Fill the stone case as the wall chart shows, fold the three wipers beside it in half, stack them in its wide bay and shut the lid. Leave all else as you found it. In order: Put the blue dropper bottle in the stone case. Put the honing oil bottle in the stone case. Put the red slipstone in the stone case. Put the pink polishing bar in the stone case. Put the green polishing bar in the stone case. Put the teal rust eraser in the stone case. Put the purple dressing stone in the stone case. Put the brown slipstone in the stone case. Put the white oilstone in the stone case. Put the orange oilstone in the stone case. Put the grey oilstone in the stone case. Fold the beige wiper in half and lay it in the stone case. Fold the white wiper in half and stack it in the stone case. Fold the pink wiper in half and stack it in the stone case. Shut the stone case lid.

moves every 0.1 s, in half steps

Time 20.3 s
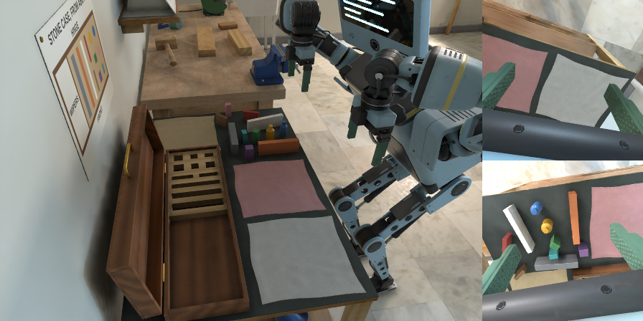C538 R545628514500600500525500403110e546598587 L576632427500600500524500403110e644583392

R500500500500500500495
R500508506
R497520516499502503490
R493536525499504504500
R490548535498506507492
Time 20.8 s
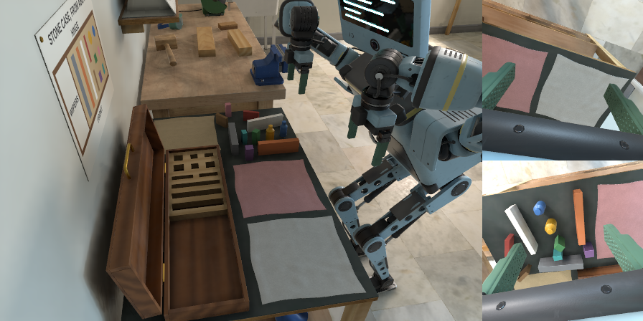C538 R544634518498600500523500403089e546600591 L576632427500600500524500403110e644583392

R491554539499506509500
R492554540499504509491
R492554540498504507500e507524553
R490556541498506507496
R492546534498506507500
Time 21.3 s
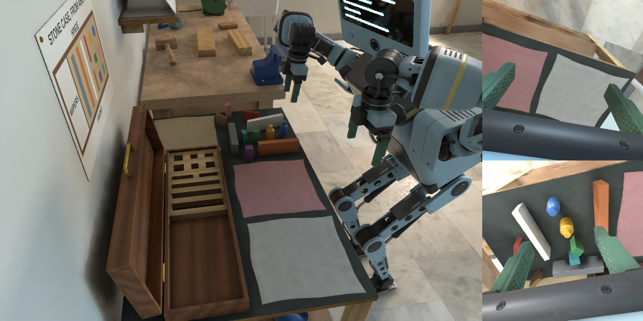C538 R542649529490599498518500402075e546608605 L576632427500600500524500403110e644583392

R495534525499504504500
R498518513
R497508505
hold
hold
R500502500500500500495
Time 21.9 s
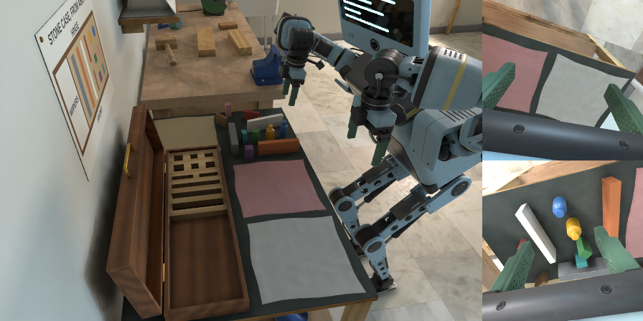C538 R541653532489599498517500401075e547611609 L576632427500600500524500403110e644583392

R498514501
R496528501500500500487
R494544502
R492554502500500500492
R490558503e496524506
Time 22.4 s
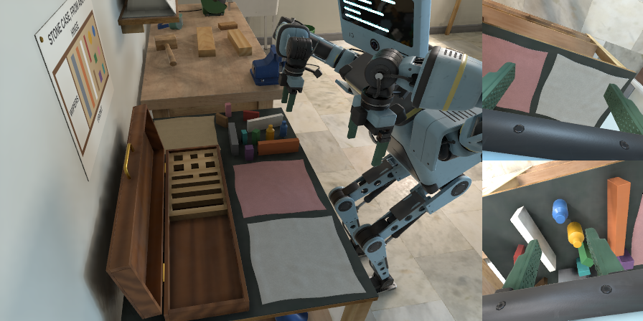C538 R540662532489599498517500401054e545616610 L576632427500600500524500403110e644583392

R492556502501500502496e496520508
R494544502
R496532501500500500500
R498518501
hold
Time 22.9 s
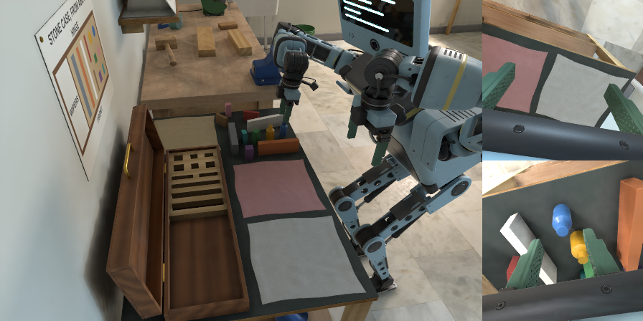C538 R539672533488599498517500401050e544621611 L576632427500600500524500403110e644583392

hold
R500508500
R500518500500500500496
R500528500
R500536500500500500494
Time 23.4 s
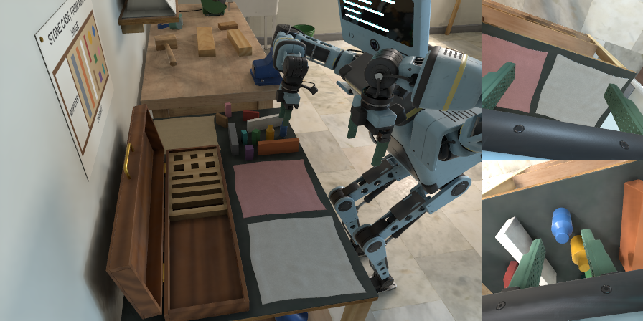C538 R539677533488599498517500401043e544623611 L576632427500600500524500403110e644583392

R500538500
R502536499
R500528500
R500520500
R500510500
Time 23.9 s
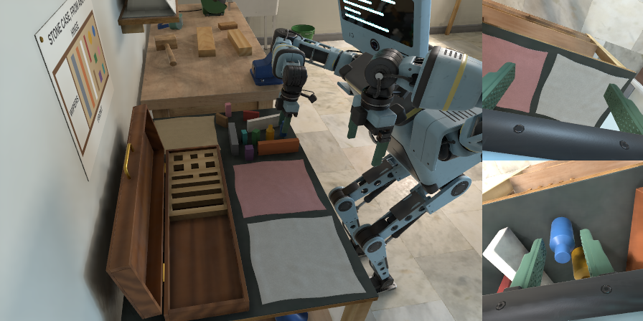C538 R539684532488599498517500401043e543627611 L576632427500600500524500403110e644583392

hold
hold
R501504502500500500472
hold
hold
hold
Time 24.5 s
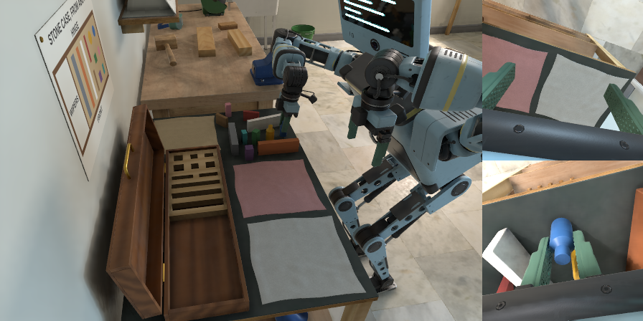C538 R539685532487599498517500401026e543627611 L576632427500600500524500403110e644583392

hold
hold
R501482502e503488503
R501460502e506474498
R498434501e509464501
R497422503e511462503
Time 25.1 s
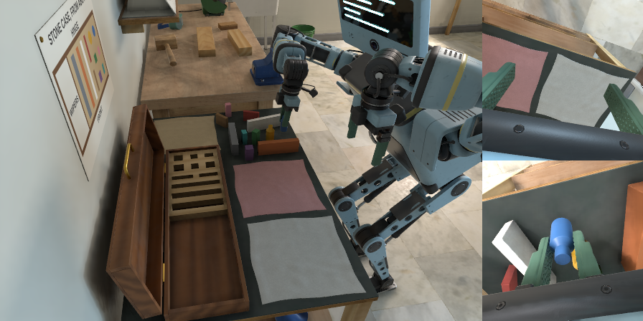C538 R539677533488599498517500401026e544623611 L576632427500600500524500403110e644583392

R488422514499504498500e515468508
R474426525499506498500e519474519
R464438537500508500500
R457446543500510500500
R453450549500510500500
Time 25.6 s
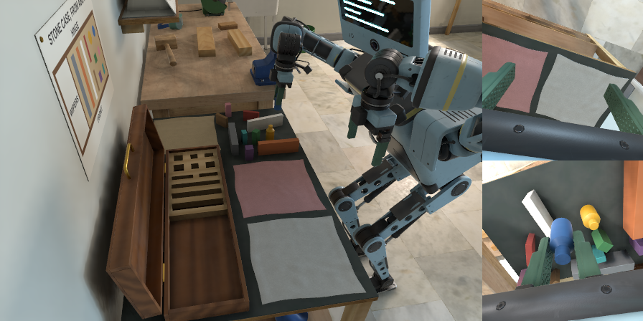C538 R531658540488599498511499401026e549617616 L576632427500600500524500403110e644583392

R454452546500508500500
R464462537503508501500
R476474524503506501500
R487488513
R495496504
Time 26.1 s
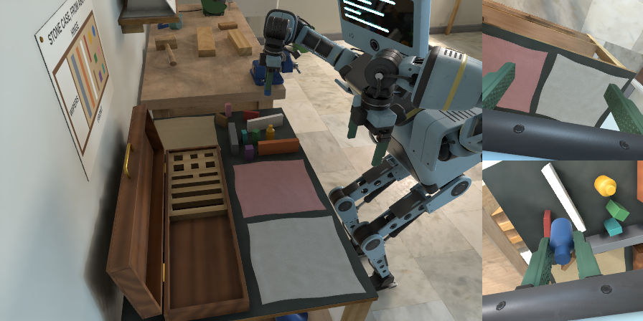C538 R523649549488599500505500400026e552616620 L576632427500600500524500403110e644583392

hold
hold
B501501501
B502505503
B505511506
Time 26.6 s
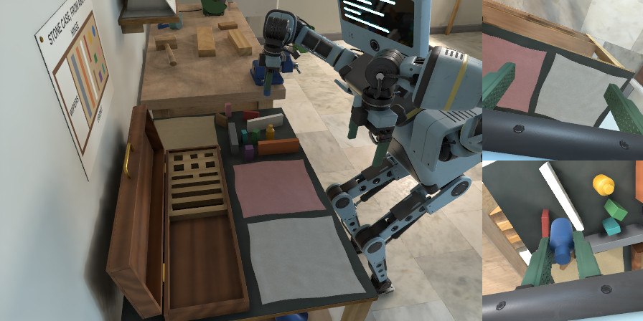C538 R522649547488599499506500400026e551616618 L576631426500600500525500403110e644583391

B508517508
B510522511
B512526514
B514530516
B515533517
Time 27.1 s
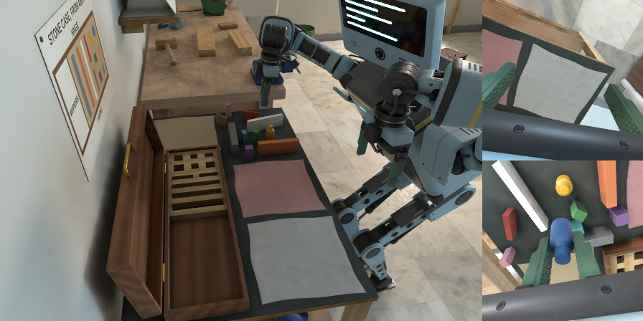C538 R518649525488599499511500401026e544616600 L578632407500600500530500405110e648583377

B515534518
B516535519
B516535519
B515534518
B515533517
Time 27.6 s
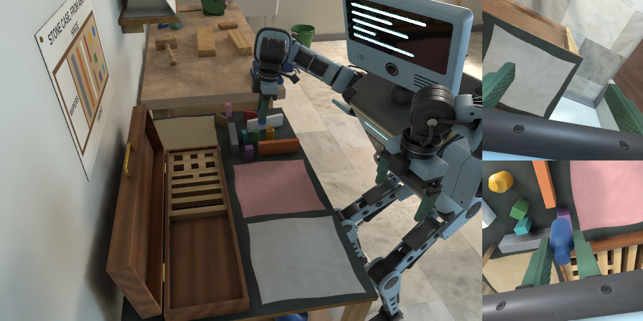C538 R515649494488599498518500402026e535616571 L583632380500600500536500407110e655583356

B514530516
B512526514
B510521511
B507517509
B505512506
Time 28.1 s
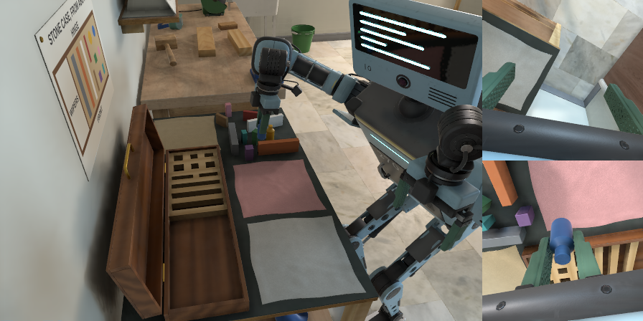C538 R514649475488599498522500402026e530616550 L587632364500600500541500409110e660583341

B503505503
hold
hold
hold
hold
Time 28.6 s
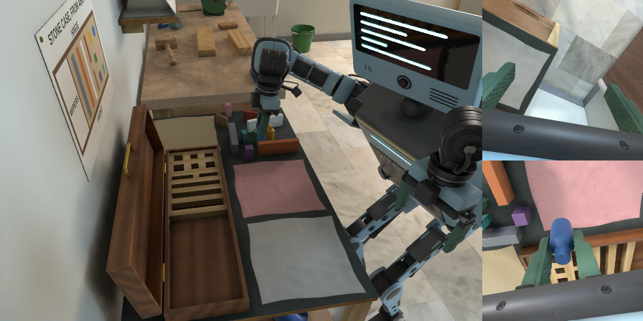C538 R514649474488599497522500403026e530616549 L587632363500600500541500409110e661583340

hold
hold
R496500501
R480504504
R461510509
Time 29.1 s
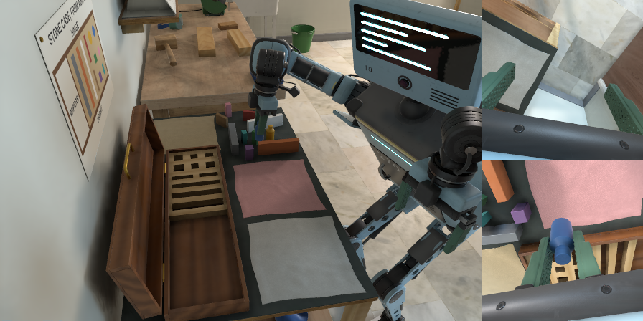C538 R511649474488599498523500403026e530616548 L587632363500600500541500409110e661583340

R437516514500502500500
R421520515
R417522516500502500500
R417522516501504502500
R415522517e494504489
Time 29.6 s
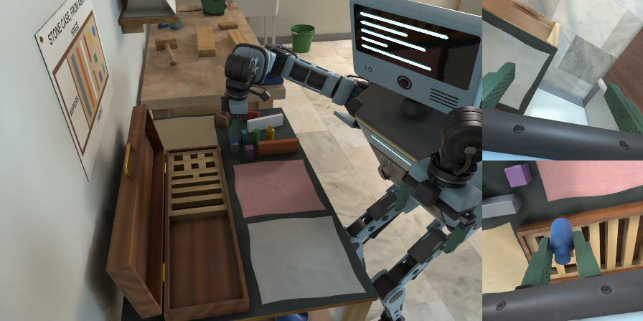C538 R489655479488599498520500402026e528621547 L587632363500600500541500409110e661583340

R415520517499502503500
R416518519
R418520518501502502500
R415522517
R414520515501502502500
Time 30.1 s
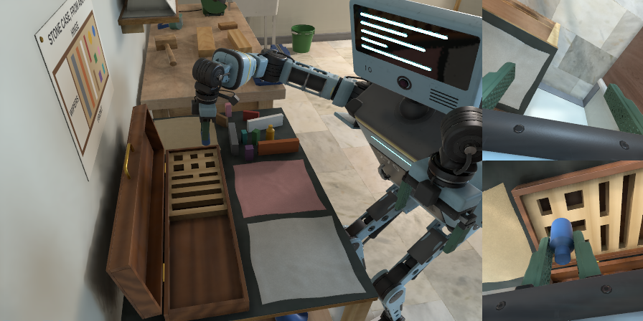C538 R466661484488599498519500402026e525623541 L587632363500600500541500409110e661583340

R414520515499504503500
R417522516
R430528512
R444530503
R460534498
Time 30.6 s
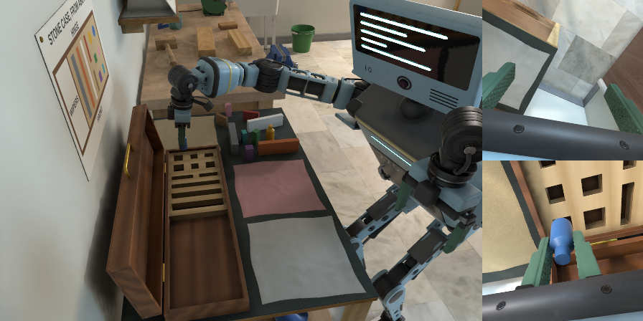C538 R447668487488599498517500401026e520626527 L587632363500600500541500409110e661583340

R471534495
R482528495
R488520495
R495510497500502500500
hold
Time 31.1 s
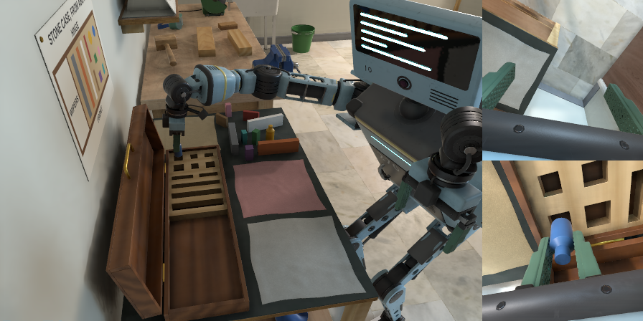C538 R444674486487599498516500401026e519629521 L587632363500600500541500409110e661583340

hold
R500502500
R500508500
R498514501
R498518501501498502500
R500520500
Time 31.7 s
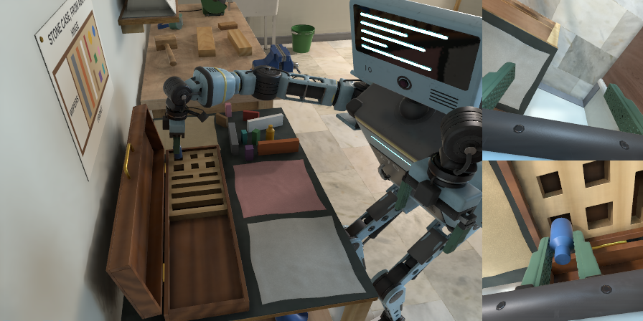C538 R443676486487599498517500401026e519630522 L587632363500600500541500409110e661583340

R501520502
R500520500
R500520500
R500516500
R500510500
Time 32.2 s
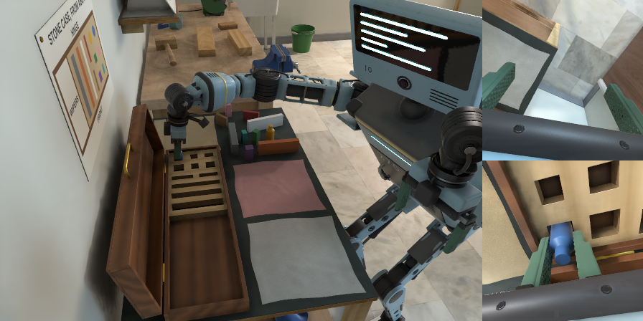C538 R444682486486599498517501401026e519633524 L587632363500600500541500409110e661583340

hold
hold
R500500500
hold
R500500500500500500510
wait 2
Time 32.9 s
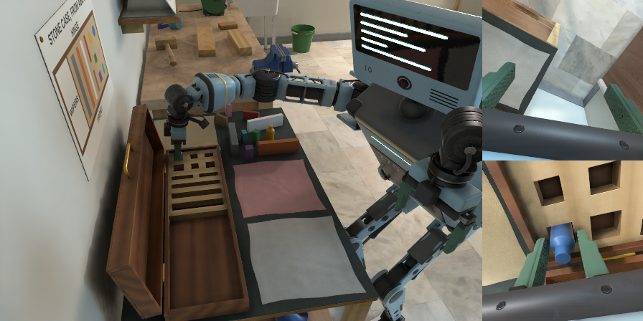C538 R444682486487599498517501401036e519633524 L587632363500600500541500409110e661583340

hold
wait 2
R500484500
R500468500
R502450499
R505442503
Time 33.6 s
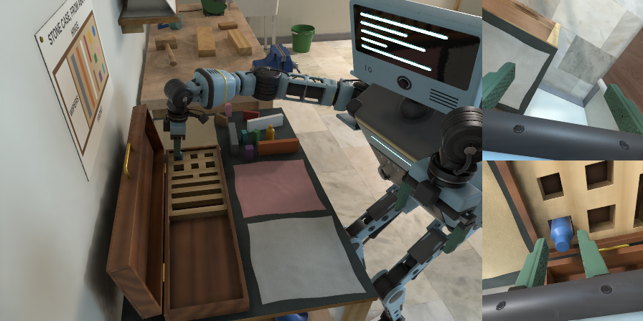C538 R444676486486599498517501401036e519630523 L587632363500600500541500409110e661583340

R526446515500504500500
R551462528502506499503
R569480539501506497500e525486597
R581492543499506498504
R586498546499508498500
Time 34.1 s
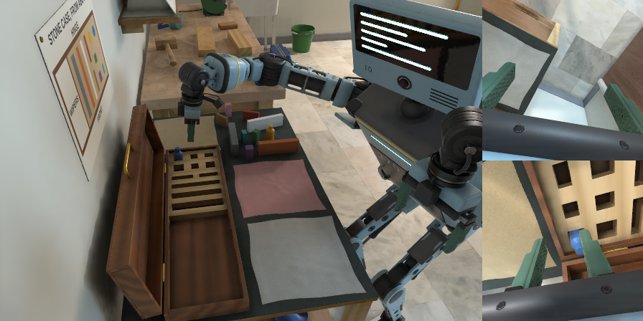C538 R458667494486599499513501401041e524626542 L587632363500600500541500409110e661583340

R588498545499508498500
R588498545499508498500
R589498547499508496504
R589498547499508496500
R589498547499508498500
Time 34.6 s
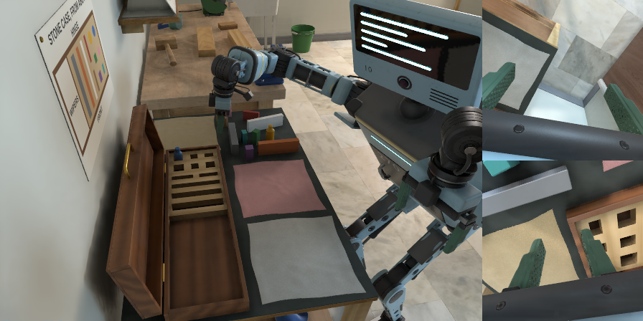C538 R482666506487599499505500400045e536629565 L587632363500600500541500409110e661583340

R591500546499508498500
R591498546499508498503
R589498547501508497500
R588498545501506497500
R585506542499506496500
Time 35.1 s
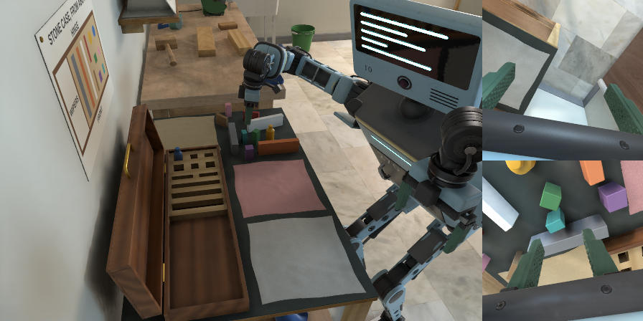C538 R507665519487599501498500400048e552635581 L587632363500600500541500409110e661583340

R579514537499506496500
R567528526
R554536518
R539534510
R527524506
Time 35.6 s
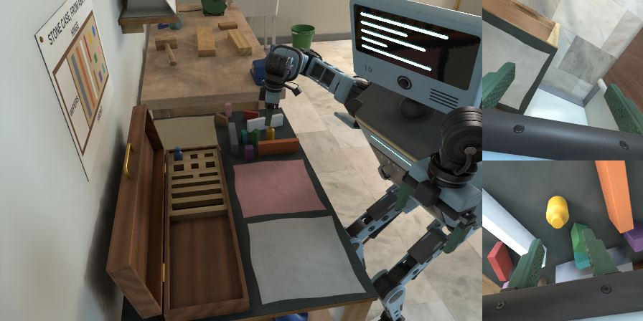C538 R523672525488599500495500400048e565640589 L587632363500600500541500409110e661583340

R514512504
hold
hold
hold
R500514500
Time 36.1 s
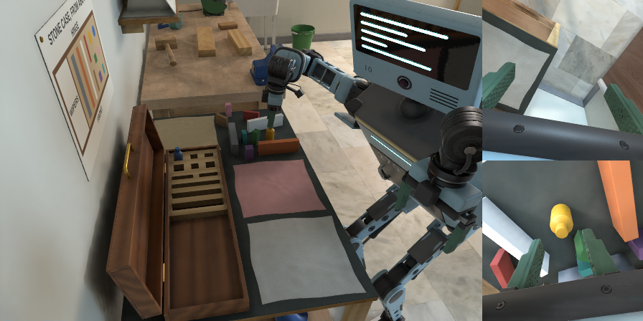C538 R525673526488599500495500400048e567641590 L587632363500600500541500409110e661583340

R500528500500500500497
R502542499e509514503 Le502500499
R502548499
R500540500
R502530499
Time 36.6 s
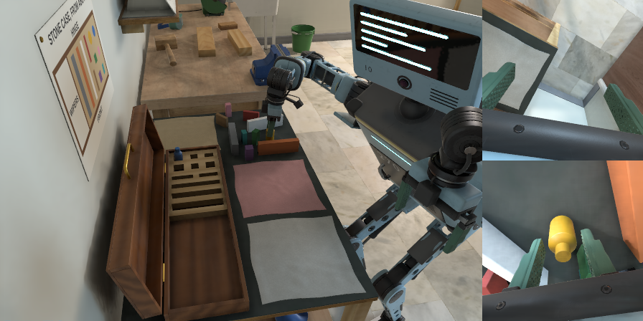C538 R526684526489599500495500400045e569643591 L587632363500600500541500409110e661583340

R502514499
hold
hold
R500500500500500500475
hold
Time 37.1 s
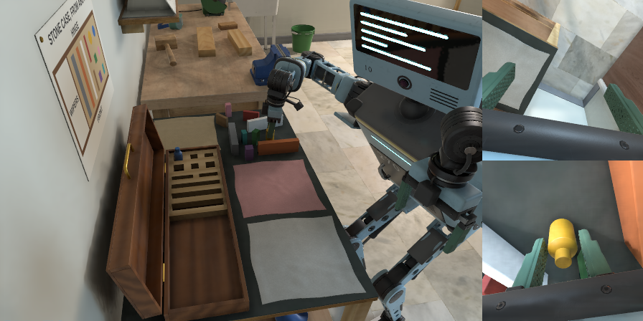C538 R526685526488599500495500400032e570644591 L587632363500600500541500409110e661583340

hold
hold
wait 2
R498484501
R500466500
R500450500
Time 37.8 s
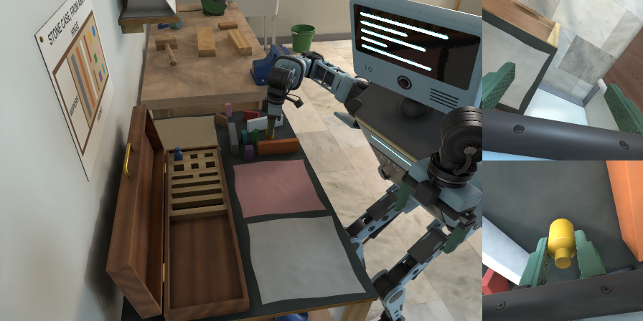C538 R526682526488599500495500400030e569643591 L587632363500600500541500409110e661583340

R499438498
R497434497
R489438493
R465456476500498500500
R436476458500494500500
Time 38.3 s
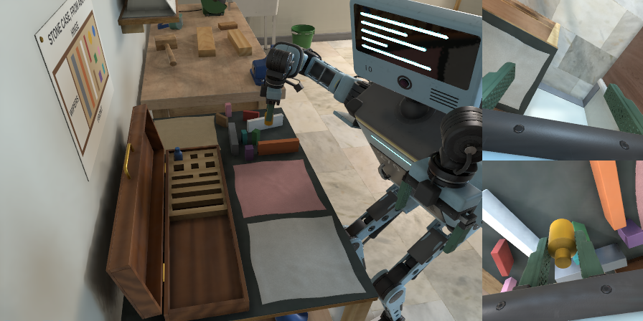C538 R522666523488599500496500400030e561638587 L587632363500600500541500409110e661583340

R422492447500494500500
R417498445501494502500
R416500443501494502500
R416500443501494502500e441474441
R416500443499492503500e447474441
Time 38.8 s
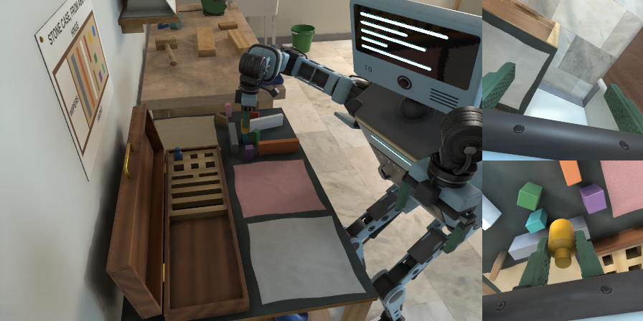C538 R499665508489599500502500400030e543631572 L587632363500600500541500409110e661583340

R417498445499492503500
R417500445501494502500
R417500445501494502500
R417500445499494503500
R415500446499494503500
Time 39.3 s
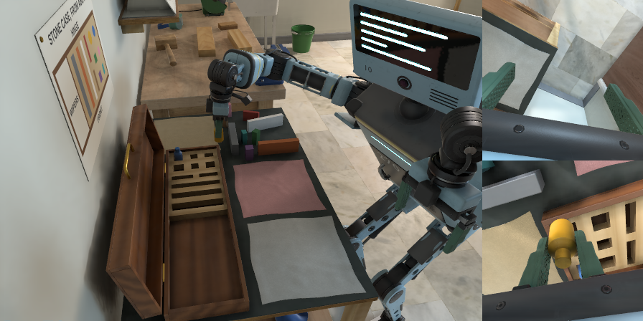C538 R477665493489599499508500400030e529627553 L587632363500600500541500409110e661583340

R415500446501494502500e465486412
R417500445501494502500e470488407
R422500447499494504500e474490406
R426502453499494503500
R435508460501494502500
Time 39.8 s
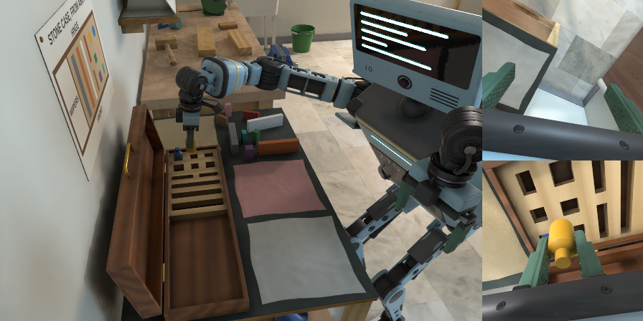C538 R455665478489599497514499401030e520625526 L587632363500600500541500409110e661583340

R447522467
R463534478501498504500
R480540492
R490538501
R494528502
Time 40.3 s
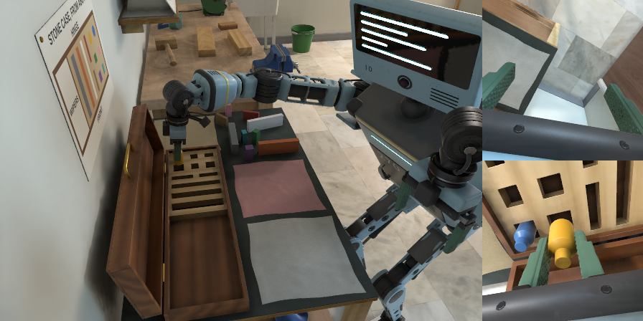C538 R446674473488599498516500401030e519629513 L587632363500600500541500409110e661583340

R498516501
hold
hold
R500500500
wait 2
R500504500
R500508500501500502500
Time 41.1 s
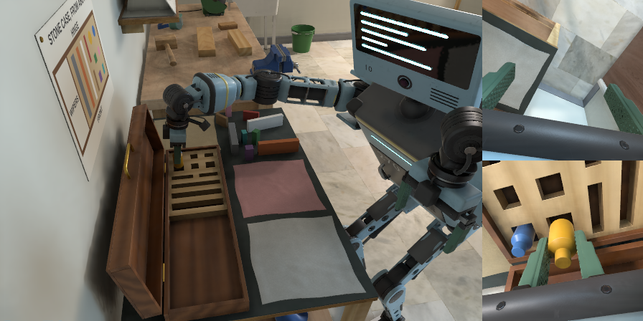C538 R446676473488599498516500401030e519630514 L587632363500600500541500409110e661583340

R500514500
R500516500
R500518500
R500518500
R500518500
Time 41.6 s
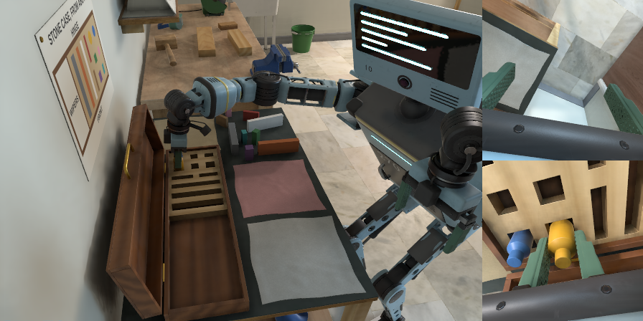C538 R446680473487599498516500401030e518632515 L587632363500600500541500409110e661583340

R500516500
R500512500
R500508500
R500504500
hold
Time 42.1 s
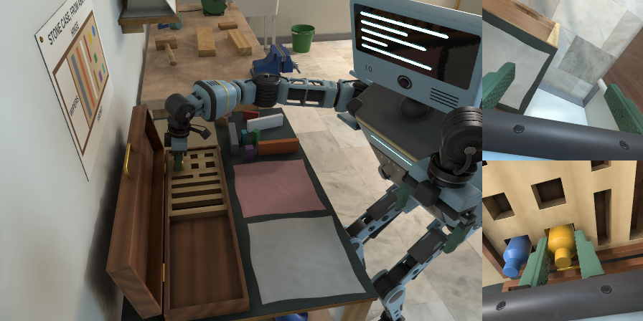C538 R446683473487599498516500401030e518633515 L587632363500600500541500409110e661583340

hold
R500500500500500500510
R500500500500500500509
hold
hold
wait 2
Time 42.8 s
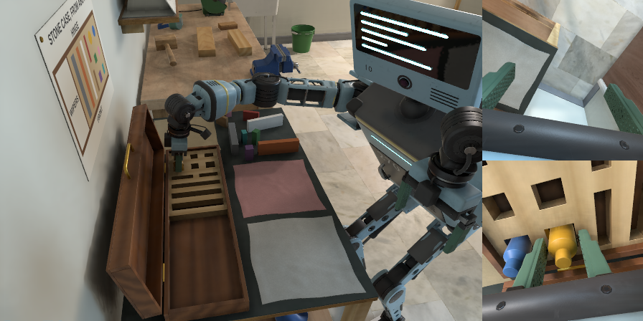C538 R446683473487599498516500401039e518633515 L587632363500600500541500409110e661583340

R500484500
R500466500
R502448499
R506440504
R519448527500504500500
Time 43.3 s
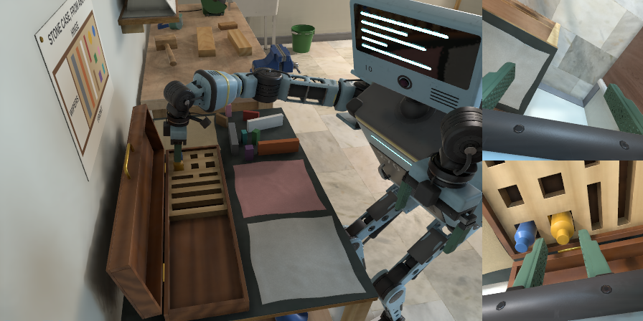C538 R447672474486599498516500401039e519629515 L587632363500600500541500409110e661583340

R534464554500506500500
R547482573500508500500
R556492581500512500500
R558498582500512500500
R559498584500512500497
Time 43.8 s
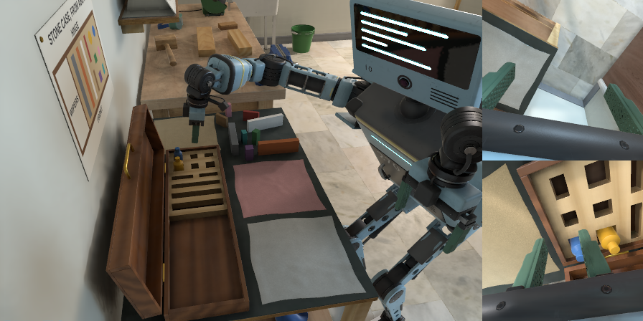C538 R461668494485599500507501400039e524628543 L587632363500600500541500409110e661583340

R559500586499512498500
R559500586499512498500e548506590
R559498584499512498500
R561498583499512498500
R561500585499512498500
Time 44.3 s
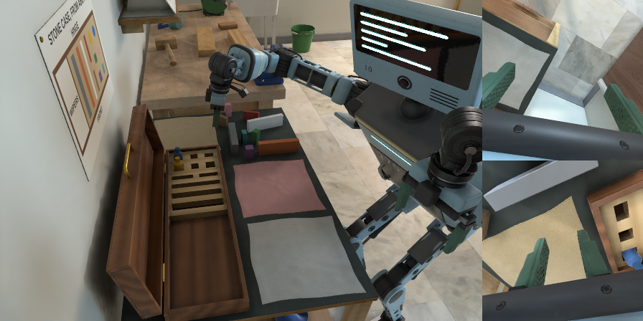C538 R478667517485599501495500400036e538631567 L587632363500600500541500409110e661583340

R559500584500510500500
R559498584500512500500
R559498584499512498497
R558498582501510497500
R559500584502512499500
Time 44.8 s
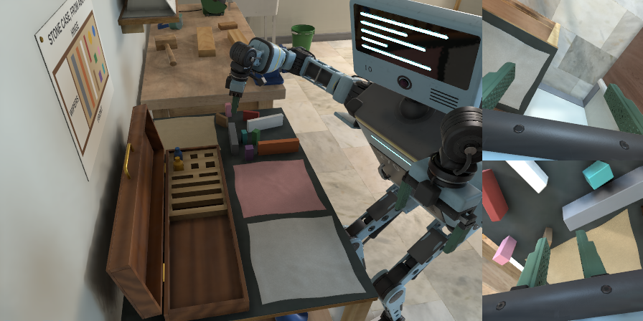C538 R494666540485599502485500401033e556637584 L587632363500600500541500409110e661583340

R558504582500512500500
R555508579499510498500
R544520566499506498500
R535532550
R524532534
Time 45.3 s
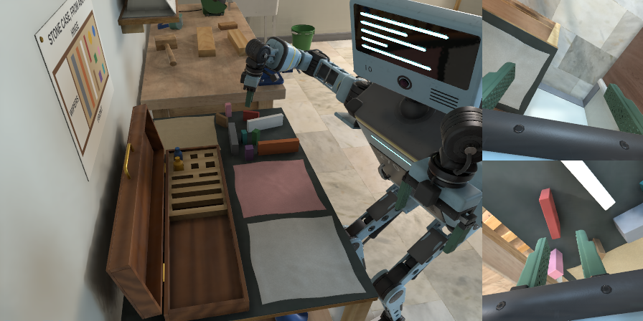C538 R507671558485599503478500402033e575643593 L587632363500600500541500409110e661583340

R514522523
R508512510
hold
R500500500
hold
R500502500500500500497
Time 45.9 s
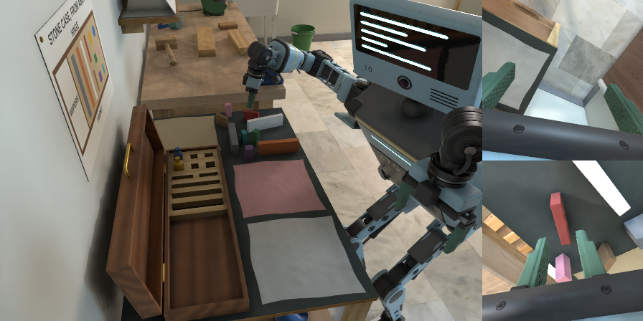C538 R508673560486599503478500402033e579645594 L587632363500600500541500409110e661583340

R500512500500500500497
R500526500500500500497
R500540500
R500548500e511508501
R500540500e510510499
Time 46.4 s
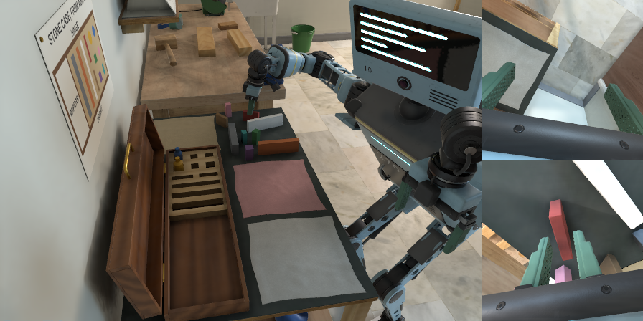C538 R508683560486599503479500402027e581645595 L587632363500600500541500409110e661583340

R502528499
R500512500
R500504500500502500497
R500500500500502500497
hold
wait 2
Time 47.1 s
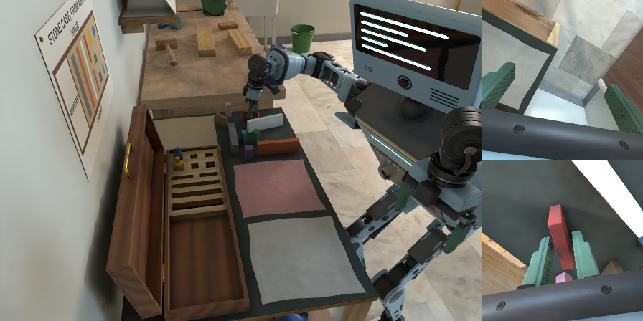C538 R508685560486599503478500403024e582646595 L587632363500600500541500409110e661583340

R500500500500500500475
hold
hold
hold
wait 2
R500484500
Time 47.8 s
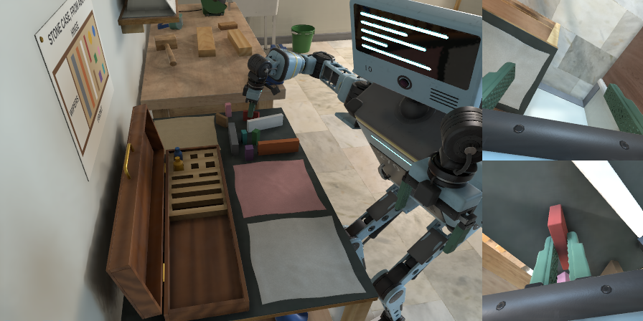C538 R508685560486599503478500403013e582646595 L587632363500600500541500409110e661583340

R500466500
R500450500
R499440498
R499434496500498500500
R494438489
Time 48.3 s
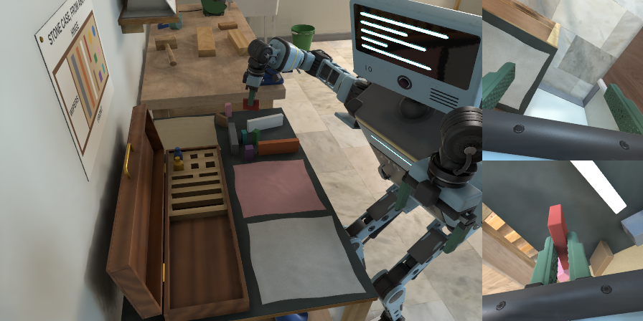C538 R508670559486599503478500402013e578644594 L587632363500600500541500409110e661583340

R480456464500496500500
R463476436500492500500
R453490419502492499500
R451496415503492501500
R451498415501490502500
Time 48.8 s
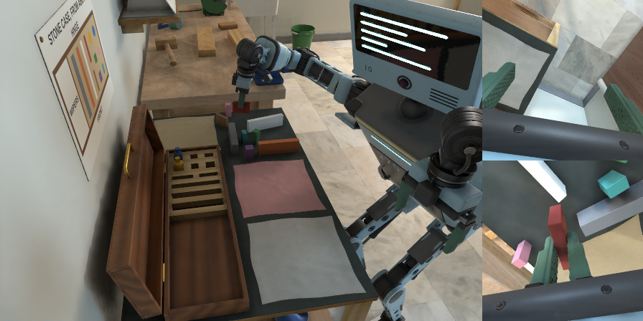C538 R497665540485599503485501401013e561639587 L587632363500600500541500409110e661583340

R453498414498490501500
R454500416500490500500e436478451 Le498500501
R451500415501490502500e439476448
R451496415501490502500
R451498415500490500500
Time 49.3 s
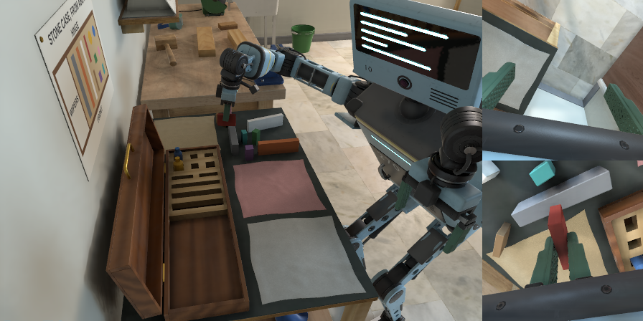C538 R483665517485599502495501400013e543633573 L587632363500600500541500409110e661583340

R451500415498490501500
R453500414499490503500
R454498416501492502500
R451498415501492502500e458480421
R451498415501490502500e460482416
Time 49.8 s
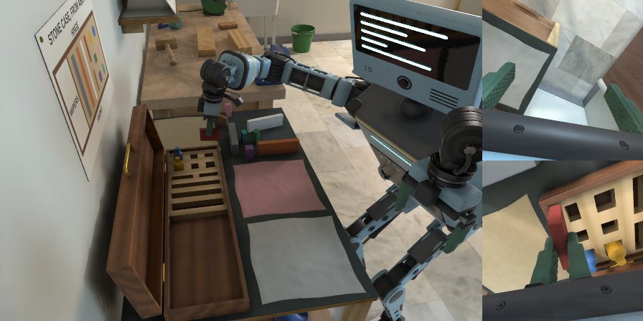C538 R470665493485599500504501400013e528629552 L587632363500600500541500409110e661583340

R454498416501490502500e467490416
R453498414499490503500e468492409
R451498415499490503500e475490405
R451498415500490500500
R453502419501490502500
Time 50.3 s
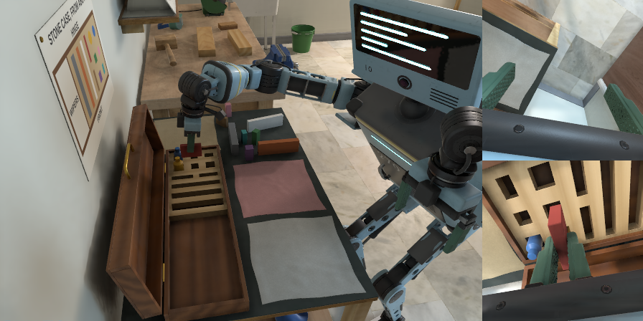C538 R456665470485599499513501401013e520626525 L587632363500600500541500409110e661583340

R461514433501492502500
R470526453
R482536476
R491538492
R496532501
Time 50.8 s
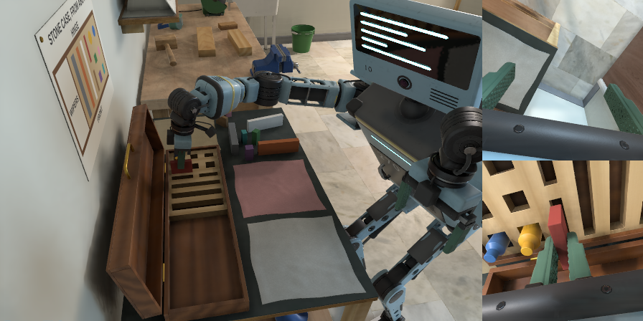C538 R451673461485599499516501401013e519629509 L587632363500600500541500409110e661583340

R496522501500498500500
R498510501
hold
hold
hold
R500502500
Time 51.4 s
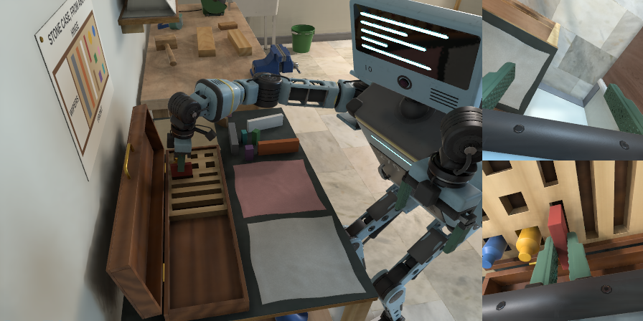C538 R450676461485599499517501401013e519631510 L587632363500600500541500409110e661583340

R500506500499500503500
R498512501
R500516500
R499518498
R500516500
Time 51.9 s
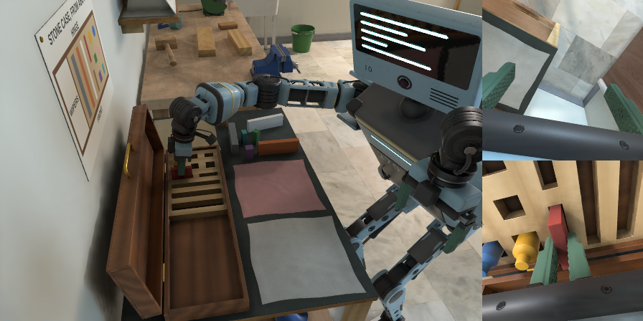C538 R450680461484599498517501401013e518633511 L587632363500600500541500409110e661583340

R500516500
R500516500
R500514500
R500510500
hold
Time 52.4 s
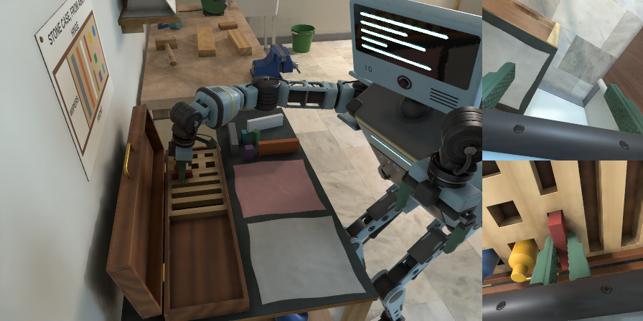C538 R450683461484599498517501401013e518635512 L587632363500600500541500409110e661583340

hold
R500500500500500500510
R500500500500500500507
hold
R500500500
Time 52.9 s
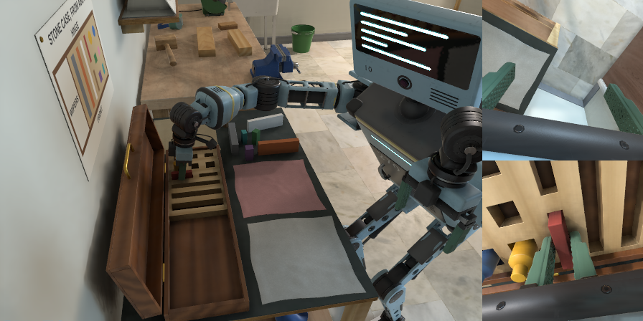C538 R450683461484599498517501401020e518635512 L587632363500600500541500409110e661583340

hold
hold
R500484500
R500466500
R500450500
R502444506500502500500
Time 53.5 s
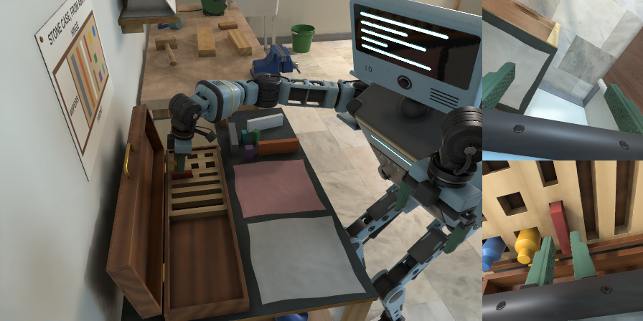C538 R450675461483599498516501401020e519631511 L587632363500600500541500409110e661583340

R507448523500510500500
R514462544500518500503
R518478563499526498500
R521494571499530498500
R521498571499530498500
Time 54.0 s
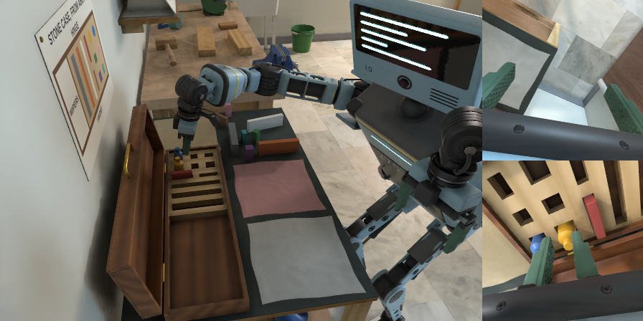C538 R455668476484599501495500400023e520628524 L587632363500600500541500409110e661583340

R521500571499530498503
R521500571499530496500
R522500573499530496500
R522498573499528498500
R521498571499528498504
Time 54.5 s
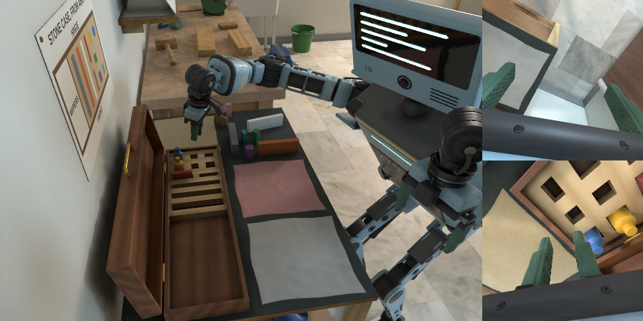C538 R461667496486599504467500405030e524629542 L587632363500600500541500409110e661583340

R522498573499530498500
R522498573499530498500
R521498571497530499500
R523498570499530498503
R523500570499530498500
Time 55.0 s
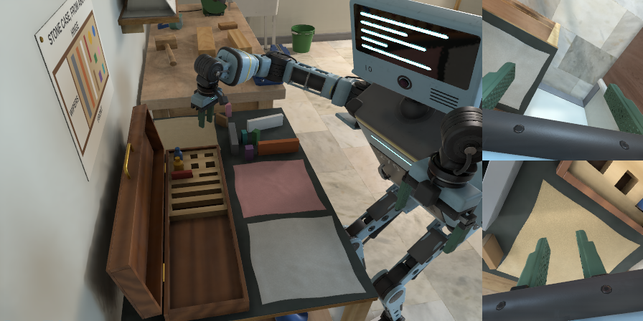C538 R467667516489599507441499419033e531631557 L587632363500600500541500409110e661583340

R521500571499530498500e532502546
R522498573499530498500e531498543
R521498571499530498503
R521500571499530498500
R521500571499530498500
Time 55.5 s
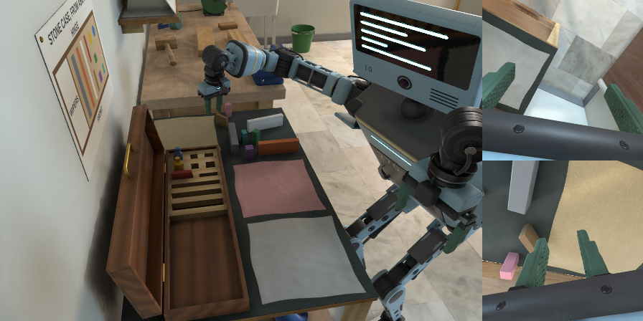C538 R473667535492599509421499439036e539632569 L587632363500600500541500409110e661583340

R523498570497530499500
R523498570497530499503
R523498572499530498500
R521500571499528498500
R522504573499528498500
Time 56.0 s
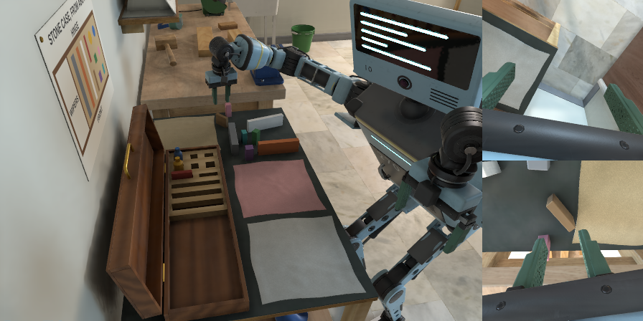C538 R479666555496600509407499464039e548635578 L587632363500600500541500409110e661583340

R522510573499526498500
R519522565499516498500
R517532553500508500500
R512530538
R508520525
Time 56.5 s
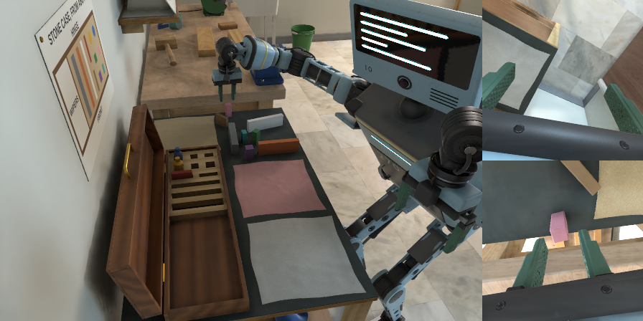C538 R484673570497600509403500474039e557638584 L587632363500600500541500409110e661583340

R502510512
hold
hold
hold
R502512499
R502524499500500500496
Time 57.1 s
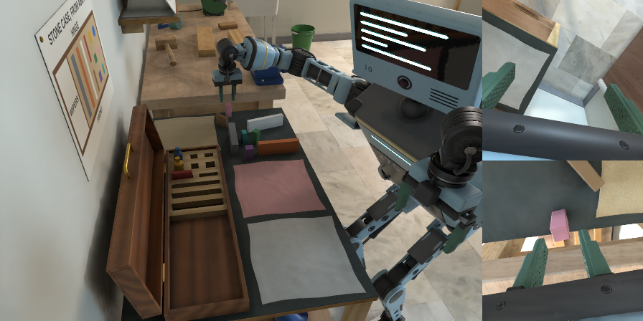C538 R484674571497600509403500474039e558639585 L587632363500600500541500409110e661583340

R500536500500502500500
R500542500
R502536499
R502524499500502500500
hold
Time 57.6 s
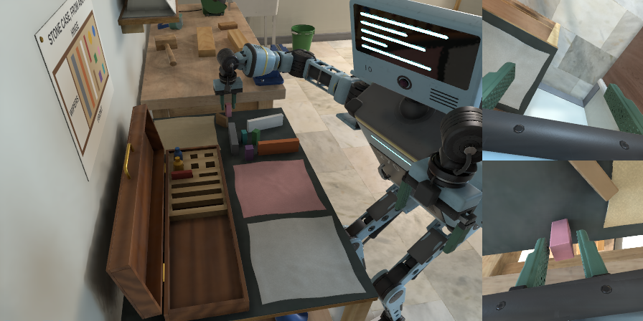C538 R485684571498600509403500476035e559640586 L587632363500600500541500409110e661583340

R500502500
hold
hold
R500500500500500500475
hold
hold
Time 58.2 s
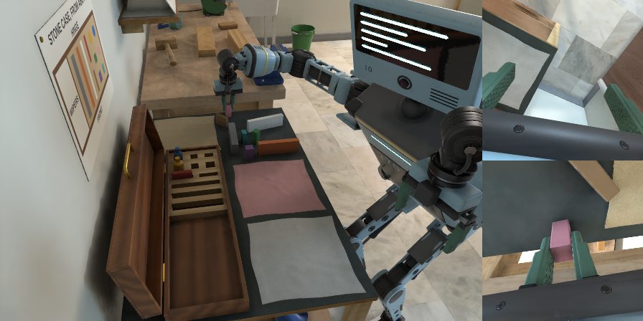C538 R485684571498600509403500476021e559640586 L587632363500600500541500409110e661583340

hold
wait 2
R500486500
R500468500
R500452500
R500440500
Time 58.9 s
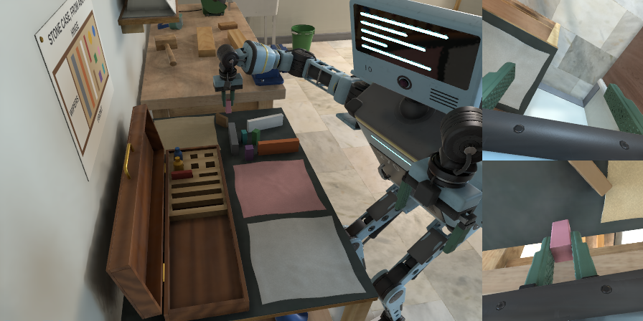C538 R485678571498600509403500476021e559639586 L587632363500600500541500409110e661583340

R500434500500498500500
R498438494500496500500
R493452479500488500500
R487468460502480499500
R484484451502474499500
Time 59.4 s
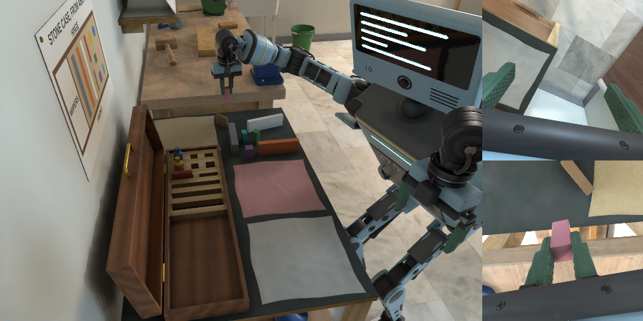C538 R483663566497600509405500468021e554637582 L587632363500600500541500409110e661583340

R482494445500470500500e478486484 Le500500500
R482500445498470501500
R482498445498470501500
R481500443500470500500
R481500443500472500500
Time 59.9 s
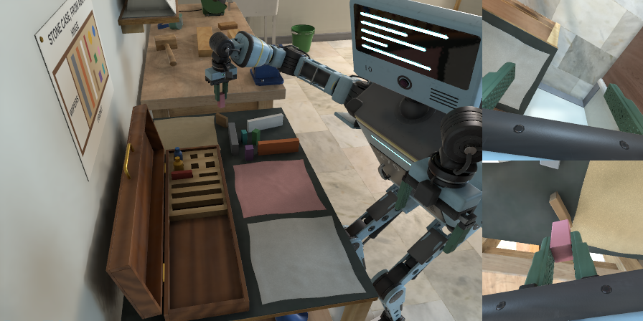C538 R478663551494600508418500442021e547634577 L587632363500600500541500409110e661583340

R482500445500472500500
R482500445500470500500
R482500445501470502500
R482498445499470503500
R482498445498470501500
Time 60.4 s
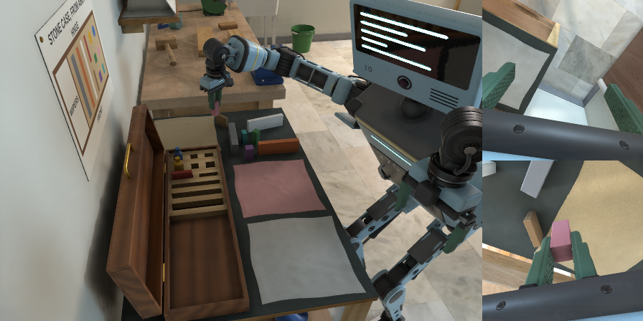C538 R473663536492599506438500422021e540632570 L587632363500600500541500409110e661583340

R482500445500472500500
R482500445500472500500e474486466
R482498445500470500500
R481498443501470502500
R482500445501472502500
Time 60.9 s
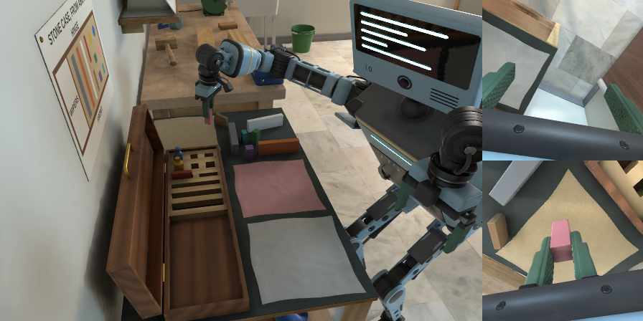C538 R468663520491600503463500407021e533629561 L587632363500600500541500409110e661583340

R482500445500472500500
R482500445498470501500
R482500445499470503500
R484498444501470502500
R483498442500470500500
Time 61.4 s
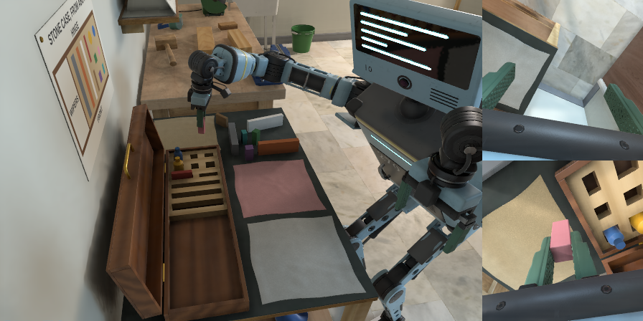C538 R463663505490599500490499401021e527628550 L587632363500600500541500409110e661583340

R482500445500472500500
R482502445500472500500
R483506447500472500500
R485520461501478502500
R489532474501486502500
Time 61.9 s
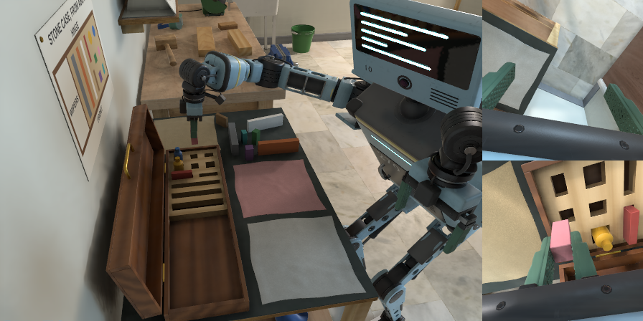C538 R458665491490599498516500401021e523628538 L587632363500600500541500409110e661583340

R492540488
R495540497
R497532499
R500522500
R500510500
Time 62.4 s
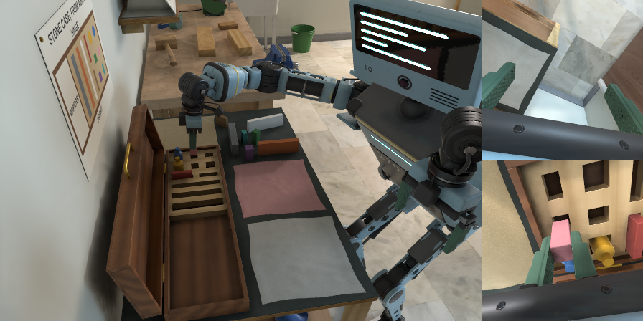C538 R457674489490599498518500402021e522632538 L587632363500600500541500409110e661583340

hold
R500500500
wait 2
R502504499
R502506499501500502500
R500510500
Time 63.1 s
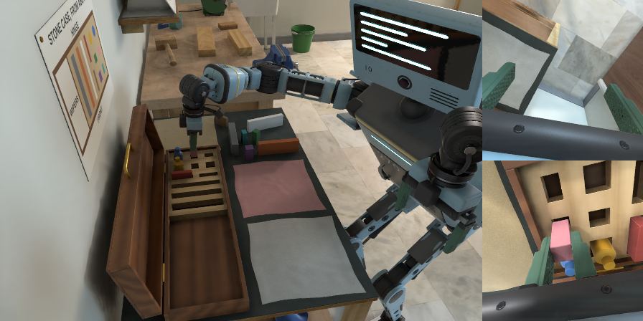C538 R457675489489599498518500402021e522633538 L587632363500600500541500409110e661583340

R500514500
R500516500
R500516500
R500516500e501502504
R500516500e501496502
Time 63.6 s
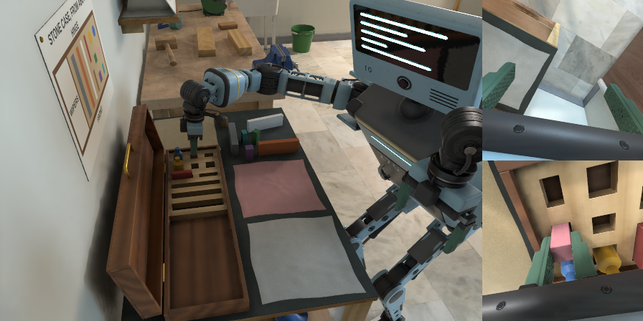C538 R457680489489599498518500402021e522634539 L587632363500600500541500409110e661583340

R499510498
R500506500
R500506500
hold
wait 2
R500500500502500499510
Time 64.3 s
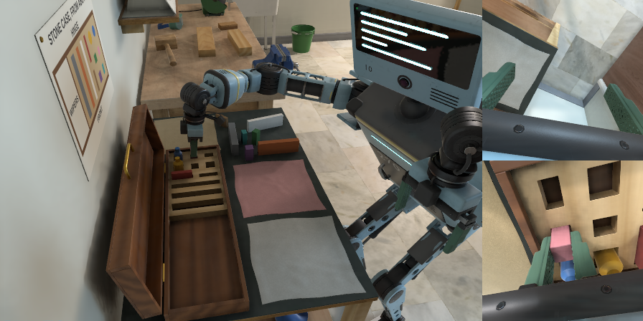C538 R457681489489599498518500402021e522634539 L587632363500600500541500409110e661583340

R500500500502500499508
hold
hold
hold
hold
R500484500
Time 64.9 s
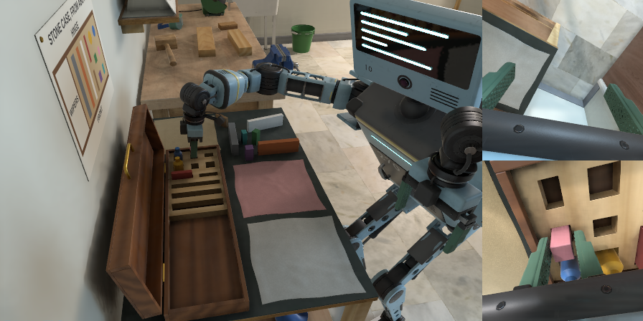C538 R457681489489599499518501402029e522634539 L587632363500600500541500409110e661583340

R500468500
R502450499
R505442503500502500500
R521448512500510500500
R539464523500518500503
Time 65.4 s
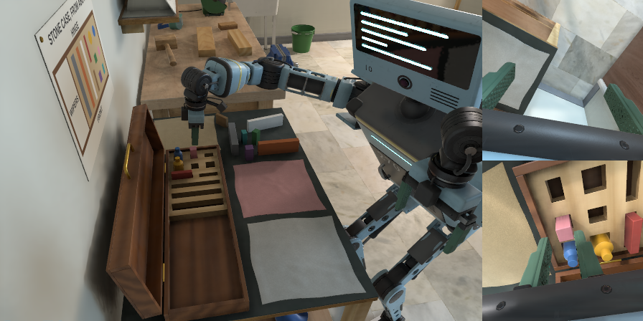C538 R460668490489599499513501401029e523629539 L587632363500600500541500409110e661583340

R552480531499524498500
R558494536499528498504
R562498537499530498500
R564500536499530498500
R562500537499530498500
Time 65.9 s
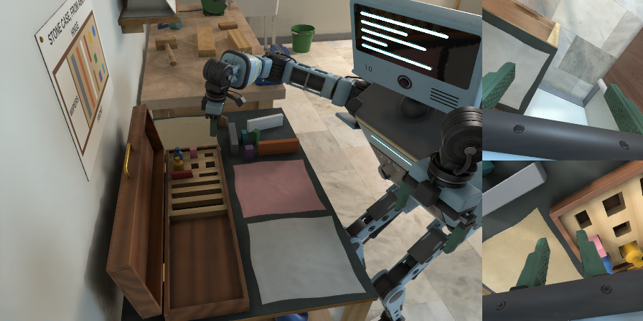C538 R477666500490599502486500401034e530630555 L587632363500600500541500409110e661583340

R562500537499530496503
R562500537499530496500
R562500537499530498500
R562500537499530498500
R564502536499530496504
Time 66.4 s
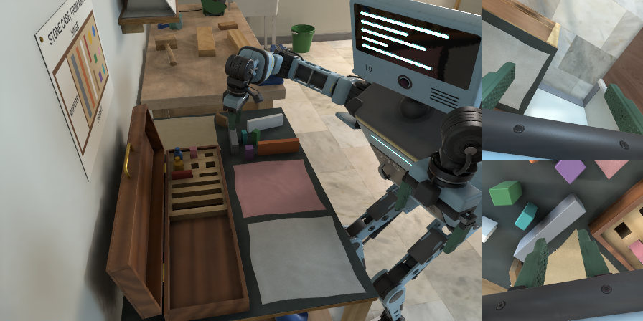C538 R494666510491600503458500409041e539633569 L587632363500600500541500409110e661583340

R564506536499528496500
R564510536499524498500
R557522532499516498500
R547532527499508498500
R534530521
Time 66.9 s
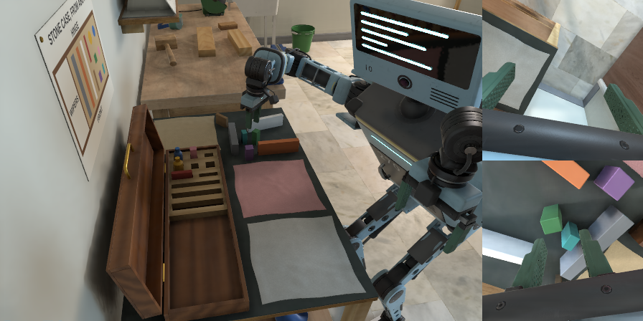C538 R510671518493600504444499417041e550636580 L587632363500600500541500409110e661583340

R523522513
R510512505
R503504501
hold
hold
R500510500
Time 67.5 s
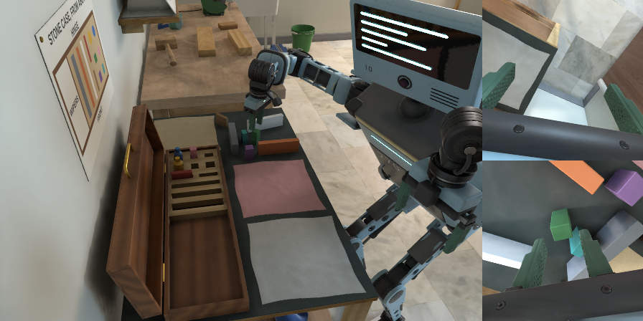C538 R512673520493600504444499417041e553637582 L587632363500600500541500409110e661583340

R500524500502500499497
R500538500
R500542500
R500536500
R500526500
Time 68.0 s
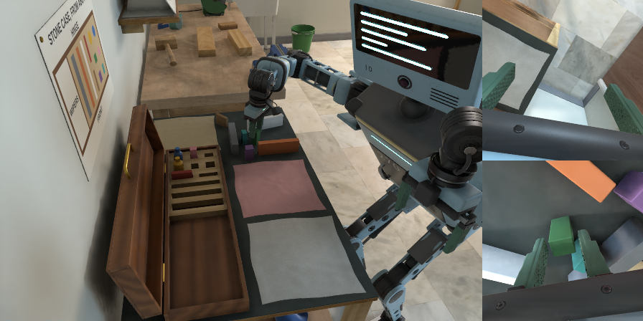C538 R512682520494600505444500417038e554639583 L587632363500600500541500409110e661583340

hold
R500502500
hold
hold
R500500500500500500475
hold
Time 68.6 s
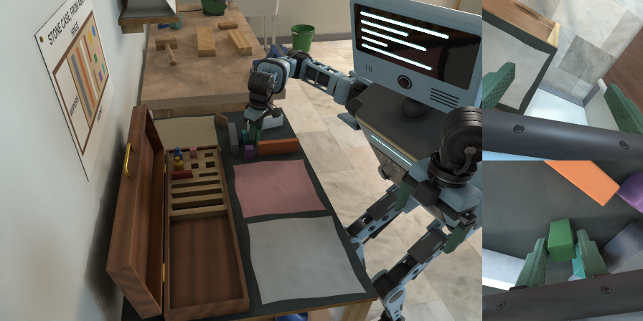C538 R512684520494600505444500417028e554639583 L587632363500600500541500409110e661583340

hold
hold
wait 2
R500484500
R500466500
R502450499
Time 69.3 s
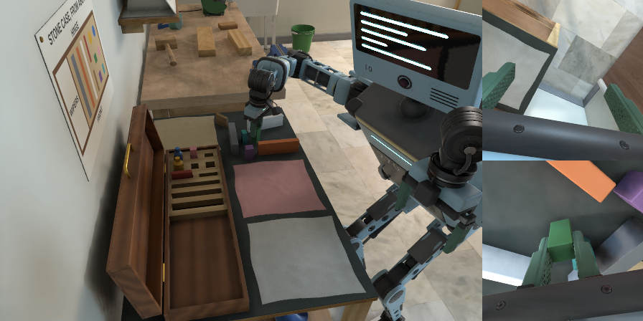C538 R512680520494600504444500417025e554639583 L587632363500600500541500409110e661583340

R502438499
R499432498
R494436494500496500500e485478486 Le501500502
R471452476500488500500
R446468457500478500500
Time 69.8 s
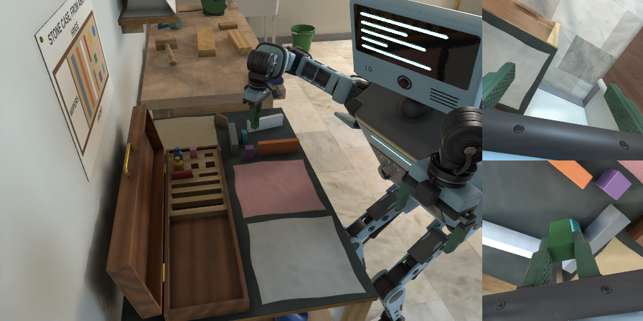C538 R509664517493600504448500415025e549634578 L587632363500600500541500409110e661583340

R433488442500472500500
R427496436501470502500
R425500436501470502500
R425500436499470503500e454484435
R425500436499468503500e456480430
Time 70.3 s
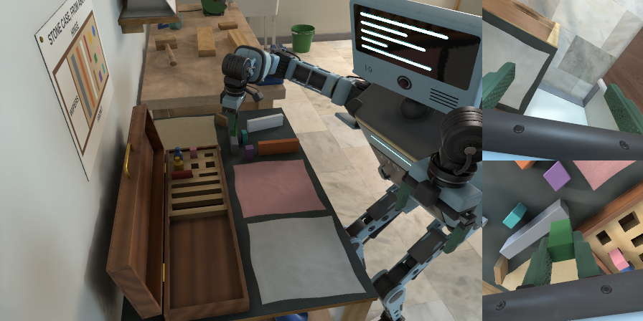C538 R489663501493600502474500404025e534630561 L587632363500600500541500409110e661583340

R425498436501468502500
R424500434501468502500
R424502434501468502500
R425500436499470503500
R428504439499470503500
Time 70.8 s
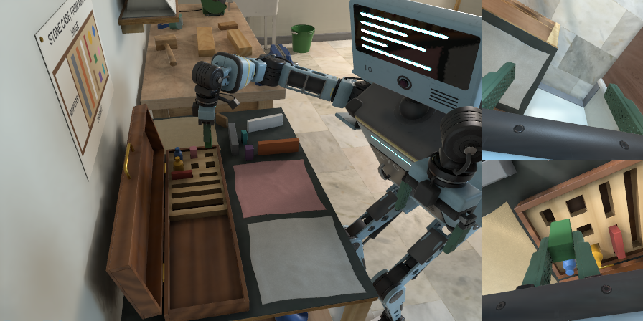C538 R468662483493600500504500400025e523627538 L587632363500600500541500409110e661583340

R445518455501478502500
R463534470501486504500
R479542486
R491544497
R496534501
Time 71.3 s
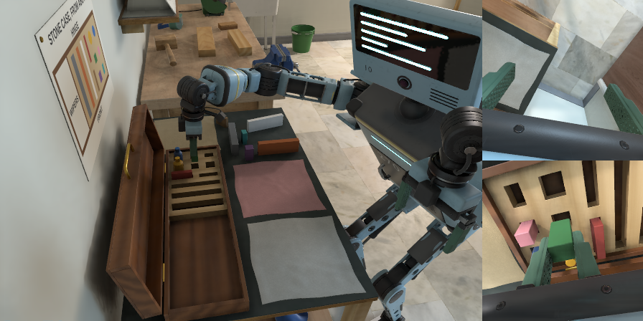C538 R459671475491600499515501401025e520630527 L587632363500600500541500409110e661583340

R498524501
hold
hold
R500500500
hold
hold
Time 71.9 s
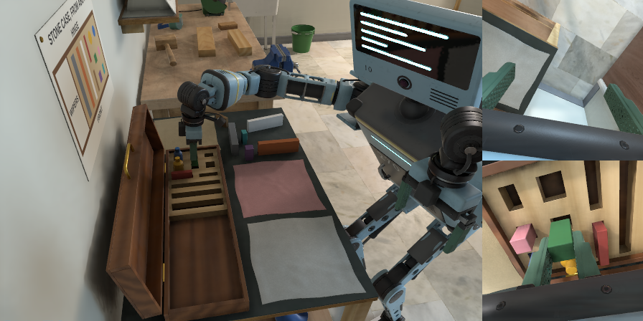C538 R459674475491600499515501401025e520632528 L587632363500600500541500409110e661583340

R498504501499498498500
R498508501
R500512500500498500500
R500514500
R500516500
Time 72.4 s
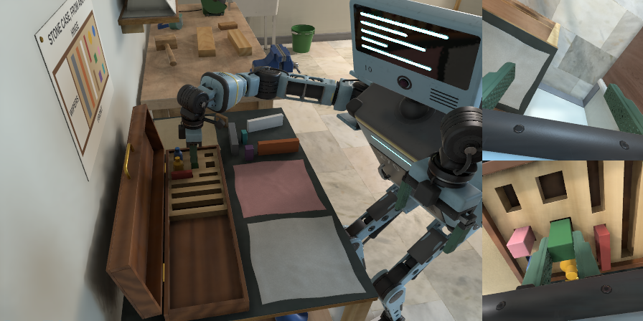C538 R459677475492600499517500401025e519633528 L587632363500600500541500409110e661583340

R500518500
R500518500
R500516500
R500512500
R500510500
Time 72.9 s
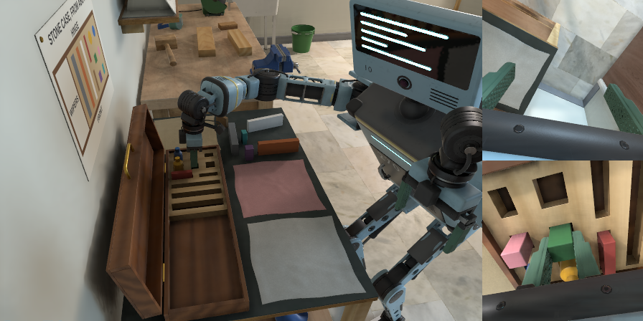C538 R459682475492600499517500401025e519635528 L587632363500600500541500409110e661583340

hold
hold
hold
R502500499500500500510
R502500499500500500507
R500500500
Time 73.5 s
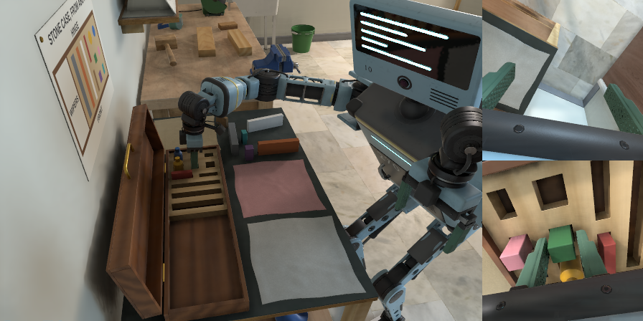C538 R459682475492600499517500401032e519635528 L587632363500600500541500409110e661583340

hold
hold
hold
R500484500
R500466500
R502448499
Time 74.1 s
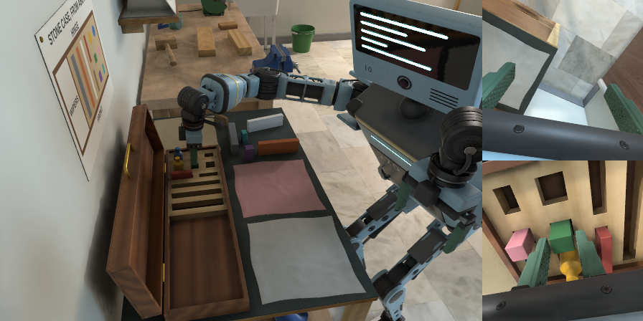C538 R459677475492600499517500401032e519634528 L587632363500600500541500409110e661583340

R506440504500500500503
R523446524499498498500
R541464548501498497506e514482563
R557482566501498496500e525492584
R566494573500496494509
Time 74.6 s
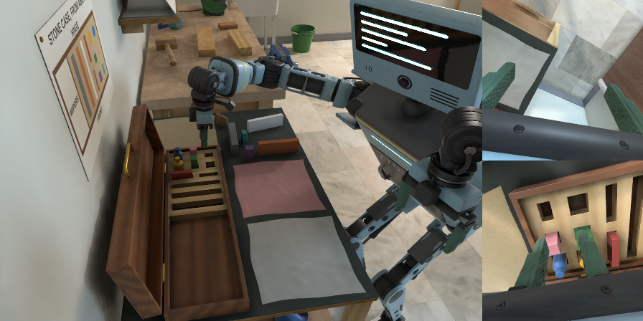C538 R469667486494600499518500402041e523628539 L587632363500600500541500409110e661582340

R569500576500496494500
R569498576501496496503
R571498576502496493500
R568500575502496493503
R568504575500496494500
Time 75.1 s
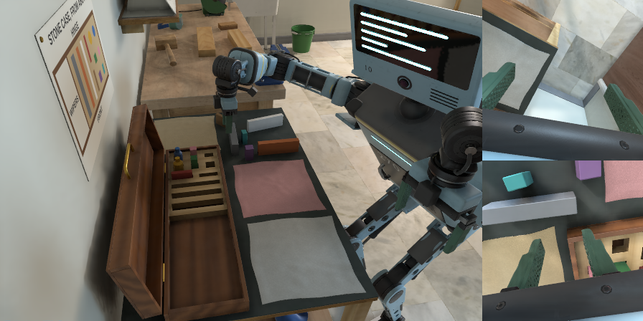C538 R488666507498600500522500402047e534632563 L587632363500600500541500409110e661583340

R565510571500496494500
R555522560
R542532545
R527532531
R518522522
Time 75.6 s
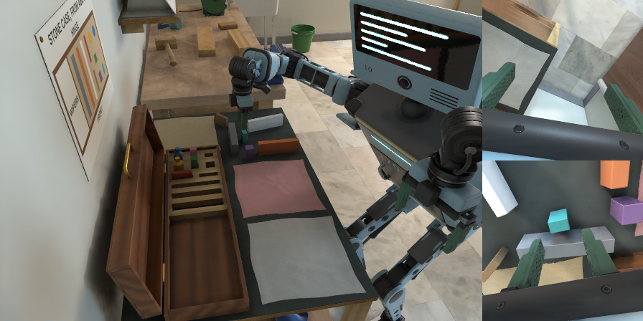C538 R500672520500600500524500403047e547637577 L587632363500600500541500409110e661583340

R510512511
hold
hold
hold
R500512500
R499526498500500500494
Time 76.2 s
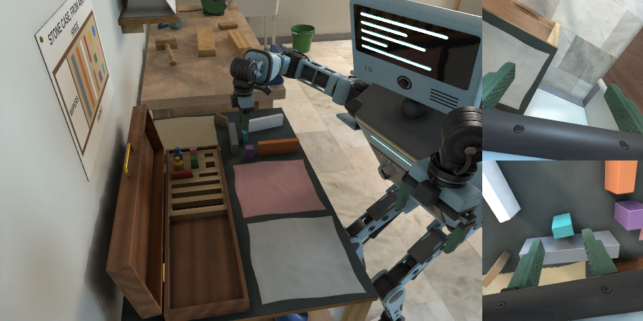C538 R501674521500600500524500403047e549637579 L587632363500600500541500409110e661583340

R499538498
R499546498
R499538498
R500526500
R500514500
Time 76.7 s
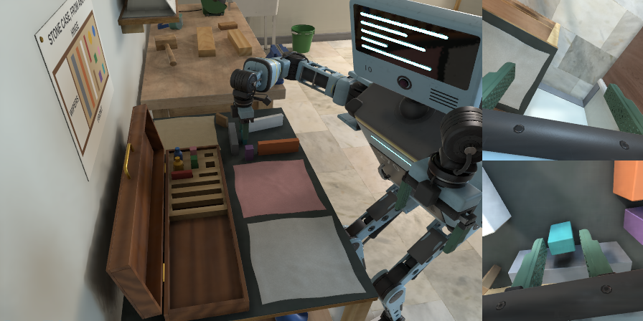C538 R501684521500600500524500403041e550640579 L587632363500600500541500409110e661583340

hold
hold
hold
R500498500500500500474
hold
R500500500
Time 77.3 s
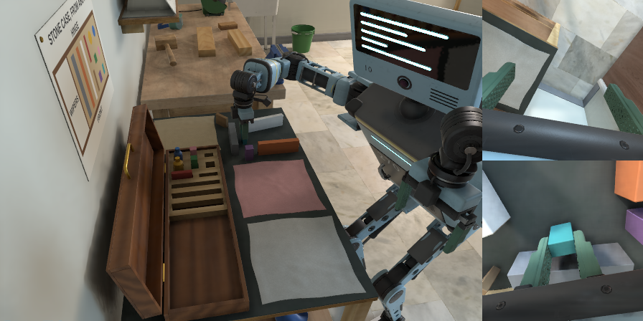C538 R501684521500600500524500403026e550640579 L587632363500600500541500409110e661583340

hold
hold
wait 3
R500486500
R500468500
R500450500e495484497
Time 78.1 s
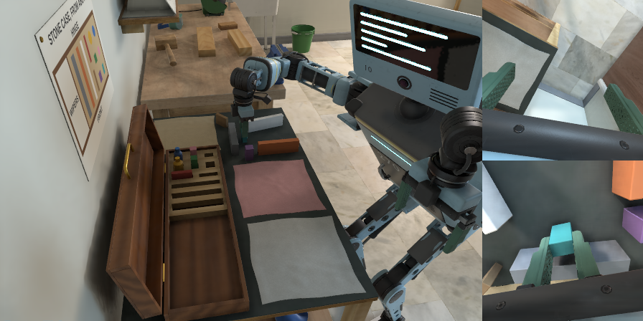C538 R501681521500600500524500403024e549639579 L587632363500600500541500409110e661583340

R500440500e491482492
R497438497500504500500e488482489 Le500500500
R494444496500510500500
R490460489500518500500
R484478484500526500500
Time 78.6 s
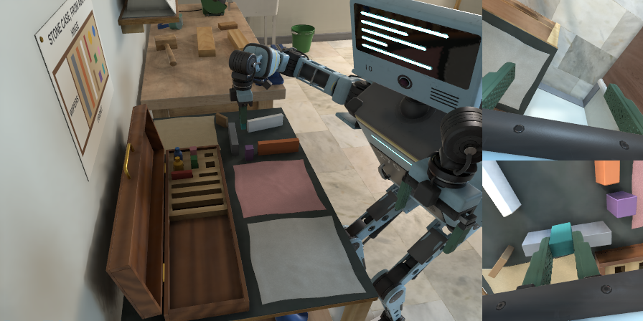C538 R500666519500600499516499401024e546635576 L587632363500600500541500409110e661582340

R481490481500528500500
R479496481500530500500
R481500481500530500500
R482500483500530500500
R481500481501530502500
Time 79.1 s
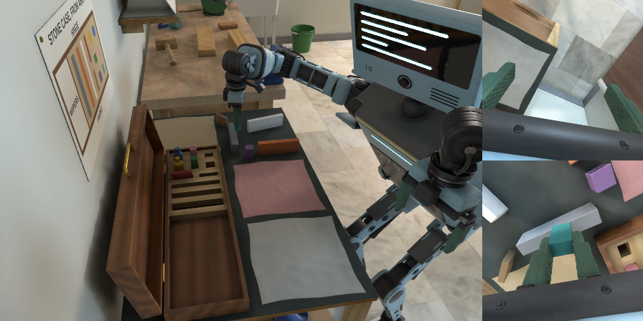C538 R494665514500600500487500401024e541633571 L587632363500600500541500409110e661582340

R481500481501528502500
R481500481500528500500e486490482 Le500502500
R481500481500530500500
R482498483500530500500
R482500483500530500500
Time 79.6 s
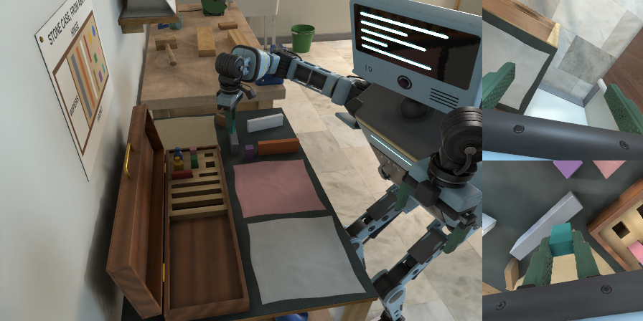C538 R489665509500600500460500408024e537632566 L587632363500600500541500409110e661582340

R481500481500528500500
R481500481500528500500
R481500481501530502500
R481500481501530502500
R480500483500530500500
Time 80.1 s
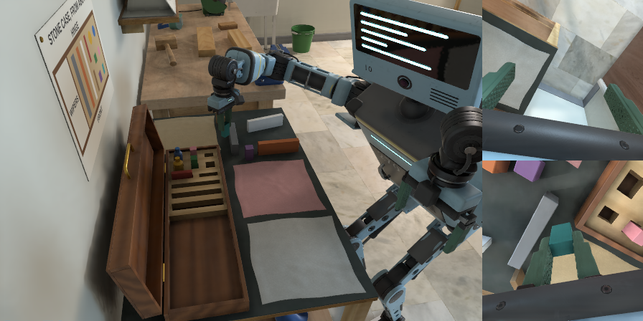C538 R484665504499600501436500423024e532631560 L587632363500600500541500409110e661582340

R480500483500528500500
R481498481498528501500
R481498481498530501500
R481500481501530502500e491490480
R481500481501530502500
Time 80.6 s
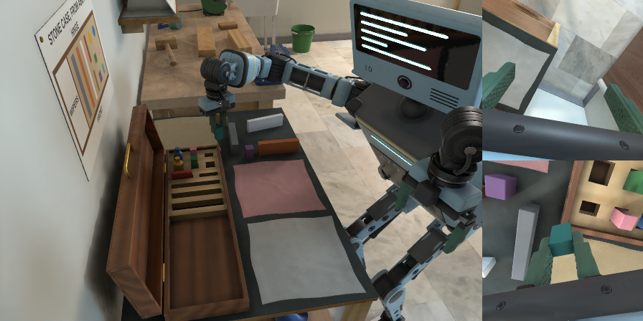C538 R478665499499600500417499445024e529629554 L587632363500600500541500409110e661583340

R482498483500528500500
R482498483500528500500
R481502481500530500500
R481504481500530500500
R481510481500528500500
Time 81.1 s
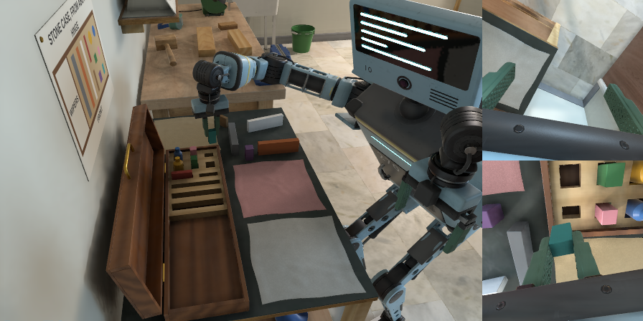C538 R473665494499600501405500470024e526628547 L587632363500600500541500409110e661583340

R482518483501526502500
R486530490501516502500
R490538495500508500500
R495532497
R497522499
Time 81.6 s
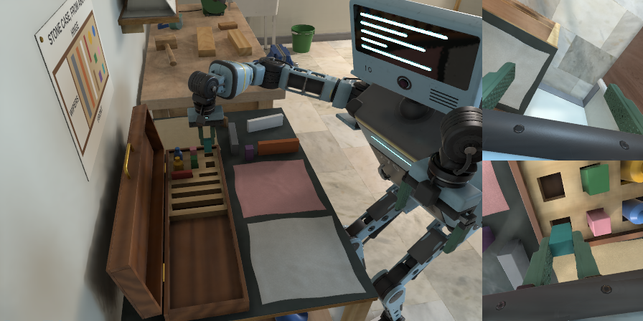C538 R470673491499600501401500483024e524631544 L587632363500600500541500409110e661583340

R500510500
hold
hold
R502504499
R503508501498498501500
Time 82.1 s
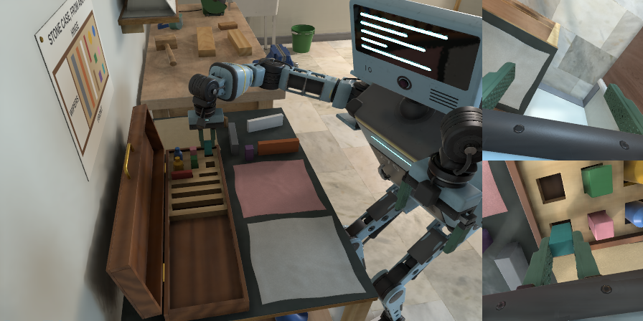C538 R470675491499600501401499483024e524632544 L587632363500600500541500409110e661583340

R501512502
R501514502
R500518500
R500518500
R500518500
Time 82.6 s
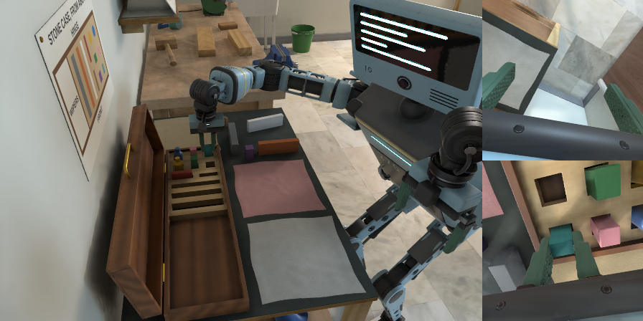C538 R470680491499600500402499482024e524634545 L587632363500600500541500409110e661583340

R500516500
R500514500
R500508500
R500504500
hold
hold
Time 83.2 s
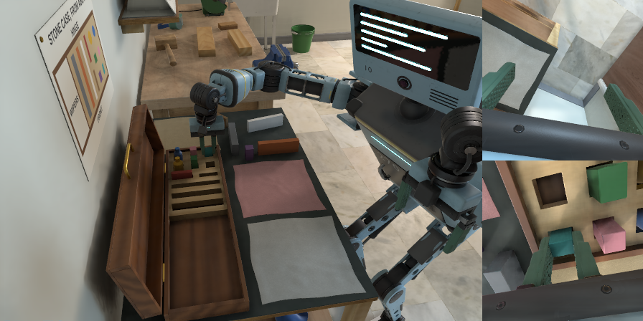C538 R470682491499600500402499482024e524635546 L587632363500600500541500409110e661583340

R500500500500500500510
R500500500500500500509
hold
hold
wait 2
R500484500
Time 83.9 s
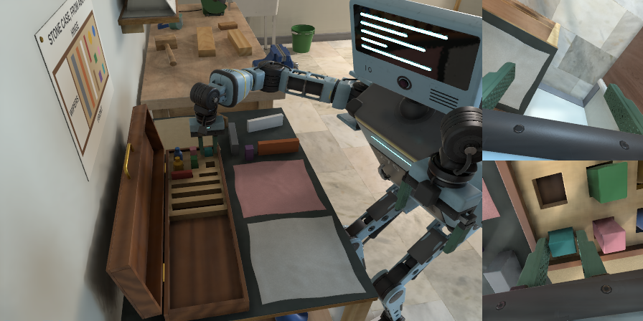C538 R470682491499600500402499482033e524635546 L587632363500600500541500409110e661583340

R500468500
R502450499e501474496
R503444501500498500500e501470496
R507450502500488500500
R513466502500476500503
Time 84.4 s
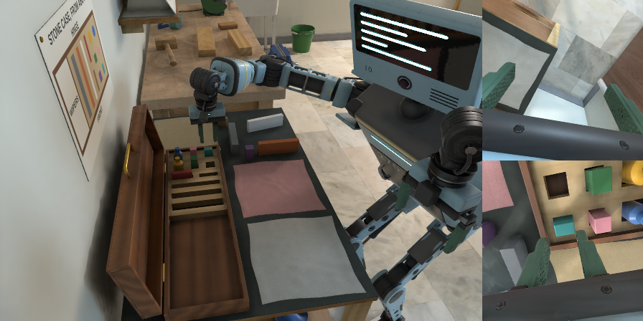C538 R471669491499600500403499476033e525630545 L587632363500600500541500409110e661583340

R518480503502470499500
R518490505503470501500
R518496503501470502500
R518498503500470500500
R518498503500470500500
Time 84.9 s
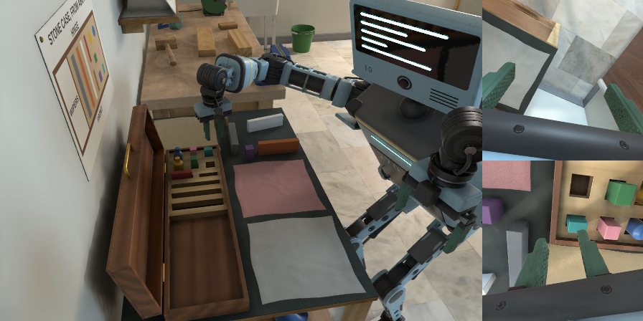C538 R476667492498600500414498449036e526629548 L587632363500600500541500409110e661583340

R518498503500470500503
R518500503502472499500
R518500503502472499500
R518500503501470502500
R518500503501470502500
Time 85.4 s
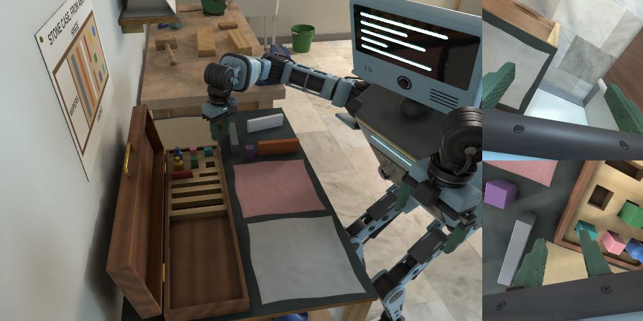C538 R481667493497600501432498427039e528630552 L587632363500600500541500409110e661583340

R518500503500470500500
R518498503500470500503
R518498503500470500500
R520498502502470499500e508496512
R518500503502472499500e508494512
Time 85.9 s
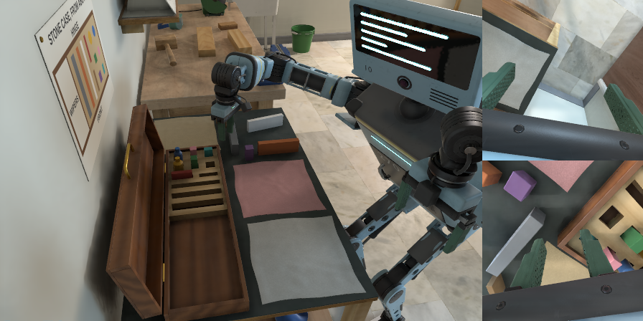C538 R486666494497600500455499411042e530630555 L587632363500600500541500409110e661583340

R518500503500472500500
R518500503500470500500
R518500503501470502503
R518500503501472502500
R518498503502470499500
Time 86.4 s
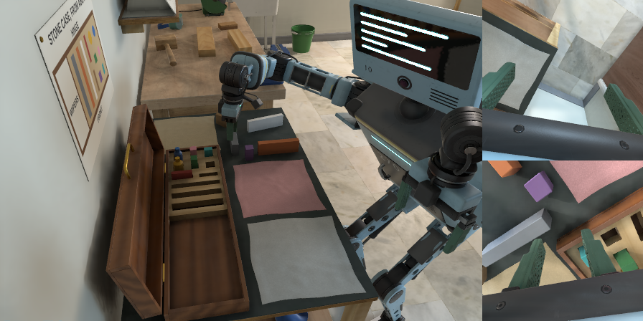C538 R491666494495600500482499402045e532631558 L587632363500600500541500409110e661583340

R520498502502470499500
R520502502500472500500
R525506505500470500500
R529510505500472500500
R537520505500480500500
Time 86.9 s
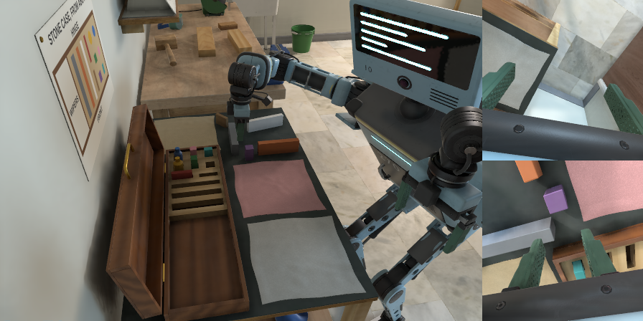C538 R498668495495600499509499400045e534632562 L587632363500600500541500409110e661583340

R542530505500486500500
R537528505
R525520505
R513510502
R504504501
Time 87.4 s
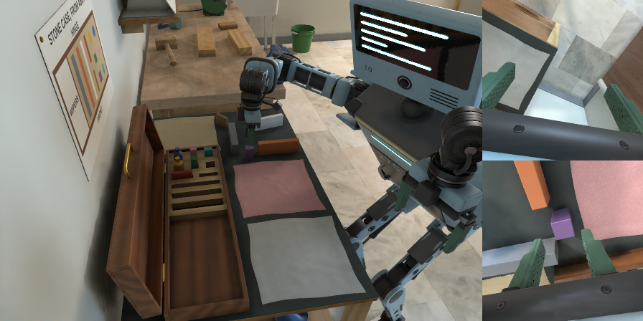C538 R505673496495600499514499401045e537635566 L587632363500600500541500409110e661583340

hold
hold
R500514500
R500528500500500500496
R499540498e501506502
R497546499501498502494e504506505
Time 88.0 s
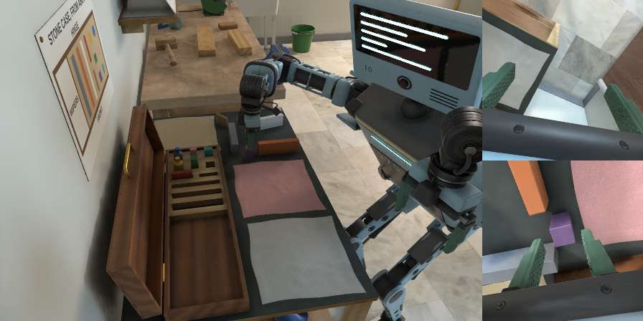C538 R505679496496600499514500401045e537636567 L587632363500600500541500409110e661583340

R498540501
R500528500500500500500
R502516499
hold
hold
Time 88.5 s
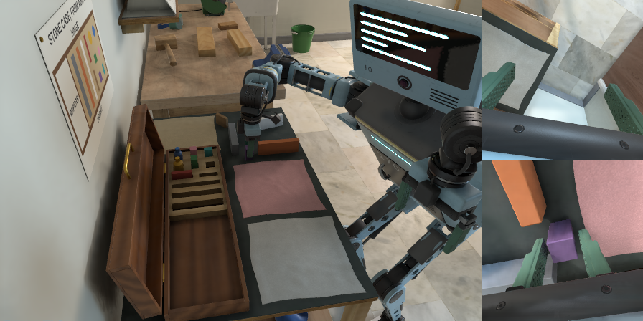C538 R505685496495600499514500401039e537637567 L587632363500600500541500409110e661583340

hold
hold
hold
R500500500500500500476
hold
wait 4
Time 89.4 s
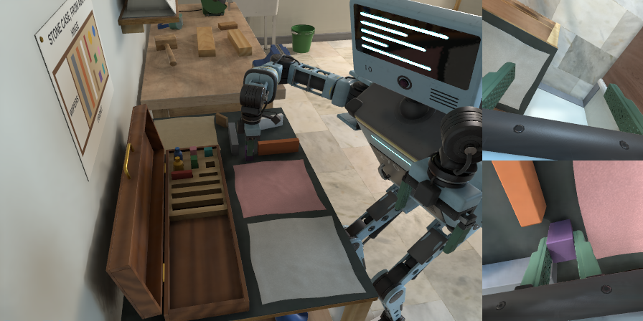C538 R505685496495600499514500401027e537637567 L587632363500600500541500409110e661583340

R500484500
R500466500
R500448500
R497436499
R485436492
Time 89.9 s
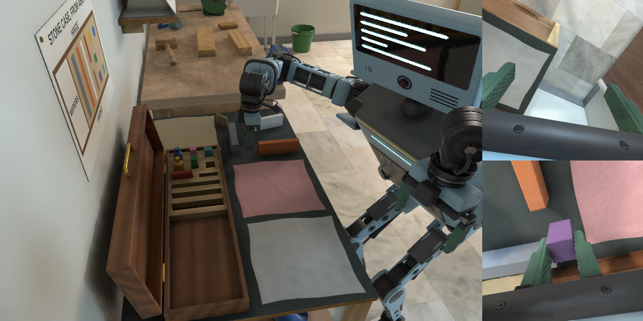C538 R505673496495600499514500401027e537635566 L587632363500600500541500409110e661583340

R469444481
R443468468e469480451
R423488456501498502500e463482438
R412496451
R412498449
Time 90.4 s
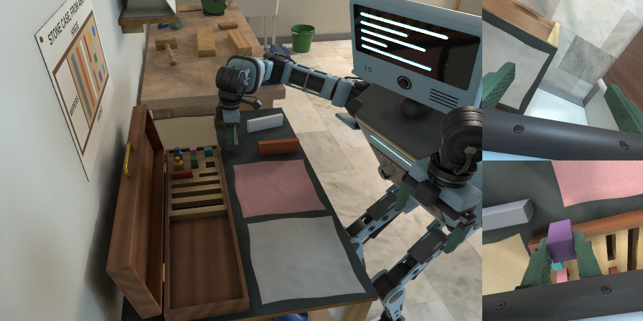C538 R486667485496600499515500401027e528630552 L587632363500600500541500409110e661583340

R417504451499500504500
R428512458
R452526474
R475538489
R491534497
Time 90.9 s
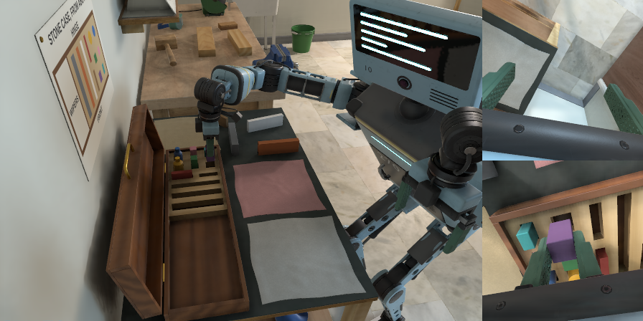C538 R472673478494600499515500401027e522631538 L587632363500600500541500409110e661583340

R497524499
R498510501
hold
hold
hold
R502504499503498501500
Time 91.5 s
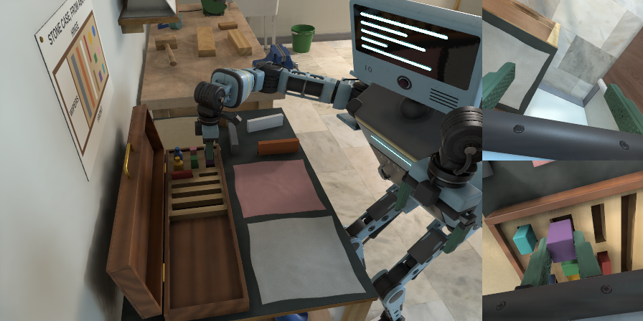C538 R472675478493600499515500401027e522633538 L587632363500600500541500409110e661583340

R501508497
R501512497
R500516500
R500518500
R500518500
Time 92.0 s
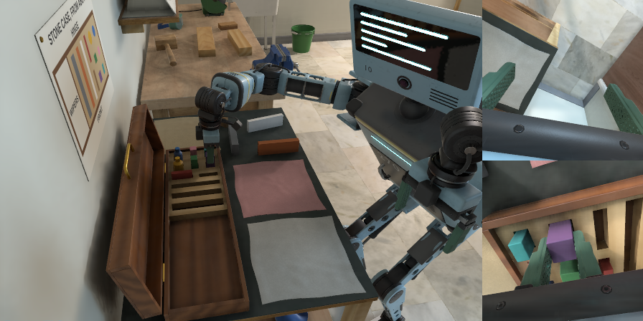C538 R472679477493600500516501401027e522634538 L587632363500600500541500409110e661583340

R500516500
R500516500
R500514500
R500508500e500496500
R500502500
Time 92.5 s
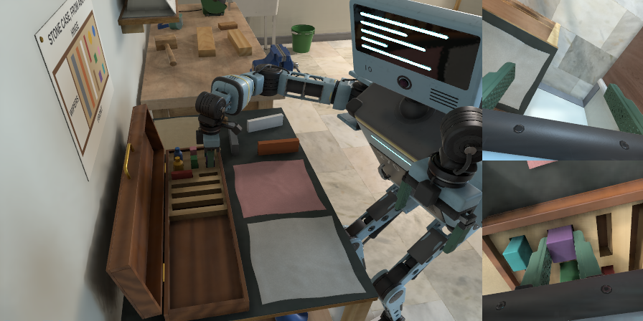C538 R472683477493600500516501401027e522635539 L587632363500600500541500409110e661583340

R500500500
hold
hold
R500500500500500500510
R500500500500500500507
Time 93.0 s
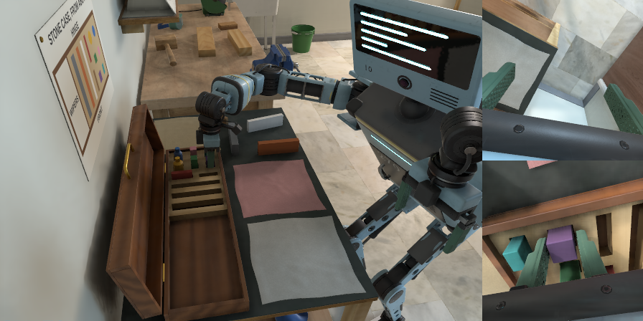C538 R472683477493600500516501401037e522635539 L587632363500600500541500409110e661582340

hold
hold
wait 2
R500486500
R500468500
R502450499
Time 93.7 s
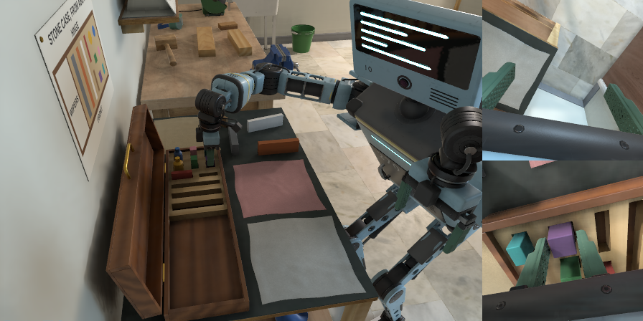C538 R472680478493600500516501401034e522634539 L587632363500600500541500409110e661582340

R501442504
R501446523500508500500
R503462547500518500500
R505478566500526500500
R506492576499528498500
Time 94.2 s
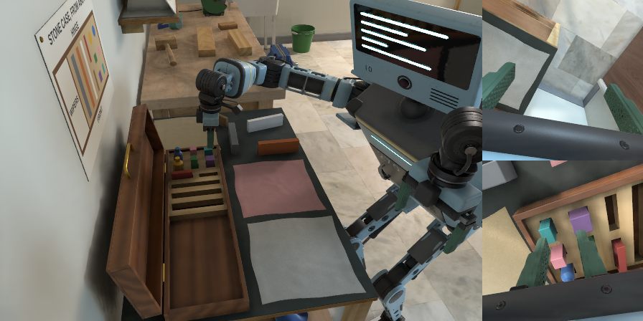C538 R473668487493600501504501400034e525630544 L587632363500600500541500409110e661582340

R508498577499528498500
R506498578499530498500
R506496576500530500500
R506498576500530500500
R506498578499530498500e532498546
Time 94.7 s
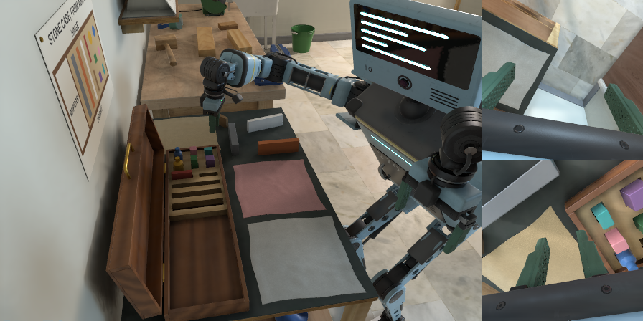C538 R475667508494600502476500403034e532632559 L587632363500600500541500409110e661582340

R506498578499530498500
R506498576499530498500
R506498576499530498500
R506498578500528500500
R506498578500528500500
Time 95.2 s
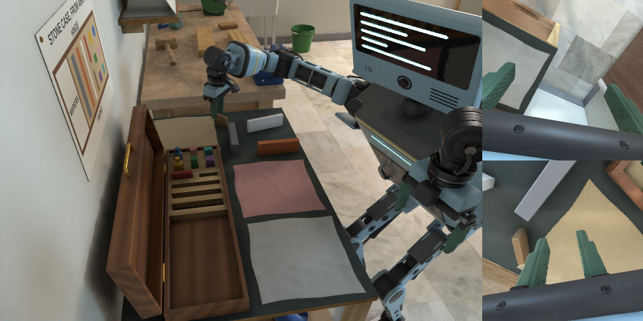C538 R477666529496600503450500414034e540633570 L587632363500600500541500409110e661583340

R507502580500528500500
R506508578499526498500
R505522568499518498500
R503532554
R502530539
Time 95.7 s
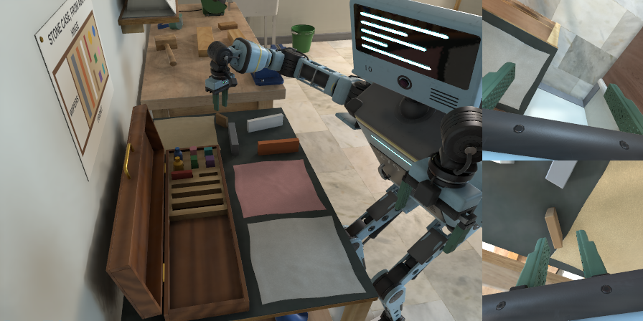C538 R478670549497600503434500425034e548636578 L587632363500600500541500409110e661583340

R502522527
R502512512
hold
hold
hold
R500512500500500500497
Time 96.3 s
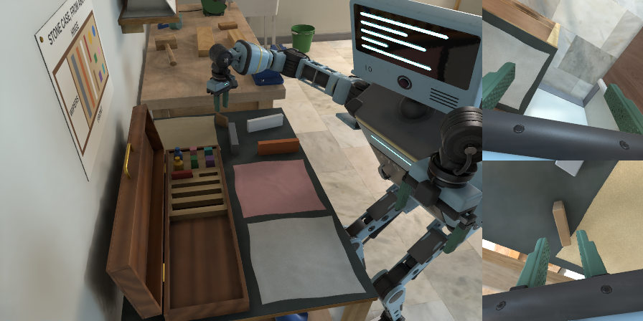C538 R479673552497600503434500425034e550637579 L587632363500600500541500409110e661582340

R500526500500500500493
R500540500
R499548498
R500542500
R500528500
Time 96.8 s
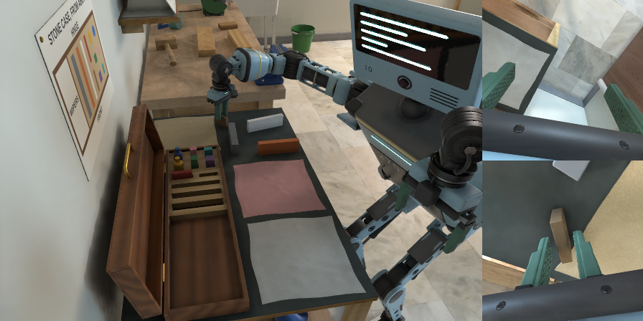C538 R479684552497600503434500424027e551639580 L587632363500600500541500409110e661582340

R500512500
R500504500
hold
hold
R500500500500500500473
hold
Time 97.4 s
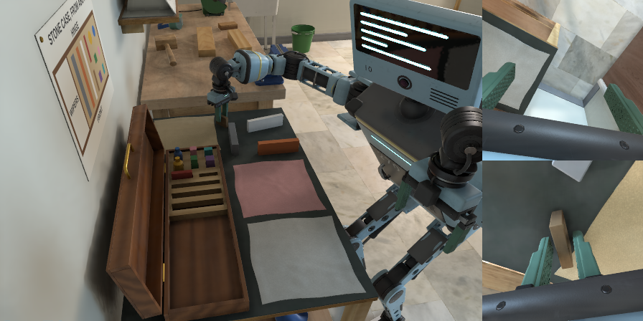C538 R479685552497600503434500425019e551639580 L587632363500600500541500409110e661582340

hold
hold
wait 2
R500484500
R500468500
R500452500
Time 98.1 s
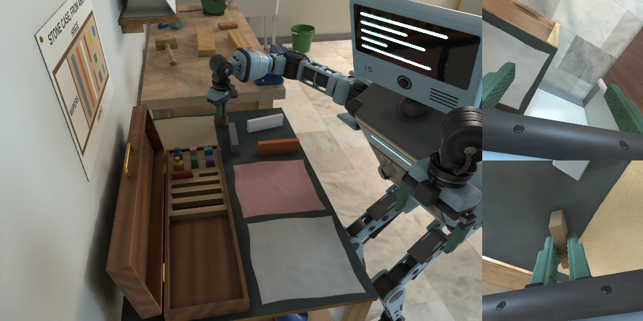C538 R479682552497600503434500425013e551639580 L587632363500600500541500409110e661582340

R500442500
R499436498
R501440491500498500500
R498454463500490500500e482480483 Le498500501
R495472434500480500500
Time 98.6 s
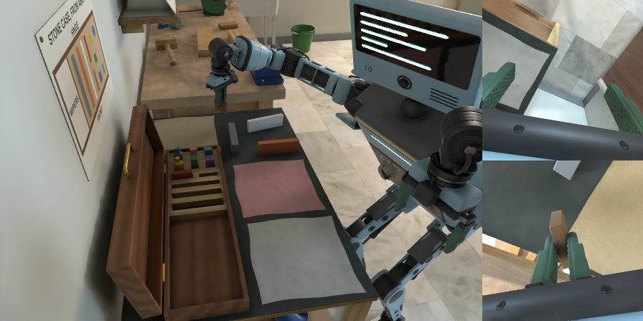C538 R479667549497600503437500423013e547635577 L587632363500600500541500409110e661582340

R494486416502476499500
R493496408500474500500
R494500405500472500500
R494500405500472500500
R493498406500474500500
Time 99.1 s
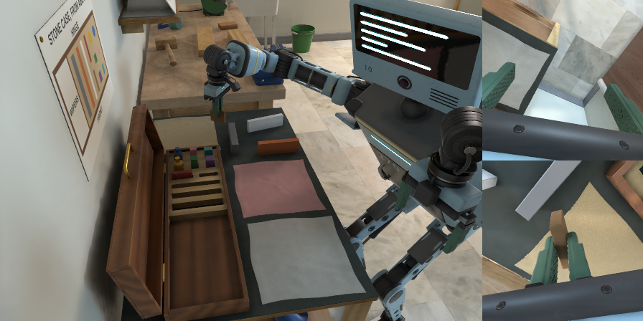C538 R477665524496600503458501409013e538633567 L587632363500600500541500409110e661582340

R494498405500474500500e468486452
R494500405498472501500e469486451
R493498406498472501500e467488443
R493500408500474500500
R495500407500474500500
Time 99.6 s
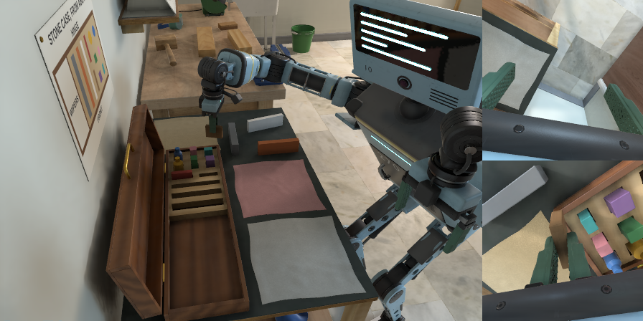C538 R475665498496600501483500402013e528629552 L587632363500600500541500409110e661583340

R494500405500472500500
R494498405501472502500
R494498405501474502500
R494502410498474501500
R494514428498478501500
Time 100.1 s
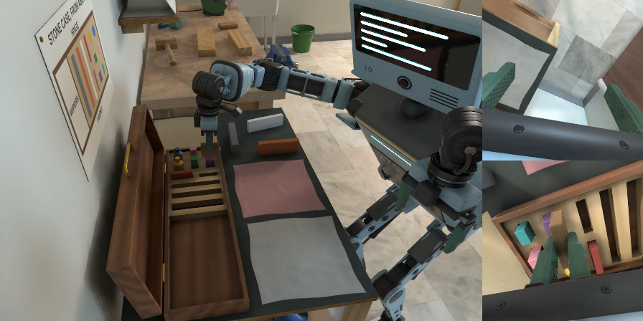C538 R473665472496600500509500400013e521628531 L587632363500600500541500409110e661583340

R495528451500486500500
R494536475
R495538491
R497532499
R498520501
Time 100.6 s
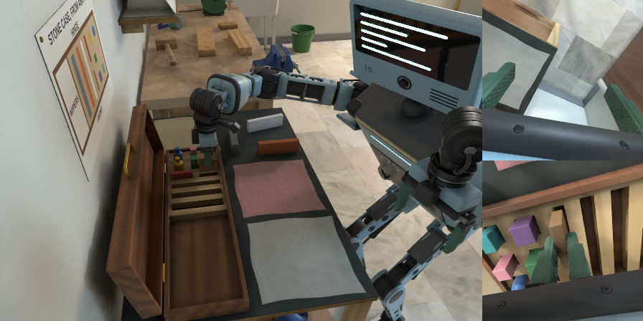C538 R472674465496600500515500401013e519632526 L587632363500600500541500409110e661583340

R498510501
hold
hold
hold
R502502499501498502500
R501506497501498504500
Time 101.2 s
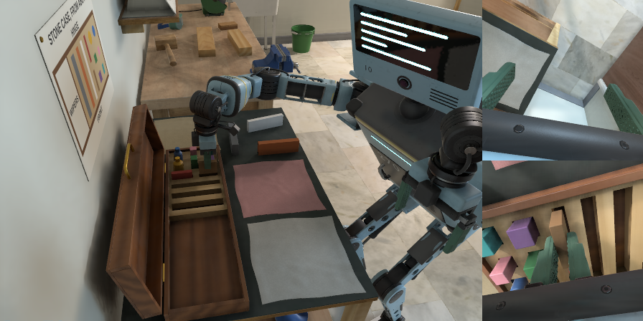C538 R472676465495600500516500401013e519633526 L587632363500600500541500409110e661583340

R499512498e501498502
R500516500
R500516500
R500518500
R500516500
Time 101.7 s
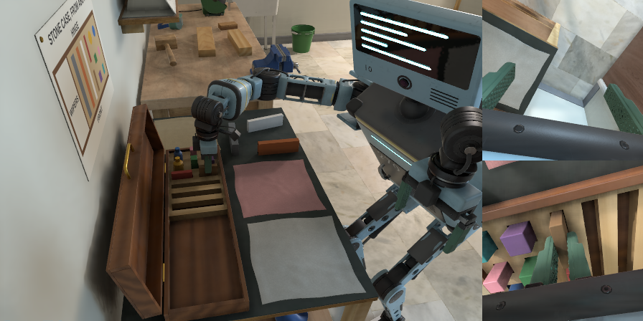C538 R472680464494600500516501401013e519634527 L587632363500600500541500409110e661582340

R501516502
R501514502
R500510500
hold
hold
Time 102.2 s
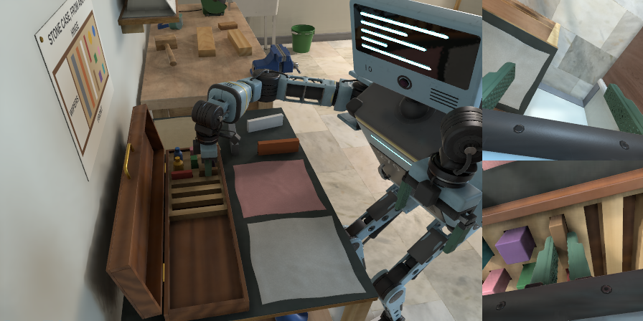C538 R472683465494600500516501401013e519635527 L587632363500600500541500409110e661582340

R500500500500498500510
R500500500500498500507
hold
hold
hold
hold
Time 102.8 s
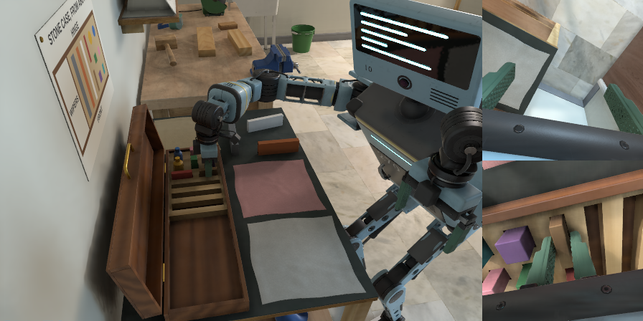C538 R472683465494600500517501401020e519635527 L587632363500600500541500409110e661582340

R500486500
R500468500
R500452500
R503444503
R512448519
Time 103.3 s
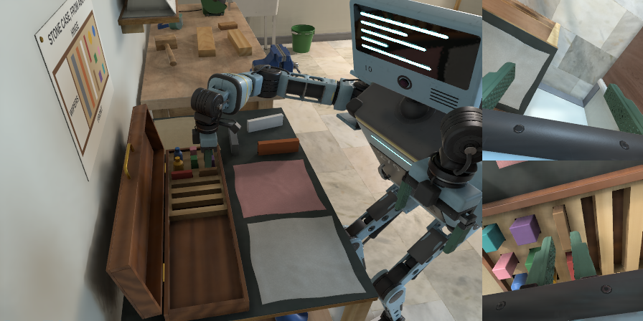C538 R472672465494600500517501401020e520631526 L587632363500600500541500409110e661582340

R526460540500498500503
R537476564498496501500
R546490576498494501503
R547498581500494500500
R549498581500494500500e537502583
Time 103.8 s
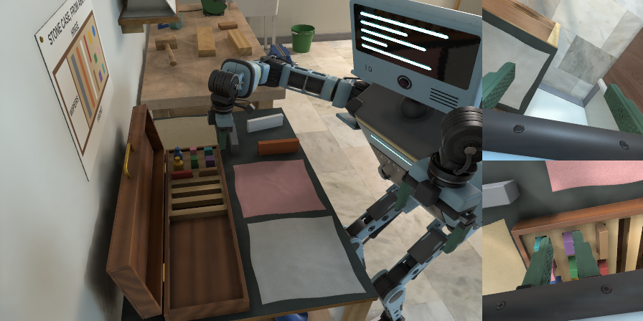C538 R483668484493600499521501402025e525631546 L587632363500600500541500409110e661582340

R549498579500494500500
R549498581500494500504
R549500581499494498500
R549500581499494498500
R549498581499494498500
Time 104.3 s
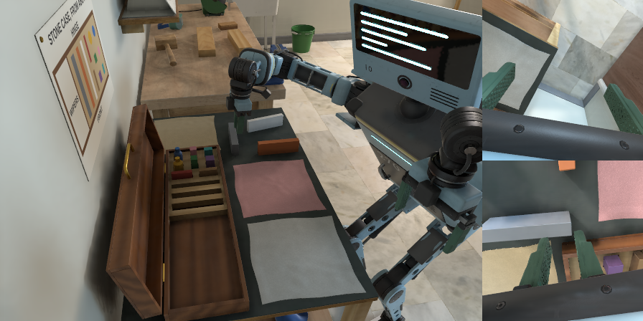C538 R497667506493600498527500404029e538633568 L587632363500600500541500409110e661582340

R547498579502494499503
R547498579500494500500
R549498581500494500500
R549498581500494500500
R549500579499494498503
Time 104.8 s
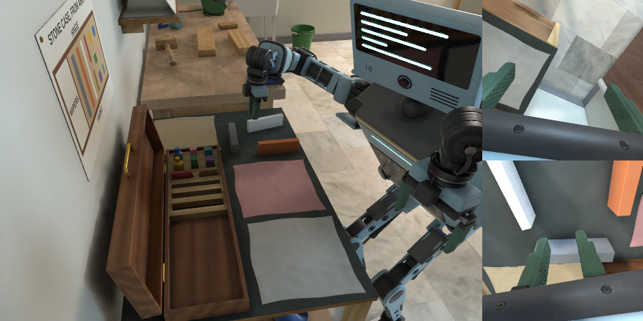C538 R511666528492600497532500405035e558638585 L587632363500600500541500409110e661582340

R548504577499494498500
R544510572500494500500e576524539
R536522560e564524528
R527532546e557520519
R519530534e542512514
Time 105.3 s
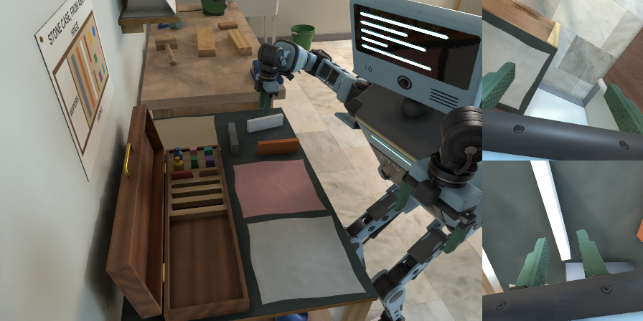C538 R521671544492600497535500406035e578643594 L587632363500600500541500409110e661583340

R513520521
R506510511
hold
hold
hold
R499512498
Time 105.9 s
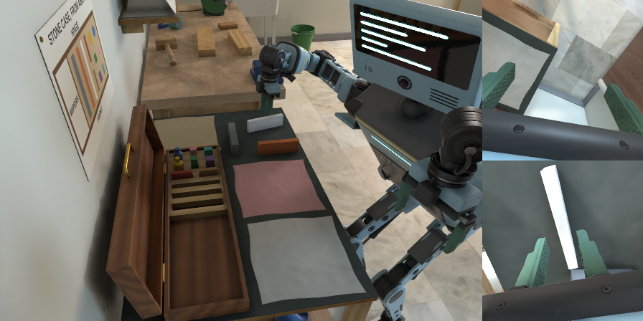C538 R522673546493600497535500406035e582644595 L587632363500600500541500409110e661583340

R499526498500500500494
R499540498
R499548498500500500497
R499540498
R499526498
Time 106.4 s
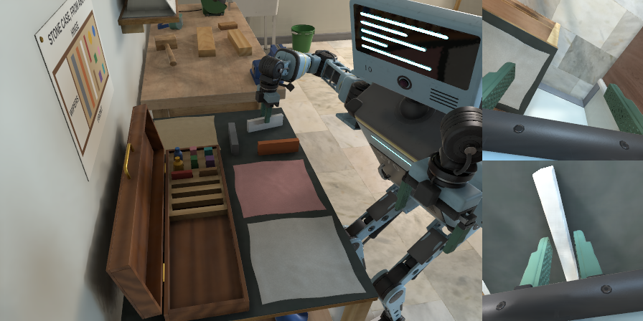C538 R522683546493600497535500406028e584644596 L587632363500600500541500409110e661583340

R500514500
hold
R500500500
hold
R499500498500500500479
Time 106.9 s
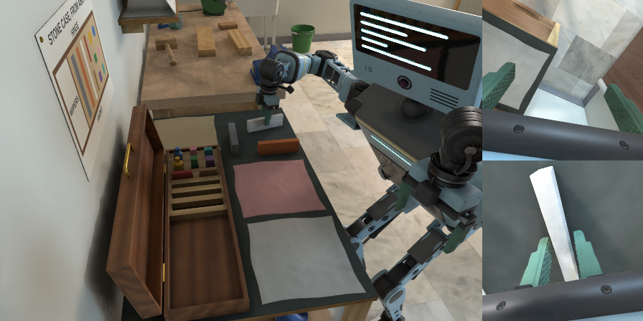C538 R522685546493600497535500406027e585644596 L587632363500600500541500409110e661583340

hold
R500500500
hold
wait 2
R500484500
R500466500e491504499
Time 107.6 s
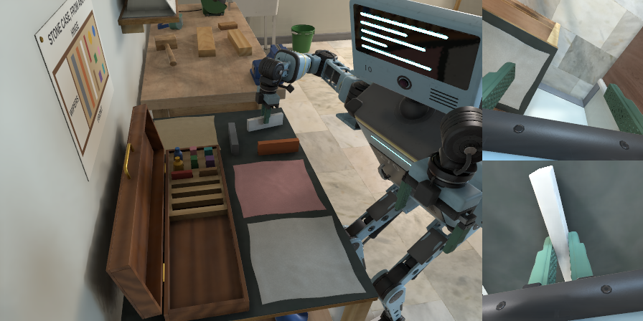C538 R522683546493600497535500406015e584644596 L587632363500600500541500409110e661583340

R500448500e484504497
R500434500e477500495
R500428500
R498434494
R483448472500502500500
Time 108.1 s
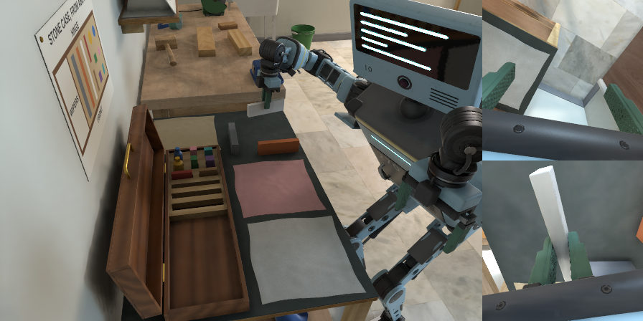C538 R521666545492600497535500406015e578644594 L587632363500600500541500409110e661583340

R466464446500504500500
R455480426502504499500
R448492418500504500500
R447498414500506500500
R447500414500506500500
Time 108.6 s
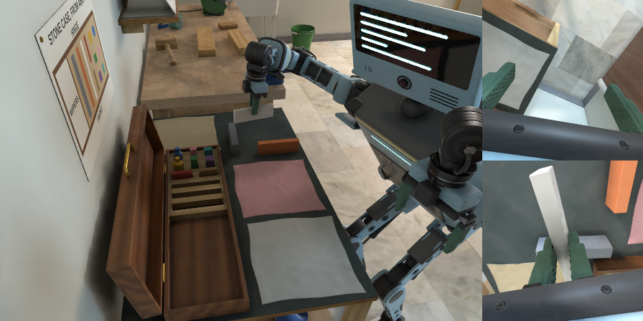C538 R508663524493600498531500405015e556637584 L587632363500600500541500409110e661582340

R447498414501504502500
R447498414499504503500e433478437
R447498414498506501500e437476434
R448496416500506500500e439480427
R447498414501504502500e444482426
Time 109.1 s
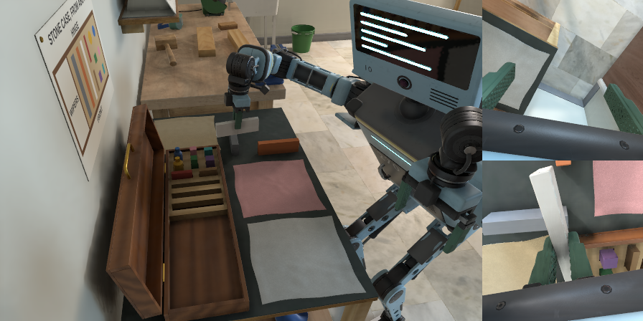C538 R493663500493600498526500403015e537632566 L587632363500600500541500409110e661583340

R447498414501504502500
R448498416501506502500
R446498417498506501500
R445496415498504501500
R447496414499504503500
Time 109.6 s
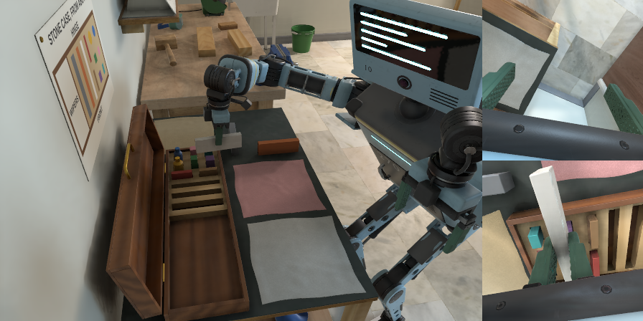C538 R478663476493600498521500402015e524628542 L587632363500600500541500409110e661582340

R447498414501506502500
R446498417501506502500
R448502418499504503500
R452508423499504503500
R465522450
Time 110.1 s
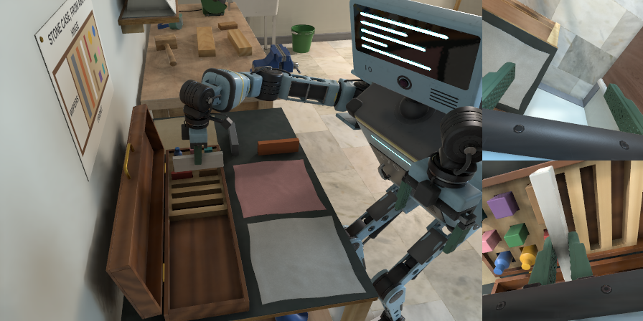C538 R465665454493600499517500401015e519626513 L587632363500600500541500409110e661582340

R481534479
R491540497
R496540501
R496530501
R498520501
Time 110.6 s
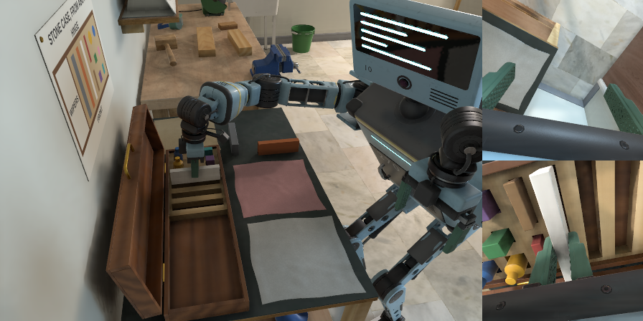C538 R462675453492600498517500401015e519631510 L587632363500600500541500409110e661582340

R500510500
R500502500
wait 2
R500498500
R500502500502500499500
R499506498
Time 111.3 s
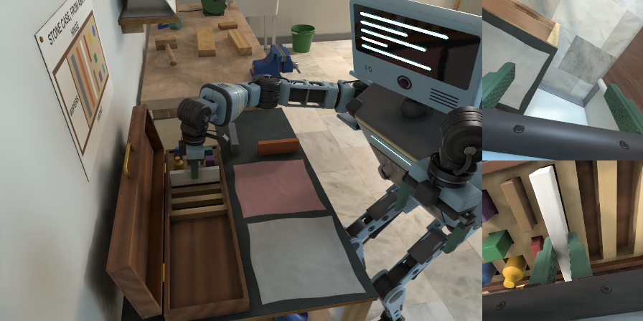C538 R462676453492600499517500401015e519632509 L587632363500600500541500409110e661582340

R499510498
R498510501
R501510502
R501506502
R500504500
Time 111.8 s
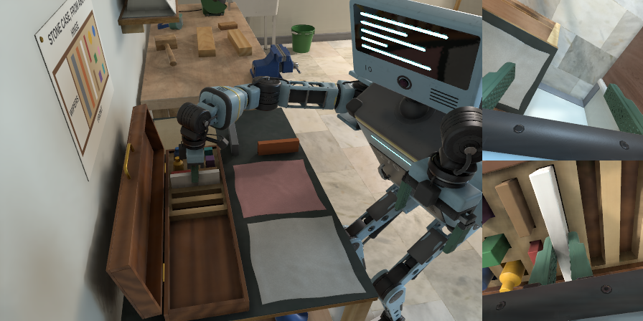C538 R462679453492600499517501401015e518634509 L587632363500600500541500409110e661583340

hold
hold
hold
R500502500
R500506500
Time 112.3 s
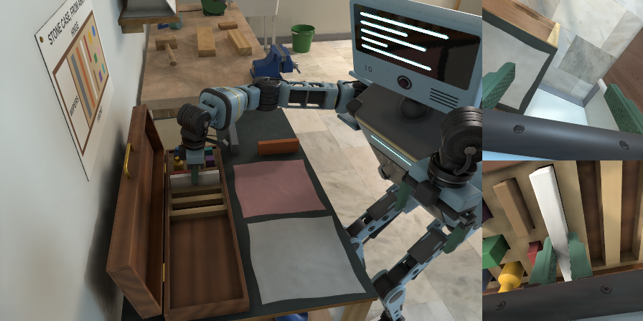C538 R462680453492600499517501401015e518634509 L587632363500600500541500409110e661582340

R500510500
R500512500
R500510500
R501506502
R503502501
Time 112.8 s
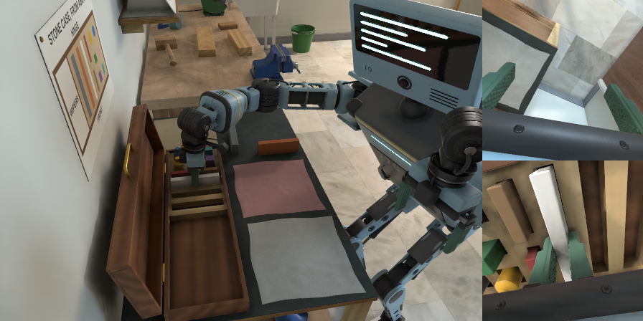C538 R462683453492600499517501401015e518635510 L587632363500600500541500409110e661582340

R502500499
hold
hold
R500500500500502500510
R500500500500502500507
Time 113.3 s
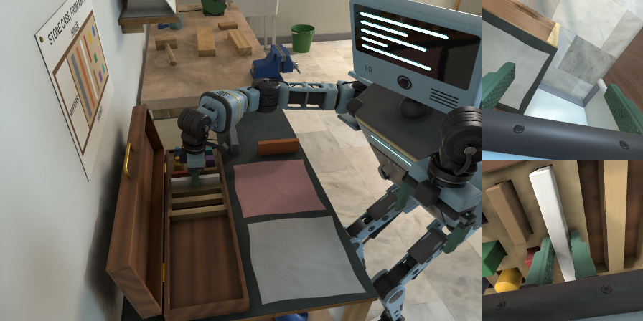C538 R462683453492600499516500401025e518635510 L587632363500600500541500409110e661582340

R500500500500500500500
hold
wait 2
R501484502
R501466502
R505448503
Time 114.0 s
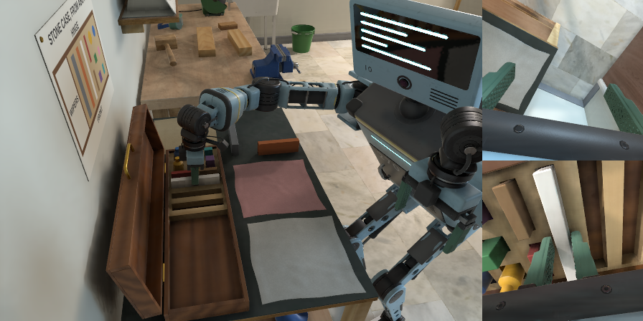C538 R462679453492600499516500401022e518634510 L587632363500600500541500409110e661582340

R513442508500500500503
R536456528e503476554
R562476547499500498504
R574488560
R579492561501500497503
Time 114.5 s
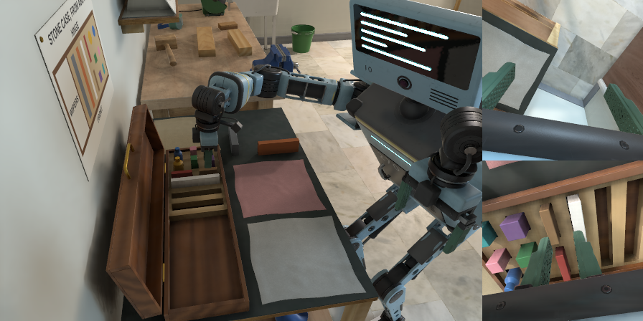C538 R474669462492600499516500401027e520629526 L587632363500600500541500409110e661583340

R581496562501500496500
R583496561
R582496564501502496500
R582496564501502496505e529502577
R581496562e537496574
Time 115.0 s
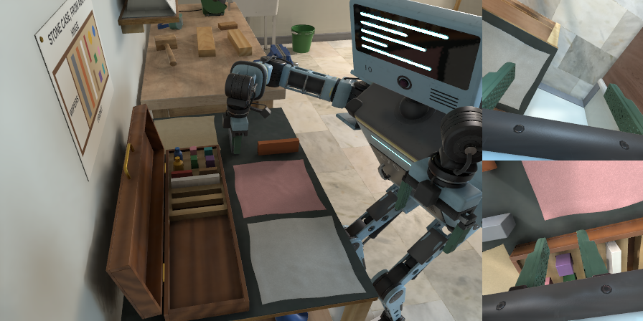C538 R496668479494600499515500401035e526631549 L587632363500600500541500409110e661583340

R583496561501500496500
R583496561
R582496564501500496504
R579498561
R578504559
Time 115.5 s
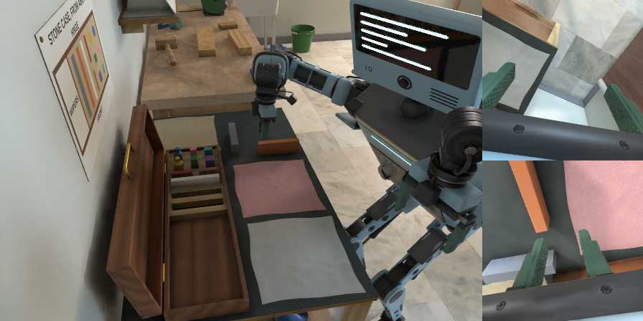C538 R519667496496600499515500401039e538633568 L587632363500600500541500409110e661583340

R565518550
R550530538
R536532526
R523524518
R511512509501502497500
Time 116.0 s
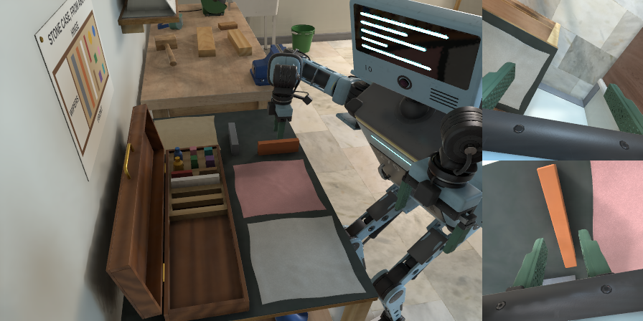C538 R532673505496600499515500401039e549636579 L587632363500600500541500409110e661583340

R505504503
hold
hold
R498512501500500500497
R497528499
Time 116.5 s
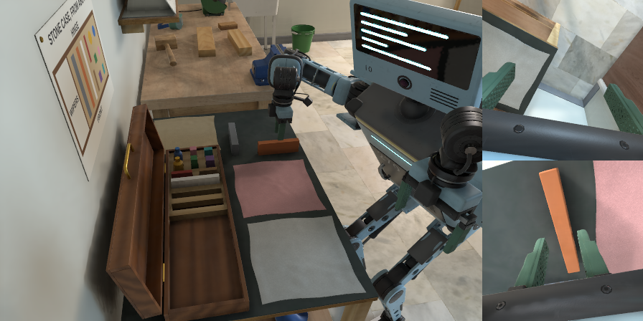C538 R532675506497600500514500401036e549637579 L587632363500600500541500409110e661582340

R499542498498500501497
R499548498498500501495
R497540499
R498528501
R500514500
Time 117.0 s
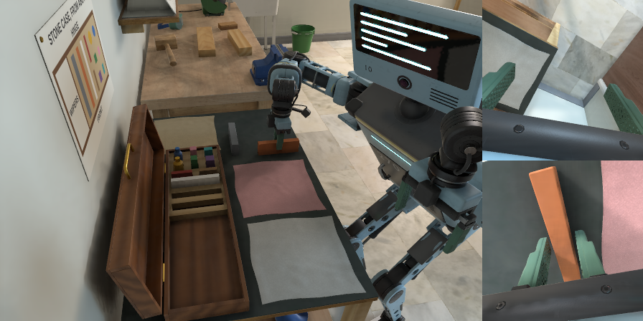C538 R532685505497600499515500401031e551639580 L587632363500600500541500409110e661582340

hold
hold
hold
R500500500500500500477
hold
hold
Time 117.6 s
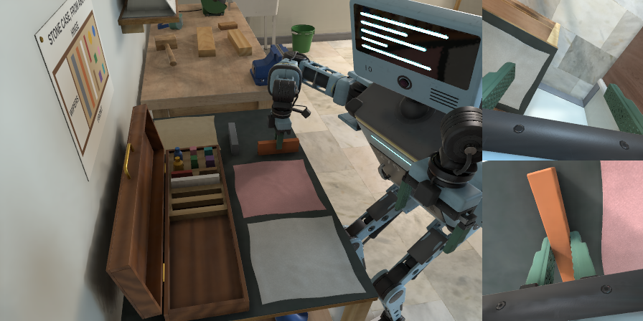C538 R532685505497600499515499401019e551640580 L587632363500600500541500409110e661582340

hold
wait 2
R500484500
R500466500
R500450500
R500436500e491478492 Le498500501
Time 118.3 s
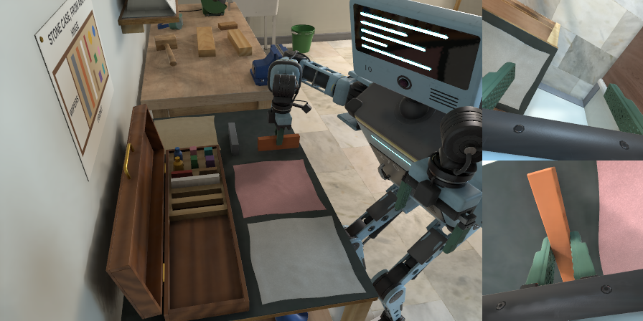C538 R532679505497600499515499401019e550638580 L587632363500600500541500409110e661583340

R499432498
R491436492
R470454472
R447474448
R435490435502498499500
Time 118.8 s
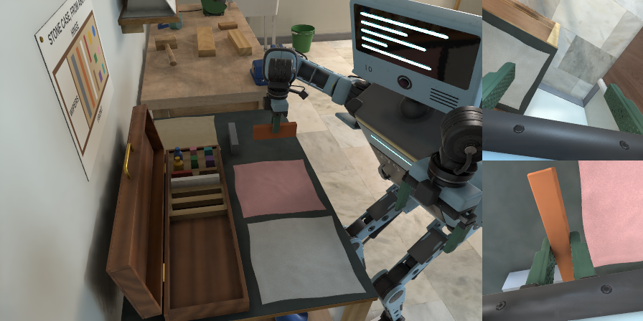C538 R525665499497600499514500401019e542633572 L587632363500600500541500409110e661583340

R430496432e447482433
R430498432
R430496432
R427498431
R428500433
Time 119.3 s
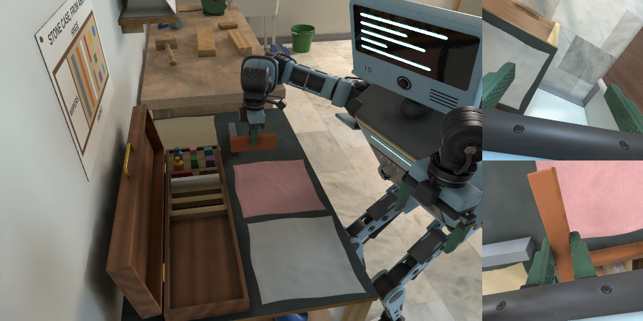C538 R506665481498600500515500401019e528630552 L587632363500600500541500409110e661583340

R430498432
R430498432e472490421
R430498432e479490421
R428498433e483486415
R430498432499498503500
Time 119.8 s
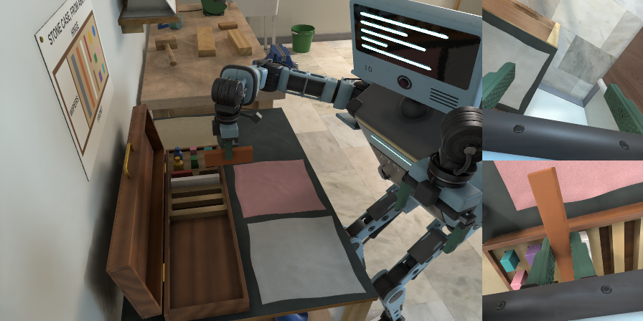C538 R488665464498600500515500401019e520628529 L587632363500600500541500409110e661583340

R430496432
R433498437
R437498443501500502500
R446506450
R455520460
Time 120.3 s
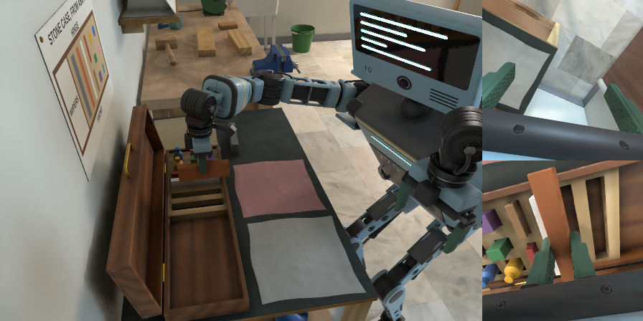C538 R469666446498600500516500401019e520626502 L587632363500600500541500409110e661583340

R469532474
R484538488
R491534499
R496524501
R498512501
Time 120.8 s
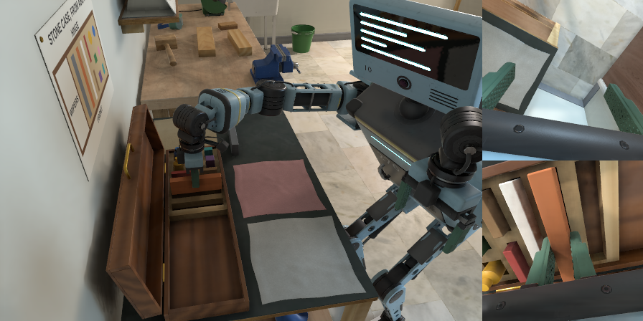C538 R464675442497600500516500401019e521630495 L587632363500600500541500409110e661583340

hold
hold
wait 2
R500500500
R501504502
R501508502501500502500
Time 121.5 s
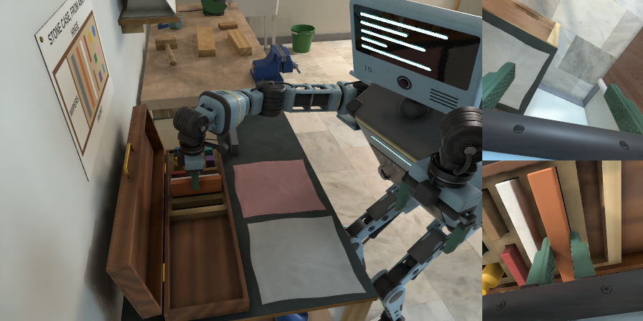C538 R464677442497600500516500401019e521631496 L587632363500600500541500409110e661583340

R500508500
R500508500
R500510500
R500508500
R500504500
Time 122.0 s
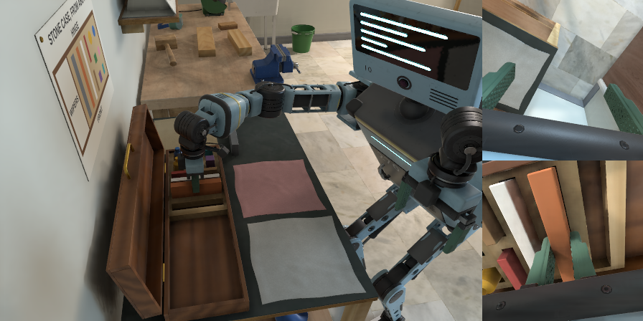C538 R464679442496600500516501401019e520633497 L587632363500600500541500409110e661583340

hold
hold
hold
R500502500
R500506500
R500510500
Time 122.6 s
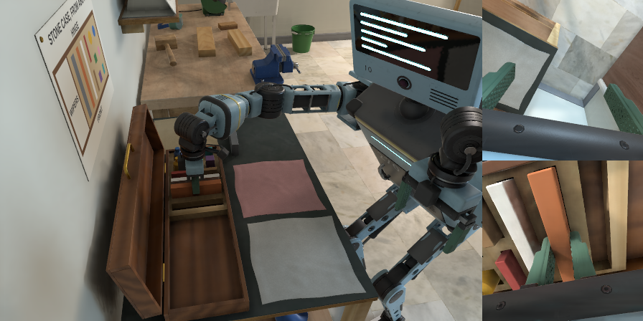C538 R464681442496600500516501401019e520633497 L587632363500600500541500409110e661583340

R500512500
R500510500
R500504500
R500500500
hold
hold
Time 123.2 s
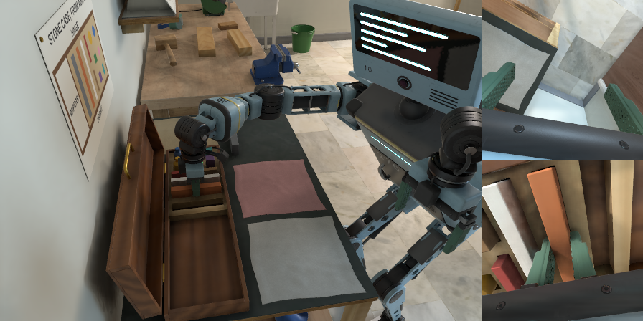C538 R464683442496600500516501401019e520635497 L587632363500600500541500409110e661583340

hold
R502500499500500500510
R502500499500500500507
R501500502
hold
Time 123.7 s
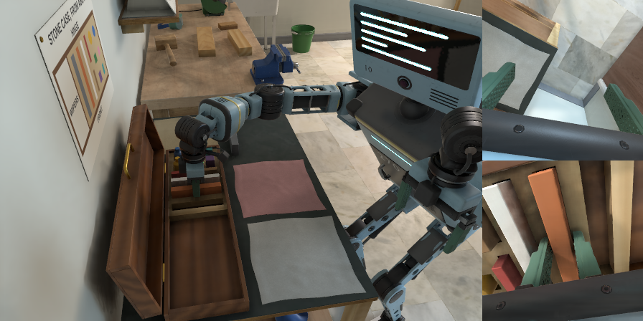C538 R464683442496600500516501401026e520635497 L587632363500600500541500409110e661583340

R500500500
hold
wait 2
R500484500
R500468500
R501452504500502500500
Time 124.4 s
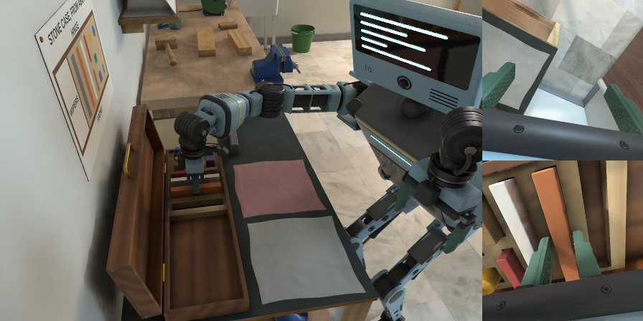C538 R464678442496600500516501401026e520633497 L587632363500600500541500409110e661583340

R505446509500506500500
R507456523500514500500
R512476538502524499503
R514488544503530501500
R514494544501530502503
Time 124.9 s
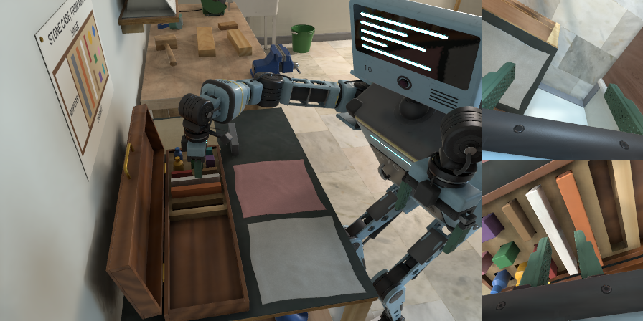C538 R467670451495600502497502400030e519628505 L587632363500600500541500409110e661583340

R514498544500528500500
R514498544500530500500
R514498544501530502500
R514498544503528501500
R514498544502528499503
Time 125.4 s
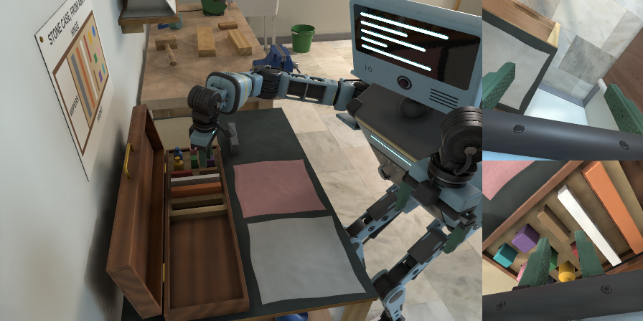C538 R471669463495600504469502405033e519629520 L587632363500600500541500409110e661583340

R515498541500530500504
R515496541500530500500
R514496544503528501500
R514496544503528501500
R514498544500530500500
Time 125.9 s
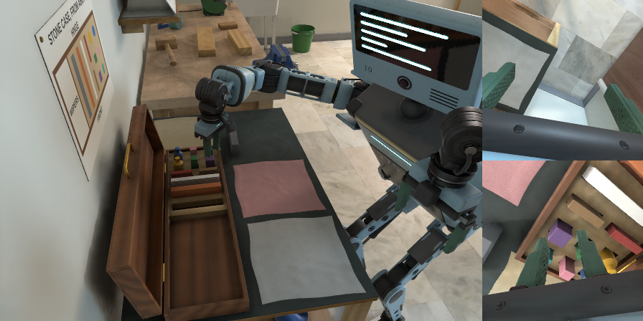C538 R475668475495600506444502417034e521629532 L587632363500600500541500409110e661583340

R514498544500530500503
R514498544501528502500
R515496541501528502500e514492537
R516496543502530499500
R514498544502530499500
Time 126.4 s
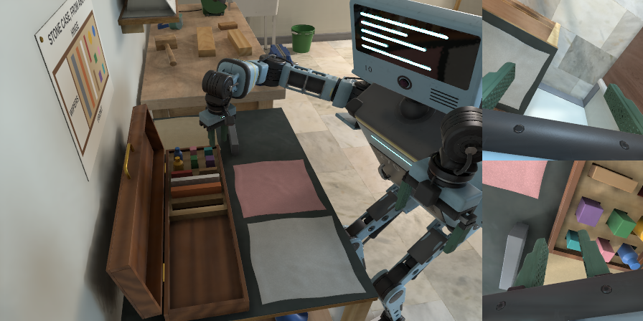C538 R480668487496600508423502437037e524628543 L587632363500600500541500409110e661583340

R514498544501528502503
R514496542501528502500
R515496541500530500500
R516498543500530500500
R514498544503528501500
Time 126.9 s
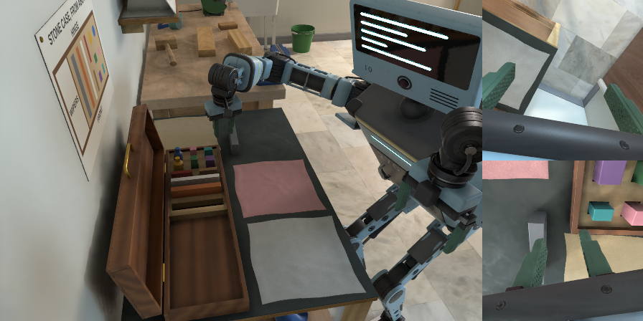C538 R484667499497599510408501461040e529630553 L587632363500600500541500409110e661583340

R514498544503528501500
R516498543500530500504
R517502547500530500500
R517508551503526501500
R517520551502518499500
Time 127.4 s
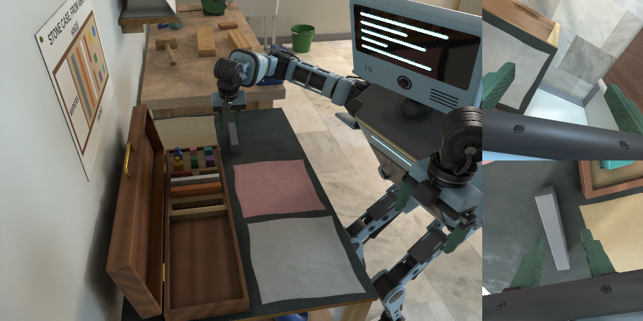C538 R488668512498599512401500486044e534631563 L587632363500600500541500409110e661583340

R517532547500508500500
R512530538
R508520525500500500500
R504510511
R501504504
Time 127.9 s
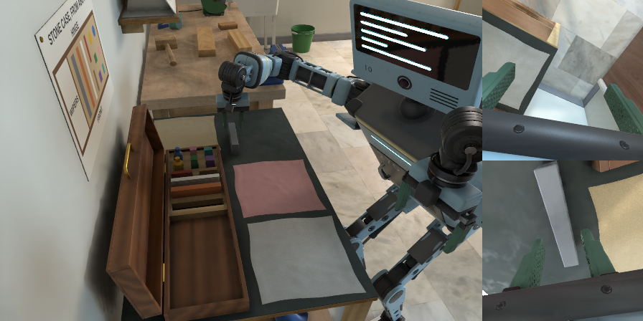C538 R491673519499599512401500488044e540635570 L587632363500600500541500409110e661583340

hold
hold
R499512498500500500497
R499526498
R500540500500500500497
R500548500500500500495
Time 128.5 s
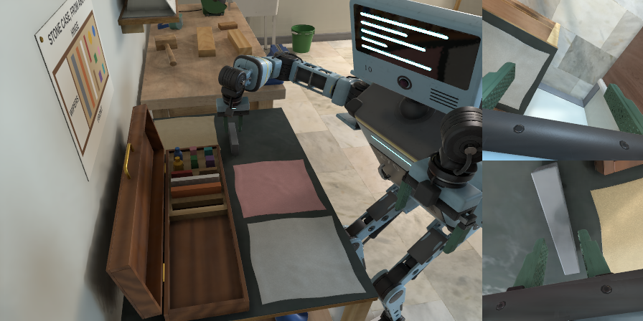C538 R491677519499599512401500488038e540636571 L587632363500600500541500409110e661583340

R499540498
R501528497
R502514499
hold
hold
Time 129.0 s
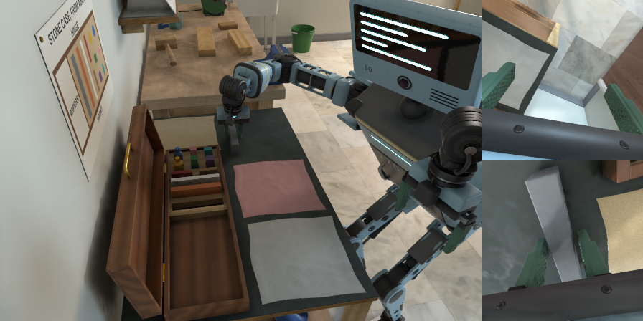C538 R491685518499599512401500488036e541638571 L587632363500600500541500409110e661583340

R498500501500500500476
hold
R500500500
hold
hold
hold
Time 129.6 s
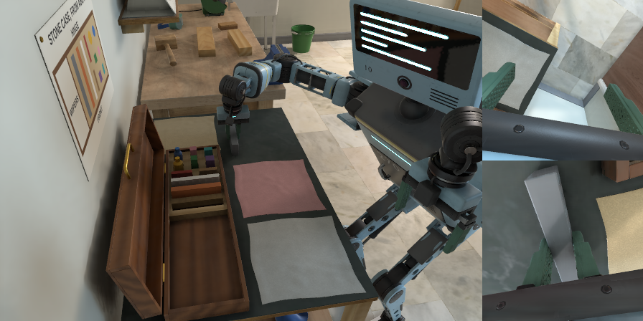C538 R491685518499599512401500488024e541638571 L587632363500600500541500409110e661583340

R500484500
R500466500e497486497
R500446500e497478499
R502432499
R501428497
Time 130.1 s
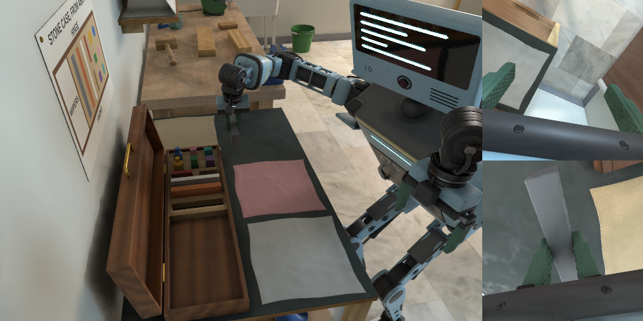C538 R491673519499599512401500488024e540635570 L587632363500600500541500409110e661582340

R498432494500498500500
R494446481500490500500
R490460463500480500500
R488476449500474500500
R486490444500470500500
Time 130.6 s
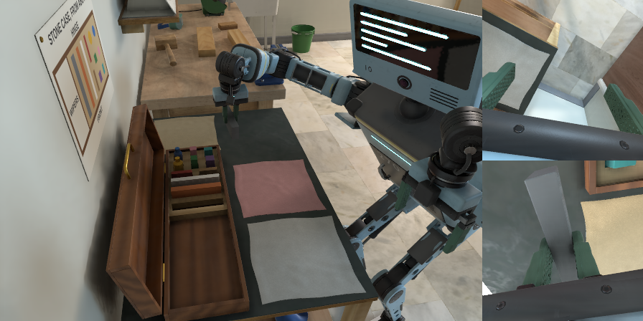C538 R489662510497599511404500472024e535630564 L587632363500600500541500409110e661582340

R486498444500470500500
R486498444501470502500
R485496442501470502500
R485496442500470500500e480484458
R484498444500470500500
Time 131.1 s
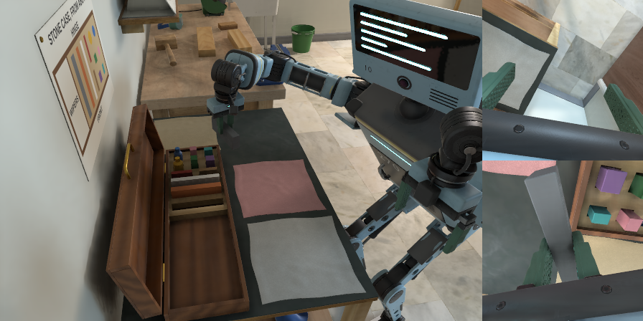C538 R484663494494599510416501446024e528628552 L587632363500600500541500409110e661583340

R484496444498470501500
R485496442498470501500
R485496442500470500500
R486498444501470502500
R486498444501470502500
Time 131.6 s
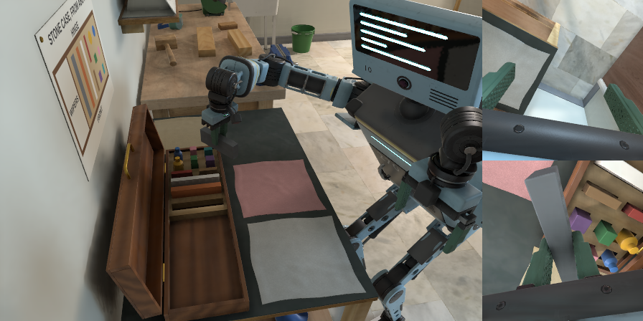C538 R480663478491599508435500424024e523626540 L587632363500600500541500409110e661583340

R486496444500470500500
R485496442500470500500
R485498442498470501500
R486498444498470501500
R486496444501470502500
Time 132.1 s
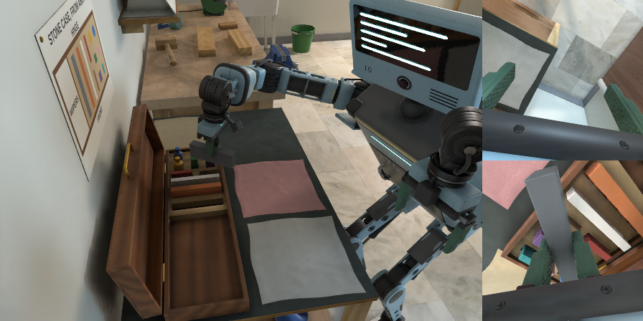C538 R475663463490599504460500408024e520626526 L587632363500600500541500409110e661583340

R485496442501470502500
R485496442500470500500
R486496444500470500500
R486496444500470500500
R486496444498470501500
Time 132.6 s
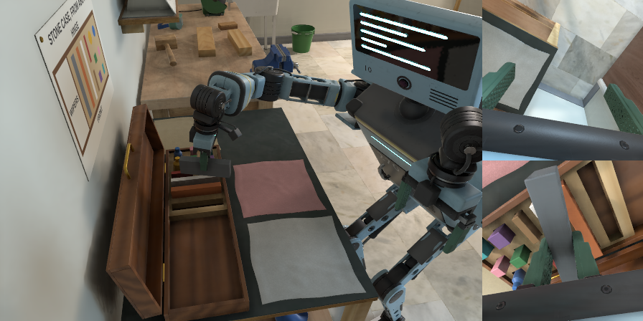C538 R471663447489599501488500401024e520625509 L587632363500600500541500409110e661583340

R488496443499470503500
R488498443501470502500
R486504444500470500500
R485512448500474500500
R491524465501482502500
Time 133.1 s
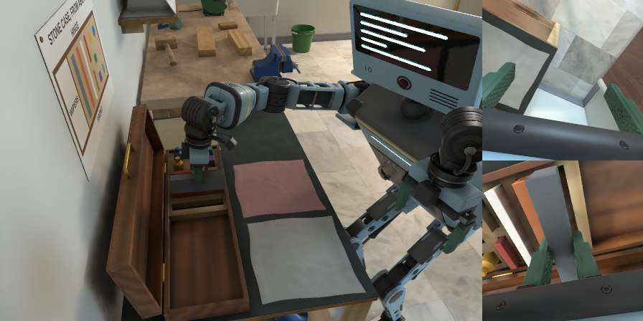C538 R467665432489599498515500401024e523625491 L587632363500600500541500409110e661583340

R495534485
R495540497498498501500
R496540499
R498530501500500500500
R499518498
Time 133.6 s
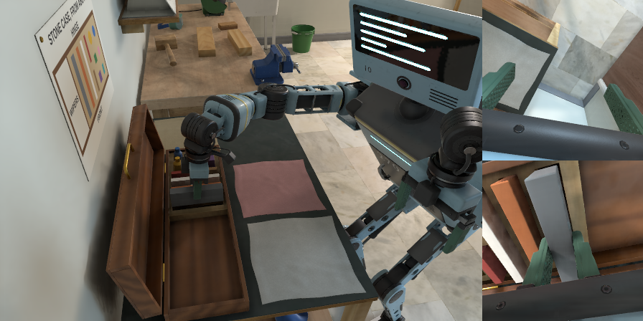C538 R466675431489599498517500401024e522630490 L587632363500600500541500409110e661583340

R500508500
hold
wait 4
R500500500
R500502500
R500506500
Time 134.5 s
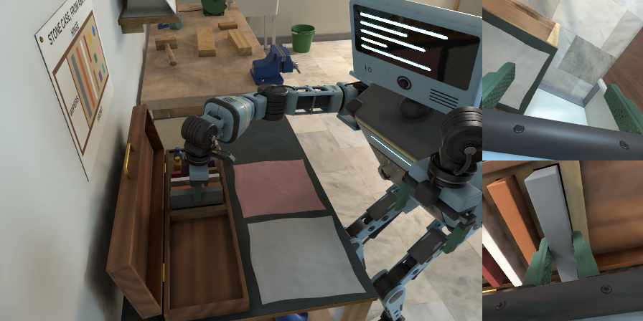C538 R466677431489599498517500401024e522631490 L587632363500600500541500409110e661583340

R500506500
R500508500503502501500
R500508500
R501506497500500500500
R502502499
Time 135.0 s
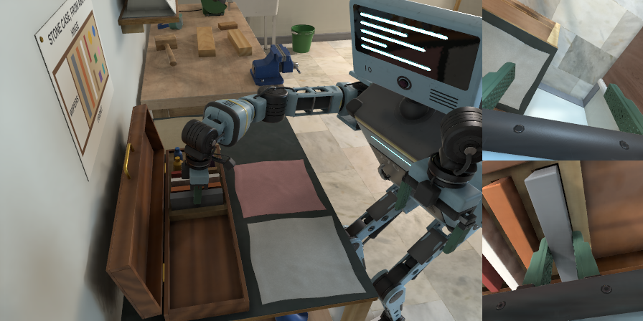C538 R466679431488599499516501401024e522633490 L587632363500600500541500409110e661583340

R500500500
hold
hold
hold
R502500499
R502504499
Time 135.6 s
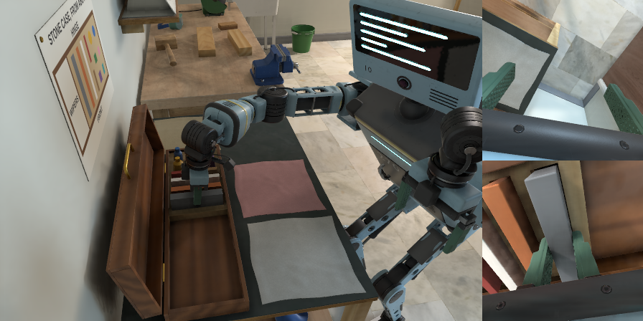C538 R466680430488599499516500401024e522633490 L587632363500600500541500409110e661583340

R501510502
R501512502
R500508500
R500504500
hold
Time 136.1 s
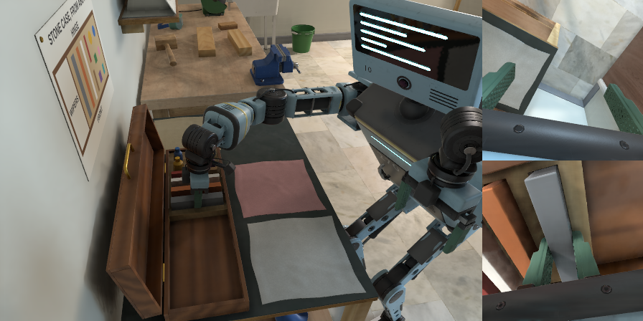C538 R466683430489599499516500401024e521635490 L587632363500600500541500409110e661583340

hold
hold
R500500500500500500510
R500500500500500500507
hold
hold
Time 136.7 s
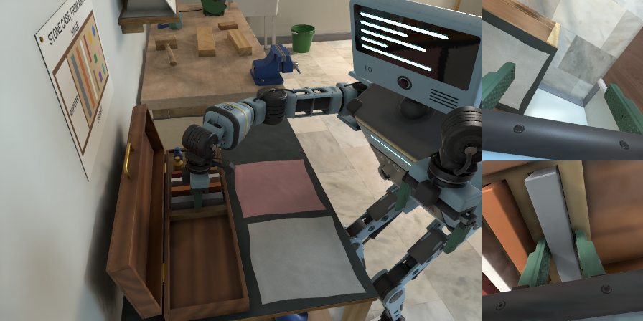C538 R466683430489599499516500401031e522635490 L587632363500600500541500409110e661583340

hold
hold
R500486500
R501468502
R502452506
R502444514499500498507
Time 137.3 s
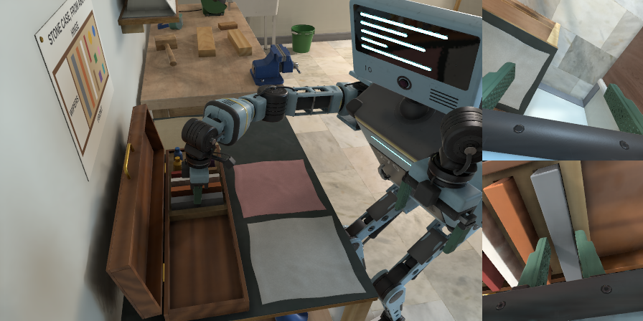C538 R466677431488599499516500401031e522632490 L587632363500600500541500409110e661583340

R503452543501500496500
R507466573500500494508
R509480592500500494500
R510486596501500491507
R509488594501500491500
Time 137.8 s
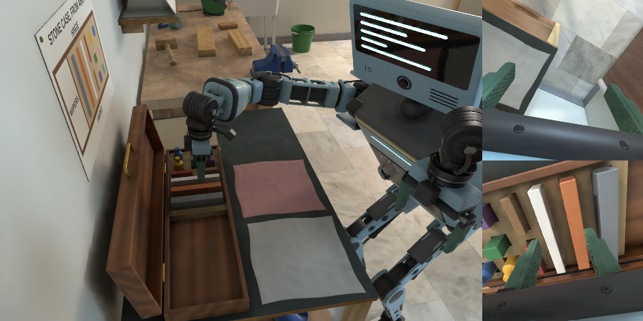C538 R468668450494600499516500401053e519628510 L587632363500600500541500409110e661583340

R509488594501500491508
R511490597501500491500e506496584
R508492596502500493508e509496579
R504496596501500496500e512502576
R498502597501500497509e516508575
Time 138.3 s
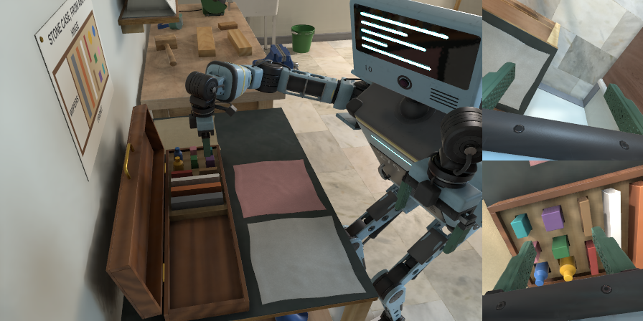C538 R470666477500600500516500401069e521628533 L587632363500600500541500409110e661583340

R497502595e518506570
R497504595499500498508
R495504596
R495506596500500500509
R497504595
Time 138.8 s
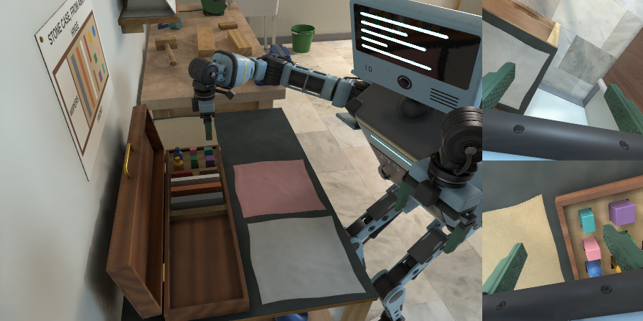C538 R470667503500600499516499401095e527631551 L587632363500600500541500409110e661583340

R497504595502500499508
R497504595
R497506595500500500506
R495516590
R496532579
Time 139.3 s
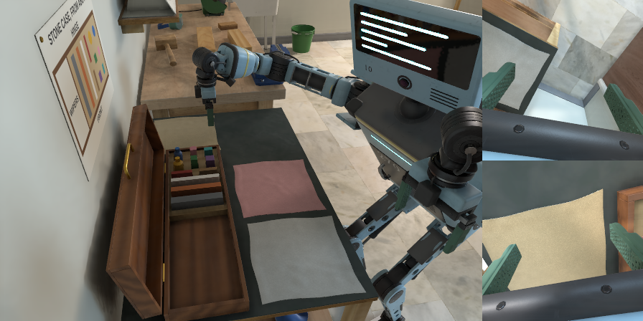C538 R469669530500600500516500401109e535634564 L587632363500600500541500409110e661582340

R496550554
R495564531
R495564518
R497560516e508512510
R499546509e507504508
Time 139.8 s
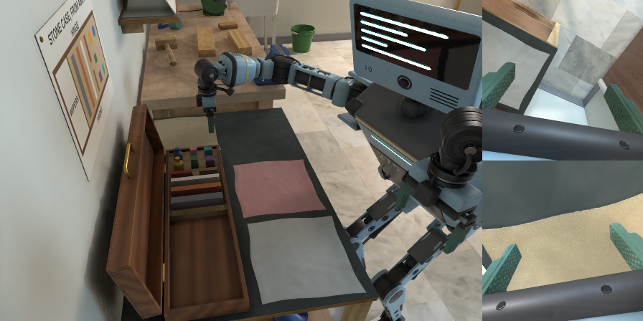C538 R468684539500600500517500401109e538638569 L587632363500600500541500409110e661582340

R499536503
R500524500
R500516500
R500508500
hold
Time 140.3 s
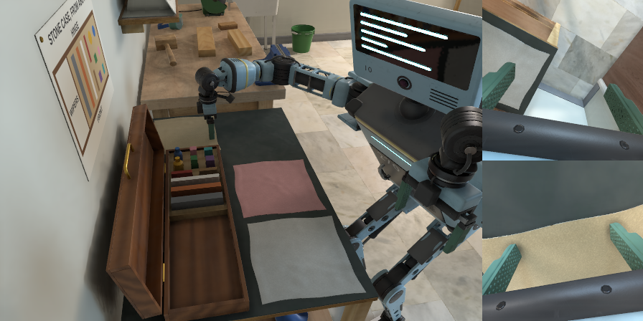C538 R468691539500600500517500401109e539640569 L587632363500600500541500409110e661583340

hold
R500502500
R500504500
R500506500
R500506500
R500506500
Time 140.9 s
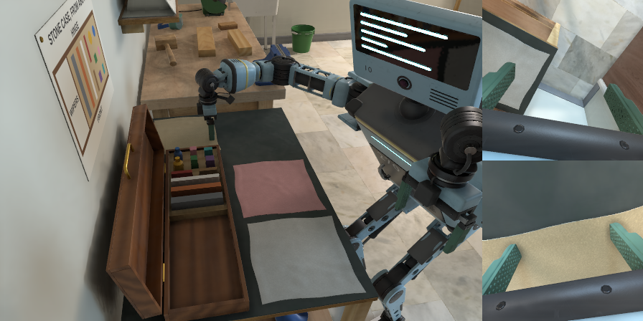C538 R468692539500600500517500401109e539640569 L587632363500600500541500409110e661583340

R500508500
hold
hold
R504506501
R509506503
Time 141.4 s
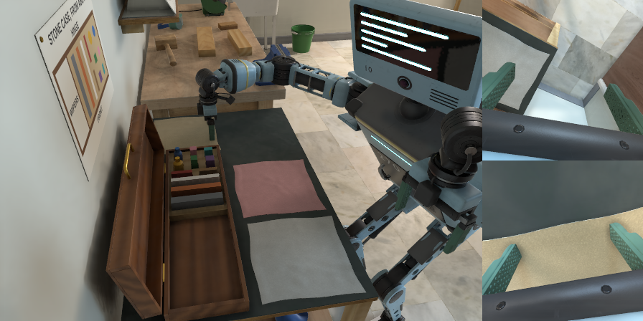C538 R468692539500600500517500401109e539640570 L587632363500600500541500409110e661583340

R520506504
R531506505
R540506506
R542506507
R545506509
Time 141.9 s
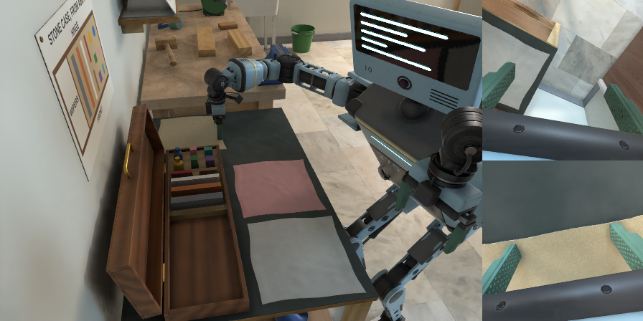C538 R477692541499600500517500401109e545640575 L587632363500600500541500409110e661583340

R544506507
R544506507
R544506507
R544506507
R544506507
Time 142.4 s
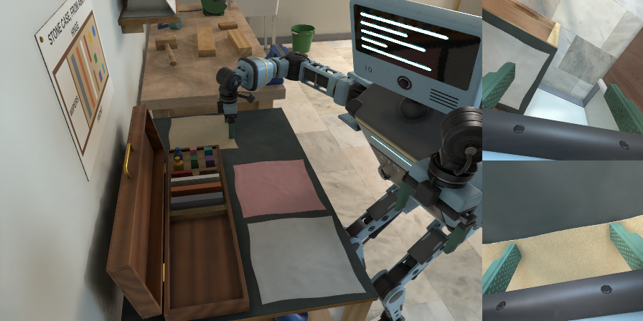C538 R488692542499600500517500401109e553641582 L587632363500600500541500409110e661583340

R545506509
R545506509
R544506507
R544506507
R544506507
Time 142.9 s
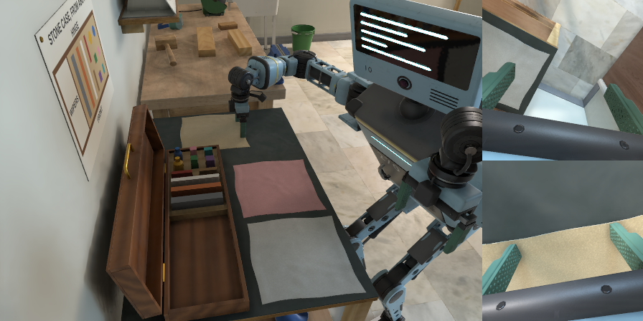C538 R499692544499600500517500401109e562641587 L587632363500600500541500409110e661583340

R544506507
R544508507
R546508506
R547508508
R547508508
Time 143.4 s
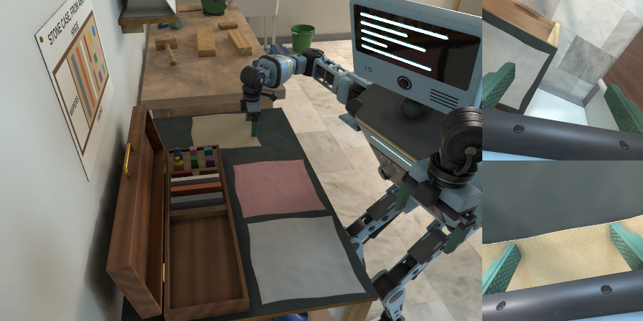C538 R510691546499600500517500401109e571641592 L587632363500600500541500409110e661583340

R546508506
R546508506e533506512
R546508506e535510512
R547508508
R547508508
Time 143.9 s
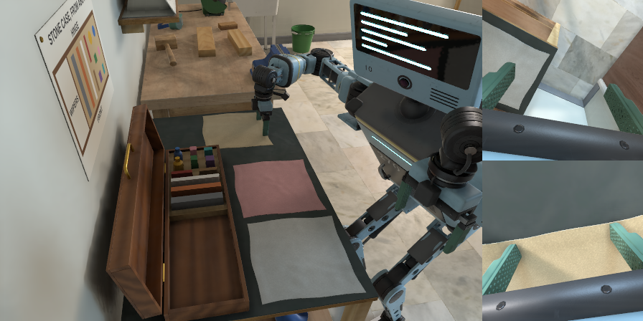C538 R521691547499600500517500401109e581642595 L587632363500600500541500409110e661582340

R544508507
R537508505
R527508504
R518508503
hold
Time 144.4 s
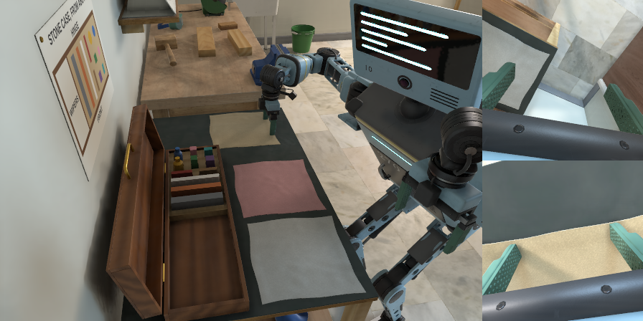C538 R527691548499600500517500401109e587642596 L587632363500600500541500409110e661582340

hold
hold
R504496501
R503482501499502496496
R494464502499508498500
R490454503500514500492
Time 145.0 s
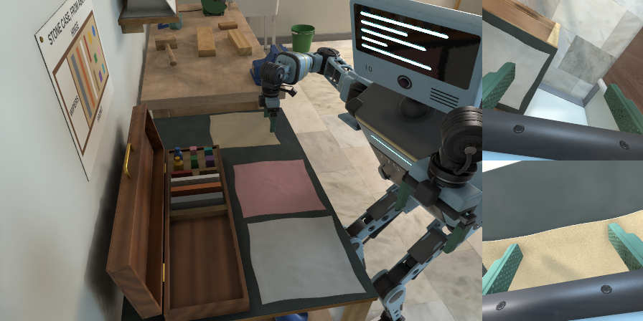C538 R527687548500600500514500401105e586642596 L587632363500600500541500409110e661582340

R483456507500522500500
R479464513499530498493
R477472514500534500500e482502495
R477474514500536500493e482504495
R479476513500534500500
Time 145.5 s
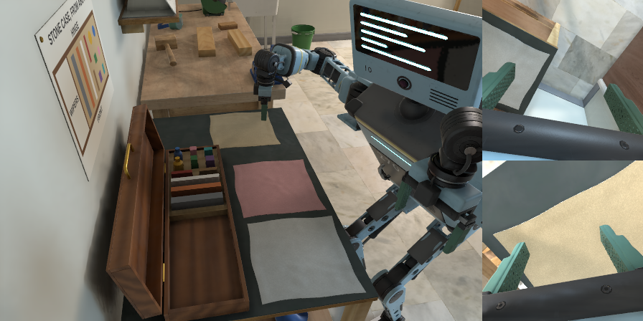C538 R521677552500600500486500401086e582642595 L587632363500600500541500409110e661583340

R478476511500534500494
R477478514500534500500
R477478514500534500494
R477478514500534500500
R478482516500534500495
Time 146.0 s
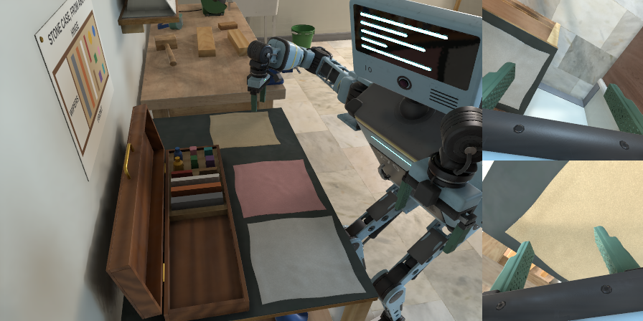C538 R515671555500600499455499411074e577641594 L587632363500600500541500409110e661583340

R478486516502534499500
R476488516502534499496
R474490517500534500500
R475492519500534500496
R475496521500534500500
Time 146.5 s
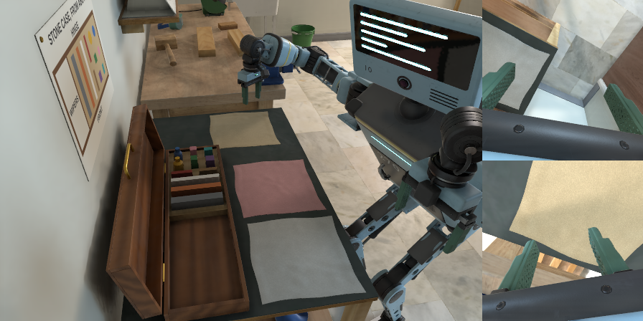C538 R508668560500600500428500430061e573640592 L587632363500600500541500409110e661583340

R475498521500532500497
R473500519500532500500
R473500519500534500496
R473500521500534500500
R475500521500534500497
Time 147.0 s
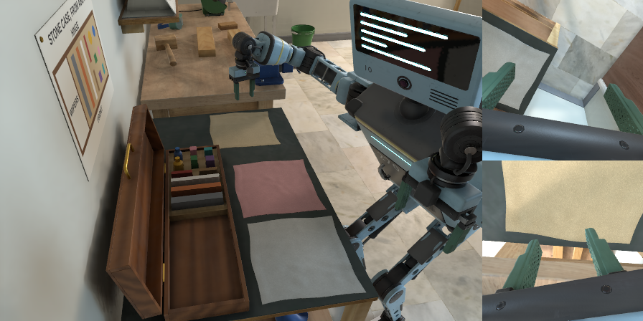C538 R501668566501600499410500457054e569639591 L587632363500600500541500409110e661583340

R475500521502534499500
R475502519503532501500
R480502515501526502500
R487500511500518500500
R494498506500508500500
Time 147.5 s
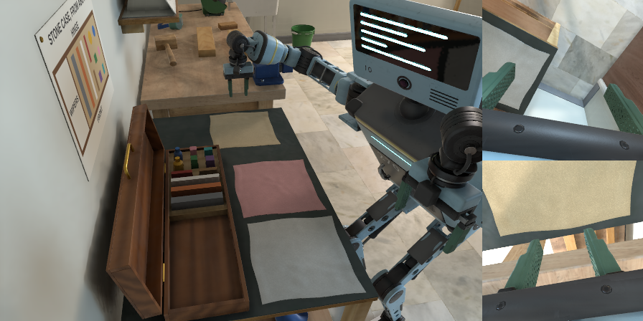C538 R495668570501600500402500482051e565639589 L587632363500600500541500409110e661583340

hold
R500500500
hold
hold
R498500494 B500498499
R497500484 B499496497
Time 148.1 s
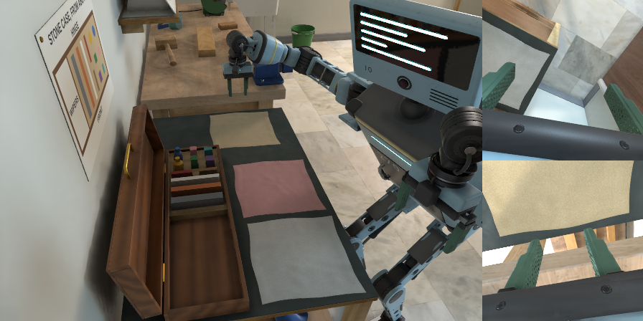C538 R495668570500600500401500483051e565639589 L587632363500600500541500409110e660583341

R497500478500498500500 B499494495
R498500473 B499492494
R495500470500498500500 B499491493
R495502470500496500500 B499491493
R496500476 B499493494
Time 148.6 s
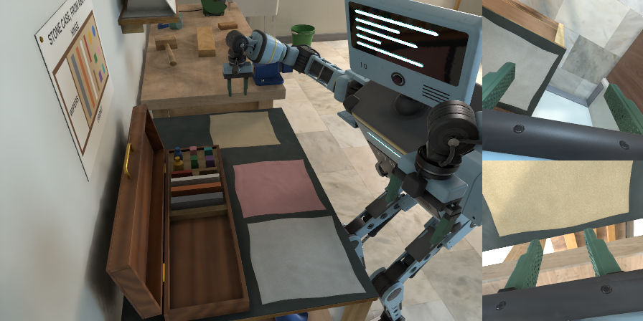C538 R495668571500600500401500483051e564639594 L583632369500600500539500408110e656583344

R498500482 B499495496
hold
R501500496
R499500496 B500500500
R499500496 B500499499
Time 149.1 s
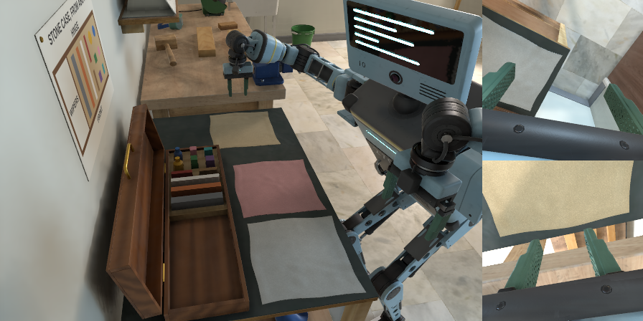C538 R495668570500600500401500484051e563639595 L582632371500600500538500408110e655583346

R499500498
R499500496 B500498499
R499500492500498500500 B500498499
R499500492 B500497498
R499500492 B500497498
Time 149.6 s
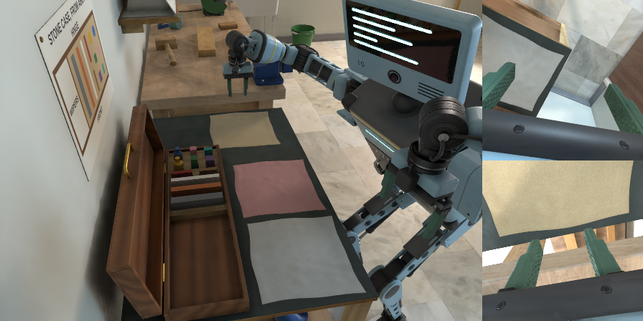C538 R495668571500600500401500483051e563639596 L581632372500600500538500407110e654583347

R499500490 B499497498
R498500488 B499497497
R498498488500498500500 B500497497
R498500488 B500497497
R498502486 B499496497
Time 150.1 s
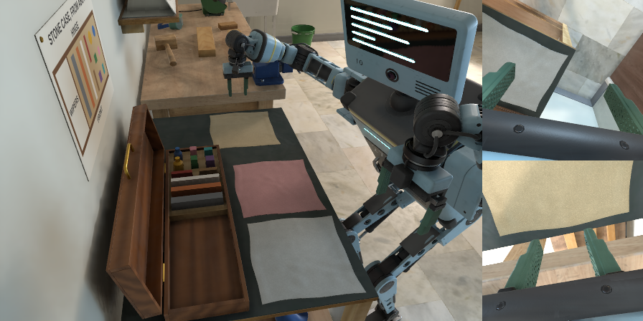C538 R495668571500600500401500484051e562639598 L580632374500600500537500407110e652583348

R498500486 B499496497
R498498486500498500500 B499496497
R497500484 B500495497
R498500482500498500500 B500495496
R496500482 B499495496
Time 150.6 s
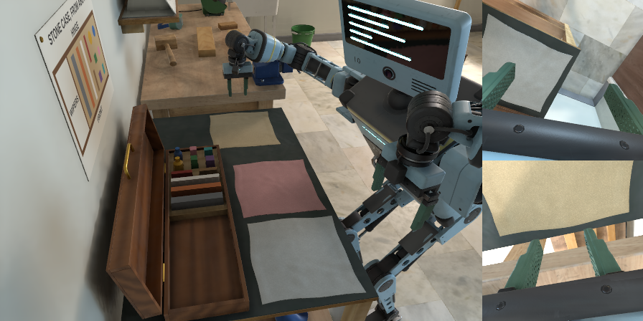C538 R495668571500600500401500483051e561639600 L578632377500600500535500407110e650583350

R499500503500500500500
hold
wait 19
Re500496500
hold
hold
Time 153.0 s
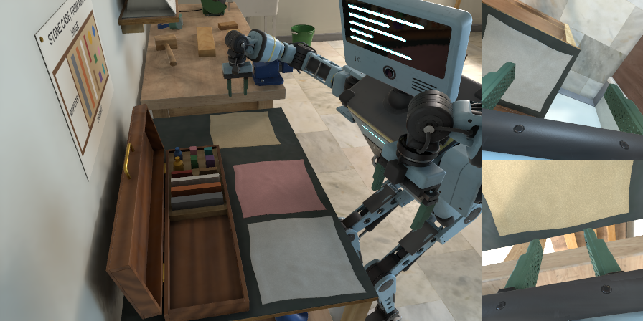C538 R495668571500600500401500483051e561639600 L578632377500600500536500407110e651582350

hold
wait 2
R498500501 B500500499
R497500497 B500500498
R494500494500498500500 B500500496
R492502490 B500501494
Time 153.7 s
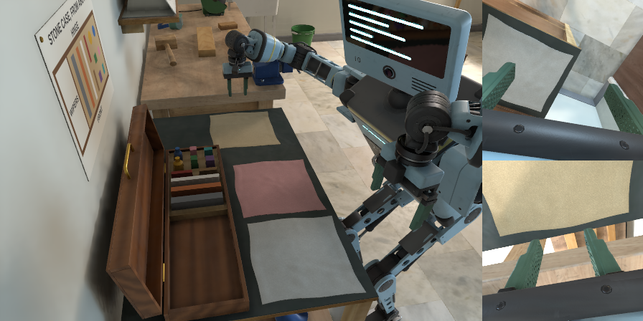C538 R495667571500600500401500483051e561639600 L578632378500600500535500406110e650582350

R490502489500498500500 B500501493
R489500487500496500500 B501501492
R488498483500496500500 B501501490
R485500480500496500500 B500501488
R484500476500494500500 B500501487
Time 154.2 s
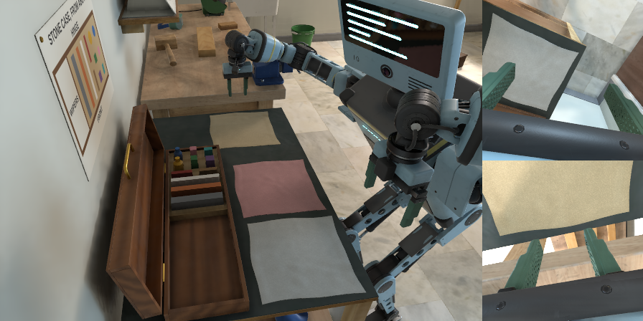C538 R495668571500600500401501484051e561639600 L574632380500600500532500405110e645582349

R483500474500494500500 B501502486
R481500473500494500500 B501502485
R477500469500494500500 B501502484
R479500469500494500500 B501502483
R479500467500492500500 B501502482
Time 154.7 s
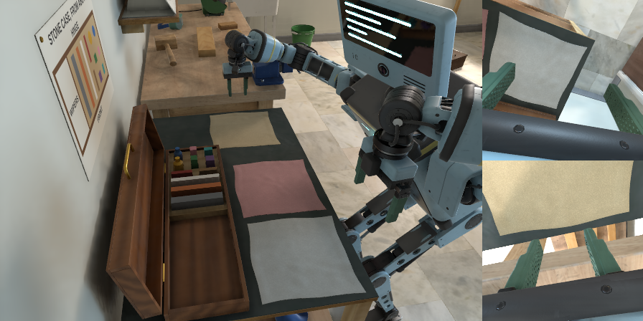C538 R495668571501600500401501484051e561639599 L569632383500600500526500403110e638582349

R476500466500492500500 B501502481
R473500462500492500500 B501502479
R473500462500492500500 B501502479
R474500460501492502500 B501502478
R474500458501492502500 B501502477
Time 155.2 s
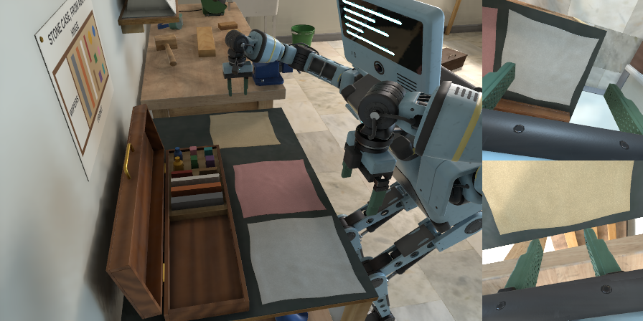C538 R495668571500600500401500484051e562639599 L561632388500600500518500402110e627582348

R472500459500492500500 B501502477
R472500459500490500500 B501502477
R471500457500490500500 B501503476
R469500455500490500500 B501503476
R469500455500492500500e467494471 B501503476
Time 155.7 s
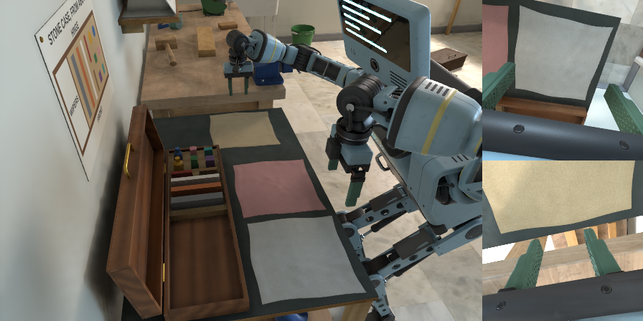C538 R496668572501600500401501484051e563639597 L554632394500600500509500400110e616582349

R471500457500492500500e470492472 B501502476
R472500459500490500500e470496472 B501502476
R471500457500490500500e470494472 B501502476
R471498457500492500500e469498470 B501503476
R471498457501492502500e469500470 B501503476
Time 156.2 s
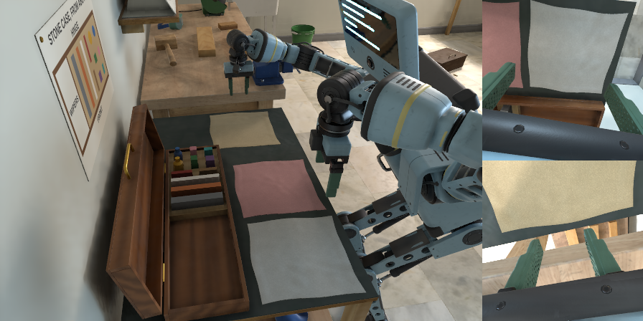C538 R496668573501600500401501485051e565638595 L546632402500600500500500400110e604582351

R472500459501490502500e472498471 B501502477
R472502461500490500500e472496471 B501502478
R473500462500492500500 B501502479
R473500462500492500500 B501502479
R474498464500492500500 B501502480
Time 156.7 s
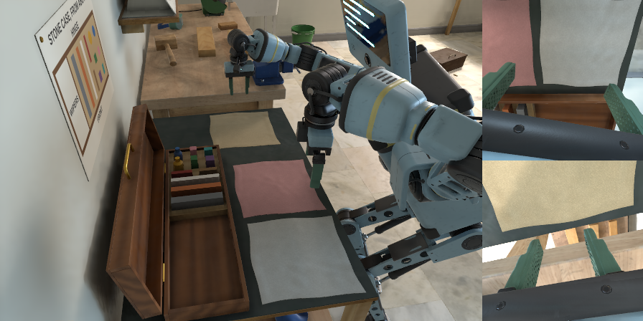C538 R497668573500600500401501485051e567637592 L540632409500600500491500400110e593582353

R476500466500494500500 B501502481
R479500467500494500500 B501502482
R480500471500494500500 B501502483
R481500473500494500500 B501502484
R481500475500494500500 B501501485
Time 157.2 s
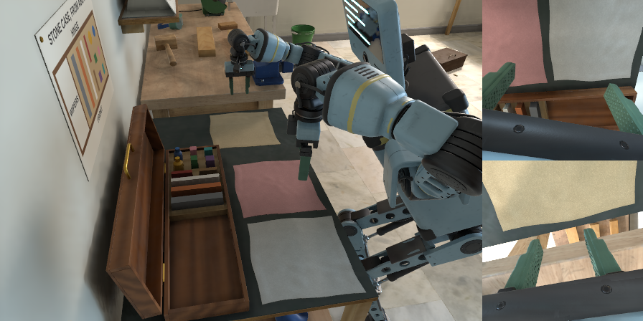C538 R497668573501600500401501486051e568636590 L536632415500600500485500401110e585582356

R482500476501494502500 B500501486
R485500480501494502500 B500501488
R488500481500496500500 B501501489
R488500483 B501501491
R489500487500498500500 B500501492
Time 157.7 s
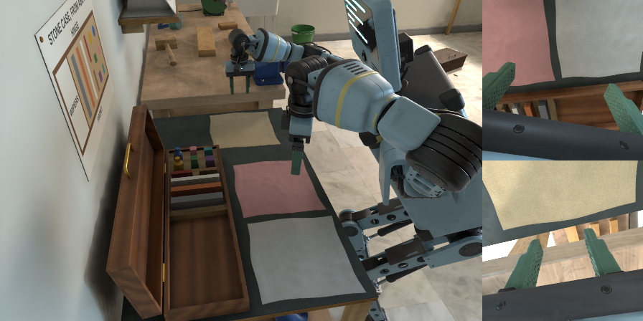C538 R497668574501600500401501486051e569635588 L533632420500600500480500402110e579582358

R492500490 B500501494
R495498491500498500500 B500501495
R496500495500498500500
R497500497 B500500498
hold
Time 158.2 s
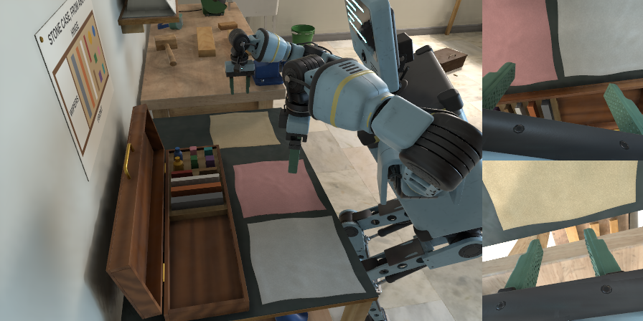C538 R497668574501600500401501486051e570635587 L532632421500600500478500402110e578582359

R500500500
hold
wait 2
L499500498
L499500492503500501500
L498500486504500501500
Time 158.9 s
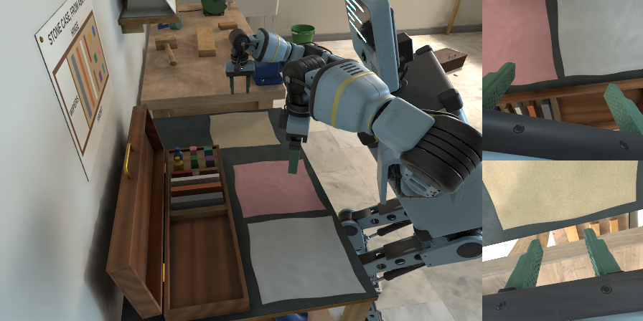C538 R497668574500600500401501486051e570635587 L532632420500600501478501402110e578583358

L498500482506498500500e513510483
L497500478509498501500e519512479
L496500474511500501500e519518473
L496502470511500501500e519524469
L498506467513500502500e520530464
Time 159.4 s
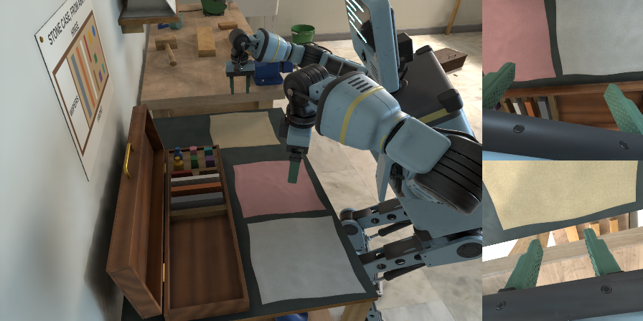C538 R497668574500600500401501486051e570635587 L531632413499599511479510403110e582588351

L498508467516500503500e521536462
L498510467518502503500e523542461
L498516467520504502500e521548462
L499520471520504502500e519556460
L500522475522508503500e515562462
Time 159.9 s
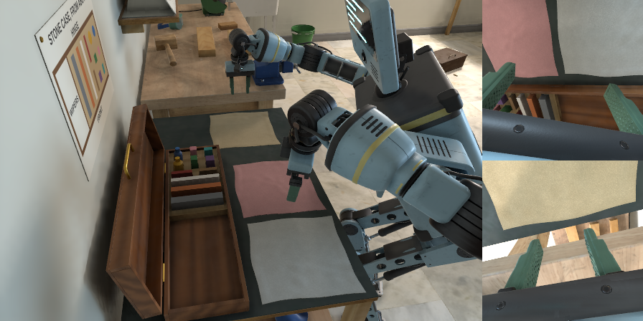C538 R497668574500600500401501486051e570635587 L530636404497596529476528407110e588600340

L498526480524510503500e511568463
L498530488526512502500e504574467
L497534497527516504500e499580471
L496536508527518506500e493582477
L497536522529522505500e481584485
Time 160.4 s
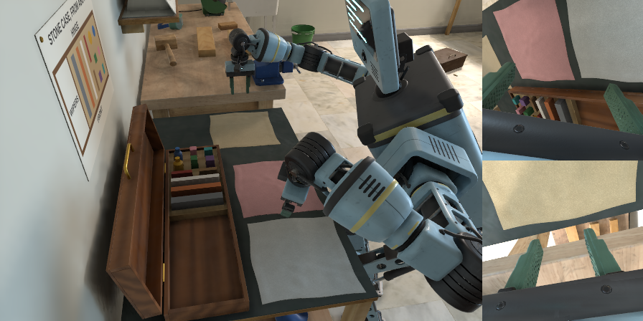C538 R497668574500600500401500486051e570635587 L530645403500585553462549422110e589622331

L497536535530526507500e470588493
L496534546528528510500e462588500
L493528557528530510500e452584509
L492522568526528508500e445580518
L487514576524524509500e434570530
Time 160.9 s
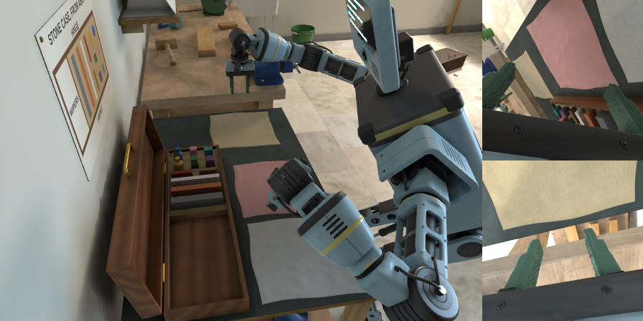C538 R497668574500600500401500486051e570634587 L528652418511568572440562450110e577645332

L480508582521518506500e428560538
L471498585518512503500e424546546
L465492585513506500500e422532552
L459490587508500498500e420520559
L456488590503500495500e418508566
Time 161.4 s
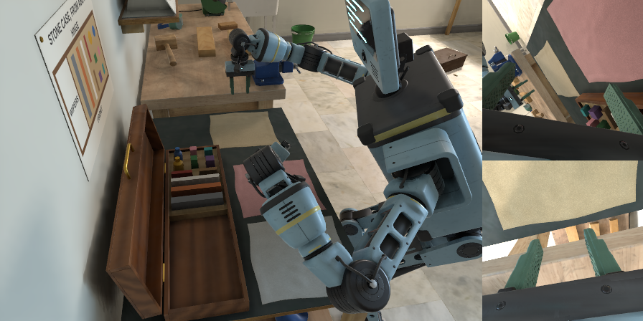C538 R497668574500600500401501486051e570635587 L519651442517559579436567463110e556657346

L454488593499502496500e417496575
L459492593495506497500e423486580
L467498593490510501500e430478584
L477504592485516507500e436470588
L486508587484520509500e443462590
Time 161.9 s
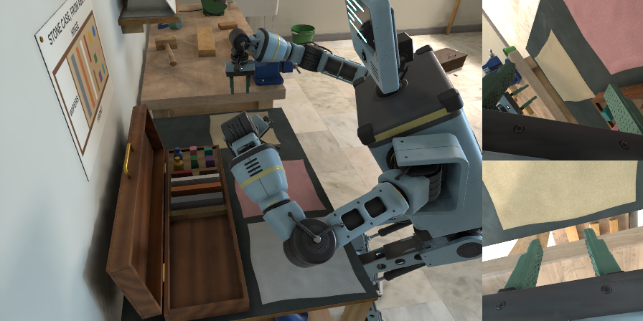C538 R497668574500600500401500486051e570634587 L510650468525566571431563465110e535652370

L491512583480524511500e453460589
L496512577479524513500e460452591
L500512571478524516500e470450588
L504512564476522516500e477446585
L505510559475522519500e485444583
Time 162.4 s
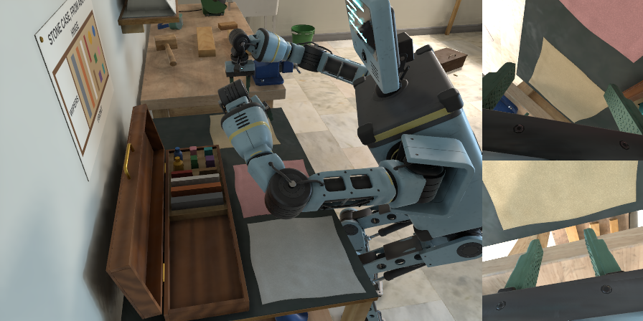C538 R497668574501600500401501486051e570635587 L510654488529582549416546471110e525639395

L502508552475520519500e492444580
L502506546475518519500e498446578
L500502540476514518500e504450570
Re500504500 L498502534476512518500e508452563
L499498528478512518500e513452559
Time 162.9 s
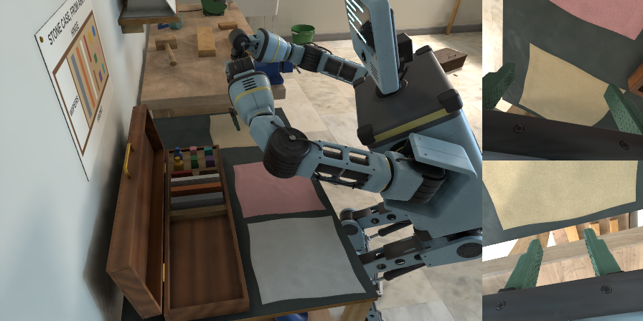C538 R497668574500600500401500486051e570635587 L511655500519595524406525477110e525625415

L497498522480512517500e515458552
L495496518480510517500e516464549
L497494516482506516500e516468543
L496494514483506514500e518472536
L495492510487506513500e515476533
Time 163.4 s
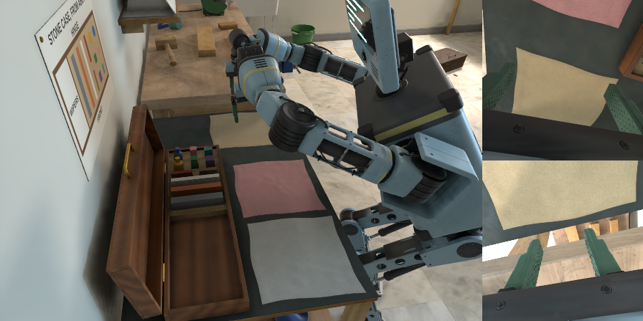C538 R497668574500600500401501486051e570635587 L510654504506600506402507482110e529615428

L496492508489504510500e514482525
L497494505492502509500e509486520
L499496504494502506500
L499498503
L499500503499500503500
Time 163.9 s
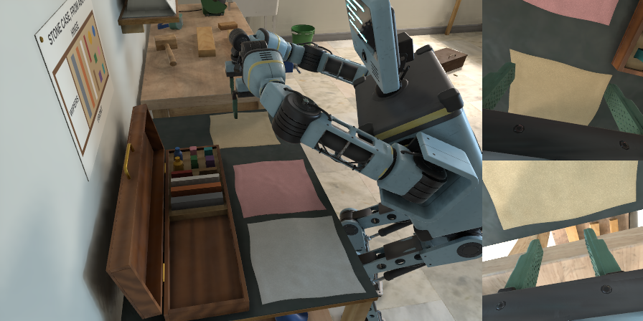C538 R497668574500600500401500486051e570635587 L509652506500600500401500484110e532612433

hold
hold
hold
R499506498 L497512505500500500493
R499512498e506498504 L495528510499500498481
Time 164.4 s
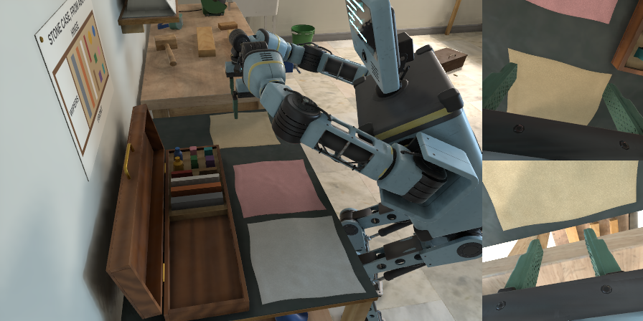C538 R497669574500600500401500486051e570635587 L509654506500600500401500484099e532612434

R497520499 L494542514
R497524497500498500500 L494550519500500500488
R499528496 L492554521e500520519
R499528496 L490554522500500500488e502520520
R499526496 L492552521e500530519
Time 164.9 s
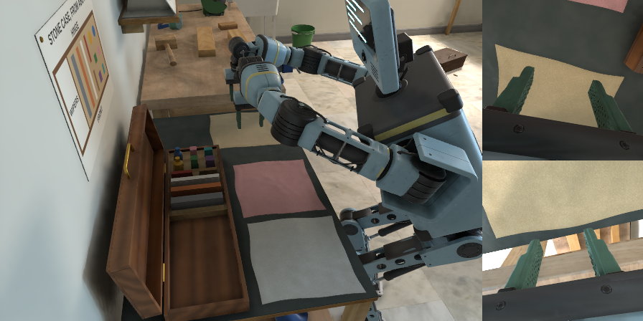C538 R497675573500600500401501485051e570638588 L507668512501600500401501484068e532619439

R499526496 L492552521500500500488e500532521
R499528496498498501500 L492554521
R499526496 L492552520501500502494
R497520497 L493542517
R499512498 L495528510500500500500
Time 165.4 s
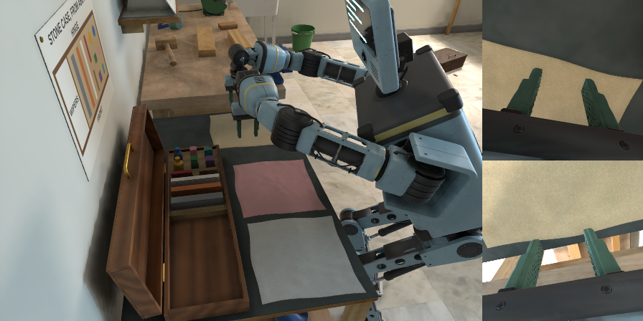C538 R496682572500600500401500484051e570641588 L505681517500600500401500484050e532627445

R500506500 L497514505
hold
R500500500
hold
L500500500
R500506500 L501504502
R500514500 L501512504
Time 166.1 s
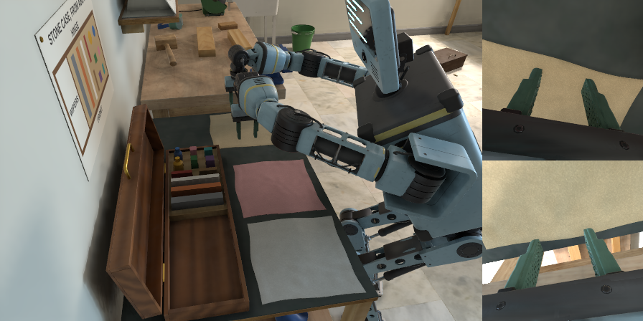C538 R496683572500600500401500484051e570642588 L504683517500600500401500484050e532629446

R500520500 L499518504
R499524498 L499522504
R499528498 L501524504
R500526500 L501522504
R500518500 L499516504
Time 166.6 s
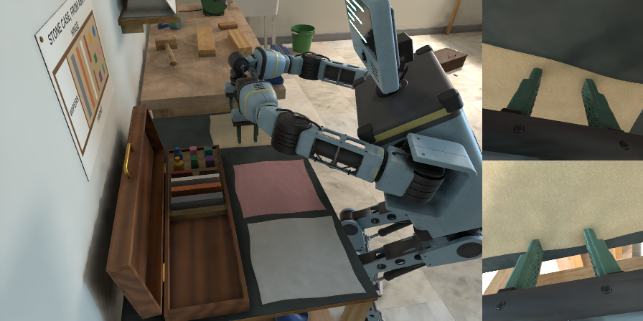C538 R496689572500600500401500484051e571645588 L505689519501600500401501484050e532632447

R500510500 L499510503
R500508500 L500508500
R500508500 L502508499
R500506500 L500506500
L500504500
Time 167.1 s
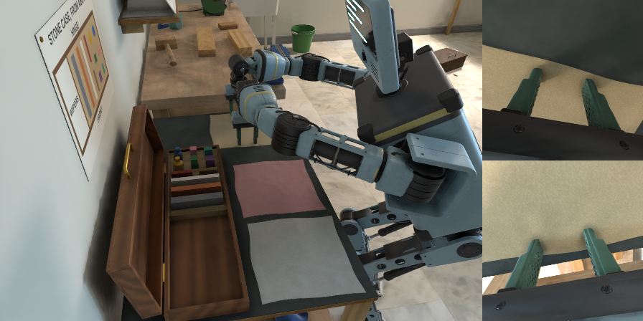C538 R496692572500600500401500484051e571646589 L504691519500600500401500484050e532633447

R500502500
R500502500500500500497
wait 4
R500502500
R500504500
hold
hold
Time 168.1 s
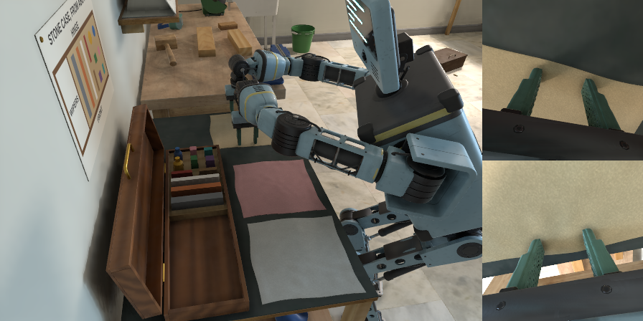C538 R497692572500600500401500484049e571646589 L504691519500600500401500484050e532633447

R498504501500500500492 L500504500500500500490
L500504500500500500490
L500504500500500500490
R500504500500500500503 L497504499500500500504
R500504500500500500495 L497504499500500500497
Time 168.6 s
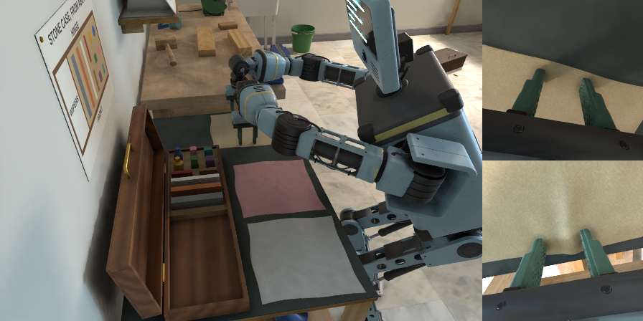C538 R496692572500600500401500484044e571646589 L504691519501600500401501484043e532633447

R500504500500500500490
R500504500500500500497
R498504501500500500504
R498504501500500500494 L500504500500500500490
R500504500500500500490 L500504500500500500490
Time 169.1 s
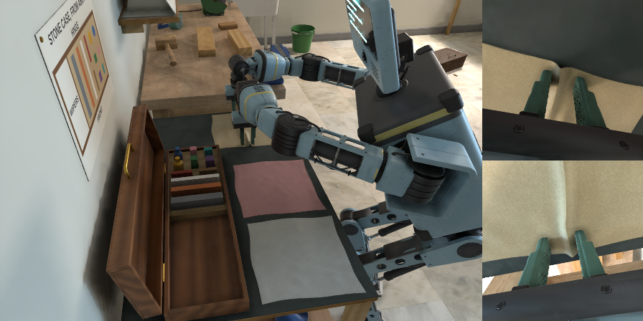C538 R496692572500600500401500484028e571646589 L505691519501600500401501484028e532633447

L498504501500500500504
R500504500500500500504
L500504500
hold
hold
R500504500500500500490 L500504500500500500490
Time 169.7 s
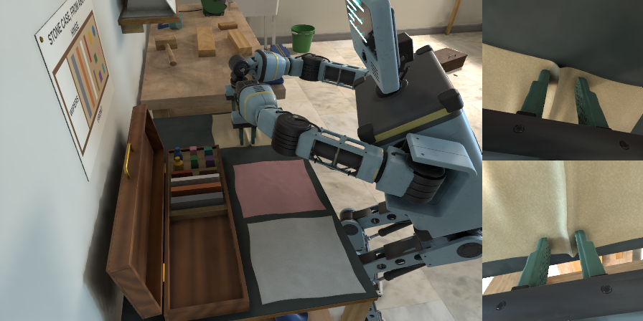C538 R496692572500600500401500484032e571646589 L504691519501600500401501484032e532633447

R498504501500500500490 L500504500500500500490
R498504501500500500497
L497504499500500500504
R500504500500500500492 L500504500500500500496
L500504500
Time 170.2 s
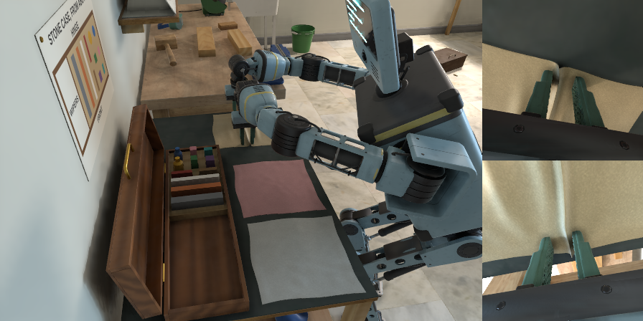C538 R496692572500600500401500484021e571646589 L504691519500600500401500484025e532633447

L500504500
R498504501499500498503
R498504501499500498495 L500504500498500501493
hold
hold
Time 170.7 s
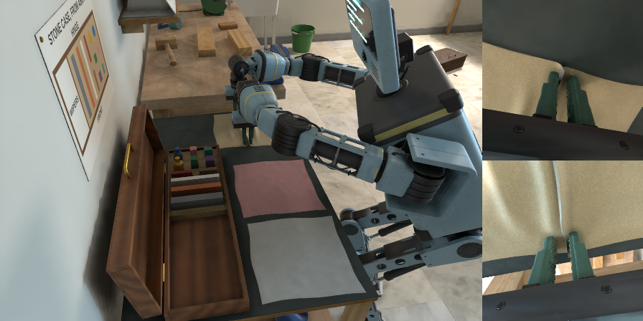C538 R496692572500600500401500484013e571646588 L505691519500600500401500484012e532633447

L497504499
R500504500500500500495 L497504499500500500496
hold
hold
R503504501500500500495 L497504499500500500495
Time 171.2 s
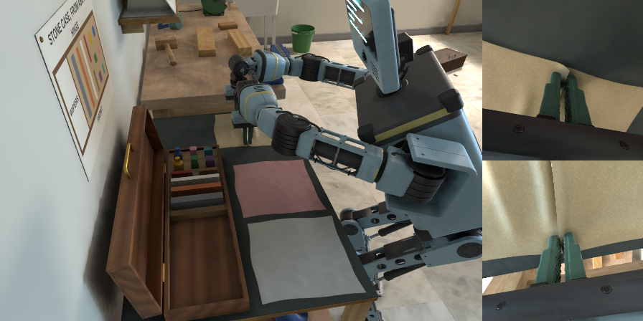C538 R496692572500600500401500484006e571646588 L505691519500600500401500484007e532633447

hold
hold
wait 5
R500504500499500498510 L497504499500500500510
R500504500499500498508 L497504499500500500508
hold
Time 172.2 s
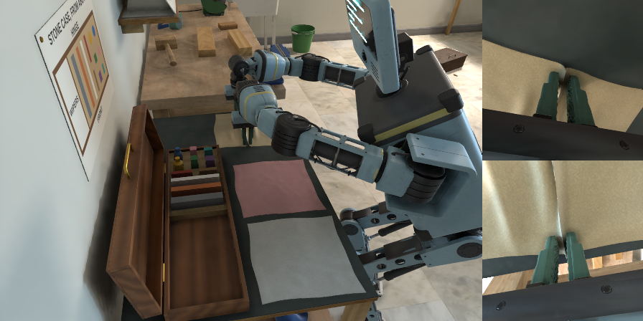C538 R496692572500600500401500484010e571646588 L504691519500600500401500484011e532633447

R501504502500500500497 L500504500500500500497
hold
R500504500500500500504 L500504500500500500504
hold
hold
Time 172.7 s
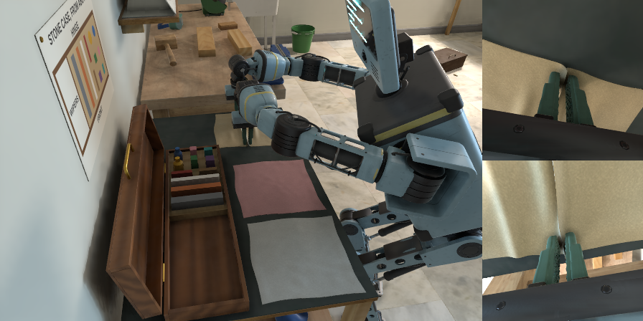C538 R496692572500600500401500484009e571646589 L504691519500600500401500484010e532633447

R500504500500500500511 L500504500500500500510
hold
hold
R501504502
R501504502499500498510 L500504500499500498511
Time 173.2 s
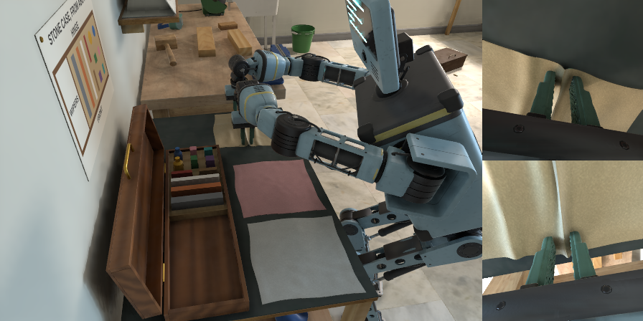C538 R496692572500600500401500484026e571646589 L504691519500600500401500484026e532633447

hold
R500504500500500500500 L503504501
hold
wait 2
L503504501500500500500
Le501494502
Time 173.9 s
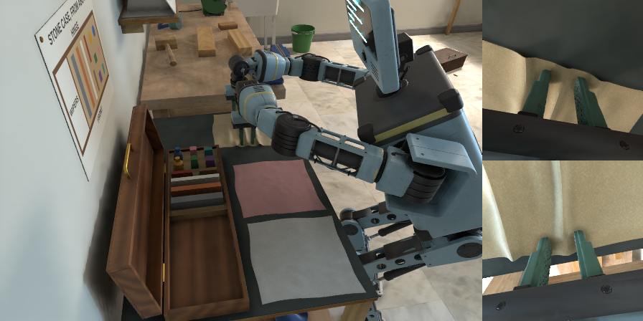C538 R496692572500600500401500484029e571646589 L504691519500600500401500484030e532633447

hold
hold
hold
L503498501
L501492502
L496486499500502500500
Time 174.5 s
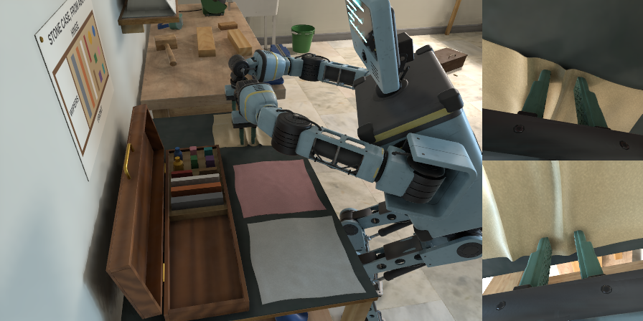C538 R496692572500600500401500484029e571646589 L504690519500600500401500484030e532632447

L491482499500504500500
L483490499500506500500
L480500498500508500500
L487508498
L494510500
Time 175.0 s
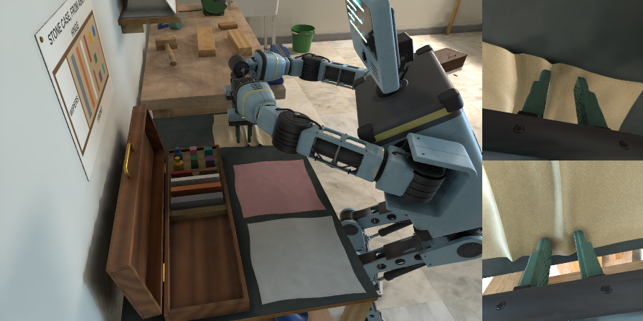C538 R496692572500600500401500484029e571646589 L501688518501600500401501489030e533632449

L498512501
L498512501
L498512501
L500508500
hold
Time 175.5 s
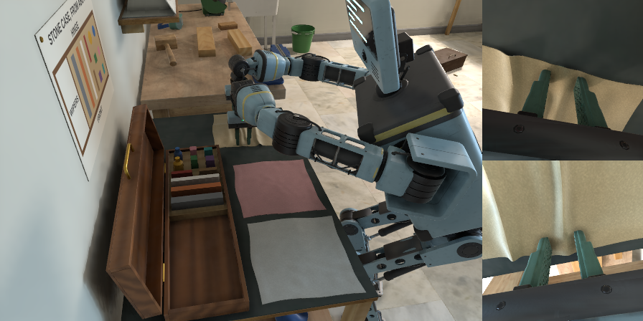C538 R496692572500600500401500484029e571646589 L501691518500600500401500489030e533634449

hold
R500504500500500500493 L500504500500500500492
hold
hold
hold
R498504501500500500496 L500504500500500500496
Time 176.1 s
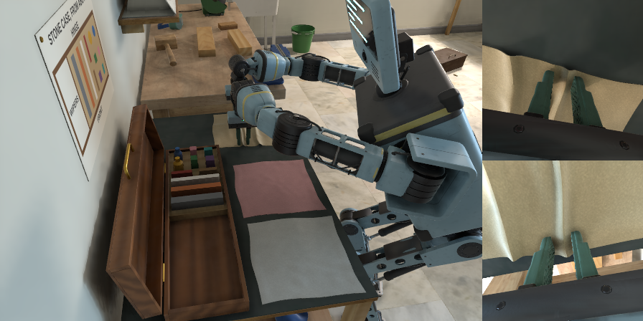C538 R497692572500600500401500484022e571646589 L501691519500600500401500489023e533634449

hold
hold
hold
R498504501500500500494 L497504499500500500494
hold
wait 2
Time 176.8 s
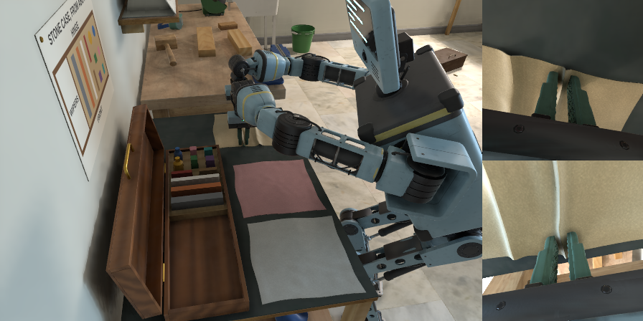C538 R496692572500600500401500484013e571646589 L501691519500600500401500489013e533634449

R500504500498500501496 L500504500500500500496
hold
hold
hold
R498504501500500500497 L498504501497500499497
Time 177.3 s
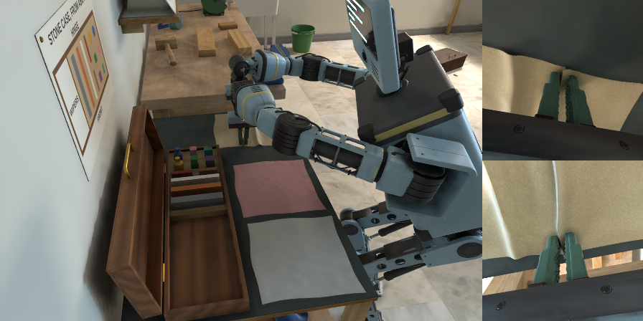C538 R497692572499600500401499484003e571646589 L501691518500600500401500489004e533634448

hold
R500504500499500498505 L500504500500500500504
hold
R498504501500500500495 L500504500500500500495
hold
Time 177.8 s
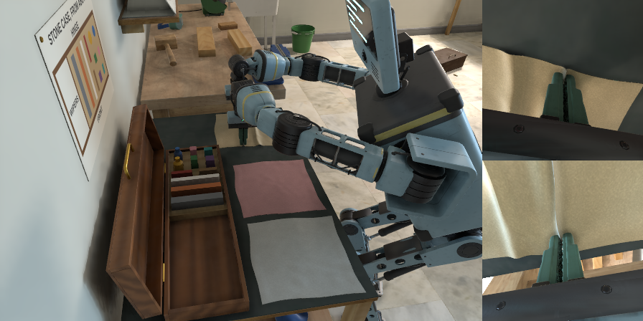C538 R496692572500600500401500484003e571646589 L500691518500600500401500489002e533634449

hold
hold
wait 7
Le499512496
Le497524497
Le497528499
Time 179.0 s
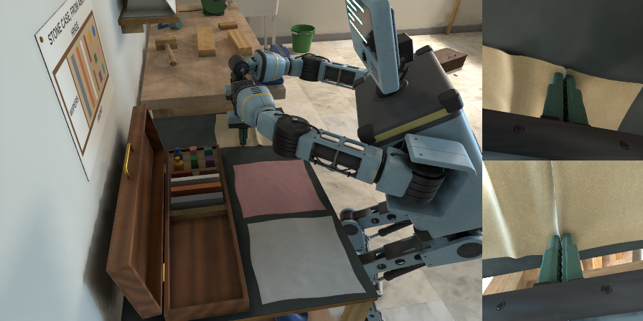C538 R496692572500600500401500484002e571646589 L500691518500600500401500489002e533636449

Le499528498
R500502500 L502502499
R500496500500504500500 L500496500500502500500
R500486500500506500500 L501488502
R499478498500508500500 L501480502500504500500
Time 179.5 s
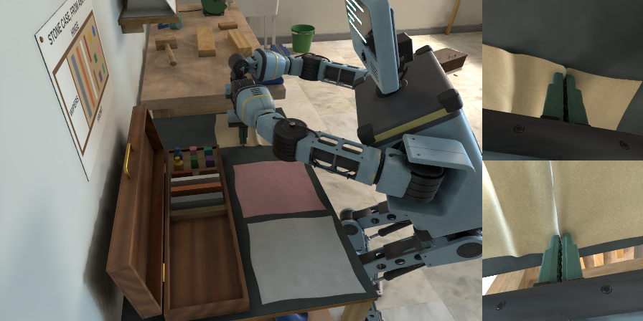C538 R496690572500600500401500487002e571645589 L500689519500600500400500490002e533639449

R499474498500508500500 L500476500500504500500
R499474498500508500500 L500476500500504500500
R500472500500508500500 L500474500500504500500
R502466499500506500500 L499468498
R503462497 L501462497499502498500
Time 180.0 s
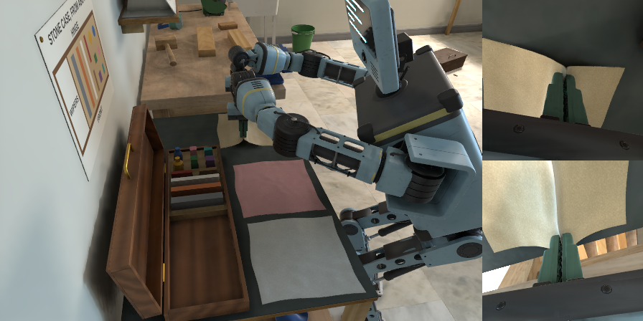C538 R496682571500600500400500494002e570642588 L500681518500600500400500493002e533635449

R503460495500502500500 L501458497
R501458497 L501460497500502500500
R501458497 L501458497
R503458497 L501458496
R504458494e504464499 L503458495
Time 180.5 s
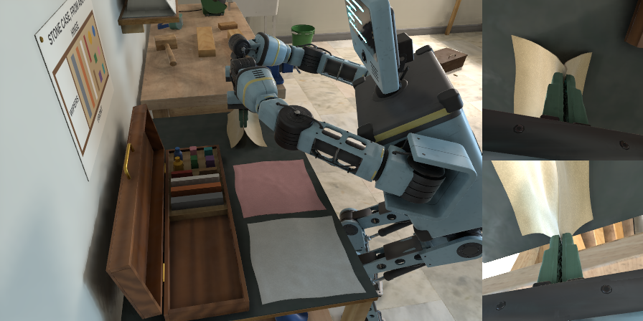C538 R497670570500600500400500494002e570636587 L501669517500600500400500494002e534629450

R508458491500502500500e502456499 L505458490500502500500
R512460486500504500500e507462502 L507460483
R518466477500504500500e508466506 L511466475500504500500
R524470469500506500500e513468506 L517472467500506500500
R528476464500506500500e511476507 L519476462499506498500
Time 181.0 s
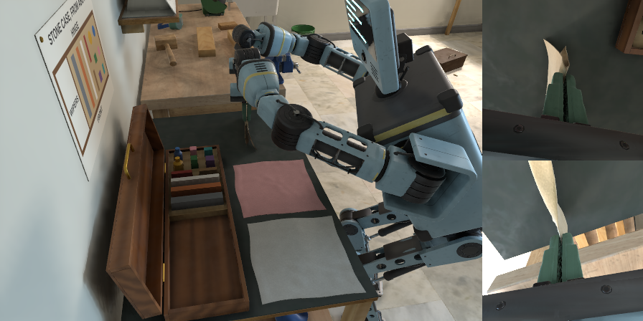C538 R502661564500600500400500498002e572626588 L504660511500600500400500498002e532625443

R529478461500506500500e513480508 L517478461499506498500
R531482460499506498500e512476505 L517482461499506498500e488478451
R529480461499506498500e511474503 L519480462500506500500e491478452
R527484466500506500500e507484502 L517484467500504500500e493484460
R519486475 L511486475499504498500e498484469
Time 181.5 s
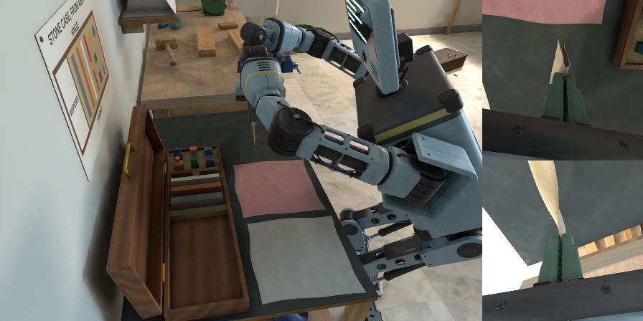C538 R509655554499600501400499503002e575620589 L508655501500600500400500503002e528620430

R512492486497502499500 L508494485e499486485
R504496494 Le500498494
hold
hold
hold
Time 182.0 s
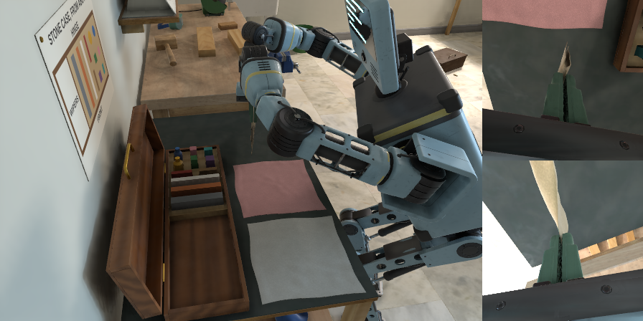C538 R510655553500600500400500504002e575620589 L509654500501600500400501504002e528619428

hold
hold
R500502500
hold
hold
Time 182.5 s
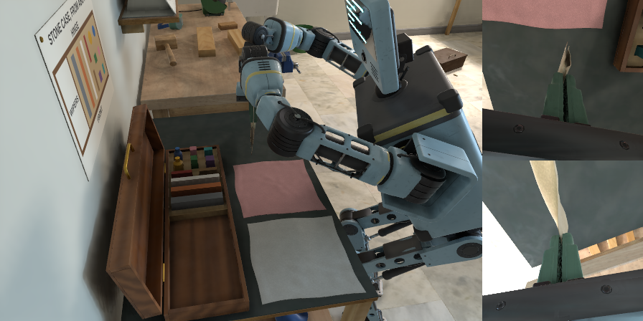C538 R510655553500600500400500504002e575620589 L509654500501600500400501504002e528619428

hold
hold
hold
hold
B500502502
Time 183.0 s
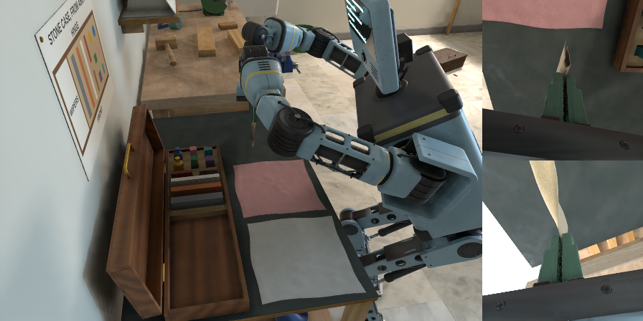C538 R510655553500600500400500504002e575620589 L509654500501600500400501504002e528619428

B499506506
B497511513
B495517519
B494522525
B493526530
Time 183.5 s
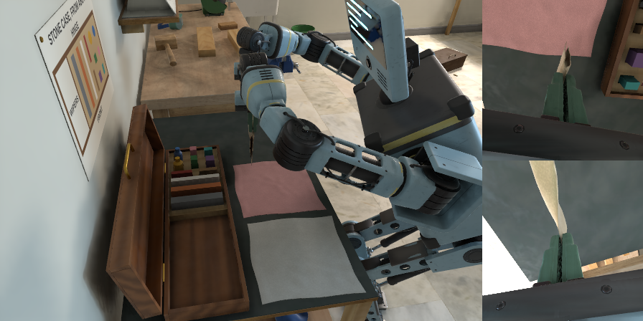C538 R506655535500600499400500497002e569620578 L508654482501600500400501497002e531619415

B491530534
B491533537
R501498497 L501498497 B490534539
B490534540
B490535540
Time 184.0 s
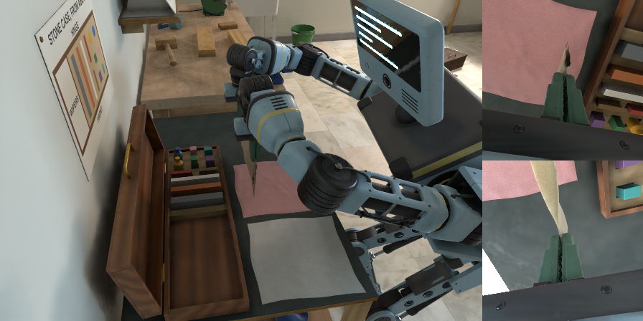C538 R499655495500600500402500482002e556620548 L509654443501600500402501482002e542619381

R500500500501500502500 B490534539
B491532536
B492529533
R499500504 B493525529
B494521525
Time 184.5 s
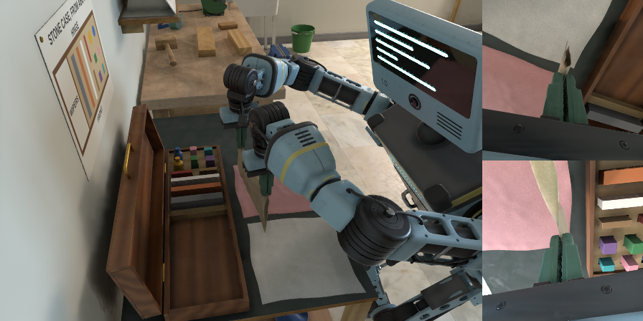C538 R498655459500600500405500470002e547620518 L515654409501600500405501470002e556619350

B496517519
B497511513
B498505506
hold
hold
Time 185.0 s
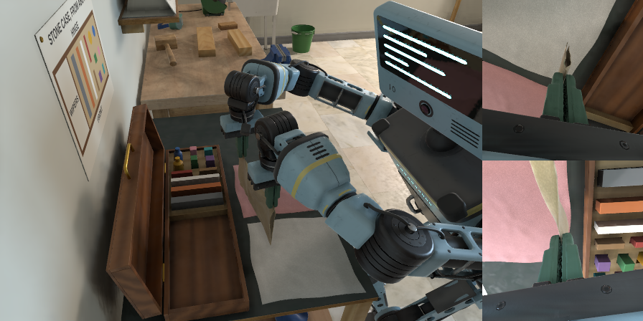C538 R499655451500600500406500467002e546620509 L517654401501600500406501467002e561619341

hold
hold
hold
hold
hold
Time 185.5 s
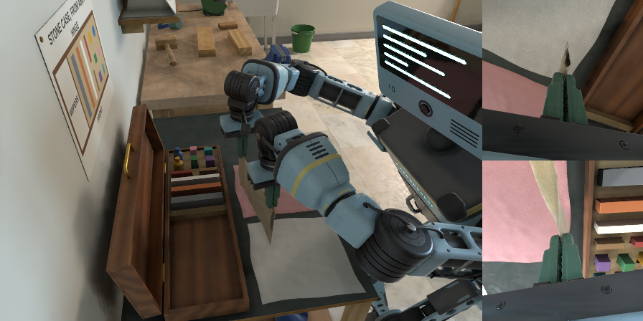C538 R499655451500600500406500467002e546620509 L517654401501600500406501467002e561619342

hold
hold
hold
hold
hold
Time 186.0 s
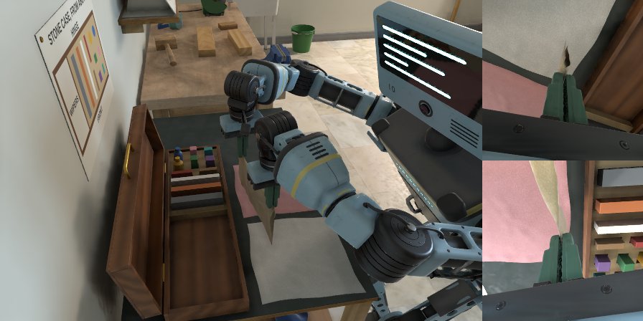C538 R499655451500600500406500467002e546620509 L517654401501600500406501467002e561619342

hold
hold
R503500482500502500500 L498500482500502500500
R507502464500506500500 L498502461500506500500
R509502444500508500500 L495502441500508500500e516488451
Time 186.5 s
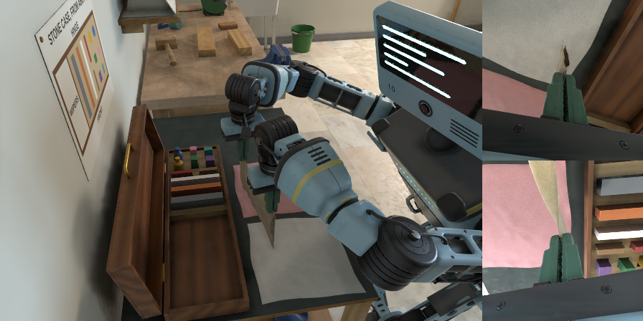C538 R500655446500600500405500470002e545620506 L517654395501600500405501470002e562619338

R512502433500510500500 L493502427500510500500e519484443
R513504429500510500500 L493502420500510500500e519496441
R512504427500510500500 L493504420500510500500
R512504427500510500500 L492502423500512500500
R511504429498512501500 L490502425500512500500
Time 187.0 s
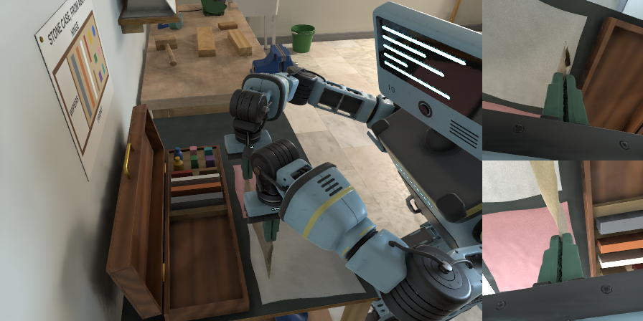C538 R503656426500600500402500479002e541618492 L514655374500600500402500480002e567619323

R497510440499510503500 L481508435499508503500
R479514454498506507500 L467514450498506507500
R463518470499504509500 L459518469497504509500
R455518485497502511500 L455520485497502509500e496504508
R453518492497500511500 L453520492497500511500e494500513
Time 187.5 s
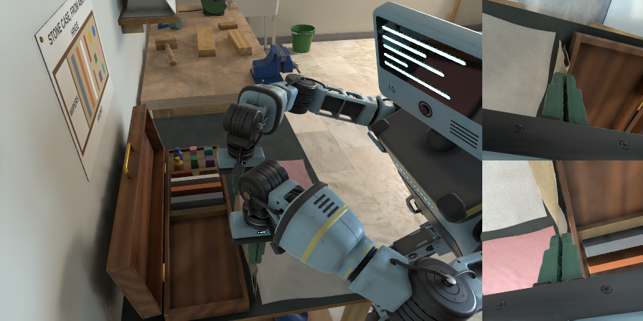C538 R495660416493600499402493484002e540620481 L504660364494600499401494484002e568621319

R453518492497500511500 L453518492497500511500
R453520490497500511500 L453518492497500511500
R453520492499500511500 L453520492497500511500
R456520493499500511500 L455522491499500511500
R460520494497500511500 L460522494499500511500
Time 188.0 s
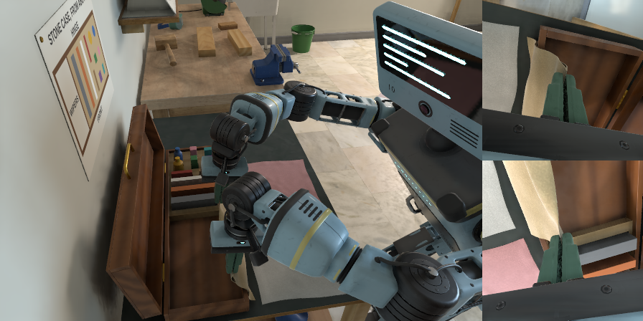C538 R482666414484599497403483484002e539623476 L492665362484599497403484484002e565624323

R465520495497500511500 L465520495497500511500
R467520494499500511500 L467518494497500511500
R468520493499500509500 L468518493499500511500
R469520495499500509500 L469520495499500509500
R469520495499500509500 L469522495499500509500
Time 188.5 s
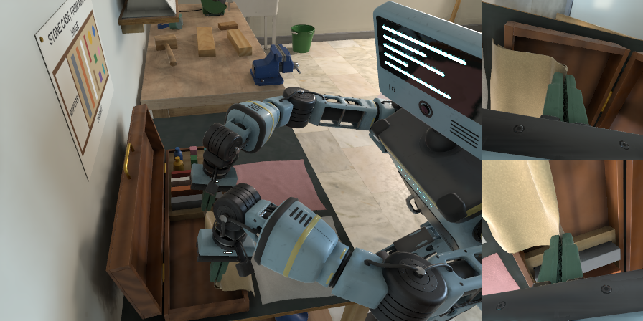C538 R473672413475597496405475484002e538626472 L483670361475597496404475484002e563627326

R471520495497500509500 L472522497499500509500
R471520495497500509500 L471520495499500509500
R472522497499500509500 L471520495499500509500
R475520495500500506500 L475520495498500507500
R478518497500500506500 L480520496498500507500
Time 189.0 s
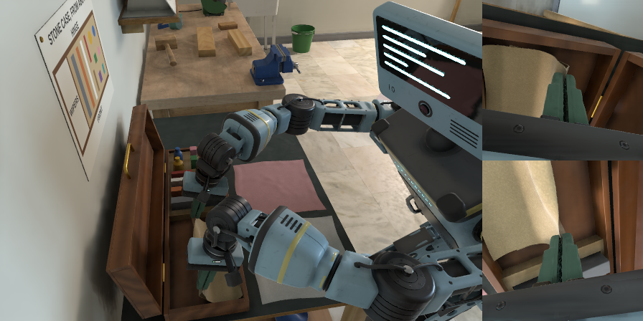C538 R466677411468595495407468485002e538630469 L475676360468595495407468485002e562631329

R480518498500500506500 L482518495
R482518497499500504500 L482518497499500504500
R484516495499500503500 L483518499
R484516495499500504500 L484518497499500504500
R482518497499500504500 L484516497499500504500
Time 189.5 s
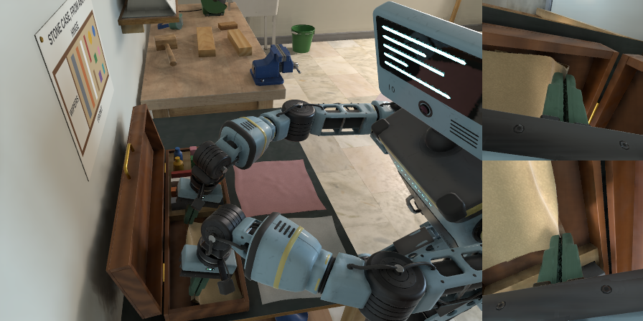C538 R461682411465593494408464485002e538633465 L471681359465593494408464485002e561634332

R482520497 L484518497499500504500
R484518497499500503500 L485518499
R485516499499500504500 L484518497499500503500
R487514498 L487512498
R491510499 L491510499501500502500
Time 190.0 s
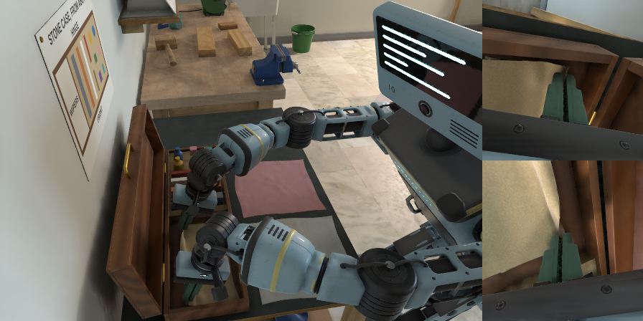C538 R457687410463593494409462485002e539636461 L467686358463593494409462485002e559637335

R496504499501500502500
hold
hold
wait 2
R496500499499500503500 L496500499499500503500
R491502499 L491500499499500504500
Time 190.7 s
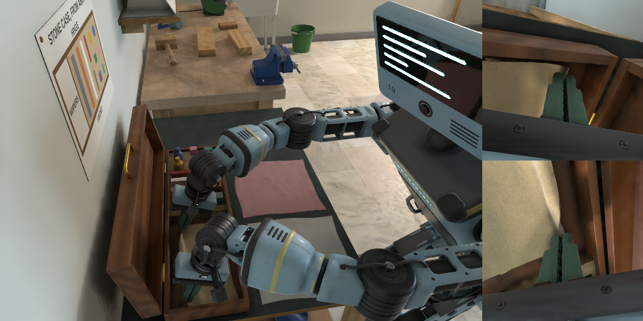C538 R457687410462592493409461485002e539637460 L466686358462592494409461485002e559638336

R489502499499500504500 L489502497500500506500
R488502495499500509500 L487504498498500507500
R489502497 L489502497498500507500
R492502501499500504500 L491500499
R496500499
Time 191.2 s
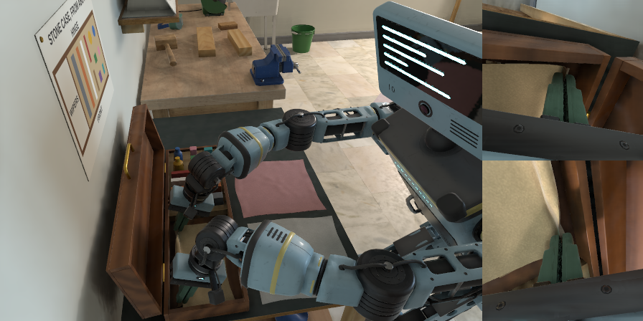C538 R454687409457590493411457485002e539637460 L463686357457590493411457485002e559639336

hold
hold
hold
R500488500 L500490500
R500476500 L500476500
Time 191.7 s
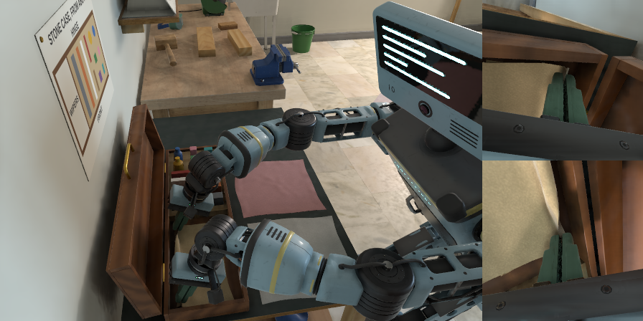C538 R454686410457590493411456485002e539637460 L463685357457590493411457485002e559638336

R499464498 L500464500
R499456498 L498458501499500503500
R500454500 L498454501
R498452501 L498452501
R498454501499500503500 L498452501
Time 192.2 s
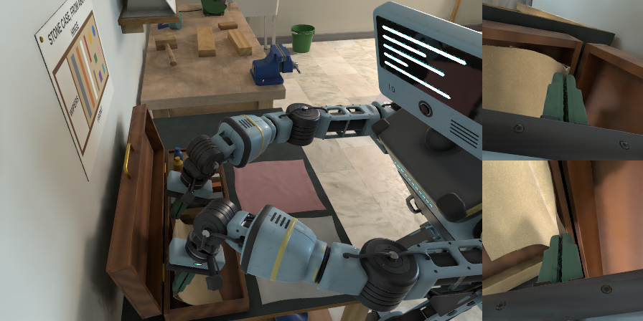C538 R453674409457590493411456485002e540631458 L462673357456590493412456485002e559633337

R497452499 L497452499
R500454500 L497454499
R499452498 L498452501501500502500
R498454501 L500454500
R500456500501502502500 L499454498
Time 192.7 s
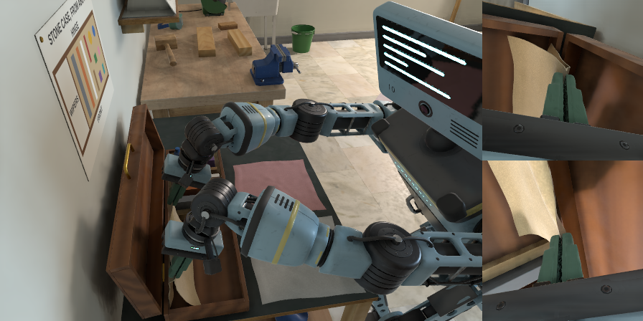C538 R453661409456589492412455485002e542625453 L462660357456589493412455485002e559627341

R500464500 L498464501
R499474498 L499476503
L500488500499500503500
R498498501 L499496498
R498500501
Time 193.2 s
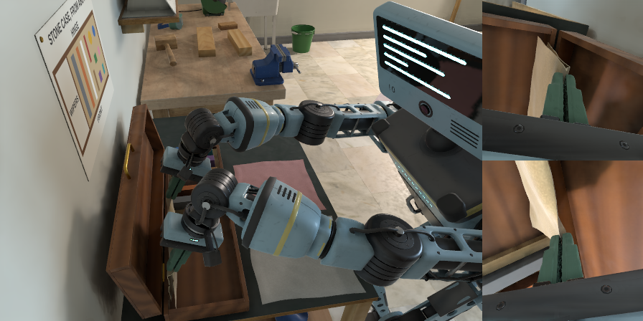C538 R453656409455589493412455486002e545623446 L462655357455589492412454486002e560624344

hold
hold
R500500500
hold
hold
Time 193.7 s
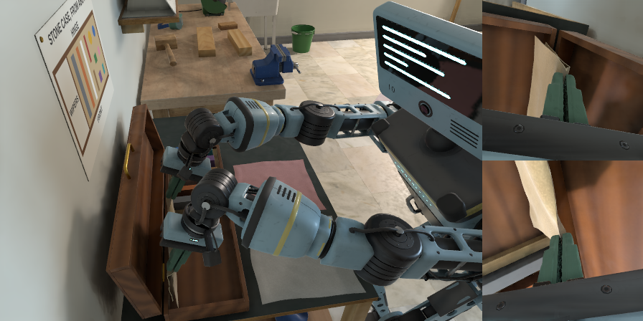C538 R453656409455589493412455486002e546623446 L462655357455589493412454486002e560624344

hold
hold
hold
hold
hold
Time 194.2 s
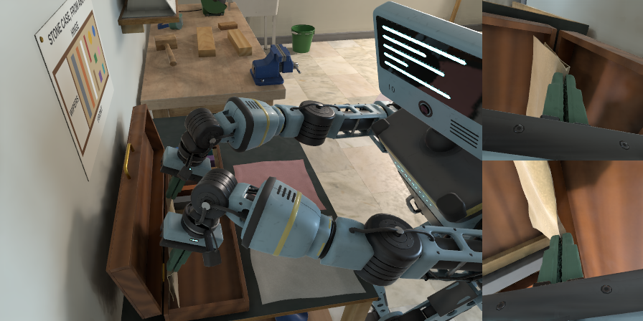C538 R453656409455589493412455486002e546623446 L462655357455589493412454486002e560624344

hold
hold
hold
hold
hold
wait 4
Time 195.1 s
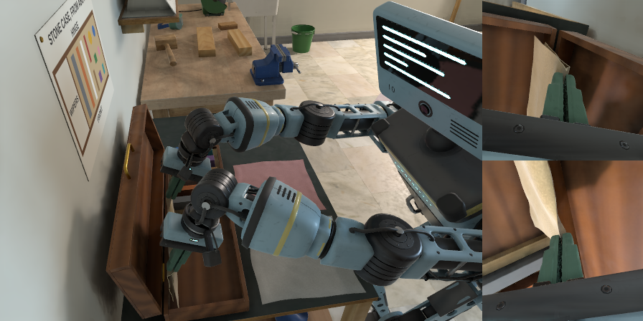C538 R453656409455589493412455486002e546623446 L462655357455589493412454486002e560624344

R500504500e493500517 L500504500
R500508500 L501508502
R501510502 L503512501
R504514501 L504514501
R504514501e490500526 L506514500e503498484
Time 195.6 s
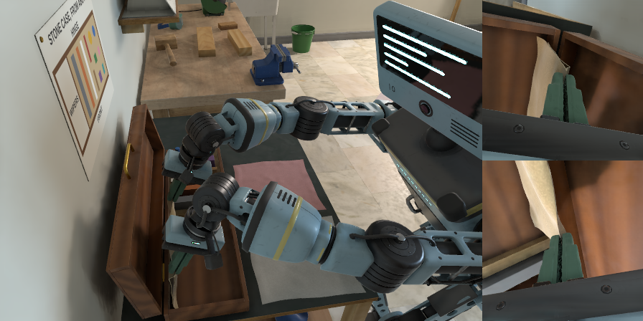C538 R453659409455589493412455486002e543623453 L463658358455589492412454486002e560625341

R505512503e488504529 L506512500
R509510501e488506535 L508512499
R509512501e491504530 L509514501
R506514500e494504521 L507514502
R507514502e494504521 L507512502
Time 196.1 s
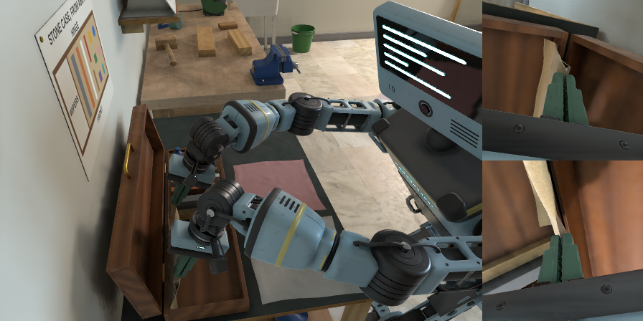C538 R456662410455589493412455486002e541624460 L465662358455589492412454486002e561625336

R507514502e498502520 L506514500
R504514501 L504514501
R504514501 L505514503
R504514501 L506514500
R504510501 L504512499
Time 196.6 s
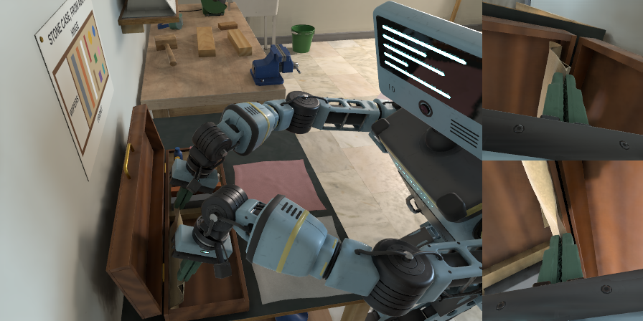C538 R457666410455589493412455486002e540625464 L466665358455589492412454486002e561627332

R503508501 L502508499
hold
L501500502
hold
hold
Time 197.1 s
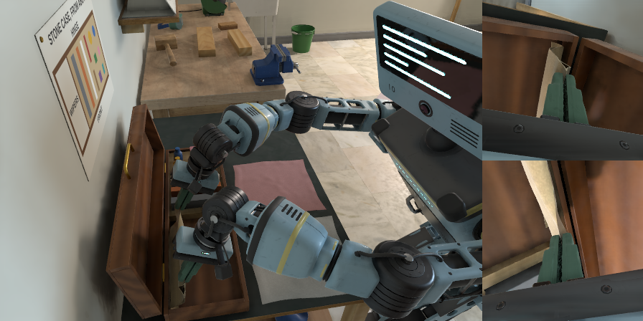C538 R457667410455589493412455486002e539626465 L467666358455589492412454486002e561628332

hold
hold
R497494499 L497494499
R496488499499500503500 L496488499
R493480498499500504500 L493480498499500504500
R491476499499500504500 L491476499
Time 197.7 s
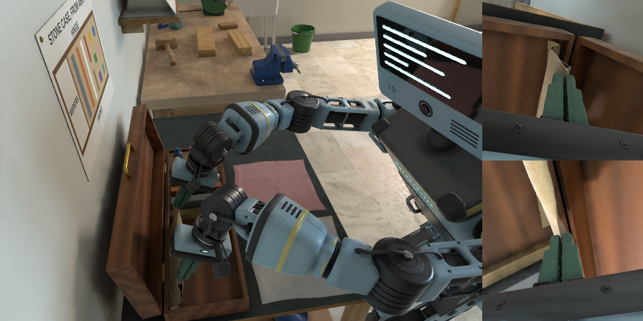C538 R456664410454588492413453486002e540625464 L466664358454588492413453486002e561627333

R491474497499500504500 L489474497499500504500
R489474499500500506500 L489474497499500504500
R489476499500500506500 L489474497498500507500
R487476498499500504500 L487476498
R482480495497500505500 L482482497500500506500
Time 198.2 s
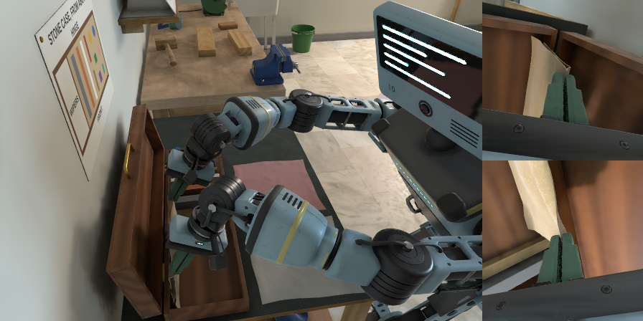C538 R453658409450586492415450486002e541622460 L463657357450586492415450486002e561624336

R480488496498500507500 L478488497500500506500
R482496497500500506500 L480494498497500505500
R485498499 L487498498499500504500
L493500498
R497500497501500502500
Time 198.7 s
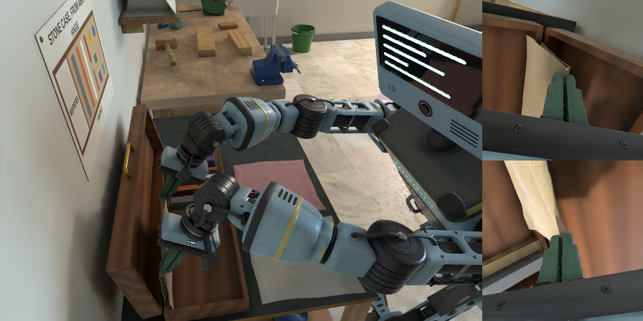C538 R449656409447584491417446486002e542623454 L458655356447584492417446486002e560624340

hold
hold
hold
hold
hold
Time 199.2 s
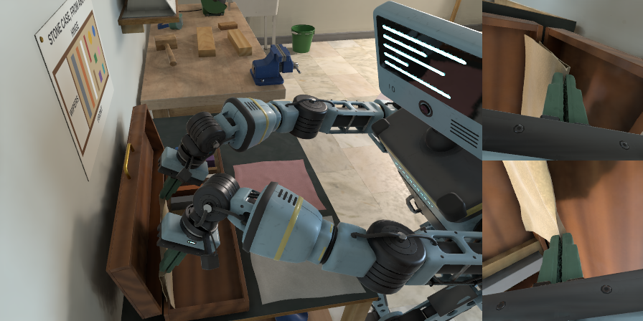C538 R449656409446584492417446486002e542623454 L458655357447584492417446486002e560624340

R504504501 L503504501
R507506502 L506508500
R511508503499500498500 L511508503499500498500
R516508503 L516508503
R518506503499500498500 L518506503499500498500
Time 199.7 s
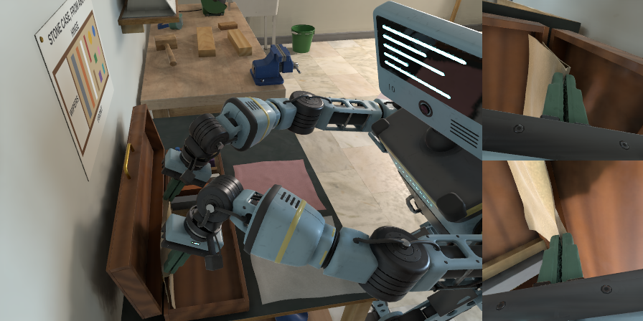C538 R451658409447584491417446487002e541623461 L461657357447585491417447486002e561625336

R520506504501500497500 L520506502501500497500
R520506504501500496500 L520506504501500497500
R518508503 L520508504501500496500
R518510503 L518510503
R518512505501500497500 L518510503
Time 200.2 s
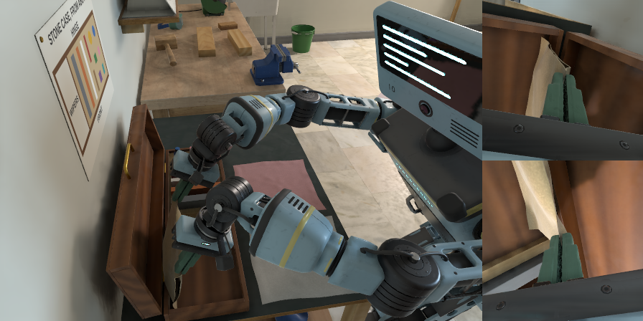C538 R457660410449585492416448486002e540622468 L466659358450586492415449486002e562625330

R516512503 L517512501501500497500
R515512501501500497500 L515512501
R511510503499500498500 L511510503
R509506501499500498500 L508508504499500498500e503494495
hold
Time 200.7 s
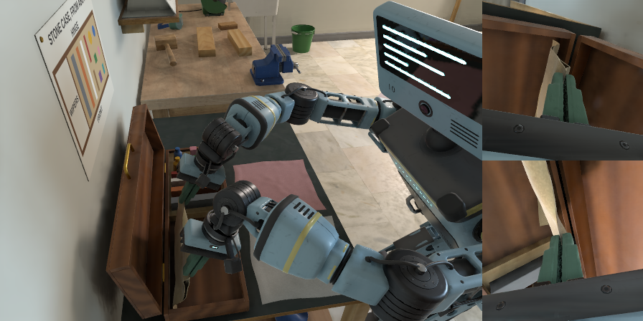C538 R460662411451587492414450486002e539623472 L470662359451587492414450486002e563626327

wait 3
L500500500
hold
hold
R498496501 L500494500
R496488499 L497488499501500502500
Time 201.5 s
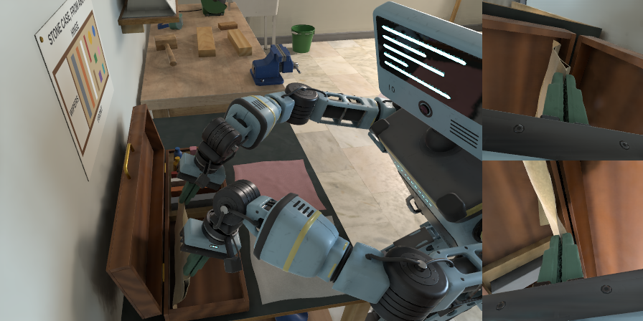C538 R460662411451587492414450486002e539623472 L470661359451587492414450486002e563625327

R493480498499500503500 L493480498
R493474498 L491474497499500503500
R489472499499500504500 L489472499499500504500
R487472498 L485472499499500504500
R482476495499500504500 L482474495499500504500
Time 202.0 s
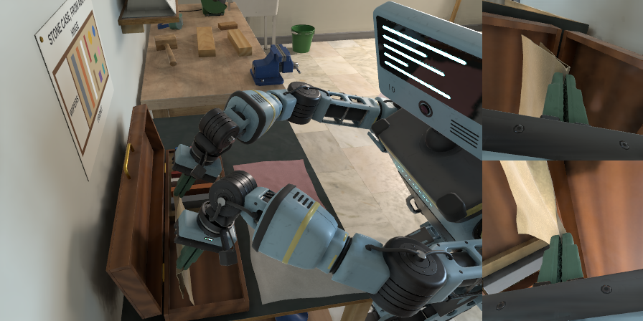C538 R457655410449585491416448487002e540620468 L466654358449585492416448486002e563623330

R477478495500500506500 L478478497497500505500
R473482496500500506500 L473484496498500507500
R473486496500500506500 L471486495500500506500
R475490495499500504500 L475490495499500504500
R482494497499500504500 L482492497499500504500
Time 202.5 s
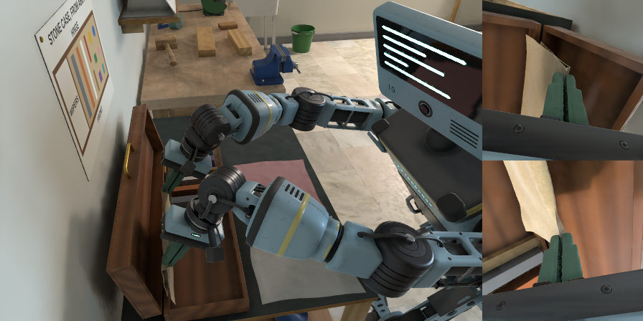C538 R451651409445583491418444487002e542620459 L460650357445583491418444487002e561622337

R491496499
hold
L498500501
hold
hold
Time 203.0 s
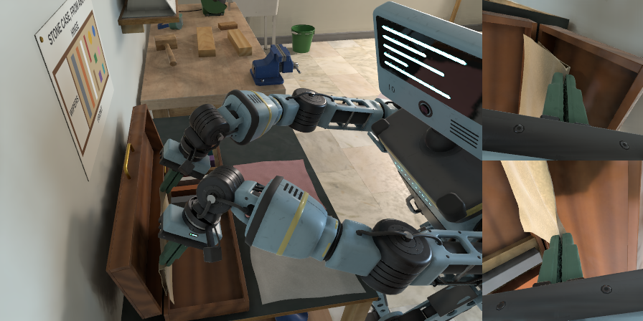C538 R450650409444582491419443487002e542620458 L459650357444583491419444486002e561622339

hold
hold
hold
hold
hold
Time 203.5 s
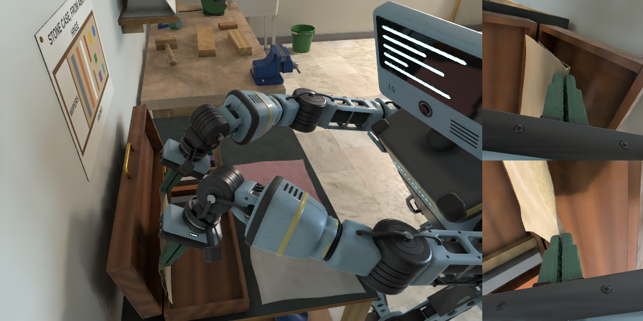C538 R450650409444582491419443487002e542620458 L459650357444583491419444486002e561622339

hold
hold
hold
hold
hold
R500506500 L502506499
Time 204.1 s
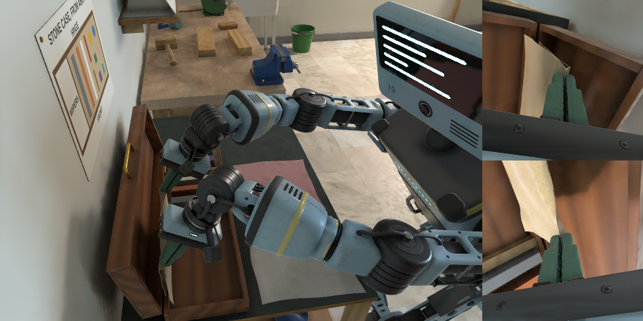C538 R450650409444582491419443487002e542620458 L459650357444583491419444486002e561622339

R500514500499500498500 L502512499499500498500
R502520499 L502520499
R504524499501500497500 L503524503501500497500
R505524503501500496500 L507524502501500496500
R509520503501500496500 L511520503
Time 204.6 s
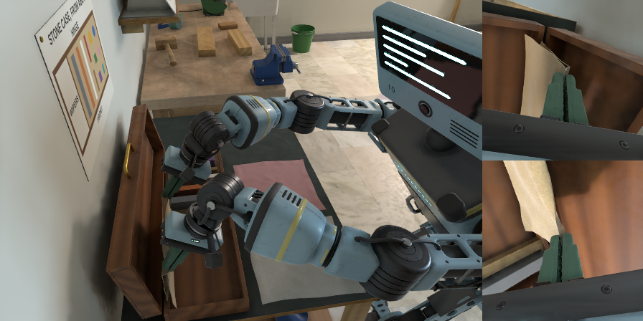C538 R451656409446584491417446487002e541622459 L460655357446584491417446486002e561624337

R516514503 L515514501501500497500
R520508502501498497500 L520508502501500497500
R520504504 L522504503501500496500
R522504503499500496500 L522504503
R522504503 L521504506501500497500e508494480
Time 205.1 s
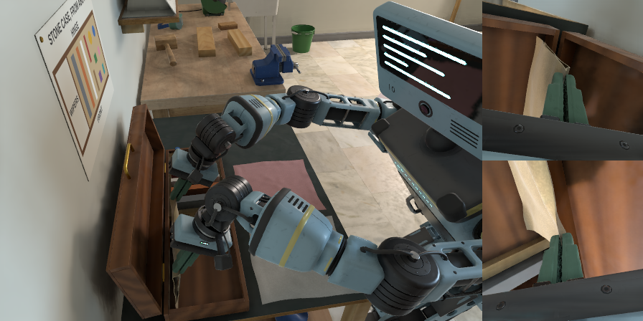C538 R456658410448585491416448486002e540622467 L465657358449585492416448486002e562625331

R523504505501500496500 L522506503501500496500e507492483
R522504503 L522506503
R520506504501500496500 L520506502501500496500
R520506504 L520504502
R520506504501500496500 L520506504501500497500
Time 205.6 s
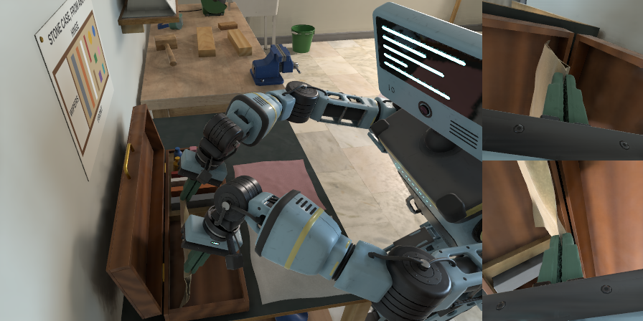C538 R462660411451587492414450486002e539622473 L471659359451587492414451486002e564624326

R516504503 L516506503501500497500
R511504501 L511504503
R504502501 L507502502499500498500
hold
hold
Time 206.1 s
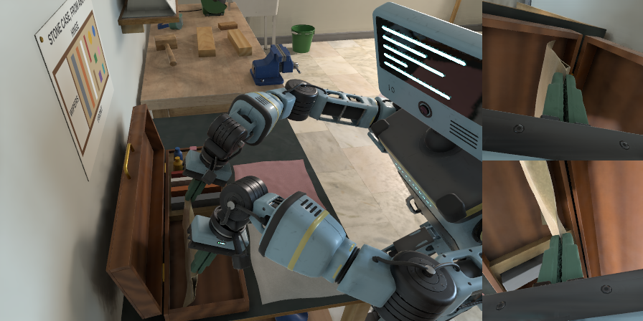C538 R464660411452588492414452486002e539621475 L474660359453588492413452486002e565624324

hold
hold
hold
R507500502 L503500501
R513498502501500497500 L504500501
R518494505 L509500501499500498500
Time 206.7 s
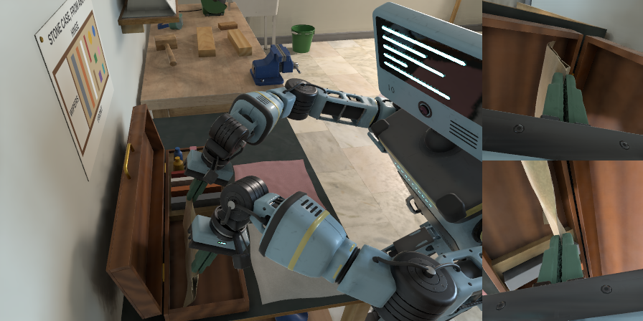C538 R466660412453588492413452486002e539621476 L474660359453588492413452486002e565624324

R522494503501500497500 L513500502
R523496505 L518500503501500497500
R525500505501500496500 L521502501501500496500
R525502505 L523504505501500496500
R522504503 L521504506501500497500
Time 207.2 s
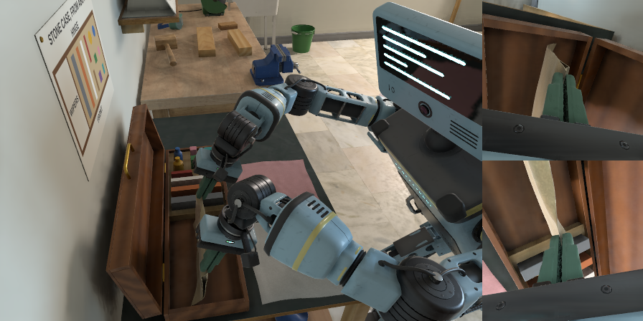C538 R472660413455589493412455485002e540620480 L479660360455589492412455486002e566624321

R522508503499500498500 L522508503501500497500
R522512503 L522510503
R520514504501500497500 L520512504499500498500
R518516503501500497500 L520512502
R513514502 L516510503501500497500
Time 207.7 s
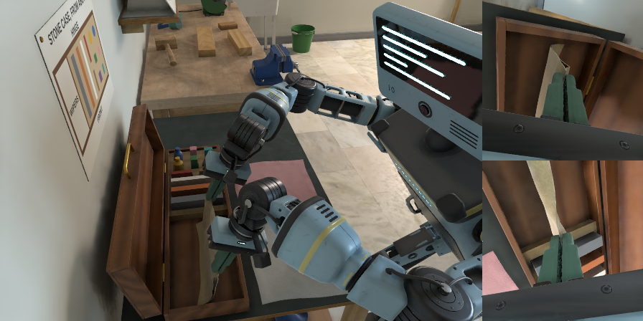C538 R478663413457590493411456485002e540620484 L485663361456590492411456486002e568625317

R509510501 L511506501
L504504501
hold
hold
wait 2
L500498500
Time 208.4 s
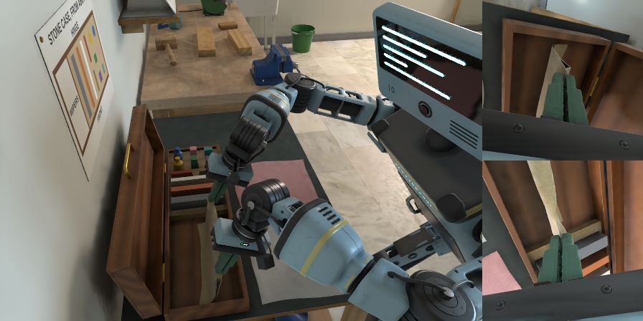C538 R479664414457590493411456485002e540621485 L486664361457590493411457485002e568626316

R494494500 L496494499
R487486498 L491486499499500503500e500486506
R480478496 L487478498
R475474495499500503500 L482472497
R473474494499500504500 L477474495501500502500
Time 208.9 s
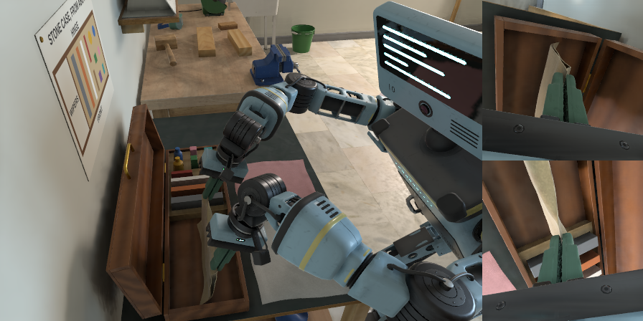C538 R475660413456590493411456485002e540620482 L484659361456590493411456485002e567623318

R469476495499500504500 L473474496499500504500
R467480494499500504500 L469478495499500504500
R464484493499500504500 L465482495499500504500
R462488493499500504500 L462488493499500504500
R462492493499500504500 L462492493497500505500
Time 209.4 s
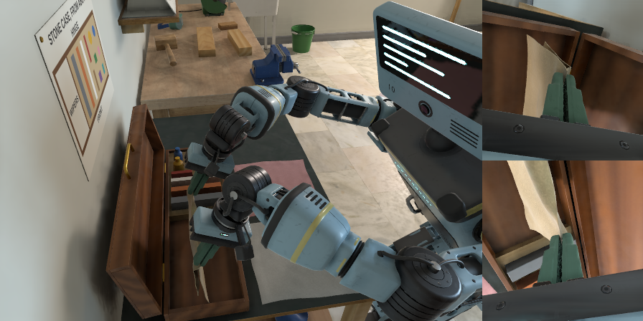C538 R466655411453588492413453486002e540619474 L475654359454588493413453486002e565622325

R460498494500500506500 L461498491498500507500
R460500494498500507500 L460500492498500507500
R460502492498500507500 L460504494500500506500
R462504493500500506500 L463504495500500506500
R471504495500500506500 L470502493497500505500
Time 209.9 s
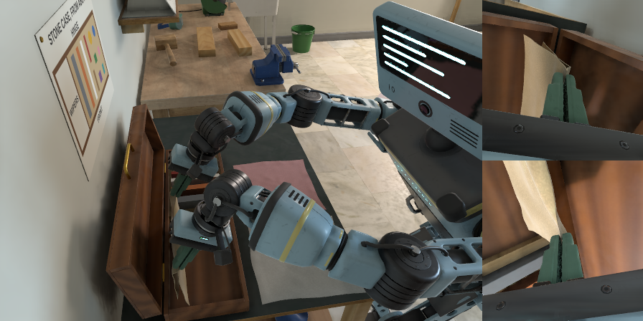C538 R455655410449586492415448486002e541621464 L464654358449586492415448486002e562623334

R480500496 L480500496
R489500497 L489500499499500503500
hold
hold
hold
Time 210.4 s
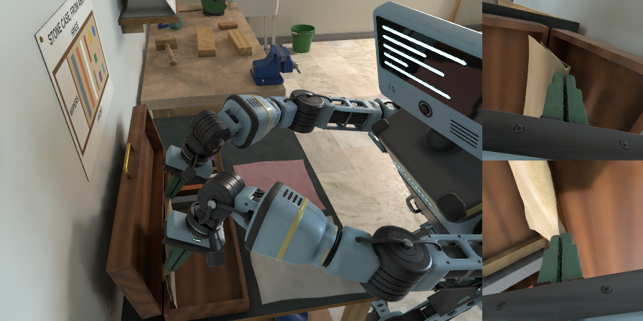C538 R452655409448585491416447486002e541622460 L461654357448585491416447487002e561624337

hold
hold
hold
hold
hold
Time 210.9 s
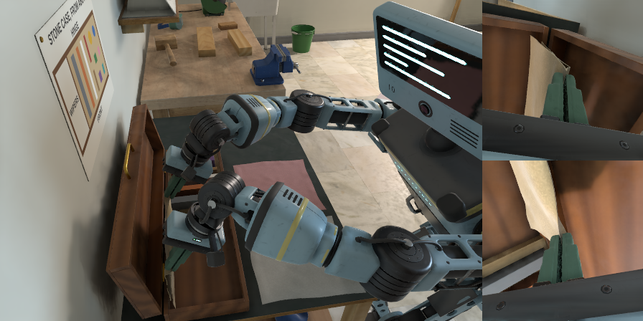C538 R452655409448585491416447486002e541622460 L461654357448585491416447487002e561624337

hold
hold
hold
hold
hold
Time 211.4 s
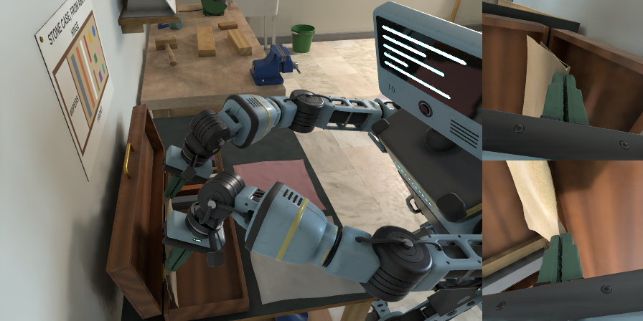C538 R452655409448585491416447486002e541622460 L461654357448585491416447487002e561624337

hold
hold
hold
hold
hold
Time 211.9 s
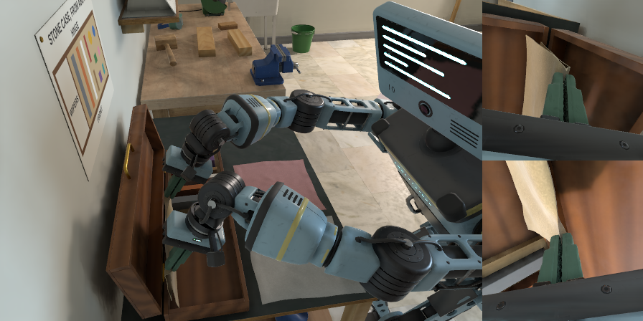C538 R452655409448585491416447486002e541622460 L461654357448585491416447487002e561624337

hold
R498502501 L500502500
R496506499 L500504500
R495512497 L498508501
R494514500499500503500 L500510500501500502500
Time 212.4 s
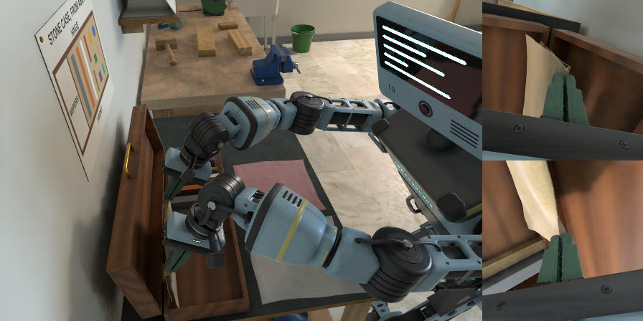C538 R451657409448585491416447486002e541623459 L461655357447585491416447487002e561624337

R494514502 L502510499
R501512502 L506510500
R510508499501500497500 L511506503499500498500
R518502503 L515502501501500497500
R523498505501500497500 L517500501501500497500
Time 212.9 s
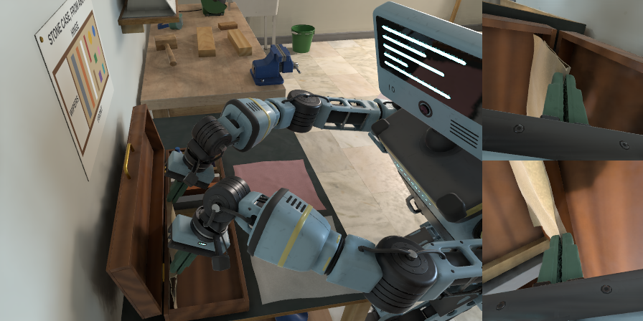C538 R453659409448585492416447486002e540624463 L464657357448585492416447486002e562625332

R525498507501500496500 L518500503501500496500
R525502505 L518500505e505488490
R522502503499500496500 L518502505501500496500
R522504503 L520504502
R522504503501500497500 L518504503501500497500
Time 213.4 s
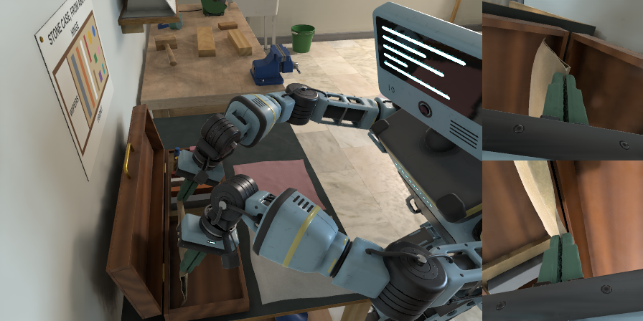C538 R460660410450586491415450486002e539622471 L469658358451587492415450486002e563624328

R520506504501500497500 L518504503501500497500
R520506504501500496500 L518506505
R520506504 L516506503499500498500
R520506502 L515508501501500496500
R514508504501500497500 L515510501
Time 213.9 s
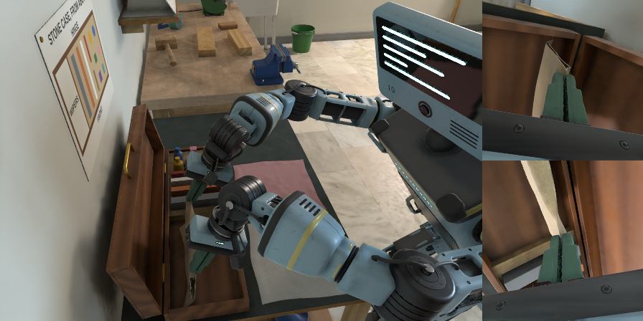C538 R465661411452588492414452486002e539622476 L474659359453588492413452486002e564624325

R509510501 L511512503
R506510500 L507510502
R504508501 L504508501499500498500
L503504501
hold
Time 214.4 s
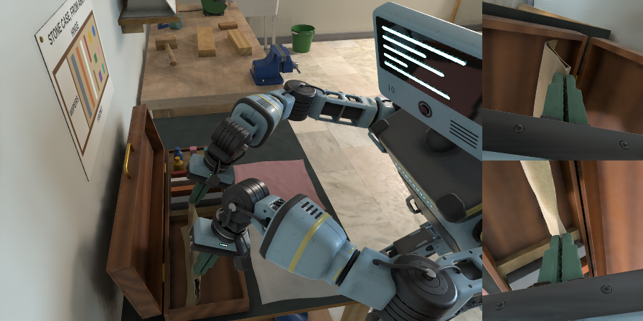C538 R467663412453588492413453486002e539623477 L475661360454588492413453486002e565625323

hold
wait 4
R497502499 L497504499
R494506500 L493508498
R489508499 L489510497
R485508499 L487508498
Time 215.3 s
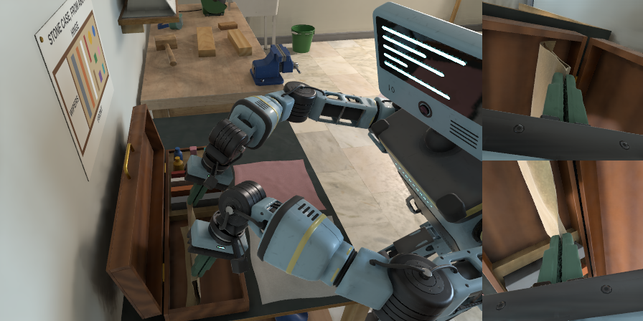C538 R465664412453588492413453486002e539624476 L473663359454588492413453486002e564626324

R484506495 L484506497501500502500
R482504495 L482504497
R482502497 L480502498
R482502497499500503500 L480502498499500503500
R484502497 L487502498
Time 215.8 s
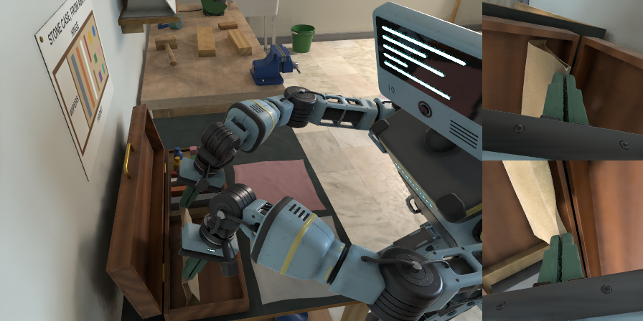C538 R460666411453588492413452486002e539625471 L469664359453588492413452486002e563627328

R489502497 L491502497
hold
hold
hold
hold
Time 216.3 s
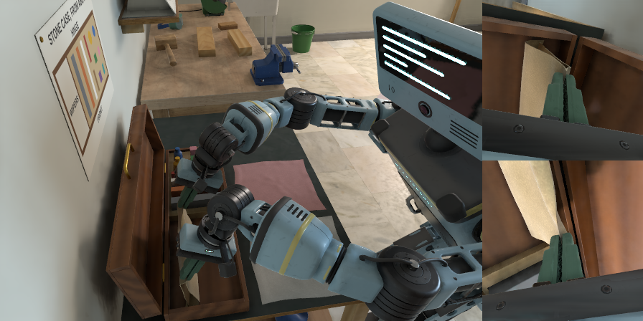C538 R459666410452588492414452486002e539626470 L468664358452588492413452486002e562628329

hold
hold
hold
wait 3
R498502501 L498502501
R497506499 L496506501
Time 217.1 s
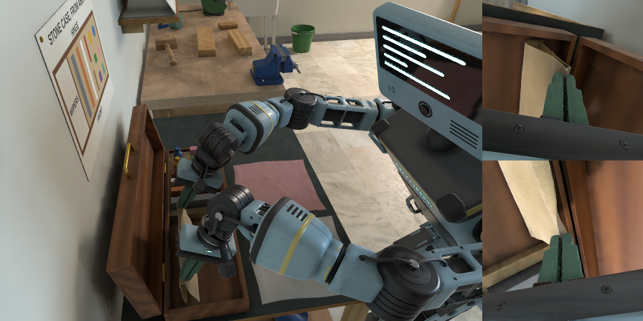C538 R459666410452588492414452486002e539626470 L467665358452588492413452486002e562628329

R502508499 L500508500
R507508502 L506508500
R514506504 L515506501
R520504502501500497500 L520504504501500497500
R520504504 L522504503
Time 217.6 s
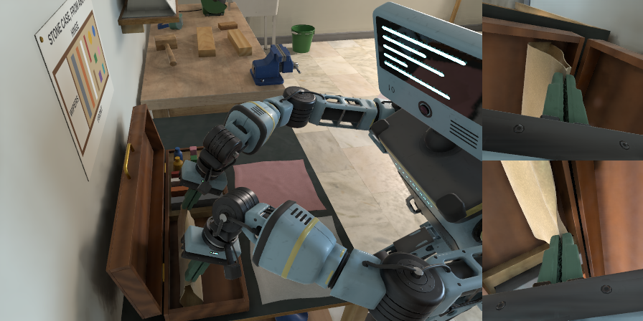C538 R462668411453588492413452486002e538626473 L471666359453588492413453486002e563628326

R522506503e500490521 L523506505e508494480
R522508503499500498500 L520508504499500498500
R520508504 L520508504
R518512505501500497500 L520512502501500497500
R516512503501500497500 L518512503
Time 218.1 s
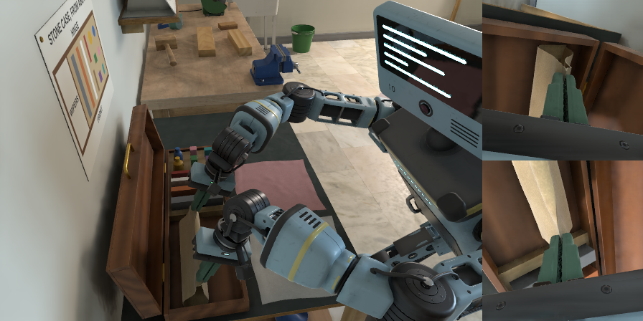C538 R468670412454589493413454485002e538625478 L476669360454589493412454486002e565628321

R515512501 L516514503
R513514502499500498500 L513514502499500498500
R511512503 L509512501
R507508502 L505508503
L503504501
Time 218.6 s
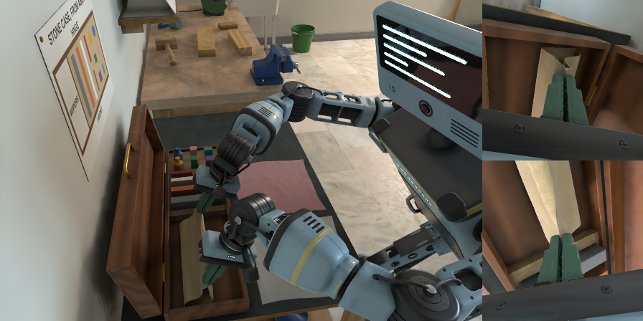C538 R471673412455589492412455486002e538626481 L479672360455589492412455486002e566630319

hold
hold
hold
hold
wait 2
R504500501 L504500501
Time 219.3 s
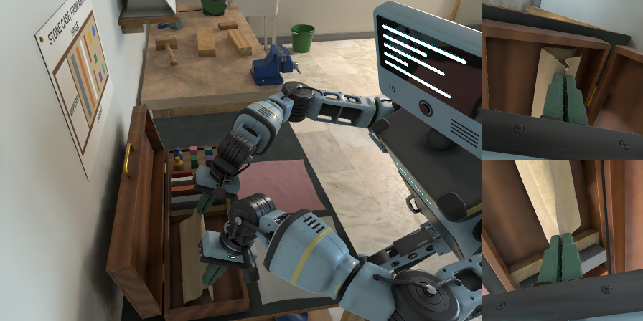C538 R471673412455589492412455486002e538626480 L479672360455589492412455486002e566630319

R509502501 L509500501
R511502503 L513500502
R514500504 L516500503
R516502503 L515502501
R516504503 L514506504
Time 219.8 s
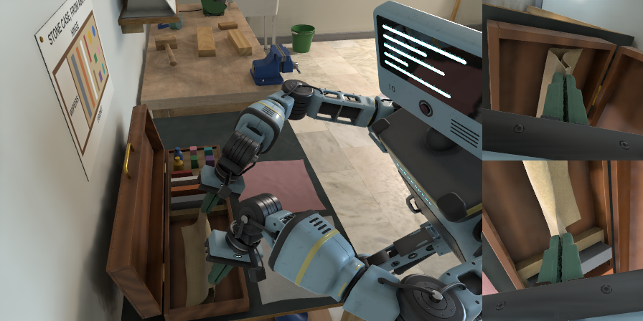C538 R474673413455589492412454486002e538625483 L483672361455589492412454486002e567630317

R513508502 L513510502
R511510503 L513510502
R509510501 L509508501
R506506500 L507506502
hold
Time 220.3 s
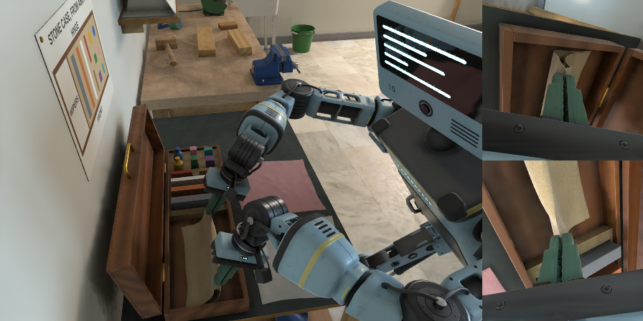C538 R477675413455589492412454486002e538626485 L486674361455589492412455486002e568631315

hold
hold
hold
R503504501 L500504500
R504508501 L504508501
R504512501501500502500 L506512500501500502500
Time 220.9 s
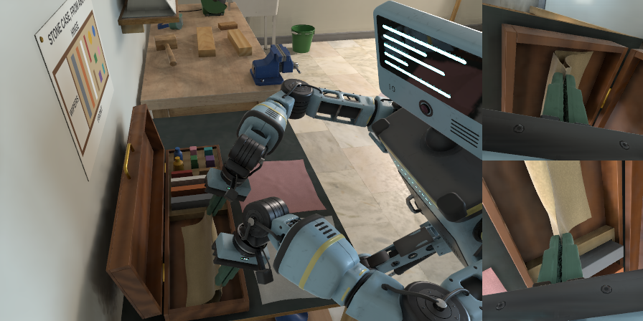C538 R478676413455589492412455486002e538626486 L486675361455589492412455486002e568631314

R506512500 L506512500
R507514502 L509514501e503498495
R507514502499500503500 L509514501501500502500
R507514502 L507514502499500503500
R507514502 L507514502
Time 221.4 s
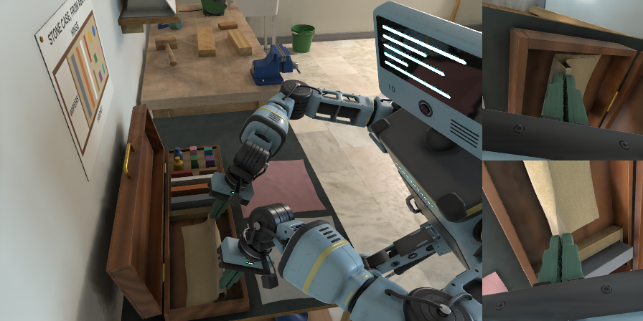C538 R480680414454588492413453486002e538628488 L488679362453588492413453486002e569632312

R507516502501500502500 L507514502
R506514500 L506514500501500502500
R506512500 L506512500
R503508501 L504510501
hold
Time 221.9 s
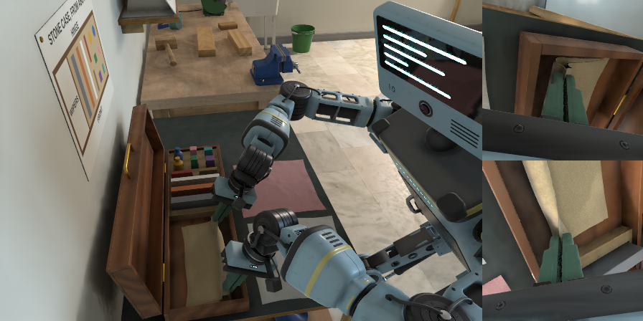C538 R481683414453588492413452486002e538629489 L490682362453588492413452486002e570634311

hold
hold
R499500498500500500510 L500498500500500500510
R497498499500500500509 L498498501500500500509
R496498499 L497498499
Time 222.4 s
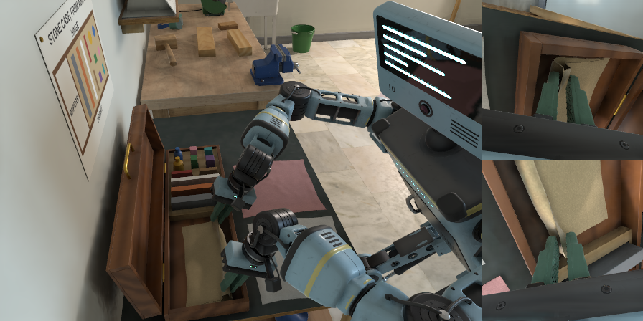C538 R481683414453588492413452486011e538629488 L490682362453588492413452486011e569634311

R496496499500500500503 L497498499500500500503
R497496499 L497498499
R497498499
hold
hold
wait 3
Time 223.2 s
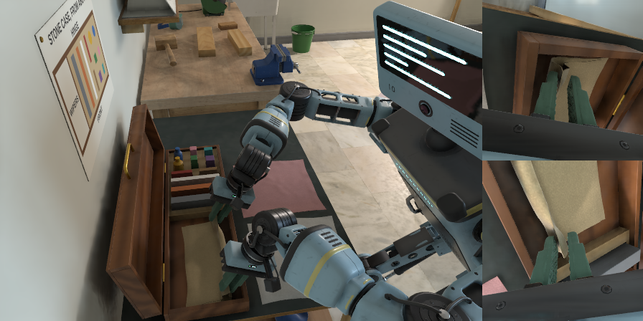C538 R480683414453588492413452486014e538629488 L489682362453588492413452486014e569634311

R501494502501500496504 L500494500501500496504
R503488501501500491510 L500488500501500491510
R504482499502500487500 L503482501502500487500
R504480499503500482515 L504480501503500482515
R504482501503500478500 L506482500503500476500
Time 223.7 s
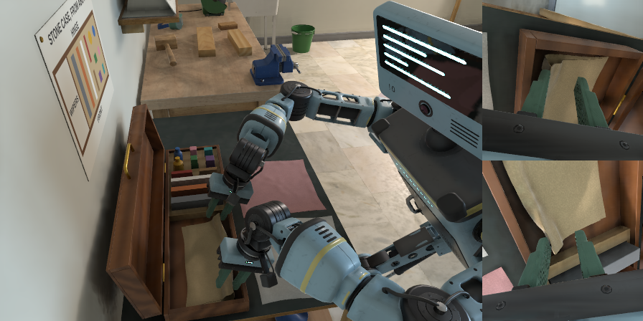C538 R480679414462592494409461485038e538628485 L490678362462592494409461485038e568632314

R509488501504500473517 L509488501504500473517
R511494503505500471500 L509494503505500471500
R513498502505500471517 L511498503505498471517
R513500500505500471500 L511500503505498471500
R511500503505500471509 L511500503504500473509
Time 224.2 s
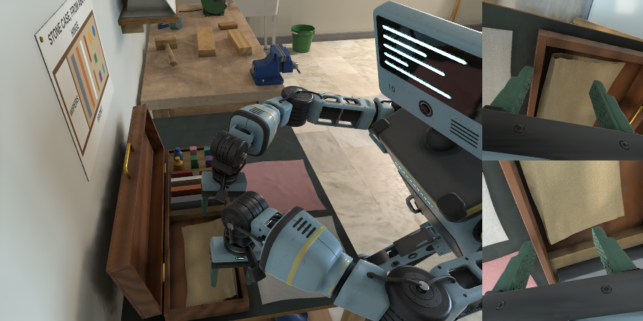C538 R483678414488599498402487484070e538628476 L492677362488599498402488483070e564631323

R509500501503500478500 L511500501503500478500
R506500500502500487500 L509498501503500484500
R504500501502500493500
hold
hold
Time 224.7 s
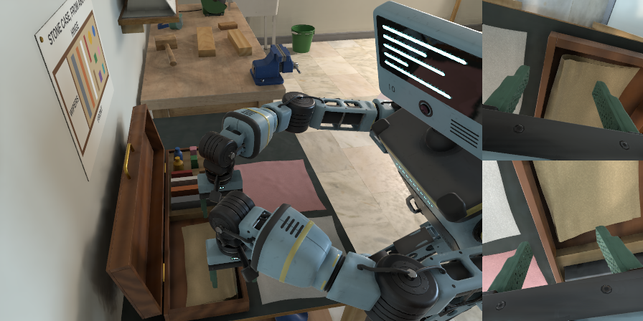C538 R485678415500600500401500484078e538629470 L494676363500600500401500484078e562631328

hold
hold
R517498501500500500496 L517500501500500500496e505492484
R537498503500500500489 L537500503500500500489
R556498505 L558498502
R571500504500500500493 L571500504500500500493
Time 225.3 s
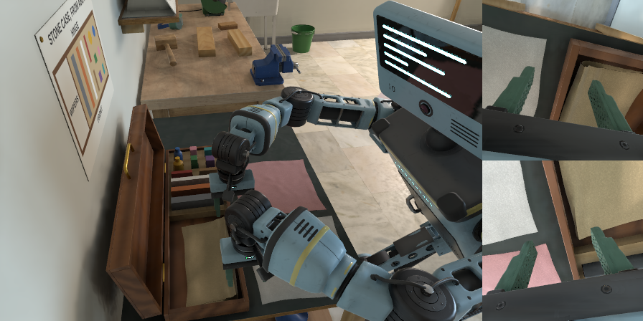C538 R494677415500600500401500484061e538628477 L504676363499600500401499484061e565630320

R575500505e501490550 L575502503
R575502505500500500493e503490543 L575504505501500497493e528496451
R575510505e503496537 L575508505e528500455
R573514504499502498493 L575512503499502498493e528506457
R573520506 L572520502e526510462
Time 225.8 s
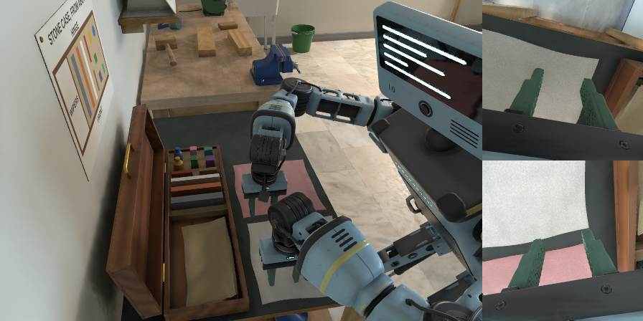C538 R515680416499600500401499484046e539627489 L524678364499600500401499485046e573631306

R573522506501502497493 L568522503501502497493e523512467
R573524506500504500500 L566524504e525510467
R569524505500504500497 L564522502500502500497
R554516504 L551516502500502500500
R536512501 L534512502
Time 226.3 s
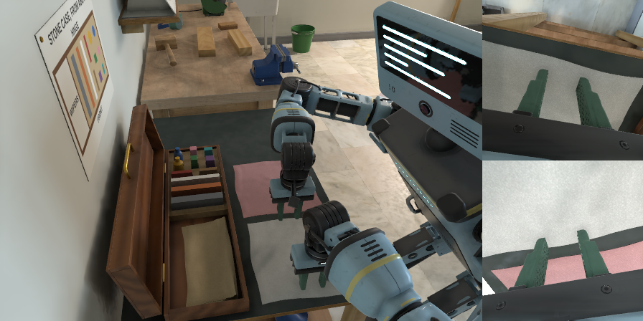C538 R533685417499600500401499487036e539628494 L541684365499600500401499486036e579634298

R517506501 L516506499499502498500
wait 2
R500500500
hold
R501504502 L499504503
R501510504500502500496 L499508503500500500496
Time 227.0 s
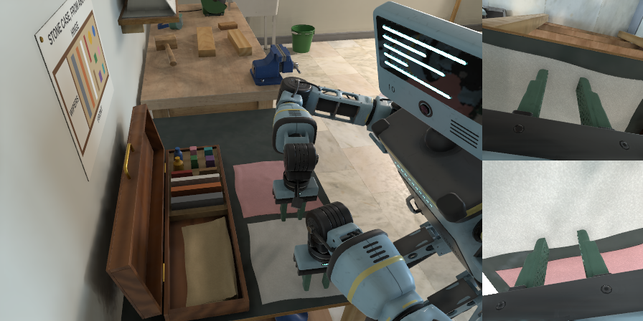C538 R534686418500600500401500487036e539629495 L542685365500600500401500487036e579634298

R502514506 L496514501500502500500
R504516505500502500496 L494516502
R502516506 L494516502
R501514504 L496514501
R501512502 L500510500
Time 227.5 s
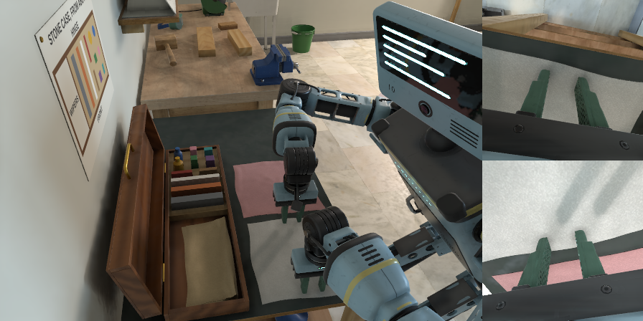C538 R535690419500600500401500488031e539631496 L541689365500600500401500488032e579636298

R500508500 L500508500
R500508500 L500508500
R500508500 L500508500
R500506500 L500506500
R500506500 L500504500500502500497
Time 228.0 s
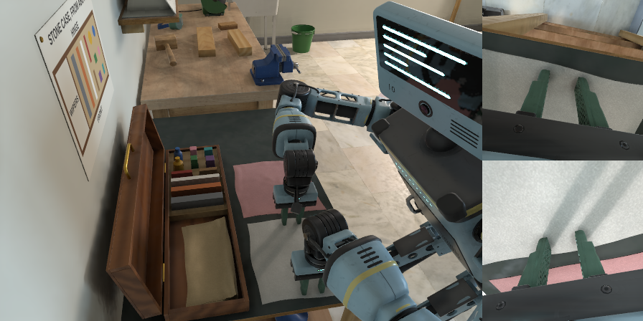C538 R535692419500600500401500488031e539632496 L541690365500600500401500488032e579637298

hold
hold
hold
hold
R500506500500500500491 L500504500500500500494
hold
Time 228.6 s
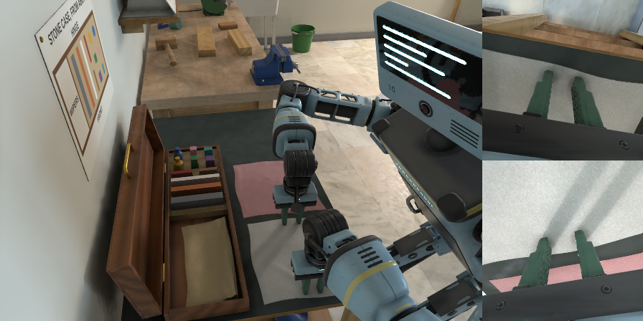C538 R535692419500600500401500488024e539632496 L541690365500600500401500489024e579637298

hold
R498506501500500500503
R498506501500500500496 L500504500500500500495
hold
R500506500
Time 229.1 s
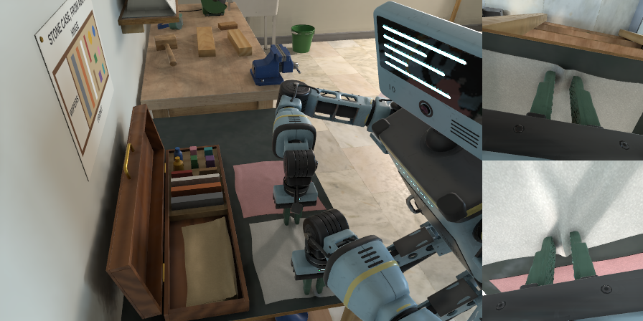C538 R535692419500600500401500488020e539632496 L541690365500600500401500489020e579637298

hold
R500506500500500500494 L497504499502500499494
hold
hold
hold
R498506501500500500495 L499504498497500499495
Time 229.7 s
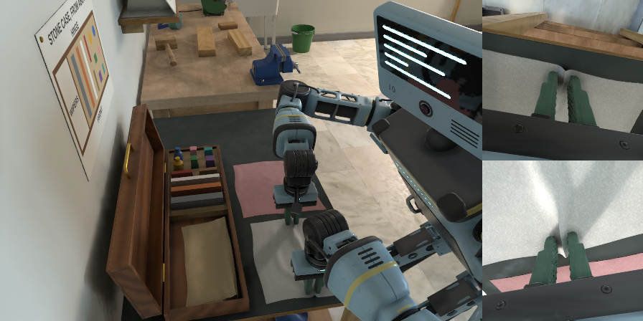C538 R535692419500600500401500488014e539632496 L541690365500600501401500489014e579638298

hold
L500504500500500500500
hold
R498506501500500500497 L502504499500500500497
hold
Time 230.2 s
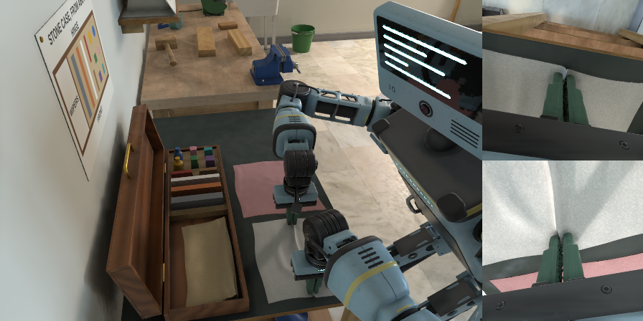C538 R535692419500600500401500488003e539632496 L541690365499600500401499488003e579638298

R498506501500500500504 L500504500499500498505
hold
R498506501500500500495 L500504500500500500495
L500504500500500500500
hold
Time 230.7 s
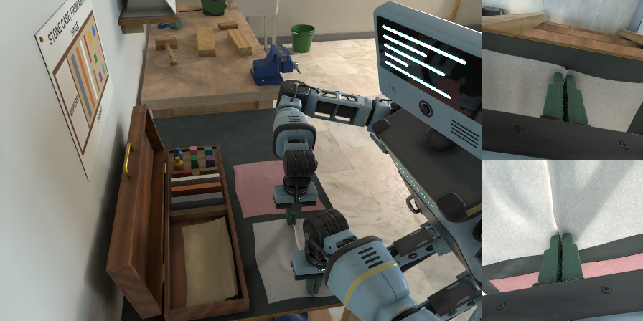C538 R535692419500600499401500488002e539632496 L541690365500600500401500488002e579638298

hold
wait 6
R500494500 L500492500
R500480500 L500480500
R500464500 L500464500
R500454500500502500500 L502454499
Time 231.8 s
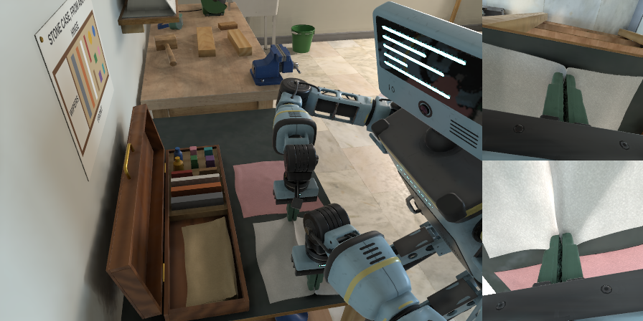C538 R535686419500600499401500488002e539630496 L541685365500600500401500488002e579636298

R497448499 L502450499e503470501
R496450499 L500450500e501468504
R496450501 L499450503
R497452503502498499500 L497452503
R493450504e506472500 L497452503500498500500
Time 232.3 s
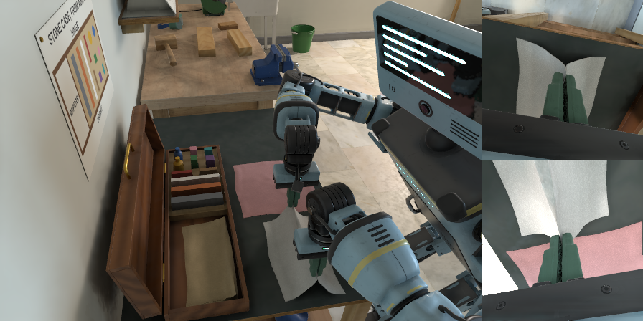C538 R534672419500600500401500488002e541623496 L541671365500600500401500488002e579628299

R492452502500498500500e508468499 L497452505
R492452502500496500500e508474504 L496452506500498500500
R491454505 L496454506499496498500
R493464504500498500500 L497462503
R496474501 L499476503
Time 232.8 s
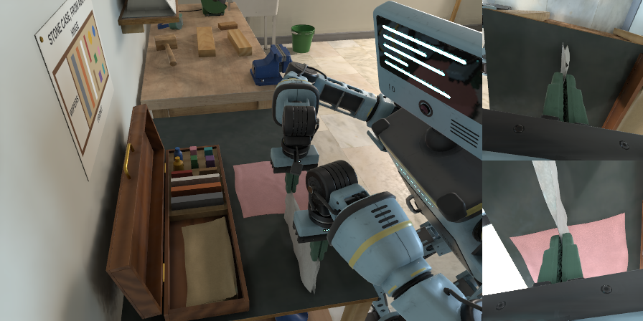C538 R532661420500600500401500486002e542617496 L540659367501600500401500486002e578622302

R498486501 L500488500
L500496500
hold
hold
hold
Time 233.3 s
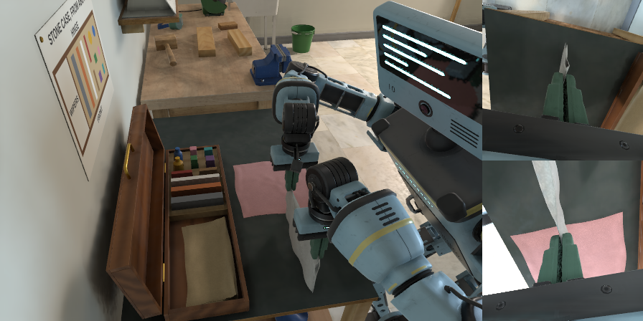C538 R531660420500600500401500486002e543616496 L540658367501600500401500486002e578622303

hold
hold
hold
hold
hold
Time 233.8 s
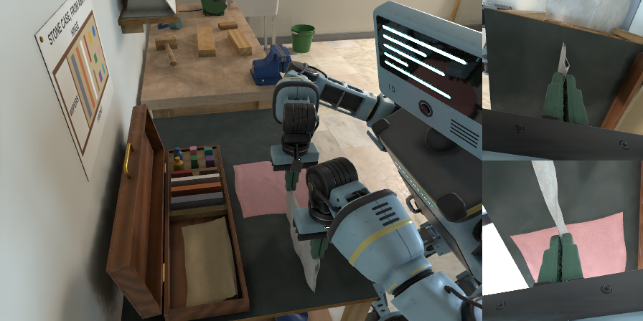C538 R531660420500600500401500486002e543616496 L540658367500600500401500486002e578622303

hold
R485500499 L485500499501500502500
R465500497501498502500 L468500498
R450502495499498503500 L452502495499498503500
R439502494 L441502494499498504500e484496522
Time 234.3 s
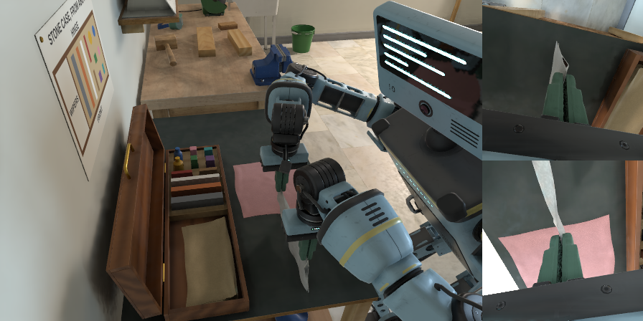C538 R523660420499600500401499485002e542617494 L532659366499600500401499485002e576622305

R433500494499498504500 L437502495499498504500e485492524
R432500492 L435500494499498504500
R435502494499498504500 L435502494499498504500
R433502494500498506500 L435504494497500505500
R437504493498500507500 L439504493498500507500
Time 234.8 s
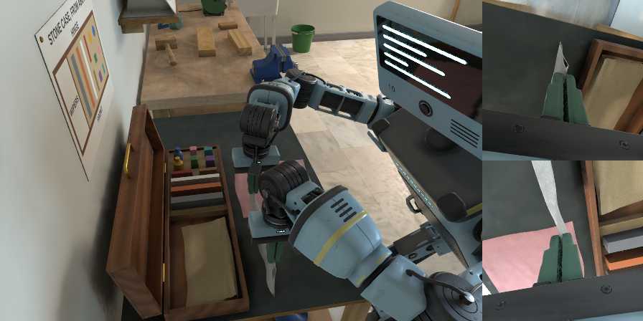C538 R504660418496600499401495484002e540619487 L514659365496600499401496484002e571622313

R443506493498500507500 L443506491499498509500
R447508492499500509500 L447508492499498509500
R449508491499500511500 L451510491499500509500
R451510491499500511500 L451510491499500509500
R451510491499500509500 L451510491497500511500e490496520
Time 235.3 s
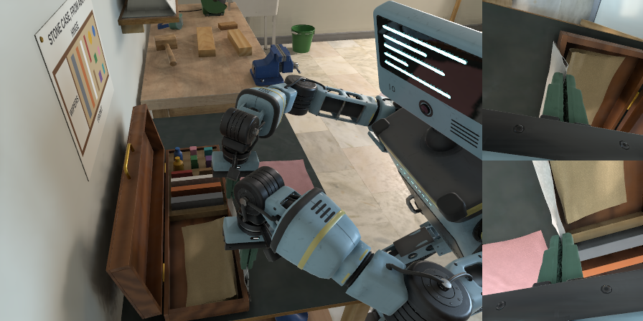C538 R490663416488599498402488484002e539620480 L499662362488599498402488484002e567624319

R451510493499500509500 L451510491497500511500
R451510493497500511500 L451510493499500511500
R451512493497500511500 L453514492499500509500
R456514493497500511500 L457514491497500509500
R462516493499500511500 L462516493497500511500
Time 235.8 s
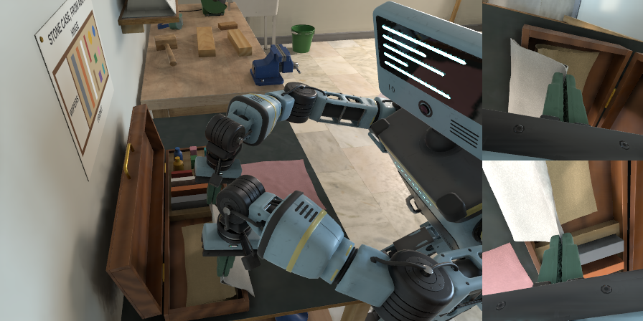C538 R477666414479598496404479484002e539623474 L487665360479598496404479484002e564625325

R465516495499500509500 L465516495499500511500
R467516494499500509500 L468516493499500509500
R468518493499500511500 L468518493497500509500
R469518495499500511500 L469520495497500509500
R469518495499500509500 L471520495499500509500
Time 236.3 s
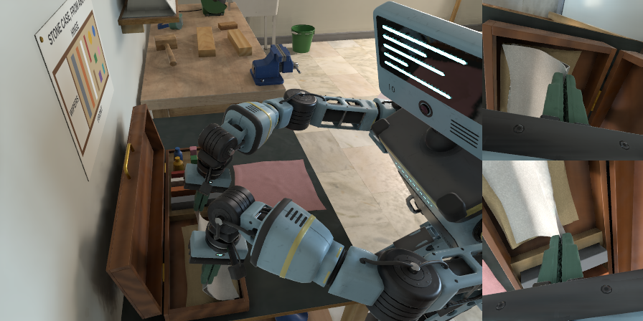C538 R468671412471596496406471484002e539626469 L478670359471596495406471484002e562628328

R472518497498500507500 L473518494499500509500
R475518495498500507500 L475516495498500507500
R480516496498500507500 L480516496500500506500
R480516498500500506500 L480516498500500506500
R482516497500500506500 L482516497499500504500
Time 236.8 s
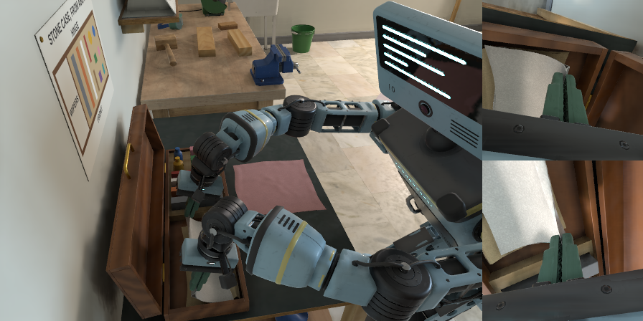C538 R462676411465594495408465485002e539630466 L472675358466594495408465485002e561631331

R482518497499500504500 L482516497497500505500
R482518497499500504500 L482518495497500505500
R484516497499500504500 L484518497499500504500
R487512498499500504500 L487514498499500504500
R489508499 L491508499
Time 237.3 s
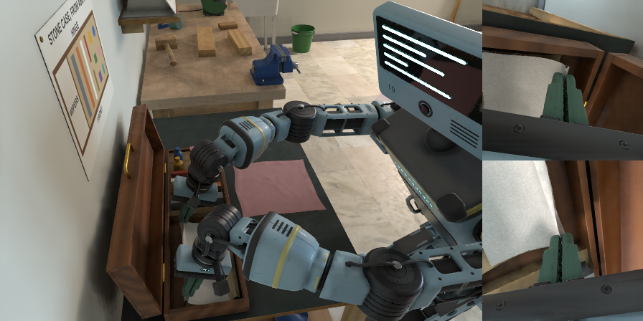C538 R458680411462592494409462485002e539632463 L467679357462592493409462485002e560634333

R494504500499500503500 L496504499
hold
hold
hold
R497500499500500500510 L497498499501500502510
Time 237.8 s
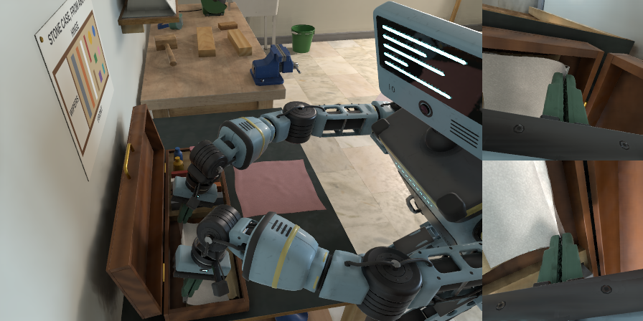C538 R457680411461592493409461485002e539633463 L467680357462592493409461485002e560635334

R496498499500500500513 L495498497501500502513
R493496498501500502500 L493496498
R491496497501500504507 L489496499499500503508
R489494497499500504500 L489492499499500504500
R489490499499500503505 L489490499499500504504
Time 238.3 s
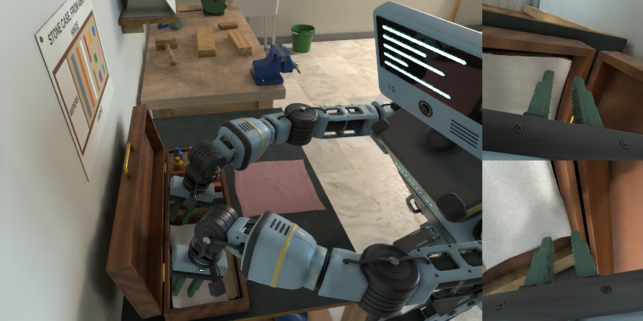C538 R455679410459591493410459485027e539633460 L465678357459591493410459485027e560634336

R491486499499500504500 L491486497499500504500
R492484496499500504504 L491484499499500504504
R494480500499500504500 L493480498
R497478499 L498478501
R503478501 L505478503e501482497
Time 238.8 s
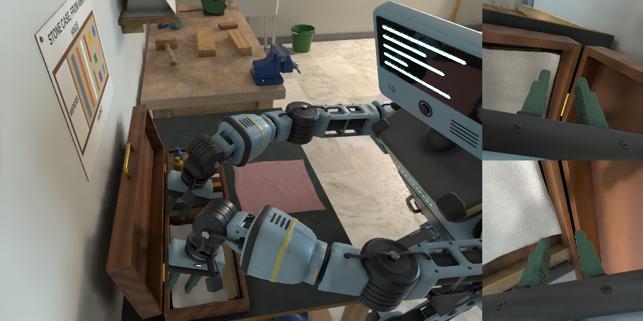C538 R454674410457590493411456485031e540631459 L463673357457590493411457485031e559632337

R509478501499500498500 L509478501e502478493
R509482501 L508482499e500486494
R506486500499500498500 L506488500499500498500
L503496501
hold
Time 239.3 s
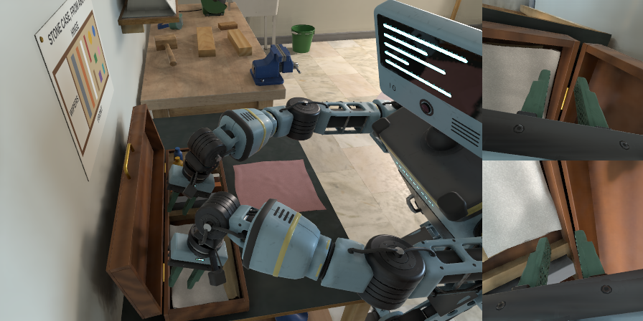C538 R455671410458590493411457485031e540628460 L465670357458590493411457485031e560629336

R500500500
hold
R503498501502500499500 L503500501
R518498509501500496500 L518498509501500496500
R538496519501500491500 L537496517501500491500
R557492532502502487500 L558492530502500487500
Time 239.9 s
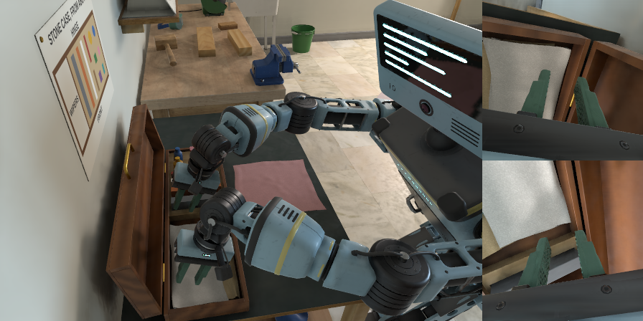C538 R461670413462592494409461485031e539627466 L470669360462592493409461485031e561629334

R571490538503500484500 L573490537503500484500
R579490542503500482500 L578488540505500482500e512484471
R579490542502500480500e503482568 L577488542505500482500e508482480
R576494547504500480500e508480565 L574492547503500482500e506486487
R571494551503500482500e509490566 L569494551503500484500
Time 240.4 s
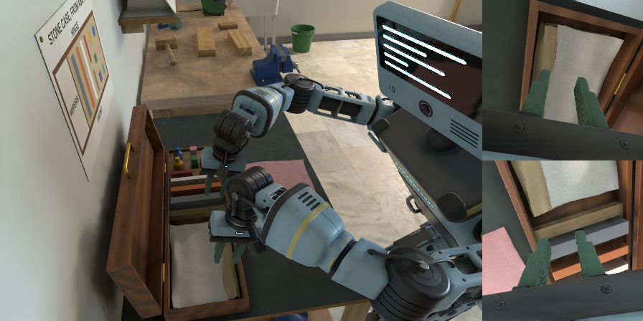C538 R482667425477597496404476484031e539622487 L491666371477597496404476485031e564625327

R563502559501500485500e511502572 L563500559503500484500
R553506567502500487500e515500573 L555506566502500487500
R546510571503500489500e517506570 L547510573501500491500
R545510574501500491500e522506573 L543510574501500491500
R543514574501500491500 L543514574501500491500
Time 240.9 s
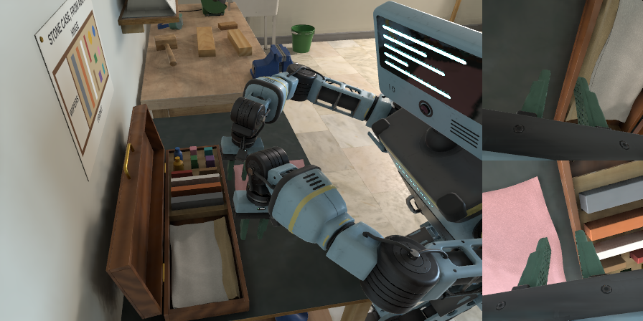C538 R496669443486599498402486484031e544623507 L505668390487599497402486484031e562624332

R541512575501500491500 L541512575502500493500
R543512574501500491500 L541512575502500493500
R541512573501500491500 L542512572501500491500
R541512573501500491500 L542512572501500491500e492500547
R542514572501500491500 L541512573502500493500e494502546
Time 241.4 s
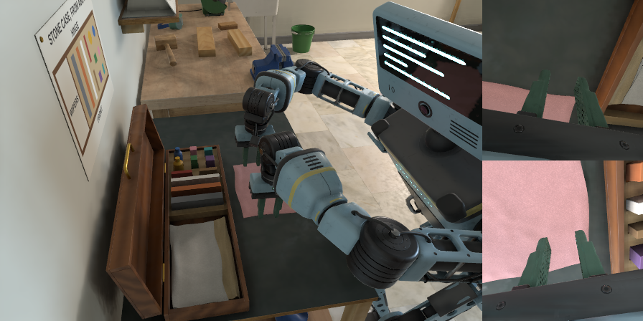C538 R508672464493600498402493484031e553627526 L517672410494600498402493484031e559626344

R541518567502500493500 L539516569502500493500e495508544
R536522560502500493500 L537520562502500493500e497508541
R529522550 L528522548
R523524539501502496500 L523524539501500497500
R523528532 L521528533
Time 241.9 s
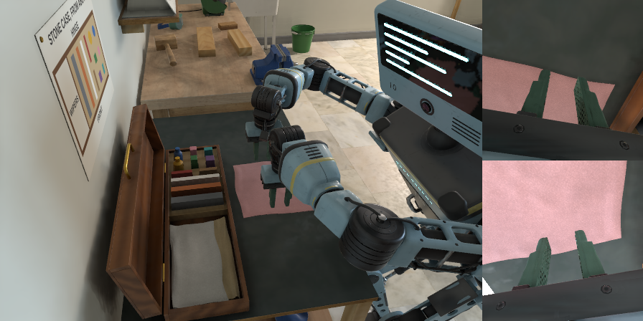C538 R517679478498600499401498484031e564630538 L526677425498600499401498484031e558628354

R523526531501500497500 L519526532501502497500
R521526531501500497500 L521528533501502497500
R520526529 L519526532
R516522524 L514522525499500498500
R511516515 L509514516
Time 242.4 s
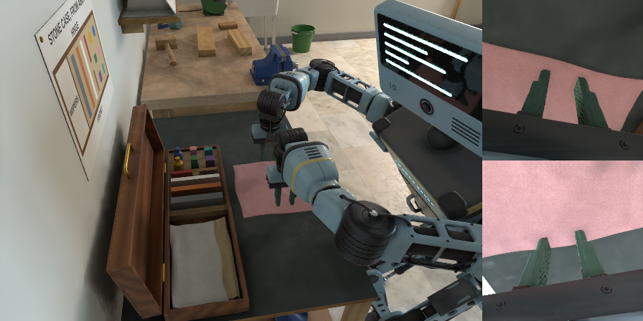C538 R522685485499600500401499484031e570634545 L531684432500600500401500485031e558633360

R506508506499500498500 L504508507
hold
hold
hold
R500504500500502500500 L500504500
R501508502 L498508501500502500500
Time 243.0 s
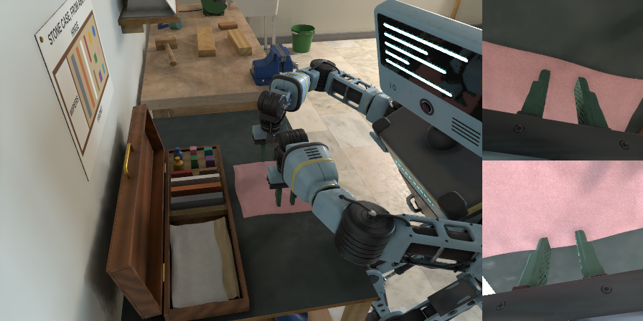C538 R522686486500600500401500485031e571634545 L531685433500600500401500485031e558633361

R501514504500502500500 L496514501
R503516503 L496516501500502500500
R503516503500502500500 L496516501502502499500
R501514502 L498512501502502499500
R500512500 L497510499
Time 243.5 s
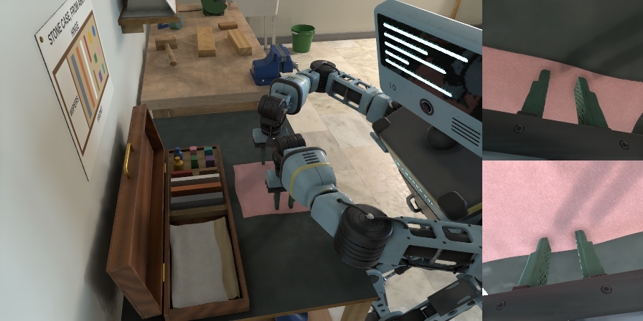C538 R523690486500600500401500487031e572636546 L530689433500600500401500487031e558636361

R500510500 L500508500
R500508500 L500508500
R500508500 L500508500
R500506500 L500506500
R500506500 L500504500
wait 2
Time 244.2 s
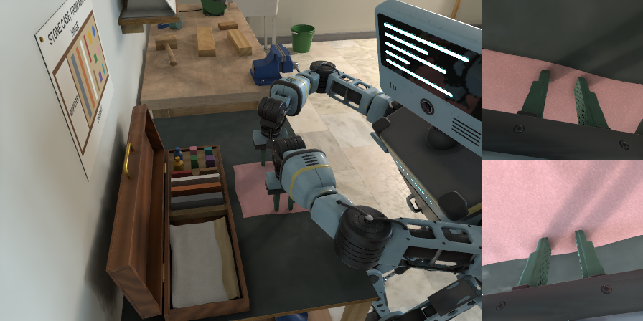C538 R523692486500600500401500487031e572636546 L530690433500600500401500487031e558637361

R500506500500500500492 L500504500498500501492
hold
L500504500500500500500
hold
hold
hold
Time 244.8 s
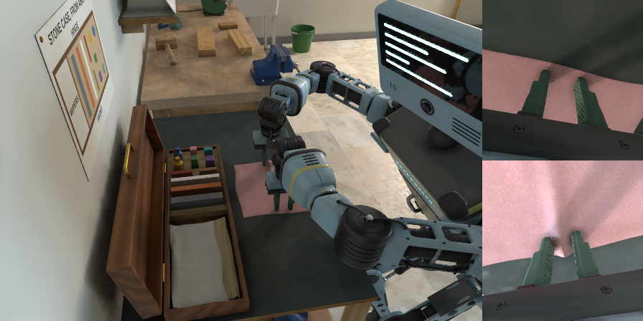C538 R523692486500600500401500487024e572636546 L530690433500600500401500487025e558637361

hold
R500506500500500500503
R500506500500500500495 L498504501500500500496
hold
hold
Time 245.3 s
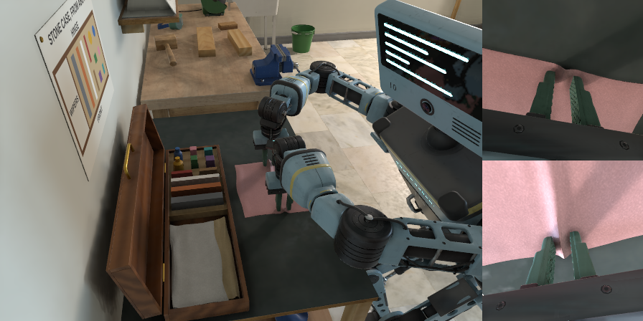C538 R523692486500600500401500487019e572636546 L530690433500600500401500487020e558637362

hold
R498506501500500500494 L500504500500500500493
hold
hold
hold
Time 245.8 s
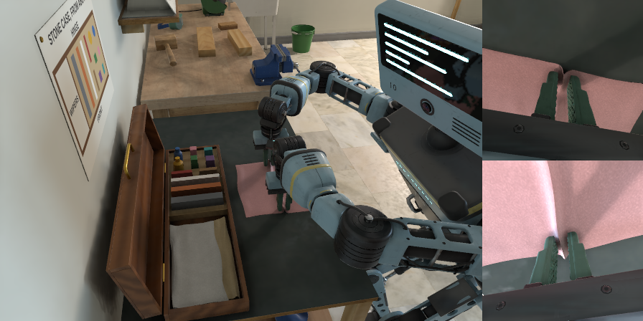C538 R523692486500600500401500487014e572636546 L530690433500600500401500487014e558637361

R501506502500500500495 L499504498500500500496
hold
R498506501
hold
R498506501500500500497 L500506500499500498496
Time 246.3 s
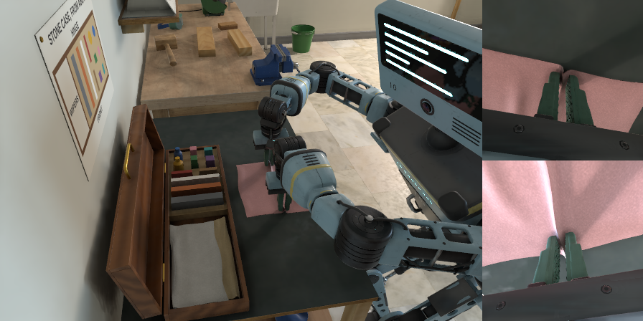C538 R523692486500600500401500487003e572636546 L530690433500600501401500487004e558637361

hold
R499506503500500500504 L500506500498500501504
hold
R498506501500500500495 L500504500499500498495
hold
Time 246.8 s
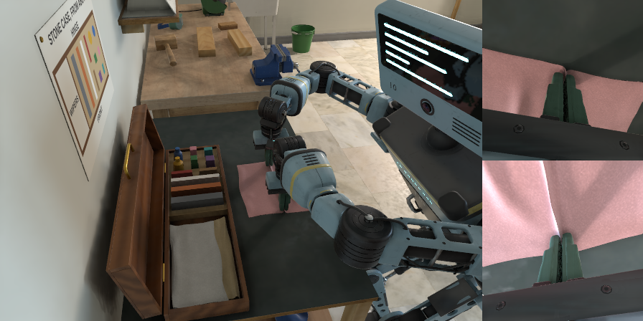C538 R523692486500600500401500487002e572636546 L530690433500600500401500487002e558637361

hold
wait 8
Le498524501
Le498542501
Re500496500 L500506500e501548502
R501504502 L500504500e502540506
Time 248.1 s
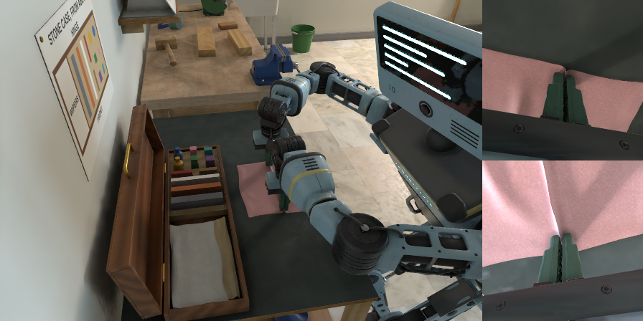C538 R523692486500600500401500487002e572636546 L530690433500600500401500487002e558644362

R500494500 L500494500e501512504
R500480500 L500480500e499488504
R500460500 L500462500
R500448500 L502450499
R500446500 L502448499e501458502
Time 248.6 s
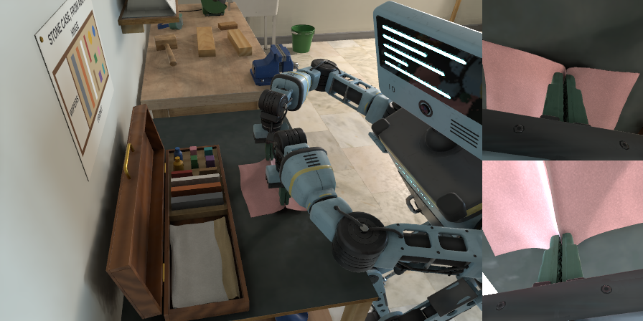C538 R523684486499600500401499487002e572634546 L530683433500600500401500487002e558642363

R497448499 L500448500e501448504
R497446499 L500446500e503450503
R497448499 L499446498e504454505
R497448499500498500500 L499446498500498500500e506452504
R497448497 L499448498e506460500
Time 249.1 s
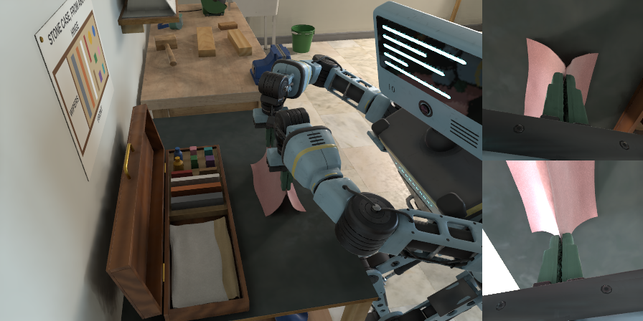C538 R522669486499600500401499486002e571629544 L530668433500600500401500486002e559628363

R497448490501498497500e494488496 L499450492500498500500e506466498
R496452482e483476480 L498454482e506460487
R495468459502498499500 L497468459500498500500e507464458
R494484437 L498482435
R494496424500498500500 L497496425
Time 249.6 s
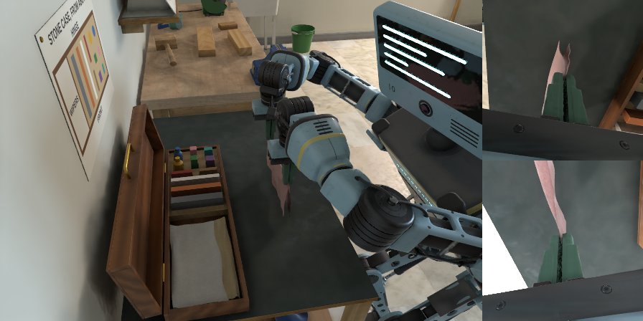C538 R521659477500600500401500485002e564624538 L530658424500600500401500485002e560619355

R494498424 L496498423
R497498425 L497498425
R496498423e464482448 L499498425499498498500e509502432
R494500424e466482446 L497500425e515492436
R493500427e467486443 L493500427e521482436
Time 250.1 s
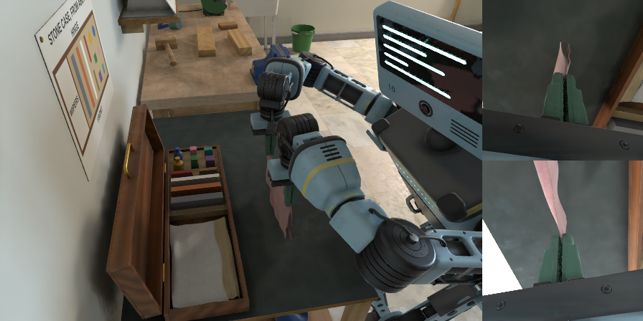C538 R520659456500600500401500484002e554619523 L529658404500600500401500484002e562620336

R490502430e469490445 L490500430498500501500e523488440
R487502433499498503500 L487500433e517496450
R483502436 L485502435
R483502436501500502500 L483502436499500503500
R483502436 L483504434
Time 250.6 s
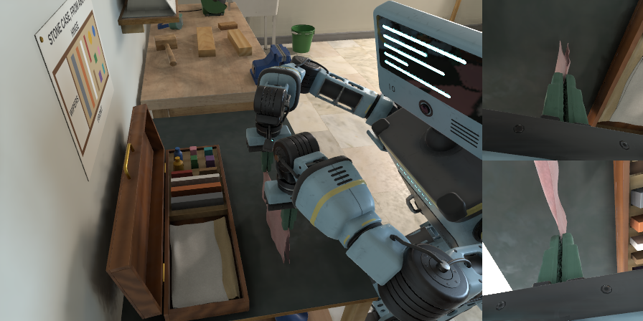C538 R516659438499600500401499484002e546617507 L525658385499600499401499484002e567619322

R483502436499500503500 L483502434
R483502436 L483502436501500502500
R485502440499500503500 L485502440
R486500450 L488502449
R491500465 L491500465498500501500e512496484
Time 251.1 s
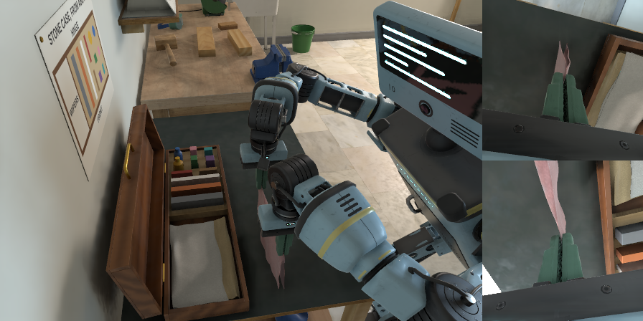C538 R511660421498600500401498484002e542617492 L521659368498600500401498484002e571622312

R495500485 L495500485
L499498496
hold
hold
hold
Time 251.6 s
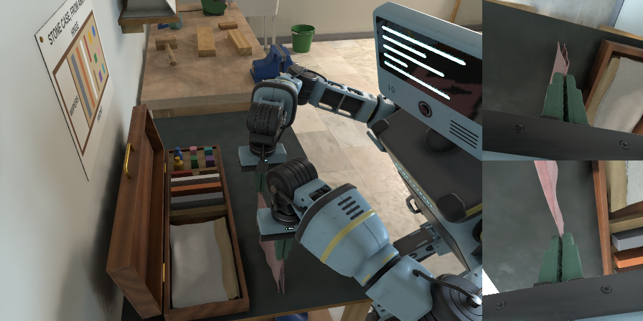C538 R511660419497600499401497484002e541617490 L520658366497600499401497484002e572621311

hold
hold
hold
hold
R500500500501500502500
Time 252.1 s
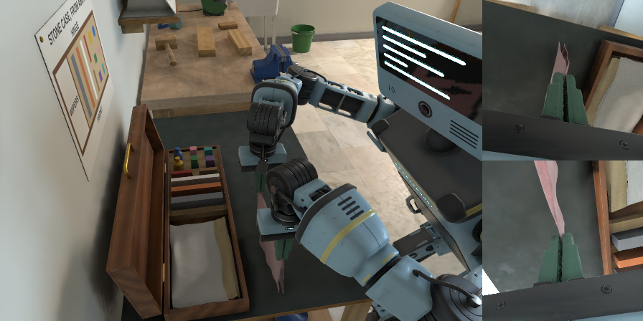C538 R511660419498600499401497484002e541617490 L520658366497600499401497484002e572621311

R493502498 L493502498
R482502495 L480502496501500502500
R467504494499500503500e499494485 L467504494499500504500
R451504493499500504500e497500478 L453506492
R444504491500500506500e498504475 L444506491498500507500
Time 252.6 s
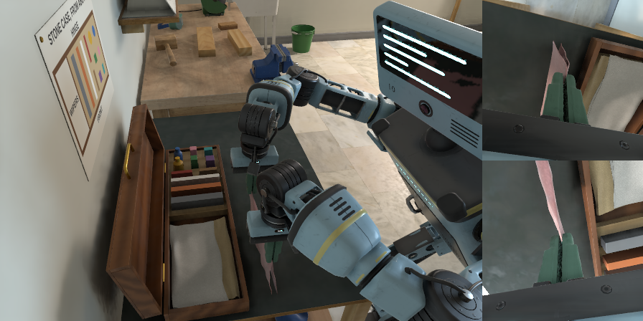C538 R504660418495600499401495484002e541617486 L513659365496600499401496484002e570621314

R444510491499500509500 L444508489499500509500
R447508492499500509500 L448510489499500509500
R451510493499500509500 L451510491499500509500
R453512492499500511500 L453512492497500509500
R455512491499500511500 L455512491497500511500
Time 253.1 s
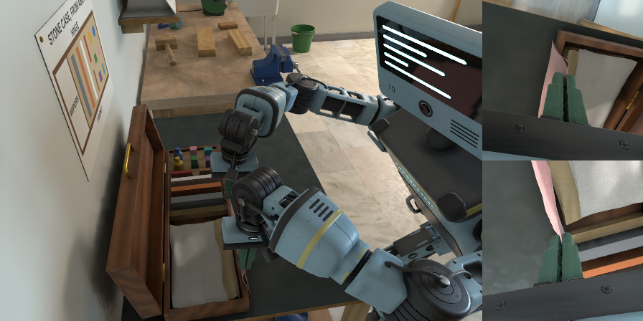C538 R489663415488599498402488484002e540619479 L499662363488599498402488484002e566623320

R456512493497500511500 L455512491497500511500
R453514492497500511500 L455514491499500511500
R456516493499500509500 L458516493499500511500
R462516493499500509500 L462516493497500509500
R467514496499500509500 L467514494497500509500e495500512
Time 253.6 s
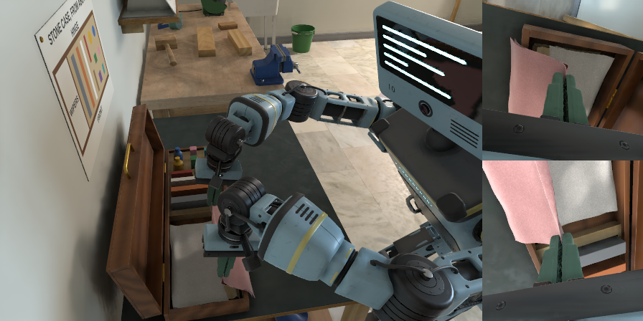C538 R477667413479598497404479484002e539622473 L487666361479598496403479484002e564626325

R472514497499500509500 L469514495499500509500
R471516495499500509500 L471514495499500509500
R471518495499500509500 L471518495499498509500
R471518495499500509500 L473520494498500507500
R473518496499500509500 L475520495498500507500
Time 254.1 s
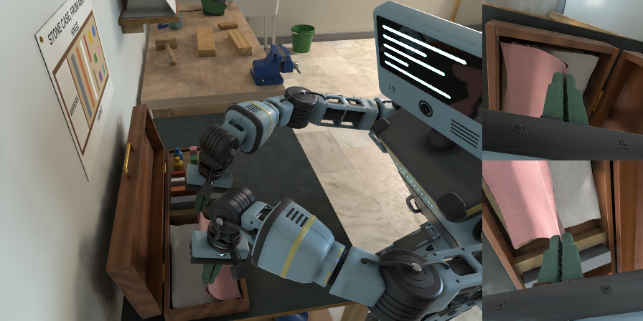C538 R469672412472596495405471485002e539625470 L479671359472596495405472485002e562628328

R478518497500500506500 L478516497498500507500
R480516498500500506500 L480514496498500507500
R482514497500500506500 L482516495500500506500
R482514497499500504500 L484516497499500504500
R484516497499500504500 L484516497499500504500
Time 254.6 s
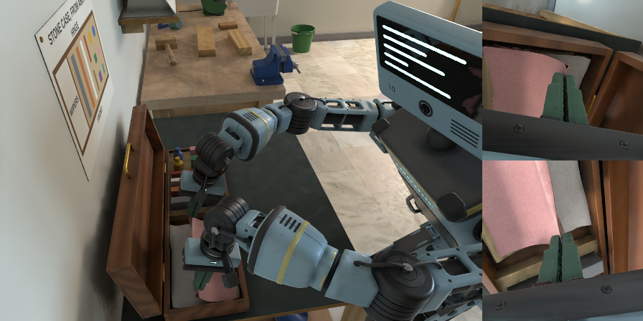C538 R464676411467594495407466485002e539628467 L473675358467594495407466485002e561631330

R484518497497500505500 L484516497499500504500
R485516499497500505500 L487516498499500504500
R487510500499500504500 L489512497499500504500
R493506498 L493506498
L497502499
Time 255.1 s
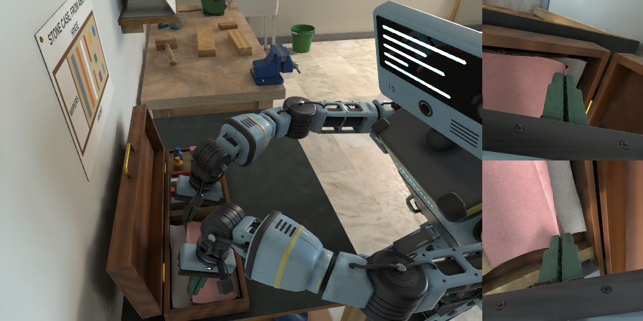C538 R461680411464593494408463485002e538631465 L470679358464593494408463485002e561633331

hold
hold
R498498501501500502510 L497498499499500503510
R496498499501500502511 L496498499499500503512
R493498498 L494496500
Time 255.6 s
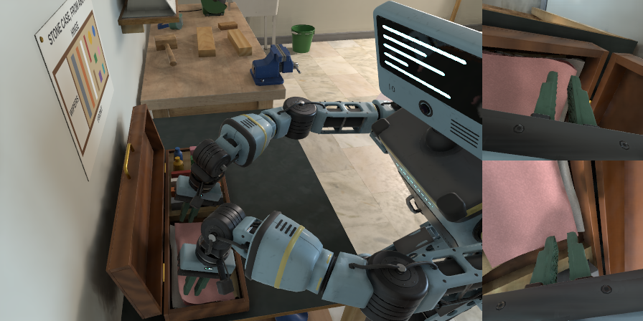C538 R460680411463593494409462485013e539631465 L470679358463593494409462485014e561633331

R491496499499500503508 L491496499501500502507
R489494499 L489494499
R489492499499500503504 L489492499499500503504
R491490497499500504500 L489488499499500504500
R491486499499500504504 L491486497499500504504
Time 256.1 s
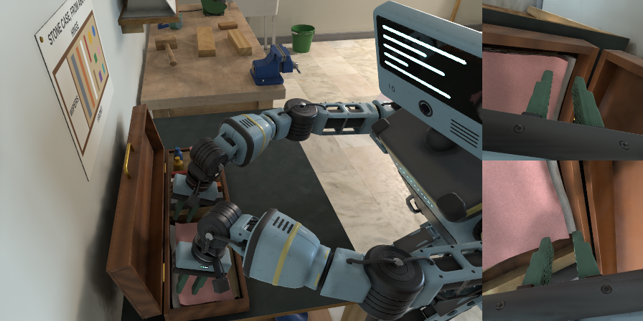C538 R458678410461592493409461485025e539631463 L467677358461592494409461485025e560633334

R493484498499500504500 L491486499499500504500
R493484498499500504500 L494484500499500504500
R497480499 L498480501
R502474499499500503500 L502476499499500503500
R506472500 L504474501499500503500
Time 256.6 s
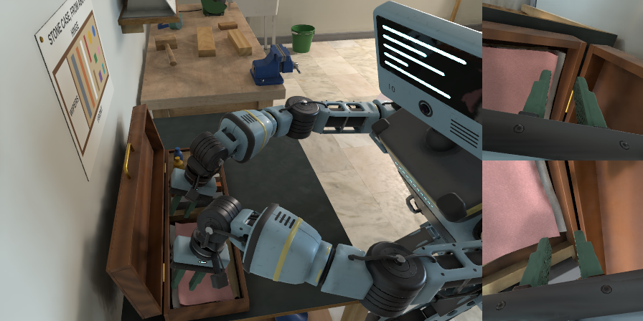C538 R456672410458590493411457485029e539628463 L466672357458590493411457485029e560631334

R508474504501500502500 L506472500499500503500
R505480503501500502500 L506478500
R503486501 L504486501501500502500
R502494499
hold
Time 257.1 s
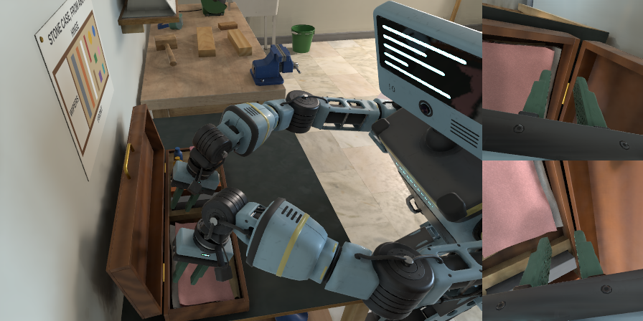C538 R458668410456590493411456485029e539625465 L467667357456589493412455486029e561628332

hold
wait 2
R499488503498500507500 L520494498501500497504e508488479
R496474506498500513500 L542486495501500496509e516482457
R492460509498500520500 L563476492501500496500e526480439
R490452508497500524500 L577474492502500493505e532478435
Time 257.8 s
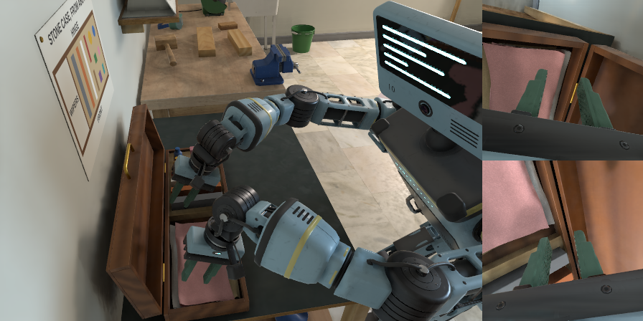C538 R457663411448585492416448486029e539622470 L475664357458591493411458486038e565625323

R491448511495500525500 L583470490501500491500
R493448511495500525497 L585474489501500491504
R491444511495500525500 L579472491502500493500
R487444511496500527500 L575476490501500491503
R478444511495500529500 L568480490501500491500
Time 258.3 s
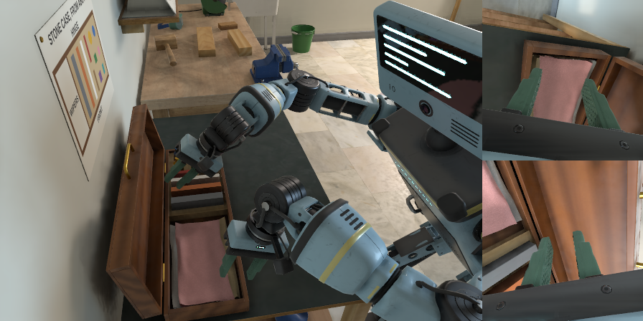C538 R454648414429570489431428489026e541616480 L497656354464593494408463485050e574621308

R472446511495500529500 L564484490502498493503e529484467
R463452510497500528500 L566488489502500493500
R455456510496500527500 L572490487502500493503
R454462508495500523500 L579494485501500491500
R458468507496500520500 L583494484501500491500
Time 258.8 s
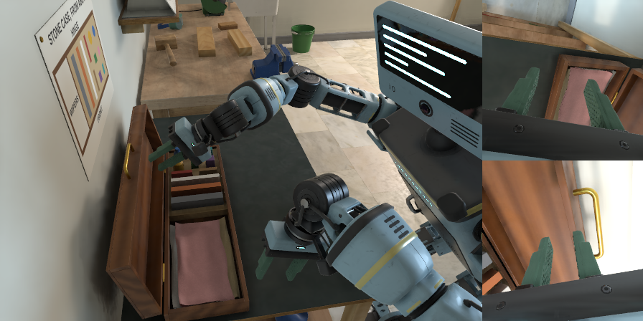C538 R443635417414549486451413492026e541615483 L517653350470595495406469485056e583619297

R460470507496500520500 L587494482501500491500
R462472506496500520497 L585492483501500491504e545494464
R470478505499500515500 L567494487
R478486505499500511500 L546498492501500496500
L523500494
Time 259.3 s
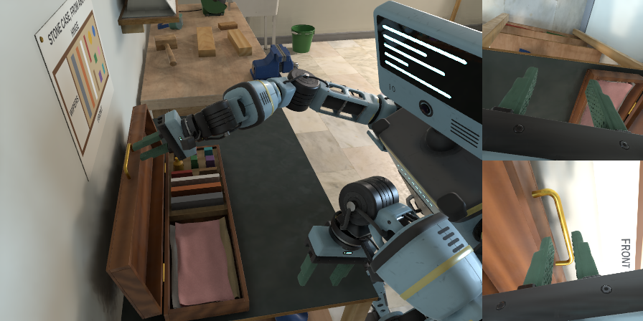C538 R435628418408535485465406494023e541617480 L536652346474597496405474485060e594619288

R496500501
hold
hold
hold
hold
R496502499
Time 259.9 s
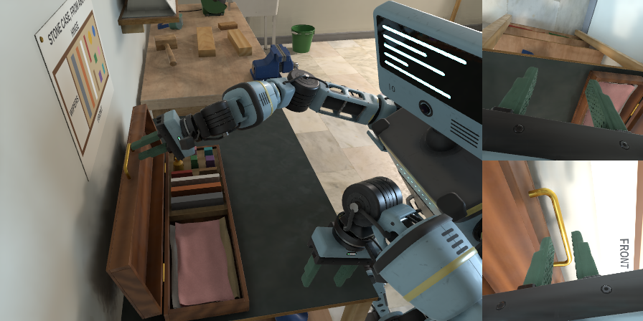C538 R434628418407535485466406494023e540617480 L537652346475597496404475484060e594619288

R489504497
R484506497
R482506495
R480506496
R480508496
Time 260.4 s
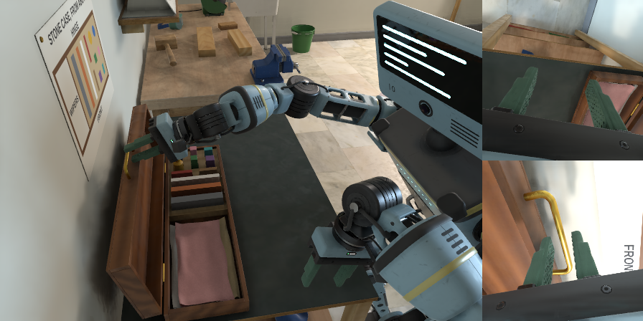C538 R429630418408535485466406494023e540619475 L537652346475597496404475484060e594619288

R478508497
R480506496
R484506497
R491506497
R496502499
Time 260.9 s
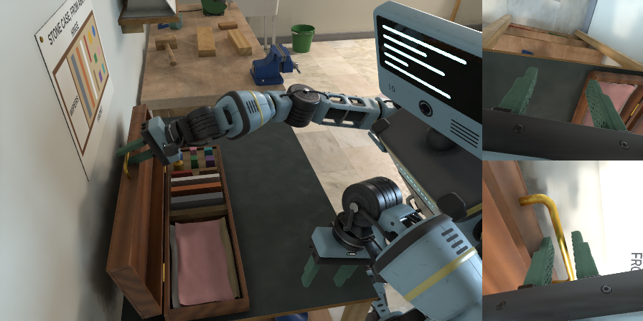C538 R425631417408535485466406494023e540622467 L537652346475597496404475484060e594619288

hold
hold
R498500501501500502497
hold
R500500500500500500497
hold
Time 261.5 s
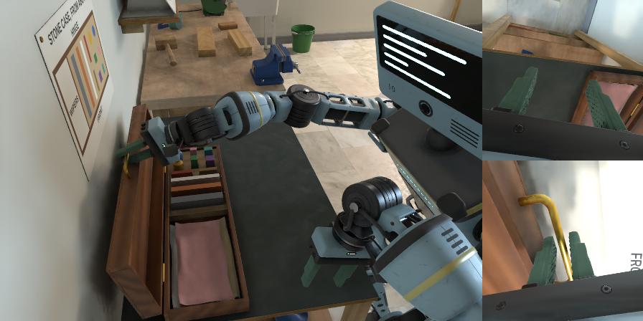C538 R425631417407534485466406494017e540622467 L537652346475597496404475484060e594619288

R501500502500500500497
R501500502
R500500500500500500497
hold
R499500498500500500497
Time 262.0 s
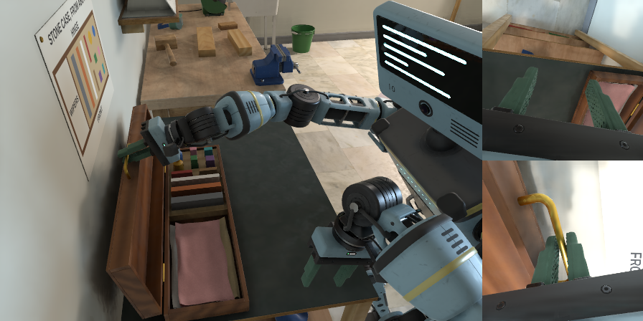C538 R425631417407534485466406494011e540622467 L537652346475597496404475484060e594619288

R500500500
R500500500500500500497
hold
hold
hold
R509498501
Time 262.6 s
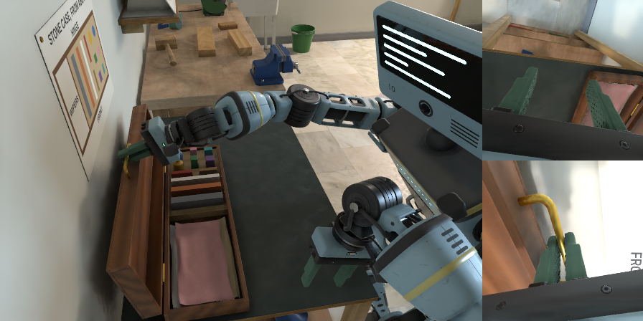C538 R425631417407534485466406495008e540622467 L537652346475597496404475484060e594619288

R520494502501500497500
R533494504
R540492508501500497500
R544494507e506474551
R542496507501500497500e508474544
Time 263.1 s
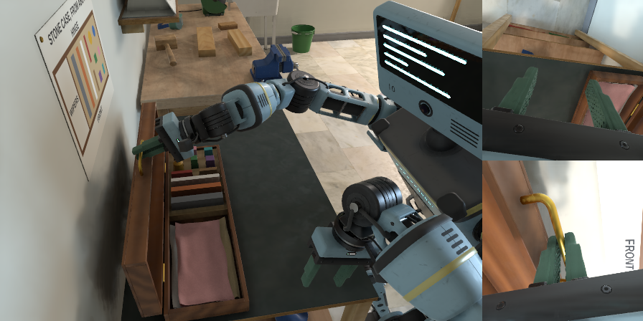C538 R435630419408536485465407495008e540617479 L537652346475597496404475484060e594619288

R542498507501500496500
R542500507503500495500
R542504507
R542504507501500496500
R542508507
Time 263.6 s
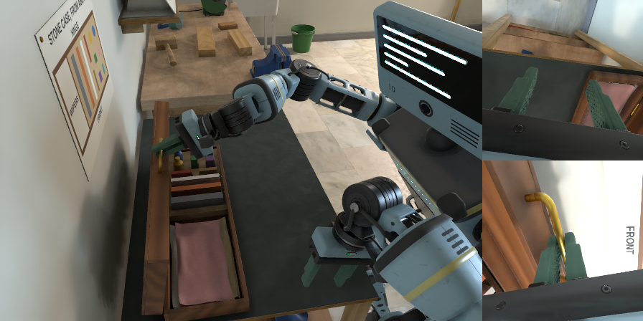C538 R447630421409539485461408494007e542613489 L537652346475597496404475484060e594619288

R540510506501500496500
R540512506
R540514506501498496500
R538516507503498495500
R538516507501500496500
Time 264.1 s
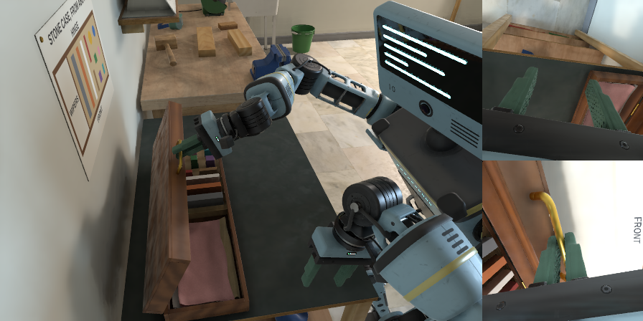C538 R458632422410542485459409493008e545612497 L537652346475597496404475484060e594619288

R538518507501500496500
R535520505501500496500e508494518
R535522505501500496500
R535524505501500496500
R533524506501500496500
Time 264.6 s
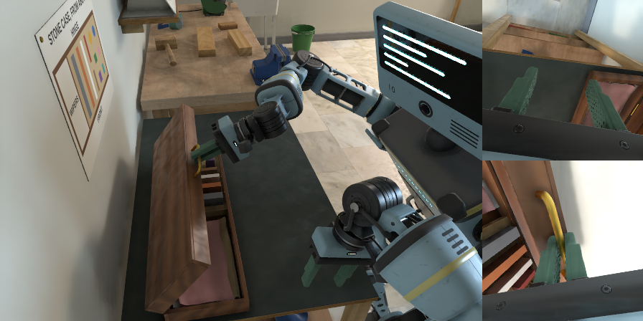C538 R469638424412544485456410493007e546611503 L537652346475597496404475484060e594619288

R532526507501500496500
R531526505501500496500
R529528505
R529530505501500496500
R527530504
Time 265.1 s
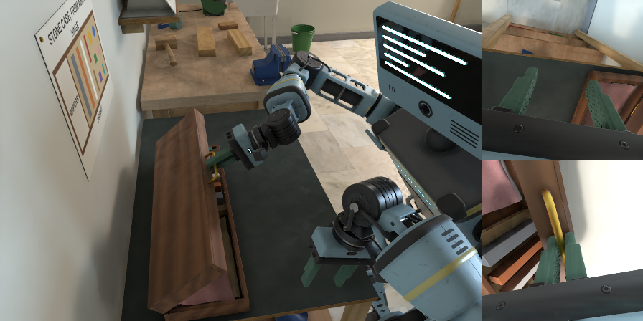C538 R478646426413547486453412492008e547613507 L537652346475597496404475484060e594619288

R525532505501500496500
R525532505
R518524503e501500504
R511516503499500498500e501500504
R504508501 L500500500
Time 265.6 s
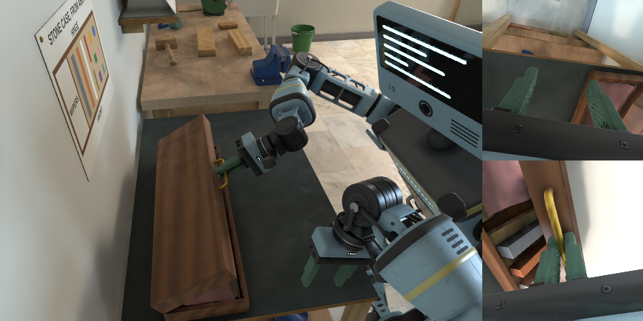C538 R484652427414549485452413492008e547615509 L537652346475597496404475484060e594619288

hold
hold
hold
R503506501
R509514501499500498500
R513524502
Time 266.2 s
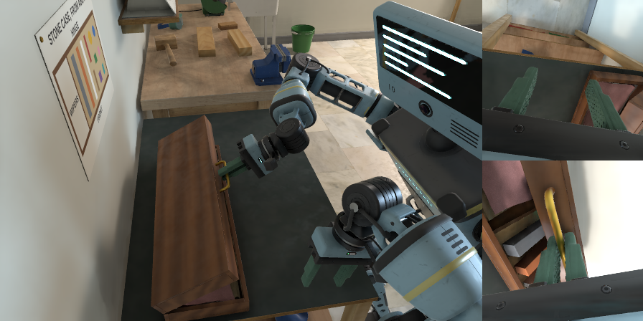C538 R485654427415550486451413492008e547616510 L537652346475597496404475484060e594619288

R516532503501500497500
R518536503501500496500
R516536503
R516534503499502498500
R513536502501502496500e497506497
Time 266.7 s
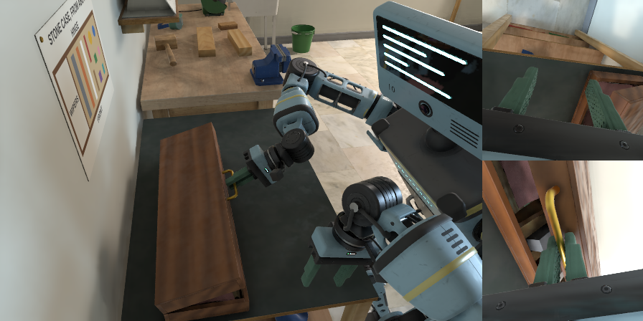C538 R490664428416552487449415491008e546620510 L537652346475597496404475484060e594619288

R511530503
R509528501499500498500
R507526502
R507522502499500498500
R504520501
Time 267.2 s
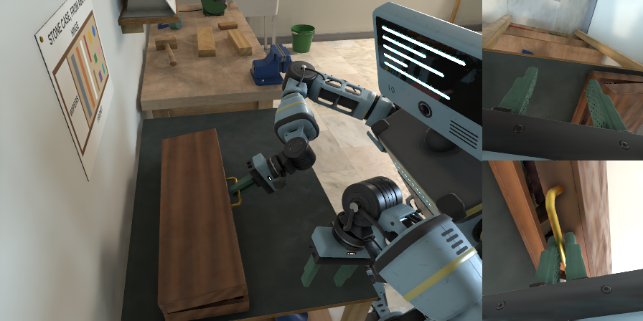C538 R492671428417554487447416491008e545623510 L537652346475597496404475484060e594619288

R504518501499500498500
R504516501
R503514501499500498500
R503512501
R503510501
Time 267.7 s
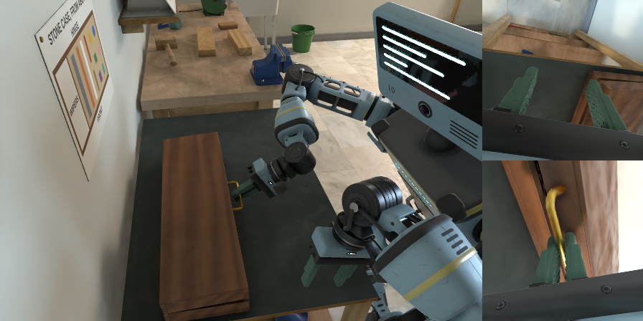C538 R493676428417554486446416491008e545625510 L537652346475597496404475484060e594619288

R502510499499500498500
R502510499
R502510499
R500510500
R500506500499500498500
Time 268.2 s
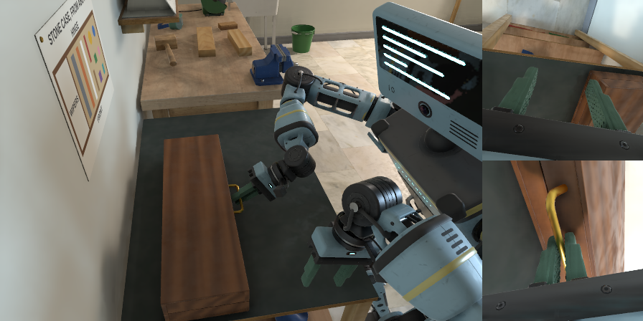C538 R494679428418555486446417490008e544627510 L537652346475597496404475485060e594619288

R500504500
hold
hold
R500502500500500500512
hold
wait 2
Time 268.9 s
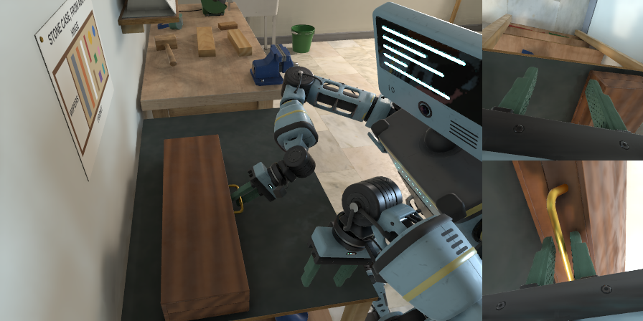C538 R494679428418555486445417490020e544627510 L537652346475597496404475484060e594619288

hold
hold
R507496502
R516490503
R522484503e505482503
R525482505500502500503
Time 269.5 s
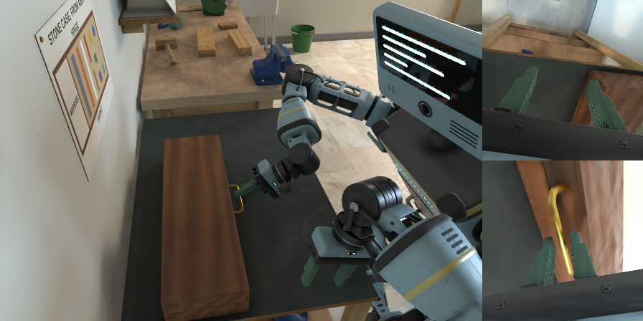C538 R497677429418555486445417490020e545625510 L537651346475597496404475485060e594619288

R527482506499500498500
R528478508499500496510
R529466512501500489500
R533452517504500480511
R534446521505500475500
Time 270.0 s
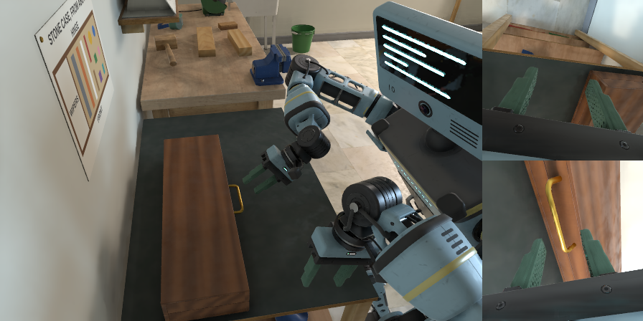C538 R506667432424564487437423490043e548619515 L537652346475597496404475484060e594619288

R532446521505500475511
R532446521505500475500
R531448519503500476505e516484518
R525458517502500480500e509496510
R514474512502500487500e504500505
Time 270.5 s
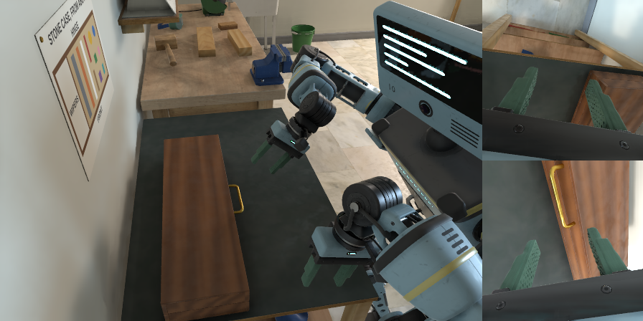C538 R514654438439578489423438487059e554613520 L537652346475597496404475484060e594619288

R506486506502500493500e500502500
Re497506497
hold
hold
hold
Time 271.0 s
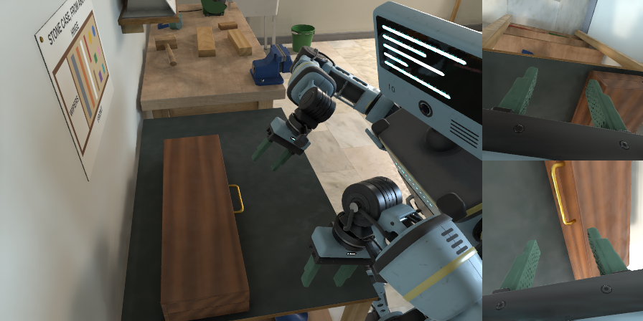C538 R514653438440580490421440487059e553614520 L537652346475597496404475484060e594619288

hold
hold
hold
hold
hold
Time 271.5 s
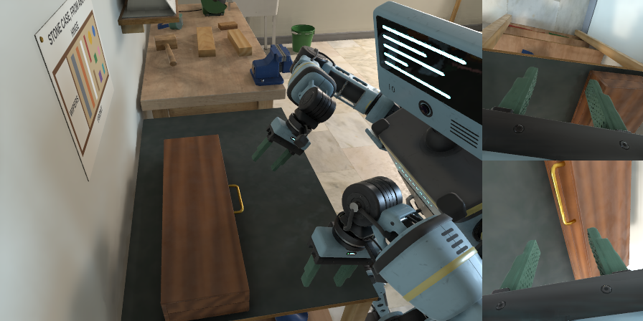C538 R514653438440580490421440487059e553614520 L537652346475597496404475484060e594619288

done
